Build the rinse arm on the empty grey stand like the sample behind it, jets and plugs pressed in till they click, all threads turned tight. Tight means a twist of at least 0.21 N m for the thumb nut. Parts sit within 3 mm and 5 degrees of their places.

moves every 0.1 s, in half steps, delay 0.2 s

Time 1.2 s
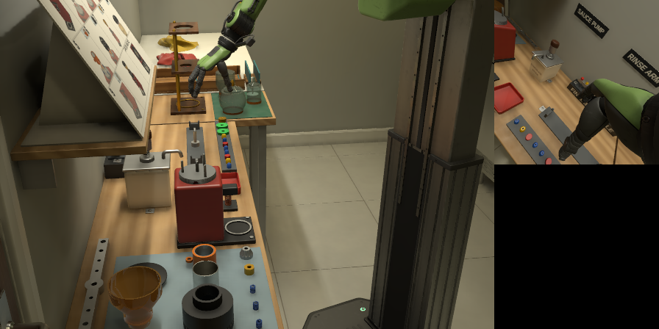C526 R475645672500600500409500459096t515488623i521606624m504606625r487607622e536539705

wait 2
Ri501500500r500489501
Ri502500500m501500500r500458494
Rm502500500r502437467
Rm502500500r503452448
Ri501500500
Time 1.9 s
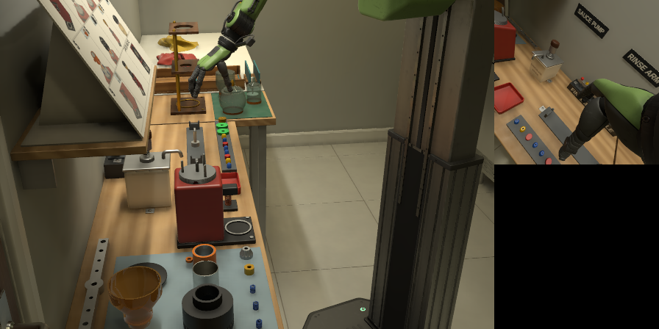C526 R475645672500600500409500459096t515488623i523605624m505606625r488560612e536539705

Rr501497481
Rr500499493
Rr500500495
Rr500501497 B500500497
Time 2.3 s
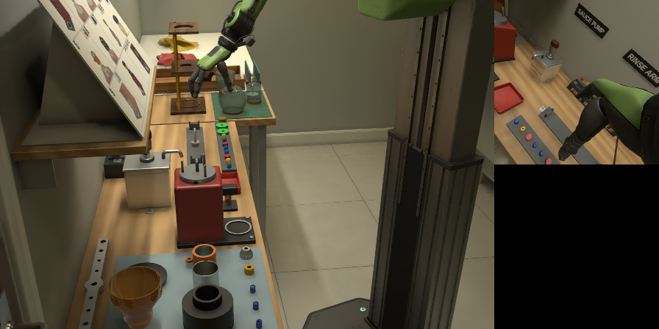C526 R475645672500600500409500459096t515488623i524605624m506606625r490539569e536539705

B500500488
B500500474
B500500461
B500500450
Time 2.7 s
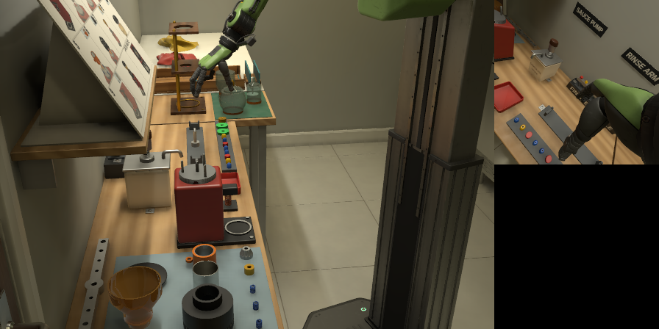C526 R477645676500600500407500462096t515488623i524605624m506606625r490540566e539539707

R503500502 B500500441
B500500433
R502500501 B500500428
R502500501 B500500424
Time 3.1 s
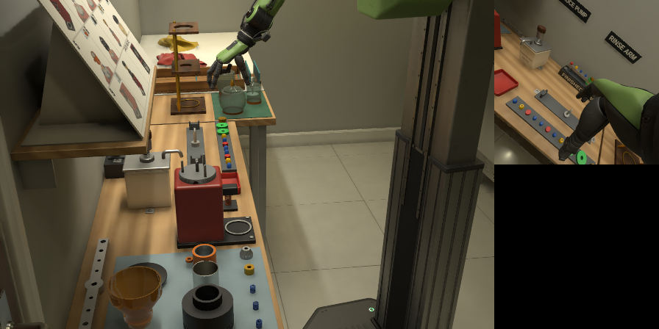C526 R493645697500600500402500478096t515488623i524605624m506606625r490540566e559539716

B500500422
B500500422
B500500425
B500500429
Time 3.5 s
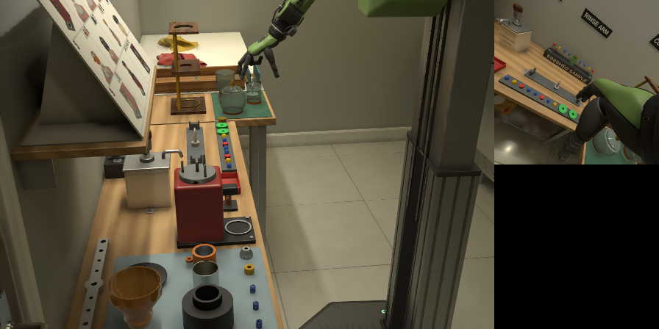C526 R519645719500600500400500501096t515488623i524605624m506606625r490540566e588539723

B500500436
B500500445
B500500455
R497498498 B500500467
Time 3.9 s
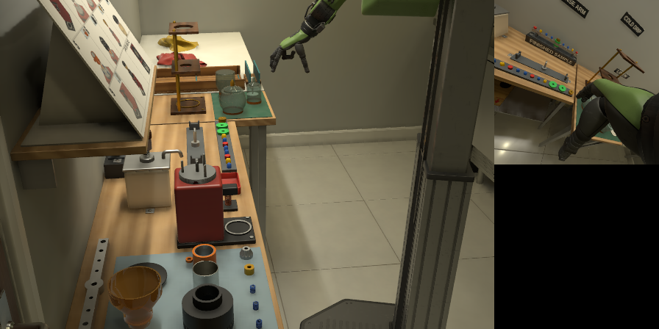C526 R544645733499600500402500520096t515488623i524605624m506606625r490540566e613539724

B500500479
hold
hold
hold
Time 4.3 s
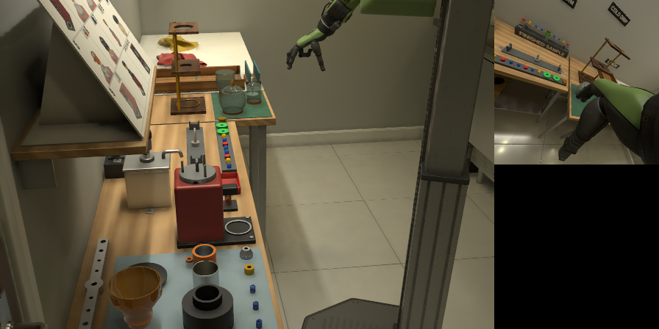C526 R554645737499600500404499527096t515488623i524605624m506606625r490540566e622539723

R492502497500506510500t500508501i500489501m500492500 B500500499
R485504494501512520500t500512501i500485501m500488500
R475508487503516527500t500513501i500487500m500488500
R463512484504518529500t500512500i500489500m500488500
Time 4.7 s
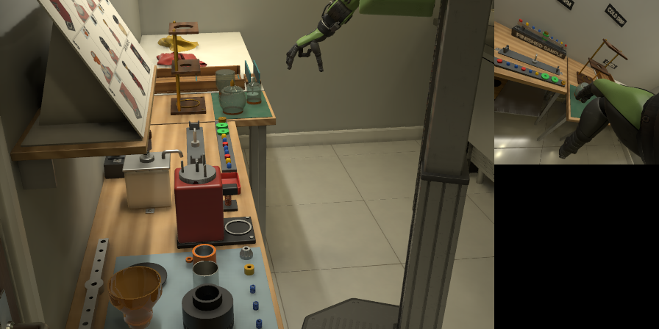C526 R552645737493600500405493532086t515495624i524594626m506599625r490540566e627545720

R446518479505522531500t500511500i500495500m500488500
R430524478508524527500t500505500i500495500m500495500
R415530472507526522500t500501500i500499500
R404534470506524516500t501512499i500493499m500495499r500500499
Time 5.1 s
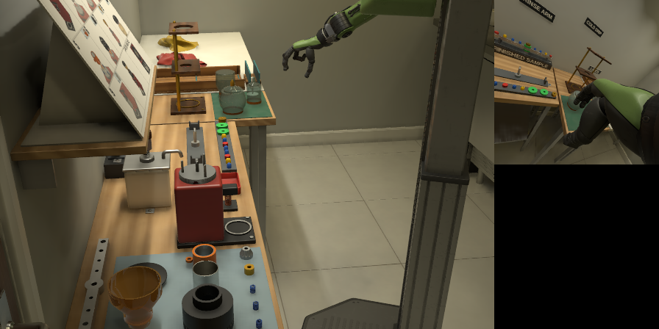C526 R541649733472596507415472545061t515508624i524585625m506585625r490540566e636571706

R396536467503522507500t500503500i500499500m500497500r500500499
R392536469501520498500t500513499i500493500m500492499r500500499
R391534470497516491500t499496500i500502500m500501500r500500501
R395532473495512487500r500500501
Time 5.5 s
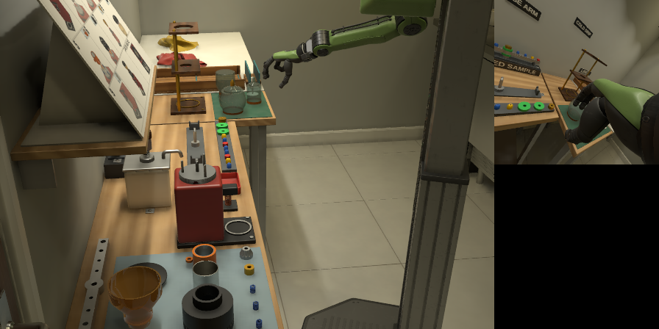C526 R519656726469594514425467557050t515516624i524580625m506581625r490540565e621599686

R397532472492508480500i500504500
R397532472490504476500
R396530474487500474500
R402528476485498472500
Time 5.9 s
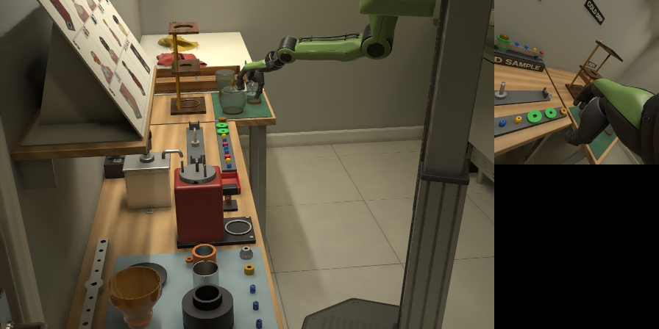C526 R497663720483598510425481563056t514511624i524583625m506583625r490540566e593608675

R424522479486498478500
R451516486490498486500
R480510493496498492500
hold
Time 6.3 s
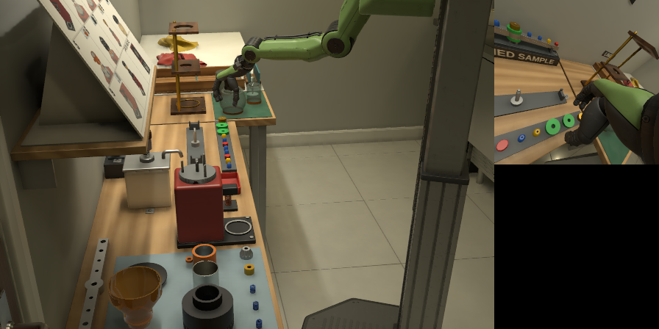C526 R481669714499600500422499563057t514511624i524583625m506583625r490540566e568604672

hold
R502500501
hold
R500510500e502510501
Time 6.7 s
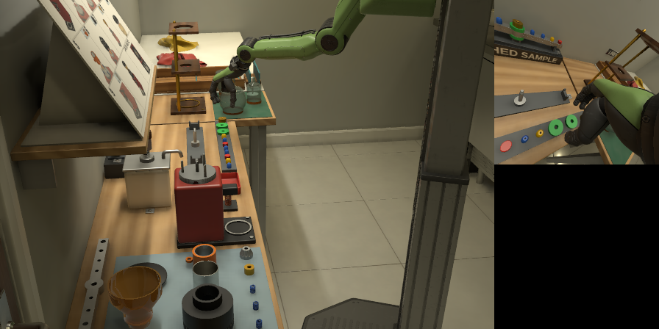C526 R480669714500600500422500563057t514511624i524583625m506583625r490540566e566603672

R500526500e500526500
R500540500e500540500
R500550500e498544499
R500554500e497542500
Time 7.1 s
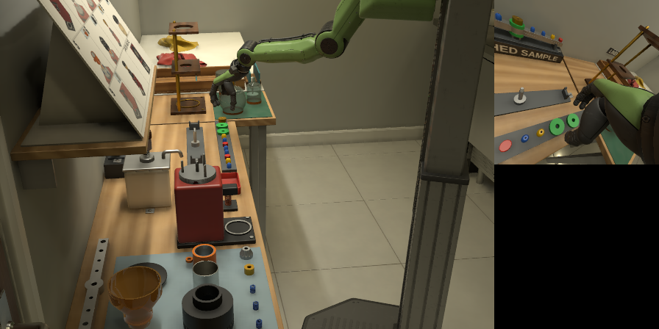C526 R480674714500600500422500563057t514511624i524583625m506583625r490540566e566607672

R498550499e498542499
R498542499e500544500
R500538500e503546500
R502528501e506544502
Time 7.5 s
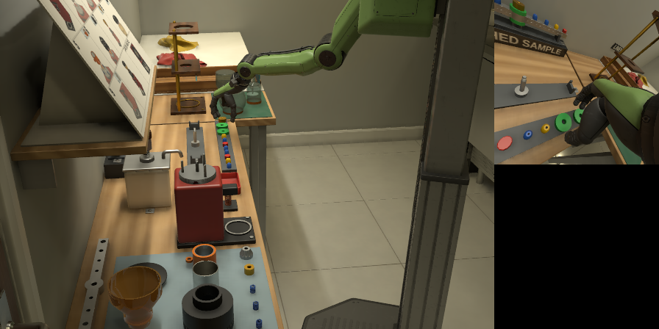C526 R480685714500600500422500563057t514511624i524583625m506583625r490540566e565617672

R500512500
hold
hold
hold
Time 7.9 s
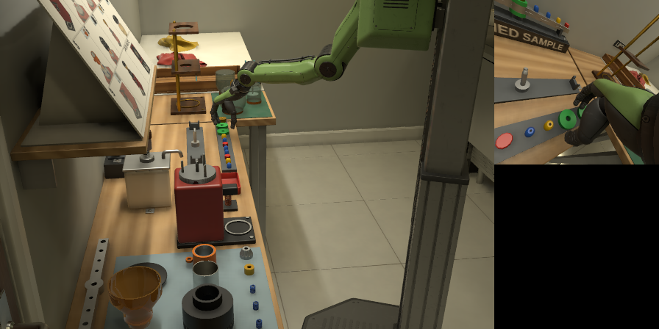C526 R480688714500600500422500563057t514511624i524583625m506583625r490540566e566622672

hold
R495502497500498500500
R490502493
R492500494500498500500
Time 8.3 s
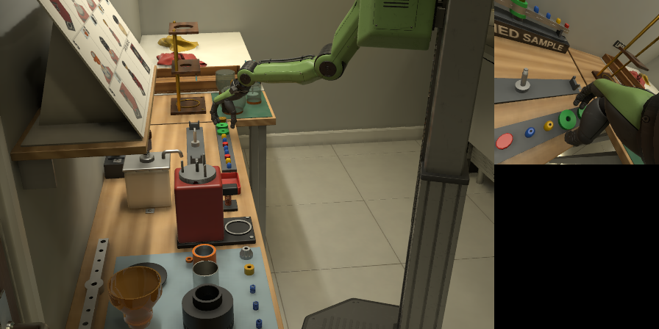C526 R480688714500600500422500563057t514511624i524583625m506583625r490540566e566622672

hold
R500500500
hold
R500502500
R500510500
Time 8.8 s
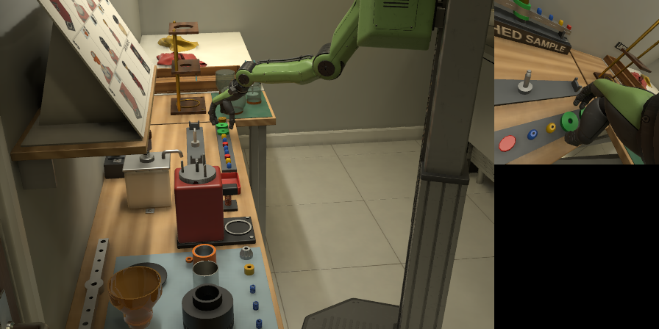C526 R479689713500600500421500561057t514511624i524583625m506583625r490540566e565622672

R500520500500498500500
R502526501
R502524501
R501514498
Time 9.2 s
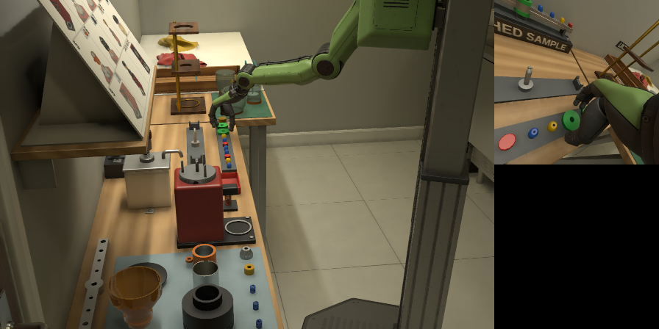C526 R479692713500600500421500561057t514511624i524583625m506583625r490540566e564621672

hold
hold
R500500500t501506500i500495500m500495500
hold
Rt500506500i500495500m500495500
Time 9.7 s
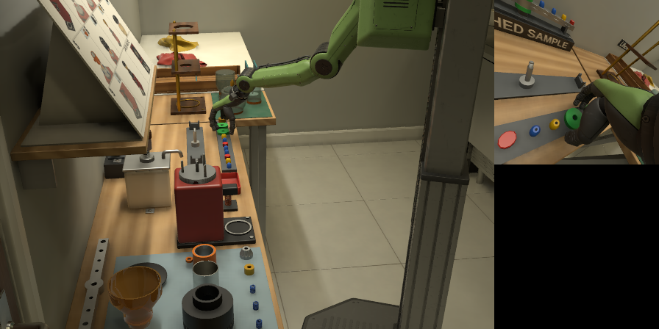C526 R479694713500600500421500561056t514511624i524583625m506583625r490540566e563621672

Rt500504500i500495500m500496500
R500500500t500504500i500495500m500496500
Ri500495500m500496500
Rt500503500i500495500m500496500
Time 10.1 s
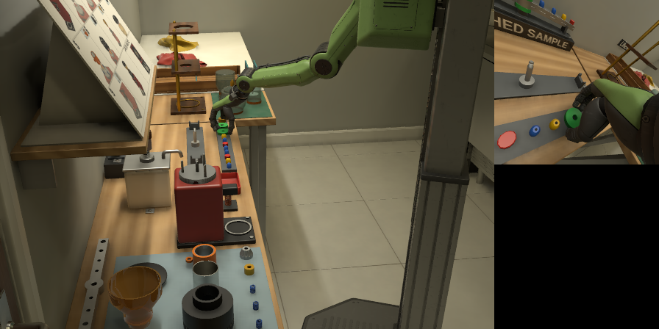C526 R479694713500600500421500561042t515518624i524575625m506576625r490540566e563621672

Rt500503500i500495500m500496500
Rt499500500i500499500m500501500
Rt501507499i500498499m500498499r500500499
Rt501515497i499495498m500495498r500500497
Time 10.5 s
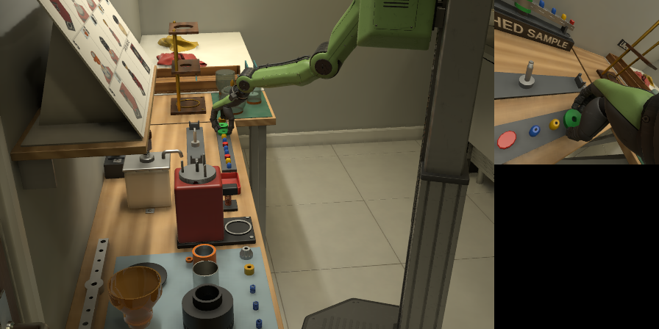C526 R479694713500600500421500561038t515519624i524571626m506573625r490540566e563621672

Rt502519496i499492498m500492498
Rr500500497
Ri499490498m500491498r500500497
Rt501513498i499492499m500493499r500500497
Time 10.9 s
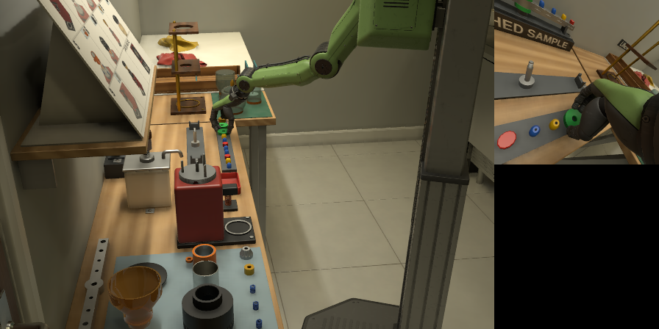C526 R479694713500600500421500561034t515522624i524571625m506572625r490540563e563621672

Rt501507499i499495500m500496499r500500497
Rt501506499i499497499m500497499r500501498
R498490499501498498500
R496468495504496498500i500496499r500501501
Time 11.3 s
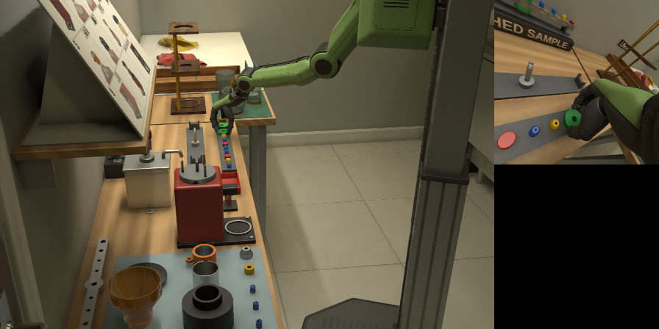C526 R479694713500600500421500561035t515521624i524571625m506572625r490541559e563621672

R486448485504492498500t500506499
R469438468503488500500t500504499i500497500m500498500
R453438452500484500500t499499501i500500501m500499501r500499506
R444448444498484499500t499500501i500498501m500497501
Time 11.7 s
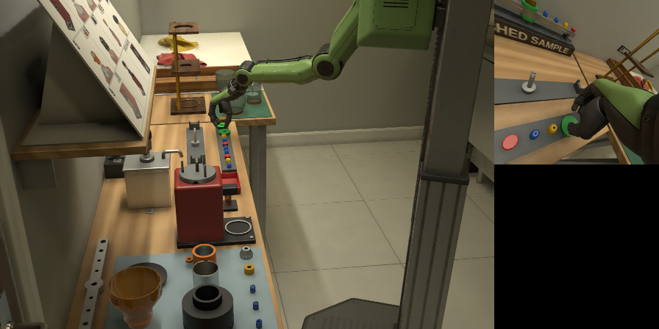C526 R476684710501600502417500556024t516529623i524566624m506569624r490542560e564622670

R440464439497482500500i500497501m500497501
R437480436496482502500t500503500i500496500m500496500
R458494459497488500500t500503500i500495500m500495500
R484498484t500503500i500495500m500495500
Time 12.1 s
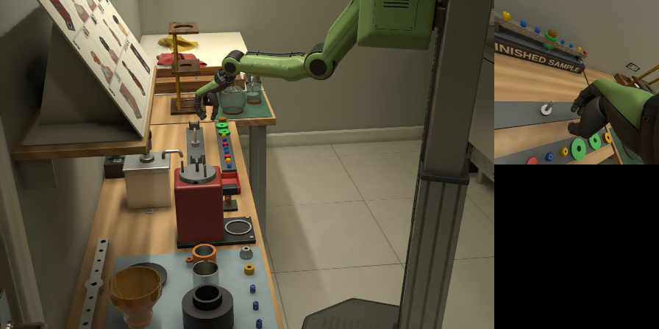C526 R464676698501600501411500545020t515529624i524563626m506565625r490541566e555619665

Rt500503500i500495500m500495500
Rt500503501i500494500m500495500
R500500500t500503501i500494500m500495500
Rt500504500i500494500m500495500
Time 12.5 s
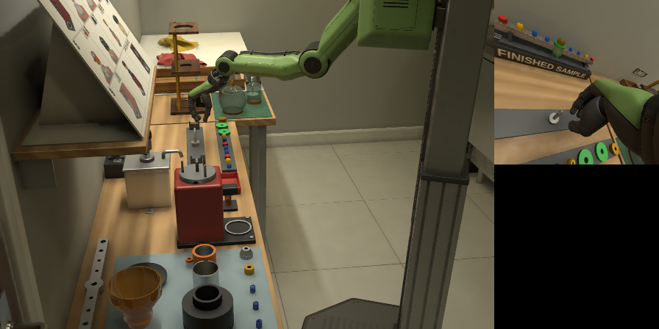C526 R462676696501600500410501543010t515533624i524557626m506559625r490541566e554618664

Rt500506500i500495500m500495500
Rt500502500i500500499m501500500
R512504514500504500500t500491500i500517501m500512500
R530512531501510498500t500481500i500521501m500521500
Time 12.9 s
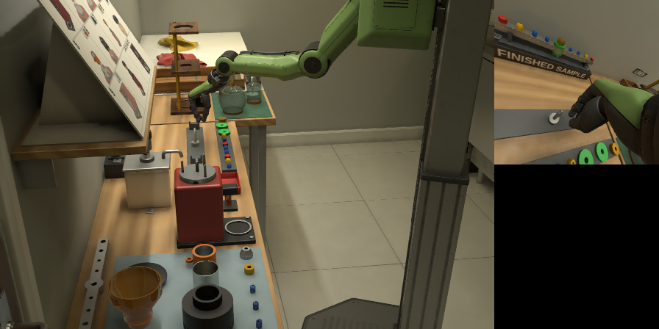C526 R462676696501600500410501543000t515538625i524551626m506553625r490541566e553618664

R548520546501514498500t500476500i500525500m500526500
R557524555503518500500i500517499
R561530560502518501500m500509500
R559536558502518501500m500502500
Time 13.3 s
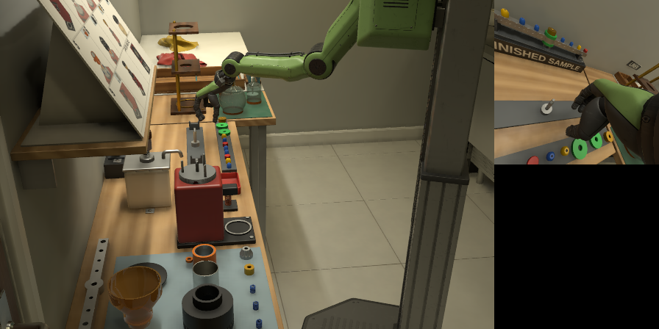C526 R470680704501600501414501552050t515514625i524579626m506581625r490541566e560621668

R543542543499514502500
R521544522499510502500
R506530509
R500512503499502502500
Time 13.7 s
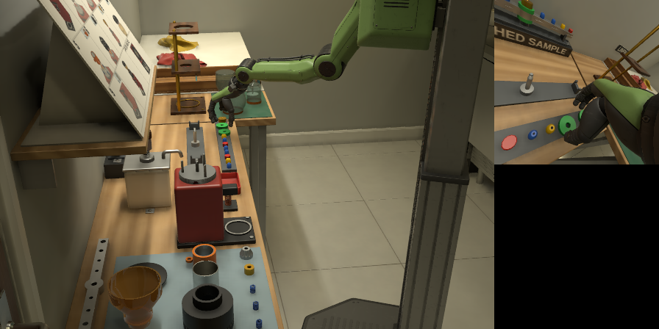C526 R479687713501600501420500560056t515511625i524582626m506583625r490541566e565622671

hold
R501498498500500500500
R500498500
hold
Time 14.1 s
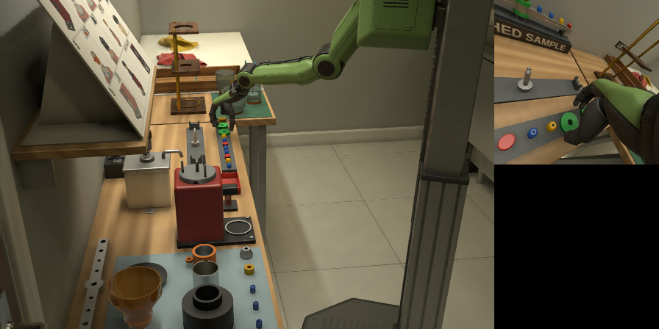C526 R479690714500600500421500561056t515511625i524583626m506583625r490541566e565622672

R500508500
R502518501
R503524500500498500500
R500524500
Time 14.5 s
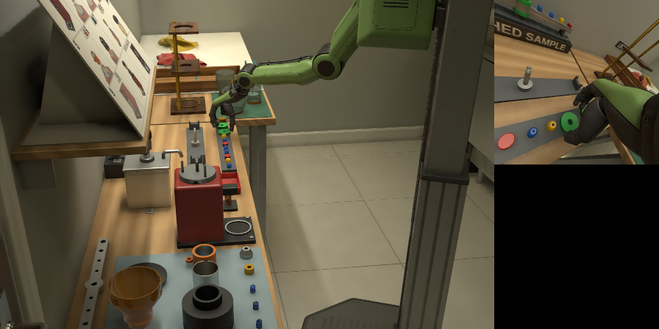C526 R480692714500600500421500561056t515511625i524583626m506583625r490541566e564622672

R500518500
hold
hold
Rt500502500i500499500m500499501
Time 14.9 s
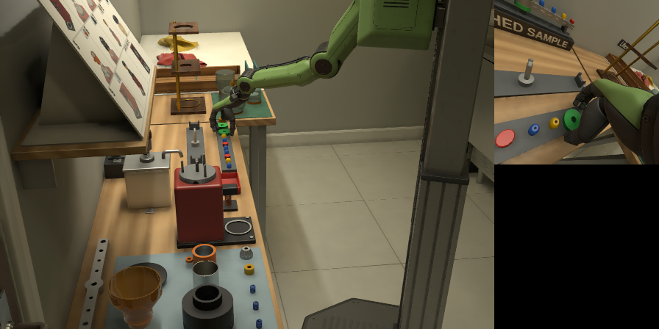C526 R479695714500600500420499561056t515511625i524583626m506582625r490541566e563621672

R501504498t500506499i500495499m500495500
Rt500505500
Rt500504500i500495500m500495500
R501504498t500504500i500495500m500495500
Rm500495500
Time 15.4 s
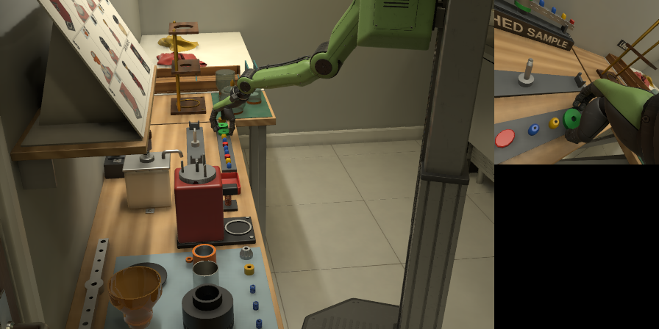C526 R479695714499600500420499560046t516516625i524577625m506578625r490541566e563621672

Rt499504500i500495500m500495500
Rt500499500i500496500m500495500
Ri500496500m500496500
Ri500495500m500495500
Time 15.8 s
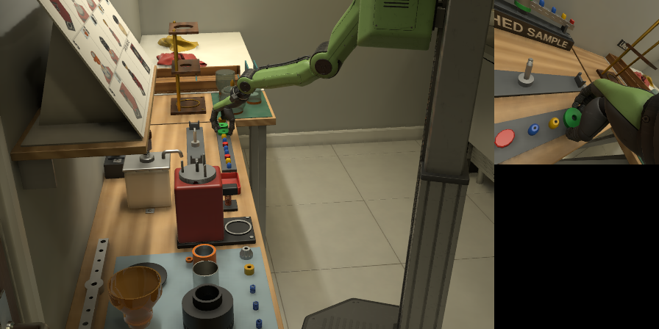C526 R479695714499600500420499560039t515518625i524573625m506573625r490541566e563621672

Ri500495500m500495500
Ri499495500m500498500
Ri499494500m500501500
Rt500506499i499498499m500498499
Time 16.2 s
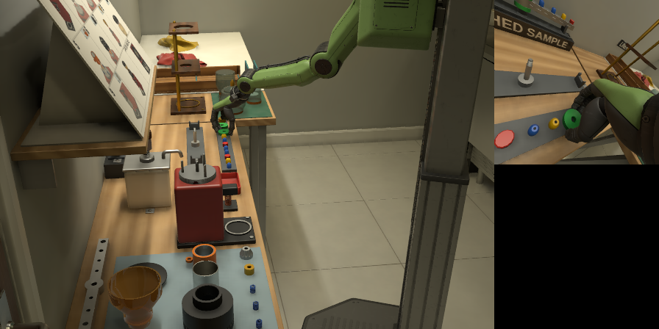C526 R479695714499600500420499561038t515516625i524570626m506569625r490541566e563621672

Rt501514498i499495498m500494498r500500498
Rt501520496i499491497m500491497r500500497
Rt501520496i499490498r500500497
Ri499490498m499491497r500500497
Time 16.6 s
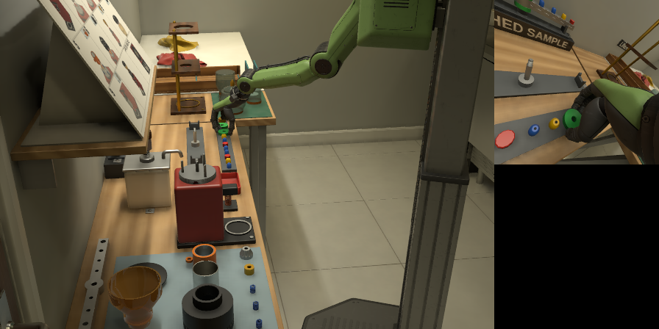C526 R479695714499600500420499561036t515518624i524569625m506568625r490541564e563621672

Rr500500497
Rr500500497
Rr500500497
hold
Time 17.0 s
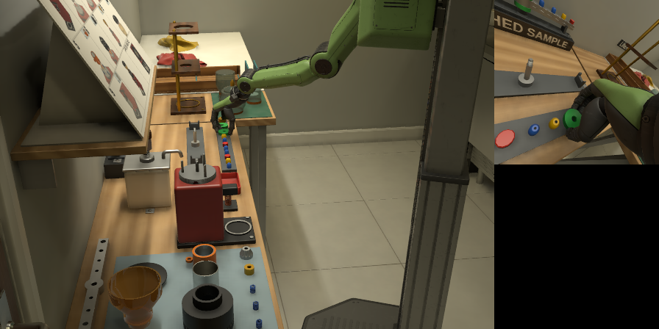C526 R479695714499600500420499561035t515518624i524569625m506568625r490541561e563621672

R500488497501498498500r500501497
R496464492502496497500
R478442480502490497500
R460434463502486497500r500501499
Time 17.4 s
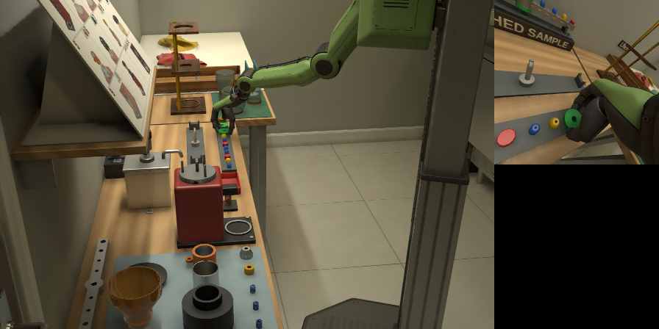C526 R479692713500600501420500559035t515518624i524569625m506568625r490542557e564622672

R445438449498484499500
R438450442498484499500
R431468437497482500500
R430484436496480502500
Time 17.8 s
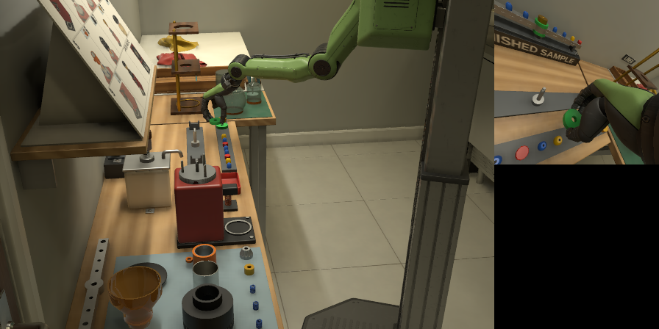C526 R469679704502600501414501550035t515518624i524569625m506568625r490542556e559620668

R441498444498484503500
R460508460499488502500
R480512479500492500500
R493506493
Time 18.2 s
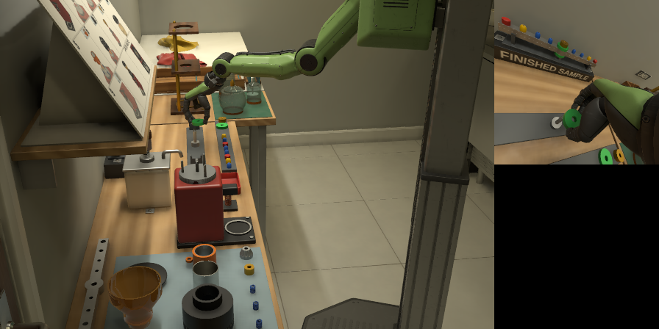C526 R458678693500600500409500540035t515518624i524569625m506568625r490542556e550616664

hold
hold
R496504499
R493510500
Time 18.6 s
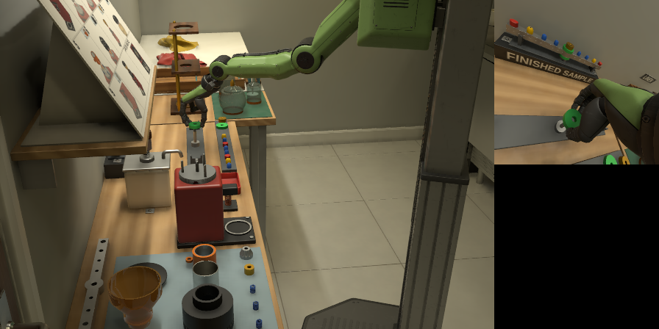C526 R456679692500600500408500538035t515518624i524569625m506568625r490542556e548615663

R494514501
R500518500
R501520498
R500518500
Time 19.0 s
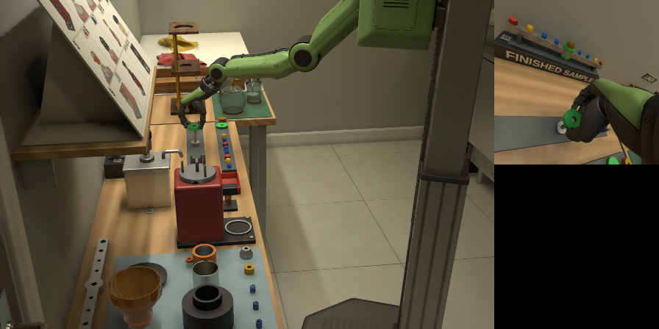C526 R455682692500600500408500538035t515518624i524569625m506568625r490542556e546613663

R500512500
hold
hold
hold
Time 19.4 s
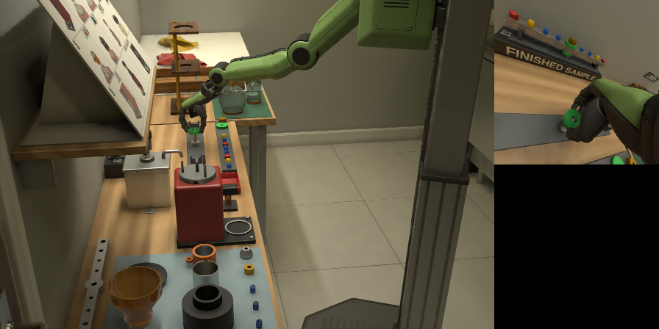C526 R455684691500600500407500538035t515518624i524568625m506568625r490542556e544612663

R500500500
R500510500e500512500
R500526500e500528500
R500540500e501540498
R500538500e501540498
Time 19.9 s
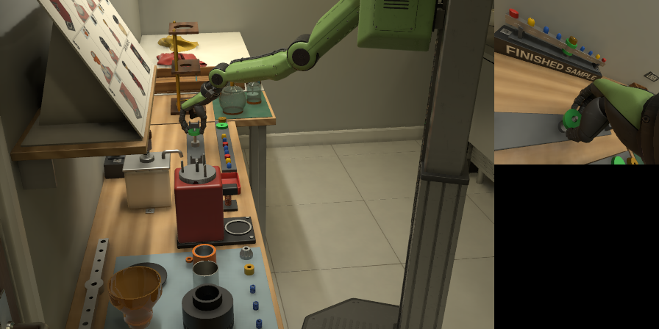C526 R455686691500600500407500538035t515518624i524568625m506568625r490542556e544613663

R498526499e501530498
hold
hold
hold
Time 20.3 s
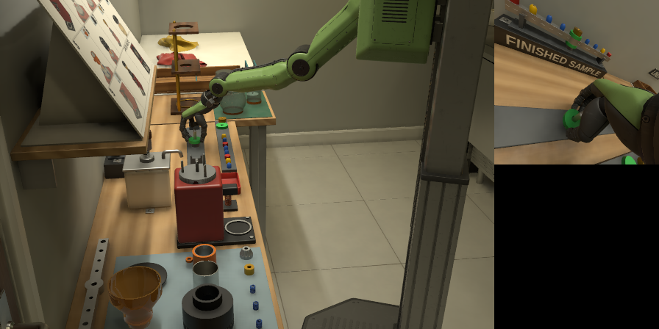C526 R455693692500600500407500538035t514518624i524568625m506568625r490542556e545621663

R500502500
hold
Rt501513498i499494498m500494498
Rt500503500i500498500m500499500
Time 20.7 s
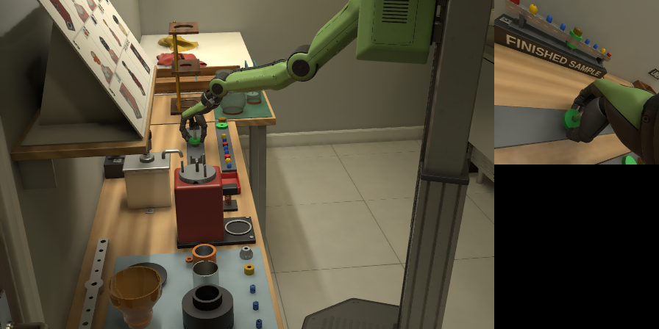C526 R455693691500600500407500538035t514518624i524568625m506568625r490542556e545620663

Rt500499500i500501500m500501500
Rt500498500i500502500m500502500
Rt500497500i500504500m500503500
Rt500495500i500507500m500507500r500500501
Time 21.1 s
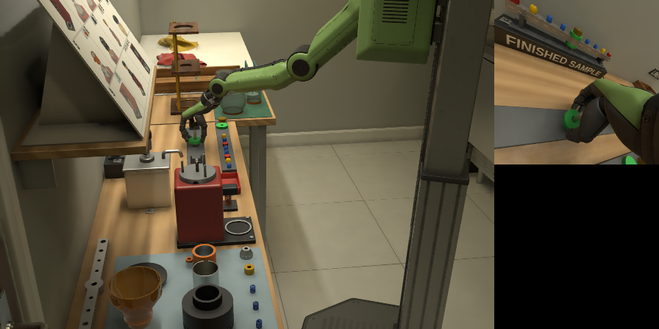C526 R455693691500600500407500538039t514516624i524570625m506569625r490542556e545620663

Rt501496500i500508500m500509500r500499505
Rt501500500r500499505
Rt501502500r500499505
Rm501501500r500499505
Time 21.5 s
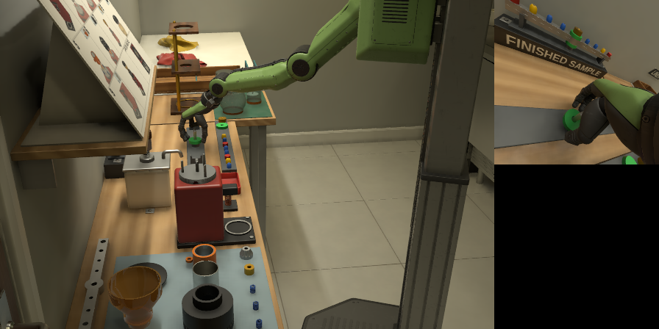C526 R455693691500600500407500538051t515512624i524578625m506578625r490541560e545620663

Rr500499504
Rt500501500r500499503
hold
hold
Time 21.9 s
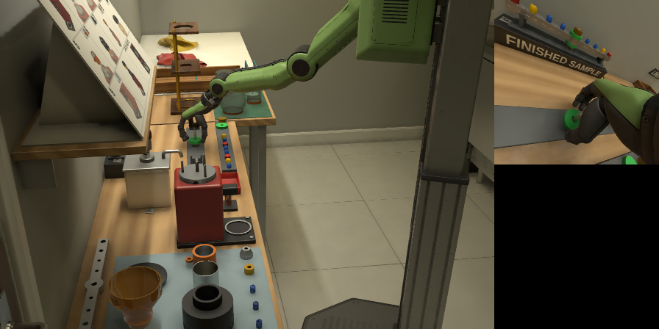C526 R455693692500600500407500538050t515514624i524579625m507579625r490540565e545620663

R500474500
R500444500500502500500
R501418498
R508408496500504500500
R520412492
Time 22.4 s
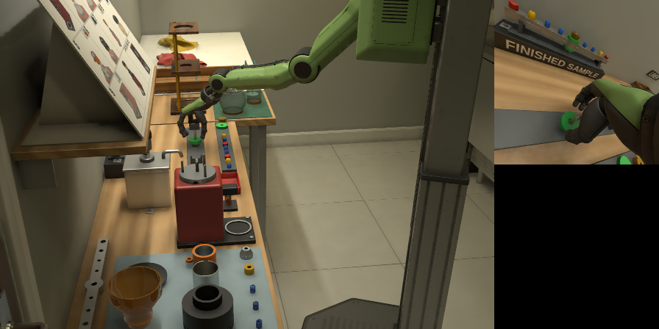C526 R455685692500600500408500539050t515514624i524579625m507579625r490540566e548624663

R538422488498504499500
R551426482
R561426479500504500500
R565426477500504500500
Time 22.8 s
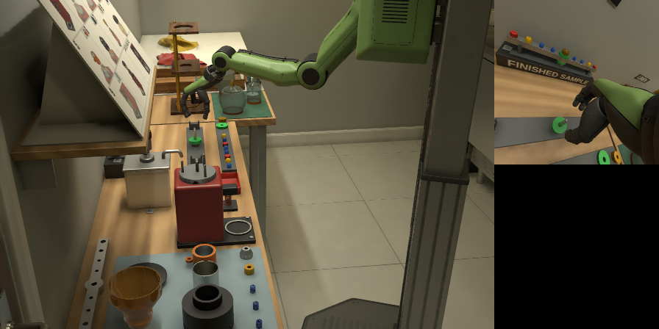C526 R461667690500600499409500541050t515514624i524579625m507579625r490540566e555629662

R565426477
R568430476500504500500
R572434477
R576440475500504497500
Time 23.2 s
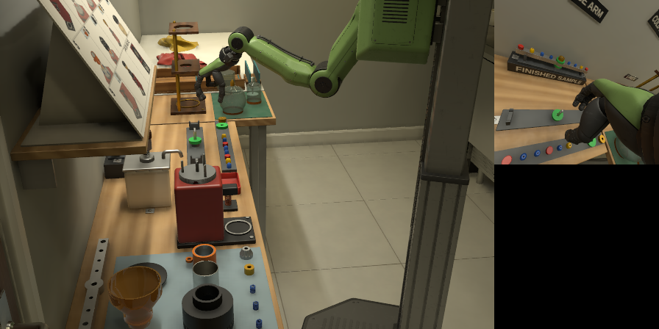C526 R475651686499600499410500543050t515514624i524579625m507579625r490540566e564634661

R580444473
R584450471501502498500
R584456474501504498500
R573464476
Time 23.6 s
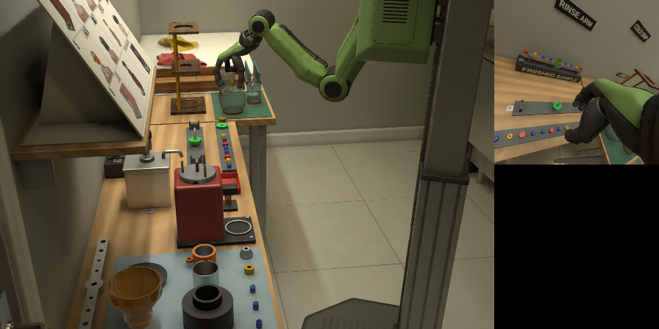C526 R492639680499600500411500546050t515514624i524579625m507579625r490540566e572637660

R557472481
R531484490
hold
R498500499
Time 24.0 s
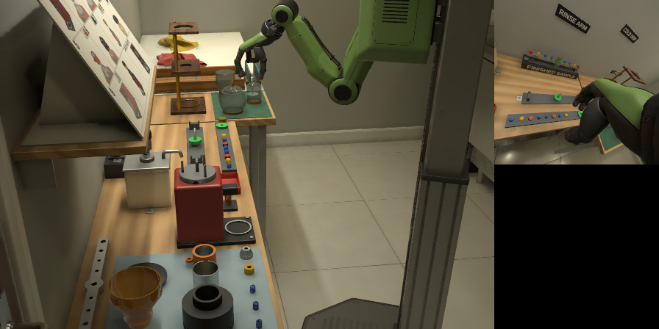C526 R507631676500600500412500547050t515514624i524579625m507579625r490540566e576638661

hold
hold
hold
B498500502
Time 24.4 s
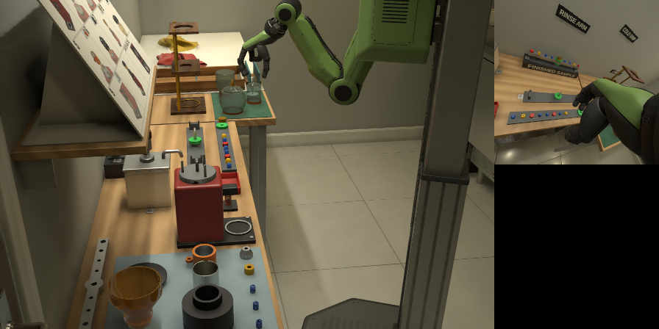C526 R507631676500600500412500547050t515514624i524579625m507579625r490540566e576638661

B492500510
B484500521
B475499532
B466499542
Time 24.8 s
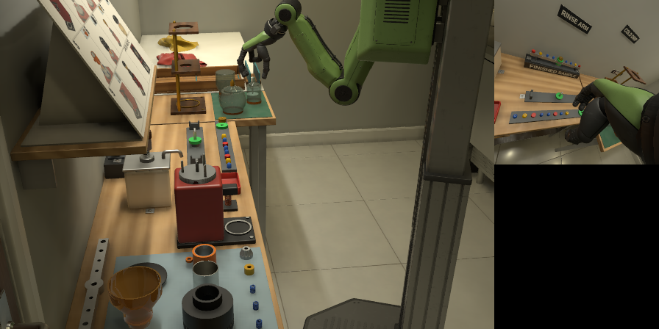C526 R507632672501600500411501545050t515514624i524579625m507579625r490540566e577638659

B458498551
R503498500 B452497560
B447497567
B442496571
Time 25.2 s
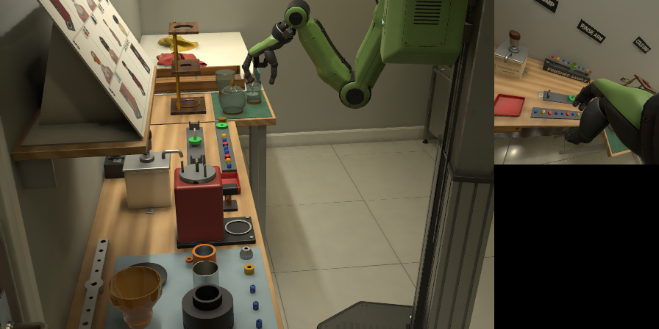C526 R514631654500600500405500531050t515514624i524579625m507579625r490540566e585638651

R501500498 B439496576
B436495579
B435495579
B435495579
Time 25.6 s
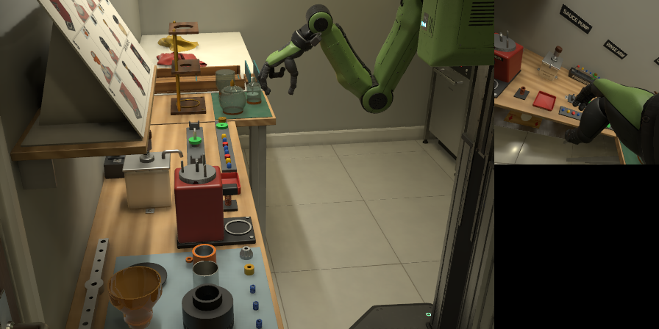C526 R529631627500600500400500509050t515514624i524579625m507579625r490540566e598638641

B437495577
R499500502 B440495574
B444496569
B449497562
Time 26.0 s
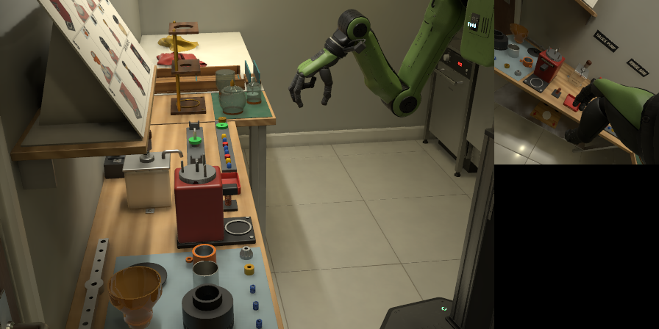C526 R550631604500600500401500485050t515514624i524579625m507579625r490540566e615638634

B454497555
B461498548
B469498538
R497502500 B477499528
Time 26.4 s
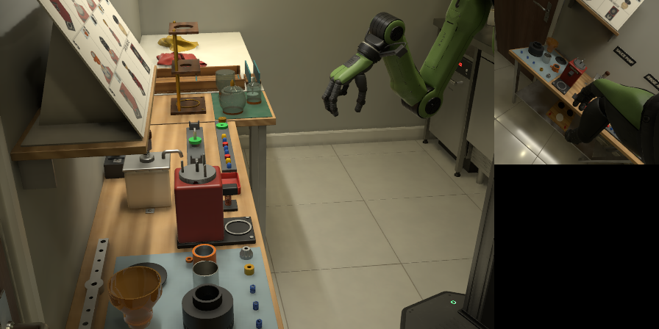C526 R569631592500600500405500468050t515514624i524579625m507579625r490540566e628638631

B485499517
R497502500 B494499508
B504499507
B514499513
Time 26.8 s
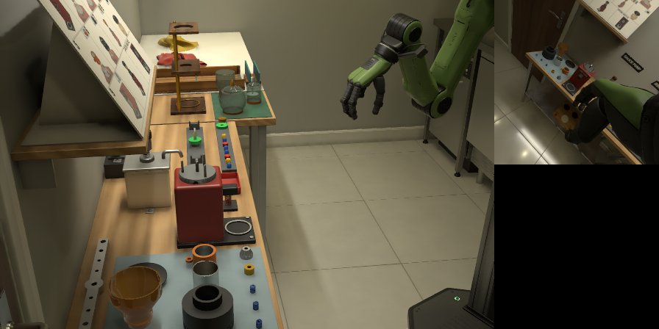C526 R577631589500600500407500463050t515514624i524579625m507579625r490540566e633638632

B524500524
B533500535
B542501543
R496500495 B550502548
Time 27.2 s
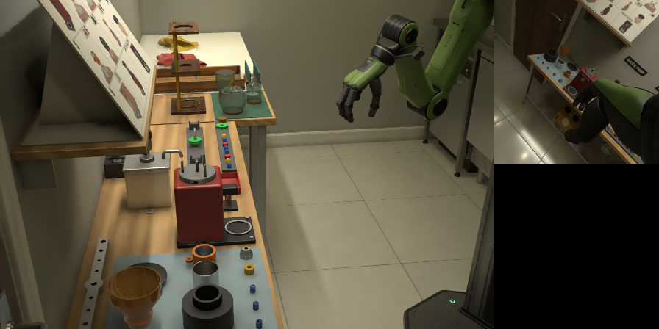C526 R570631578500600500409500459050t515514624i524579625m507579625r490540566e624638623

R498500496 B556503554
B561503557
B566504560
B569505563
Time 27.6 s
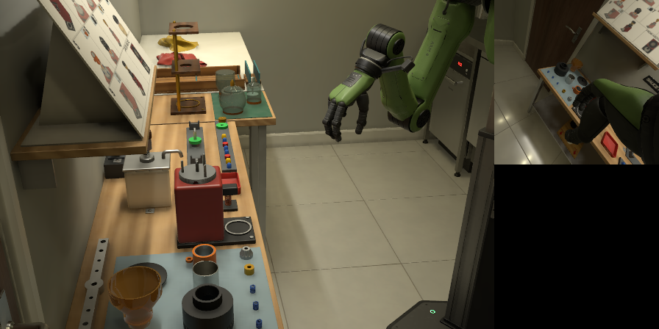C526 R557631546500600500415500447050t515514624i524579625m507579625r490540566e605638599

B570505564
B570505561
B569505559
B566505556
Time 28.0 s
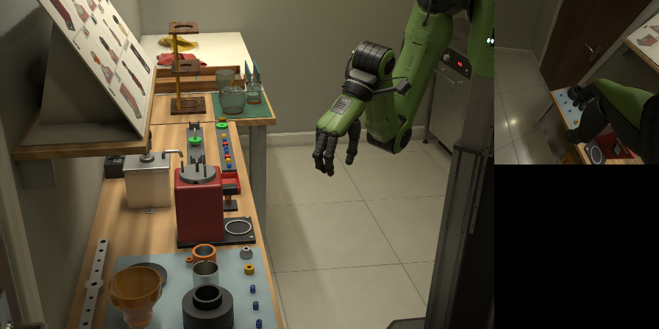C526 R548631503500600500427500432050t515514624i524579625m507579625r490540566e585638563

B562504551
B556503545
B549503540
B542503535
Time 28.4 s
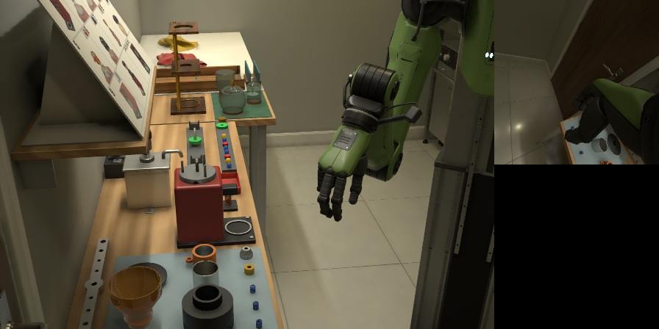C526 R546631463500600501438501421050t515514624i524579625m507579625r490540566e573638529

B533502527
B524502517
R501498506 B514501509
B506501502
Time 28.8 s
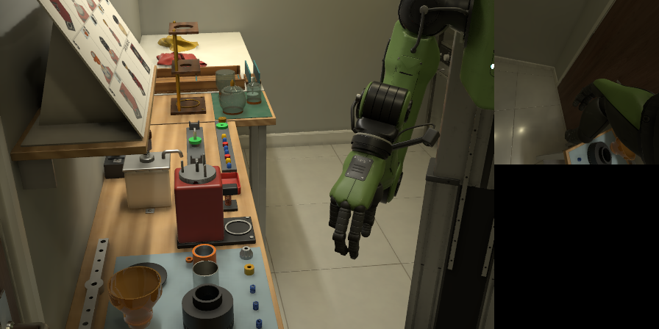C526 R548632441500600501446501416050t515514624i524579625m507579625r490540566e569638509

B502501495
B504501487
B508501476
R498502496500502500500 B513501465
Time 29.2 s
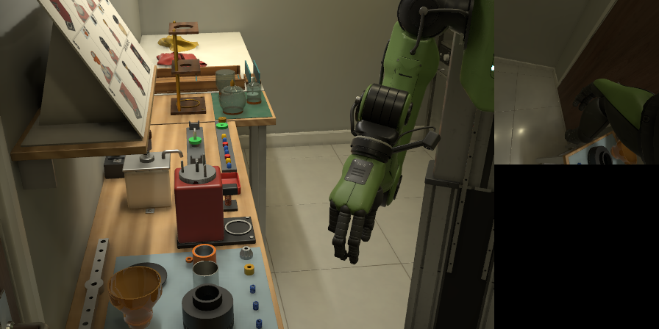C526 R546631441500600500444500417050t515514624i524579625m507579625r490540566e568638508

R497502498 B516501455
B518500445
B520500436
R500500503 B523500429
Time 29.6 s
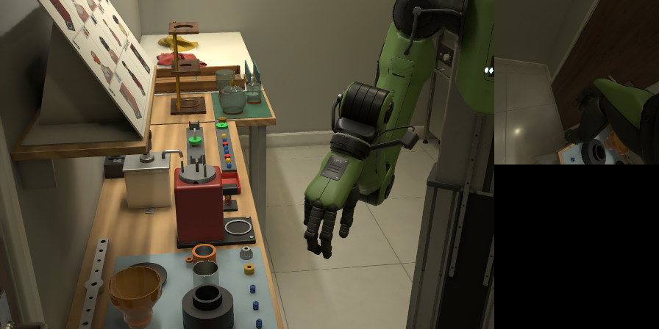C526 R534631446500600500435500424050t515514624i524579625m507579625r490540566e563638511

B525499422
B527499415
B528498411
B529498408
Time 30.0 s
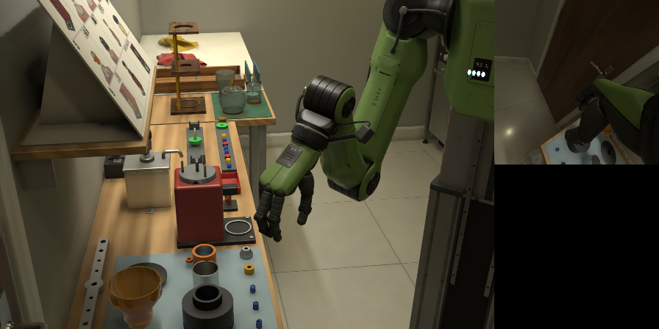C526 R515631459500600500421500439050t515514624i524579625m507579625r490540566e556638516

B529497406
B530497407
B529497410
B528497414
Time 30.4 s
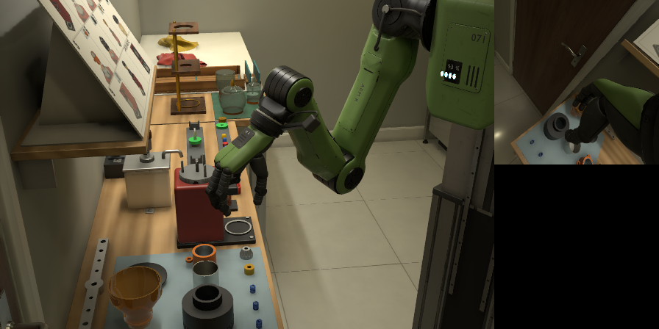C526 R495631480500600500408500460050t515514624i524579625m507579625r490540566e550638525

B527497418
B526497423
B524498430
B521498438
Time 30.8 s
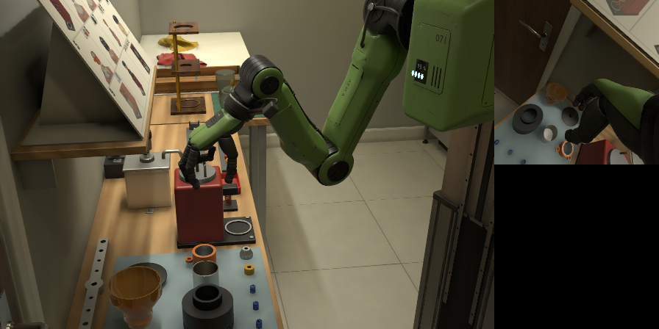C526 R482631504500600500402500483050t515514624i524579625m507579625r490540566e546638535

B518498446
B516498455
B513499465
B509499475
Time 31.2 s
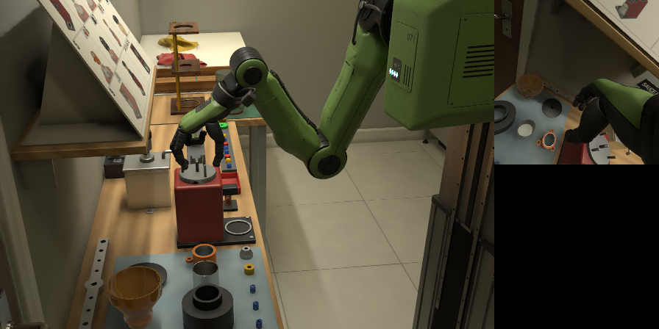C526 R477631522500600500400500499050t515514624i524579625m507579625r490540566e545638542

R500498497 B505499485
B503499494
hold
hold
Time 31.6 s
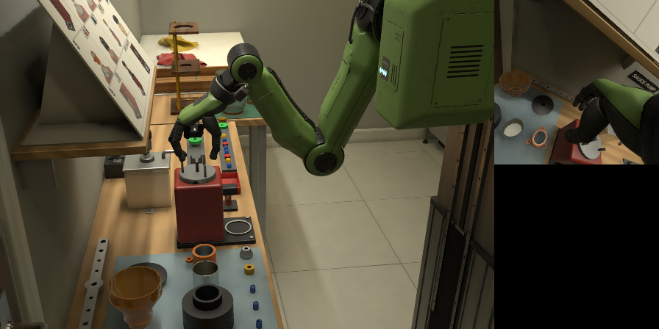C526 R475631527500600500400500504050t515514624i524579625m507579625r490540566e544638544

hold
hold
R480516491499494504500t500504500i499496500m500496500 B500500500
R458532480500490507500t500512500i499488500m500488500
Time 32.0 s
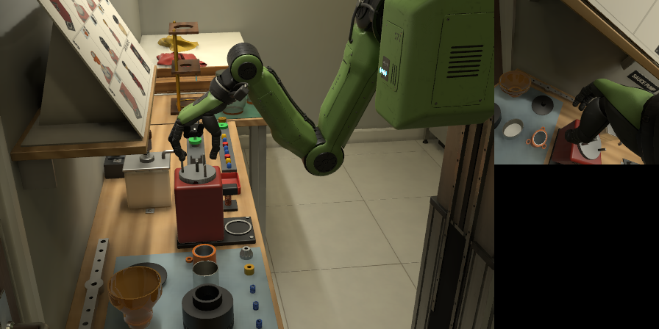C526 R475631527500600500400500504050t515514624i524579625m507579625r490540566e544638544

R443542473500486510500t500512500i500488500m500488500
R437546471499486512500t500511500i500493500m500493500
R436548470498488513500t500504499
R434546469498488513500t500501500i500497500m500497500
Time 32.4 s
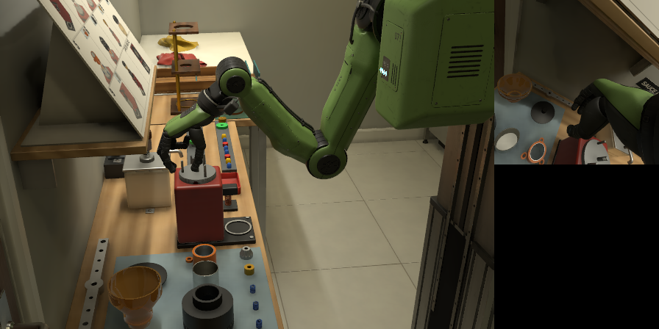C526 R464639522494600500400494495026t515526624i524567625m507567625r490540566e546639540

R433544470499490512500t500502500i500498500m500498500
R433542470499492512500t500509498i499495499m499495499r500501498
R441538473498494510500t500502500i500498500m500499500r500501500
R453530480499494509500t500506498i500495499m500496499r500500499
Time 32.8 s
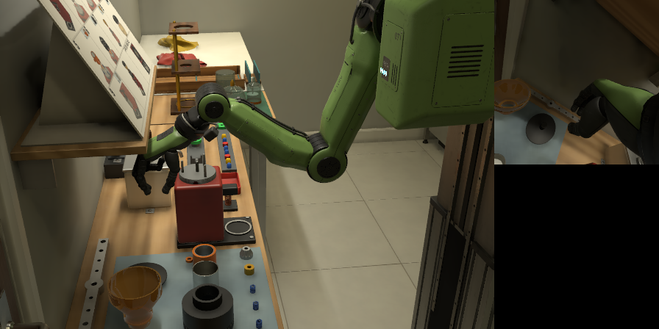C526 R450649516486599498402486488018t515531624i523564625m506564625r490540565e543638536

R474516489t500496501i501501500m500501500r500500501
hold
Ri500503501m500502501r500500501
hold
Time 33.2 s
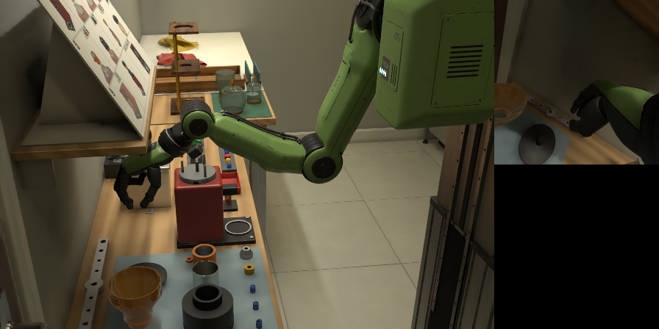C526 R443653513482598497403482486017t515531624i524563625m506563625r490541565e541637534

hold
R500510500e500510500
R500526500e500528500
R500542500e500542500
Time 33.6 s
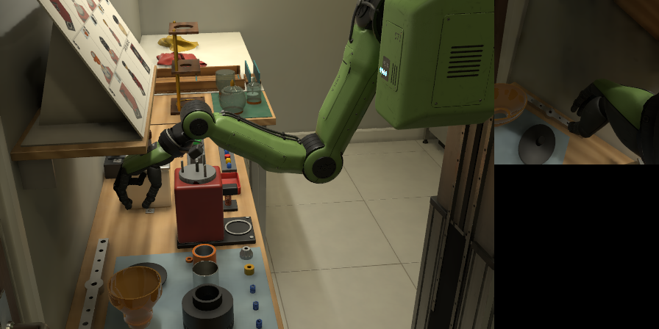C526 R443653513482598497403482486020t515529624i524564626m506564625r490540566e542638534

R500548500e502546501
R500544500e502544501
R500534500e500538500
R500518500e498522499
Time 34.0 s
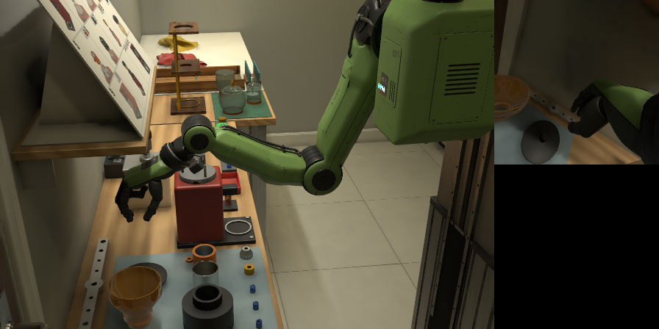C526 R443663513482598497403482486020t515529624i524564626m506564625r490540566e542647534

R500504500
hold
hold
hold
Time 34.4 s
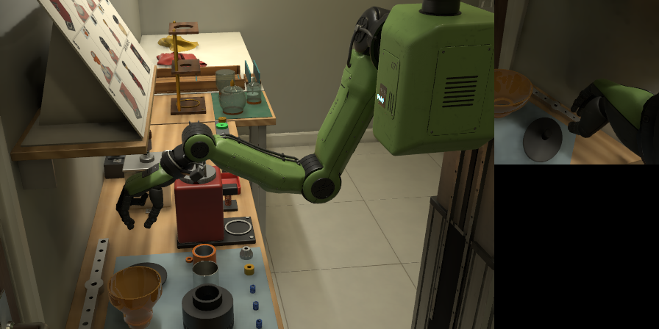C526 R443665513482598497403482486020t515529624i524564626m506564625r490540566e542650534

R472510491501498496500
R447520482501498491500
R430524475501496488500
R426528473502496487500
R431532474501496488500
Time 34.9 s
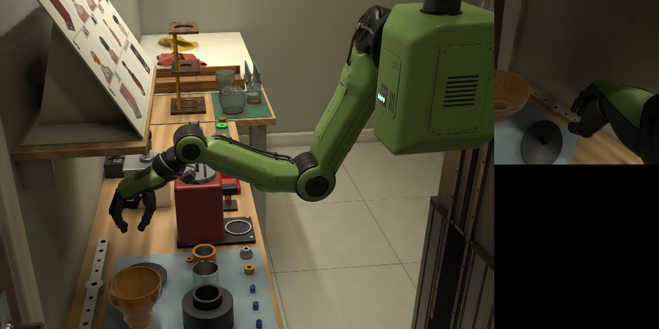C526 R436668510487599498402486484020t515529624i524564626m506564625r490540566e532646531

R442540479502496490500
R461560485501498491500
R475574490500498493500
R487574494502498494500
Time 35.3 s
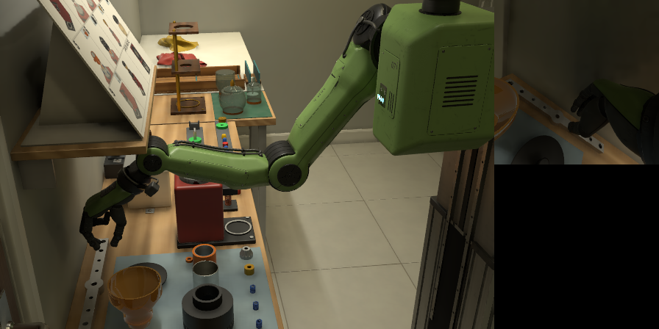C526 R423676505496600499402495481020t515529624i524564626m506564625r490540566e519636527

R493558495501498496500
R498534499
hold
hold
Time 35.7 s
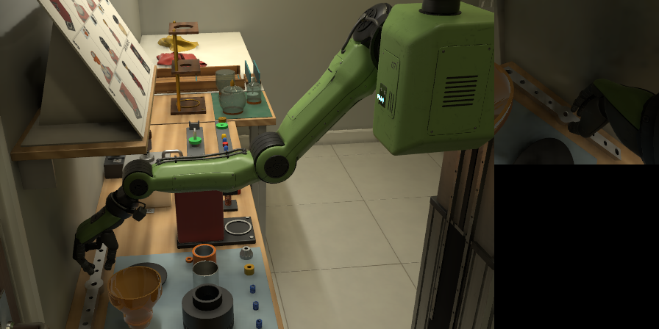C526 R421690504500600500402500480020t515529624i524564626m506564625r490540566e515633526

hold
R501510498
R501518496
R501522496
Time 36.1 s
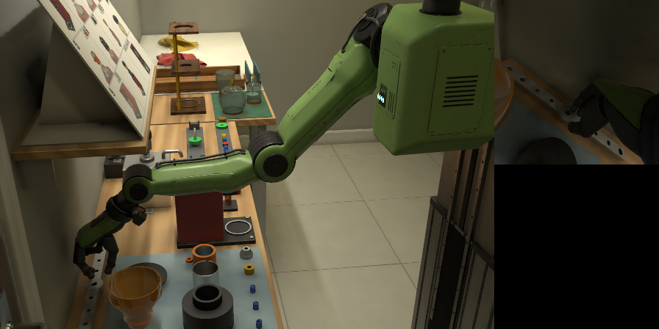C526 R421690504500600500402500480020t515529624i524564626m506564625r490540566e515633526

R500520497
R506514495500498500500
R512514489501496498500
R516514484501494496500i501502500
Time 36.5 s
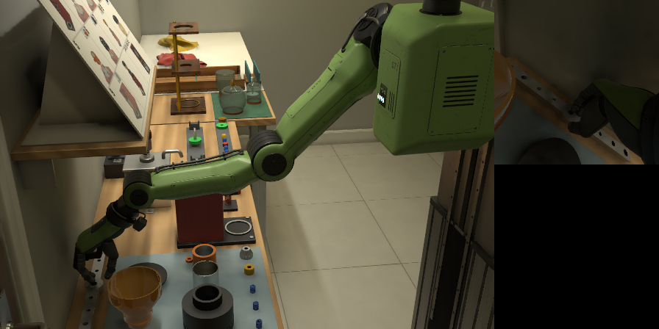C526 R420693503499600500402499480018t515529624i523562625m506563625r490540566e514632526

R517512483m500502501
R518512481500496497500
R518512481500494497500m500503502
R518512481
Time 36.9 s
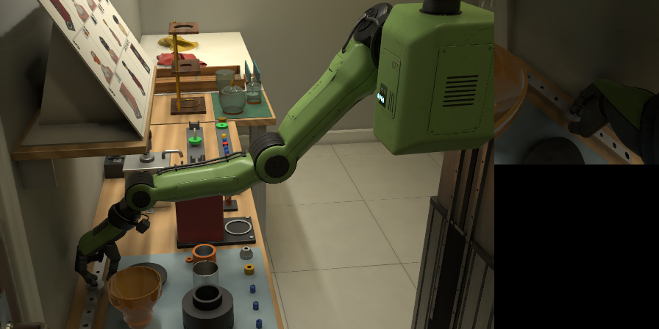C526 R422693501499600500403499478018t515529624i524563625m506563624r490540566e516633525

R517510483500496497500m501503502
R510504485500496497500m501504503
R501496488t500495500i500506500m501509502
R490498486500498497500t500487500i500516500m500519501
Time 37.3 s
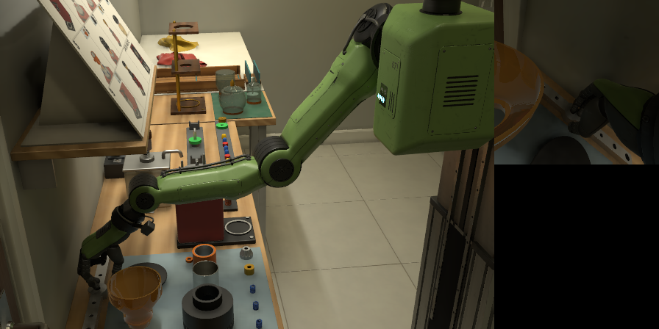C526 R425693498499600500403499474019t515529624i524564625m506563624r490540566e518635523

R484502484t500485500i500517500m500523500
R489502488500498500500i500509500m500515500
Rm500504499
Rm500495499
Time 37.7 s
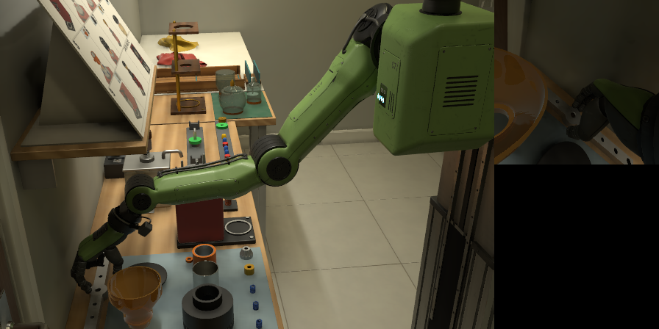C526 R423693495500600500404500473051t515516624i524580625m507585626r490540566e515632522

hold
R500500500m500496500
hold
R500502500
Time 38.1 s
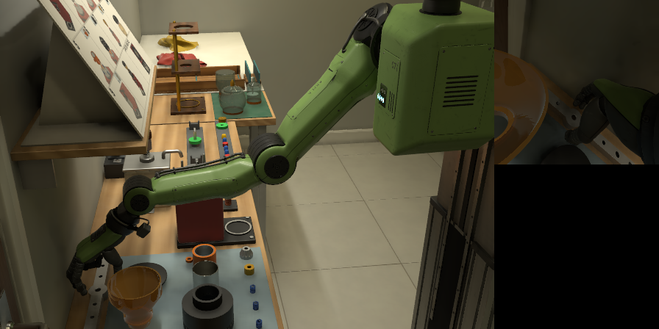C526 R423693495500600500404500473053t515513624i524581625m507581625r490540566e515632522

R498508503
R497516505500502500500
R498520503
R500520500
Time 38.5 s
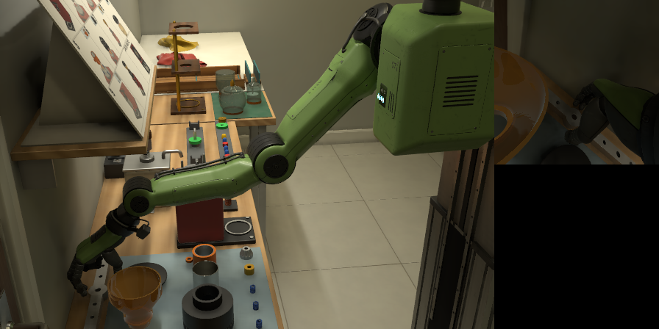C526 R422695495500600500404500473052t515513624i524581625m507580625r490540566e514631522

R500512500
R500504500
hold
Rt500504500i500496500m500496500
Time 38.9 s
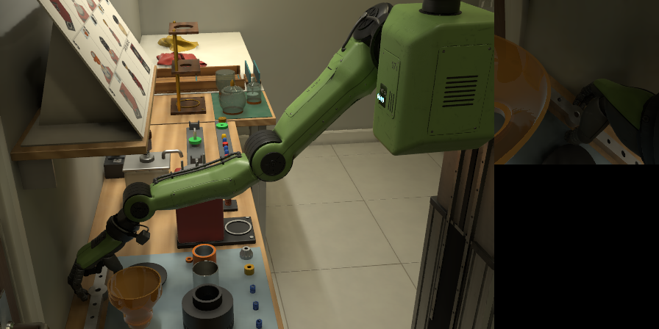C526 R422697495500600500404500473052t515513624i524581625m507580625r490540566e513630522

Rt500505500i500495500m500495500
Ri500495500
Ri500495500m500496500
Rt500505500i500501500m500495500
hold
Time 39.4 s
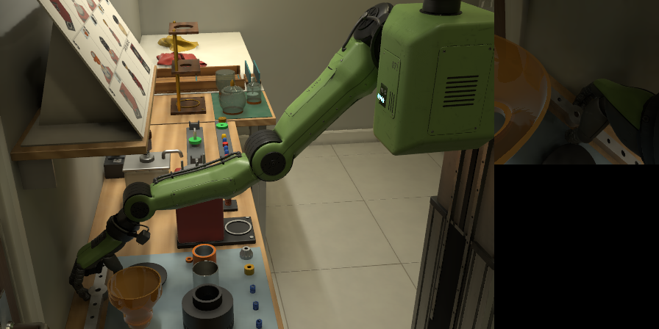C526 R422697495500600500404500473046t515515624i524576625m507576625r490540566e513630522

Rt500505500m499500500
Rt500505500m500501500
Rt500506500m500501500
hold
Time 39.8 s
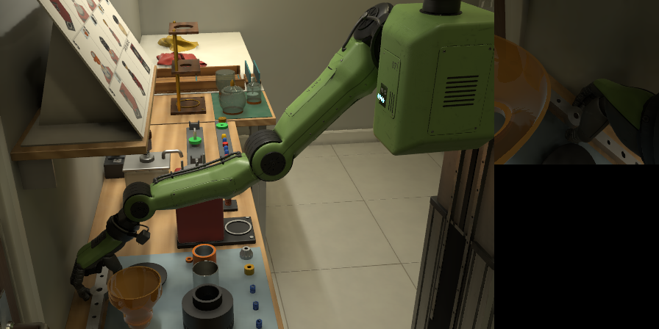C526 R422697495500600500404500473043t515517625i524577625m506574625r490540566e513630522

Rt500506500
Rt500506500
Rt500506500
Rt500507499
Rt500507499
Rt500507499
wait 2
Rt500505500
hold
Rt500505500
Rt500507499
hold
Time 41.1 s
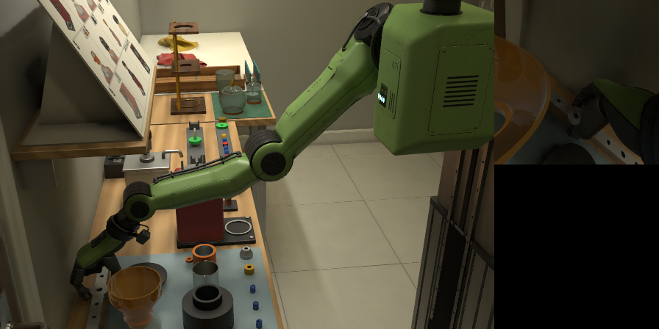C526 R422697495500600500404500473037t515524625i524577625m506574625r490540566e513630522

Rt500507499
Rt501511498i499495500m500495499r500500499
Rt502522494i499490499m500490498r500500497
Rt503530489i499486497m499486495
Rr500500497
Rt503529489i499487497m500486495r500500497
Rt503529490
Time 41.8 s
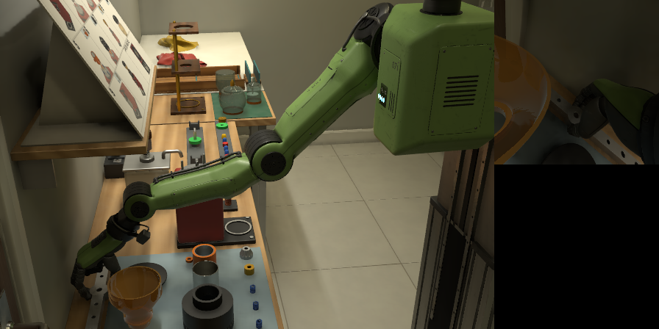C526 R422697495500600500404500473031t515526624i524574625m506572625r490540563e513630522

Rr500500497
R498500499
R497484500499500504500r500501497
R499462502499500509500t502526491i498490498m499488496
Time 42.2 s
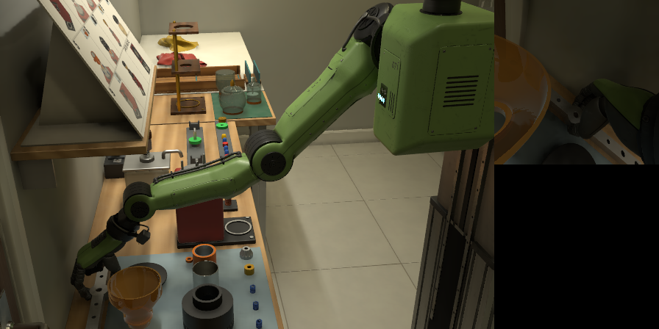C526 R422697495500600500404500473031t515526624i524573625m507572625r490541559e513630522

R500436503496500512500t502522493i498491498m499490497r500501498
R503420502496502517500t502521494i499492499r500501499
R503412502495502518500t502524493i499490498m500489497
R503414502495502518500t502526491i499488498m500487496r499501499
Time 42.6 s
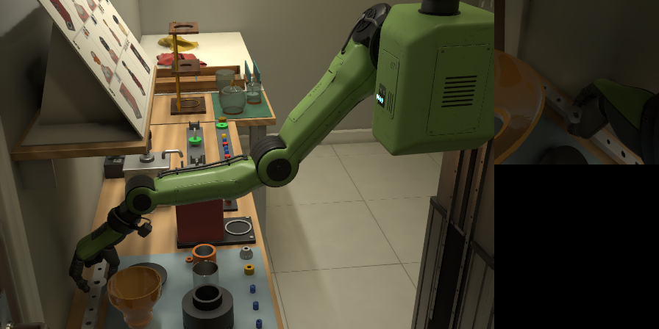C526 R422688496494600498404494474031t515526624i524574625m506572625r490542557e520636523

R503414502495500518500t502529490i498487497m500486495
R511418505496500517500
R533432516497502515500t502528490
R555452526496504512500
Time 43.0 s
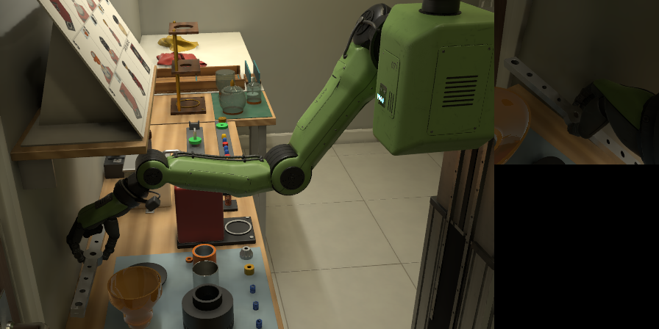C526 R422670497480598495405479475031t515527624i524574625m506572625r489543556e525640524

R571472535499506509500
R574484537497506508500
R568494533498506506500
R553496525499504504500
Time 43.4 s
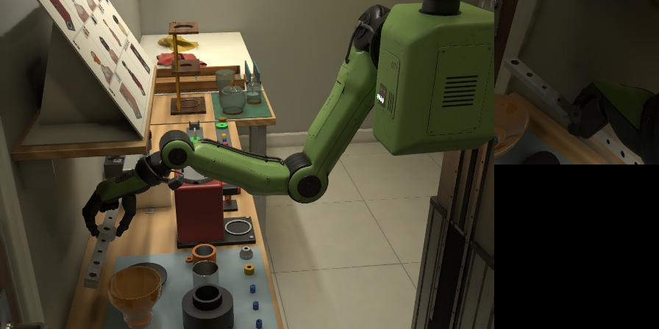C526 R434661503472596494407471479031t515527624i523574625m506572625r489543556e539648528

R530498513
R509498504
hold
hold
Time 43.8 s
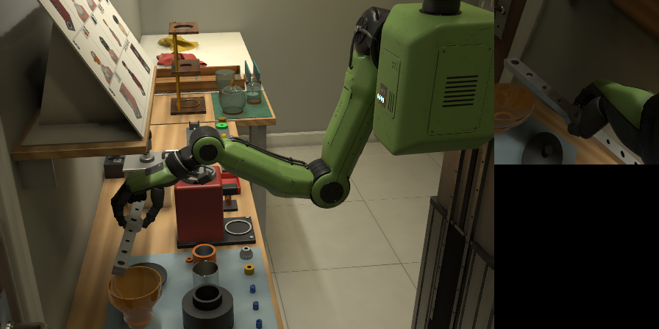C526 R443661507469595493407469482031t515527624i523574625m506572625r489543555e546651530

hold
hold
R500488500e500490500
R500474500e500474500
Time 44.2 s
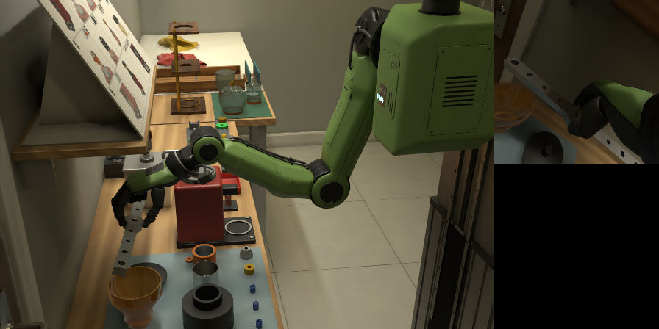C526 R443661507469595494407469482031t515527624i523574625m506572625r489543556e546651530

R500456500e500460500
R503446500e498456499
R503444500e496456499
R501452498e498458499
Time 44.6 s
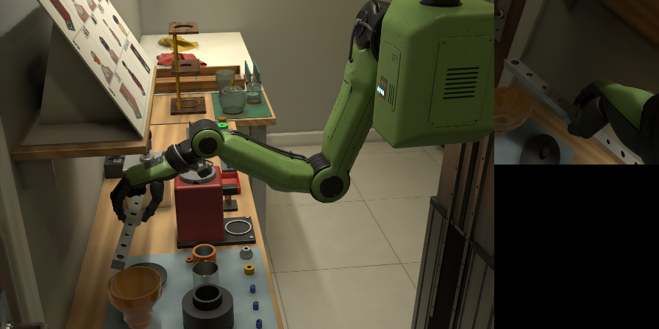C526 R443654507469595494407469482031t515527624i523574625m506572625r489543556e545644530

R500458500e500458500
R500464500e503458500
R500474500e506464502
hold
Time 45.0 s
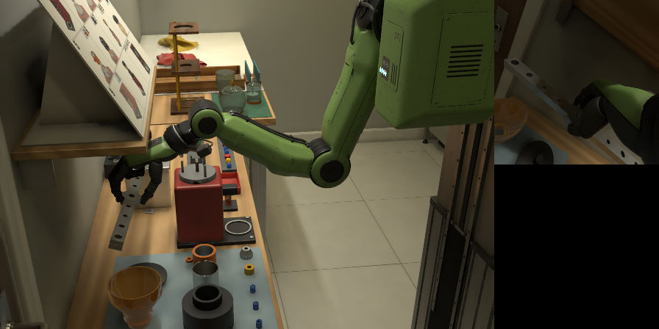C526 R443645507469595494407469482031t515527624i523574625m506572625r489543556e545637530

hold
hold
hold
hold
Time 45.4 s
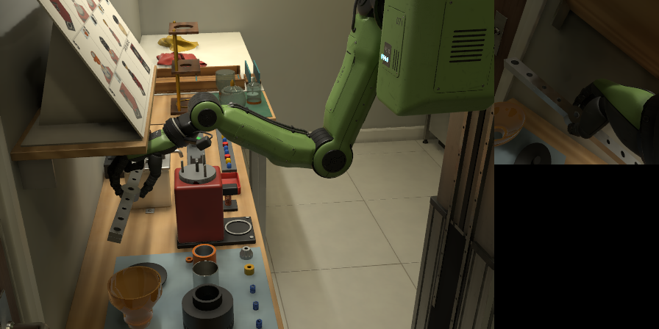C526 R443642507470595494407469482031t515527624i523574625m506572625r489543556e546633531

R525488513501502498500
R552480527501504496500
R570476536500506493500
R575474540501508491500
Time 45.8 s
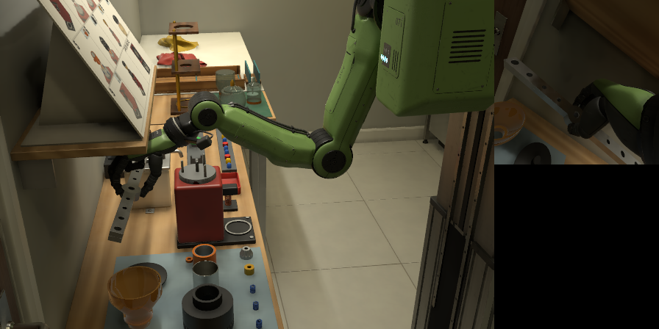C526 R446641509470595494406470482031t515527624i523574625m506572625r489543555e549634533

R572474540501510484500
R567474540502512480500
R562476541503516475500
R559478541502518472500
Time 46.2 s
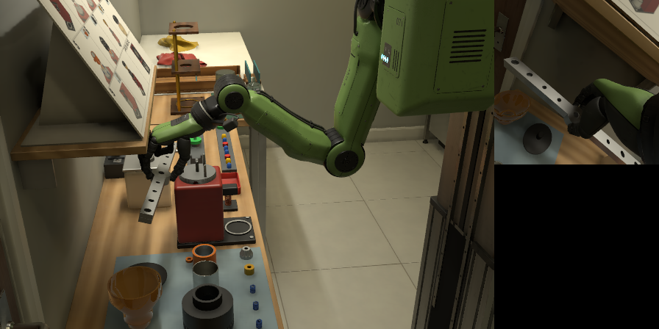C526 R461636518478598497403478488031t515527624i523574625m506572625r489543555e554635539

R550478537502518472500
R539482527502516477500
R521490515502510487500
R508496506
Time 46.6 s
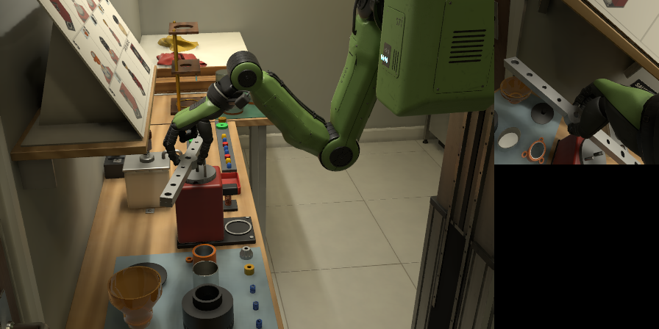C526 R474632526496600500400496500031t515527624i523574625m506572625r489543555e550634544

hold
hold
hold
B499500503
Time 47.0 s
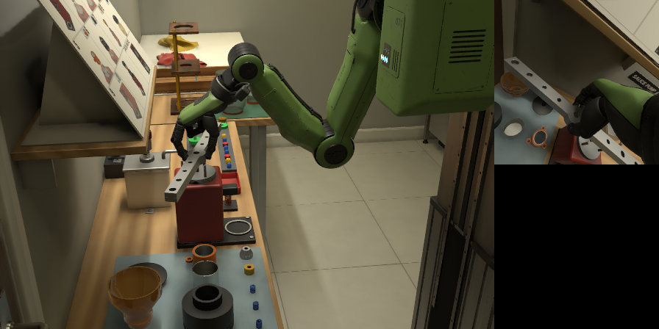C526 R476631527500600500400500503031t515527624i523574625m506572625r489543555e549634545

B496500509
B493500516
B491500523
B489500530
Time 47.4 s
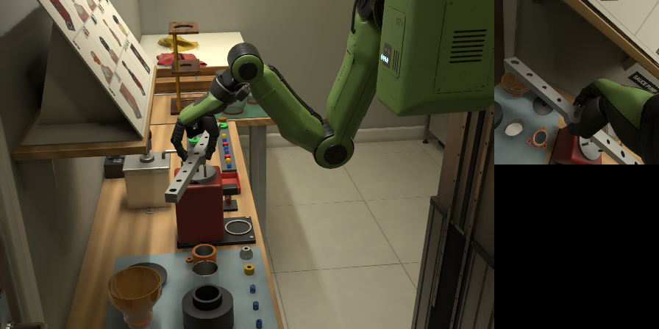C526 R476631526500600500400500501031t515527624i523574625m506572625r489543555e550634544

R500498497500500500500 B486500536
B483499542
B481499547
B479499552
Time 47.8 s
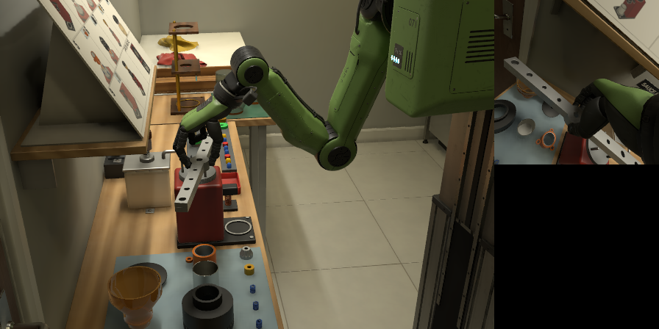C526 R479631515500600500400500492031t515527624i523574625m506572625r489543555e551634540

Rt501528491i499487498m499485495 B477499557
B475498563
B474498567
B472498570
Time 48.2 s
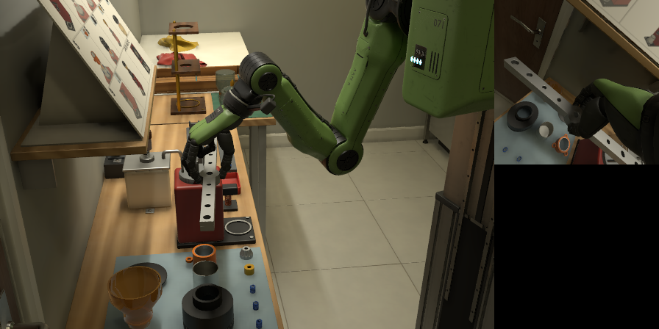C526 R485631501500600500402500478031t515527624i523574625m506572625r489543555e553634536

B470498573
R503498500 B469498577
B468497580
B467497583
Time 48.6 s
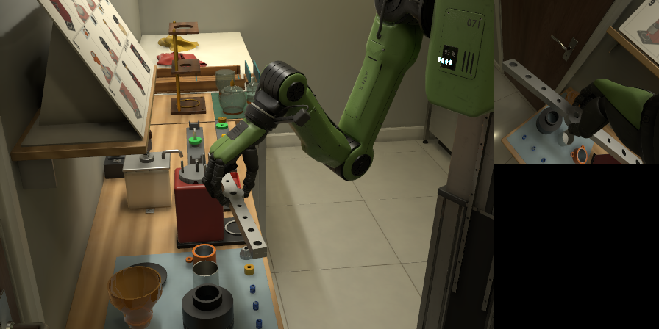C526 R499631480500600500409500459031t514527625i524574626m506572625r489543555e557634529

B466497583
B466497584
B466497586
B466497586
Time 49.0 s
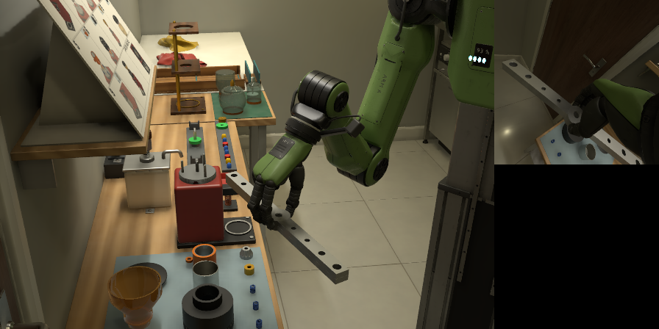C526 R523631459500600500424500435031t514527625i524574626m506572625r489543555e567634521

B466497585
B466497584
Rt503528490i499487497 B466497583
B467497581
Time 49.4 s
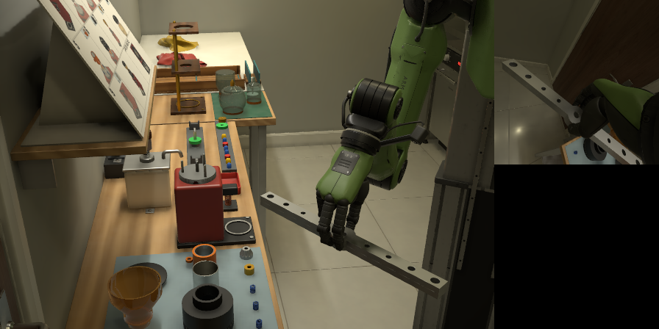C526 R549631445500600500443500418031t514527625i524574626m506572625r489543555e576634517

B468497579
B470497576
B471497573
B472497569
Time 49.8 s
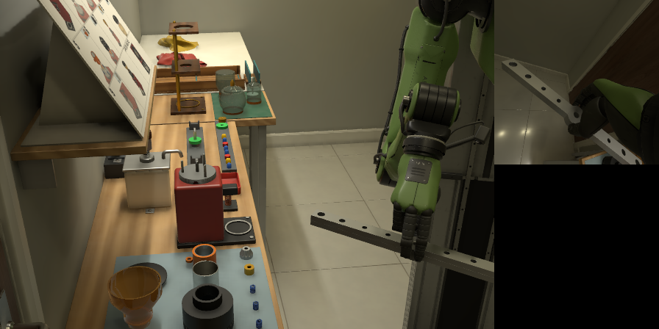C526 R577631440500600500465500406031t514527625i524574625m506572625r489543555e585634515

R500498500 B474498564
B476498558
B478498555
B479498551
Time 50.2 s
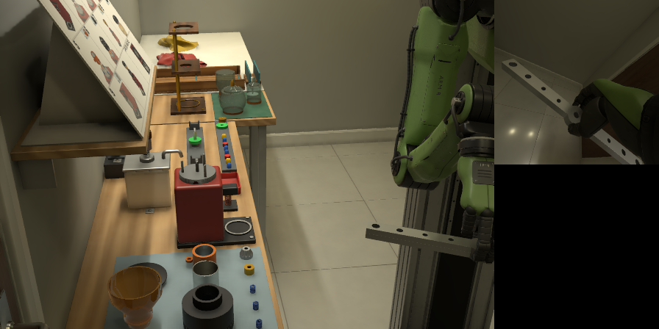C526 R601631440500600500485500401031t514527625i524574625m506572625r489543555e593634516

B482498545
B484498539
B487498533
B489499527
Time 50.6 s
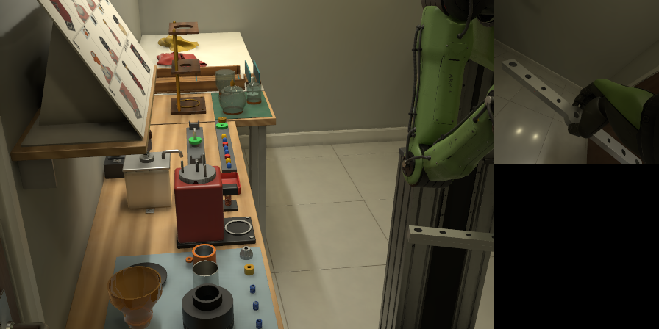C526 R617631443500600500499500400031t514527625i524574625m506572625r489543555e599634517

R500498500t504528490 B492499521
B495499516
R500498500 B497499510
R500500500 B498499505
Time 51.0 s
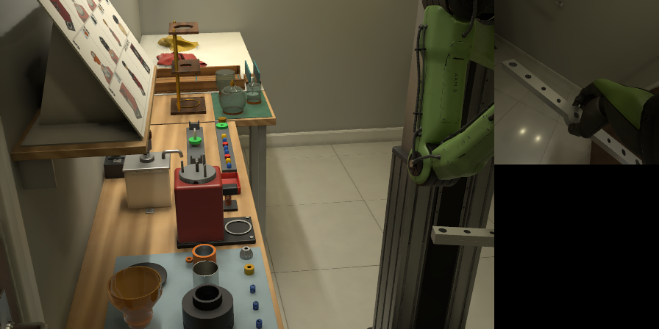C526 R625631446500600500507500400031t514527625i524574625m506572625r489543555e601634518

B494499501
B486499498
B477499494
B470499487
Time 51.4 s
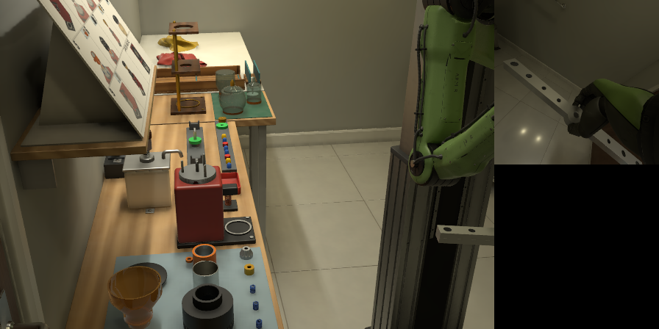C526 R627631447500600500508500400031t515527625i524574625m506572625r489543555e601634520

B463500482
B456500479
R499498502 B449501478
B444502478
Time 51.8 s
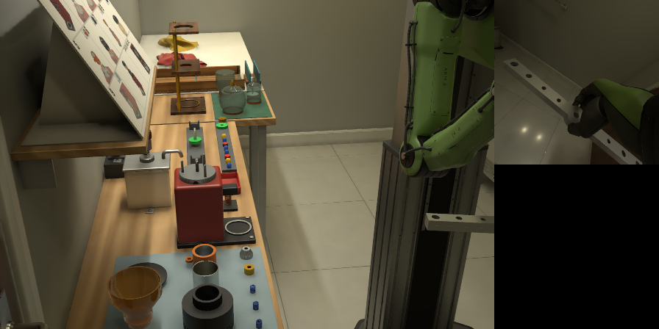C526 R622631461500600500507500400031t515527625i524574625m506572625r489543555e596634535

R499496504 B439502477
B435502480
B432503480
B429503479
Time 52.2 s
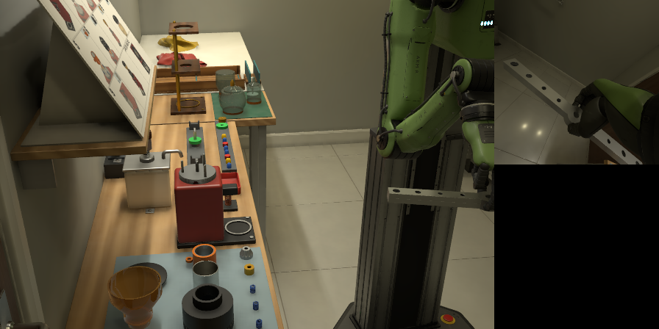C526 R610631486500600500503500400031t515527625i524574625m506572625r489543555e587634562

B427503481
B427503483
B428503484
B429503486
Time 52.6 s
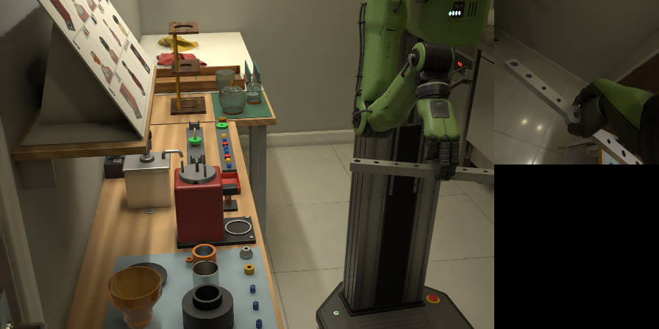C526 R597631517500600500498500400031t515527625i524574625m506572625r489543555e578634595

B431503488
B434502489
B438502491
B443502491
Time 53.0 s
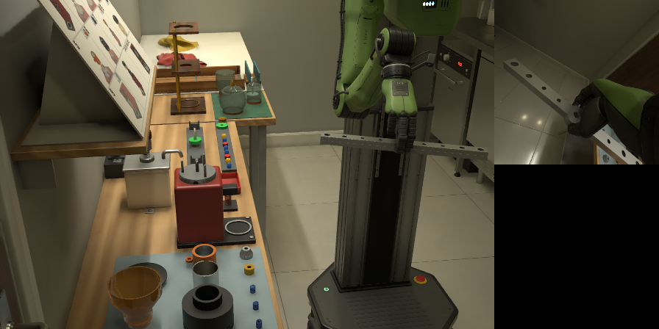C526 R586631548500600500493500400031t515527625i524574625m506572625r489543555e571634626

B448502492
B454502494
B461501495
B469501497
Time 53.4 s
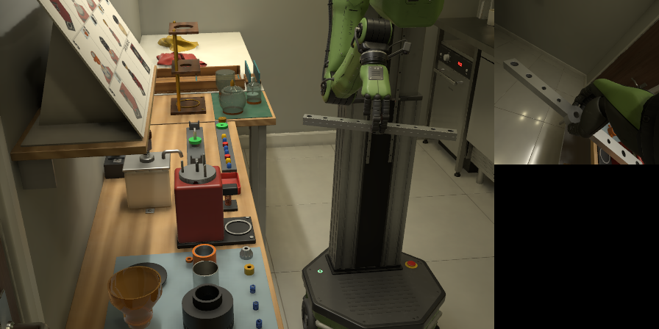C526 R580631573500600500490500401031t515527625i524574625m506572625r489543555e567634650

B476501498
B483501498
B492501500
B498501498
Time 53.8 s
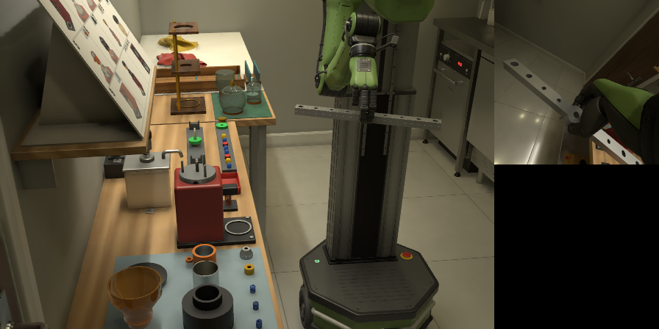C526 R577631586500600500488500401031t515527625i524574625m506572625r489543555e566634660

B500501490
B500501479
B499501470
Ri498486497m500485495 B499501462
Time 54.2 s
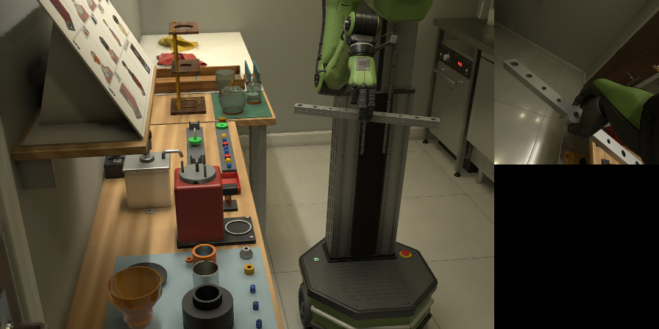C526 R576631587500600500488500401031t515527625i524574625m506572625r489543555e565634663

B498501455
R500498500 B498501448
R500498500 B498501442
B498501436
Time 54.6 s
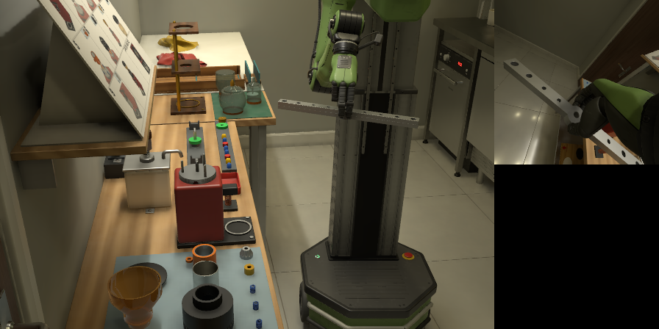C526 R561631594500600500475500403031t515527625i523574625m506572625r489543555e560634671

B498501430
B498501426
R499498502500502500500 B498501422
B498501419
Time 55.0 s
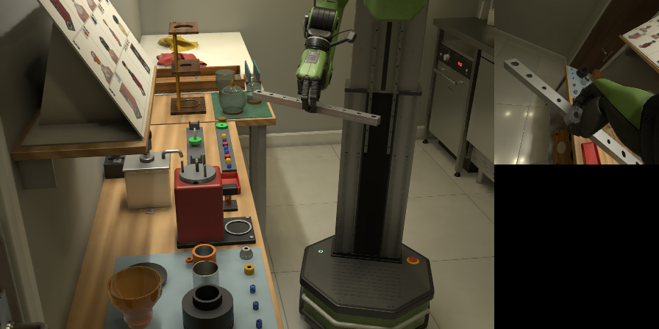C526 R541631608500600500457500410031t515527625i523574625m506572625r489543555e554634685

B498501418
R502498501 B498502417
B497502417
B498502418
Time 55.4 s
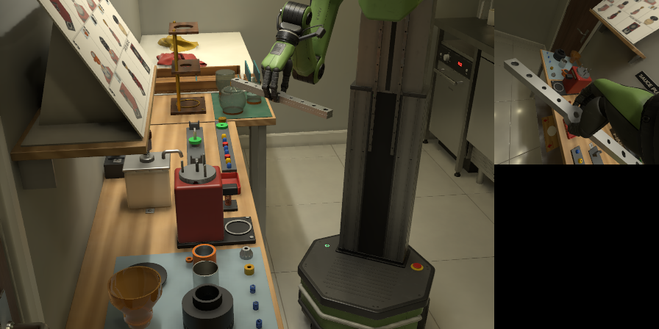C526 R519631631500600500436500423031t515527625i523574625m506572625r489543555e550634702

B498502422
B499502424
B498502428
B499502433
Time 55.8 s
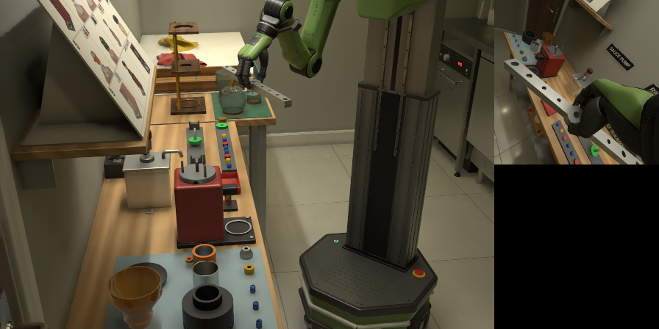C526 R504631658500600500419500441031t515527625i523574625m506572625r489543555e551634719

B499502440
B499502446
B499502452
R501498498 B500502461
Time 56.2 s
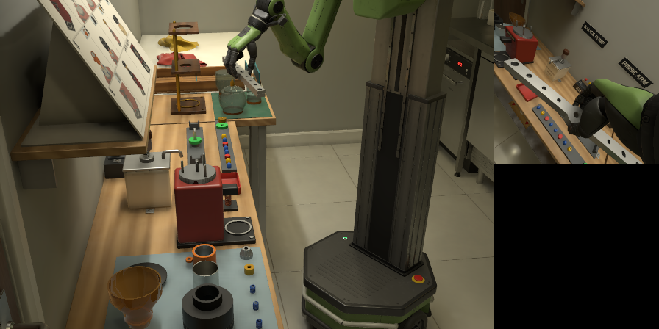C526 R497631682500600500409500458031t515527625i523574625m506572625r489543555e555634732

B501502470
B501502478
R500498497 B501502486
R500498497500498500500
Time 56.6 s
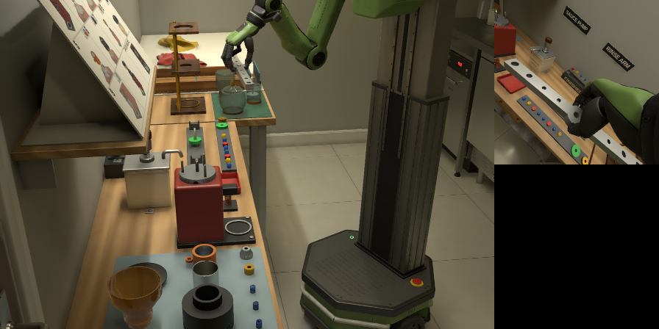C526 R495631695500600500405500468031t515527625i523574625m506572625r489543555e558634739

hold
hold
hold
hold
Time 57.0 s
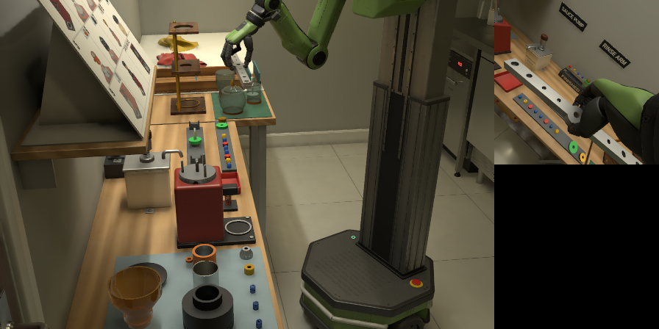C526 R495631697500600500405500468031t515527625i523574625m506572625r489543555e558634739

hold
R484516499500502500500 B500500500
R465536495502502501500t502527490
R453548494502502501500
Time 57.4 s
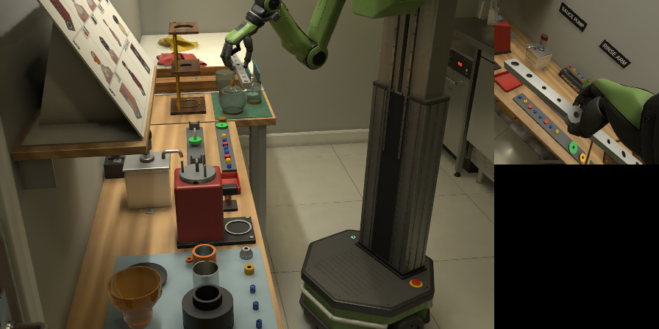C526 R495631697500600500405500469031t515527625i523574625m506572625r489543555e558634739

R450550494502504501500
R447550495
R447550495
R449550493499502502500
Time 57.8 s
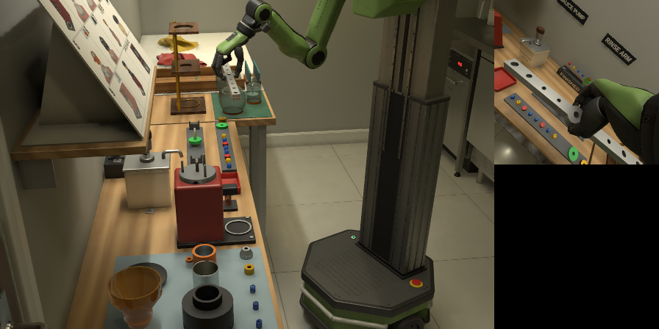C526 R485642696500600501404501471031t515527624i523574625m506572625r489543555e556633740

R447552495499504502500
R447552495
R447550495500502500500
R447550495499502502500
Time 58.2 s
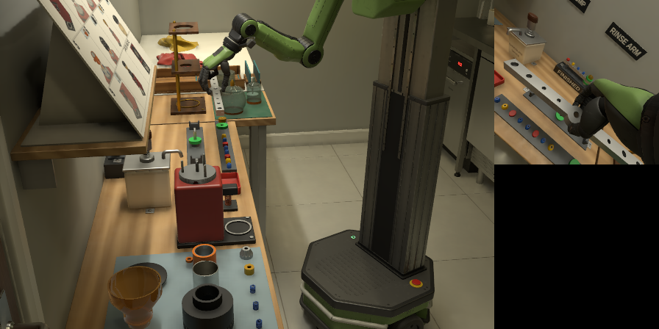C526 R473654694500600502404500473031t515527624i523574625m506572625r489543555e553632739

R449550496499504502500
R453556497
R459556496499502502500
R475554497497502500500
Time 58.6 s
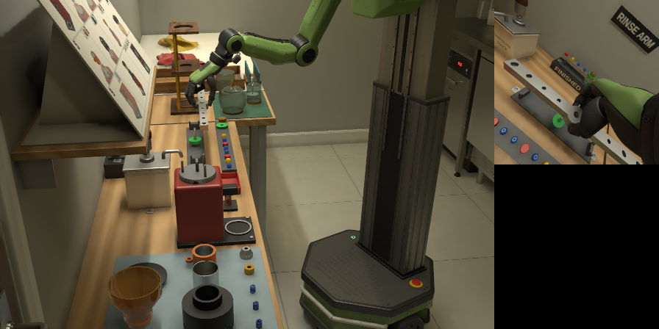C526 R462665693500600501403501475031t515527624i523574625m506572625r489543555e547629736

R490548500
R499528502
hold
hold
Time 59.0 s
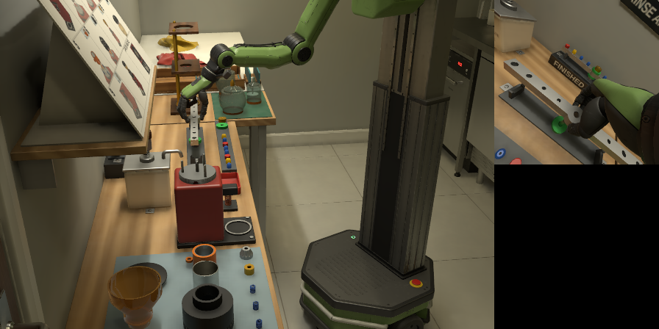C526 R458677692501600500403501476031t515527624i523574625m506572625r489543555e546629735

hold
hold
R501504496500498500500
R502508494
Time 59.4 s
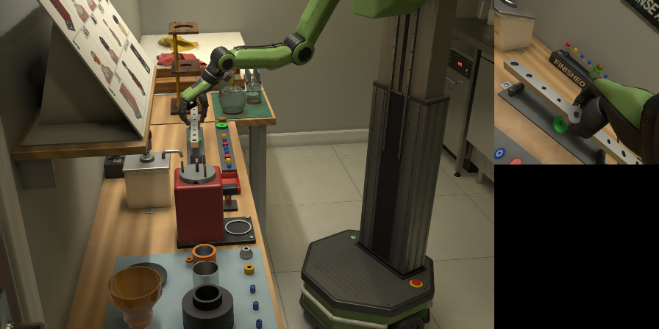C526 R458677692500600500403500476031t515527624i523574625m506572625r489543555e546629735

R502510494500498500500
R501510496500498500500
R501512498
R500512500
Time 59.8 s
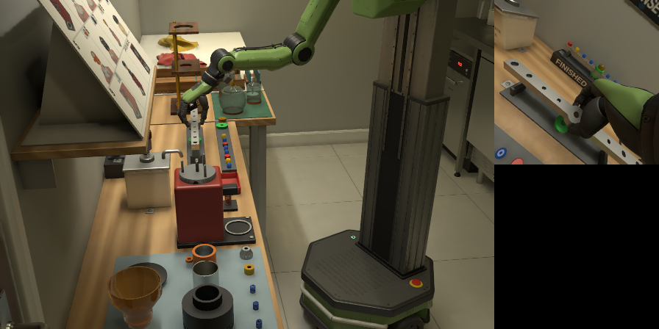C526 R458679691500600500403500474031t515527624i523574625m506572625r489543555e546629734

R502516501
R500522500
R502526501
R500524500500500500500
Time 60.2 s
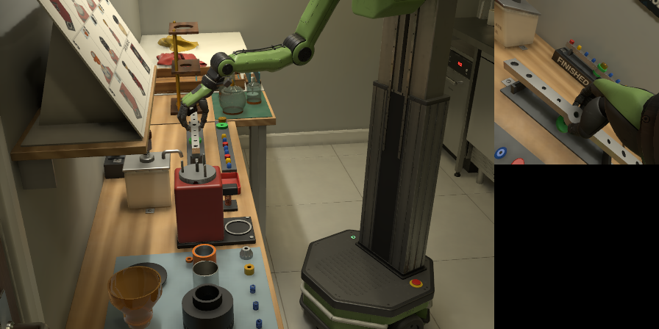C526 R458682691500600500403500474031t515527624i523574625m506572625r489543555e546629734

R501524498
R501522498
R502512501500500500500
hold
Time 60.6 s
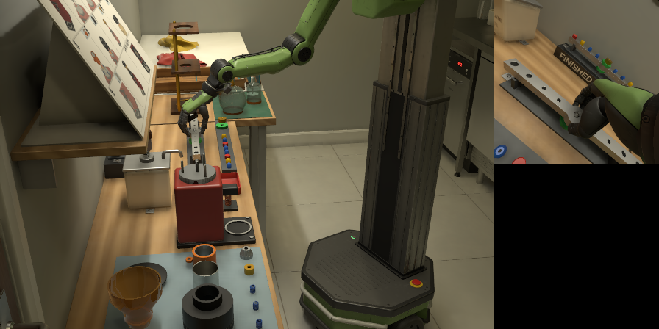C526 R458688691501600500404501474031t515527624i523574625m506572625r489543555e545628733

hold
hold
R501500498t500514497i499493499m500493498
Rt500499500i500499500m500499500
Rt500499500i500502500m500501500
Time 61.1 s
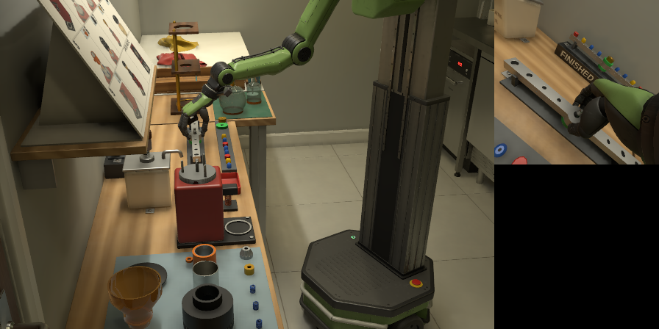C526 R458689691501600500404501474031t515527624i523574625m506572625r489543555e545628733

Rt500498500i500503500m500503500
Rt500497500i500504500m500504500
Rt500489500i500507500m500508500r500499502
Rt500484500i500512500m500512500r501498506
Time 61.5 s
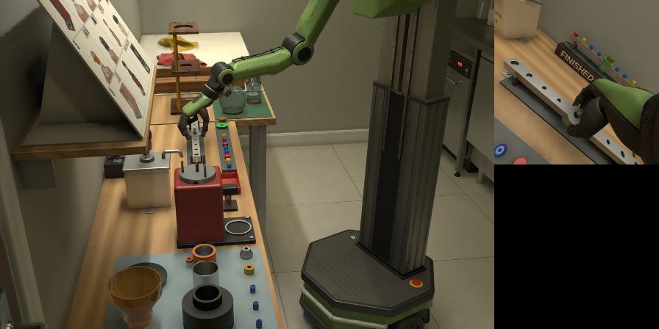C526 R458689691501600500404501474038t514523625i523577626m506576625r489543555e545628733

Ri500507500m500507500r501498508
Rt501494500i500502500
Ri500498500r500500504
R500484500498502499500
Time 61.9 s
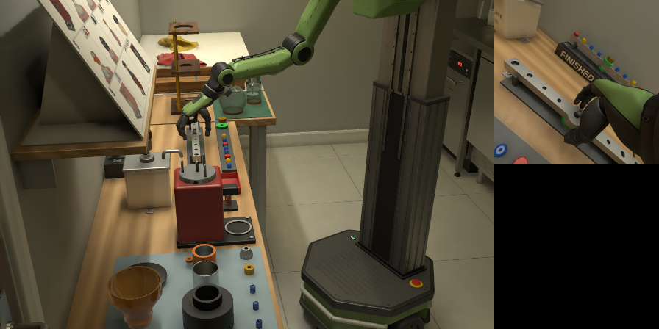C526 R458689691501600500404501473063t515508625i523587626m506585625r490541563e545628733

R500456500498506499500r500500502
R514444512497510498500t500499500i500501500m500499500
R537452531497512498500t500507499i500497499m500496499r500500499
R554472552498514499500t500501500i500498500m500498500r500499500
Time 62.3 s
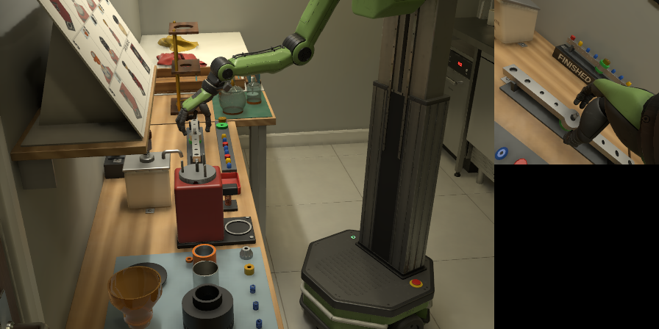C526 R459682692502600498403501477062t515508625i523585626m506585625r490541566e547629735

R560492568500514500500t500506500i500496500m500496500
R555510582502514501500t500499500i500499500m501500500r500500501
R545518590504516501500
R535520593504516501500
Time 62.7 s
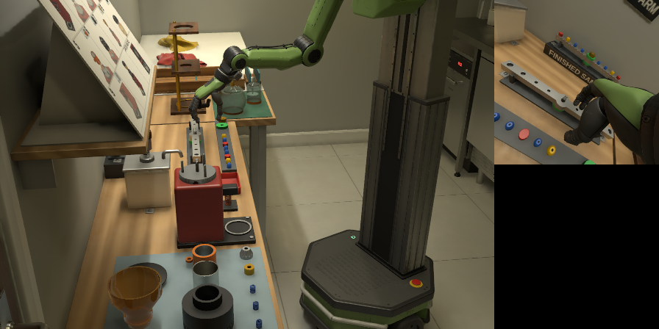C526 R470679706501600498401501488054t515513625i523582625m506581625r490540566e558633749

R532522593505514503500m500501500
R527528577503510502500
R516538547500508500500
R504536522
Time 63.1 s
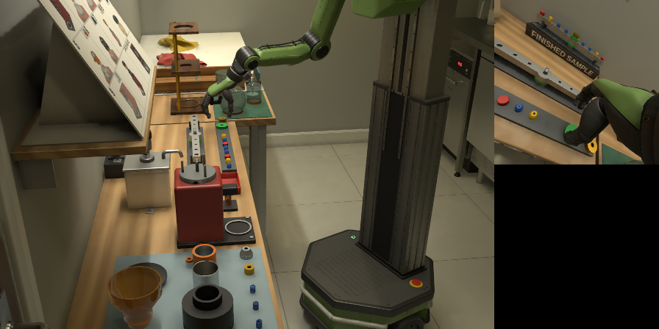C526 R477685725500600501400500498057t515511625i523582625m507583625r490540566e565631765

R500518507
hold
R500500500
hold
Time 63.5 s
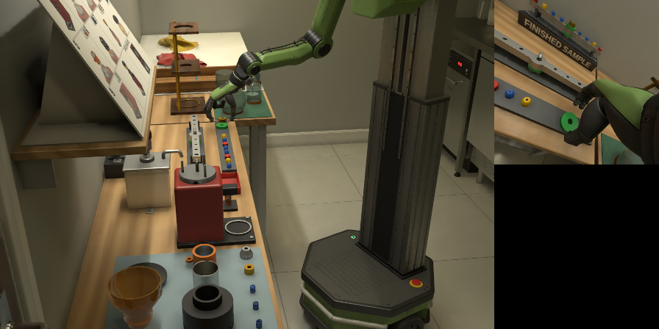C526 R478689728500600500400500500057t515511625i523582625m507583625r490540566e566631766

hold
R500510500
R500522500500498500500
R502528501500496500500
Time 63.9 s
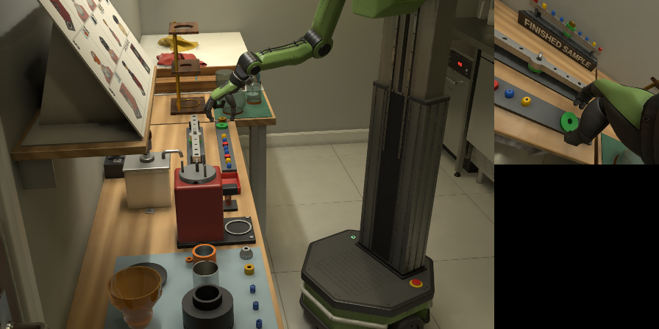C526 R478690728500600500400500500057t515511625i523582625m507583625r490540566e566631766

R500524500500496500500
R500514500
hold
hold
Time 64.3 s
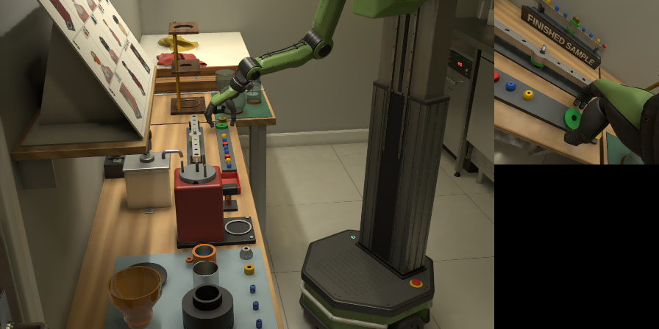C526 R478695728500600500400500498057t515511625i523582625m507583625r490540566e566632765

Rt500504500i500496500m500496500
R500500500t500505500i500495500m500495500
Ri500495500m500495500
Rt500504500i500495500m500495500
Rt500504500i500495500m500495500
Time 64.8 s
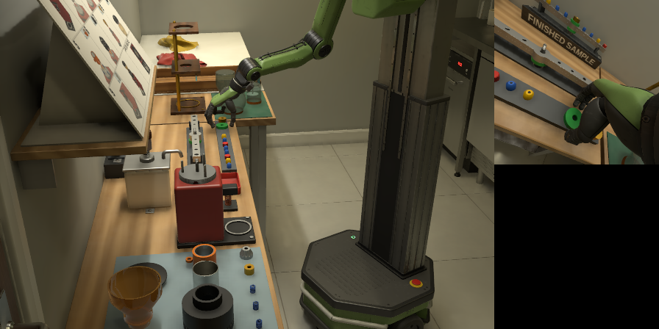C526 R478695728500600500400500498049t515514625i523578625m507579625r490540566e566632765

Rt500504500i500495500m500495500
Rt500504500i500496500m500495500
Rt500505500i500496500m500495500
Rt500501500i501500500m499500500
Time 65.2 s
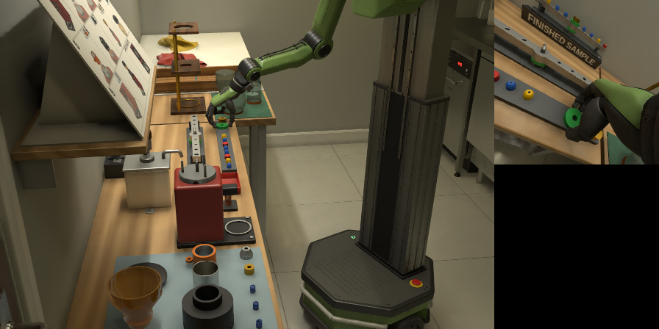C526 R478695728500600500400500498039t515518625i523572625m507573625r490540566e566632765

Rt500509498i500497499m500497499r500500499
Rt501516497i499494499m500494498r500500497
Rt501519495i499491498m500491497
Rt501517496r500500497
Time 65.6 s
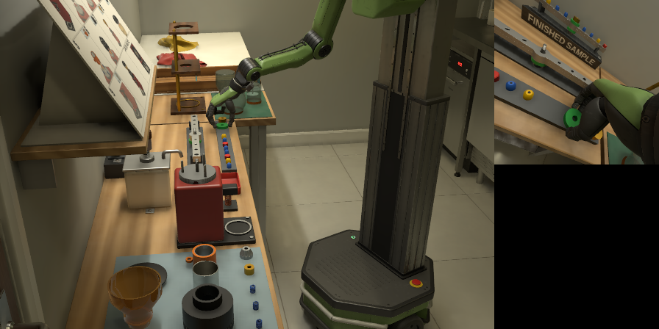C526 R478695728500600500400500498037t515520624i524571625m506572625r490540566e566632765

Rt501518496i499490498m499489497r500500497
Rr500500497
Rr500500497
hold
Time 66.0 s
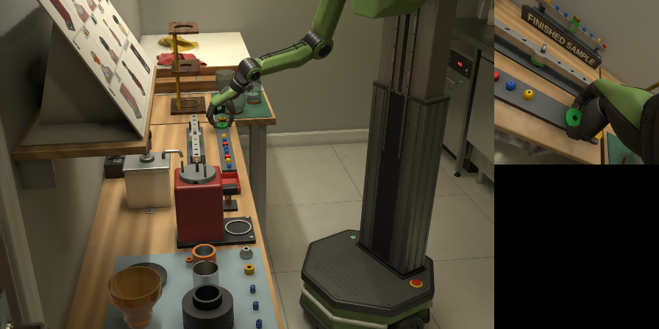C526 R478695728500600500400500498035t515521624i524571625m506572625r490540561e566632765

R500496500t501519496r500501497
R497474493502498501500
R493452485503496502500
R479444463503494502500r500501499
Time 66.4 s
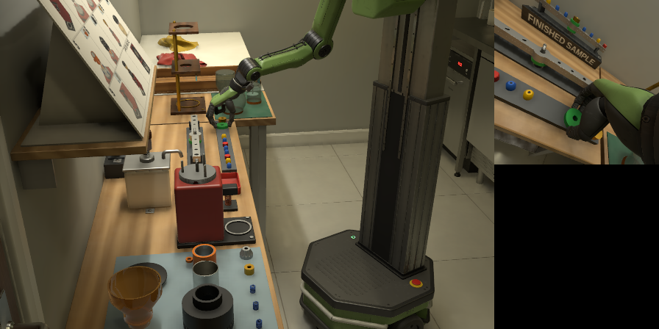C526 R478695728500600500400500498035t515521624i524570625m506571625r490541558e566632765

R467446443502492501500
R462452429501490498500
R458458427501488498500r499501499
R456470423498488499500
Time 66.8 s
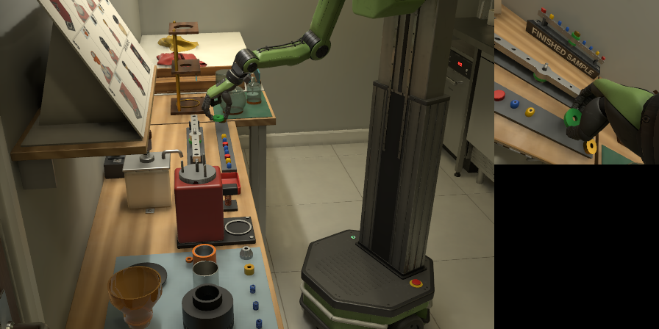C526 R473683719499600502400499492035t515521624i524570625m506571625r490542556e560632758

R455482422497486498500
R454492419497486498500
R455496422498486499500
R465506439498488499500
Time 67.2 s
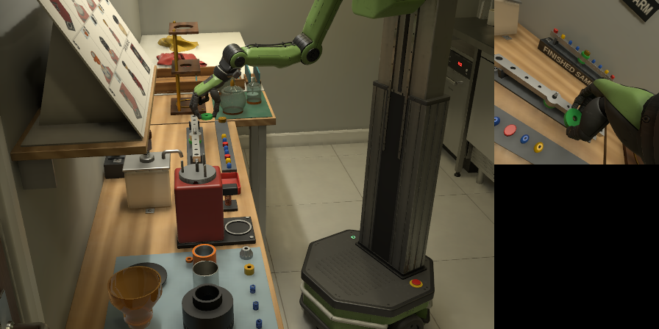C526 R463677703500600501401500483035t515521624i524570625m506571625r489543556e550631742

R479512461499490502500
R491510481
hold
R502500501500500500500
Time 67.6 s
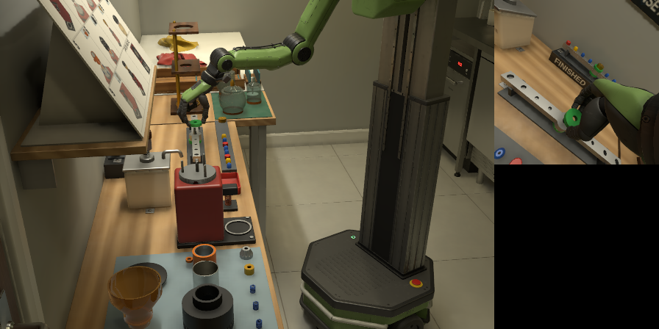C526 R457679691500600500403500474035t515521624i524570625m506571625r489543556e545628734

R502500501
hold
R500506500
R500512500
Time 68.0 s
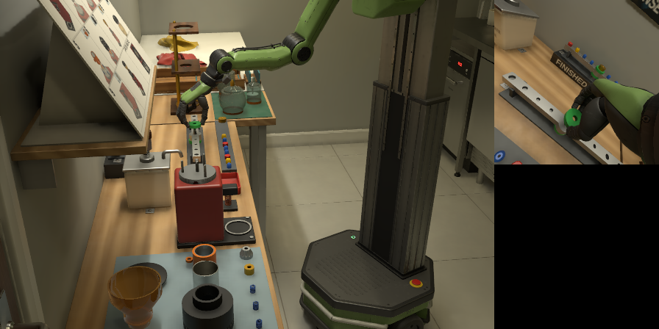C526 R457679691500600500403500474035t515521624i524570625m506571625r489543556e545628734

R500516497
R500518497500498500500
R500524500
R500528500t501514497i499493498m501493497
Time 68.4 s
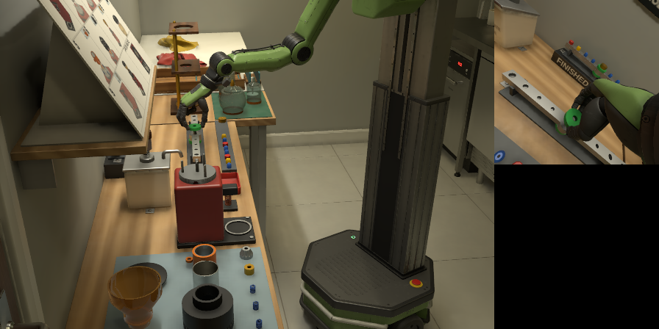C526 R457682691500600500404500474035t515521624i524570625m506571625r489543556e545628733

R500518500t500505499i500498499m500497499
Rt500499500i500501500m500501500
Rt500498500i500502500m499502500
Rt500497500i500503500m500503500
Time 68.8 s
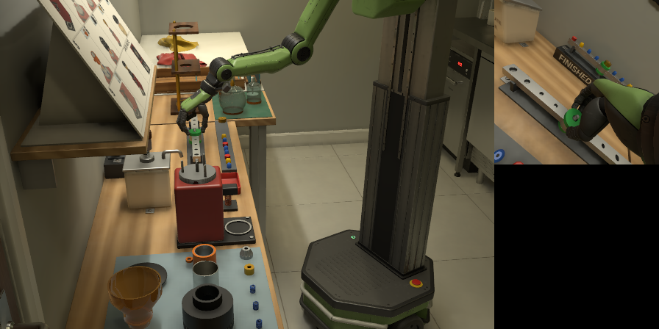C526 R457685691500600500404500473039t515518624i524572625m506573625r489543556e544628733

Rt500497500i500504500m500504500
Rt500496500i500506500m500506500r500498504
Rr500499505
R500500500t500499500r501500506
Rr501499506
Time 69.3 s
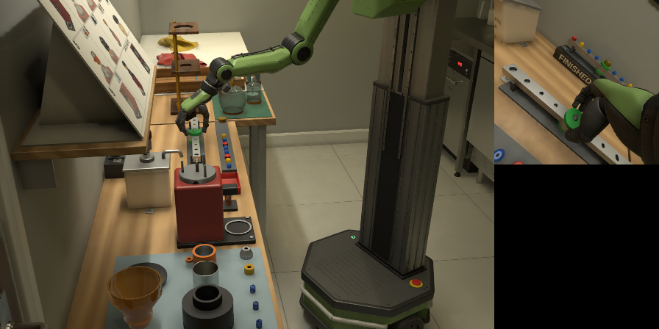C526 R457686691500600500404500473049t515514624i524578625m506579625r489542559e545628733

Ri500501500m501500500
Rr500499503
hold
hold
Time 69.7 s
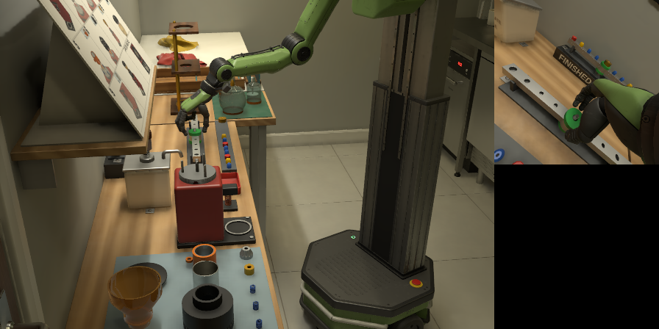C526 R457686691500600500404500473050t515514624i524579625m507579625r490541565e544628733

R503474502498504499500
R510450510497510498500t500504500i500497500m500497500
R532460535497516498500t500505500i500498500m500498500
R554486562498520496500t500503500i500497500m500497500
R562502580500522497500t500505499
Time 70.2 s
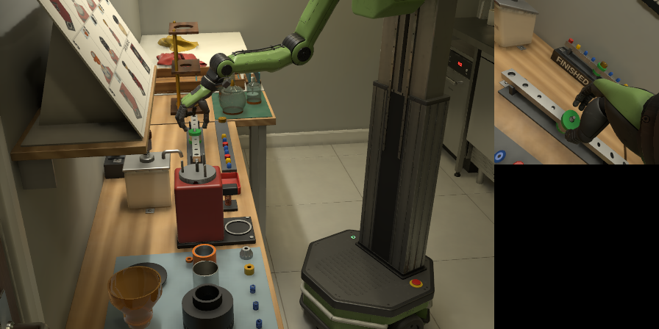C526 R458679692501600498402501478046t515516624i524578625m507578625r490541566e547630737

R553506585501522498500t501511498i499494500m500494499r500500498
R540510589503522500500t500499500i500500501m499500500r500500501
R528512593504520501500m500501501r500500501
R524514595505520503500i500502500
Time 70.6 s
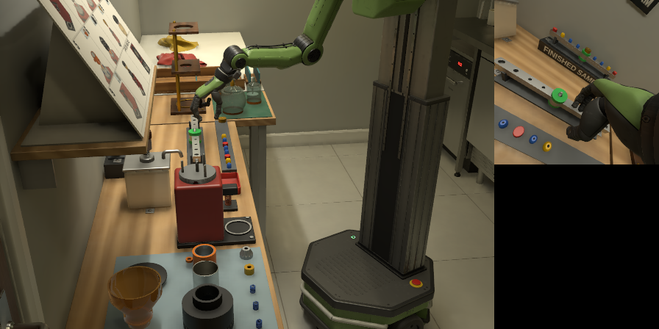C526 R470679710503600498400502494033t516525623i523573625m507573625r490541565e558632753

R523514596505520503500m500501500
R523514596505518503500
R522516591505516503500
R516528565502512501500
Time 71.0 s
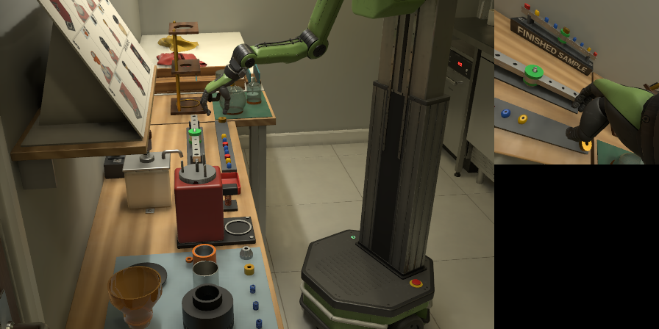C526 R475682730501600500400501509042t515518624i524575625m506576625r490541566e563629770

R508538535498508499500
R501528513498504499500
hold
hold
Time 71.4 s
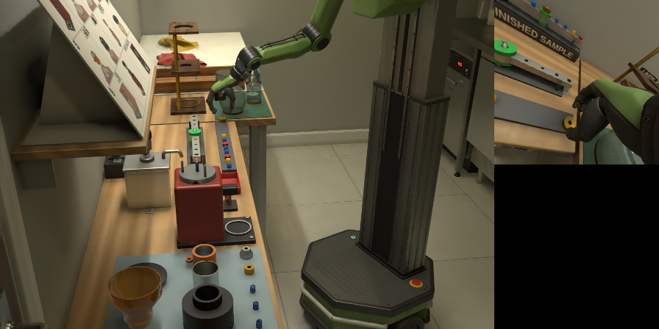C526 R478689742500600500401500517042t515518624i523575625m506576625r490541566e566627775

hold
R500510503500498500500
R500522503500496500500
R502526501500496500500
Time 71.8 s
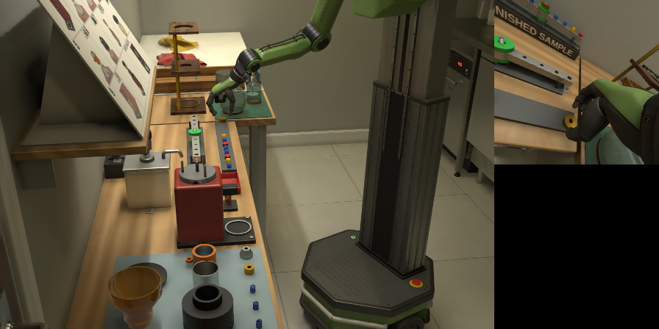C526 R478689742500600500401500516042t515518624i523575625m506576625r490541566e565627775

R500522500500496500500
R500514500
hold
hold
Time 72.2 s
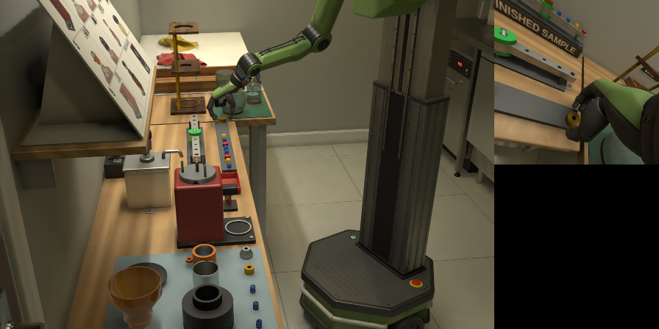C526 R478694743500600500401500513042t515518624i523575625m506576625r490541566e566628774

Rt500504500i500496500m500496500
Rt500505500i500495500m500495500
Ri500495500m500495500
Rt500504500i500495500m500495500
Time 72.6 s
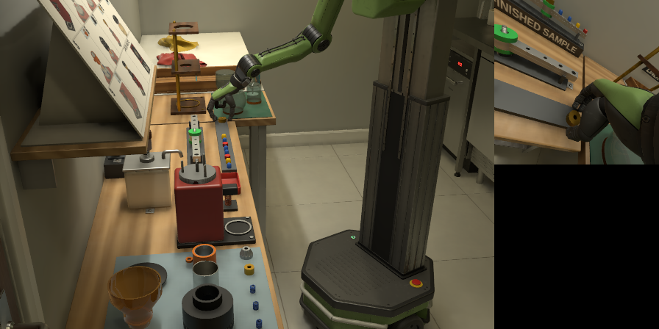C526 R478695743500600500401500513036t515521624i523572625m506573625r490541566e566628774

Rt500503500i500495500m500495500
Rt500503500i500495500m500495500
Rt500504500i500495500m500495500
Ri500499500m500495500
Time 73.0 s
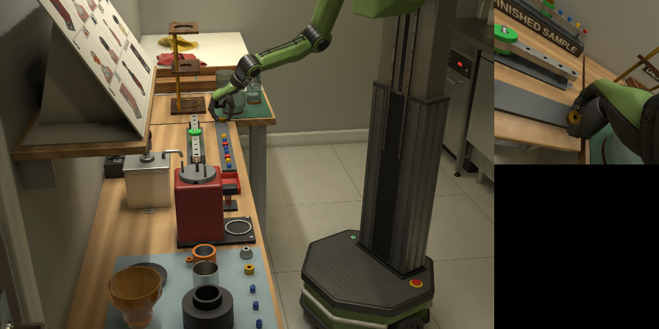C526 R478695743500600500401500513026t515525624i524566625m506566625r490541566e566628774

Rt500501500i500499500m500499500
Rt500508498i500496499m500498499r500500499
Rt501514496i499492498m500495497r500500497
Rt501517495i499491497m500493496
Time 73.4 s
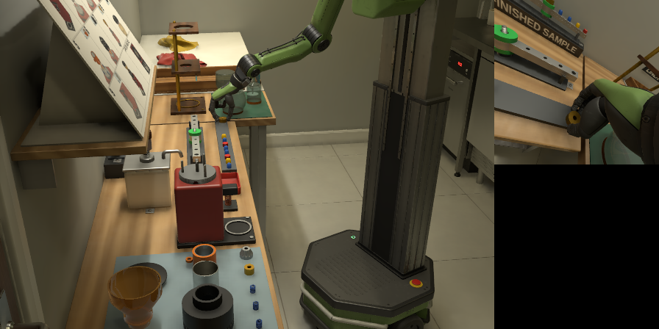C526 R478695743500600500401500513025t515525625i524565626m506565626r490541566e566628774

Rr500500497
Rt501517495i498490497m500492497r500500497
Rr500500497
Rr500500497
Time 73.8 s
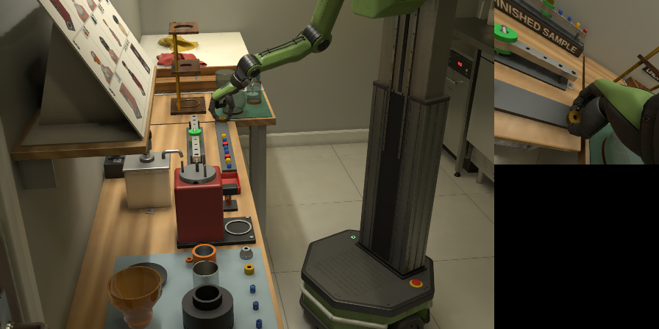C526 R478695743500600500401500513022t515527624i524564625m506564624r490541562e566628774

hold
Rr500501497
hold
R500494500
R501474498502500501500t502517495r500501499
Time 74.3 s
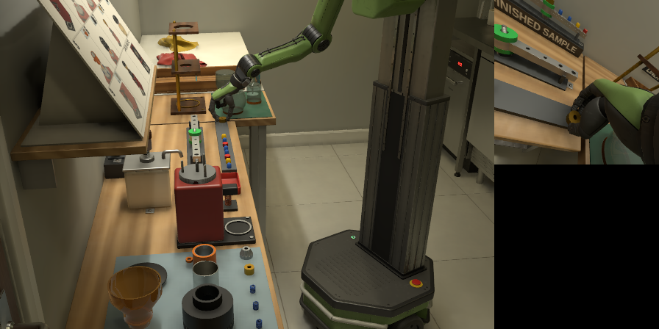C526 R478695743500600500401500513022t515527624i524564625m506564625r490541558e566628774

R499450494502500504500
R492436480
R486436461
R475450438497498500500
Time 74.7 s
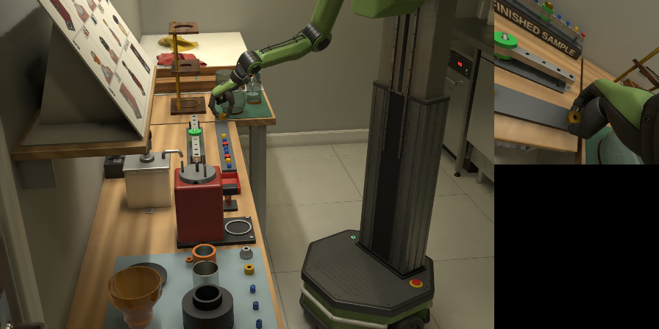C526 R477688742499600501401498513022t515527624i524564625m506564625r490542556e565627776

R468468427494496498500
R473480434495496497500
R480486452495498497500
R489492473
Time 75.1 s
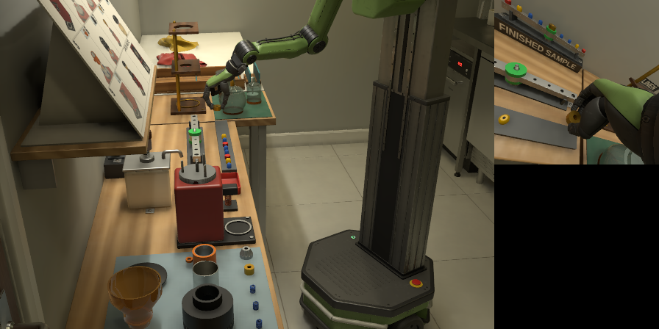C526 R472678729499600499401499512022t515527624i524564625m506564625r490542556e560630766

hold
hold
hold
B500500505
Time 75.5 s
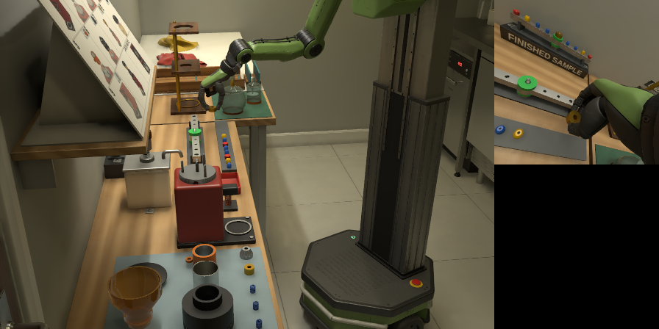C526 R470677724500600497401501511022t515527624i524564625m506564625r490542556e558630763

B500500519
B500500535
R500500497 B500500542
B500500535
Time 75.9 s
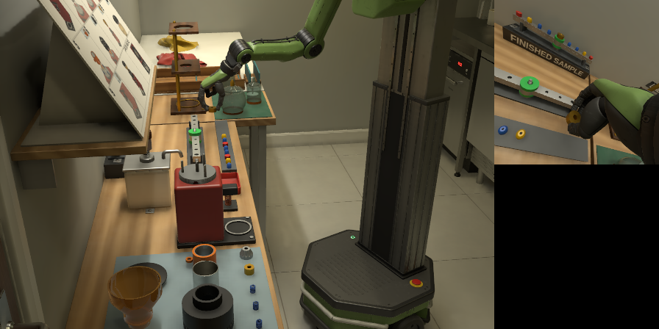C526 R470677719500600497400501508022t515527624i524564625m506564625r490542556e556630760

B500500518
R502498504
hold
hold
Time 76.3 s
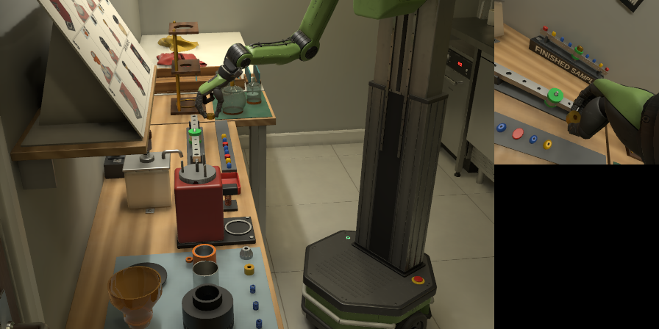C526 R470677706501600497400501499022t515527624i524564625m506564625r490542556e552630755

R500500497
hold
Rt503517496m499492498r500501499
hold
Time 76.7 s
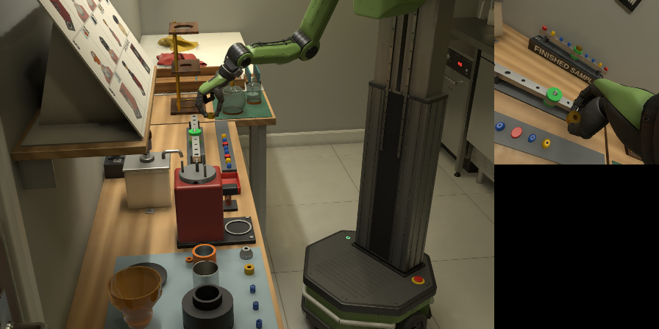C526 R470677707501600497400501500022t515527624i524564625m506564625r490542556e553630755

hold
hold
hold
R483498479500494500500
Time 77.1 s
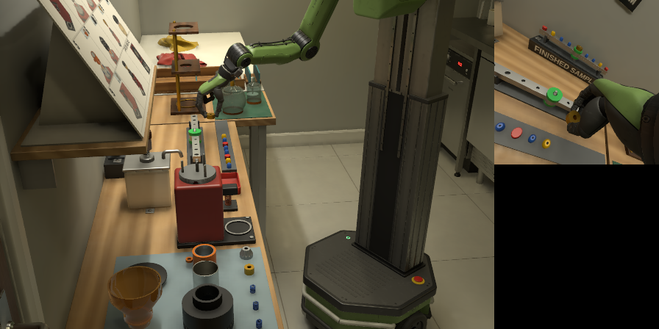C526 R470677707501600497400501500022t517527624i524565625m506563625r490543555e553630755

R465498459503488500500
R452498440503484500500t500517495
R447500433503482500500
R456506445503482502500
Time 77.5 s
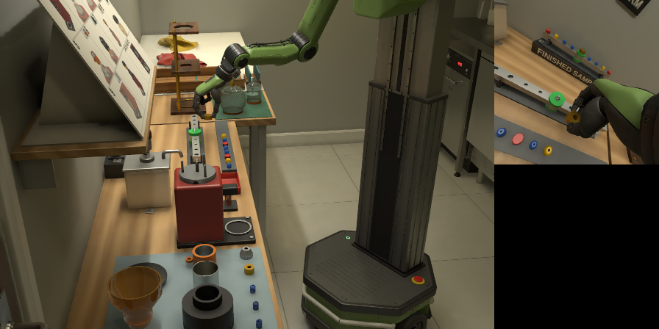C526 R465677701501600498400501494022t517527624i524565625m506563625r490543555e548630747

R472512466503486502500
R489510485
R498502496500498500500
hold
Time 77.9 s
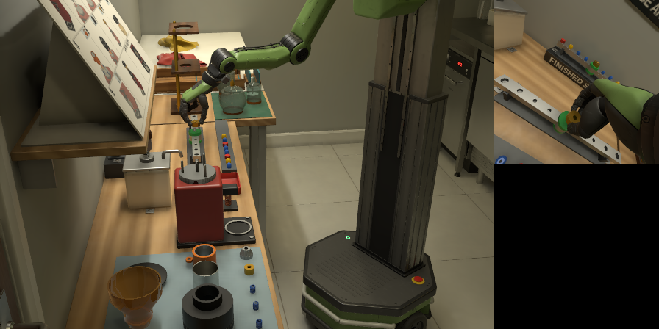C526 R457679691500600500401501483022t516527624i524565625m506564625r490543555e542628737

R500498500
hold
R499500502
R499504502
R500508500
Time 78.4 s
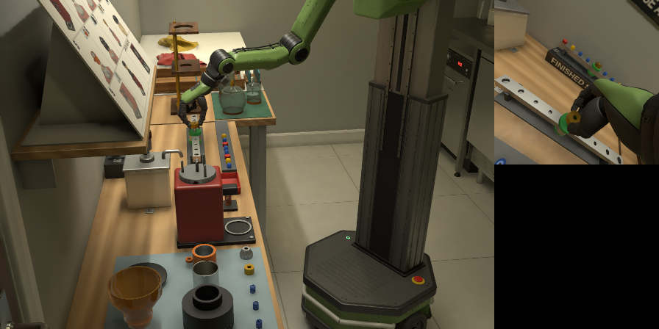C526 R457679691500600500402501483022t516527624i524564625m506564625r490543555e542628737

R500510500
R500510500
R500510500t500513497i499493498m500494498
Rt500504499i500498499m500498499
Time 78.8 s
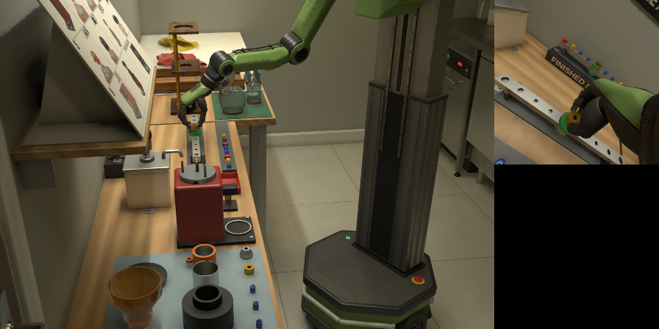C526 R457680691501600500402501483022t516527624i524564625m506563625r490543555e542628737

Rt500499500i500501500m500501500
R500502500t500498500i500502500m500503500
Rt500498500i500503500m500504500
Rt500497500i500505500m500505500
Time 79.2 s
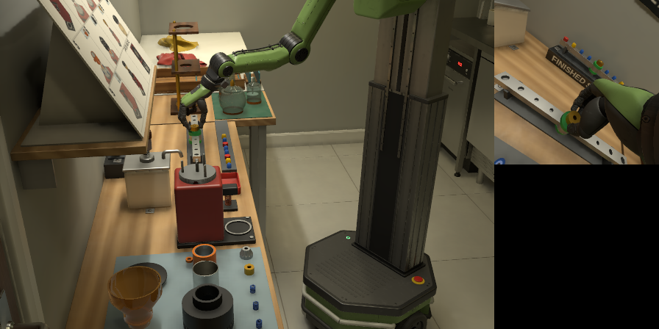C526 R457681691501600500402501482025t516525625i524565625m506564625r490543555e542628737

Rt500489500i500511500m500512500r500498504
Rt500484500i500517500m500517500r500497506
Rt499488500r500498507
Rm501507500r500499506
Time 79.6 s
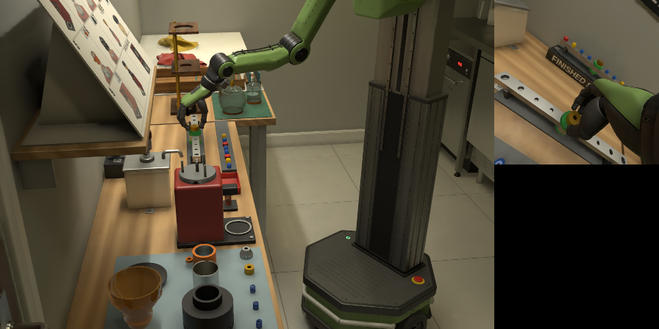C526 R457682691501600500402501482042t516517625i524575625m506575625r490542558e542629737

hold
Rr500500502
Rr500500501
Rr500500501
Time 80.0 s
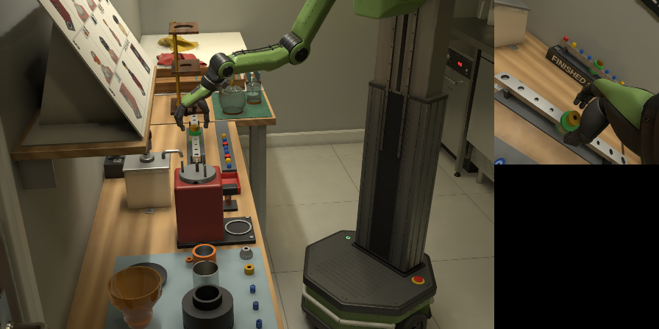C526 R457682691501600500402501482061t515508625i524585625m507585625r490540566e542629737

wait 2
R476504476500496500500
R452506457500492500500
R445504464
R452502488500500500500
R460500516499506502500
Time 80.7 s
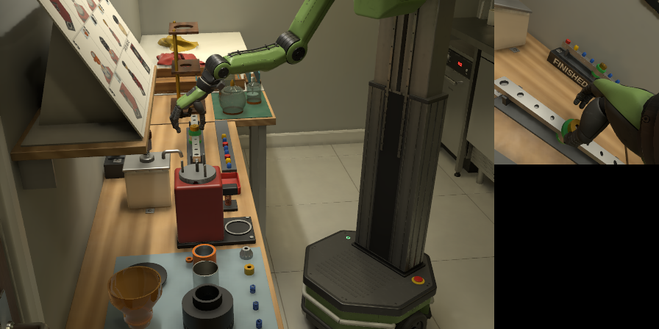C526 R452682687501600500402501480062t515508625i524585625m507585625r490540566e538626731

R470498535499510502500t497505500
R488500545502512501500t494505499
R507502546503510500500t490501499
R529504535t491497499
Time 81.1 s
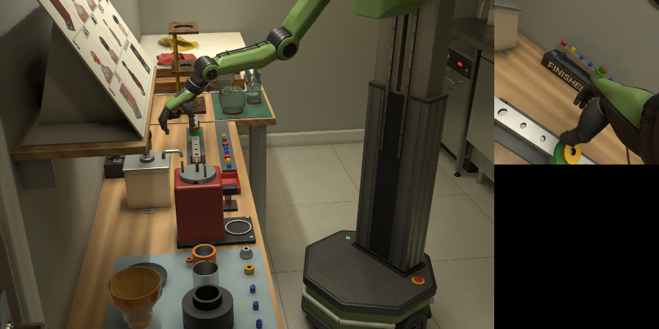C526 R443682688500600500401500484059t522511625i524585625m507585625r490540566e531622729

R542504517500500500500t493493500
R545504492500494500500t497490500
R535502471500490500500t501489500
R514500459500488500500t504492500
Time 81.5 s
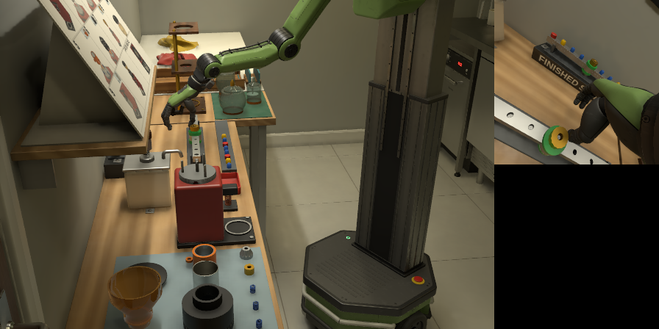C526 R448682694500600500401500487056t509514624i524585625m507585625r490540566e536625734

R495500458500490500500t507496501
R476500468t509501501
R461498485t509506501
R459498510499506502500t505509501
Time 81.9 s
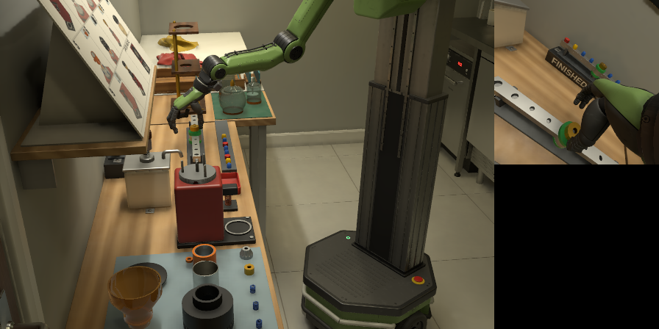C526 R450683686501600500402501479071t510499624i524585625m507585625r490540566e535625729

R467500530500510500500t500510500
R486500544500512500500t496510500
R506502548502510501500
R528502537t489501500
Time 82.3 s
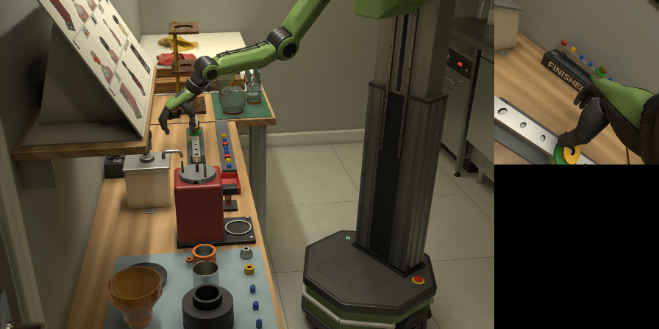C526 R443682687501600500401501484062t526508624i524585625m507585625r490540566e531622729

R542504520t489496500
R545506492501494498500t492490500
R536504469500490500500t497487501
R518502457500488500500t502488501
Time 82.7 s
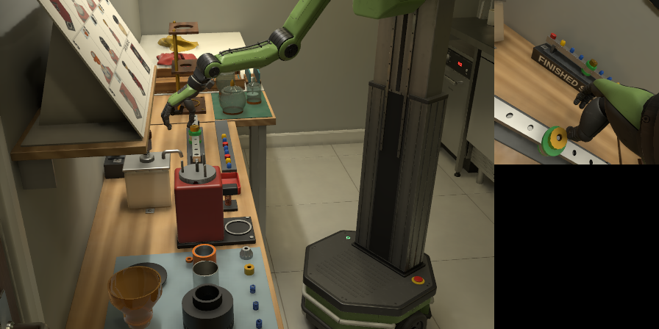C526 R448682694500600500401500487051t511519623i524585625m507585625r490540566e536625734

R497500456500490500500t508492501
R475500466t511499501
R463498484t510505501
R459498510499506502500t506510501
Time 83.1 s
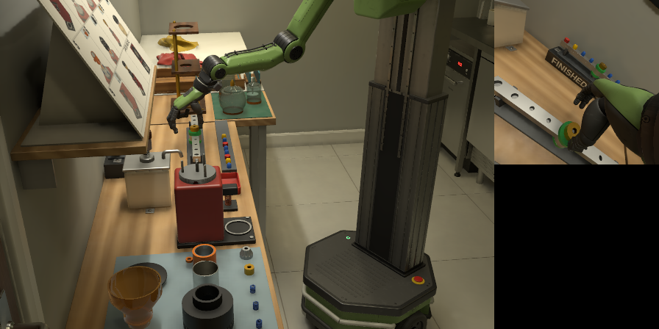C526 R450683686501600501402501479072t509498623i524585625m507585625r490540566e535624729

R465498532500512500500t501511500
R486500544500512500500t496511500
R506500548502510501500t492508500
R528502537t490502500
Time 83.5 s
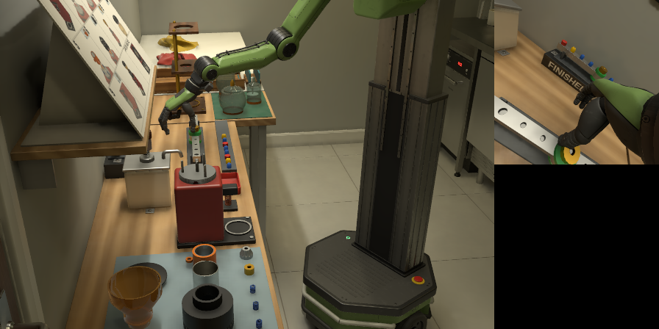C526 R443682687501600500401501484062t526508624i524585625m507585625r490540566e531622729

R542504520t490496500
R545506492500494500500t492491500
R536504469500488500500t497487501
R518502457500488500500t502487501
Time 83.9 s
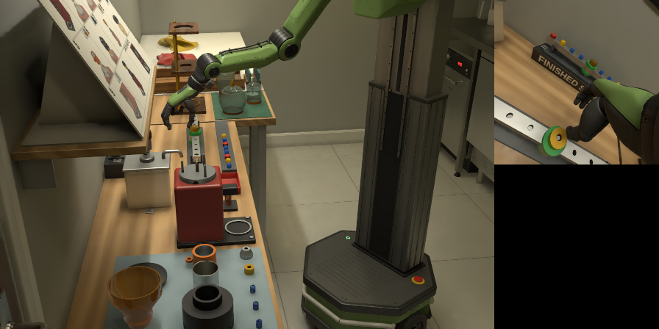C526 R448682694500600500401500487050t512519623i524585625m507585625r490540566e536625735

R497500456500490500500t508492501
R476500468t511499501
R461498485500500500500t511505501
R459498510500506500500t506509501
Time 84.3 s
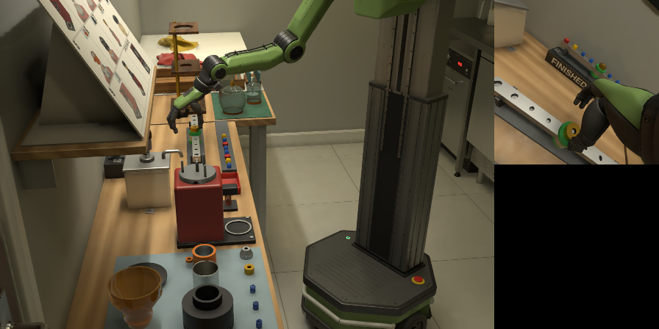C526 R450683686500600501402501479071t509498623i524585625m507585625r490540566e536625729

R467500530500512500500t500511501
R486500544499512502500t496511500
R506500548502510501500t492509500
R527502538t490502500
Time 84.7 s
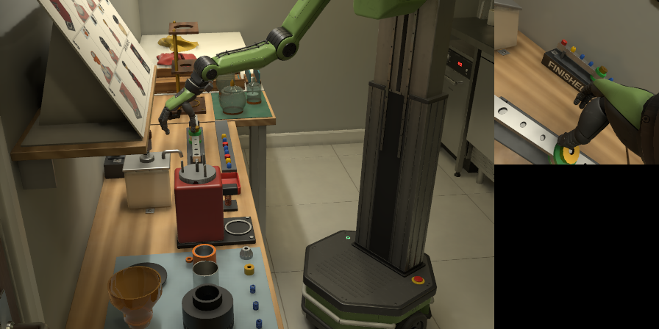C526 R443682687501600500401501484064t527506625i524585625m507585625r490540566e531622729

R543504518t489496500
R558506494500492500500t490490500
R565504477500488500500t495486500
R547504479500490500500t501486500
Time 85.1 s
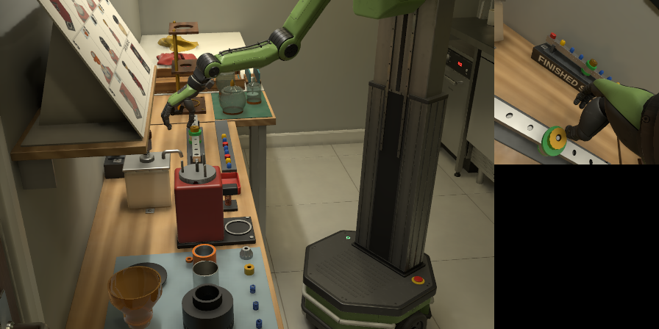C526 R448682694500600500401500487049t512521623i524585625m507585625r490540566e537626735

R519500491t504494500
Rt504499501
Rt504502501
hold
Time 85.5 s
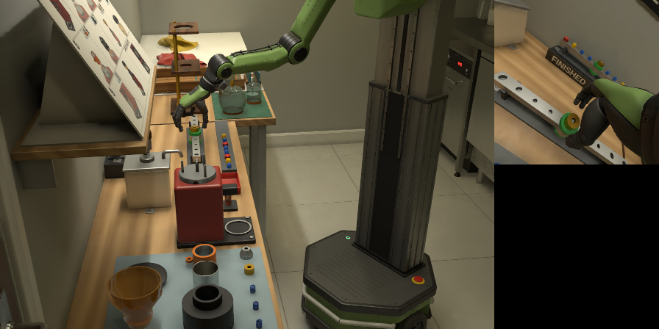C526 R455682691500600500402500481064t512506624i524585625m507585625r490540566e541628736

hold
hold
R501500498
hold
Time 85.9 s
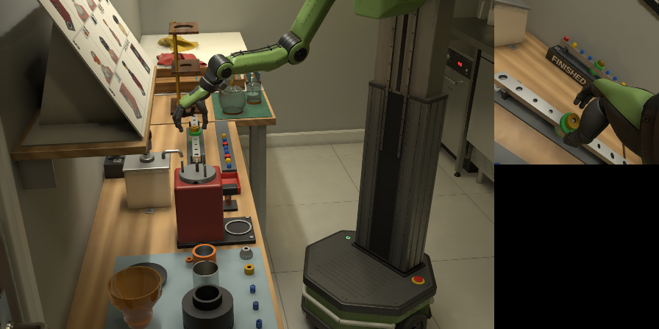C526 R455682691500600500402500481062t515508625i524585625m507585625r490540566e541628736

hold
R510476492502496501500
R523458484503490502500t500504500i500495500m500496500
R548468470504482501500t500511500i500488500m500488500
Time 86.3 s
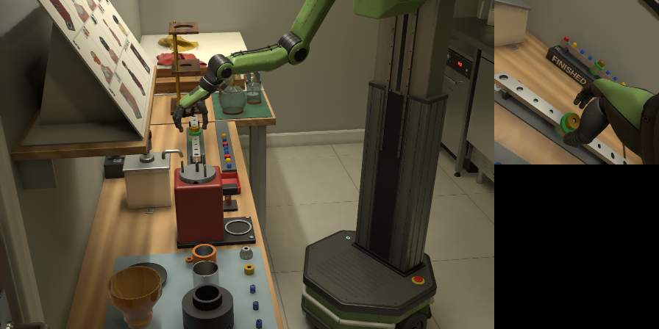C526 R456682691500600500402500481062t515508625i524585625m507585625r490540566e542628736

R571492454501476498500t500511500i500488500m500488500
R577506439500474497500t500510500i500488500m500487500
R569510429497474498500t500510500i500489500m500494500
R556514417496474499500t500510500i500495500m500494500
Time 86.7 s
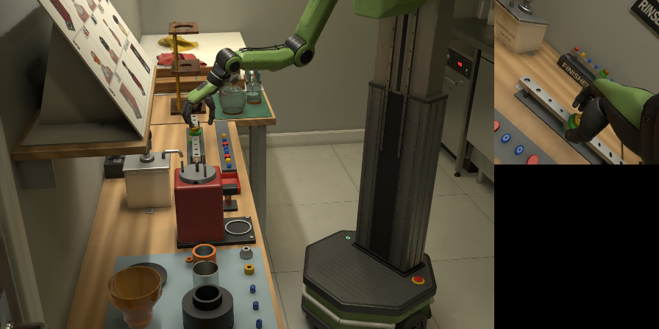C526 R467677683499600502405500468040t515518625i524573625m507573626r490540566e551632735

R546518410494474498500t500504500i500496500m500496500
R540520408496474499500m500498500
R541520409494476501500t500505498i499496499m500497498r500500499
R541520409493476503500t500501500i500499500m500499500r500500501
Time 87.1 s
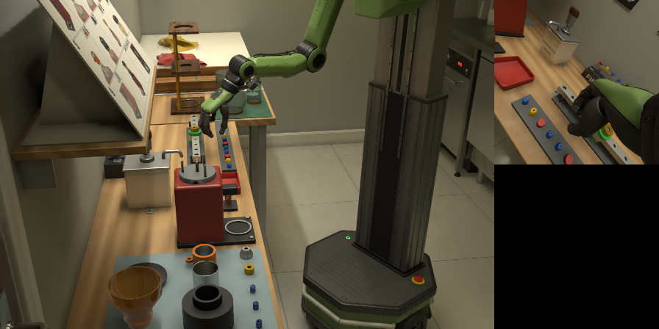C526 R478680666500600499413499450023t515527625i524565625m507565626r490540566e557633724

R538522414495478504500t500501500i500501500r500500501
R527532441498482503500
R515538469499488504500
R508528489
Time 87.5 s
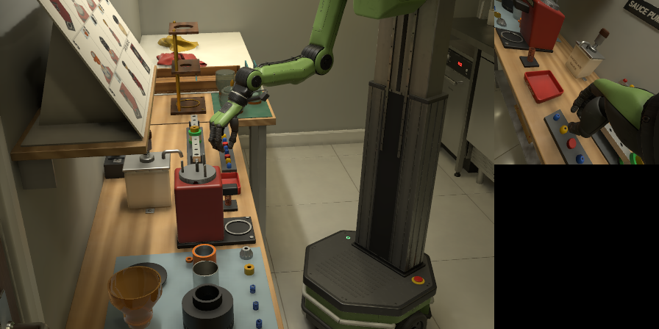C526 R486685648499600495423496436020t515529624i524564625m507564626r490540567e561632714

Rr500500499
hold
hold
hold
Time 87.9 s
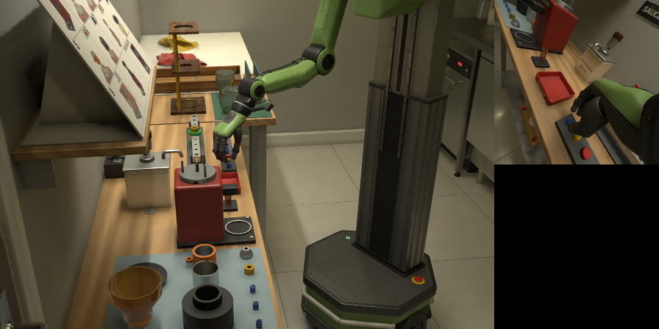C526 R487689646497600495426494433020t515529624i524564625m507564626r490540566e561632713

hold
R497500500
R497502500
hold
hold
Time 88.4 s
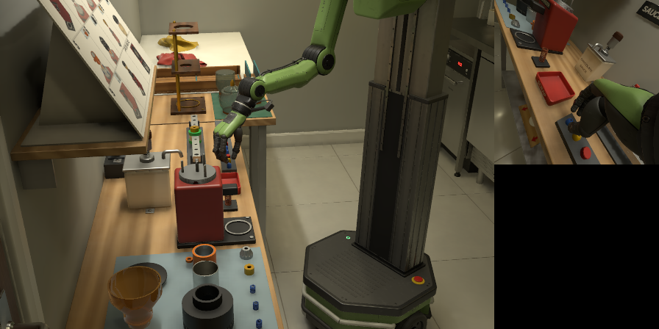C526 R487689646497600495426494433020t515529624i524564625m507564626r490540566e561632713

hold
R500510500
R501524498
R501530498
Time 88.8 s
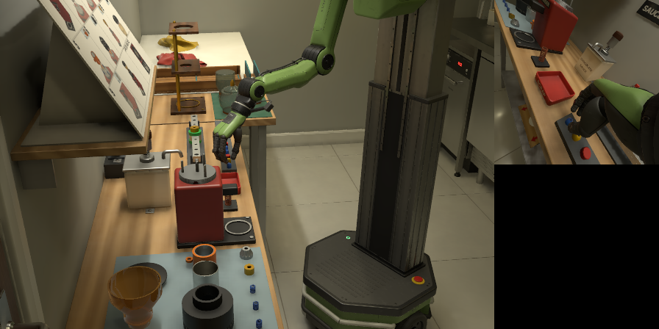C526 R487690646497600495426495433020t515529624i524564625m507564626r490540566e560632713

R500526500
R500514500
hold
hold
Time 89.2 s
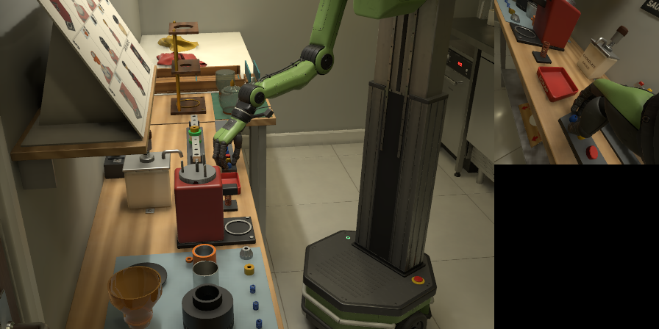C526 R487694645497600495426494433020t515529624i524564625m507564626r490540566e560632712

R500508500
hold
R500504500t500501500
R500502500t500504500i500496500m500495499
R500500500t500504500m500494500
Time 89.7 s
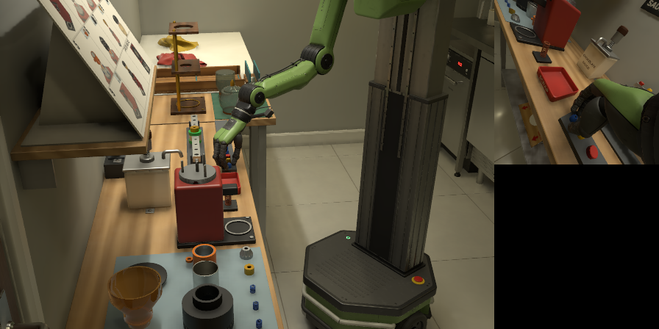C526 R487694645497600495426495433020t515529624i524564625m507564626r490540566e559632712

Rt500505500i500495500m500495500
Rt500504500i500495500m500495500
Rt500504500i500495500m500495500
Rt500499500i500495500m500494500
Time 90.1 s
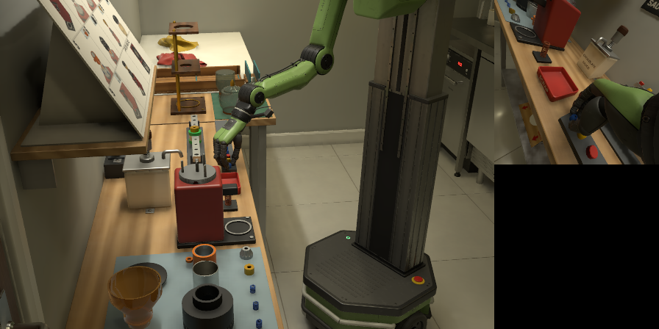C526 R487694645497600495426495433010t515533624i524559625m507558626r490540566e560632712

Rt500505499i499498499m500498499
Rt501513496i499496498m499496497r500500498
Rt502521492i498493496m499493495r500500497
Rt502520492m499492495r500500497
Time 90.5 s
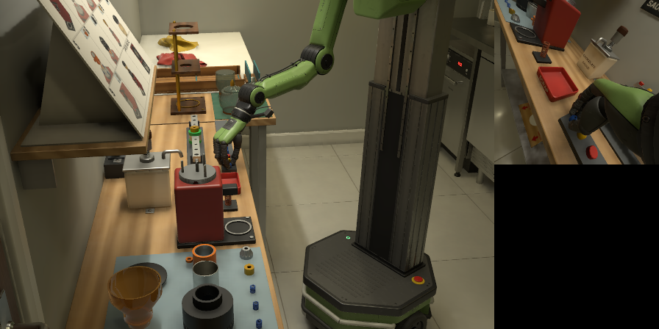C526 R487694645497600495426495433007t515534625i524557625m507556626r490540565e560632712

Rt502519493i498490497m499491496r500500497
Rr500500497
Rr500500497
Ri498489496r500501497
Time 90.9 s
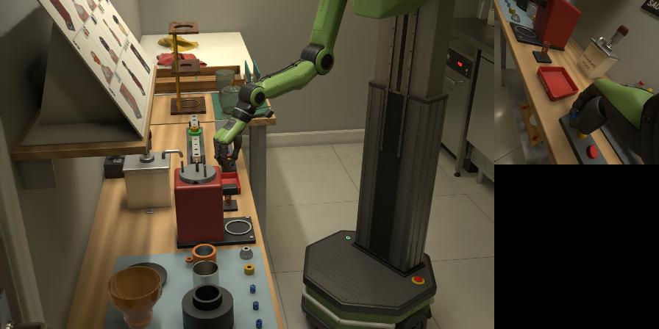C526 R487694645497600495426495433005t515536624i524557626m505555625r490540561e560632712

hold
Rt501518494r500501498
hold
R500498500r500501498
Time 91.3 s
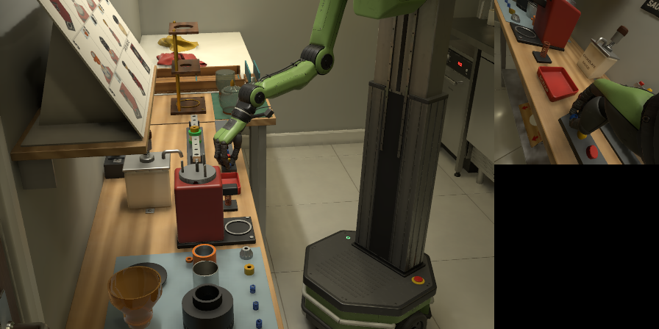C526 R487694645497600495426495433004t515536624i524557626m505555625r490541558e560632712

R500488500
R499474502
R495454507498504499500
R486440517498510496500
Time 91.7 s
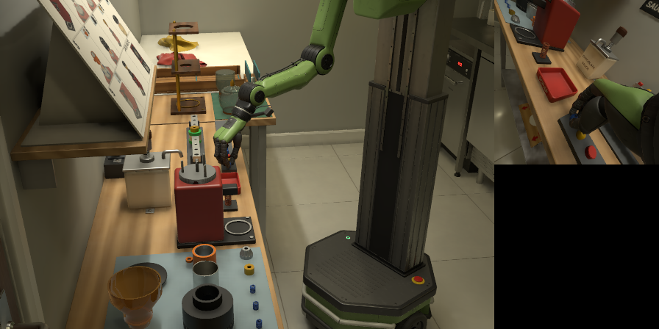C526 R487692645497600495426494433004t515536624i524557626m505555625r490542556e560632712

R465448539500516497500
R444466559503520500500
R435478569504522501500
R430480568503524502500
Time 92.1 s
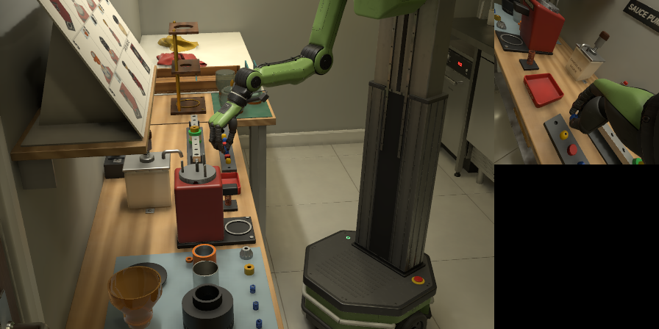C526 R480682653498600495419495442004t515537624i524557626m505555625r490542556e557632717

R424484564502524504500
R422492555500522503500
R440506541500518500500
R459514527500512500500
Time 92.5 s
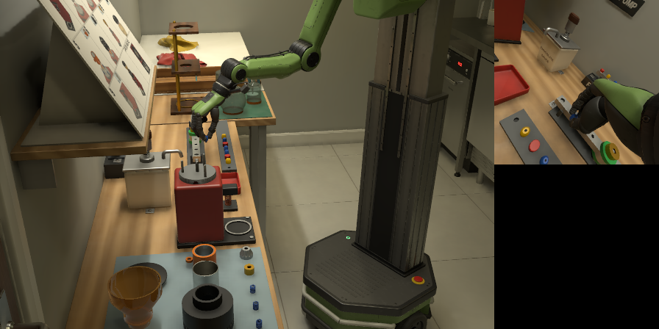C526 R465679666496600497410495456004t515537624i524557626m505555625r490542556e547630723

R480512515
R494504505499502502500
hold
hold
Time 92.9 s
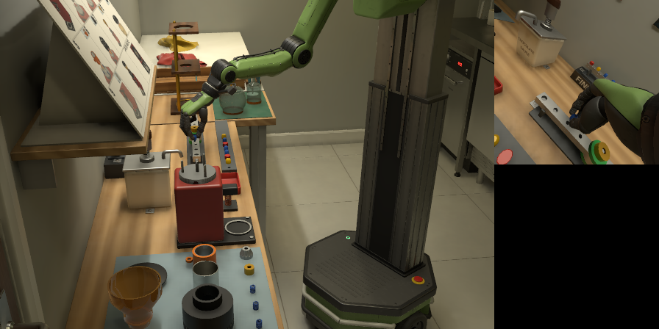C526 R459681670496600497408495461004t515537624i524557626m505555625r490542556e543628724

R503506500
R506512499
R506514499
R503512500
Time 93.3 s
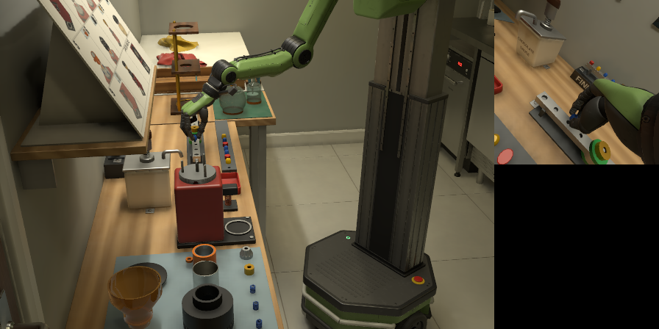C526 R460682670496600496408495461004t515537624i524557626m505555625r490542556e544629724

R503510500500500500500t500518493i497488495r500501500
R504506501
R504506498
R501506496501500498500
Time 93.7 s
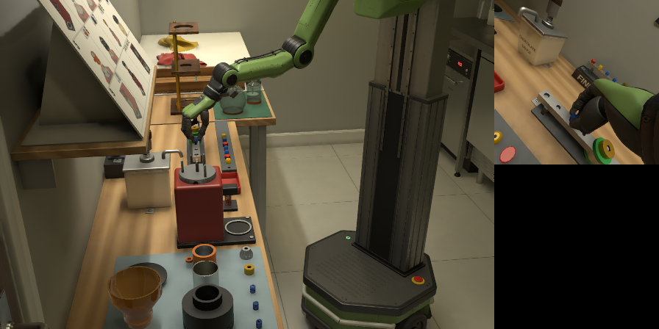C526 R460683670496600496408494461004t514536624i523557625m505555625r490543556e544629724

R498506496
R496506499
R497506505
R500508507
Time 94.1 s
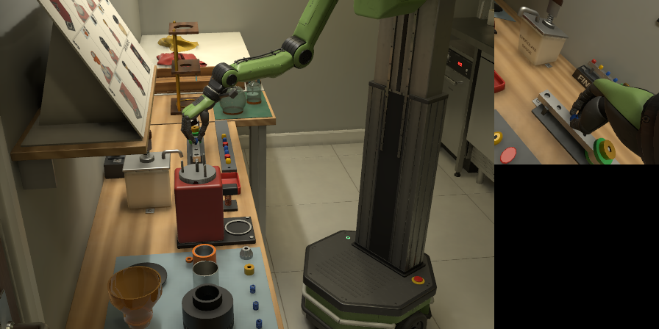C526 R460684669496600496408495461004t513536624i523556625m505555625r490543556e544628724

R502510504
R503512502
hold
R503512502
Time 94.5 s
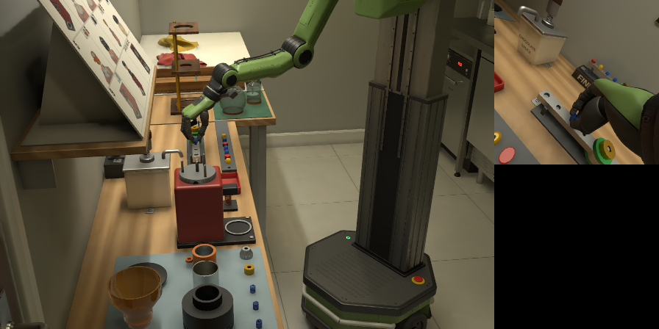C526 R460684669496600496408494461004t513536624i523556625m505555625r490543556e544628724

hold
Rt503518493m501492496
Rt504520492i498488495m501491495
R503516502t504521492i498487495m500490495
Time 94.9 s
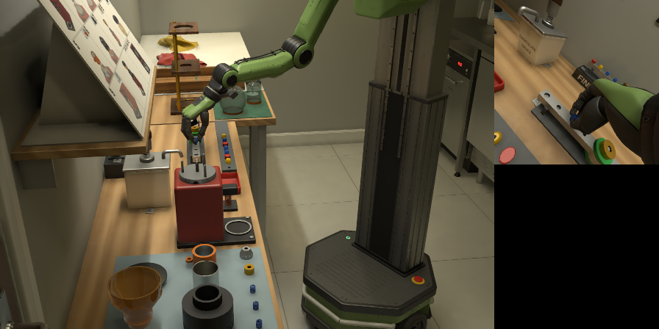C526 R460684669495600496408494461004t513536624i523556625m505555625r490543556e544629724

R505520503t503522491
R504522505
R504522508
R505522506
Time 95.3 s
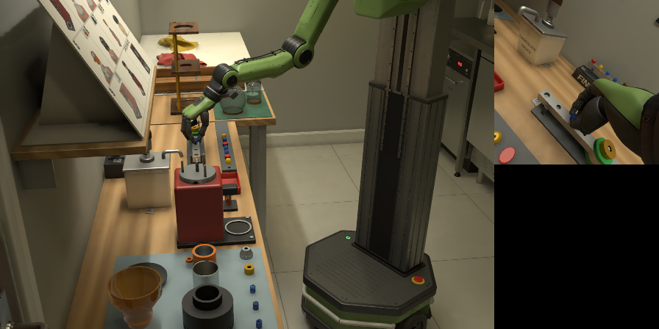C526 R460684670495600496408494461004t514537623i524556625m506556625r490543556e544628724

R507524505
R508524503t504520492i497486494
R507522500
R504522501
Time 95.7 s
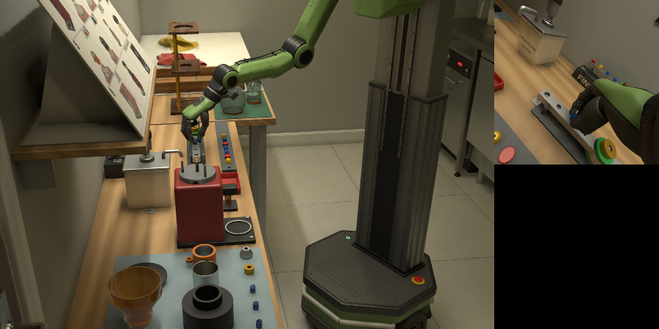C526 R460684670495600495408493461003t514537623i524556625m506556625r490543556e544629724

R503522502
R504520505
R504518505
hold
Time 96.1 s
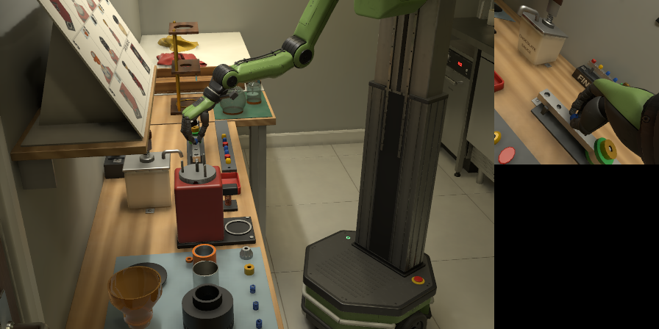C526 R460684669495600496408494461003t514537623i524556625m506556625r490543556e544628724

hold
R505518503t505522492i496486494m500489495
Rt505522491
R505520506
R505522506
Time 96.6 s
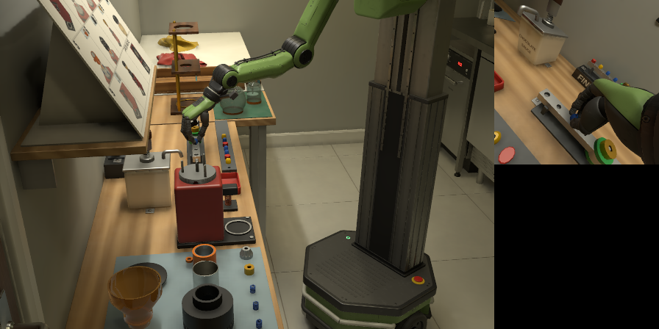C526 R460684670495600496408494461004t514537624i524556625m507556625r490543556e544628724

R508524506
R509524504
R509524501
R507524500
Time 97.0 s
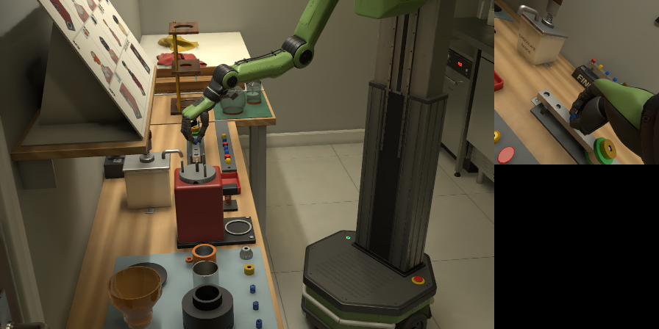C526 R460685670494600495408493461004t514537624i524556625m507556625r490543556e544629724

hold
R505524503
R504524505
R505524506
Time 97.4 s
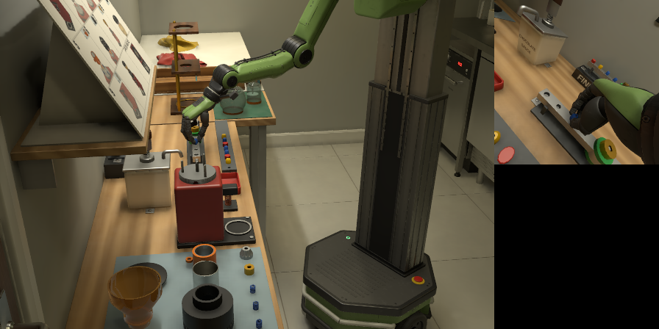C526 R460685670495600495408493461004t514537624i524556625m507556625r490543556e544628724

R508524506t506522491
R509524504
R509524501
R507524500
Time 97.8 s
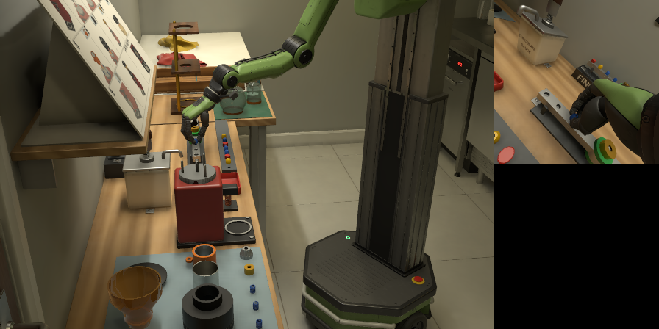C526 R460685670495600495408493461004t515537624i524556625m507556625r490543556e544629724

hold
R503522502
R505522503
R507520505
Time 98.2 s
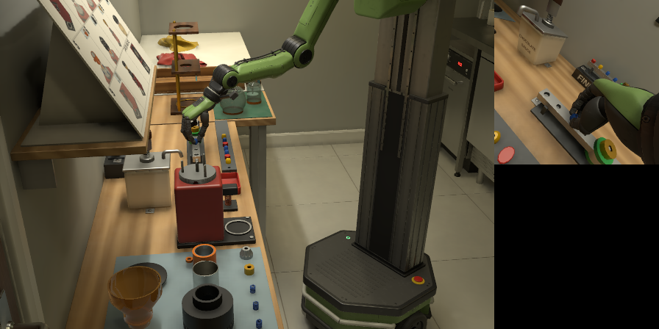C526 R460685670495600495408493461004t515537624i524556625m507556625r490543556e544628724

hold
hold
Rt506524490i497484493m498487493
Rt506525489i496483492
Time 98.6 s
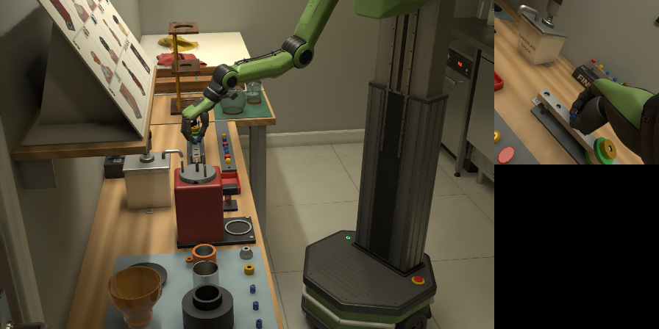C526 R460685670495600496408493461004t515537624i524556625m507556625r490543556e544629724

R507524505t506526489m498486493
R504526508
R507528507
R510528507
R507528505t503527488i499485494
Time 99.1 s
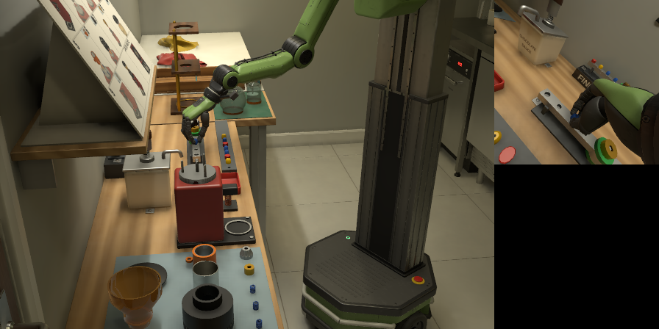C526 R460685669495600495408493461003t515537624i522557625m504553624r490543556e544629724

R505528503
hold
R501524506
R500522507
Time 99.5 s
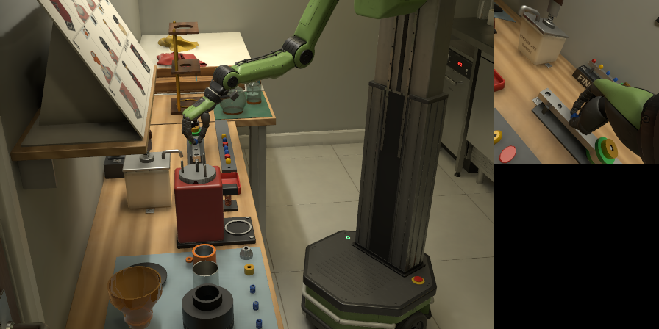C526 R460685669495600495408493461002t516538623i523558625m504552624r490543556e544629724

R501522508
R504522508
R505522506
R505522503m501496497
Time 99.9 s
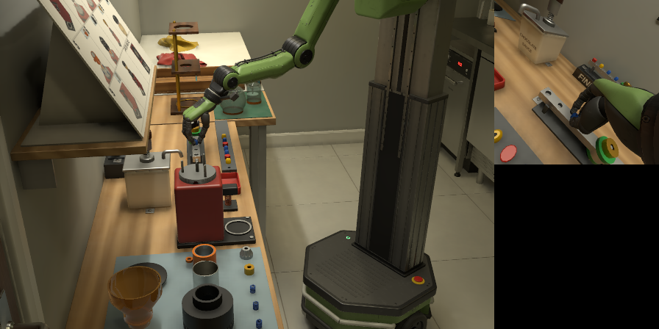C526 R460686670495600495408494461001t516538623i523559625m504550623r490543556e544629724

R503522502
R500522503
hold
R500520503
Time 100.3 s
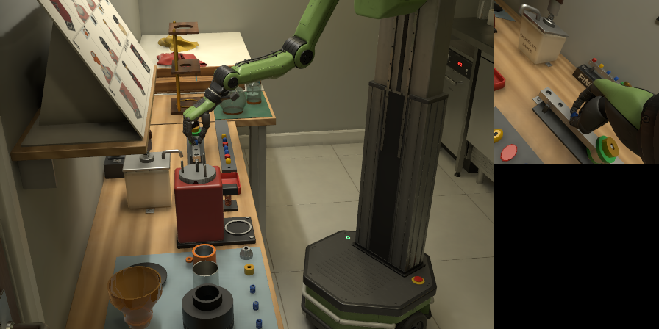C526 R461686670495600495408493461000t516539623i523559626m505548622r490543556e544629724

R501518506m501497499
R501516506
hold
hold
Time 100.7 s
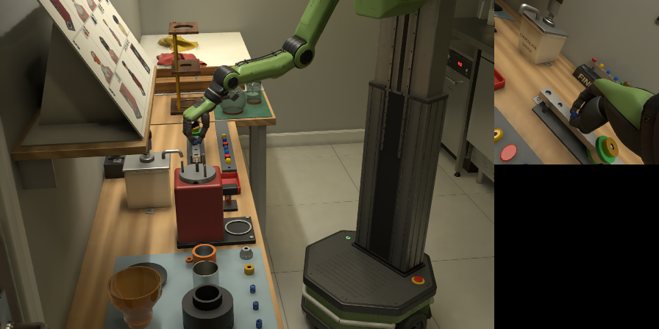C526 R460686670495600495408493461000t517539623i524560626m506548622r490543556e544629724

R502516501t500519492i498486495m500498499
R502512501t500507498i499495499m500499500
R501506498t500499500i500501500m500501500
R498498496t500498500i499502500m500502500
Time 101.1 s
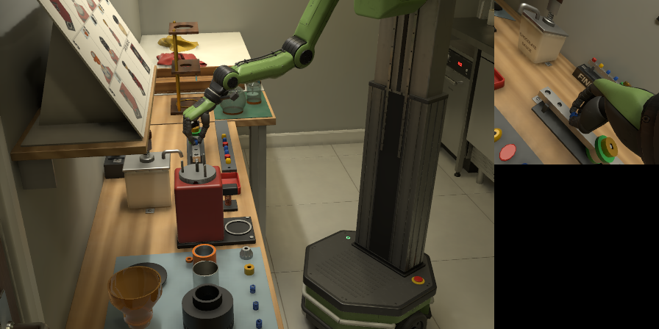C526 R460686670495600496408494461000t518539623i525560626m506548622r490543556e544629724

R498494496t500497500i499503500m500504500
R498490496t500496500i499504500m500505500
R500490497t499495501m501512502r500498504
Rt498496500m501514503r500499505
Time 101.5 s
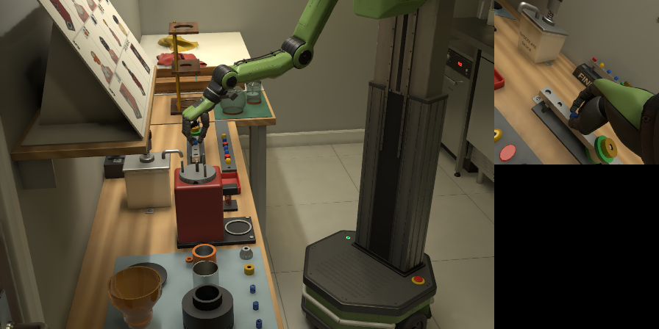C526 R460685670497600497408496461007t518535623i524564626m506551622r490543556e544629724

Rt498498500i500498499m501514503r500499505
Rt498504501i500494500m500500502r500498507
Rt499504501i500494500m500497501
Rt499504500i500494500m500495500
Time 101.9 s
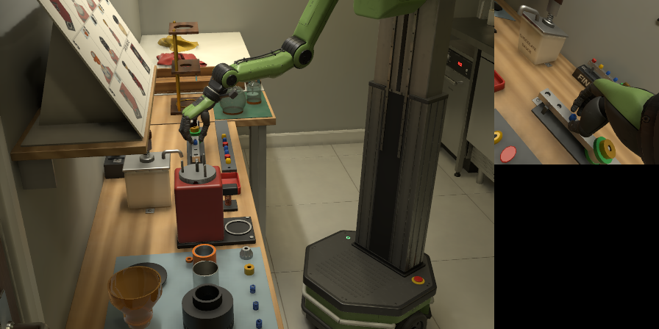C526 R460684669496600496408495461016t516532624i524563626m507565625r490541563e544629724

Rt500506500i500495500m500494500
Rt500501500i500499500m500494500
Ri499499499m500494500
Rt500506498i499494498m500498498
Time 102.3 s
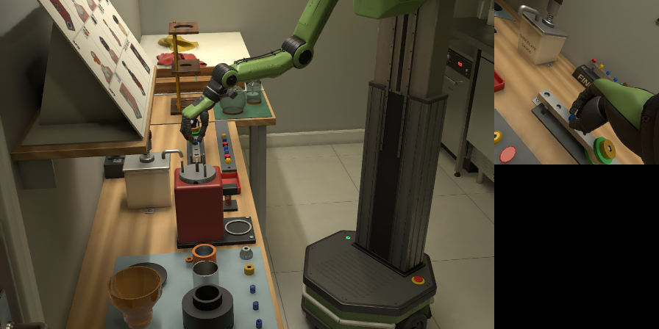C526 R460684669496600496408495461007t515536625i524559627m507558626r490540566e544628724

Rt501515496i499491498m499495497r500501498
R502502501t502519494i498489497m499493496r500500497
R503510502r500500497
R503522502t502518493i497489496r500500497
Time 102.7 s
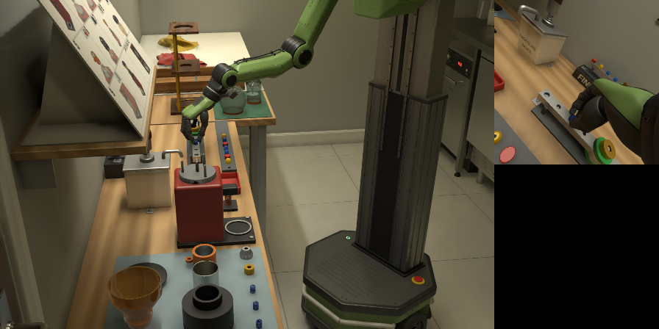C526 R460684670496600496408495461004t515538625i524558626m506555625r490540564e544629724

R505530503t501513496i498491497m500497499r500500497
R507536505t502512496r500500497
R508538506t502514496m500496499r500501498
R507536505t502515494m500496498
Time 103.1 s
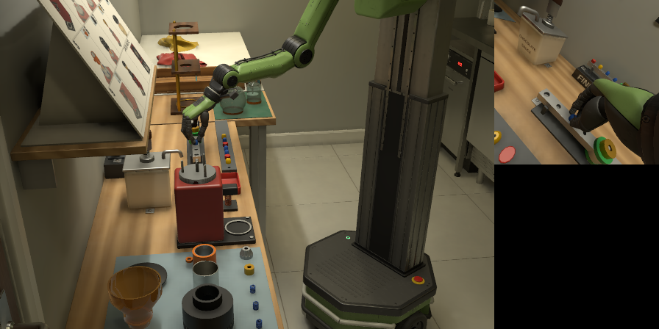C526 R460685670494600495408493461003t514538625i525558626m506554624r490540560e544628724

R505528503t503515494i497489496m500495498r500501499
R503524502t503516494r500501499
Rt503517494i497488496m500494498
Rt503519493r500501499
Ri497487495m500494497r500501498
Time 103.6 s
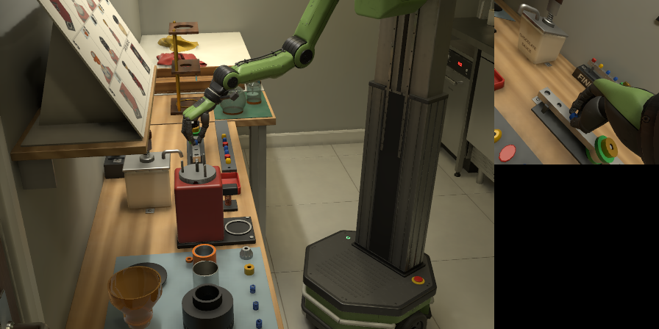C526 R460685670495600495408493461003t514538624i525558626m506554624r490542559e544629724

Rt503521492m500493497
Rt503516494i498490496m500495497
R503520502t501506498i499497499m500498499r500500501
R504514501t500499500i500501500m500501500
R501508498t500497500i499502500m500502500
R500500497t500496500i499503500m500504500
R502476497503496500500t500496500i499505500m500505501
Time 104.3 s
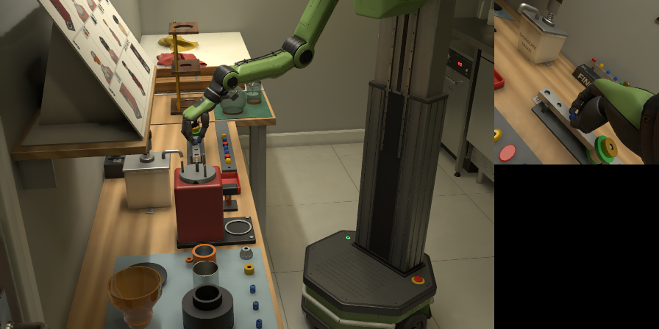C526 R460685670495600496408494461004t514538624i525559626m506554624r490543558e544629724

R510454492503492502500t501496500i499505500m500507502r500499502
R542460485503488502500t501494500i500505499m500509501r500498504
R574484478502482501500i500502499m500506501r500498506
R585506466500480497500r500499505
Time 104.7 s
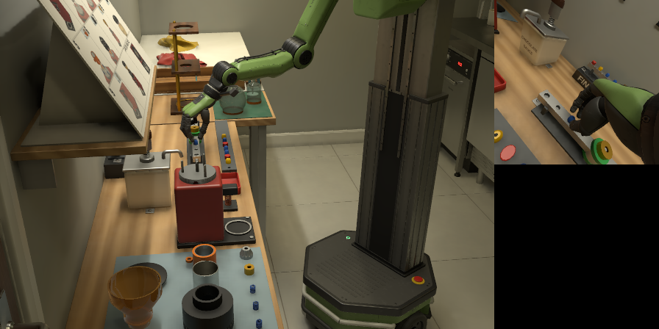C526 R462679669495600498410494458016t514532624i524565626m506561625r490542559e547630725

R581516454498480496500
R573526444497480498500i500499500r500500502
R563532441497482498500
R543538457498486499500
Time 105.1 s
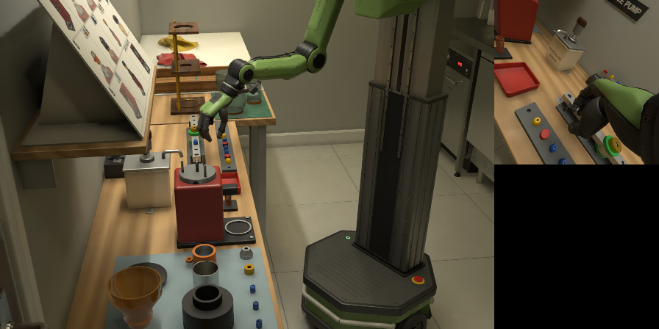C526 R479681661496600497416495445022t514528624i524566625m506566625r490541565e559634722

R522542479500492500500
R507528493
R502510497
hold
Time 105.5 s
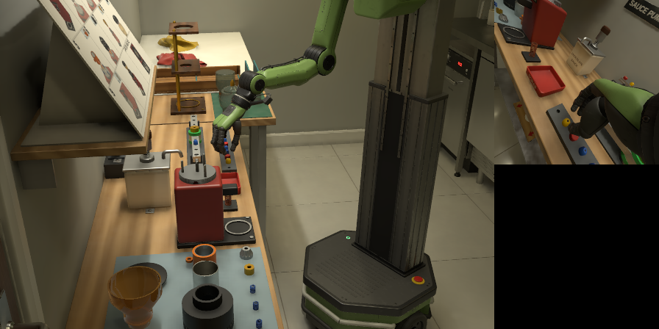C526 R487689654497600496422495438022t514528624i524565625m506566625r490541566e562634719

hold
R501512498
R500522500
R500526500
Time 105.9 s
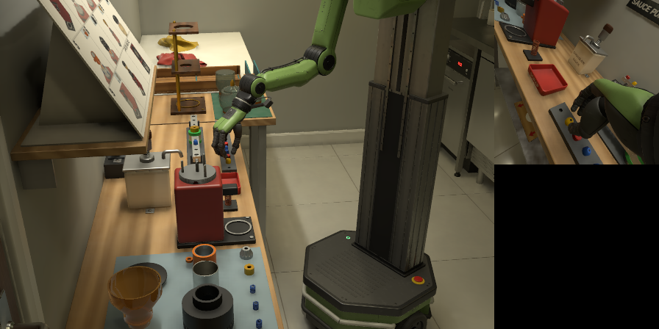C526 R487690654497600495422495438022t514528624i524565625m506566625r490541566e562634719

R498522499
R500514500
R500504500
hold
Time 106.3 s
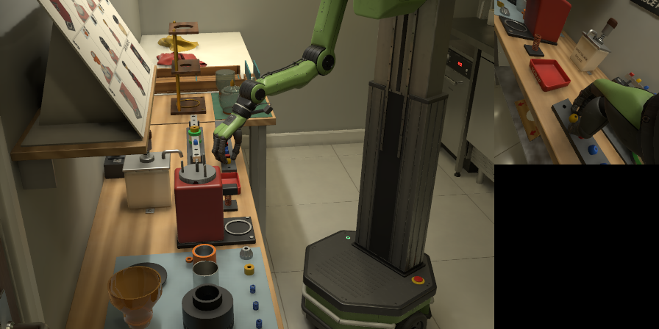C526 R487694654497600495422495438022t514528624i524565625m506566625r490541566e562634718

Rt501503500i500497500m500496500
Rt501504500i500496500m500495500
Ri500496500m500495500
Rt500503500i500495500m500495500
Rt500503500i500495500m500495500
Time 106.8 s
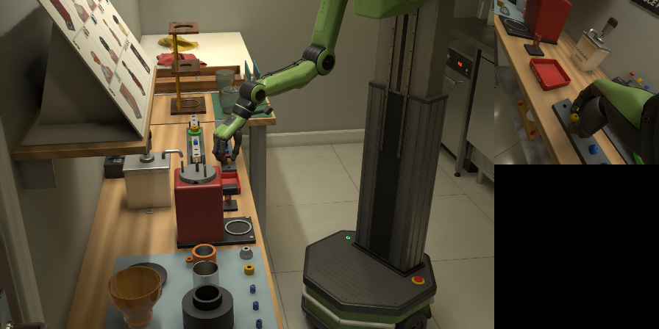C526 R487694654497600495421495438015t515531624i524562625m506562625r490541566e562634718

Ri500495500m500495500
Ri499499499m500498499
Rt501510497i498496498m500496497r500500498
Rt502517494i498493497m500493496r500500497
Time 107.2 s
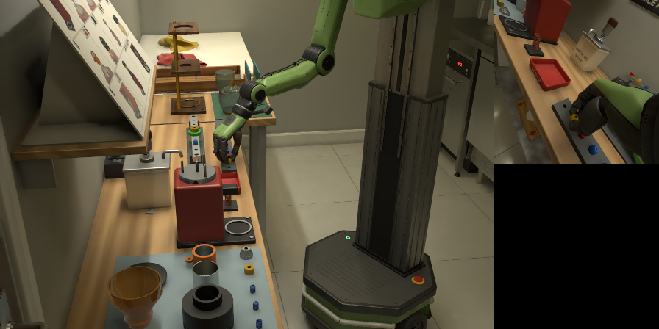C526 R487694654497600495421495438010t515532624i524558626m506558626r490541566e562634718

Rt502519493i498491497m500492496r500500497
Rm500491496r500500497
Rt501517494i498490497r500500497
Rr500500497
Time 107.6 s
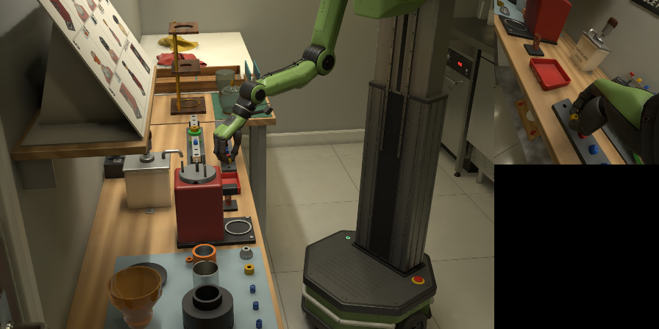C526 R487694654497600495421495438008t516535624i523558625m506557625r490541563e562634718

Rr500500497
hold
R500498500r500501497
R500488500
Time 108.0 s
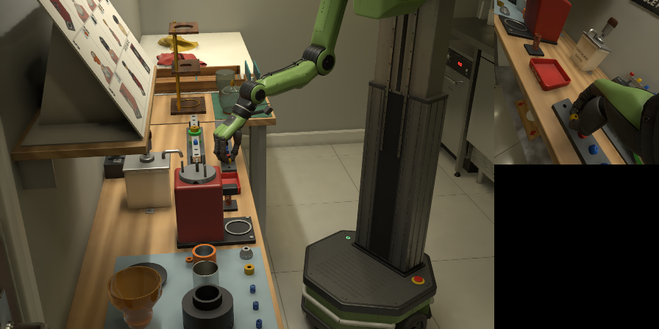C526 R487694654497600495421495438008t516534624i523558625m507557625r490541559e562634718

R500474500
R492454501500502500500r500501499
R479438505498506499500
R452442513500512500500
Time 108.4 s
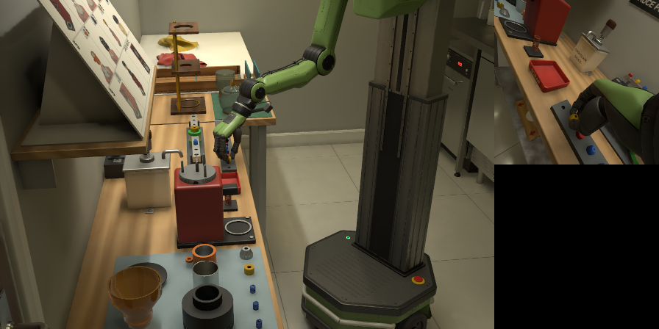C526 R487691654497600495421495438008t516534624i523558625m507557625r490542556e562634719

R425458521502514501500
R406474522502516501500
R407484521502516501500
R429500514500514500500
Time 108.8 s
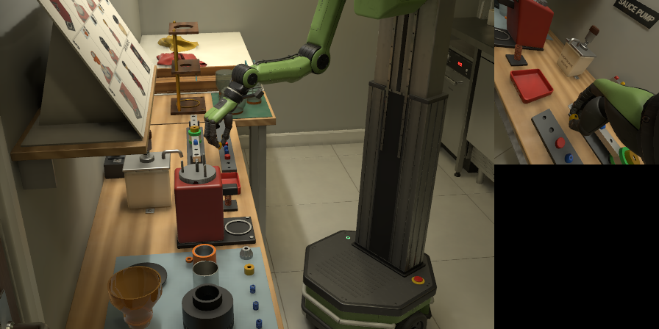C526 R475680657496600496416495445008t516534624i523558625m507557625r490543556e551631719

R455512508500510500500
R479512505
hold
hold
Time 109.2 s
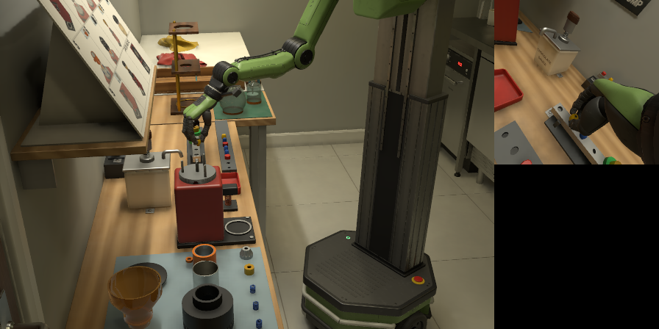C526 R461681659497600496412495453008t516534624i523558625m507557625r490543556e543627717

hold
R500506500
R500512500
R500514500
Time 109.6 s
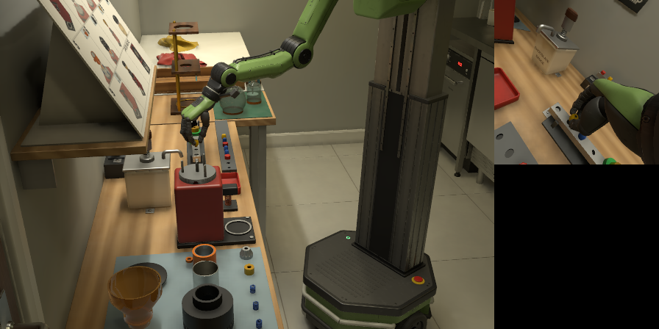C526 R461681659496600496412495453008t516534624i523558625m507557625r490543556e543627717

R500514500
R503510500
R506506502500500500500
R506506499
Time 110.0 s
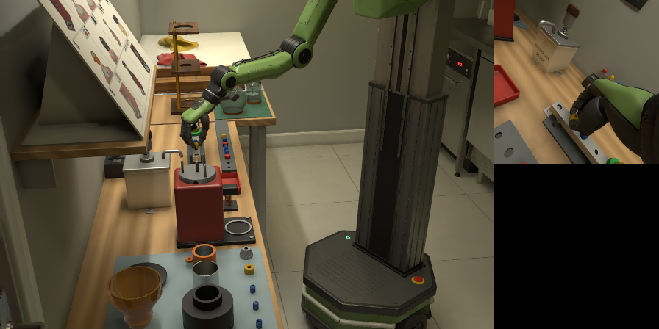C526 R461683659496600496412495453008t516534624i523558625m507557625r490543556e543626717

R501506496
R498506496
R496506499
R497506505
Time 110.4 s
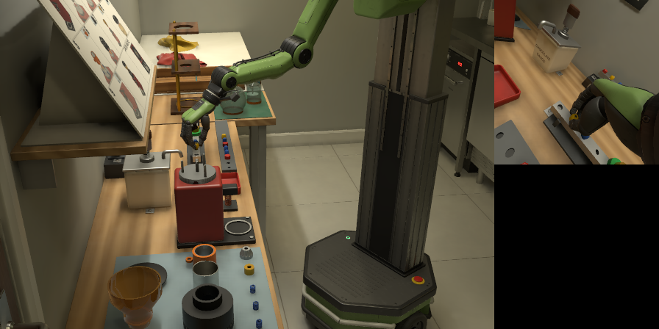C526 R461684659496600496412495453008t515534624i523558625m507557625r490543556e542626716

R500508507
R502510504
R504512501
R504512501t500517494i499491496r500501500
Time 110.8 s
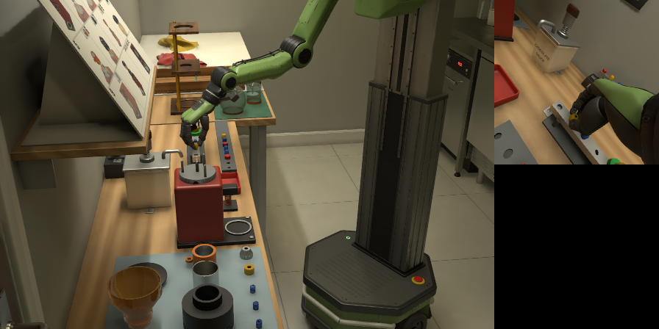C526 R461684659496600496412494453008t515534624i523558625m507557625r490543556e542626717

hold
hold
R503516502t501523491i498489496m499488495
R505520503t501525490m499488494
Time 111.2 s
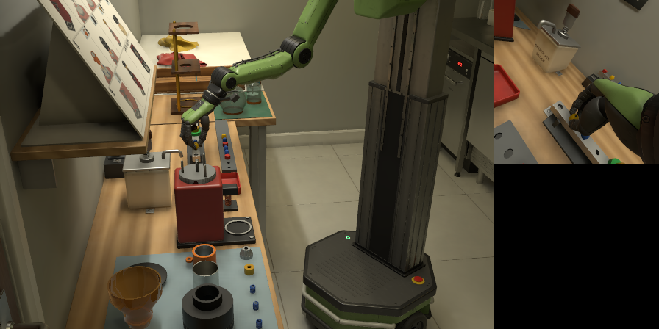C526 R461684659495600496412494453008t515534624i524557625m507557625r490543556e542626717

R504522505t502525490i497489496m499487494
R504524508
R505526506
R509526504
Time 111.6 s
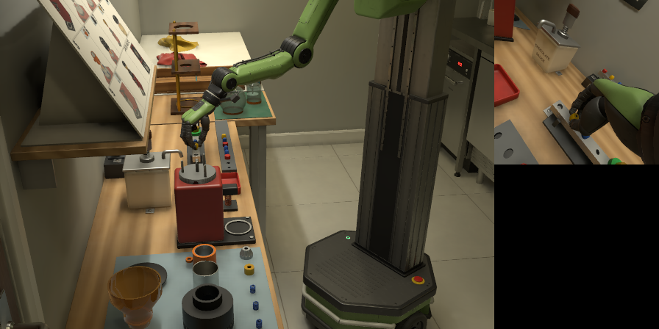C526 R461684659495600496412493453007t515535623i524557625m507558625r490543556e542626717

R509528501
R507528500
R506528502t504524490i497487495
R505528503
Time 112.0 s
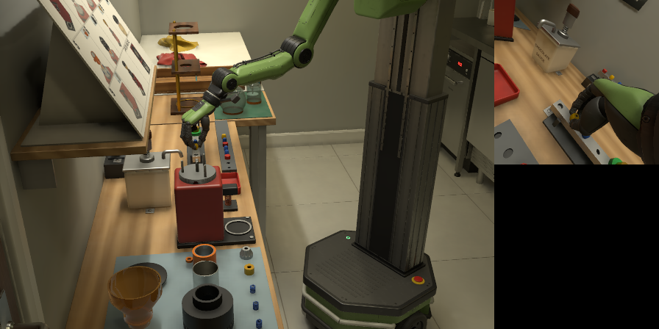C526 R461685659494600495412493453007t515536623i524557625m507558625r490543556e542626717

R505526503
R505522503
hold
hold
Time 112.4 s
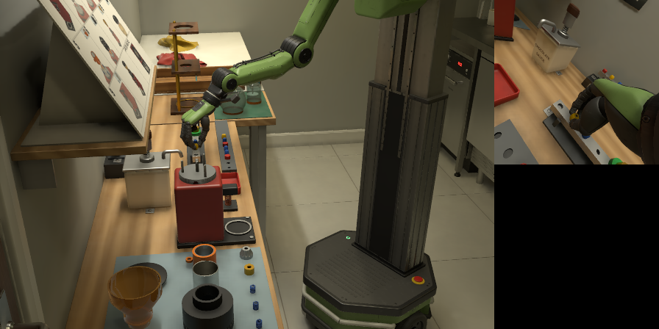C526 R461685659495600495412493453007t515536623i524557625m507558625r490543556e542626717

R507524505t504527488i497486494m499485492
R507526505t504529487i496485494
R505528506m498484492
R507532507
R510534507
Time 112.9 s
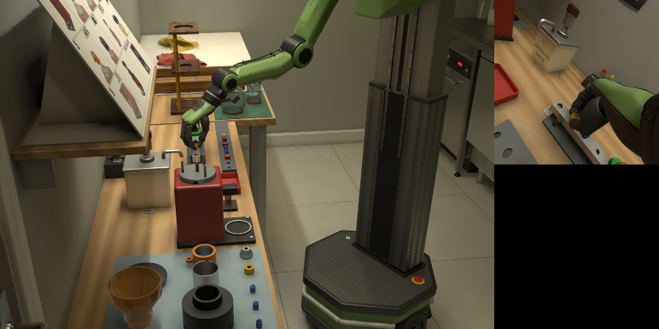C526 R461685659494600495412493453007t515536623i524557625m508558625r490543556e542626717

R510534507
R509534504502500494500
R509534501
R506534502
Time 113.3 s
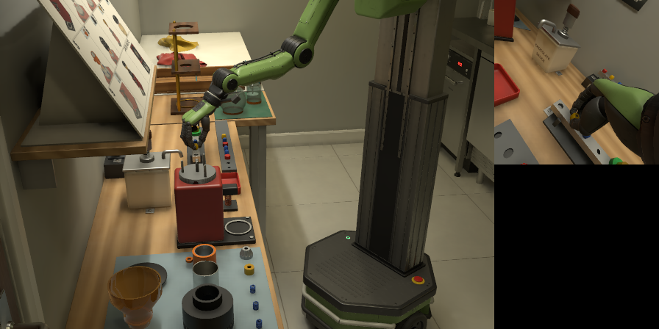C526 R461685659494600495412492453007t515536623i523558625m507558625r490543556e543627717

R504534505503500495500
R504534508
R505534511
R508534510
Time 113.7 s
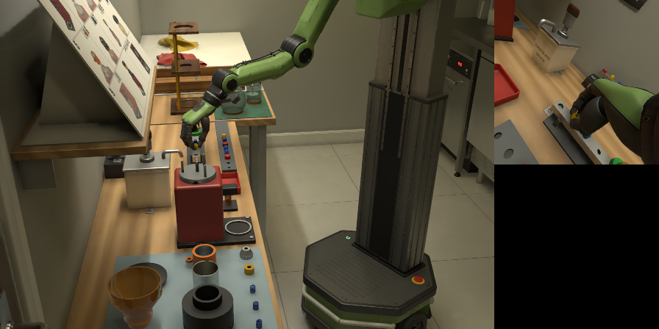C526 R461685659494600495412493453007t515536623i523558625m506558625r490543556e542626717

R510534507
R509534504
R508534503
hold
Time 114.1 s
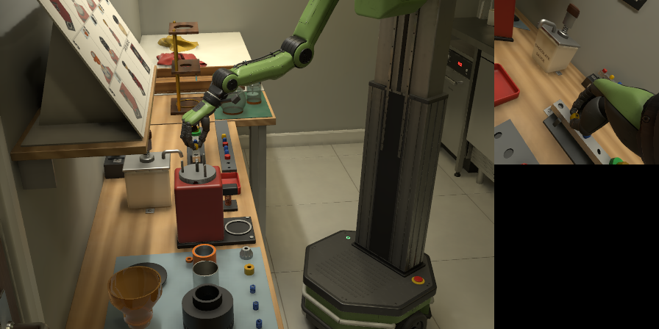C526 R461685659494600495412492453007t515536623i523558625m506558625r490543556e543627717

R504532505
R504524505
R504522505
hold
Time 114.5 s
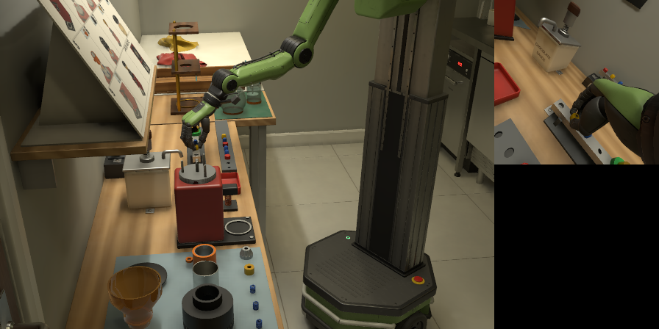C526 R461685659495600495412493453007t515536623i523558625m506558625r490543556e542626717

hold
R504518505t502515494i499492497m499492496
R503514502t500499500i500499500m500499500
R502506501t500498500i500501500m500501500
R500498500t500498500i499503500m500503500
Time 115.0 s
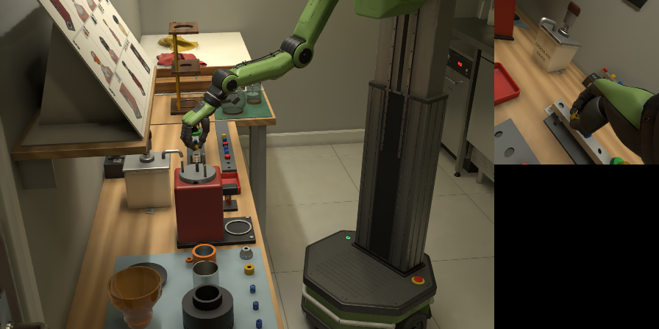C526 R461685659495600496412494453007t515536623i524558625m506558625r490543556e542626717

R500494500t500497500i499504500m500504500
R500490500
hold
Ri501501500m500502500r500498504
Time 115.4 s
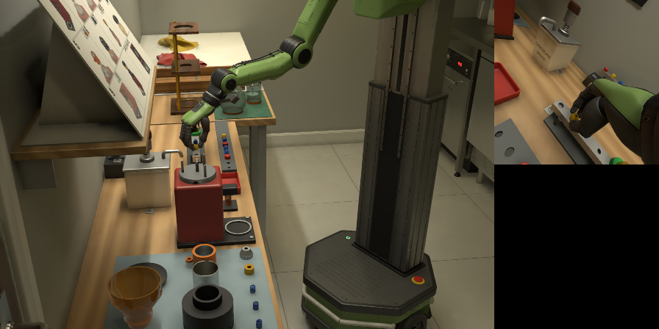C526 R461685659496600496412495453015t515532623i523562626m506562625r490543556e542626717

R500500500t500499501m500501500r500497506
Rt500502501i501494500m500495500r500497509
Ri500494500m500495500r500499507
Rt501504501i500494500m500495500
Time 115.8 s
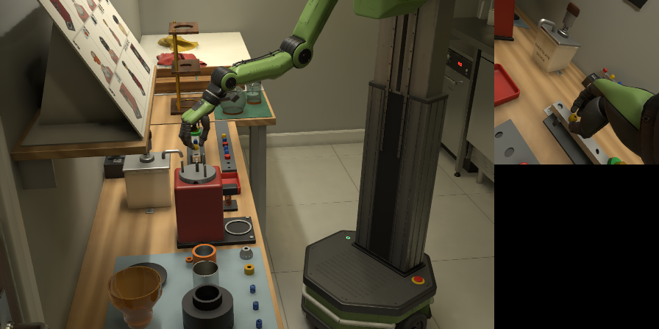C526 R461684659496600496412495453018t514530624i524563626m506563625r490541561e543626717

Rt500504500i500498499m500495500
Rt500501500m500494500
Rt501510497i498493498m500496498r500500499
Rt502518494i498489497m499493495r500500497
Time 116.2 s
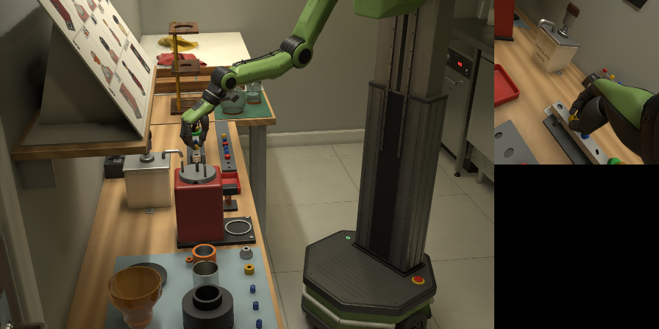C526 R461684659496600496412495453010t515533625i524558626m506558626r490540566e542626717

Rt502520493m499492495
R502508501t501513495i499493497m500495497r500500497
R503518502t501506498i499496499m501498499r500500497
R507526505t501505498
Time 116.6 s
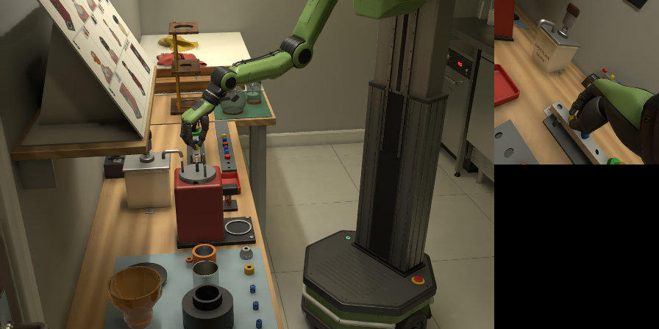C526 R461684659496600496412495453005t515536624i524556626m506556625r490540563e542626717

R508532506r500501499
R508536506t500507498i498495498
R508538506t501509498i498494498m500497499
R505530506t501510497m500495498
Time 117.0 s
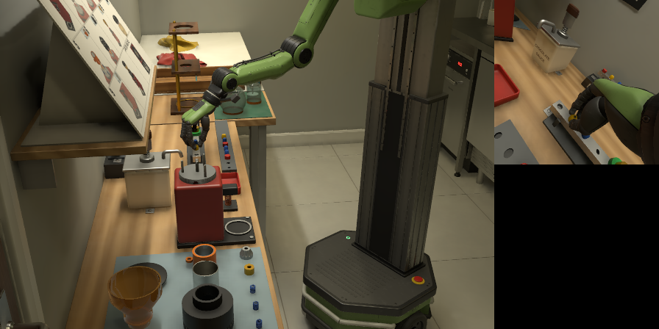C526 R461685660495600495412493453008t515535624i525557626m506558625r490541561e543626717

R504524505
R505522503t501512497i498492497m499494498r500500499
Rt502513496i498491497
Rt502514496m500493498
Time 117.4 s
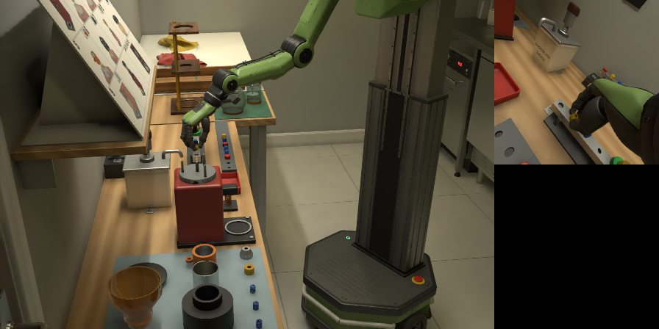C526 R461685659495600495412493453008t515535624i525557626m506558625r490541561e543627717

Rt502516495i497491497r500500499
Ri497490496m500493497
R505520503t501508497i499495498m500496498
R503516502t500499500i501500500m499500500r500500501
R502510501t500498500i500501500m500501500
R500504500t500497500i500503500m500503500
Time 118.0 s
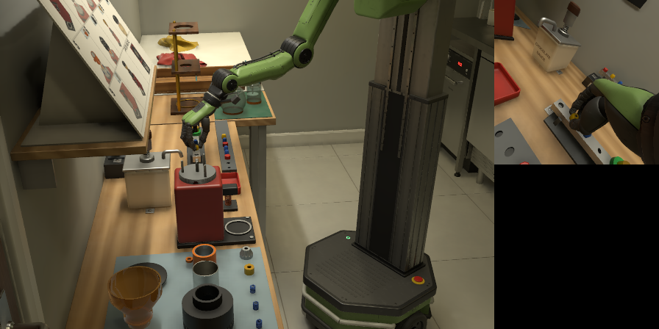C526 R461685659495600496412494453007t515535624i525558626m506558625r490541559e543627717

R503488500t500497500i500504500m500504500
R506460499502498501500t500495500i500509500m500506500r500500501
R529452501500494503500i499508499m500506500r500499503
R569474506502490501500i499504500r500499504
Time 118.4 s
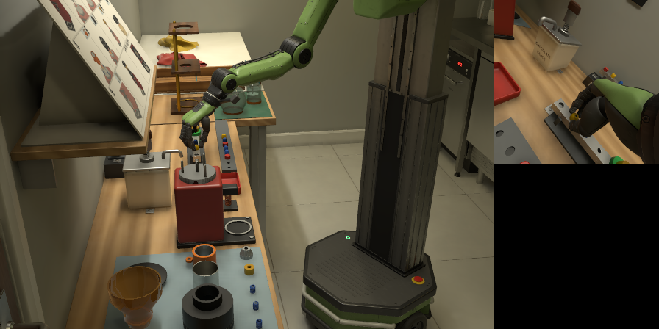C526 R462684659496600496412495453015t515531624i525561626m506562625r490541560e543627717

R598506510500488500500m500501500
R601526509498490499500r500500502
R581540506500492497500r500500502
R549548503500494497500t500499501
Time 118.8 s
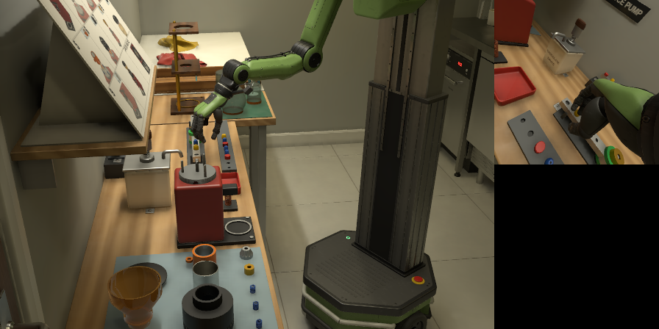C526 R476680661495600496416494447023t515528624i524567626m506566625r490540564e558634723

R522542500500496500500
R507522500
R501506498
hold
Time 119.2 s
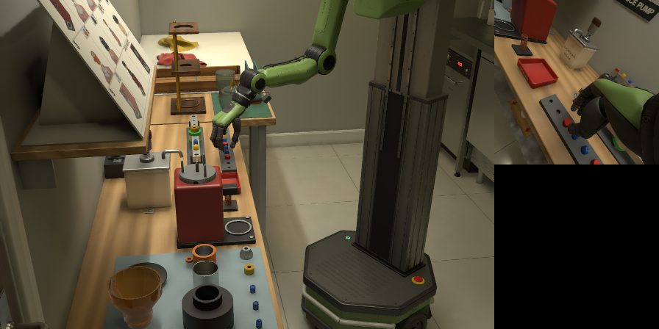C526 R486689662496600496418495443024t514527625i524567626m506566625r490540566e564635725

hold
R500510500
R500522500
R501526498
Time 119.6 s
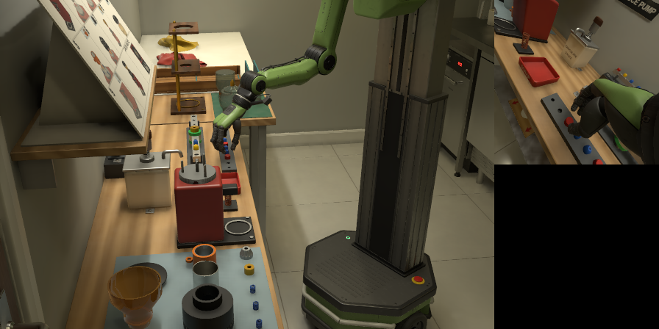C526 R486689662496600496418494443024t514527625i524567626m506566625r490540566e564635725

R501524498
R500514500
hold
hold
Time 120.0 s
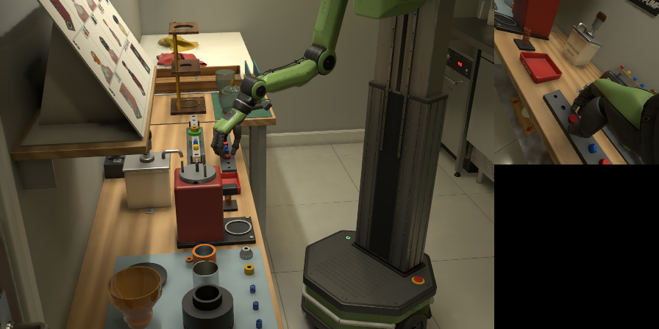C526 R486694662497600496418495443024t514527625i524567626m506566625r490540566e563635724

R500500500t501505500i500495500m500497501
Rt501506500i500494500m500496501
Rt500506499i500493499m501496500
Rt500505500i500493500m501494500
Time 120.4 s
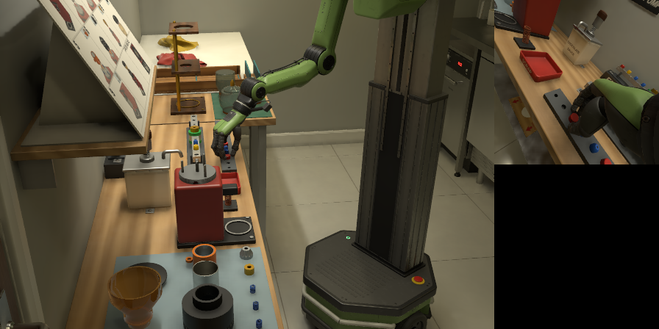C526 R486694662496600495418495443017t515531625i524563626m506564626r490540566e563635724

Rt500500499i499499500m500494500
Rt501504499i499498499m500498499
Rt502513496i498495498m499497497r500500498
Rt502517495i499493498m499495497r500500497
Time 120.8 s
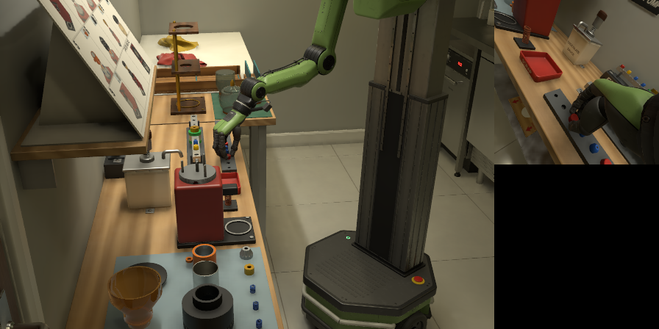C526 R486694662496600495418494443013t515531624i524560626m506560626r490540566e563635724

Ri499493497r500500497
Ri499491497m500493498r500500497
Rt501515495m500493497r500500497
Ri498491497r500500497
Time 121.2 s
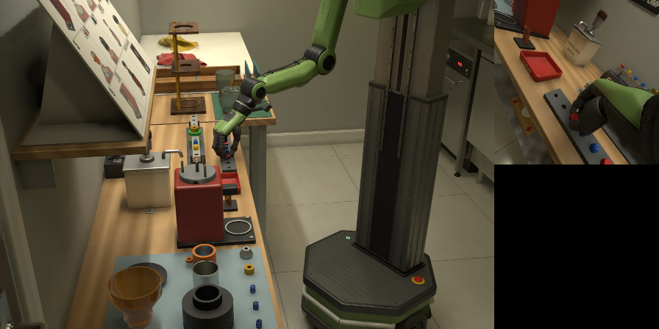C526 R486694662496600495418495443011t515534624i524560625m506560625r490540562e563635724

Rr500500497
R500498500t501516495i498491497m500493497r500501497
R500488500t501517494
R498474499i498490497r500501498
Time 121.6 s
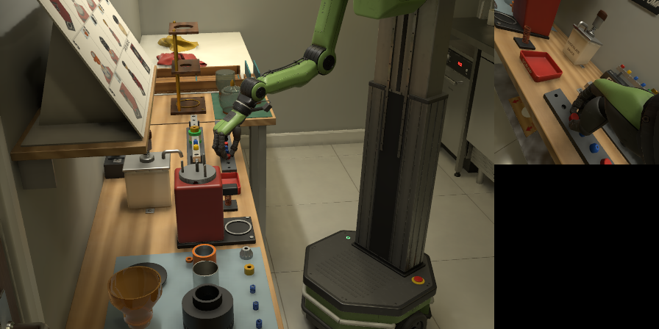C526 R486694662496600495418495443011t515534624i524560625m506560625r490541558e563635724

R492452494t501518494r500501498
R482438487m500492497
R455444471500502500500i498490496m500492496r500501499
R429460458t502519493
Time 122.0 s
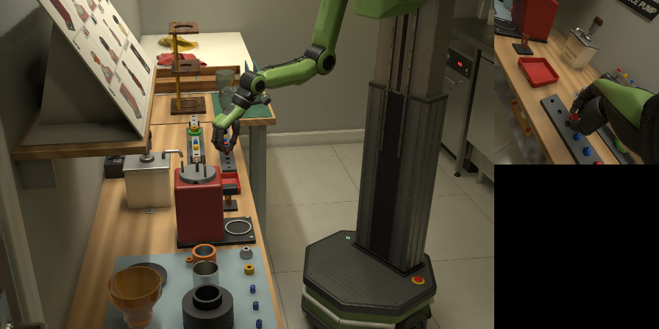C526 R485687661496600495418494443010t515534624i524559626m506560625r490542556e563635724

R413474454500504500500
R414486459500504500500i498490496
R436500473500504500500t502520492i498489496m499491496
R463512486
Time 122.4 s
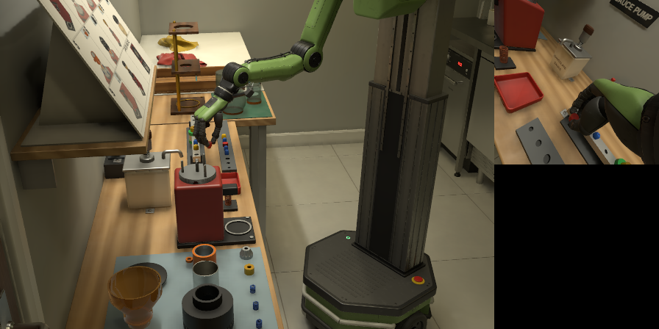C526 R467679652496600496416495445010t515534624i524559625m506560625r490543556e547628713

R485512497
hold
R500500500
R500500500
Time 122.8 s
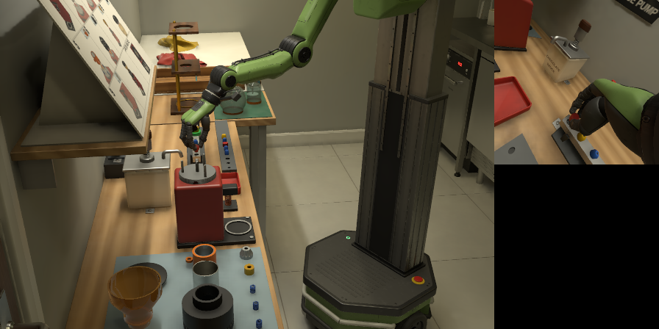C526 R463681650496600496416495446009t515535624i525559625m505560625r490543556e542624710

hold
R500504500
R501510498
R501514498
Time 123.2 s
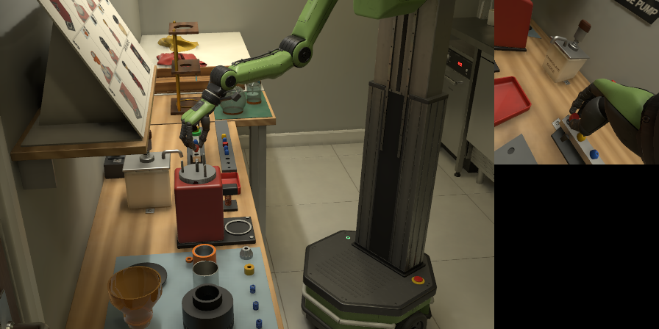C526 R462681650496600496416495446009t515535623i525559625m505560625r490543556e542624711

R502514501
R503510502
R505506503
R503504500t501518494i497489496
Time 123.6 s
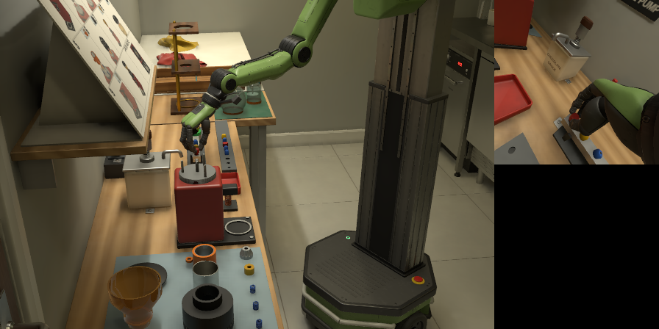C526 R463683650496600496416494446009t515535623i525559625m505560625r490543556e542624710

R501504496
R498504496
R494506498
R495506504
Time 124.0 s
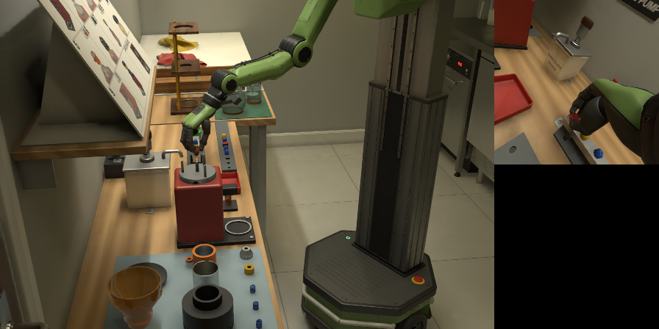C526 R463683649496600496416494446010t514535624i524558625m505560625r490543556e541624710

R498506506
R502508504
R503510502
hold
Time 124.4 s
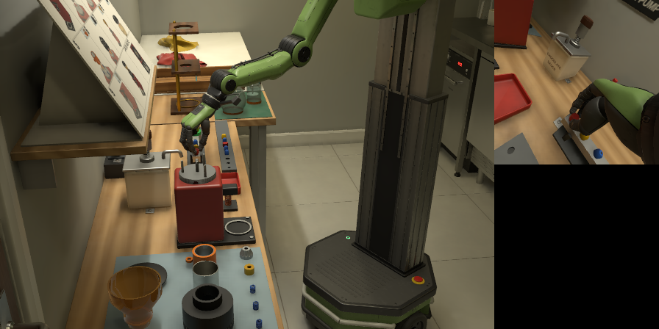C526 R462684650496600496416494446009t514535624i524558625m505560625r490543556e541624710

hold
R503516502t503528488i496484494m500486494
R505520503t504532484i496482492m500484492
R504522505t504533484
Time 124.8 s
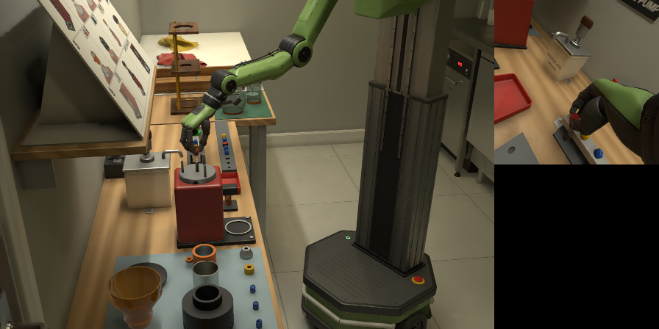C526 R462684649496600495416494446009t514535624i524558625m505560625r490543556e541624710

R504526508
R507530507
R508530506
R508528503t505533484i496483493
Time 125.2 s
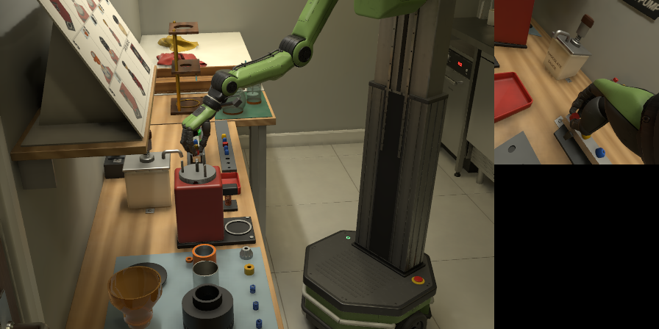C526 R463685650495600495416493446008t514536623i525558625m506560625r490543556e541624710

R507530500
R504530501
R503530502
R504530505
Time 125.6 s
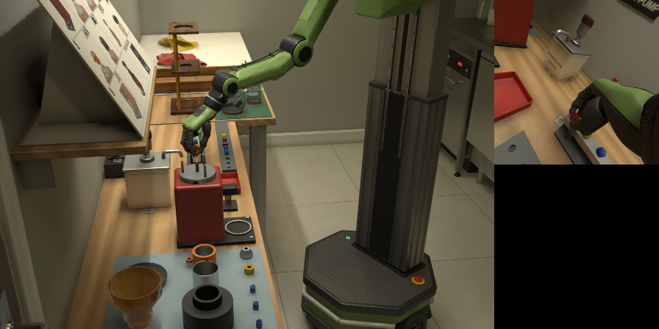C526 R463685650495600494416493446008t514536623i525558625m506561625r490543556e541624710

R504530508
R505530506
R508532506
R508530503
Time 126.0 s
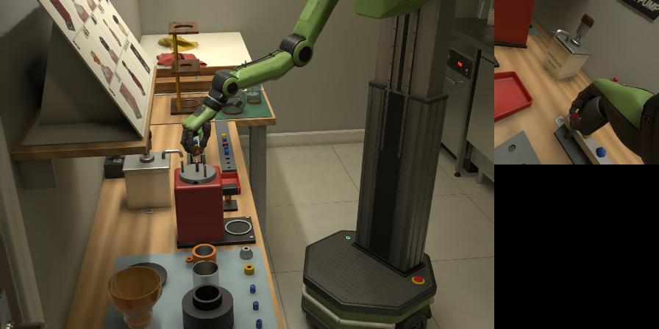C526 R463685650494600495416492446008t514536623i525558625m506561625r490543556e541624710

R507530500
R504530501
R503530502
R503528502
R505524503
hold
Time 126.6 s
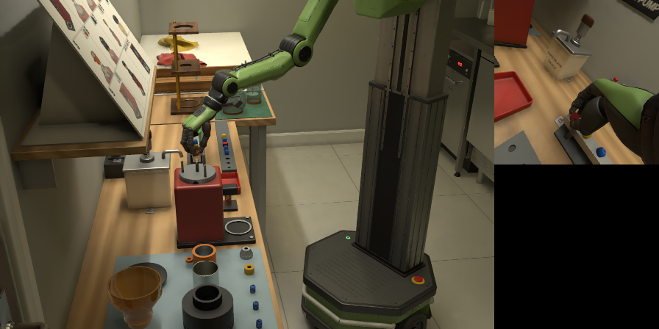C526 R463685650495600495416493446008t514536623i525558625m506561625r490543556e541624710

hold
hold
R503518502t502517494i497492497m500491496
R503512500t500499500i500499500m500499500
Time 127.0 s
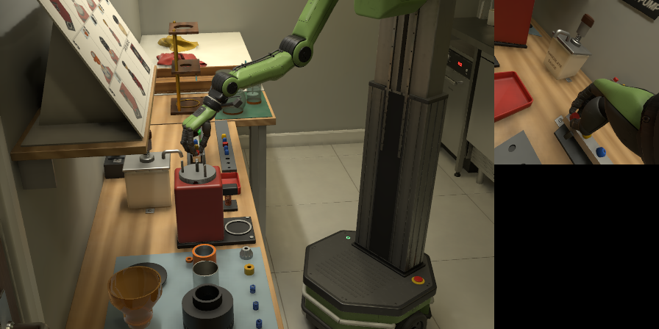C526 R463685650495600495416493446008t514536623i525558625m506561625r490543556e541624710

R501508498t500498500i500501500m500501500
R500498497t500498500i500502500m500503500
R501476498t500498500i500504500m500504500
R509454501t500500499i500501500m500501500
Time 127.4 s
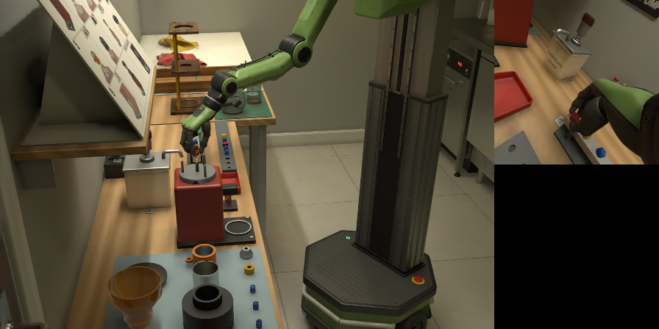C526 R463685650496600496416495446013t514533624i526560625m506563625r490543556e541624710

R533460516498502499500t500498500i500503500m500501500r500500501
R560482532t501498500i499502500m500499500r500499505
R573504549t501497501r500497506
R572516558500502500500i499501500r500498507
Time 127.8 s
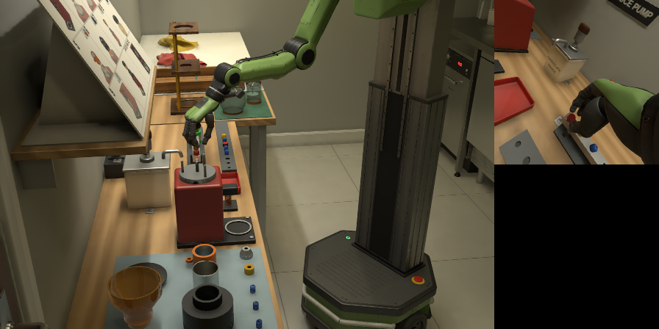C526 R469679653497600495415495447018t514531623i525563625m506565625r490542557e548629715

R563524566502502501500r500499505
R553530567502502501500m500501500r500500504
R534538548502502501500
R516542523501502498500
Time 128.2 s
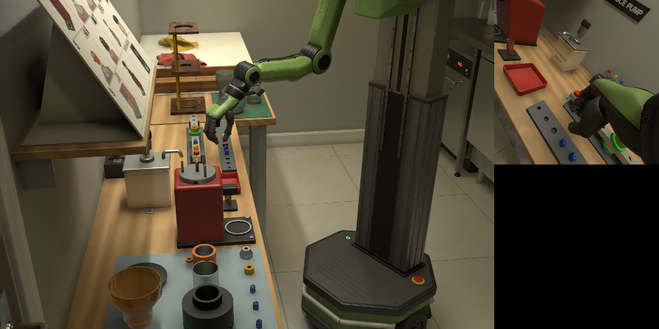C526 R483683667496600496415494448020t515529624i524564625m506564625r490540565e562635728

R505528506
R500512500
hold
hold
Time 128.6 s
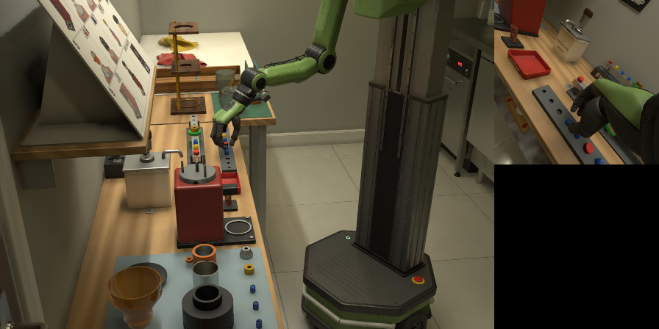C526 R485689670497600496414495449020t515529624i524564625m506565625r490540566e564636731

R502510501
R502522501
R500528500
R498524499
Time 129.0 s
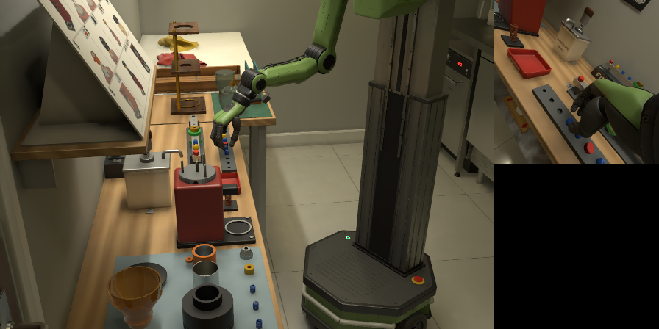C526 R485691670497600496414495449020t515529624i524564625m506565625r490540566e564636731

R500514500
hold
hold
Rt500504500i500496500m500497500
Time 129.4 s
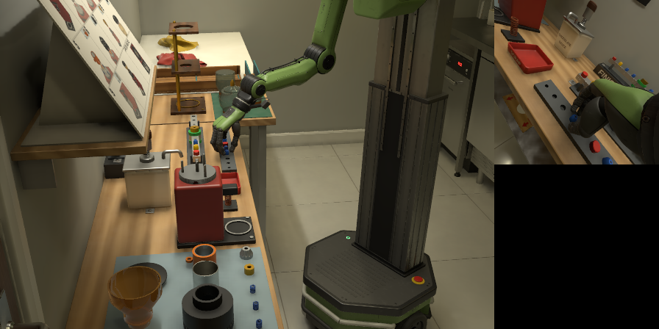C526 R485694670497600496414495449020t515529624i524564625m506565625r490540566e564636730

Rt500505500i500495500m500496500
Ri499495500m500496500
Rt500504500i499495500m500496500
Rt500504500i500495500m500496500
Rt500502500i500498500m500496500
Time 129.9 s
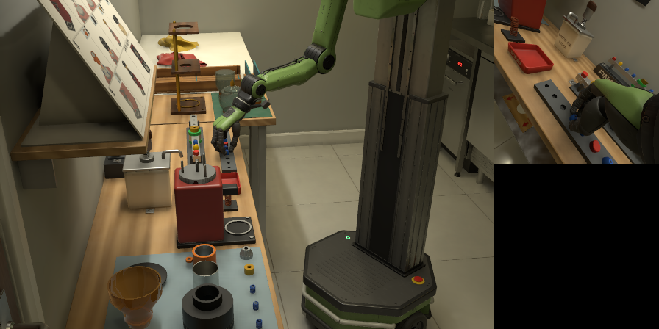C526 R485694670497600496414495449011t515534624i524559625m506561625r490540566e564636730

Rt500501500m501500500
R500502500t501508497i499495498m500497498r500500499
Rt502516495i498492497m500494497r500500497
Rt502515495m499494497
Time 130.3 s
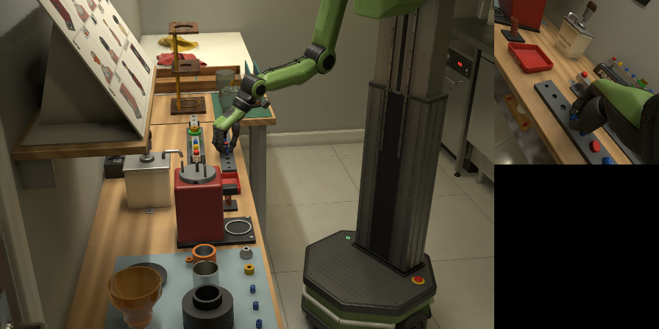C526 R485694670497600496414495449009t515534625i524557626m507559625r490540566e564636730

Rr500500497
Ri499492497m499494497r500500497
Rr500500497
Rt502514495r500500497
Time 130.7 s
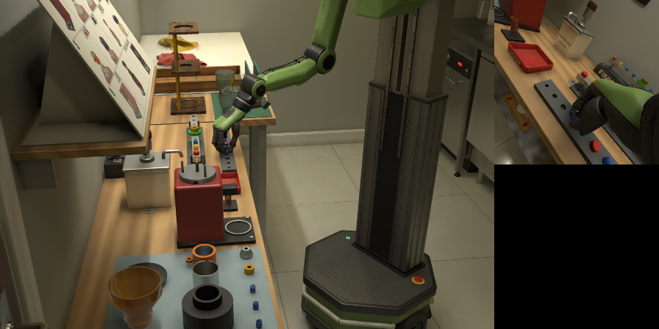C526 R485694670497600496414495449006t515536624i523557625m506558625r490540562e564636730

Rt502515495i498492497m500493497r500501497
Rr500501497
hold
R500498500
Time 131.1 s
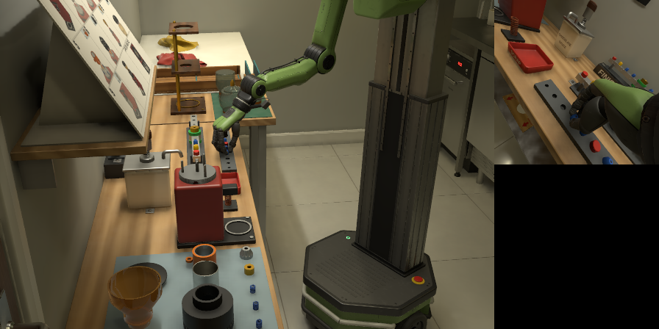C526 R485694670497600496414495449005t515537624i524556625m506558624r490541558e564636730

R500488500r500501499
R499474502
R492452504500504500500
R480436508498508499500
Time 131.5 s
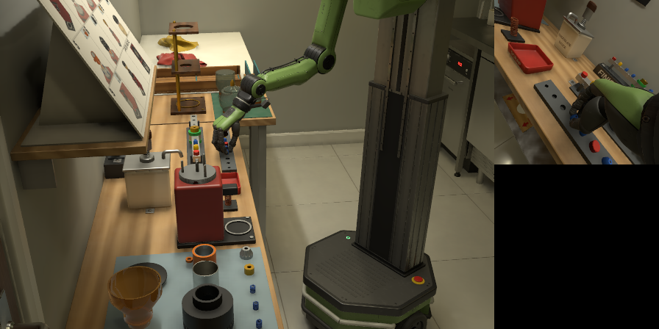C526 R485693670497600496414495449005t515537624i524556625m506558625r490542556e564636731

R452442520500514500500
R424460532502518501500
R407476535502520501500
R406484530502520501500
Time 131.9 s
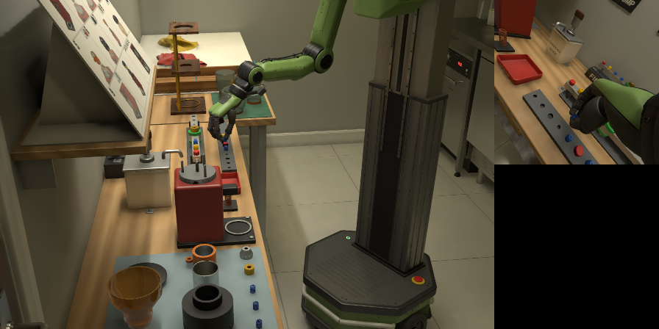C526 R478681673496600496411495456005t515537624i524556625m506558625r490542556e557634733

R426498522500516500500
R454512514499510502500t502517494i498490497m500492497r500501500
R479512510499506502500t502518493i498490496
hold
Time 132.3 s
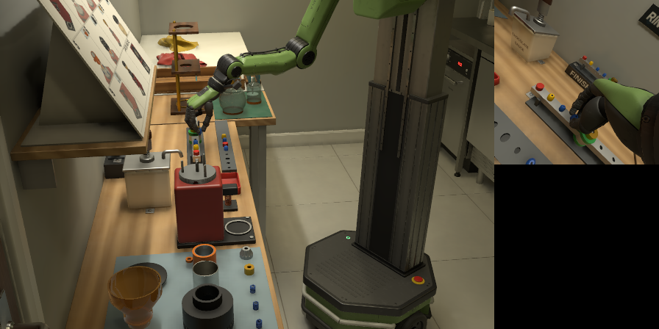C526 R461680678496600497406495467005t515537624i524556625m506558625r490542556e545630731

R499500502500500500500
Rm500491496
hold
R501506498
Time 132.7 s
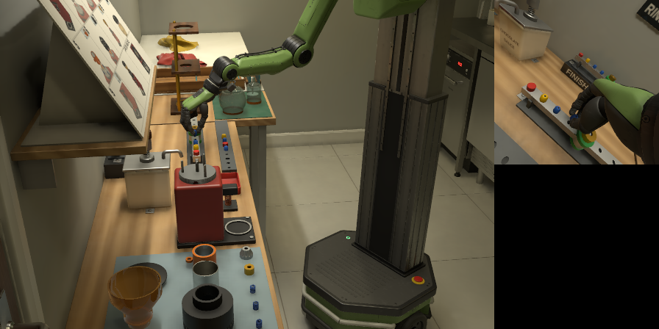C526 R459681679495600497405495469004t515537624i524556625m506558625r490543556e545630731

R501512498
R501514498
R502514501
R503510502
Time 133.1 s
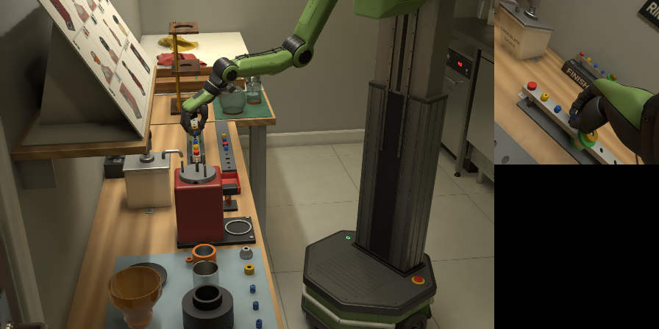C526 R459682679495600497405495469004t515537624i525555625m507558625r490543556e545630731

R506508502
R504508498501500498500
R501508496
R497508498
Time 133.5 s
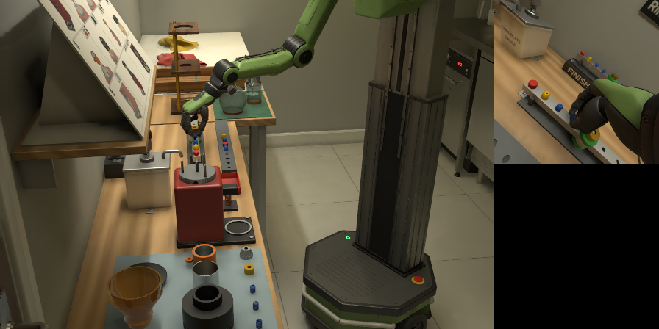C526 R459683679495600496405494469004t515537624i524555625m507558625r490543556e545630731

R494508501
R497508505
R500510507
R504512505
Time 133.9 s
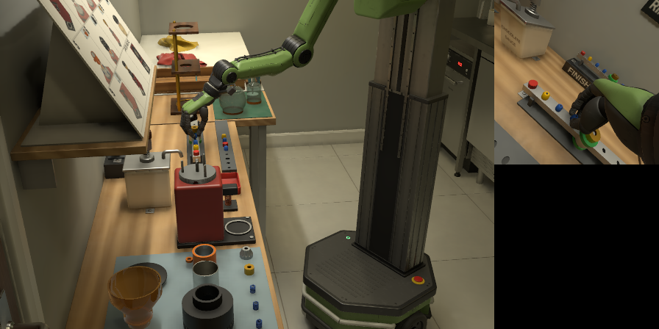C526 R459683679496600497405495469004t514537624i524555625m507558625r490543556e544629730

R503514502
hold
hold
R503518502t504521492i497490496m499490495
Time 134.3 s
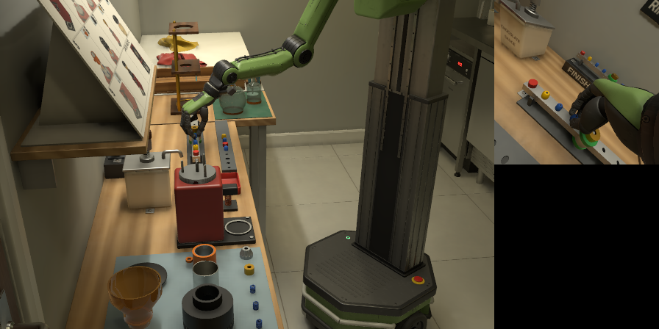C526 R459684679495600497405494469004t514537624i524555625m507558625r490543556e544629731

R505522503t504523491i497489496m499489495
R503524507m499489495
R501524508t504523490
R505522506
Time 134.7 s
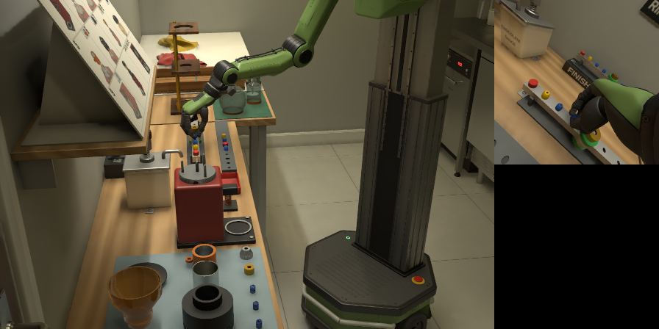C526 R459684679495600496405494468004t515537624i524555625m506558625r490543556e545629731

R507524505
R504524501
R504526501t504521491i496488495m500488494
R500524503
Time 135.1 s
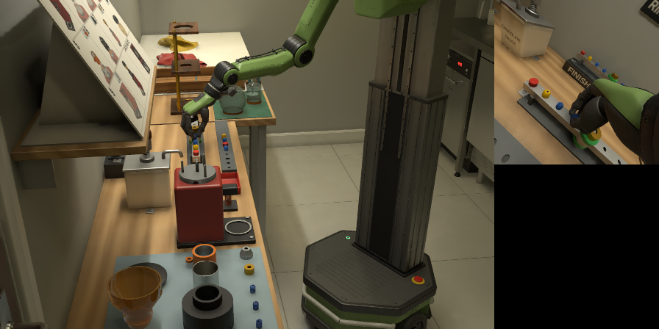C526 R459684679494600496405493468003t515538623i525555625m506558625r490543556e545630731

R501524506t503522491i497488495m500489495
R501524508
R503524509
R504524508
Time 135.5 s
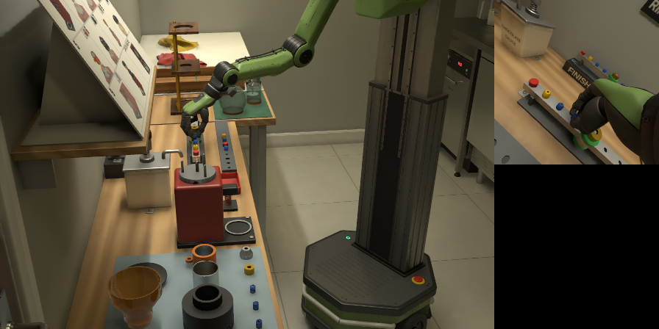C526 R459685679494600496405493468003t514538623i524556625m506558625r490543556e545629731

R507524505
R505524503
R503524502
hold
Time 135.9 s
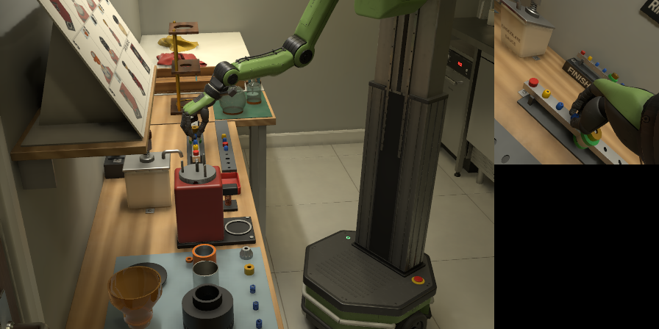C526 R459685679494600496405493468003t514538623i524556625m506558625r490543556e545630731

R500524503
R501522506
R503520507
hold
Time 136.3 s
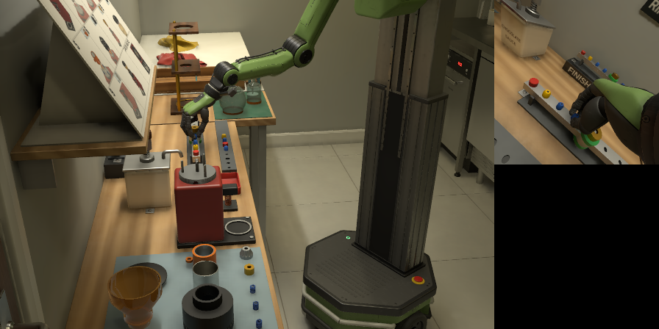C526 R459685679495600496405494468003t514538623i524555625m506558625r490543556e545629730

hold
Rt504524490i497487495m499488495
Rt504525489i497486494m499487494
R503524507
R501526508
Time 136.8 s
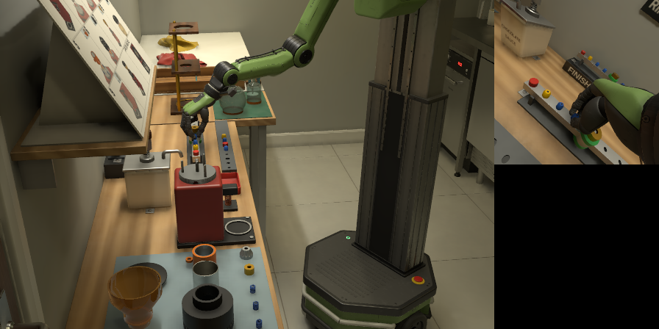C526 R459685679495600496405494468003t514539623i524555625m506558625r490543556e545630731

R504528508
R505528506
R505528503
R502528501
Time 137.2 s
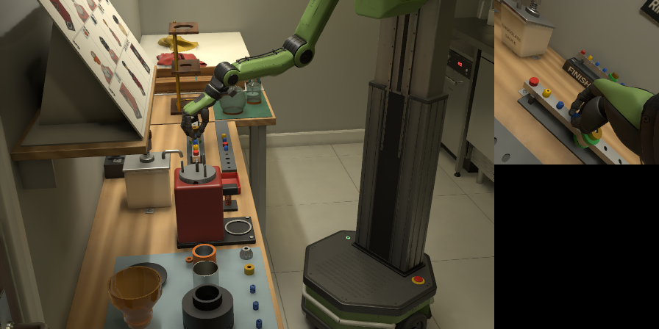C526 R459685679494600496405493468001t514540622i525554625m504558625r490543556e545630731

R499528502
R499526504
R500522507
R500522510
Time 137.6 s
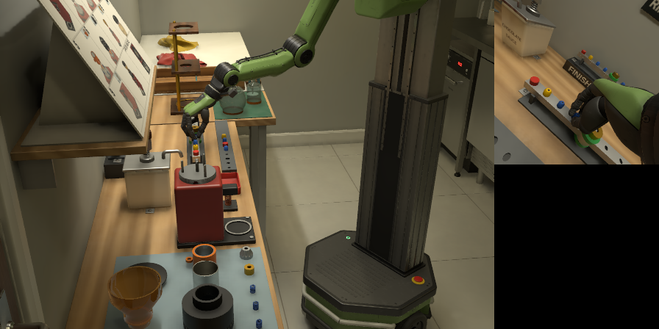C526 R459686679495600496405494468000t514540622i525553624m504558625r490543556e545630731

R501522508
R504522505
R503522502
R502522501
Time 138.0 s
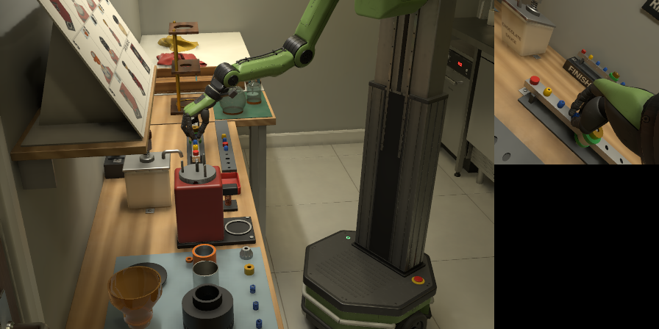C526 R459686679494600496405493468000t514540622i525553624m504558625r490543556e545630731

R499522502
R498520503
R499518504
R499516504
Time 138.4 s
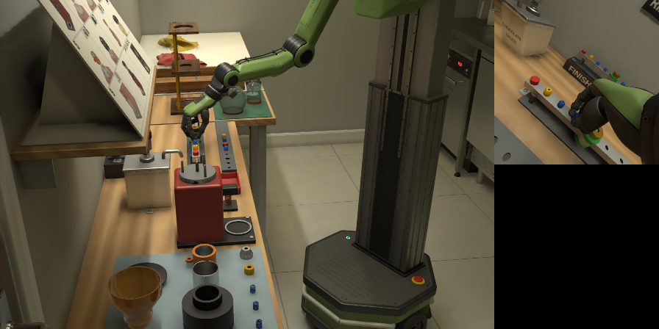C526 R459686679495600496405494468000t514540622i525553624m504558625r490543556e545630731

hold
hold
R500510503t503517494i496493497m501490496
R499504502t503512496i497495498m502492497
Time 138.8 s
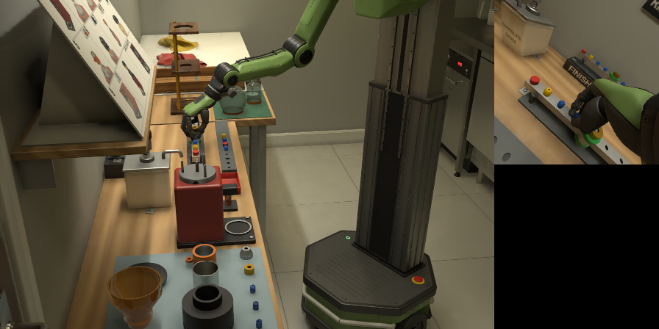C526 R459686679495600496405494468000t514540622i525553624m504558625r490543556e545630731

R499504502t502508498i498496499m502494498
Rt502505499i499497499m501494498
Rt502504499i498498499m500495498
Rt502503499i498498499m500496498
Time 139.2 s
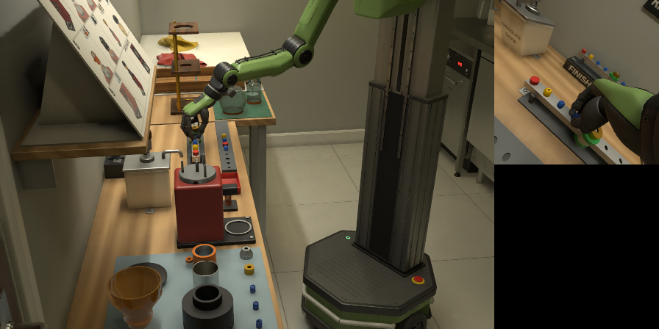C526 R459685679496600497405495468003t514539623i525555625m506560626r490543556e545630731

Rt501502500i499499500m500497499
R498504499t500501500i500499500m501499500
R497502498t500499500i501500500m500501500
Rt500498500i500502500m500502500
Rt500497500i500504500m500504500
R498494499t500496500i500506500m500504500
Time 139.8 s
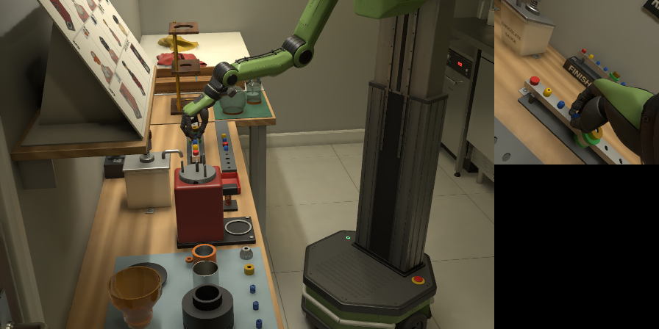C526 R459685679496600497405495468005t514537624i525554625m505561625r490543556e544629730

R500486500t501494500i500509500m501506500r500498504
R502486501i499507500m501502500r500497506
Ri499504500m501499500r500498507
Rr500499505
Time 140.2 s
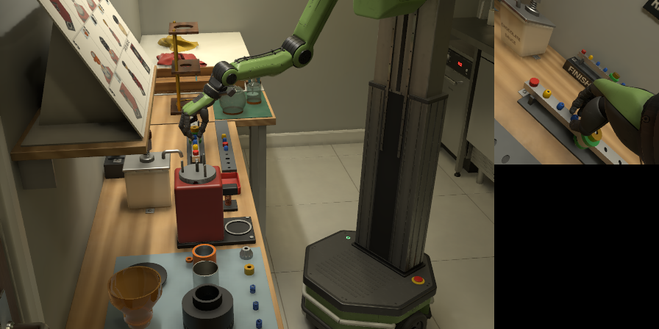C526 R459684679496600497405495469017t514532624i525563625m506566625r490542559e545630731

Rr500500504
R500502500i500499500
R497504500
R497504500
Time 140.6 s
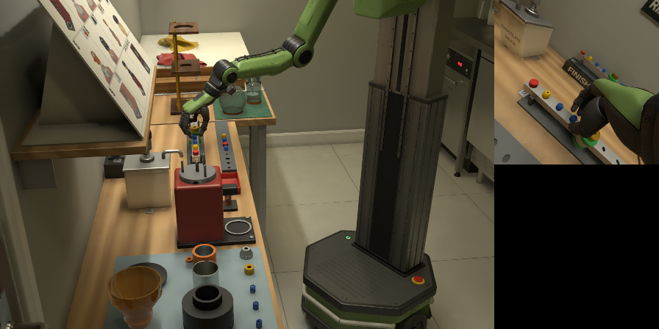C526 R459683679496600497405495469019t515530624i524565625m506565625r490540565e545630731

hold
R500502500
Rt500502500i500497500m500496500
Rt500503500i500496500m500495500
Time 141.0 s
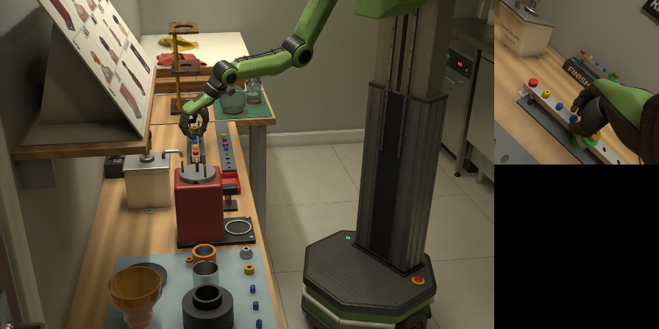C526 R459684679496600497405495469019t515530624i524564625m506564625r490540566e544629731

Ri500496500m500495500
Rt500503501i500496500m500495500
Rt500503501i500496501m500499500
Rt500504500i500496500
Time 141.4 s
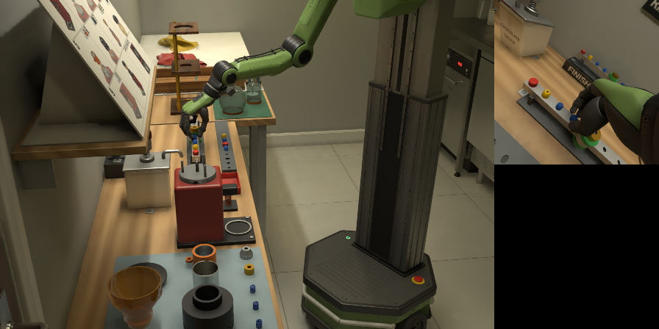C526 R459684679496600497405495469012t515533624i524560625m506560626r490540566e544629731

Rt500501500i500494500
Rt500503499i499497499m500498499
R500500500t501510497i498495498m500494498r500500499
Rt502518494i498492496m499491496r500500497
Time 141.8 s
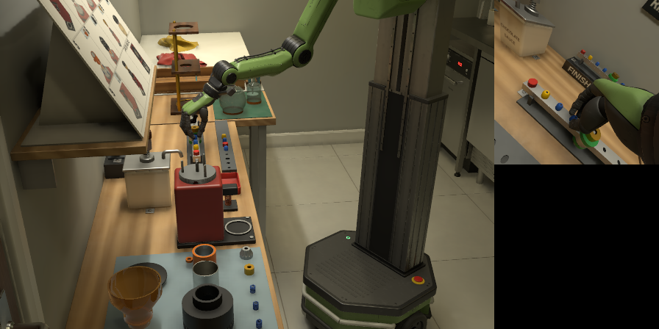C526 R459684679496600497405495469008t515534625i524555626m506559626r490540566e544629730

R500502500t502516495m499493497
R500510503m500493497r500500497
R504520505i498494498m500493497r500500497
R505526506t502517494i498494498m500492497r500500497
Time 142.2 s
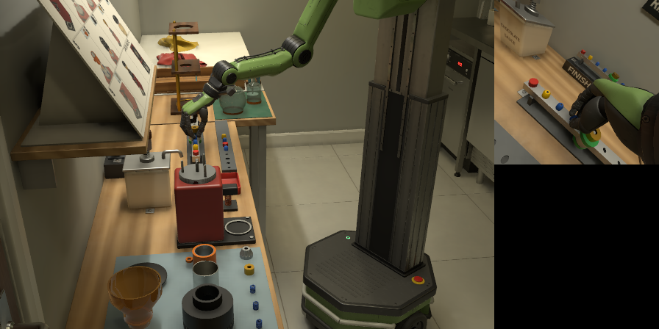C526 R459684679496600497405495469004t515537624i524554625m506558625r490540563e544629730

R505532506t502519493i498492497m499491496r500500497
R504536508t502521492i498491497m499490496r500501497
R503536509i498491496r500501497
R501530508m500490496
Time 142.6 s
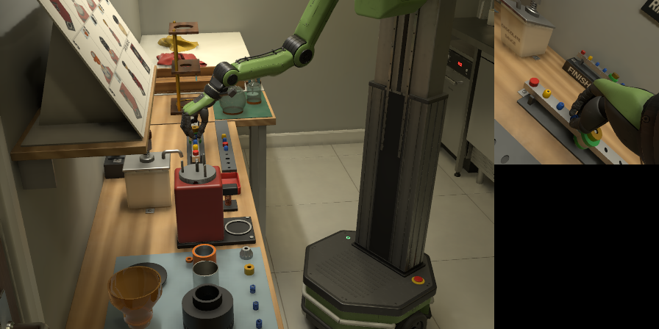C526 R459685679494600496405493468003t515537624i524554625m506558625r490540559e544629730

R501526508r500501498
R501524506
hold
hold
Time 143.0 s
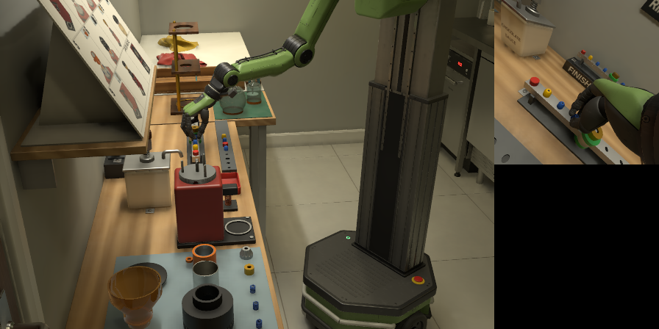C526 R459685679494600496405493468003t515538624i525554625m505558625r490542556e545630731

R501520506t501510497i498495499m500495498
R499516504t500499500i500499500m500499500
R498512503t500498500i500501500m500501500
R499502502t500498500i500503499m500503500
R504474501503498500500t500498500i500504500m500504500
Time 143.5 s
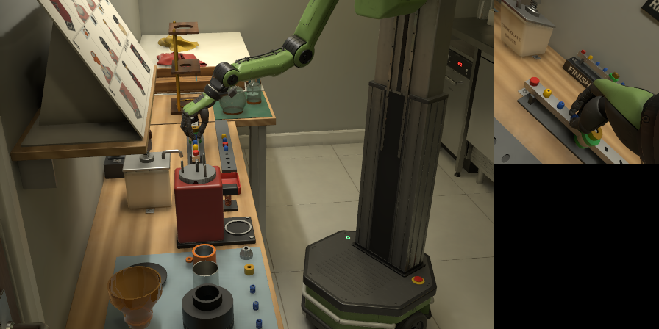C526 R459685679495600496405494469005t515536624i525555625m505558625r490542556e544630730

R517450500502494504500t500495500i500508500m500506500r500499503
R552462499500490503500i499507500r500499505
R588492500500488500500m501502500r500499505
R603518496500486497500r500499506
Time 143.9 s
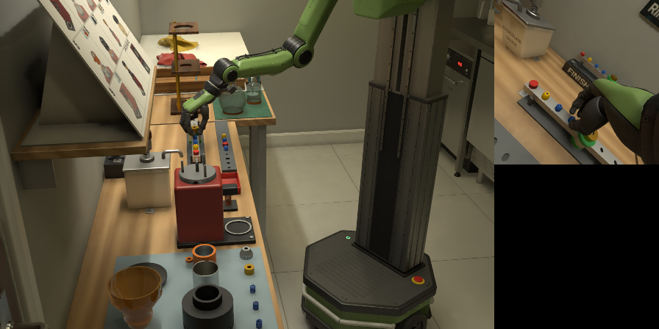C526 R461679679494600498406494466015t515532624i525561625m505564625r490541558e549631734

R596534492498486496500t500499500r500499505
R567546491498488499500
R536548494498492499500r500500502
R515532496
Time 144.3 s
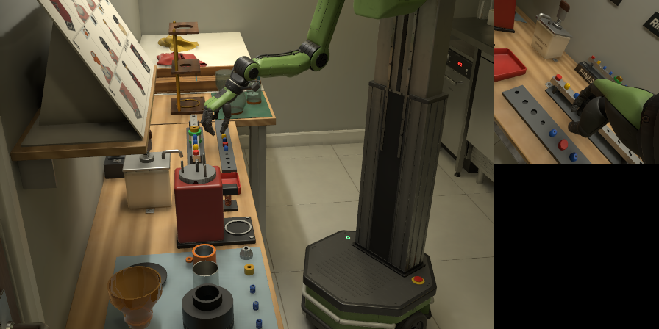C526 R481684679496600497410495457019t515530624i524564625m506565625r490540565e564636738

R504514498
hold
hold
R500510500
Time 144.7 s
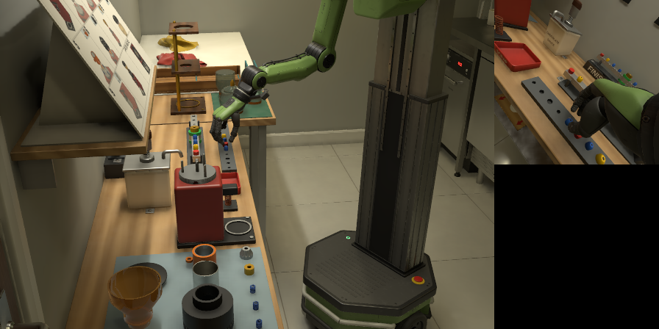C526 R484689678496600496411495455020t515529624i524564625m506565625r490540566e565636738

R500522500
R498526499500498500500
R498524499
R500514500
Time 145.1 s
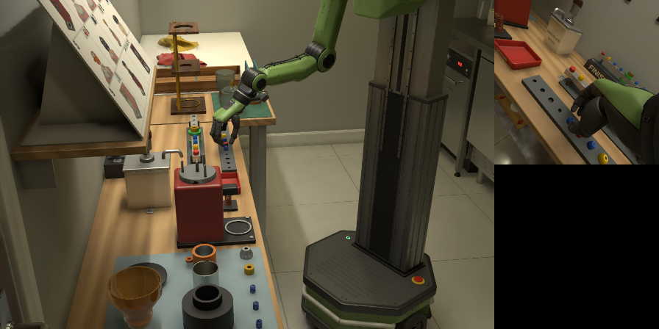C526 R484692678496600496411495455020t515529624i524564625m506565625r490540566e565636737

hold
hold
Rt500503500i500498500m500497500
Rt500504500i500497500m500496500
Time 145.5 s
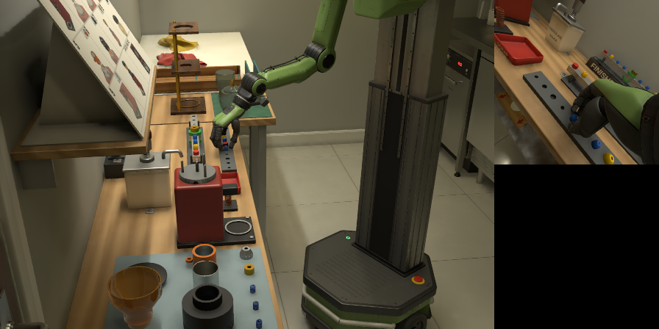C526 R484695678496600496411495454020t515529624i524564625m506565625r490540566e565636737

Rt500504500m500496500
Rt500504500i500497500m500496500
Rt500504500i500497500m500496500
Ri500497500m500496500
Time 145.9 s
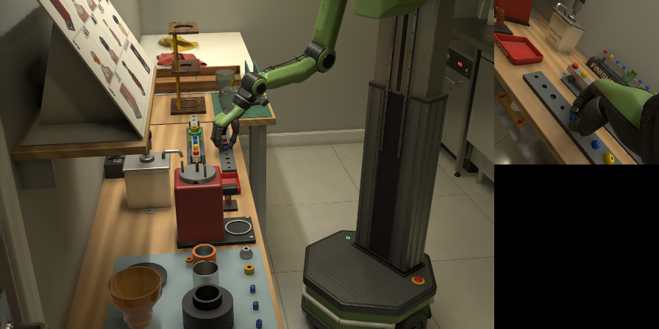C526 R484695678496600496411495454011t515534624i524561625m506560625r490540566e565636737

Rt500499500i500497500m500501500
Ri500496501m500501500
Rt500508498i499499500m500496499r500500499
Rt501515495i499497498m500493497r500500497
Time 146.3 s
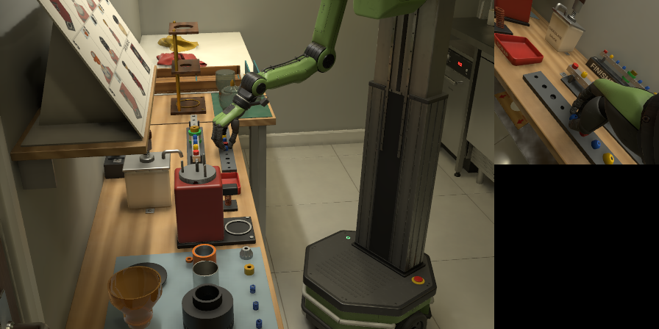C526 R484694678496600496411495454010t515534625i524558626m506559625r490540566e565636737

Rt501511497i499499498m500495498
Rt501510497i499496498m499494498r500500497
Rt501511496i499494498m499493497r500500497
Rt501512496r500500497
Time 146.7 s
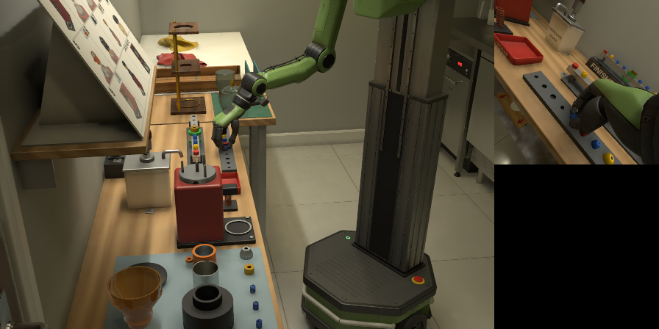C526 R484695678496600496411495454007t515537624i523559625m506558625r490540563e565636737

Rr500500497
Rr500501497
hold
R500498500
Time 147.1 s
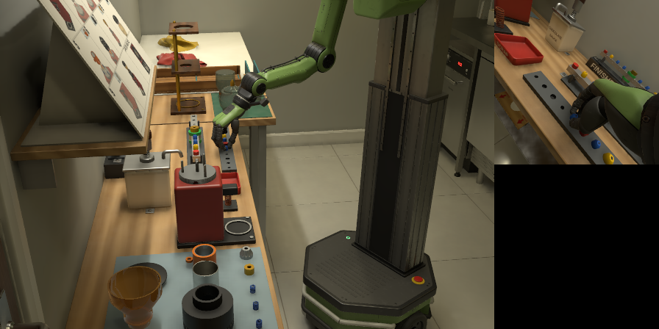C526 R484695678496600496411495454006t515537624i524559625m506557625r490540559e565636737

R500488500r500501498
R500474500
R494454505498506499500
R484440516500512497500r499501499
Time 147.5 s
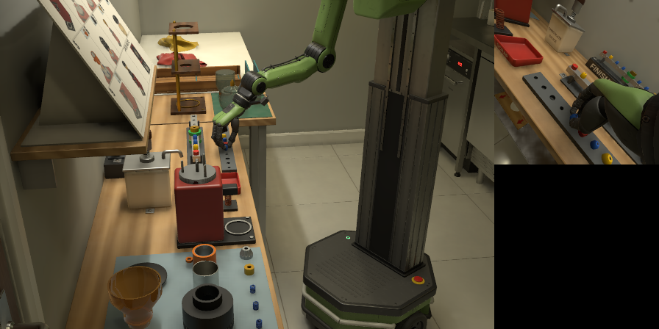C526 R484692678496600496411494455006t515537624i524559625m506557625r490542556e565636737

R465448539501518498500
R444466559503524500500
R435478569502526501500
R430480568503526502500
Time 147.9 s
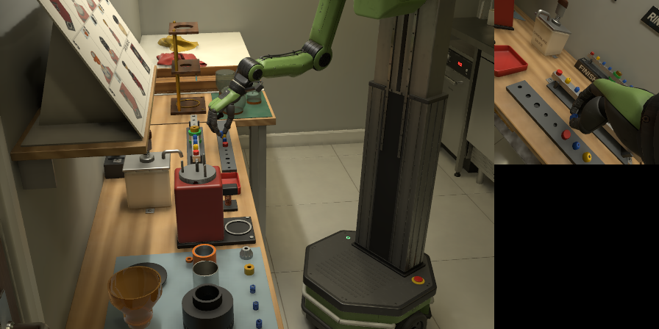C526 R477682686496600497406496466006t515537624i524559625m506557625r489543556e559635742

R426484563503526502500
R424488557500524503500
R440504544499520502500
R461514529497514500500
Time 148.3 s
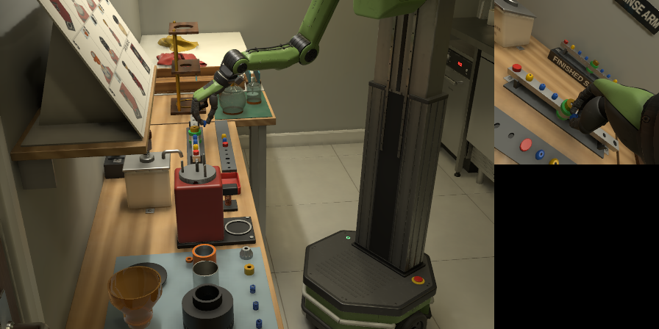C526 R463679698495600499402495482006t515537624i524559625m506557625r489543555e551631747

R480512515
R494502505500502500500
hold
hold
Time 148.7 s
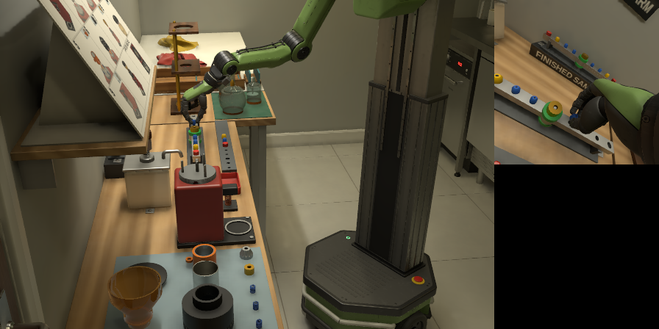C526 R456681702495600498401495491006t515537624i524559625m506557625r489543555e545629747

R499506502
R500512503
R502514501
R502514501
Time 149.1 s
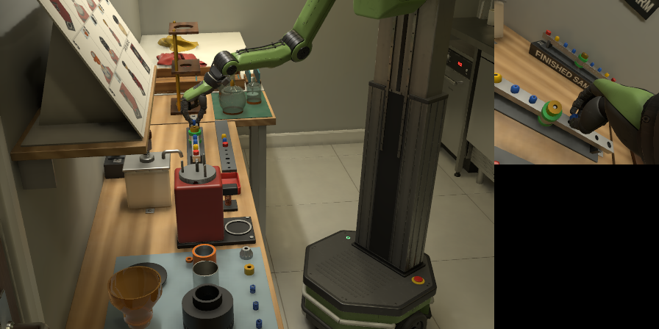C526 R456682703495600498401495491006t515537624i524559625m506557625r489543555e545629747

R503510500
R506506499
R502504497t500513496i498493498m500493497
R498504496501500498500t500515495i498492497m500492496
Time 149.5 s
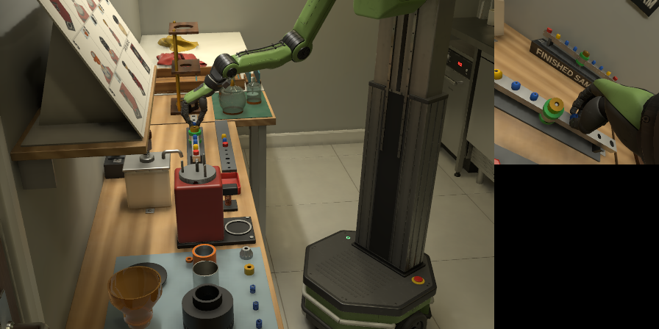C526 R457684703495600498401495491006t515537624i524559625m506557625r489543555e545629747

R494504498t501517494i498491497m500491496
R493506503
R498506506
R503506509500500500500
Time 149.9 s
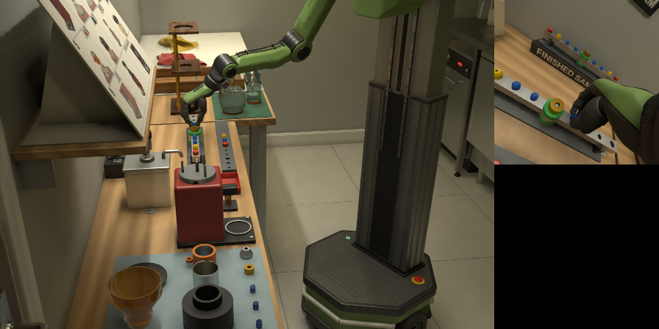C526 R456684703495600498401495491005t515537624i523558625m506557625r489543555e545629746

R503508507
R502510501
R503510500
hold
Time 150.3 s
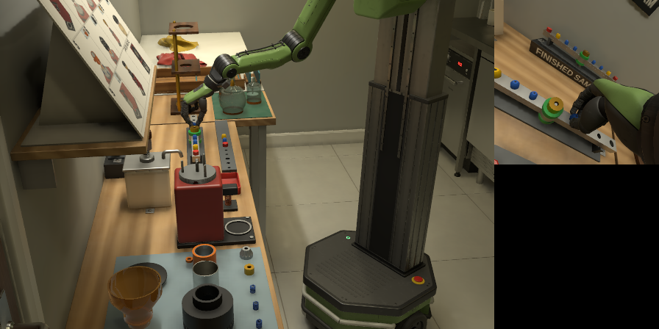C526 R456684703495600498401495491005t515537624i523558625m506557625r489543555e545629747

hold
R502514504t502521492i498490496m499489495
R504518505t502522491i498489496
R503520507
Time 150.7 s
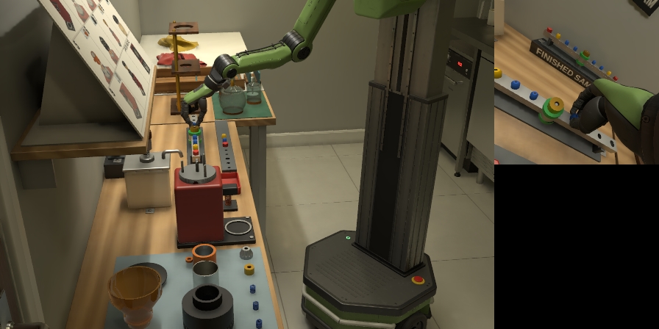C526 R456684703495600498401494490005t515537624i523558625m506557625r489543555e545629747

R501520508
R504518508m500489494
R507520505
R503520502
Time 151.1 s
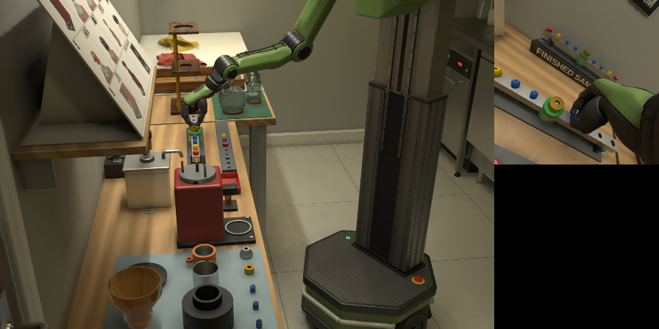C526 R456685703494600497401494490004t515538624i523558625m506557625r489543555e545629747

R503522502501500496500
R500520503
R499520504502500497500
R500514507
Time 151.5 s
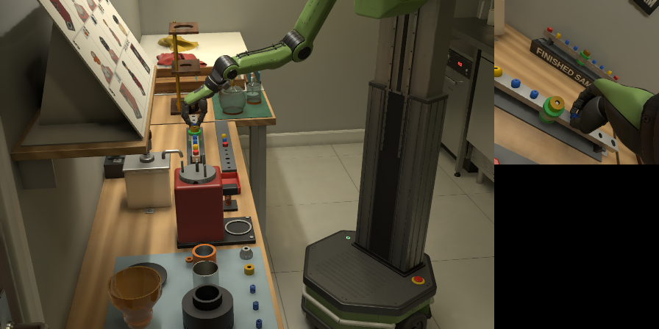C526 R456686703495600497401495490005t515538624i523558625m506557624r489543555e545629746

R503514509
R504514508
R505514503
R503514502
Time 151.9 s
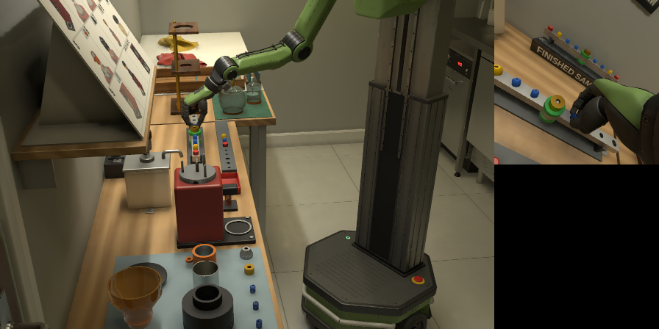C526 R456686703495600498401494490005t515538624i523558625m506557624r489543555e545629747

R502514501
hold
R499514504
R499512504
R502510504
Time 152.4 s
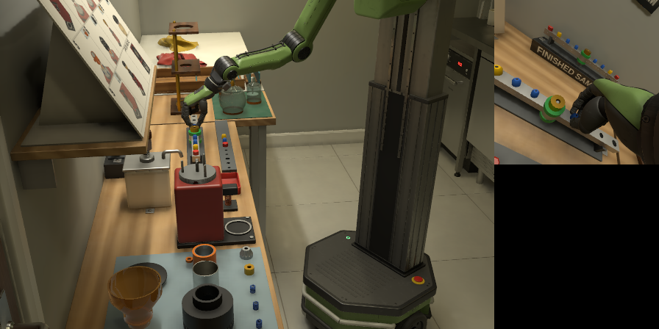C526 R456686703495600498401495490005t515538624i523558625m506557624r489543555e545629746

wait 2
Rt502516494i499491496m499491496
Rt501506498i500497499m500497499
R500504500t500499500i500501500m500501500
R498498499t500498500i499502500m500502500
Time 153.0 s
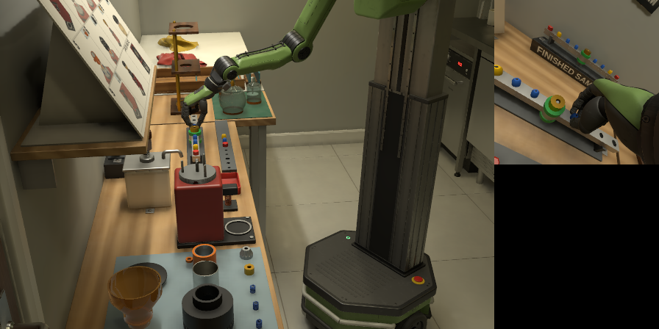C526 R456686703495600498401495490005t515538624i524558625m506557624r489543555e545629747

R498492499t500497500i499503500m500503500
R498490499
R498492499499500502500i500502500
Rt500498500i501500500m500501500r500499502
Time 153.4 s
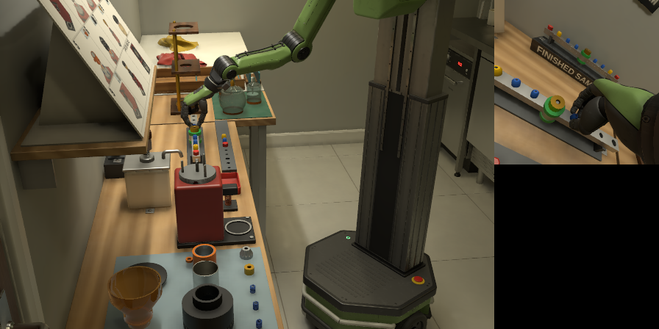C526 R456685703496600498401496490011t515534624i523561625m506560625r489543555e545629747

Rm500501500r500499505
R500500500t500503501i500498501m500497501r501498510
Ri500497501
Rt500504500i500495500m500495500
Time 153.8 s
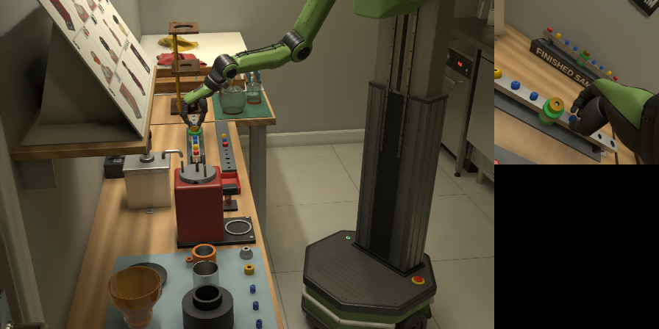C526 R456684703495600498401495491014t515533624i524562625m506561625r489542559e545629747

Rt500501500i500493500m500494500
Ri500494500m500499500
Rt500502499i500497499m500498499
Rt501511497i499497498m500495497r500500499
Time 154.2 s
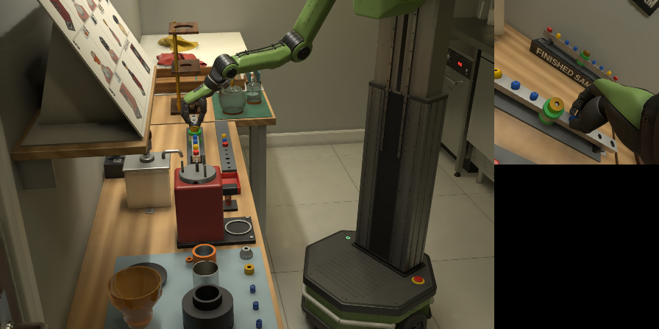C526 R456684703495600498401495491007t515535625i524556626m506557626r490540566e545629747

Rt501513496i499497498r500500497
R500502500t501509498m500496499
R502510501m500496498r500500497
R502520504
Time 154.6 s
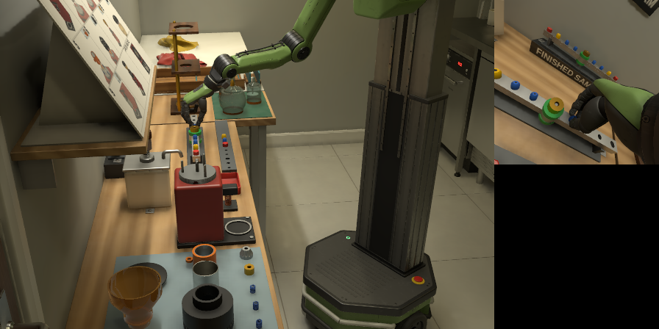C526 R456684703495600498401495491004t515536624i524555625m507556625r490541564e545629747

R505528506
R506534509501500496500t501509497
R506536509i499496499r500501499
R503532509t501510496i498494498m499494498
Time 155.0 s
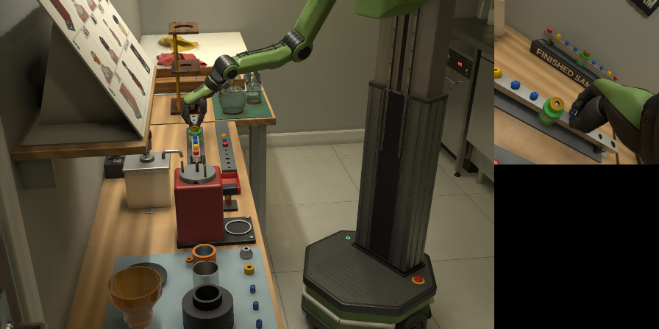C526 R456685703494600497401493490005t515536625i524555625m507557625r490541562e545629747

R504524508t501512496m499494498
R504520508t501513496i498494498m499493498r500500499
hold
Rt501515495i498492497m500493497r500500498
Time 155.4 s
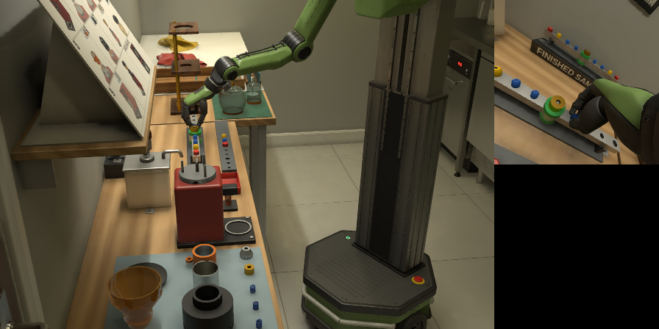C526 R456686703494600497401494490005t515536624i524556625m506556625r490541561e545629747

R504520508t501516494m500493497
Rt502517494m500492497r500501498
Rt501513496i498494498m500494498
R503516507t500504499i499498499m500498499r500500501
R502512504502500497500t500499500i500501500m500501500
R500506503t500498500i500502500m500502500
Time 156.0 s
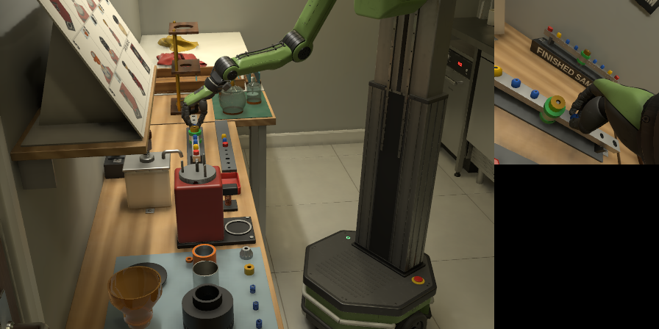C526 R456686703494600497401494490005t515536624i524556625m506556625r490542558e545629747

R500496500t500497500i500503500m500503500
R501474498503498502500t500496500i500504500m500504500
R511452495505492503500t500496500i500505500m500505500r500499502
R544460487505486503500t500495500i500507500m500506500r500499504
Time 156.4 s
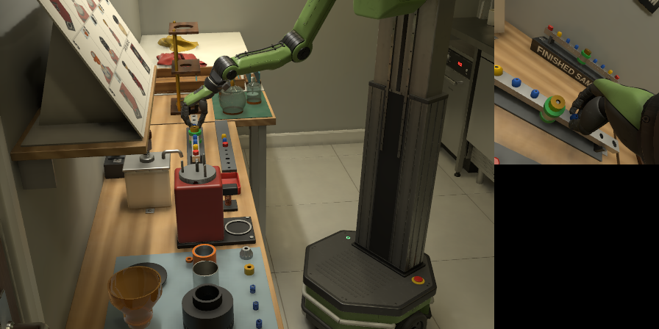C526 R456684703495600498401495489012t515533624i524559625m506560625r490542559e545629747

R575484477502482501500i499505500r500499505
R587506463500478497500
R582518452498478496500r500500502
R573526441495478497500t500499500r500500501
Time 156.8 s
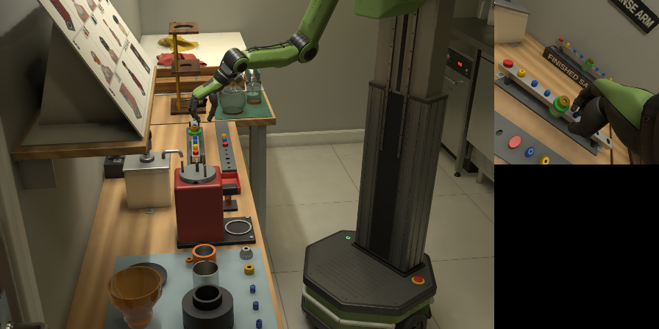C526 R469679699494600500403494477022t515528624i524566625m506566625r490540564e554632751

R562532439495480497500r500500501
R544538455497484498500
R523542477500490500500
R509530491500494500500
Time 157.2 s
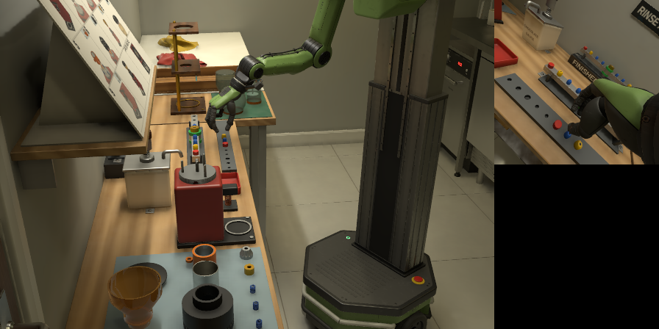C526 R482685688496600497407495464023t515527624i524566625m506566625r490540566e564635745

hold
hold
hold
R501510498
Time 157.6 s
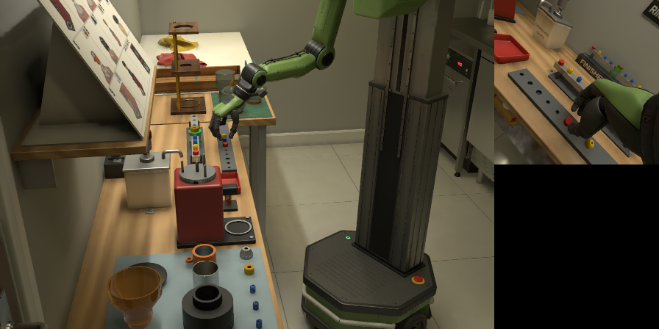C526 R483689687496600497408495461023t515527624i524566625m506566625r490540566e565636744

R500522497500498500500
R501526498
R501522498
R500514500
R500506500
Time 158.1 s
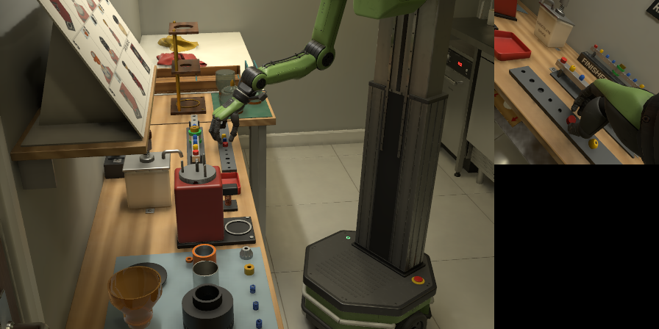C526 R483693686496600497408495460023t515527624i524566625m506566625r490540566e565636743

hold
Rt500504500i500497500m501497500
Rt500505500i500496500m501496500
Ri500496500m500496500
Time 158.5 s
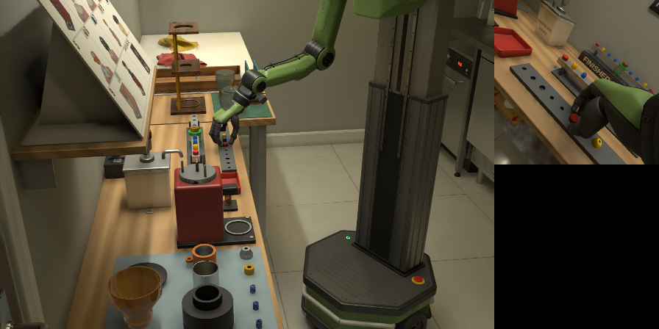C526 R483695686496600496408495460022t515528624i524565625m506565625r490540566e565636743

Rt500504500i500496500m500496500
Rt500504500i500496500m500496500
Rt500499500i500495500m500501500
Rt500505498i500498499m500498499
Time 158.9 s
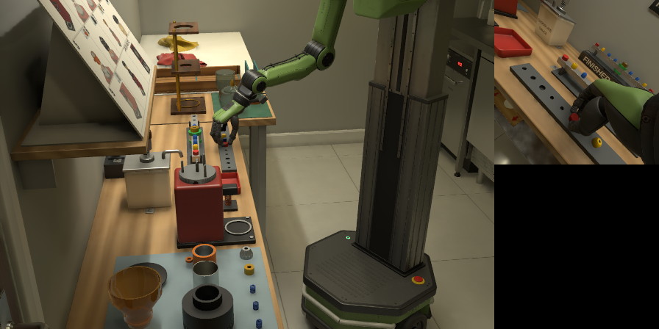C526 R483694686496600496408495460014t515532625i524561626m507561625r490540566e565636743

Rt501514496i499496498m499494498r500500498
Rt502517495i499495498m499493498r500500497
Rt502515495i499494498m500494497
Ri499493498m500493497r500500497
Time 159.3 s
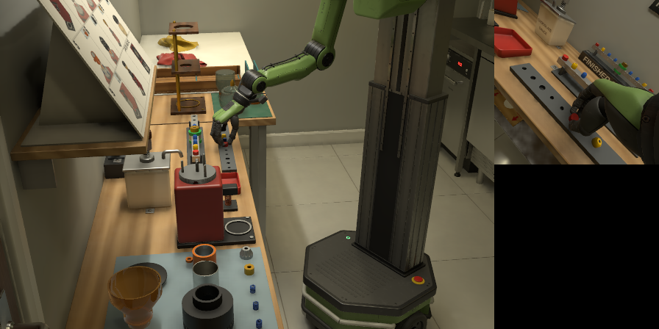C526 R483695686496600496408495460011t515534624i524560625m506561625r490541564e565636743

Rm500492497r500500497
Ri498492498r500500497
hold
Rt501515495i498492497r500501497
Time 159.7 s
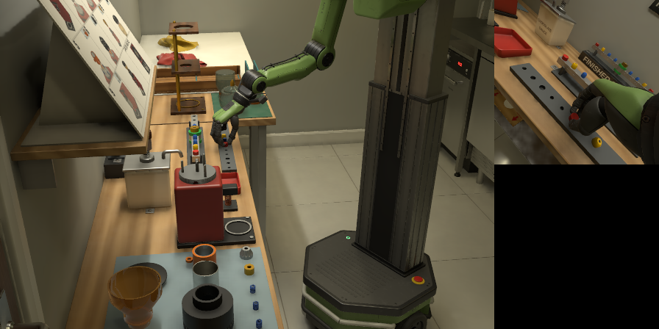C526 R483695686496600496408495460011t515534624i524560625m506560625r490541560e565636743

R500498500m499492496
R500488500r500501498
R499474502500502500500r499501498
R494452513500508497500
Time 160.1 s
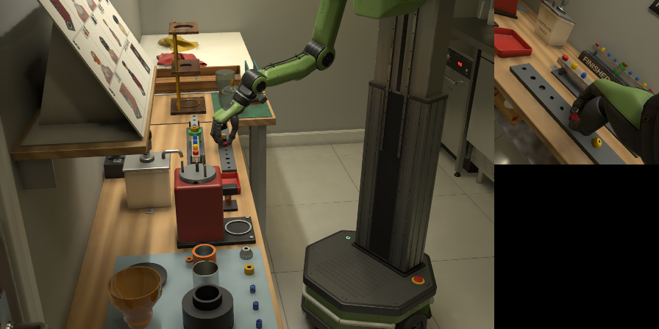C526 R483693686496600497408495460011t515534624i523560625m506560625r490542557e565636743

R486438527501518496500
R470452557501526496500
R459474583504530498500
R451484598504532501500
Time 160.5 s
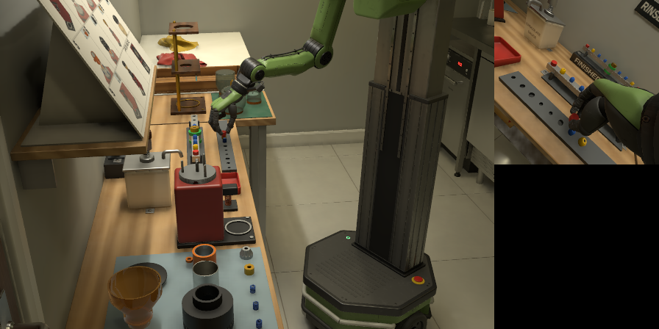C526 R480683693498600497404497472011t515534624i523560625m505560625r489542556e562634748

R450484599503534502500
R450486599503534502500
R448486598503534502500
R437486590502536504500
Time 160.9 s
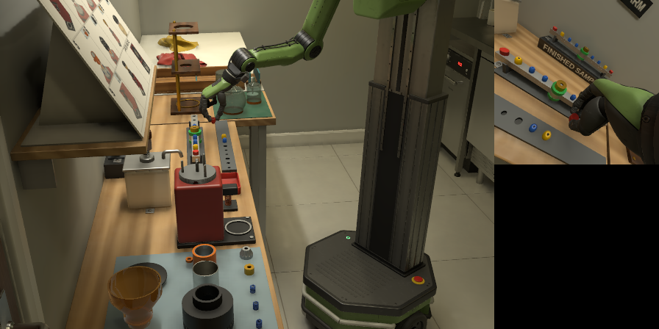C526 R469680713497600500400497496011t515534624i523560625m505560625r489542556e554629761

R428490579499534504500
R437502559498528503500t500517495i499492497r500501500
R454512538497520500500t501519494i499491497m500491497
R476508520497510500500t501520493i498490497m500491496
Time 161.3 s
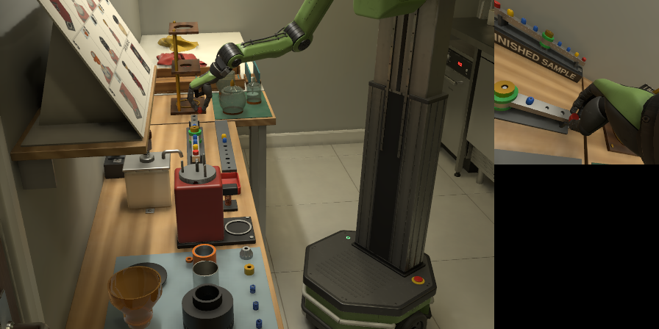C526 R456679730495600501402495520011t515534624i524559625m505560625r489543556e545624765

R493502507
Ri498490496m500490495
hold
hold
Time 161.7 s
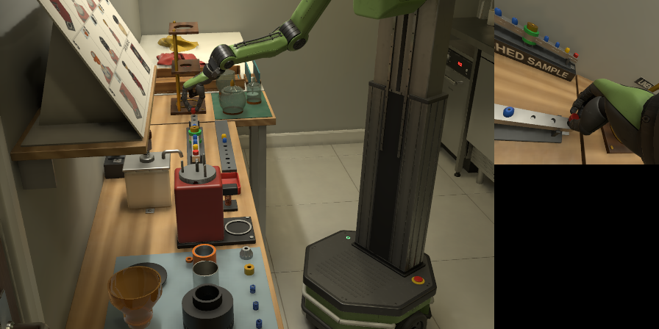C526 R453681732494600500403494524010t514534624i523559625m506560625r489543556e543623764

hold
R502504501
R502510504
R503514502
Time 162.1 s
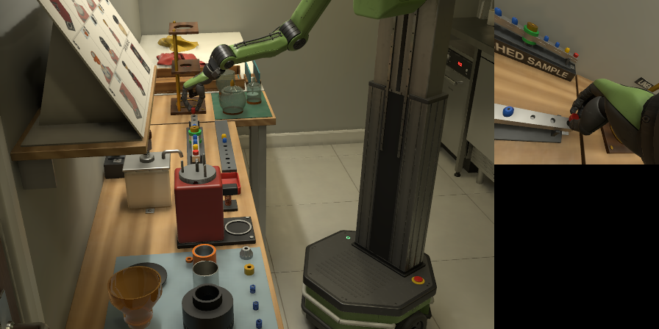C526 R453681732494600500403494524010t514534624i524559625m506560625r489543556e543623764

R502514501
R503510500498500499500
R504506498
R501504496
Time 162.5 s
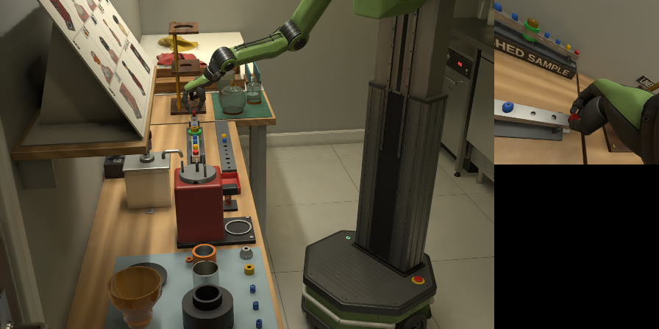C526 R453684733495600499403495524010t514534624i524559625m506560625r489543556e544624764

R495502497
R494502501
R495502504
R500504507
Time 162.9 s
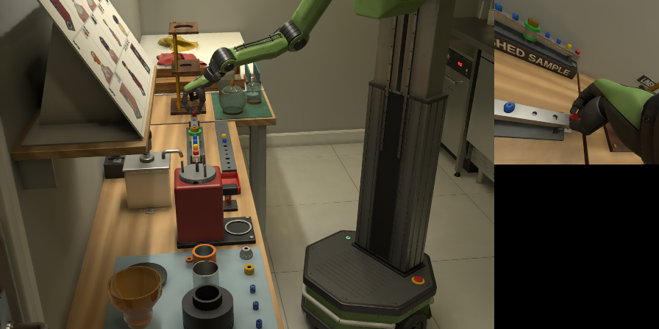C526 R453684732495600499403495524010t514534624i524559625m506560625r489543556e543624763

R504504508
R504506505
R502508501
Rt503520493
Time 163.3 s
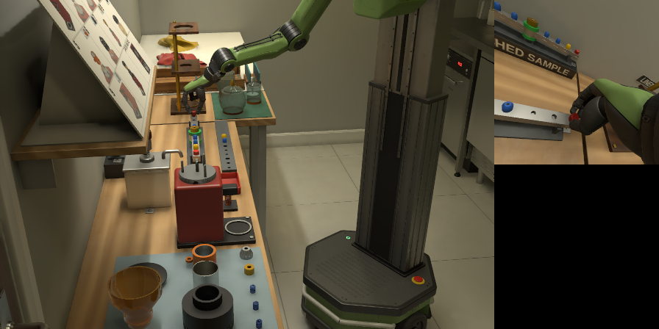C526 R453684733495600499403495524010t514534624i524559625m506560625r489543556e544624764

R502508501501500498500
hold
hold
R502512504t504529487i497486494m500486493
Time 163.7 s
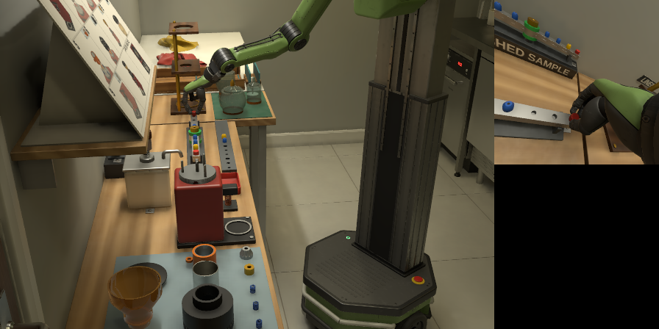C526 R453684732495600499403495524010t514534624i524559625m506560624r489543556e544624763

R503518507t505533484i497484493m499484492
R504522508
R506524512i497483493
R506526512501500496500m501484492
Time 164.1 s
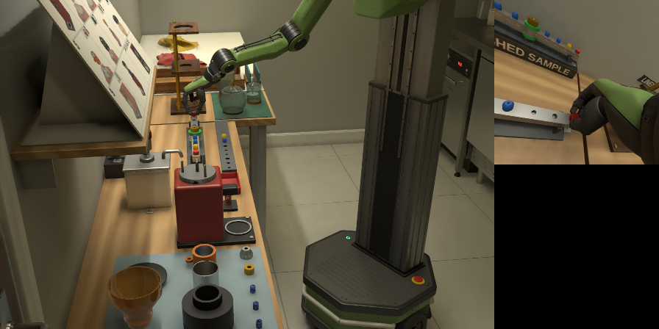C526 R453685732494600499403495524008t515536624i524559625m504559624r489543556e544624763

R506528509
R503524507i495480492
R500526507t504531484i496483493m501486493
R500526510
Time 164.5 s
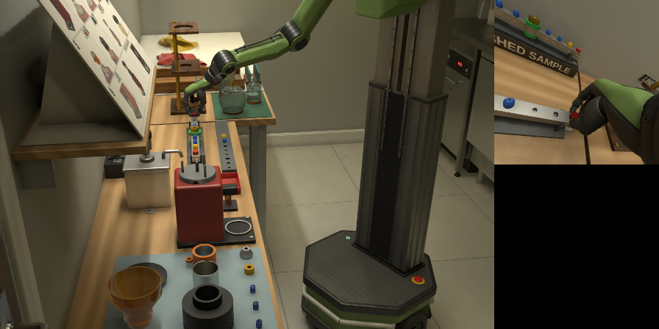C526 R454686733495600499403495523008t516536623i524560625m504558624r489543556e544624763

R501526513
R502526514
R504526515
R505526513
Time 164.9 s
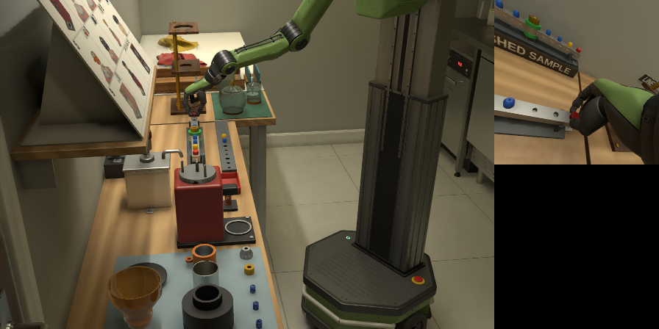C526 R454686733494600499403495523007t516536623i525560625m504558624r489543556e544624763

R505526511
R501524508
R500524507
R499524509
R498524510
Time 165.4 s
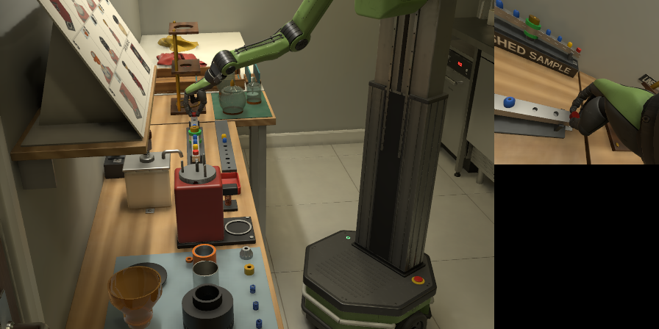C526 R454686733494600498403495523007t516537623i525561625m503558624r489543556e544624763

R499522512
R500518510
hold
hold
hold
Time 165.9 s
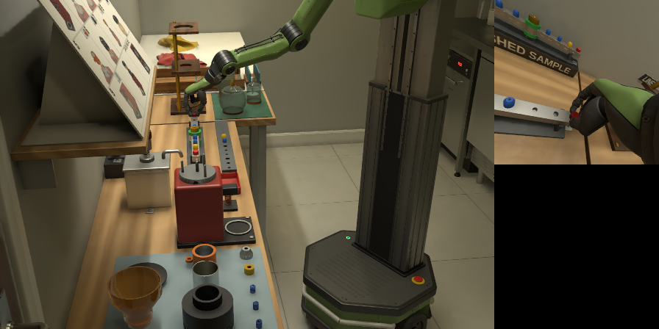C526 R454686733495600499403495524007t516537623i525561625m504557624r489543556e544624763

R500512507t501516494i498491497m501493497
R499508504t500499500i500499500m500499500
R496502502501500498500t500498500i500501500m500501500
R497492498t500498500i500503500m500503500
R502468494505494503500t500498500i500504500m500504500
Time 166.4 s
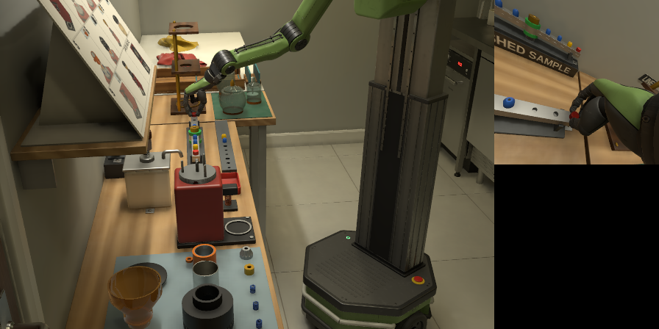C526 R454686733495600499403496524010t516535623i526561625m503558624r489543556e544624763

R514446488508486506500t500501500i499500500m500501500
R545460470508478503500t500498500r500499502
R573488448504472498500t499497501i499499500m501501501r500498506
R577506432501468496500m502503501r501497507
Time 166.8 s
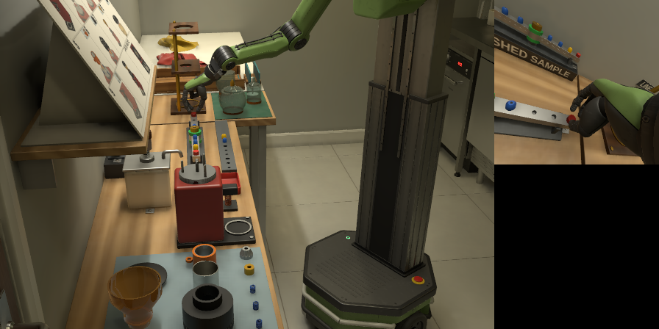C526 R455679731493600502402492517014t516534623i525564625m503561624r489543556e547624767

R569512419498468496500t499498501i499501500m502503501r501498506
R559518412496468495500r500499504
R552520407495470497500t500499500m501501500
R548520404494470498500r500500502
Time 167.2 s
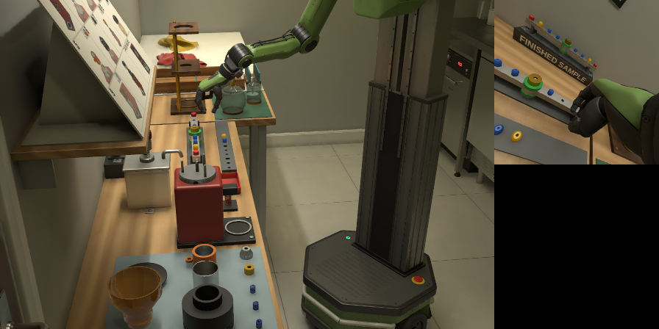C526 R471680717495600501400495494018t515530624i524564625m505564625r490540564e557629763

R544522409496472499500
R533534435497476500500
R521542463499484502500
R510532485500492500500
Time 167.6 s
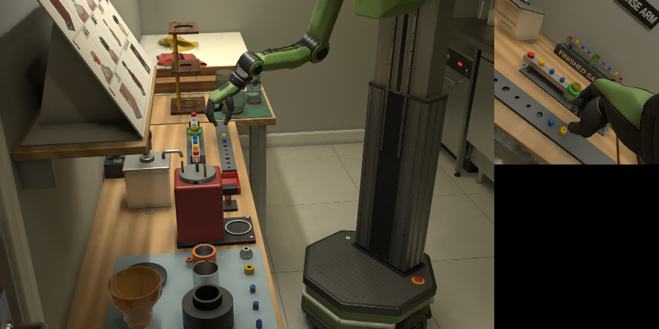C526 R480684698496600497404495473020t515529624i524564625m506564625r490540566e564634752

hold
hold
hold
R501510498
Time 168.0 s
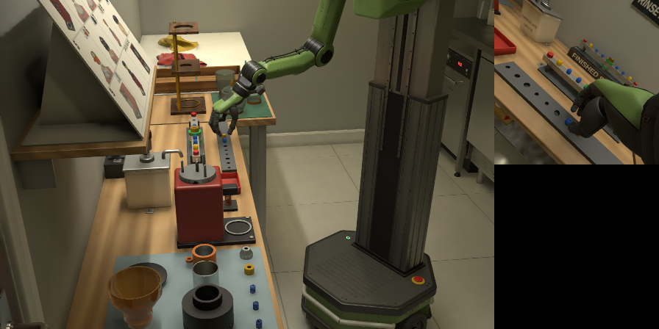C526 R482689695496600497405495468020t515529624i524564625m506564625r490540566e565635750

R501522498500498500500
R500528500
R500524500500498500500
R500514500
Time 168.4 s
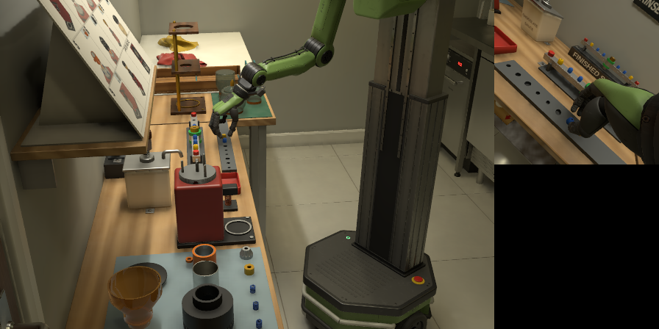C526 R482691695496600497406495467020t515529624i524564625m506564625r490540566e565635750

hold
hold
Rt500503500i500497500m500496500
Rt500504500i500496500
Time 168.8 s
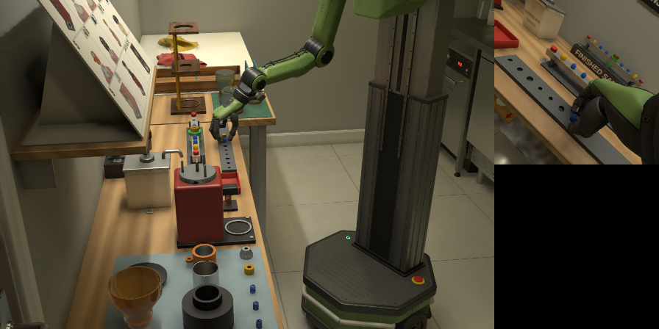C526 R482695695496600497406495466020t515529624i524564625m506564625r490540566e565635749

Rt500504500i500496500m500495500
Rt500504500i500496500m500495500
Rt500503500i500496500m500495500
Rt500504500i500496500m500495500
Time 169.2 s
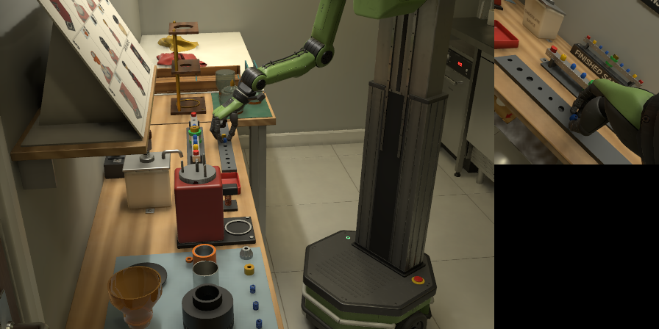C526 R482695695496600497406495467011t515533624i524560625m506559625r490540566e565635749

Rt500499500i500495500m500501500
Rt500504499i499499500m500498499
Rt501512496i499496498m500494497r500501498
Rt501516495i498495497m499492496r500500497
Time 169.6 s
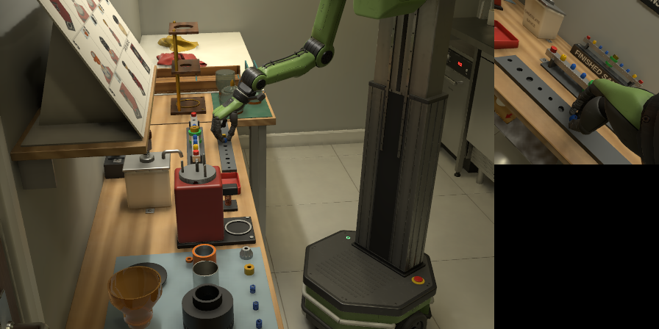C526 R482694695496600497406495467008t515533625i524557626m506557626r490540566e565635749

Rt501514495i499494497m499493497r500500497
Ri499493498r500500497
Rr500500497
Rm500493497r500500497
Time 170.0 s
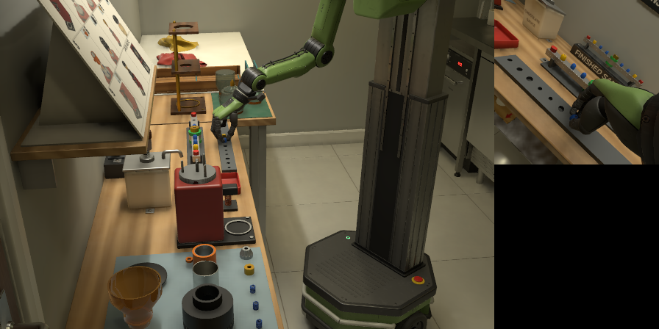C526 R482695695496600497406495467005t515536624i524557625m506556625r490540562e565635749

hold
Rt501513496r500501497
hold
R500498500
R500488500r500501498
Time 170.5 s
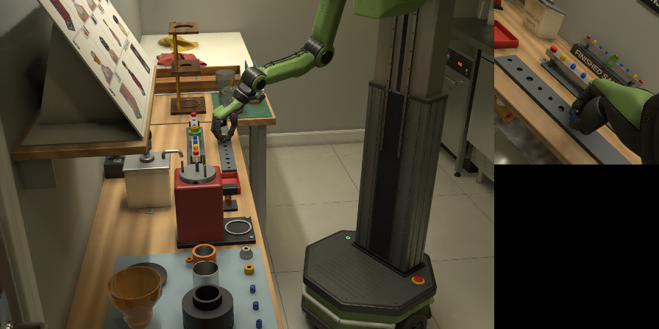C526 R482695695496600497406495467005t515536624i524556625m506556625r490541558e565635749

R500474500
R495456504500506500500
R488444511498512499500
R466450528500518500500
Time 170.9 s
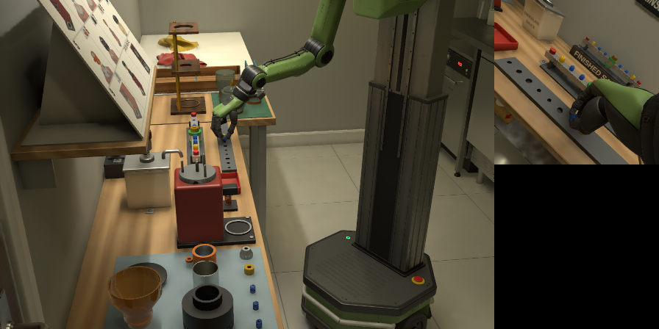C526 R482691695496600497406495467005t515536624i524556625m506556625r490542556e565634751

R446464545502522501500
R433474553503524502500
R429478556503524502500
R426482551502524501500
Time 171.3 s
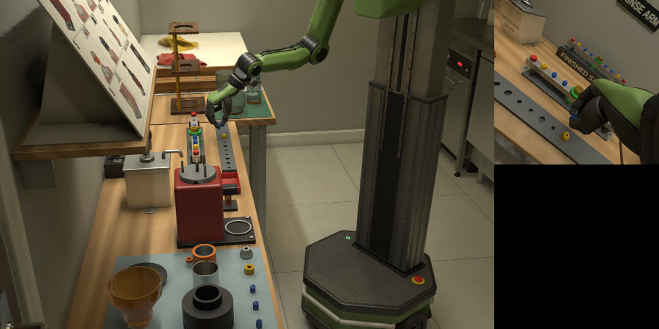C526 R474681702495600498402495480005t515536624i524556625m506556625r490542556e557632755

R427490544502524501500
R444504532499518502500
R463514521497512500500t502514496i498492497r500501500
R483512510498508499500t501513496i498493497
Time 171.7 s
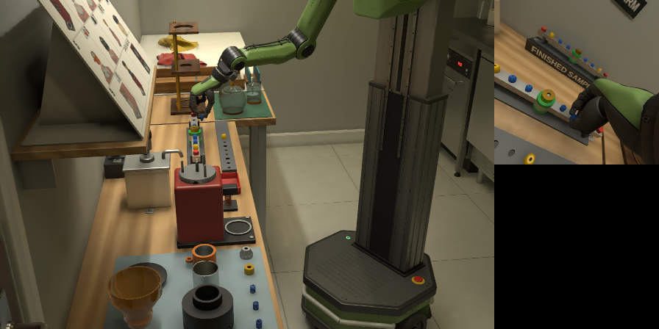C526 R458679712494600500400494498005t515536624i524556625m506556625r490542556e546628755

hold
hold
hold
hold
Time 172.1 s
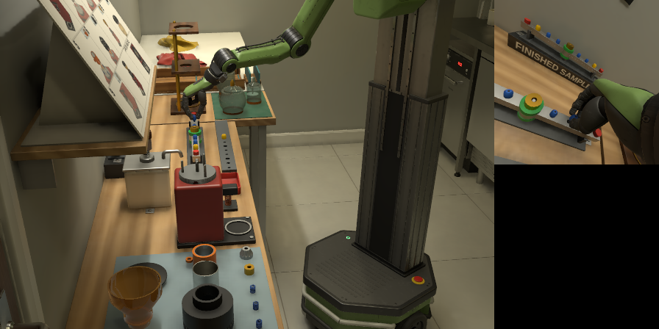C526 R455681713495600499400495502005t515536624i524556625m506556625r490543556e545627754

R499506502
R497512500
R497514498500498500500
R500514497
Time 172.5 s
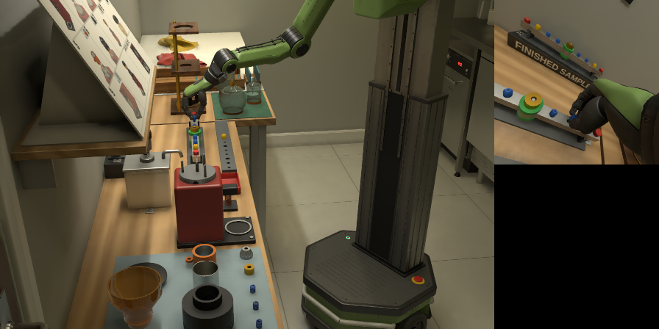C526 R455682713495600499400495502005t515536624i524556625m506556625r490543556e545627754

R503510500498500499500
R506506499
R504506498t502515495i498492497m500493497
R498506496t502517494i498491497m500492497
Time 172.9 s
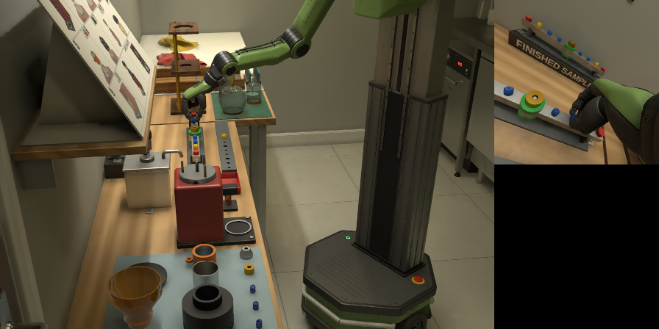C526 R455684713495600498400495502005t515536624i524556625m506556625r490543556e545627753

R496506499t502519493i498490496m500491496
R495506504
R497506508
R501508508500500500500
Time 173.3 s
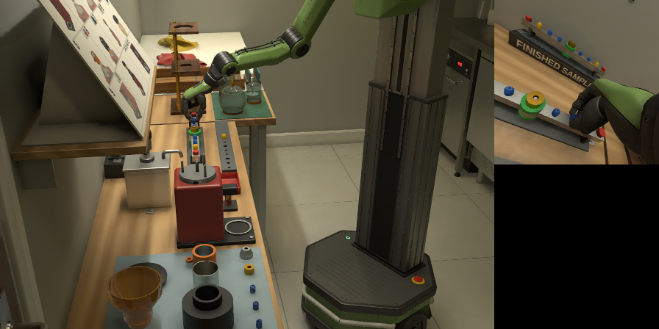C526 R455684713495600498400495502005t515536624i524556625m507556625r490543556e544627753

R504510505
R503512502
hold
hold
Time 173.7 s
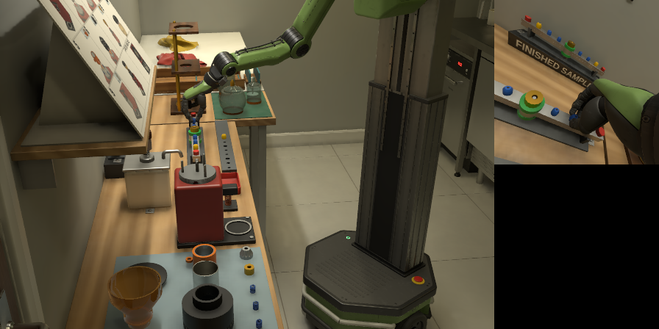C526 R455684713494600498400494501005t515536624i524556625m507556625r490543556e545627753

R502516504t503523491i497489496m499489495
R504520505t503524490m499489494
R504522508i497488495
R503522509m498488494
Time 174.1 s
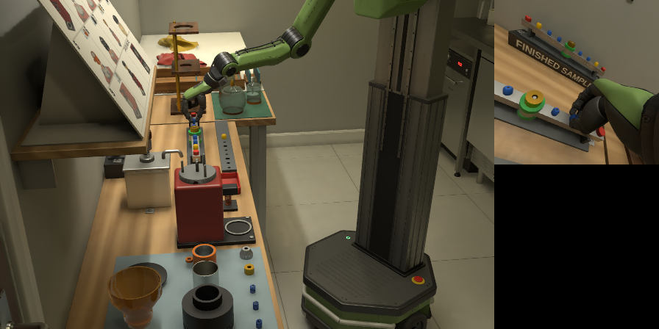C526 R455684713494600498400494501004t515536624i524556625m507556625r490543556e545627753

R504522508502500497500
R507522505
R504522505501500496500
R501524506
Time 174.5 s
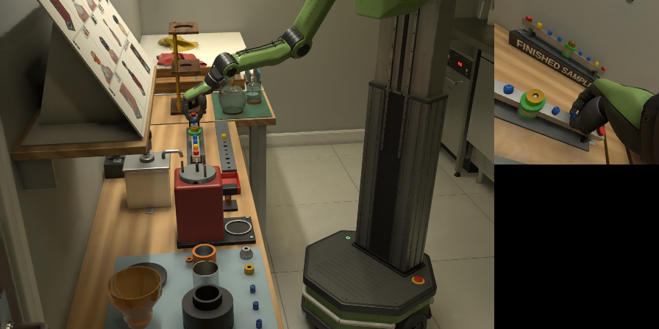C526 R455685713494600497400494501003t515537624i524557625m505554624r490543556e545628753

R500522507m501491496
R499522509i498488495m501490495
R500522510
R502522511
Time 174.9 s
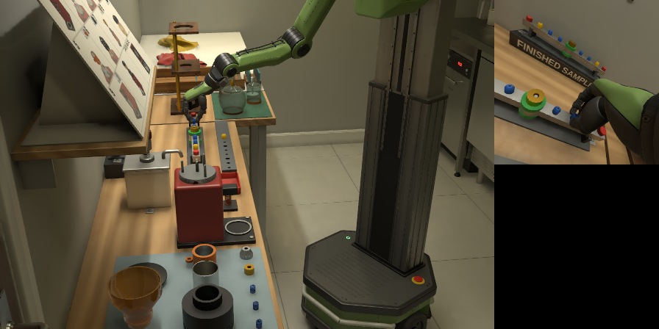C526 R455685713494600497400494501003t516538623i524557625m506554624r490543556e545628753

R504522508
R505522506
R503522502
R502522501
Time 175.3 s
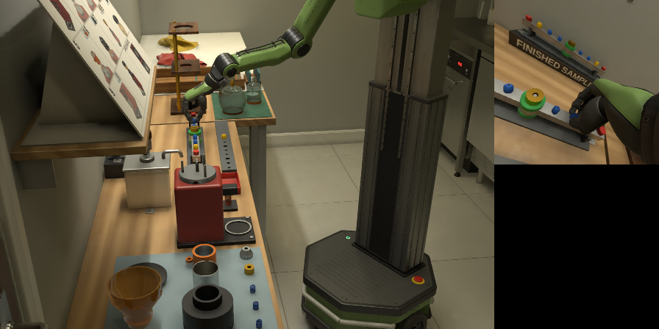C526 R455685713494600497400494501003t516538623i525557625m506555625r490543556e545628753

R500522503
R498522506
R501520506
R501518506
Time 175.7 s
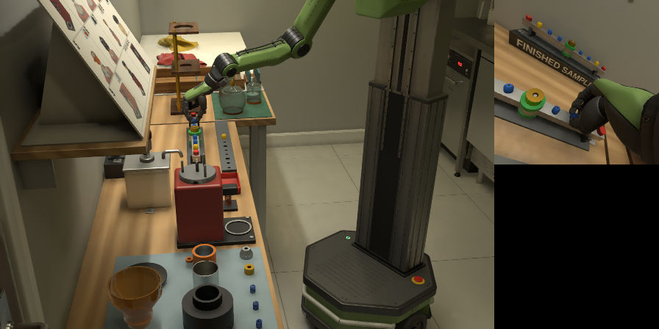C526 R455685713494600497400494501003t516538623i525557625m506554625r490543556e545628753

R501516506
hold
hold
R501518506t502525489i496486495m499488494
R501520506t502526488m499487493
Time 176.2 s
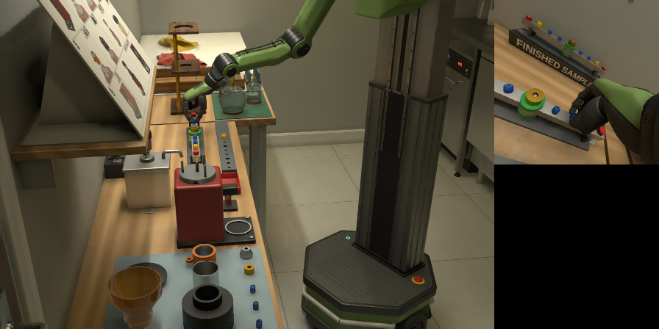C526 R455685713494600498400494501003t516538623i525557625m506555625r490543556e545628753

R501522508
R502524511i496485494
R503526509
R505524506
R504522505
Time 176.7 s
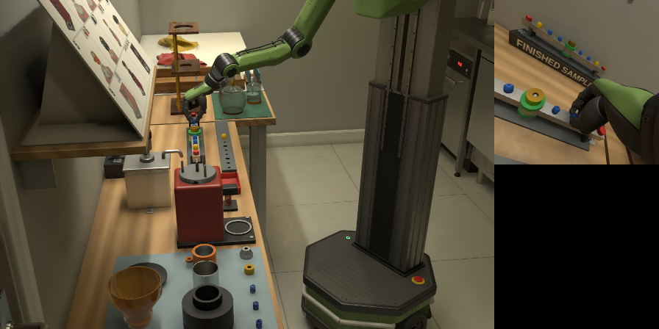C526 R455686713494600497400494501003t516538623i525558625m506554625r490543556e545628753

R500522503
R501522506
R500522507
R500522510
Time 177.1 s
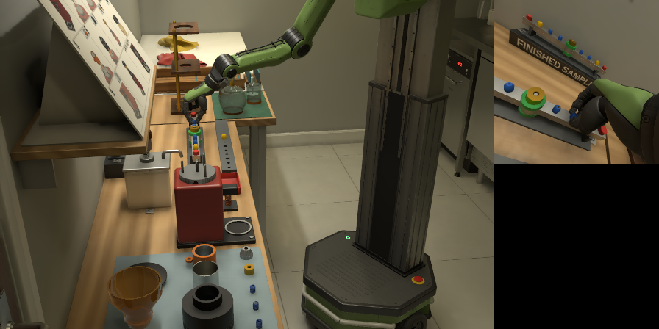C526 R455686713494600497400494501003t516538623i524558625m506554624r490543556e545628753

R502522511
R505522511
R505522506
R504522505
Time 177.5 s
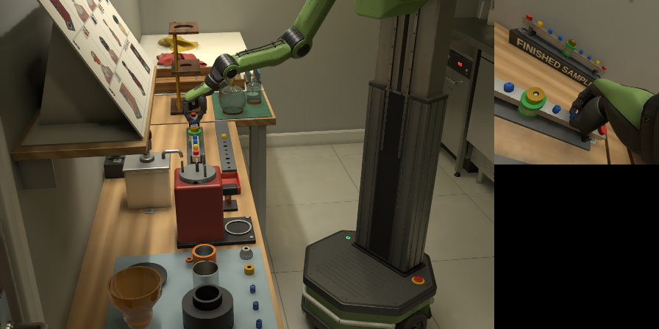C526 R455686713494600497400494501003t516538623i524558625m506554624r490543556e545628753

R502522504
R501522506
R500522507
R500520507
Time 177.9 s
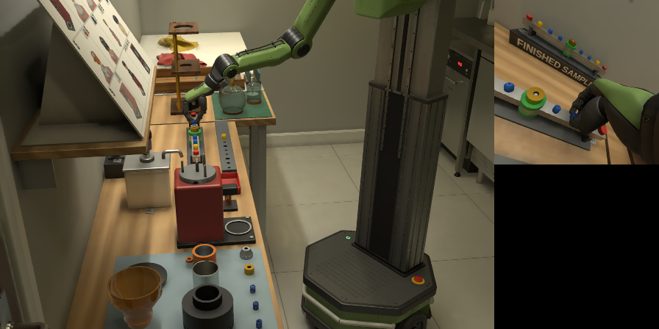C526 R455686713494600497400494501003t516538623i524558625m506554624r490543556e545628753

R503516507
hold
hold
hold
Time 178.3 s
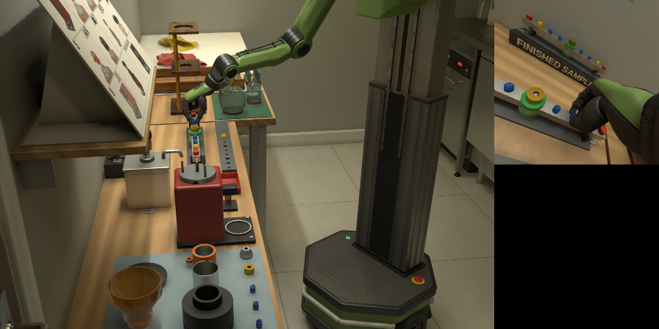C526 R455686713494600497400494501003t516538623i524558625m506554625r490543556e545628753

R501516506t501513495i498492497m500493497
R499512504t500499500i500499500m500499500
R499506502t500499500i500501500m500502500
R498498499t500498500i500503500m500503500
R500492497501500498500t500497500i500504500m500504500
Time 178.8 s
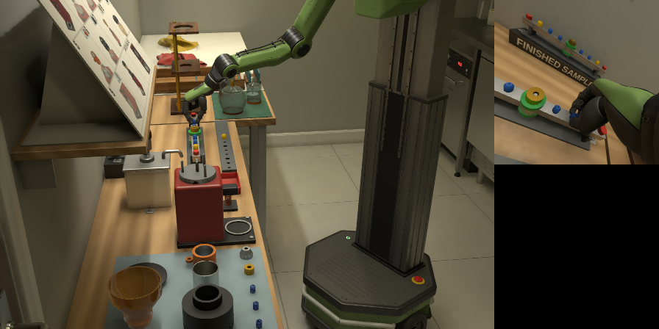C526 R455686713495600498400495501005t516536624i525558626m506555625r490543556e545628753

R498488496i500504500m500504500
Ri500502500
Ri499501500m500503500r500499504
Rt499499501i499500500r500498506
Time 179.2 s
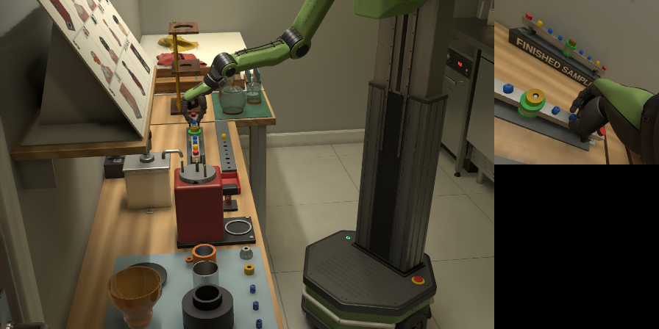C526 R455684713495600498400495501013t516533624i525563626m506559625r490543556e544628753

R500500500t499503501i499494500m500496501r500498509
Rm500496501
Rt499505500i500494500m500495500
Rt500501500i500494500m500494500
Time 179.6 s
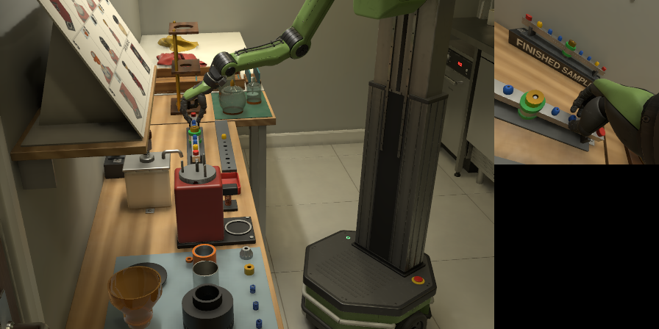C526 R455684713495600498400495501010t515534625i524560626m506559625r490541564e544627753

Ri500499500
Rt500506498i499497499m500498499
Rt501516495i498494498m500497497r500500498
Rt501517494i498493497m500496496r500500497
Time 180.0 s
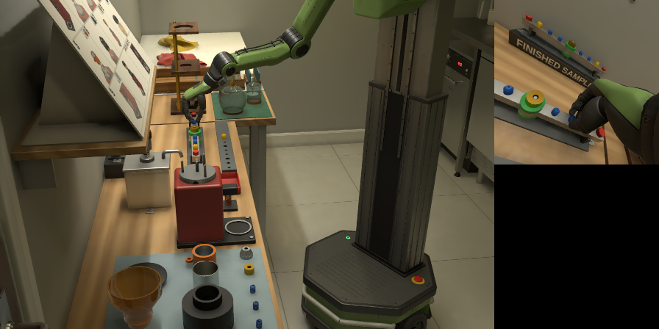C526 R455684713495600498400495501006t515534625i524556626m506554626r490541566e544627753

R502506501t501509497i499496498m500498498r500500497
R502516504t501507498r500500497
R503524507
R506530509500500497500
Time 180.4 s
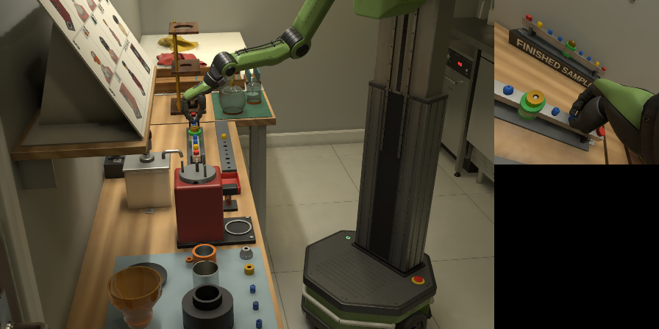C526 R455684713495600498400495501004t515537624i524556626m506556625r490541563e545628753

R506534509t501509497m500497499
R505536511t501510497i499494498m500496499
R503528509t501511497m500495499r500501499
R503522509t501513496i498493498
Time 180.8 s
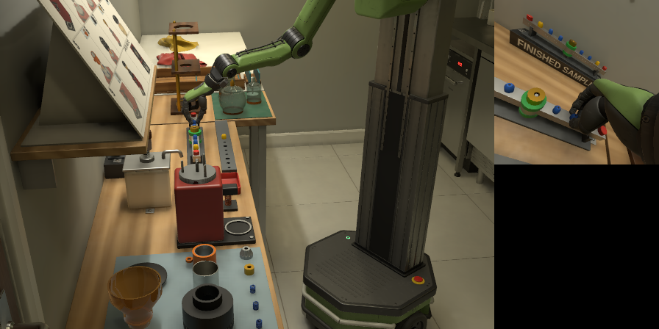C526 R455686713494600497400494501005t515536624i524557625m506556624r490541561e545628753

R503520507
Rt501515495i498491497m499494497r500500499
hold
Rt501517494i498491497m500494497r500500498
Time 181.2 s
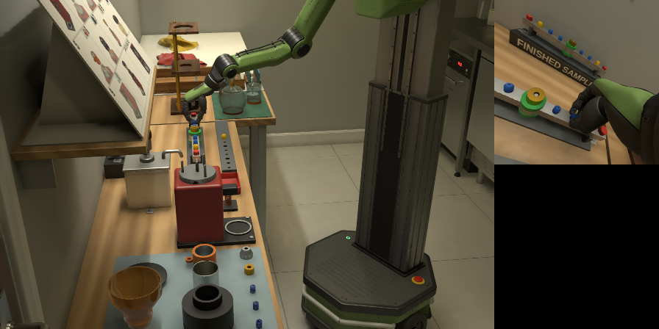C526 R455686713494600497400494501005t515536624i524557626m506555625r490542560e545628753

Rt502518494i497490497r500501498
R503518507t501509498i499495499m500497499r500500499
R501514506t500499500i500500499m499500500r500500501
R500510503t500498500i500501500m500501500
R498504499t500497500i500503500m500503500
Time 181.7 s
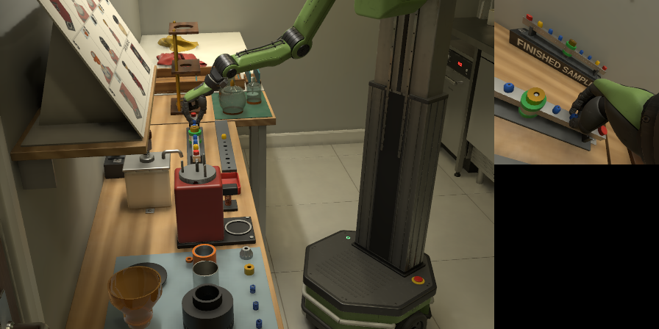C526 R455686713494600497400494501005t516536624i525557626m506555624r490542558e545628753

R500488497503498500500t500497500i500505500m500504500
R501464498505496503500t500495500i500507500m500507500r500499502
R522456496504490505500t500495500i499506500m500507501r500499503
R556470490505486503500t500497500r500499504
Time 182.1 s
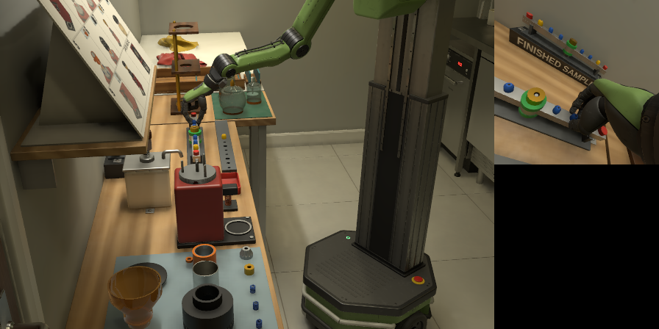C526 R455684713495600499400495500012t515532625i525561625m506558624r490542559e545628753

R579492485502482501500r500499504
R585508476498480499500m501501500
R580524466498480496500i500499500r500500502
R573532458496480495500
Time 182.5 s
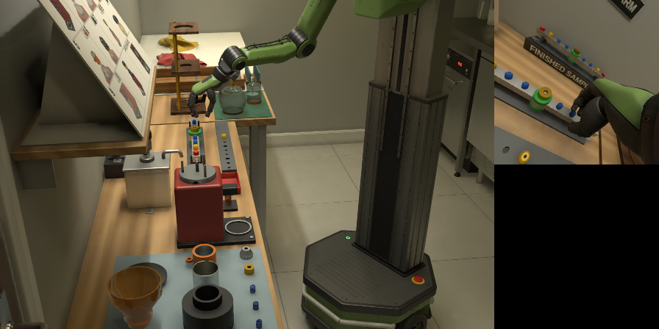C526 R467679711493600500401493489021t515529625i524566625m506564625r490540564e555630760

R555540463498484496500r500500501
R530542477498488499500
R514536490
R505518496498498499500
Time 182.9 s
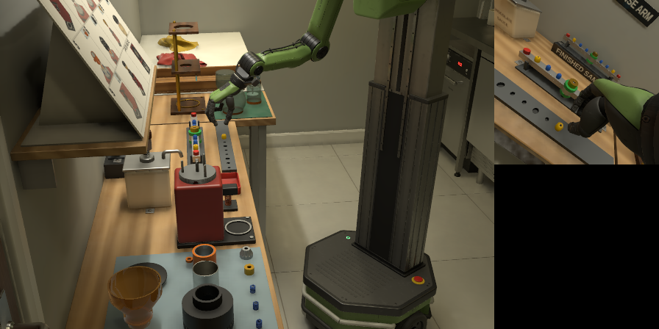C526 R480686704495600498403495477021t515528625i524565625m507565625r490540566e564633758

hold
R500500500
hold
R500506500
R500516500500498500500
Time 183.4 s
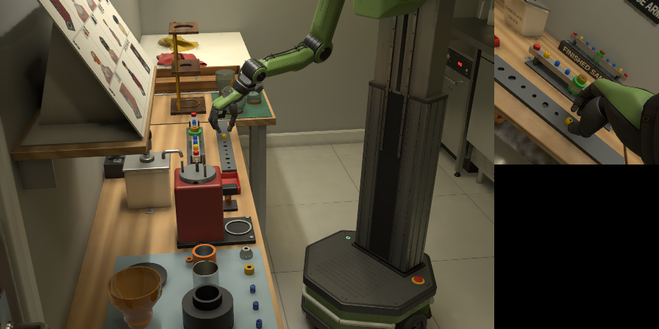C526 R481689703495600497403495475021t515528625i524565625m507565625r490540566e565633757

R498524499
R498526499500498500500
R501518498500498500500
R503508500
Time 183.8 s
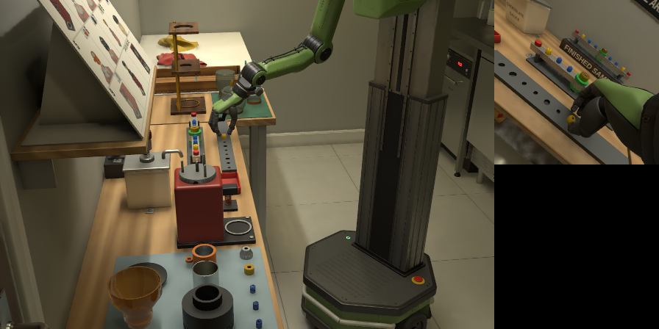C526 R481694703495600497404495474021t515528625i524565625m507565625r490540566e565633756

R502502501
hold
Rt500505500i500495500m500495500
hold
Rt500505500i500494500m500495500
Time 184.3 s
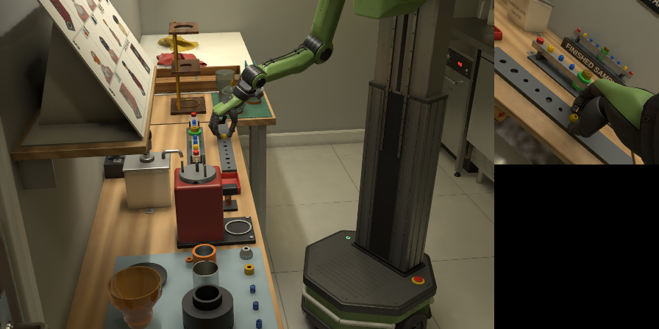C526 R481695703495600497404495473021t515529625i524565625m507565625r490540566e565633756

Rt500505500i500494500m500495500
Rt500500499i500498500m500495500
Rt500503499i500498499m500499499
Rt501511497i499495498m499497498r500500499
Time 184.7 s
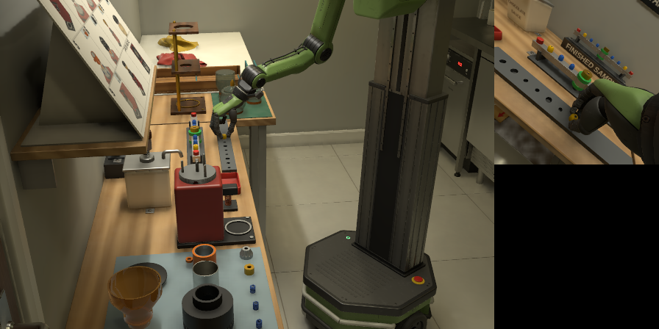C526 R481695703495600497404495473011t515533625i524559626m507559626r490540566e565633756

Rt502518495i498492497m499494497r500500497
Rt502519494i498491497m499493497
Ri498490497m500492497r500500497
Ri498489496m500492496r500500497
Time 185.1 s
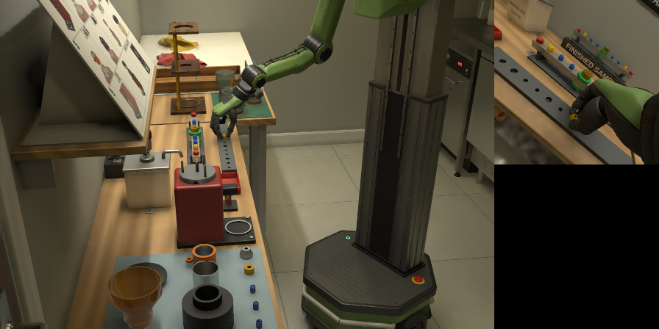C526 R481695703495600497404495473008t515535624i524558626m506558625r490540564e565633756

Rt502518493r500500497
Rr500500497
R498494499t502519493m499492496r500501497
R500482500t502520493
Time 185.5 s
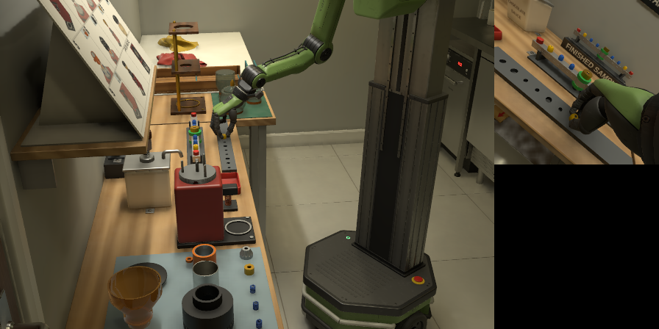C526 R481695703495600497404495473008t515535624i524558626m506558625r490540560e565633756

R497464500500504500500r500501498
R494446505500510500500
R476444520500516500500
R454456541503522500500i497489496r500501499
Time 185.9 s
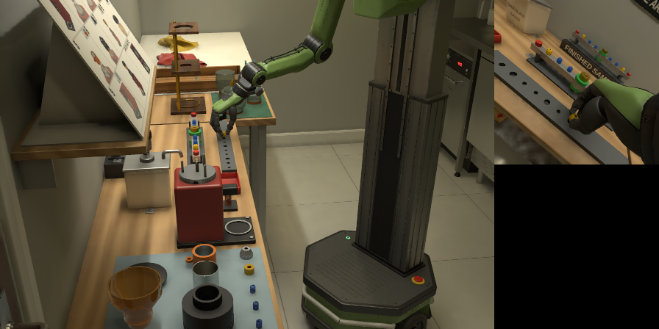C526 R481689703495600497403495475007t515535624i524558626m506558625r490541557e564633758

R439470552504526501500
R431478557503526502500
R427482556502526504500
R423484551500528503500
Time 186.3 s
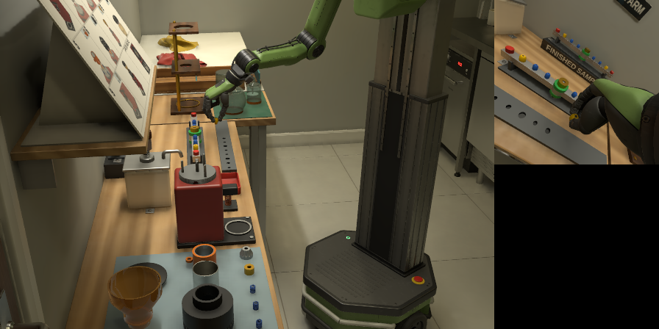C526 R473681711495600499401495489007t515535624i524558626m505558625r490542556e557630761

R433494541499524502500
R452510527498518499500
R472514515498510499500
R491506506
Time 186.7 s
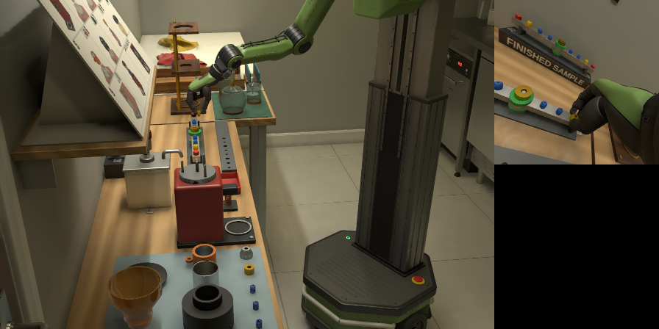C526 R456679721494600500401494509007t515535624i523558626m505558625r490542556e545626760

hold
hold
hold
hold
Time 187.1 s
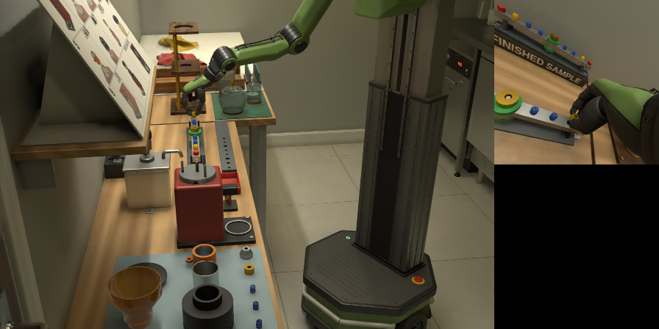C526 R454681722495600500401495512007t515535624i523558626m505558625r490542556e544625759

R498508499
R498514499498500499500
R500516500
R500512500
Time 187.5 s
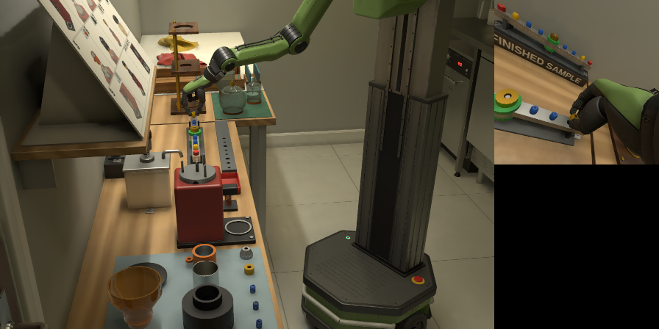C526 R454682722495600499401495512007t515535624i523558626m505558625r490542556e544626759

R503510500
R506508499
R504506498
R498506496
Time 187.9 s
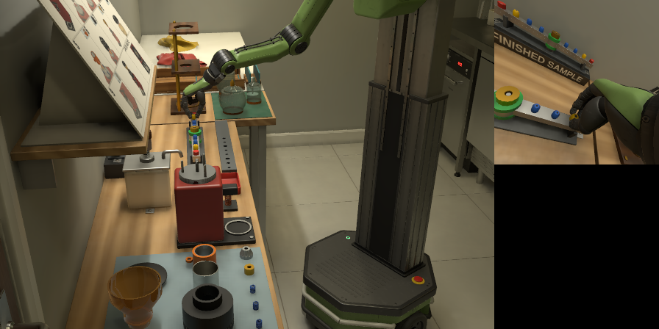C526 R454684722495600499401495512007t515535624i523558626m505558625r490542556e544626758

R496506499t501519493r500501500
R495506504
R499506509
R501508508
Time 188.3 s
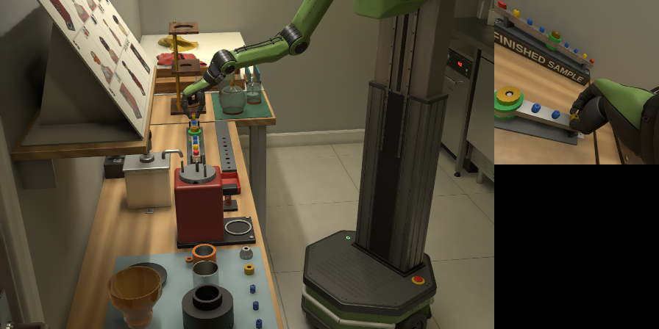C526 R453684722495600499401495512007t514535624i523558626m505558625r490543556e544626758

R503510507
R503512502
R502512501
hold
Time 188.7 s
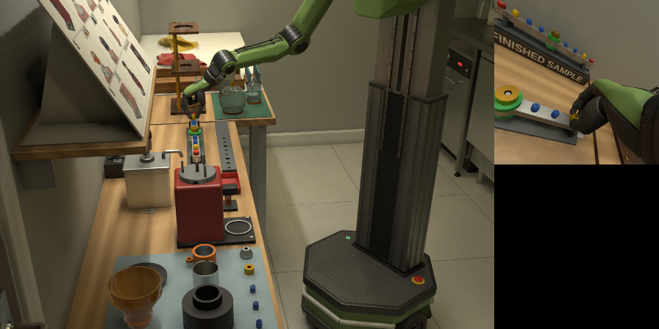C526 R454684722494600498401495512007t514535624i523558626m505558625r490543556e544626758

hold
R502516504t503528488i497484493m500488494
R503522507500500497500t504531485i497482492m500486493
R503524509t504532485
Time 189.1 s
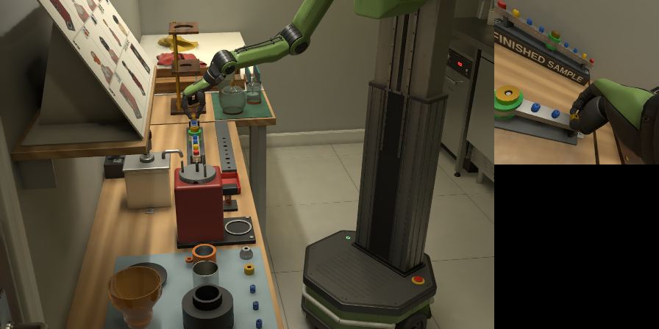C526 R454684722494600498401495512007t514535624i523558625m505558624r490543556e544626758

R505526511
R506528509m499485493
R507532507t505531485i495484493
R505532506
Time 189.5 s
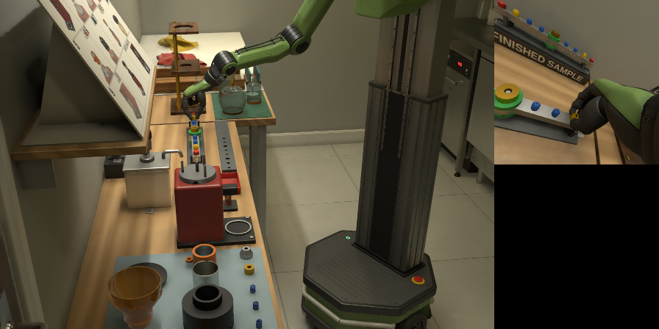C526 R454685723494600498401494512006t514536624i525557625m506558625r490543556e544626758

R501526506
R500528507
R499528512
R501528513
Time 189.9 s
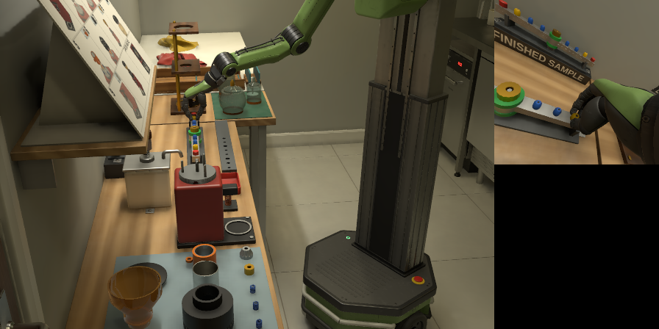C526 R454686722494600497401494511006t513536624i523557625m505558625r490543556e544626758

R502528514
R504528512
R506528509
R504526508
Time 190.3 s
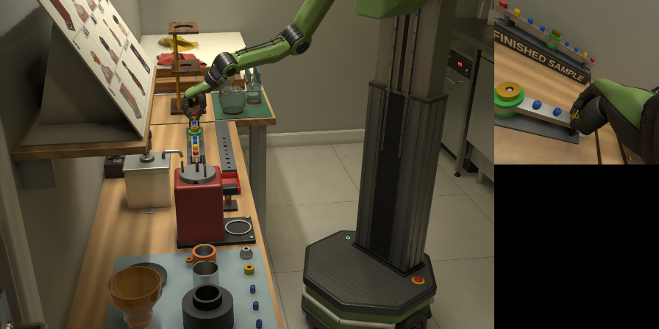C526 R454686722494600497401494511006t513536624i523557625m505558625r490543556e544626758

R501526506
R500526507
R500526510
R500524510
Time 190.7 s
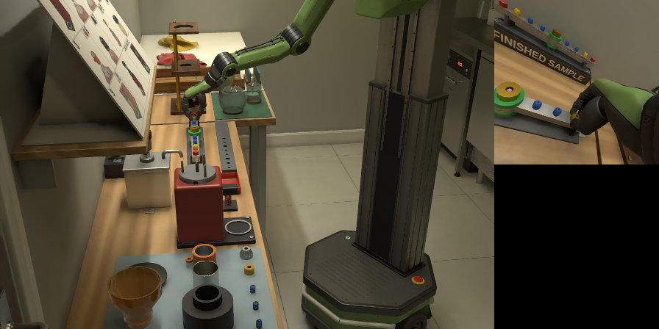C526 R454686722494600498401494511006t513536624i523557625m505558625r490543556e544626758

R502522511
hold
hold
R501518508t504524490i498487495m500488495
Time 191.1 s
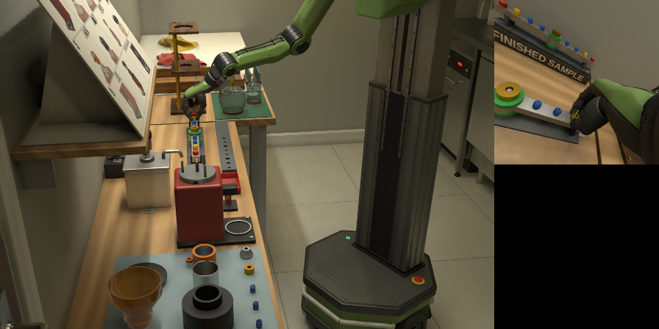C526 R454686722494600498401494511006t513536624i523557625m505558625r490543556e544626758

R501512506t501508498i499495499m500496499
R499506502t500499500i500501500m500501500
R497498500t500498500i499502500m500502500
R497494500501500498500t500497500i499503500m500503500
R499490502t500497500i500504500m500504500
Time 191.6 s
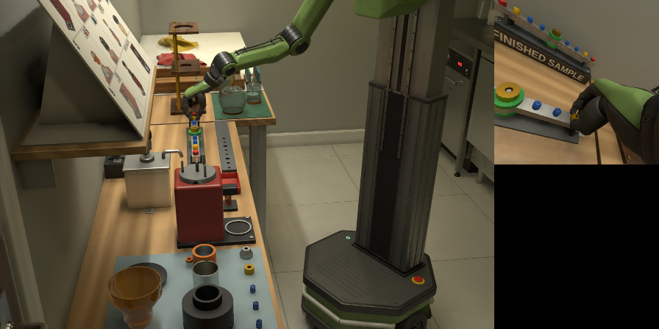C526 R454686722495600498401495512011t513534624i523559626m505560625r490543556e544626758

R500492500500500500500
Rm500501500r500499501
Rt501499500r500498505
Rt502505501i501494500m501496501r500497510
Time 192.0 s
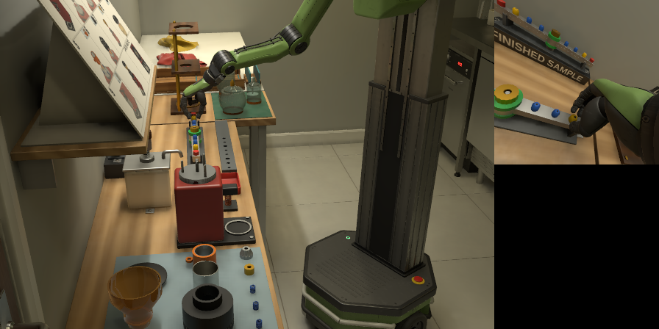C526 R454684723495600499401495512017t513531624i523563626m506563625r490543556e544626758

R500500500500500500500t502504501
Rt501505500i500494500m500495500
Rt501501499i499493499m500494499
Rt501507498i499496499m500497499
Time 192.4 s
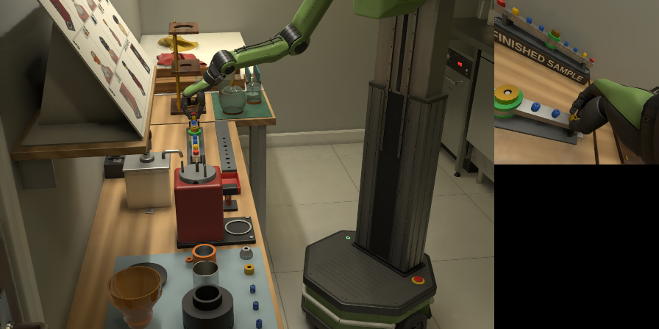C526 R454684723495600499401495512011t514533625i524559626m506560626r490540566e544626758

Rt502518494i498493497m500494497r500500498
Rt503528489i498490495m499491494r500500497
Rt503527489i498488495m499489494r500500497
R502506501t503520493i498491497m499491496r500500497
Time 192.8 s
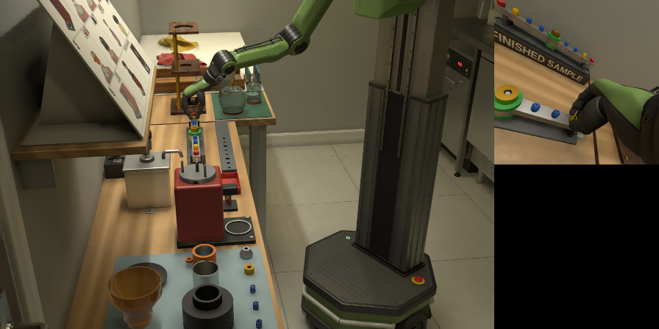C526 R454684723495600499401495512006t514536624i524556625m506558625r490540564e544626758

R502516504t502513496i498495498m500493497r500500497
R503526507t502507498i499499499m500496498
R504532508500500497500t502507498r500501499
R505536511
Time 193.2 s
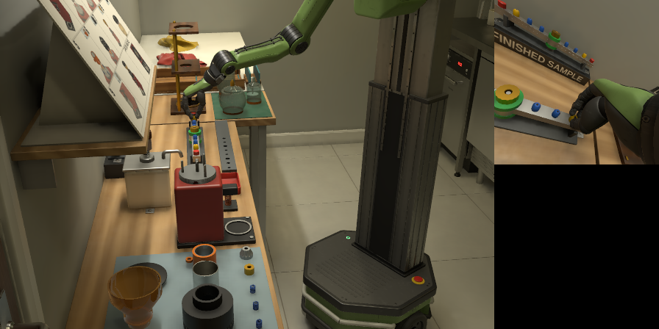C526 R454685722494600498401494512006t514536624i524555625m506558625r490540561e544626758

R504538512
Rt502509498i499496500r500500501
R504522508t502511497i498495499
R504520508t502513497i498495499m500495499
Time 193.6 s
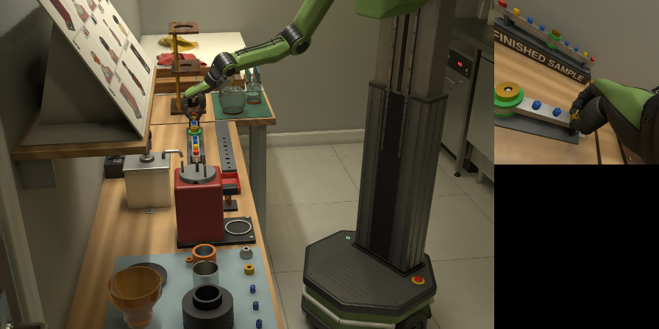C526 R454686723494600497401494511008t514534624i524557625m506558624r490541561e544626758

Rt502513496i498494498r500500499
Rt502515495i499493498m500494498
hold
Rt503517494i498492497m500493497r500501499
R503518507t501508498i499496499m500496499
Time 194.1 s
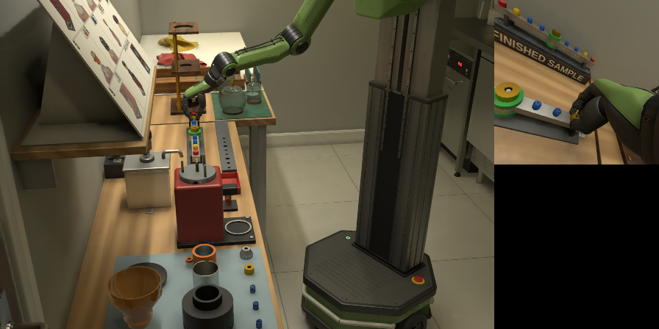C526 R454686723494600498401494512007t514535624i525557625m506558625r490541560e544626758

R503514507t499500500i499500500m500500501r500500501
R502510504t500498500i500502500m500502500r500499501
R500504500t500497500i500503500m500503500
R500488497501502498500t500497500i500504500m500505500
R500466497502504501500t500494500i500506500m500507501r500500501
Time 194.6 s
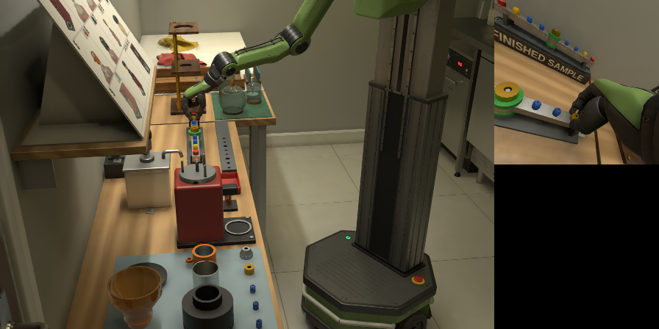C526 R454686723495600498401495512010t514533625i525559626m506559624r490541561e544626758

R503448507503504502500t501493500i499508500m500508501r500500502
R512446525505506503500t501487500i499513500m500513501r500499504
R515456538507506505500t501490500m500510500
R516476540505506503500r500500503
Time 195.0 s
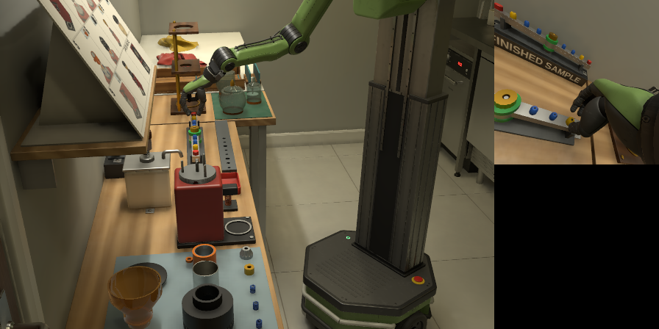C526 R454678724494600500401494514026t514526625i524567626m506568625r490541562e544624762

R511492530503504502500m501501500
Ri500501500
hold
hold
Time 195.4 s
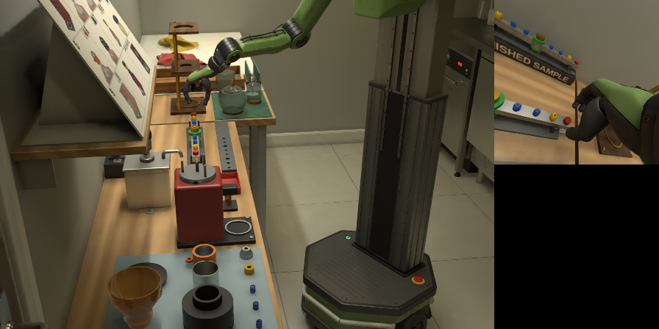C526 R457674731492600503402491518042t515518625i524575626m506576625r490540566e546622769

R500500500
B500500504
B500500515
B500500532
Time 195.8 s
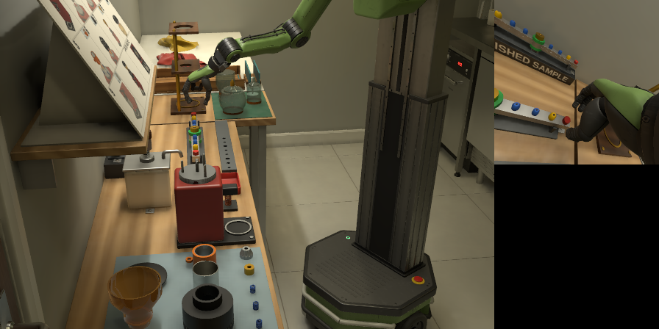C526 R457674731492600504402491518043t515518625i524576626m507575626r490541566e546622769

R501500496 B500500549
R499500494 B500500561
B500500568
B500500570
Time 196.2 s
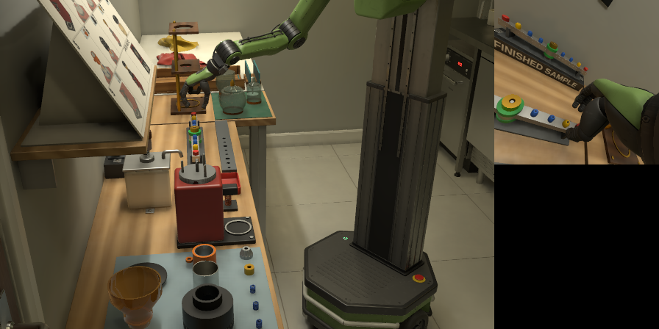C526 R456674714492600502401491507043t515518625i524576626m507575626r490541566e539622759

B500500568
B500500561
B500500550
B500500535
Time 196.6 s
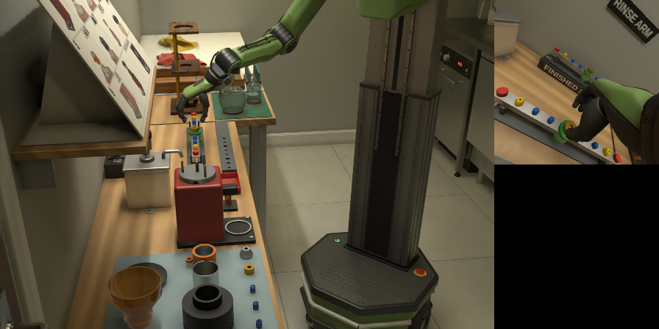C526 R458674680491600501401492487043t515518625i524576626m507575626r490541566e531622741

B500500518
R500500503
hold
R500500503
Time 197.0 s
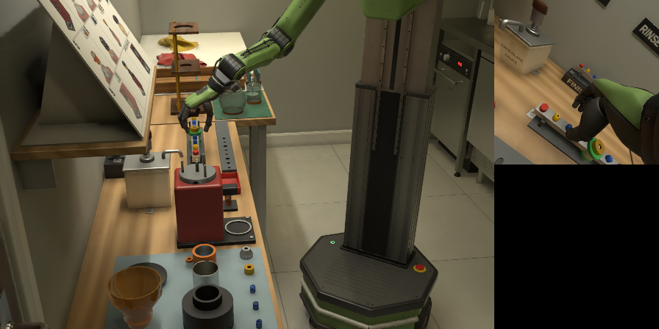C526 R462674666491600500403492478043t515518625i524576626m507575626r490541566e529622735

hold
hold
R500500503500502500500
R496500524500510500500
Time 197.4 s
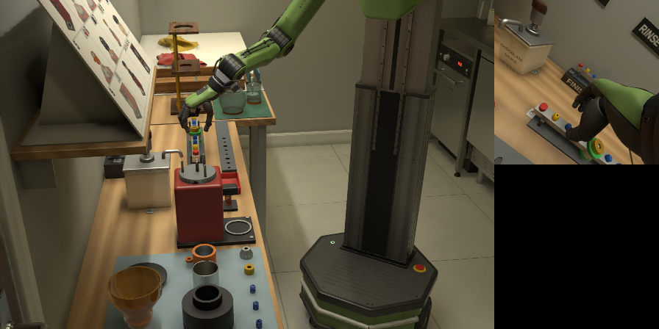C526 R462674667491600500403491478043t515518625i524576626m507575626r490541566e529622736

R491498548501520498500
R489498565503528500500
R488500577502532501500
R486502580502534501500
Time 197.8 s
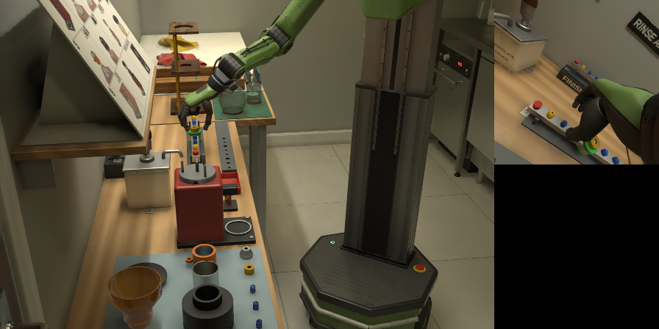C526 R460674674492600502401492488043t515518625i524576626m507575626r490541566e528620741

R486506576502534501500
R492522550498528499500
R497532522496518495500
R499524504498510496500
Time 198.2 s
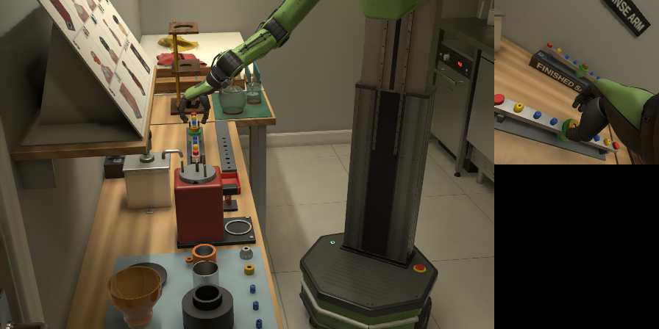C526 R457675690492600504401491512043t515518625i524576626m507575626r490541566e526616747

hold
hold
hold
hold
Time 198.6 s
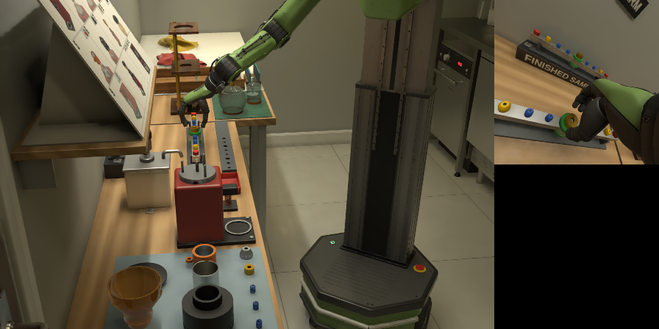C526 R457679691495600503402494519043t515518625i524576626m507575626r490541566e527617745

hold
R498498499
hold
hold
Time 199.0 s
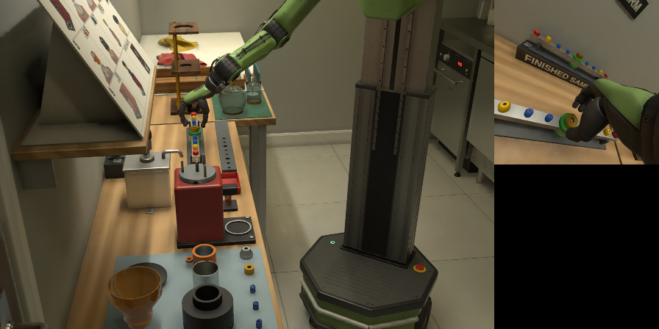C526 R457679691494600503402494519043t515518625i524576626m507575626r490541566e527617746

hold
R500514500498500499500
R500524500498500496500t500505500i500495500m500495500
R500520500t500506500m500494500
Rt500506500i500494500m500494500
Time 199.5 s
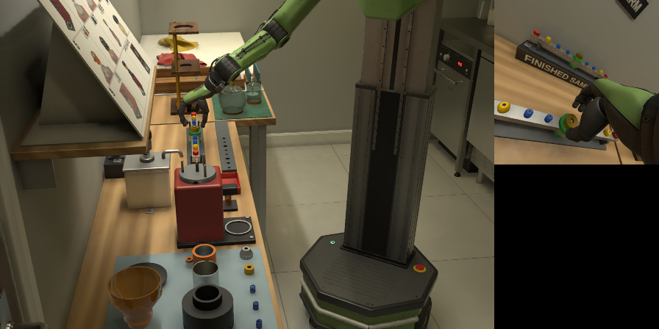C526 R457681691495600502402495519042t515518625i524576626m507575626r490541566e527618745

Rt500505500i500494500m500494500
Rt500505500i500494500m500494500
Rt500505500i500494500m500494500
Rt500500499i500494500m500499500
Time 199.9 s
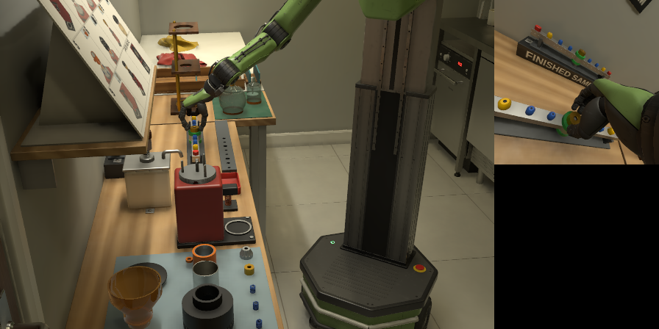C526 R457683691496600502402496519027t515525625i524567626m507567626r490541566e527618744

R502500501i500494500
Rt501515496i499494498m499491496r500500499
Rt503529491i498488495m499485494r500500497
R502500501500504500500t504538484i497483492m499481491
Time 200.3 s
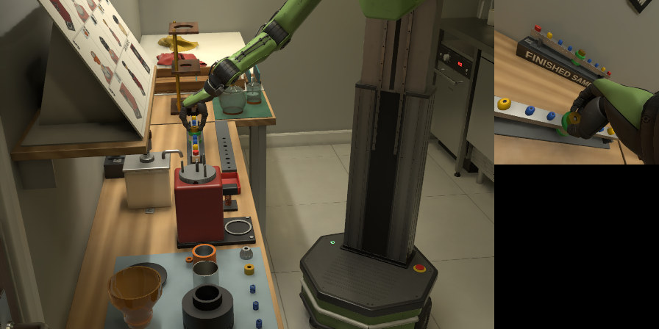C526 R457683691496600502402495519024t515525624i524563626m507566626r490541566e527618744

R499498502496528495500t503530489i498486494m499485493r500500497
R496498502493556493500t502526491i498487495m499486494r500500497
R496498502493570493500t502528490
R498498503495572494500r500500497
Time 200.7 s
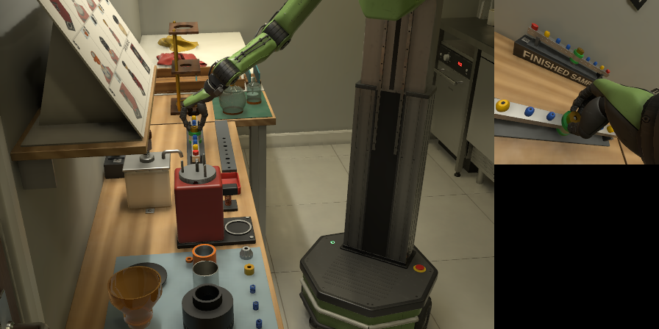C526 R457683691498600501405498532020t515528624i525563625m506564625r490541562e526619739

R498498503496570495500i497488496
R499498502497570498500t504530489i497487496m500485494r500501497
R499498502498570499500
R499498502500570500500t504532488i497486495r500501498
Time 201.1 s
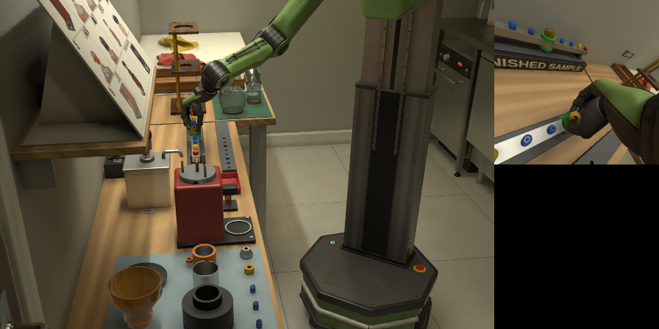C526 R457683691502600496434504575021t515527624i524562625m506564625r490541559e523620726

R500498500503572500500t504534487i497486495m499485494r500501499
R498500499504572501500t505536485i497485494m499484493
R498500499504568501500t505538484i497484494m499483493r499501499
R498500499506564502500t507537484m499482492
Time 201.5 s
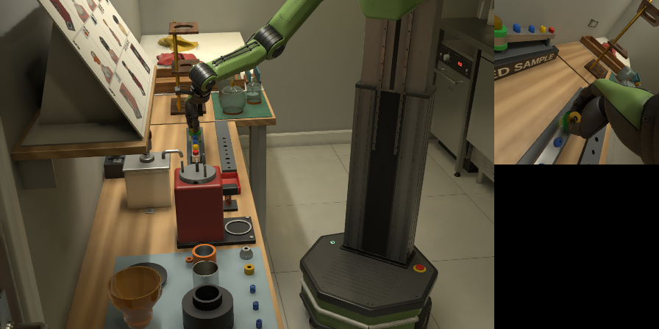C526 R457683691501600496481504598021t514527624i524562625m506564625r490542556e518616710

R501498498504542501500
hold
R500500500500502500500
hold
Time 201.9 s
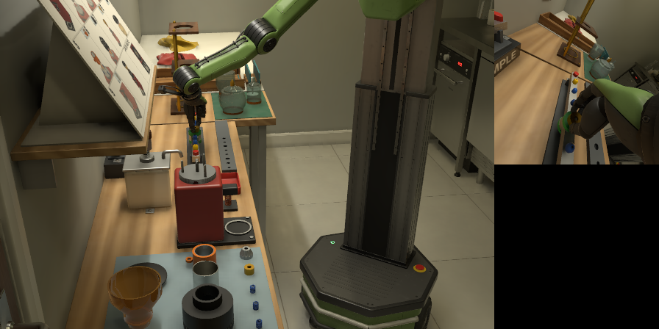C526 R457683691500600500518500598020t512528624i523562625m505565625r489543556e513609700

hold
Rt507530489i498486495m500485494
Rt503512497i499495498m500494498
Rt500499500i500501500m500501500
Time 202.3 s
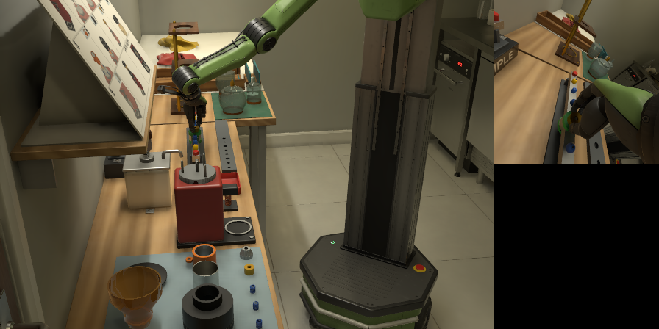C526 R457683691500600500518500598020t512528624i523562625m505565626r489543556e513608700

R501500498t500498500i500502500m500502500
Rt500497500i500503500m500503500
Rt500497500i500504500m500504500
Rt502495500i500508500m501506500r500498504
Rm501504500r501497506
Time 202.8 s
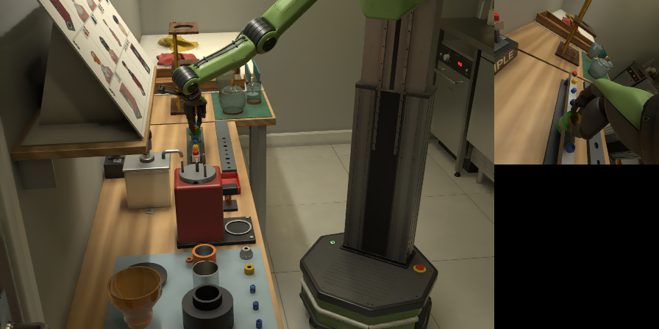C526 R457683691500600500518500598027t512524624i523565625m505568626r489543556e513608700

Rt502498500i500504500r501498508
Rt502500500
R500498500500498500500r500500504
R500498500498478499500t501501500
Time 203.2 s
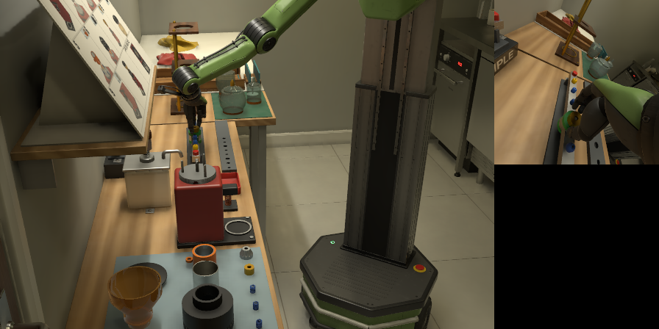C526 R457683691500600500518500598037t514520624i523572625m506572626r490540563e513608699

R499498502496452499500m501500499
R502498504496434499500
R502498504496426499500
R502498501496422499500
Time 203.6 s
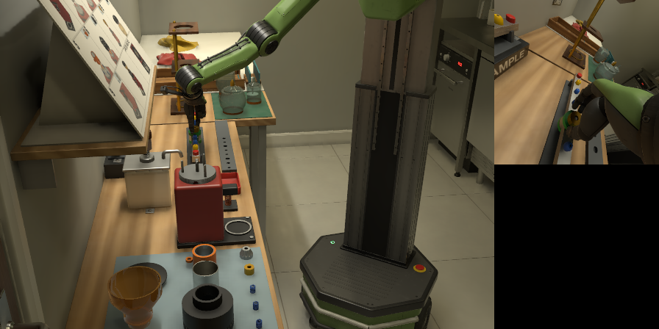C526 R456683691500600498501502600036t515521624i523572625m506572625r490540566e516613706

R501500496497420500500
R501500496502420501500
R501500496503420502500
R501500496502436504500t500505500i500495500m500496500
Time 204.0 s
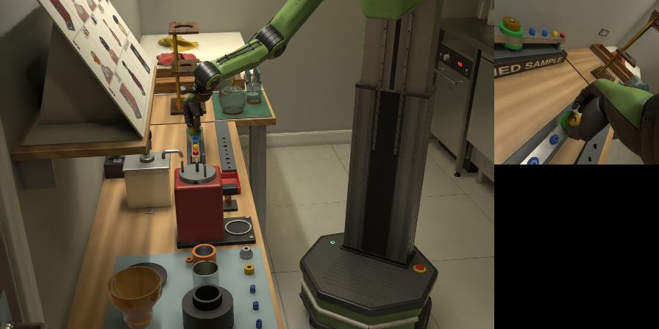C526 R457682691502600496448505585036t515521624i523572625m507572625r490540566e522620723

R501502498500466503500
R501502498t500504500i500495500m500496500
R500500497500500500500t500499500i500495500m500496500
R498500499i500495500m500496500
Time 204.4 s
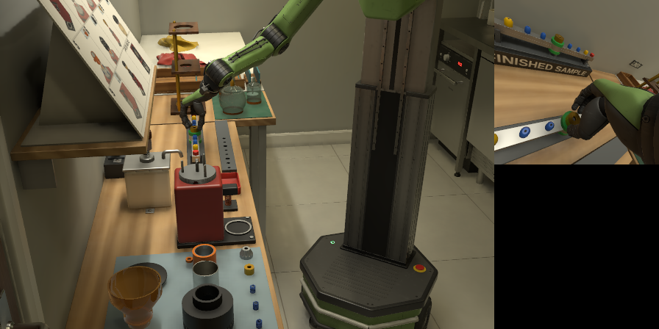C526 R457682691501600499416501554028t515525624i523568625m507569625r490540566e525620735

Ri500495500m500496500
Rt500501500i500499500m499500500
Rt501514497i499495498m500495498r500500499
Rt502527492i498489496m499489496r500500497
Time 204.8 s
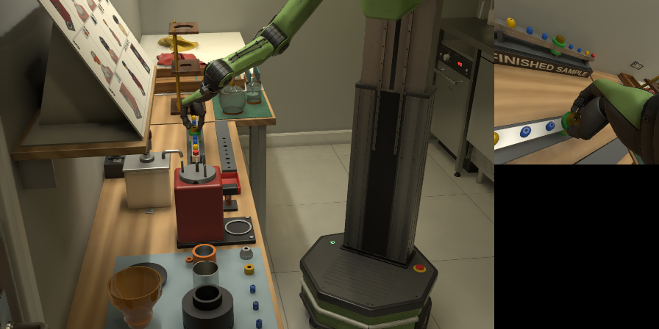C526 R457682691501600499416501554026t515523624i524563626m506565625r490540566e525620735

Rt504536486i498483493m499484493
R500500503498516499500t504534486r500500497
R500502503497546498500t504534486i497482493m500483493r500500497
R499502502496570495500m500484493
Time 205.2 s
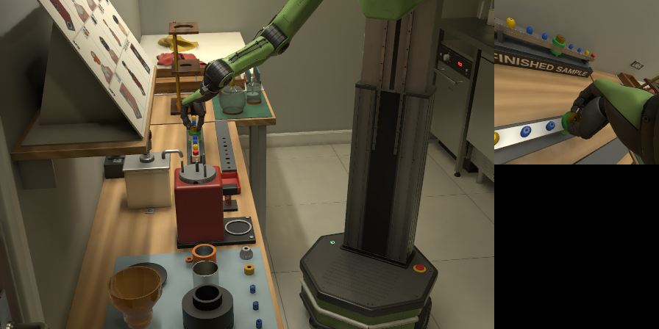C526 R457682691501600499416502555020t515527624i524562625m505564625r490540563e525620734

R499502502498580496500r500500497
R500502503501582498500
R502504504503582500500t511534486m500482492r500501497
R503504502504580501500
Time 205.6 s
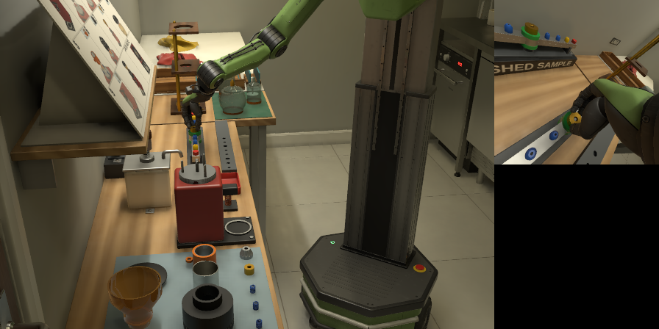C526 R456682691502600495453505588020t509528624i524560624m506565625r490540559e521619719

R504504501507574500500t515535486i498486495
R504504501507566500500t517534486r500501499
R504502501504542501500t520534486m497480491
hold
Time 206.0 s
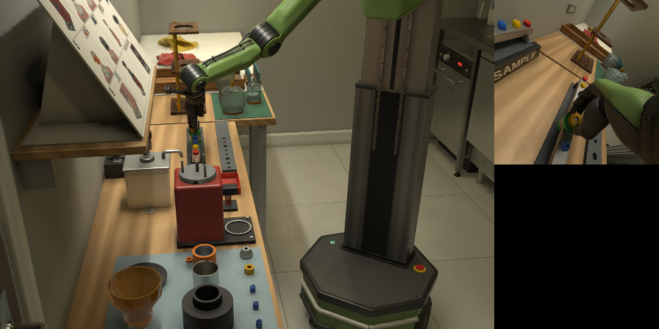C526 R456682691500600498506502600018t504529623i524558624m508566625r490541557e514610702

Rm498477490r500501499
hold
R507504500t511526491i497491496m500483493
Rt503509498i499497499m499494498
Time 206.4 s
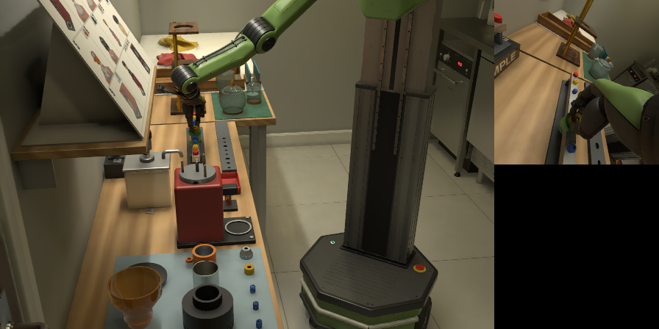C526 R456682691499600499518501598018t511529623i525558624m506567626r490542556e512608700

Rt499499500i500500499m498501500r500499501
Rt500498500i500501500m498502500
Rt501497500i500503500m499503500
Rt501497500i500504500m499504500
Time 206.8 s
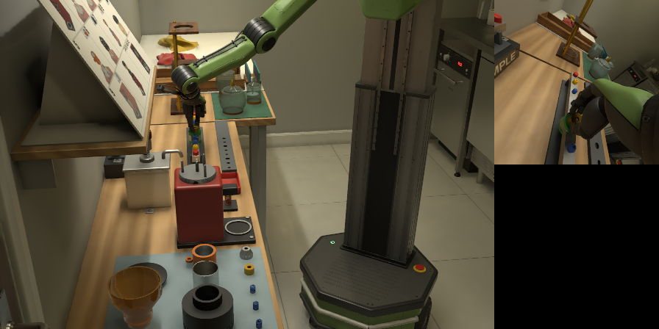C526 R456682691499600499518501598020t511528624i525559624m507568626r490543556e512608700

Rt502494500i500511500m500505499r500499504
Rt503495500i500512500m501501499r500499505
Rt503498501i498508501r500499506
Ri498502501r500499505
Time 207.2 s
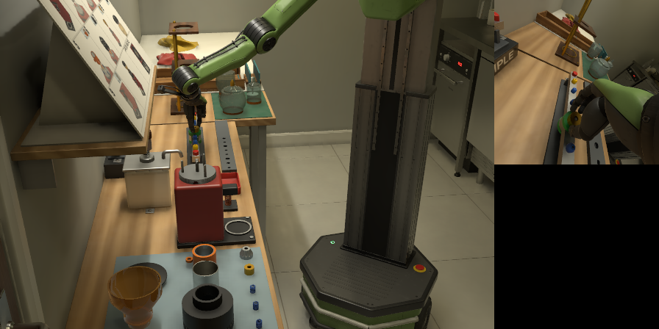C526 R457683691500600500518500598033t512522624i525568625m505573625r490541559e513608700

R500500500500496500500r500500504
R500498500498474499500i500499500
R502496501496450499500
R502498504496434499500r500500501
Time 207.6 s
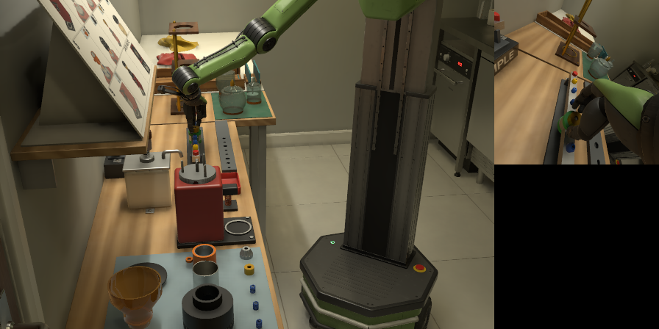C526 R457683691500600499515501599036t515521625i523573626m506572625r490540565e514611702

R500498503494426498500
R500500500496422499500
R501500496497420500500
R501500496502420501500
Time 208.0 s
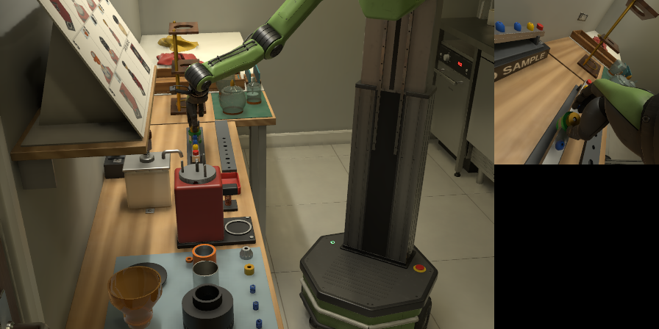C526 R457682692502600496466504594036t515521625i524572625m506572625r490540566e521619719

R501500496503420502500
R501502498504438505500t500506500i500495500m500496500
R501502498500470503500
Rt500505500i500495500m500496500
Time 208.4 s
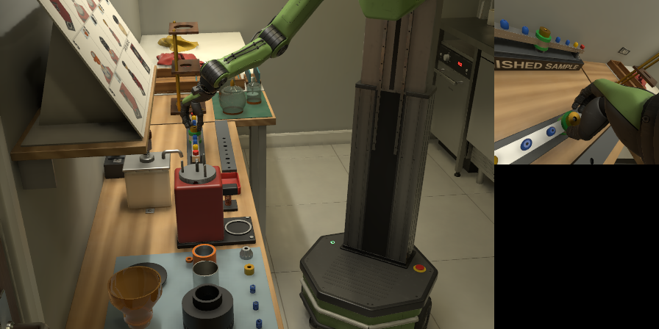C526 R457682691502600499420502560035t515521625i524572625m506572625r490540566e525620734

R500500497500500500500t500500499i500495500m500496501
Ri500495500m500496500
Ri500495500m500495500
Rm500500499
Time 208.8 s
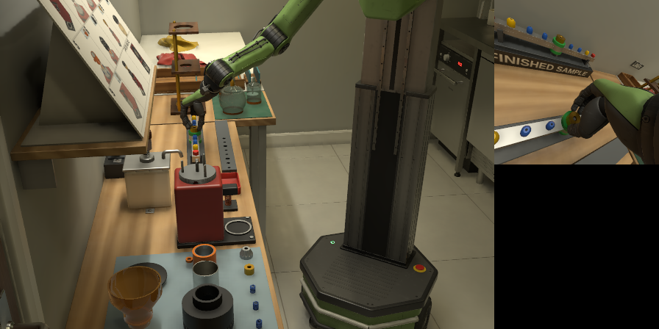C526 R457682691501600499416501554026t515525624i524565626m506567626r490540566e525620735

Rt501513498i499494498m500494498r500500499
Rt503527492i498488496m499488495r500500497
Rt503528491i498487495m499487495
R502500501498518499500t502524492i498488495m500488495r500500497
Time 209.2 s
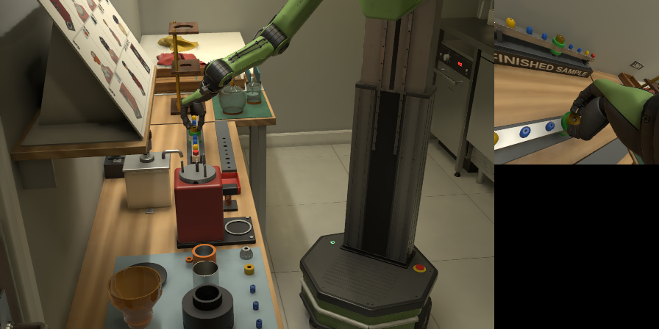C526 R457682691501600499416501554023t515526624i524562625m506565625r490540566e525620735

R499502502495550497500t502525492i498486495m500487495r500500497
R499502502496572495500r500500497
R500502503498580496500t506530489i497486495m499485494r500500497
R502502504501582498500t510533487i496486495m499482492r500501497
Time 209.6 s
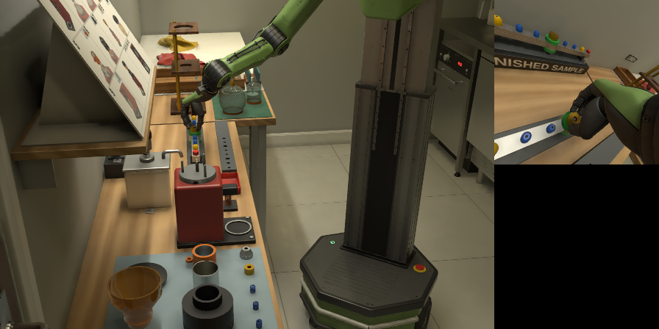C526 R457682691502600496431504572020t511527624i525560625m507565625r490541561e523620727

R504502505503582500500t515534486i496486494m498480491
R505504503504580501500t519533486m498479490r500501498
R509506504507574500500t514531488i497486495m498478491r500501498
R510508502507564500500m499477490
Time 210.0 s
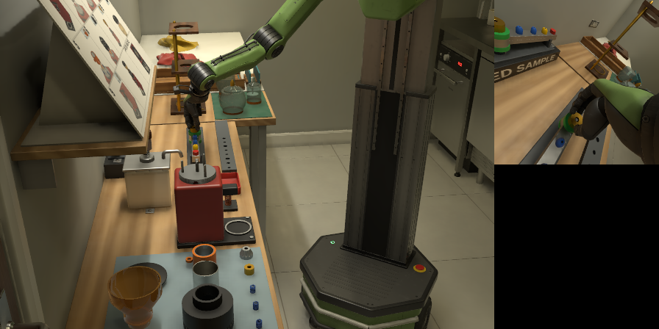C526 R455682691500600496482504598011t506535621i523555623m506566626r490542558e517615710

R512508501506540499500
Rt515528489i497489495m498476490r500501499
hold
hold
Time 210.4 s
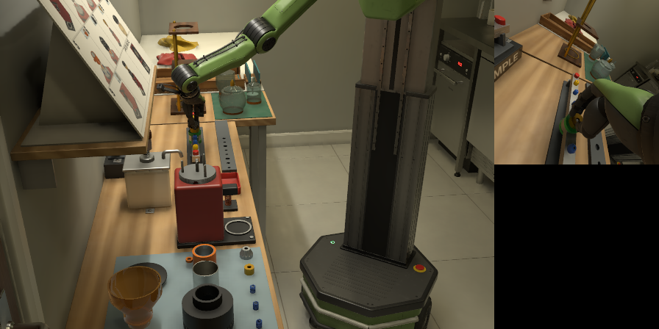C526 R455682691499600499518501598008t502536620i523552623m508567627r490542556e512608700

Rt516527489
R513508499t514515496i499498499m500485493r500499503
Rt512496502i501513502m501499497r500499505
Rt510483503i501520502m501508498r500497507
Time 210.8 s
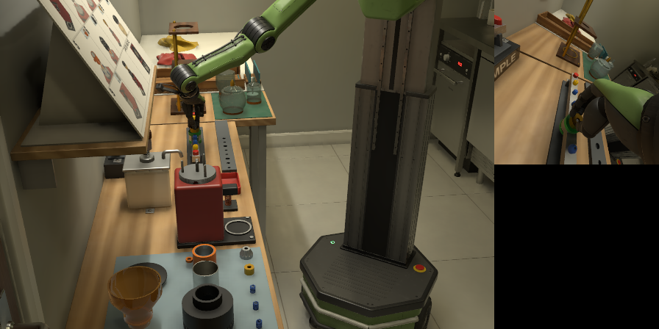C526 R455682691499600499518501598008t502536621i523552623m505567627r490543556e512608700

Rt511480504i501523502m500508499r500498507
Rt512477504i500519501m500507500r500499505
Rt511477503i499507500m500502500r500500503
Rt508482502i499500500
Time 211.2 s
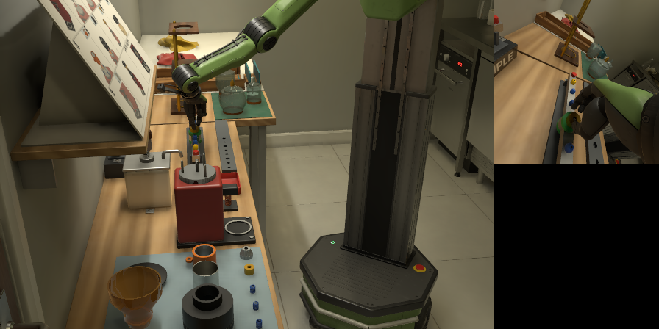C526 R457681691499600499519501598034t512526623i524576625m506576625r490540565e512608699

Rt499500500i500497500
Rt496506500
Rt496507500
hold
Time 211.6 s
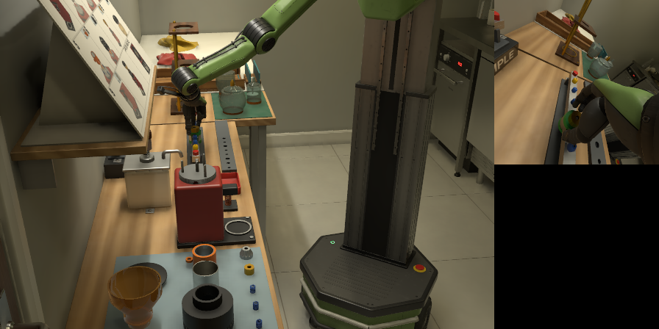C526 R457683691500600500519500598046t517514625i524576625m506576625r490540566e513608699

hold
hold
Rt500501500i500499500m500499500
R506498499t500504499i500498499m500498499
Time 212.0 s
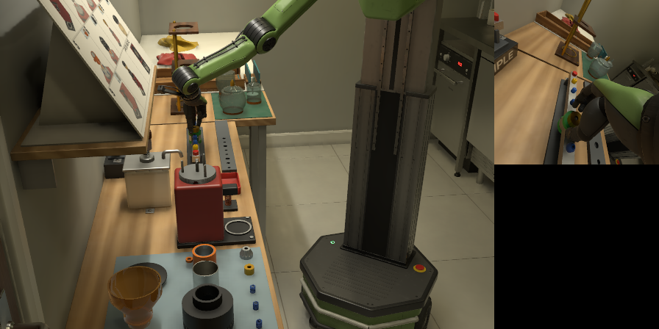C526 R456683691500600500519500598043t515518625i524576625m506576625r490540566e513608700

R507500497500496500500t501516497i499492499m500493498r500500498
R506502499498472499500t500505499i500498500m500497500r500500499
R503502500496446499500t500496501i500501501m500501501r500500501
R502500504494434498500t499492501
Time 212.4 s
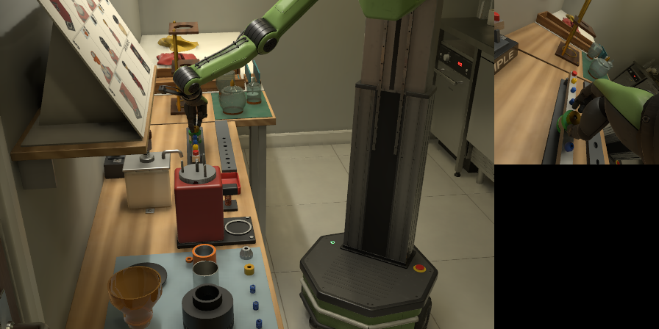C526 R457683690500600499511501599028t516527623i523570625m506571624r490540565e515611703

R500498503494430498500r500500501
R500500500496430499500t500499500
R501502496497430500500
R501500496500430500500
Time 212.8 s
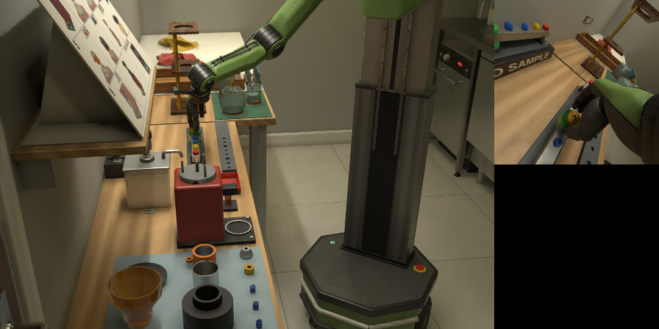C526 R458683691502600496461505592038t515520624i524573626m506573625r490540566e521619719

R501500498502430501500
R501502498502430504500
R502502497505428506500
R502500497507428507500
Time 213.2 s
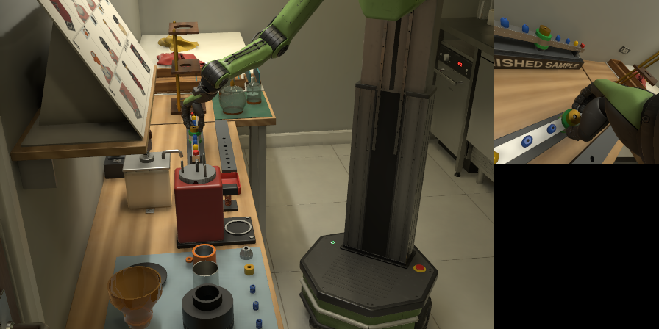C526 R458683691502600498421503561038t515520624i524573626m506573625r490540566e525620733

R504500498506434509500
R504500498503456507500
hold
R500502497500498500500
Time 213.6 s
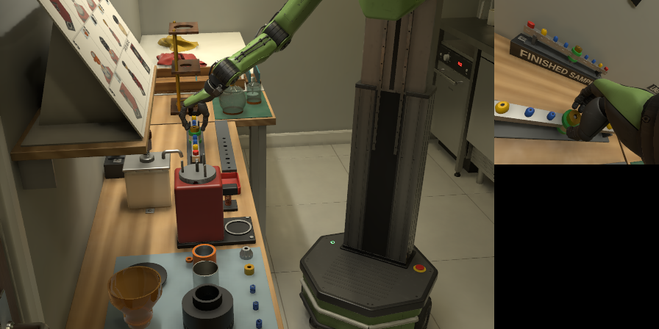C526 R458683691496600502402496520038t515520624i524573626m506573625r490540566e528618745

R500502497
hold
R499502502
R497504500t500503500i500496500m500497500
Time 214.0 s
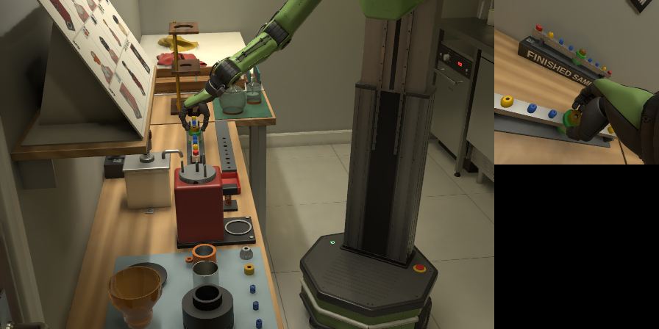C526 R458683691496600502402496518038t515520624i524573626m506573625r490540566e528618745

R497504500t500505500i500494500m500495500
Ri500494500m500495500
Rt500504500i500494500m500495500
Rt500503500i500494500m500495500
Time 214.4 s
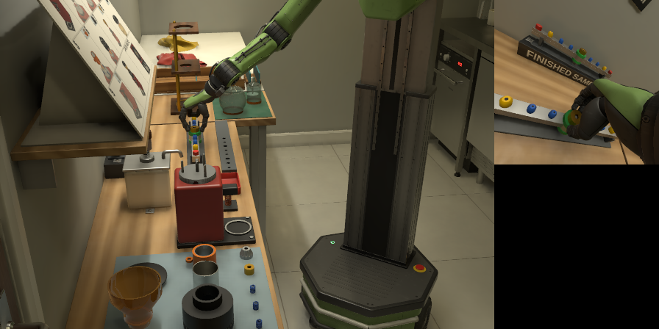C526 R458684691496600502402496519029t515525624i524568626m506569625r490540566e528619744

Rt500504500i500498500m500501500
Rt500504500
Rt501511497i499491497m500493497r500500499
Rt502523492i498484495m500486495r500500497
Rt502523491i497482494m499486495
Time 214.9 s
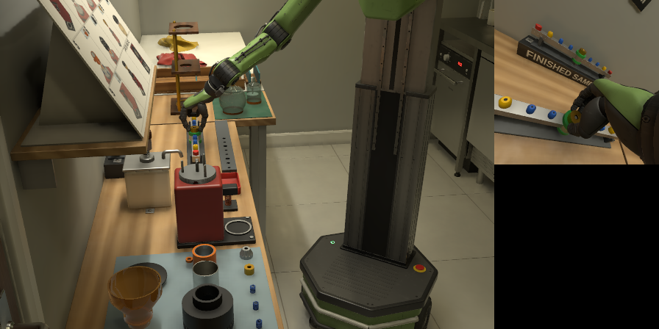C526 R458684691496600502402496519025t515527624i524566626m506569625r490540566e528619744

Rt502527490i497481494m499486495r500500497
Rt503529489i497480493r500500497
Rt503530488r500500497
Rt503533486i496479492m500485494r500500497
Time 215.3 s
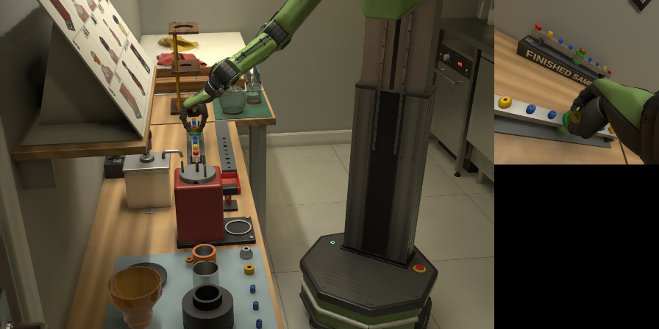C526 R457684691496600502402496519022t516528624i525565626m506565625r490540563e528618744

R501500498t503534485r500501497
hold
Ri496478491r500501498
hold
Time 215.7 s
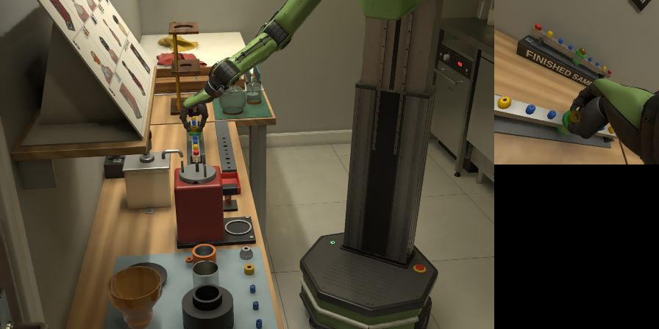C526 R457684691496600502402496519022t516528624i525565626m506565625r490541559e528619744

Rr500501498
R502500497
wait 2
R501500498496532495500
R500500500492566490500
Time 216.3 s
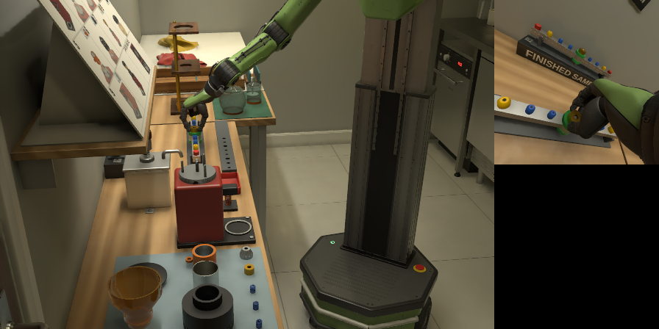C526 R457684691496600502402496519021t516528624i526565626m506565625r490542556e528619744

R500500500492580490500
R502500504494582491500t509533486i494480492m499484493r500501500
R504502505496582495500
R507502505498582496500t516533486i495485494m498482492
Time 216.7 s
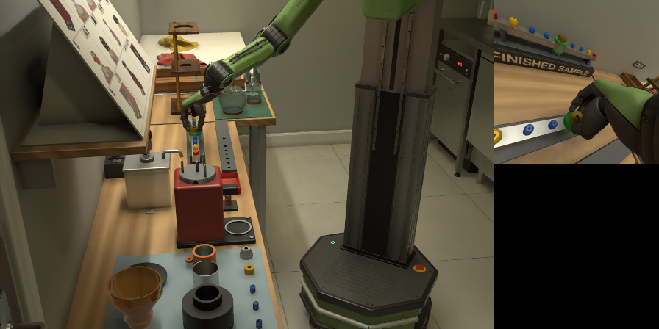C526 R457683690502600497424504565019t507530623i526560625m507567625r490543556e525620731

R508502506502584497500t519534485m498481492
R513504506505580496500
R517502507504552498500t505532486i497486495m498477492
R524502504t496520491
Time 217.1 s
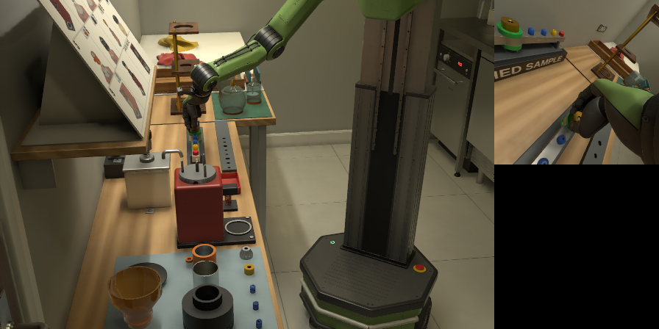C526 R455683690500600495472505596002t523543619i523553623m507567625r490543556e519617715

R523500499501504498500t495514494i498488495
R522502496t494516492i498486494m498481492
Ri497485494
R520502492t496515493
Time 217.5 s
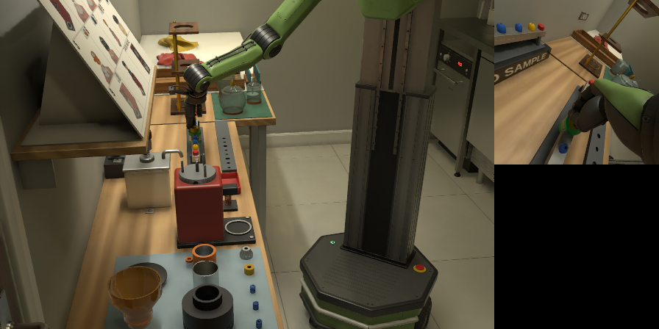C526 R455683692500600496481504598000t527549618i523555624m506562625r490543556e518617713

R520498492t494505498i498492496m501488494r500499502
R520494492t491486504i502506499m502501498r500499505
R521490490t489472506i502516500m501511500r500497509
R519486491t488468507i501516501m501512501
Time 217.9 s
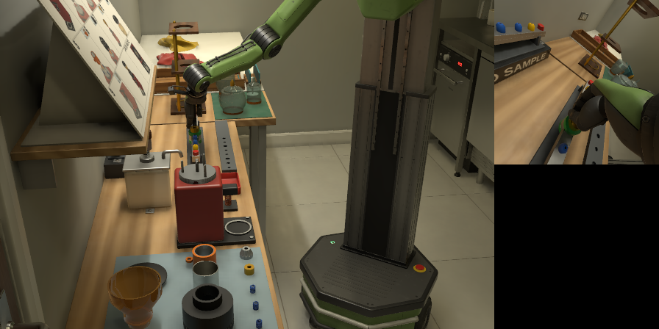C526 R456683692501600496481504598000t528549618i523558624m506562625r490542558e519617713

R515492493t486466506m501511501r500499505
R511500495t484466504m500504500
R502502501500498500500t492489500m499500500
Rt499504500m500498500
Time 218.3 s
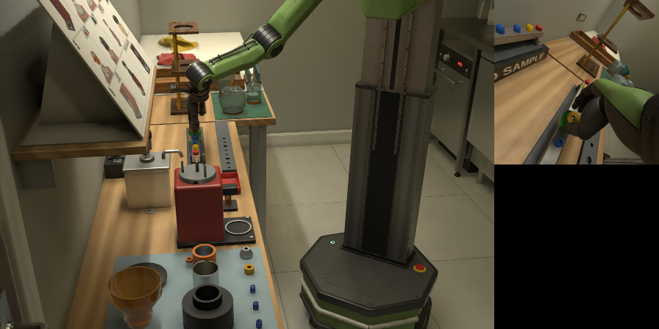C526 R458681690501600497481503598044t515515624i524573625m507575625r490540566e519617713

R499500502500500500500t501509500
Rt502506500
Rt501503500
hold
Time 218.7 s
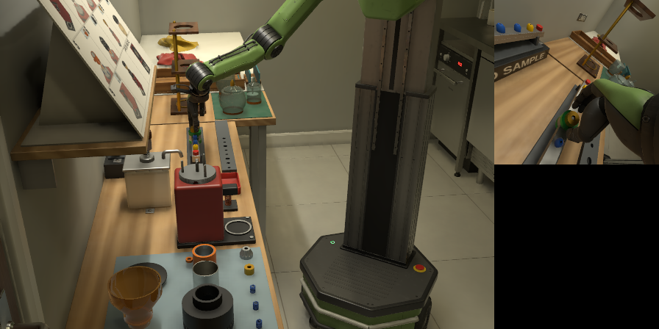C526 R458681691501600497480503598039t514519624i524573625m506573625r490540566e519617713

hold
hold
hold
hold
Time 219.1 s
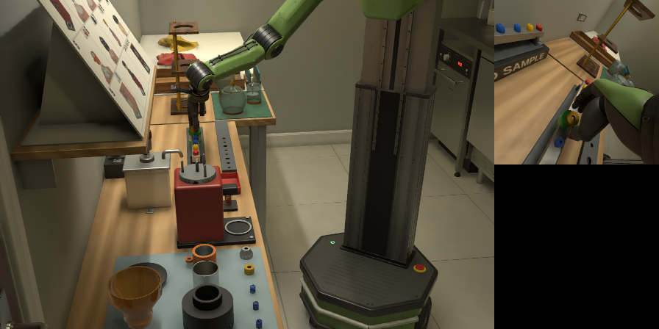C526 R458681691501600497480503598038t515520624i524573625m506573625r490540566e519617713

R499502502498470499500t501502500i500498500m500499500
R499506502496438499500t501509499i499495499m500495499r500500498
R500508503497428500500t500503500i500498500m500498500r500500499
R500508500499434502500t500498500i500501500m500501500r500500501
R500508497500446500500r500500501
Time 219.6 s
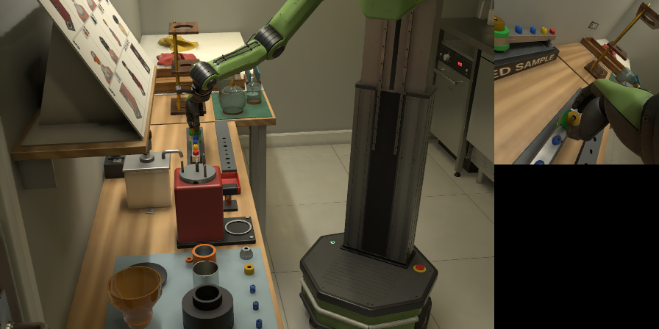C526 R458682691502600496454505588030t515525624i523570625m506570625r490540565e523620723

R501510496502458501500t500503500i500496500m500496500
R500506497502478501500t500504500
R500502500500492500500i500495500m499500500
Rt500503500i500495500m500501499
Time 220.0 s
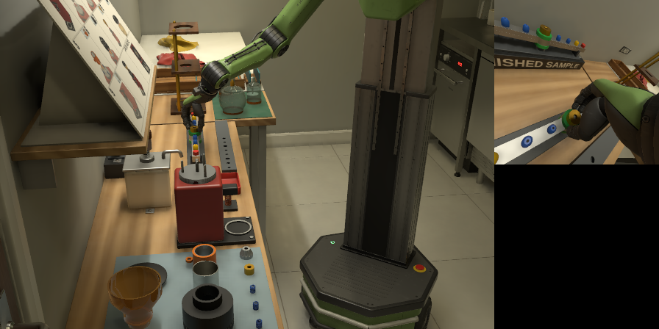C526 R458684691503600497425504566031t515524624i524569625m507571625r490540566e525621731

Rt500498500i500495500m500501500
Rt500504499i499497499m500497499
Rt501518495i498491497m500490497r500500497
Rt503531489i498484495m499484495
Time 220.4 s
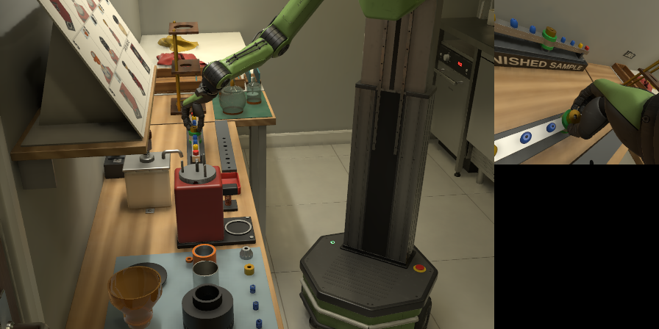C526 R458684691502600497424504565029t515525624i524567626m506571625r490540566e525621731

Rt504534487i498482494m499483494r500500497
Rt503533486i498481493m500482493r500500497
Rt503533486m500481492r500500497
Rr500500497
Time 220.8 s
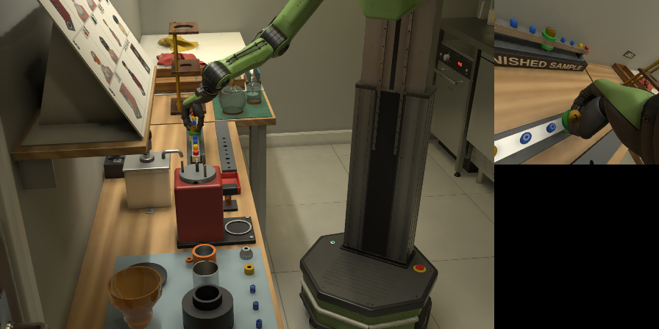C526 R458684691502600497424503565025t516528624i524566626m505570625r490540563e525621731

Ri496481493r500500497
hold
Rr500501498
R500502497498514499500
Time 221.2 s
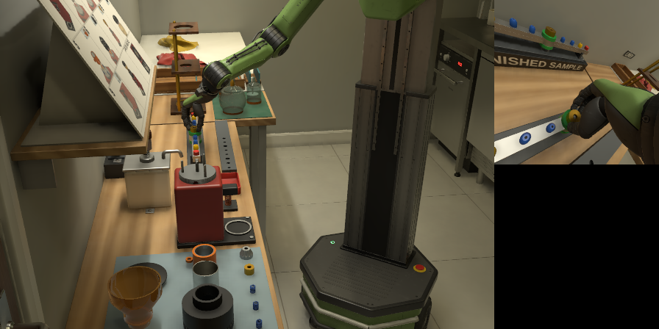C526 R458684691502600497424503565024t516528624i525566625m506569625r490540559e525621731

R501502498497538498500
R501502498497556498500r500501499
R503502500500562497500
R504502501501550498500t510534486i497483494r500501499
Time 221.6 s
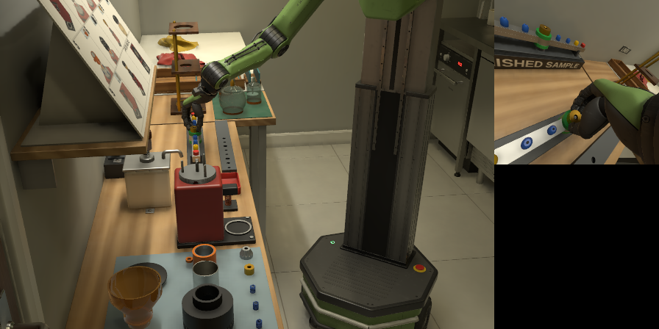C526 R457684691502600496433504574024t513528624i524566625m506570625r490541557e524620728

R507502500501526498500
Rt511533486m498481492
hold
hold
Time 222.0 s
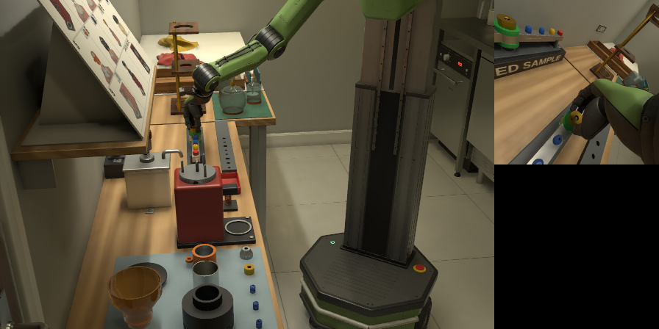C526 R457684691501600495459505591023t507529623i526564625m507570626r490543556e522619720

R506502499502520497500t512538482i495481492m499478490
R506502499501532498500t512539481i495480492
R504502498501524498500i494479492
Rt512539481m500480491
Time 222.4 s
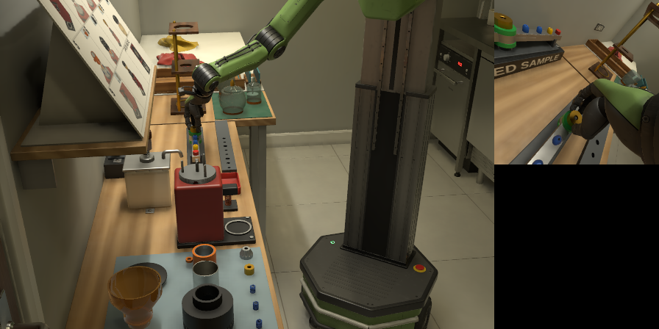C526 R457684691501600496467505594022t507529623i526564625m506568625r490543556e521619717

Ri495479491
Ri496478491m499480491
Rt509530488i497483494m499485494
Rt503511497i498494498m499495498
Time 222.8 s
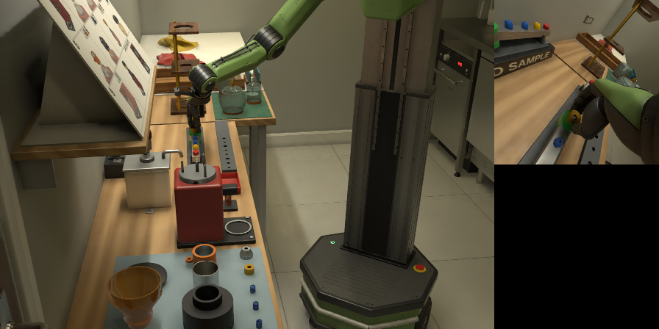C526 R458684692501600496473504596022t508530623i525565625m507568625r490543556e520618716

Rt499499500i499501500m500501500
Rt499498500i500503500m500503500
Rt500497500i500504500m500504500
Rt501497500i500505500m500505500
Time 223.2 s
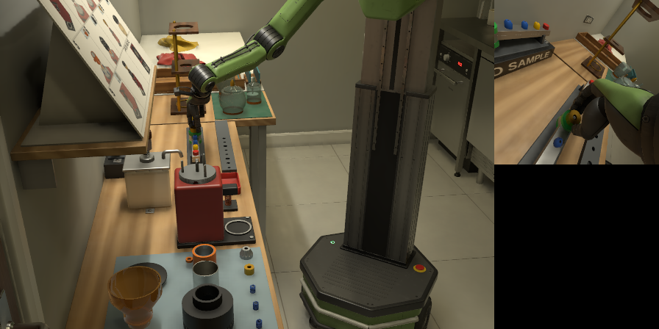C526 R458684691501600496473504596025t507527623i525566625m507569625r490543556e520618715

Rt504491500i499510500m500507500r500499504
Rt506492501i499507500m500504500r500499505
Rm500501500r500499505
Rt504499501r500499505
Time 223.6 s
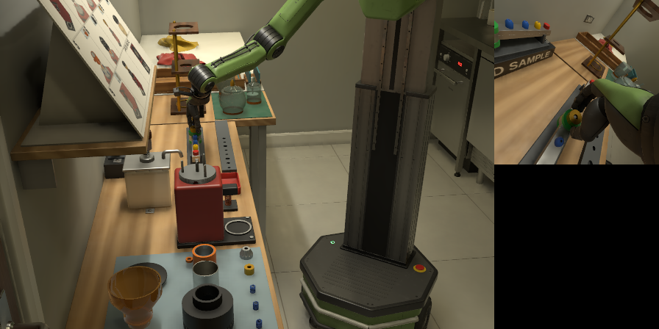C526 R458684691501600496473505596039t510521623i524574625m507576625r490542558e520618715

R500496500r500499505
R503474500502498504500
R504452501501496508500t501496500i500504500m500504500
R517442507504492512500t501491500i500509500m500509500
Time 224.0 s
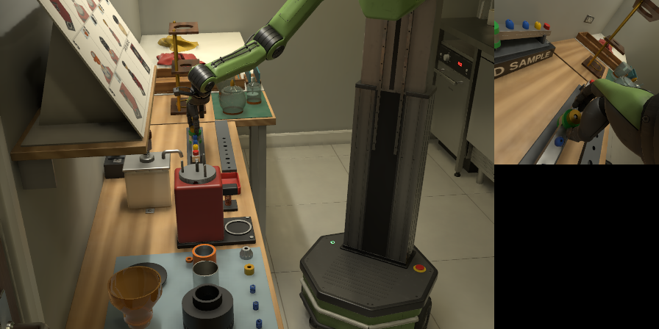C526 R458682691500600496473504596042t514518624i524576625m507576625r490540565e520618716

R532442513504490512500
R550450520504490512500t500495500i500504500
R559458524505488511500
R554468523504488508500
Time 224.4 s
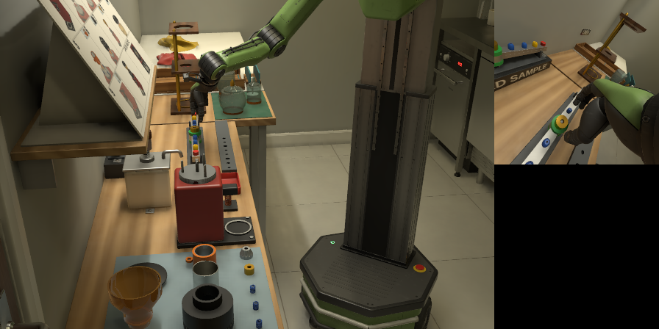C526 R463670693491600498467499594059t515510624i524584625m507584625r490540566e523620728

R542478517503492507500
R521490508500496503500
R506498502
hold
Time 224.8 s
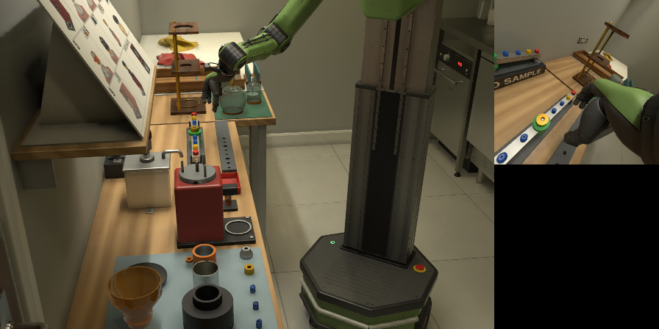C526 R472665698486599499461496592059t515510624i524584625m507584625r490540566e527620738

hold
hold
hold
hold
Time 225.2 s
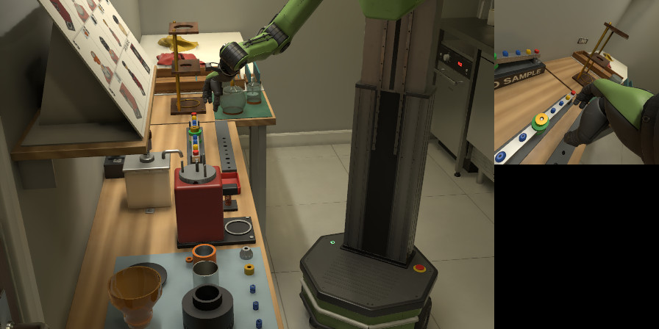C526 R472665698486599499461495592059t515510624i524584625m507584625r490540566e527620738

hold
hold
hold
hold
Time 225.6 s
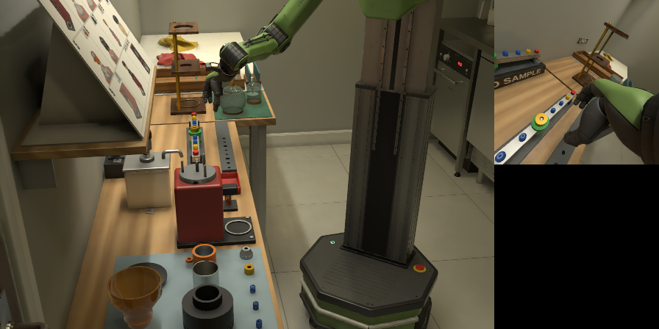C526 R472665698486599499461496592059t515510624i524584625m507584625r490540566e527620738

hold
hold
hold
hold
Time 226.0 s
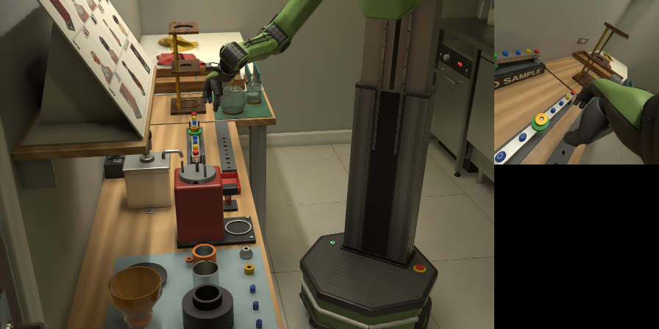C526 R472665698486599499461496592059t515510624i524584625m507584625r490540566e527620738

done
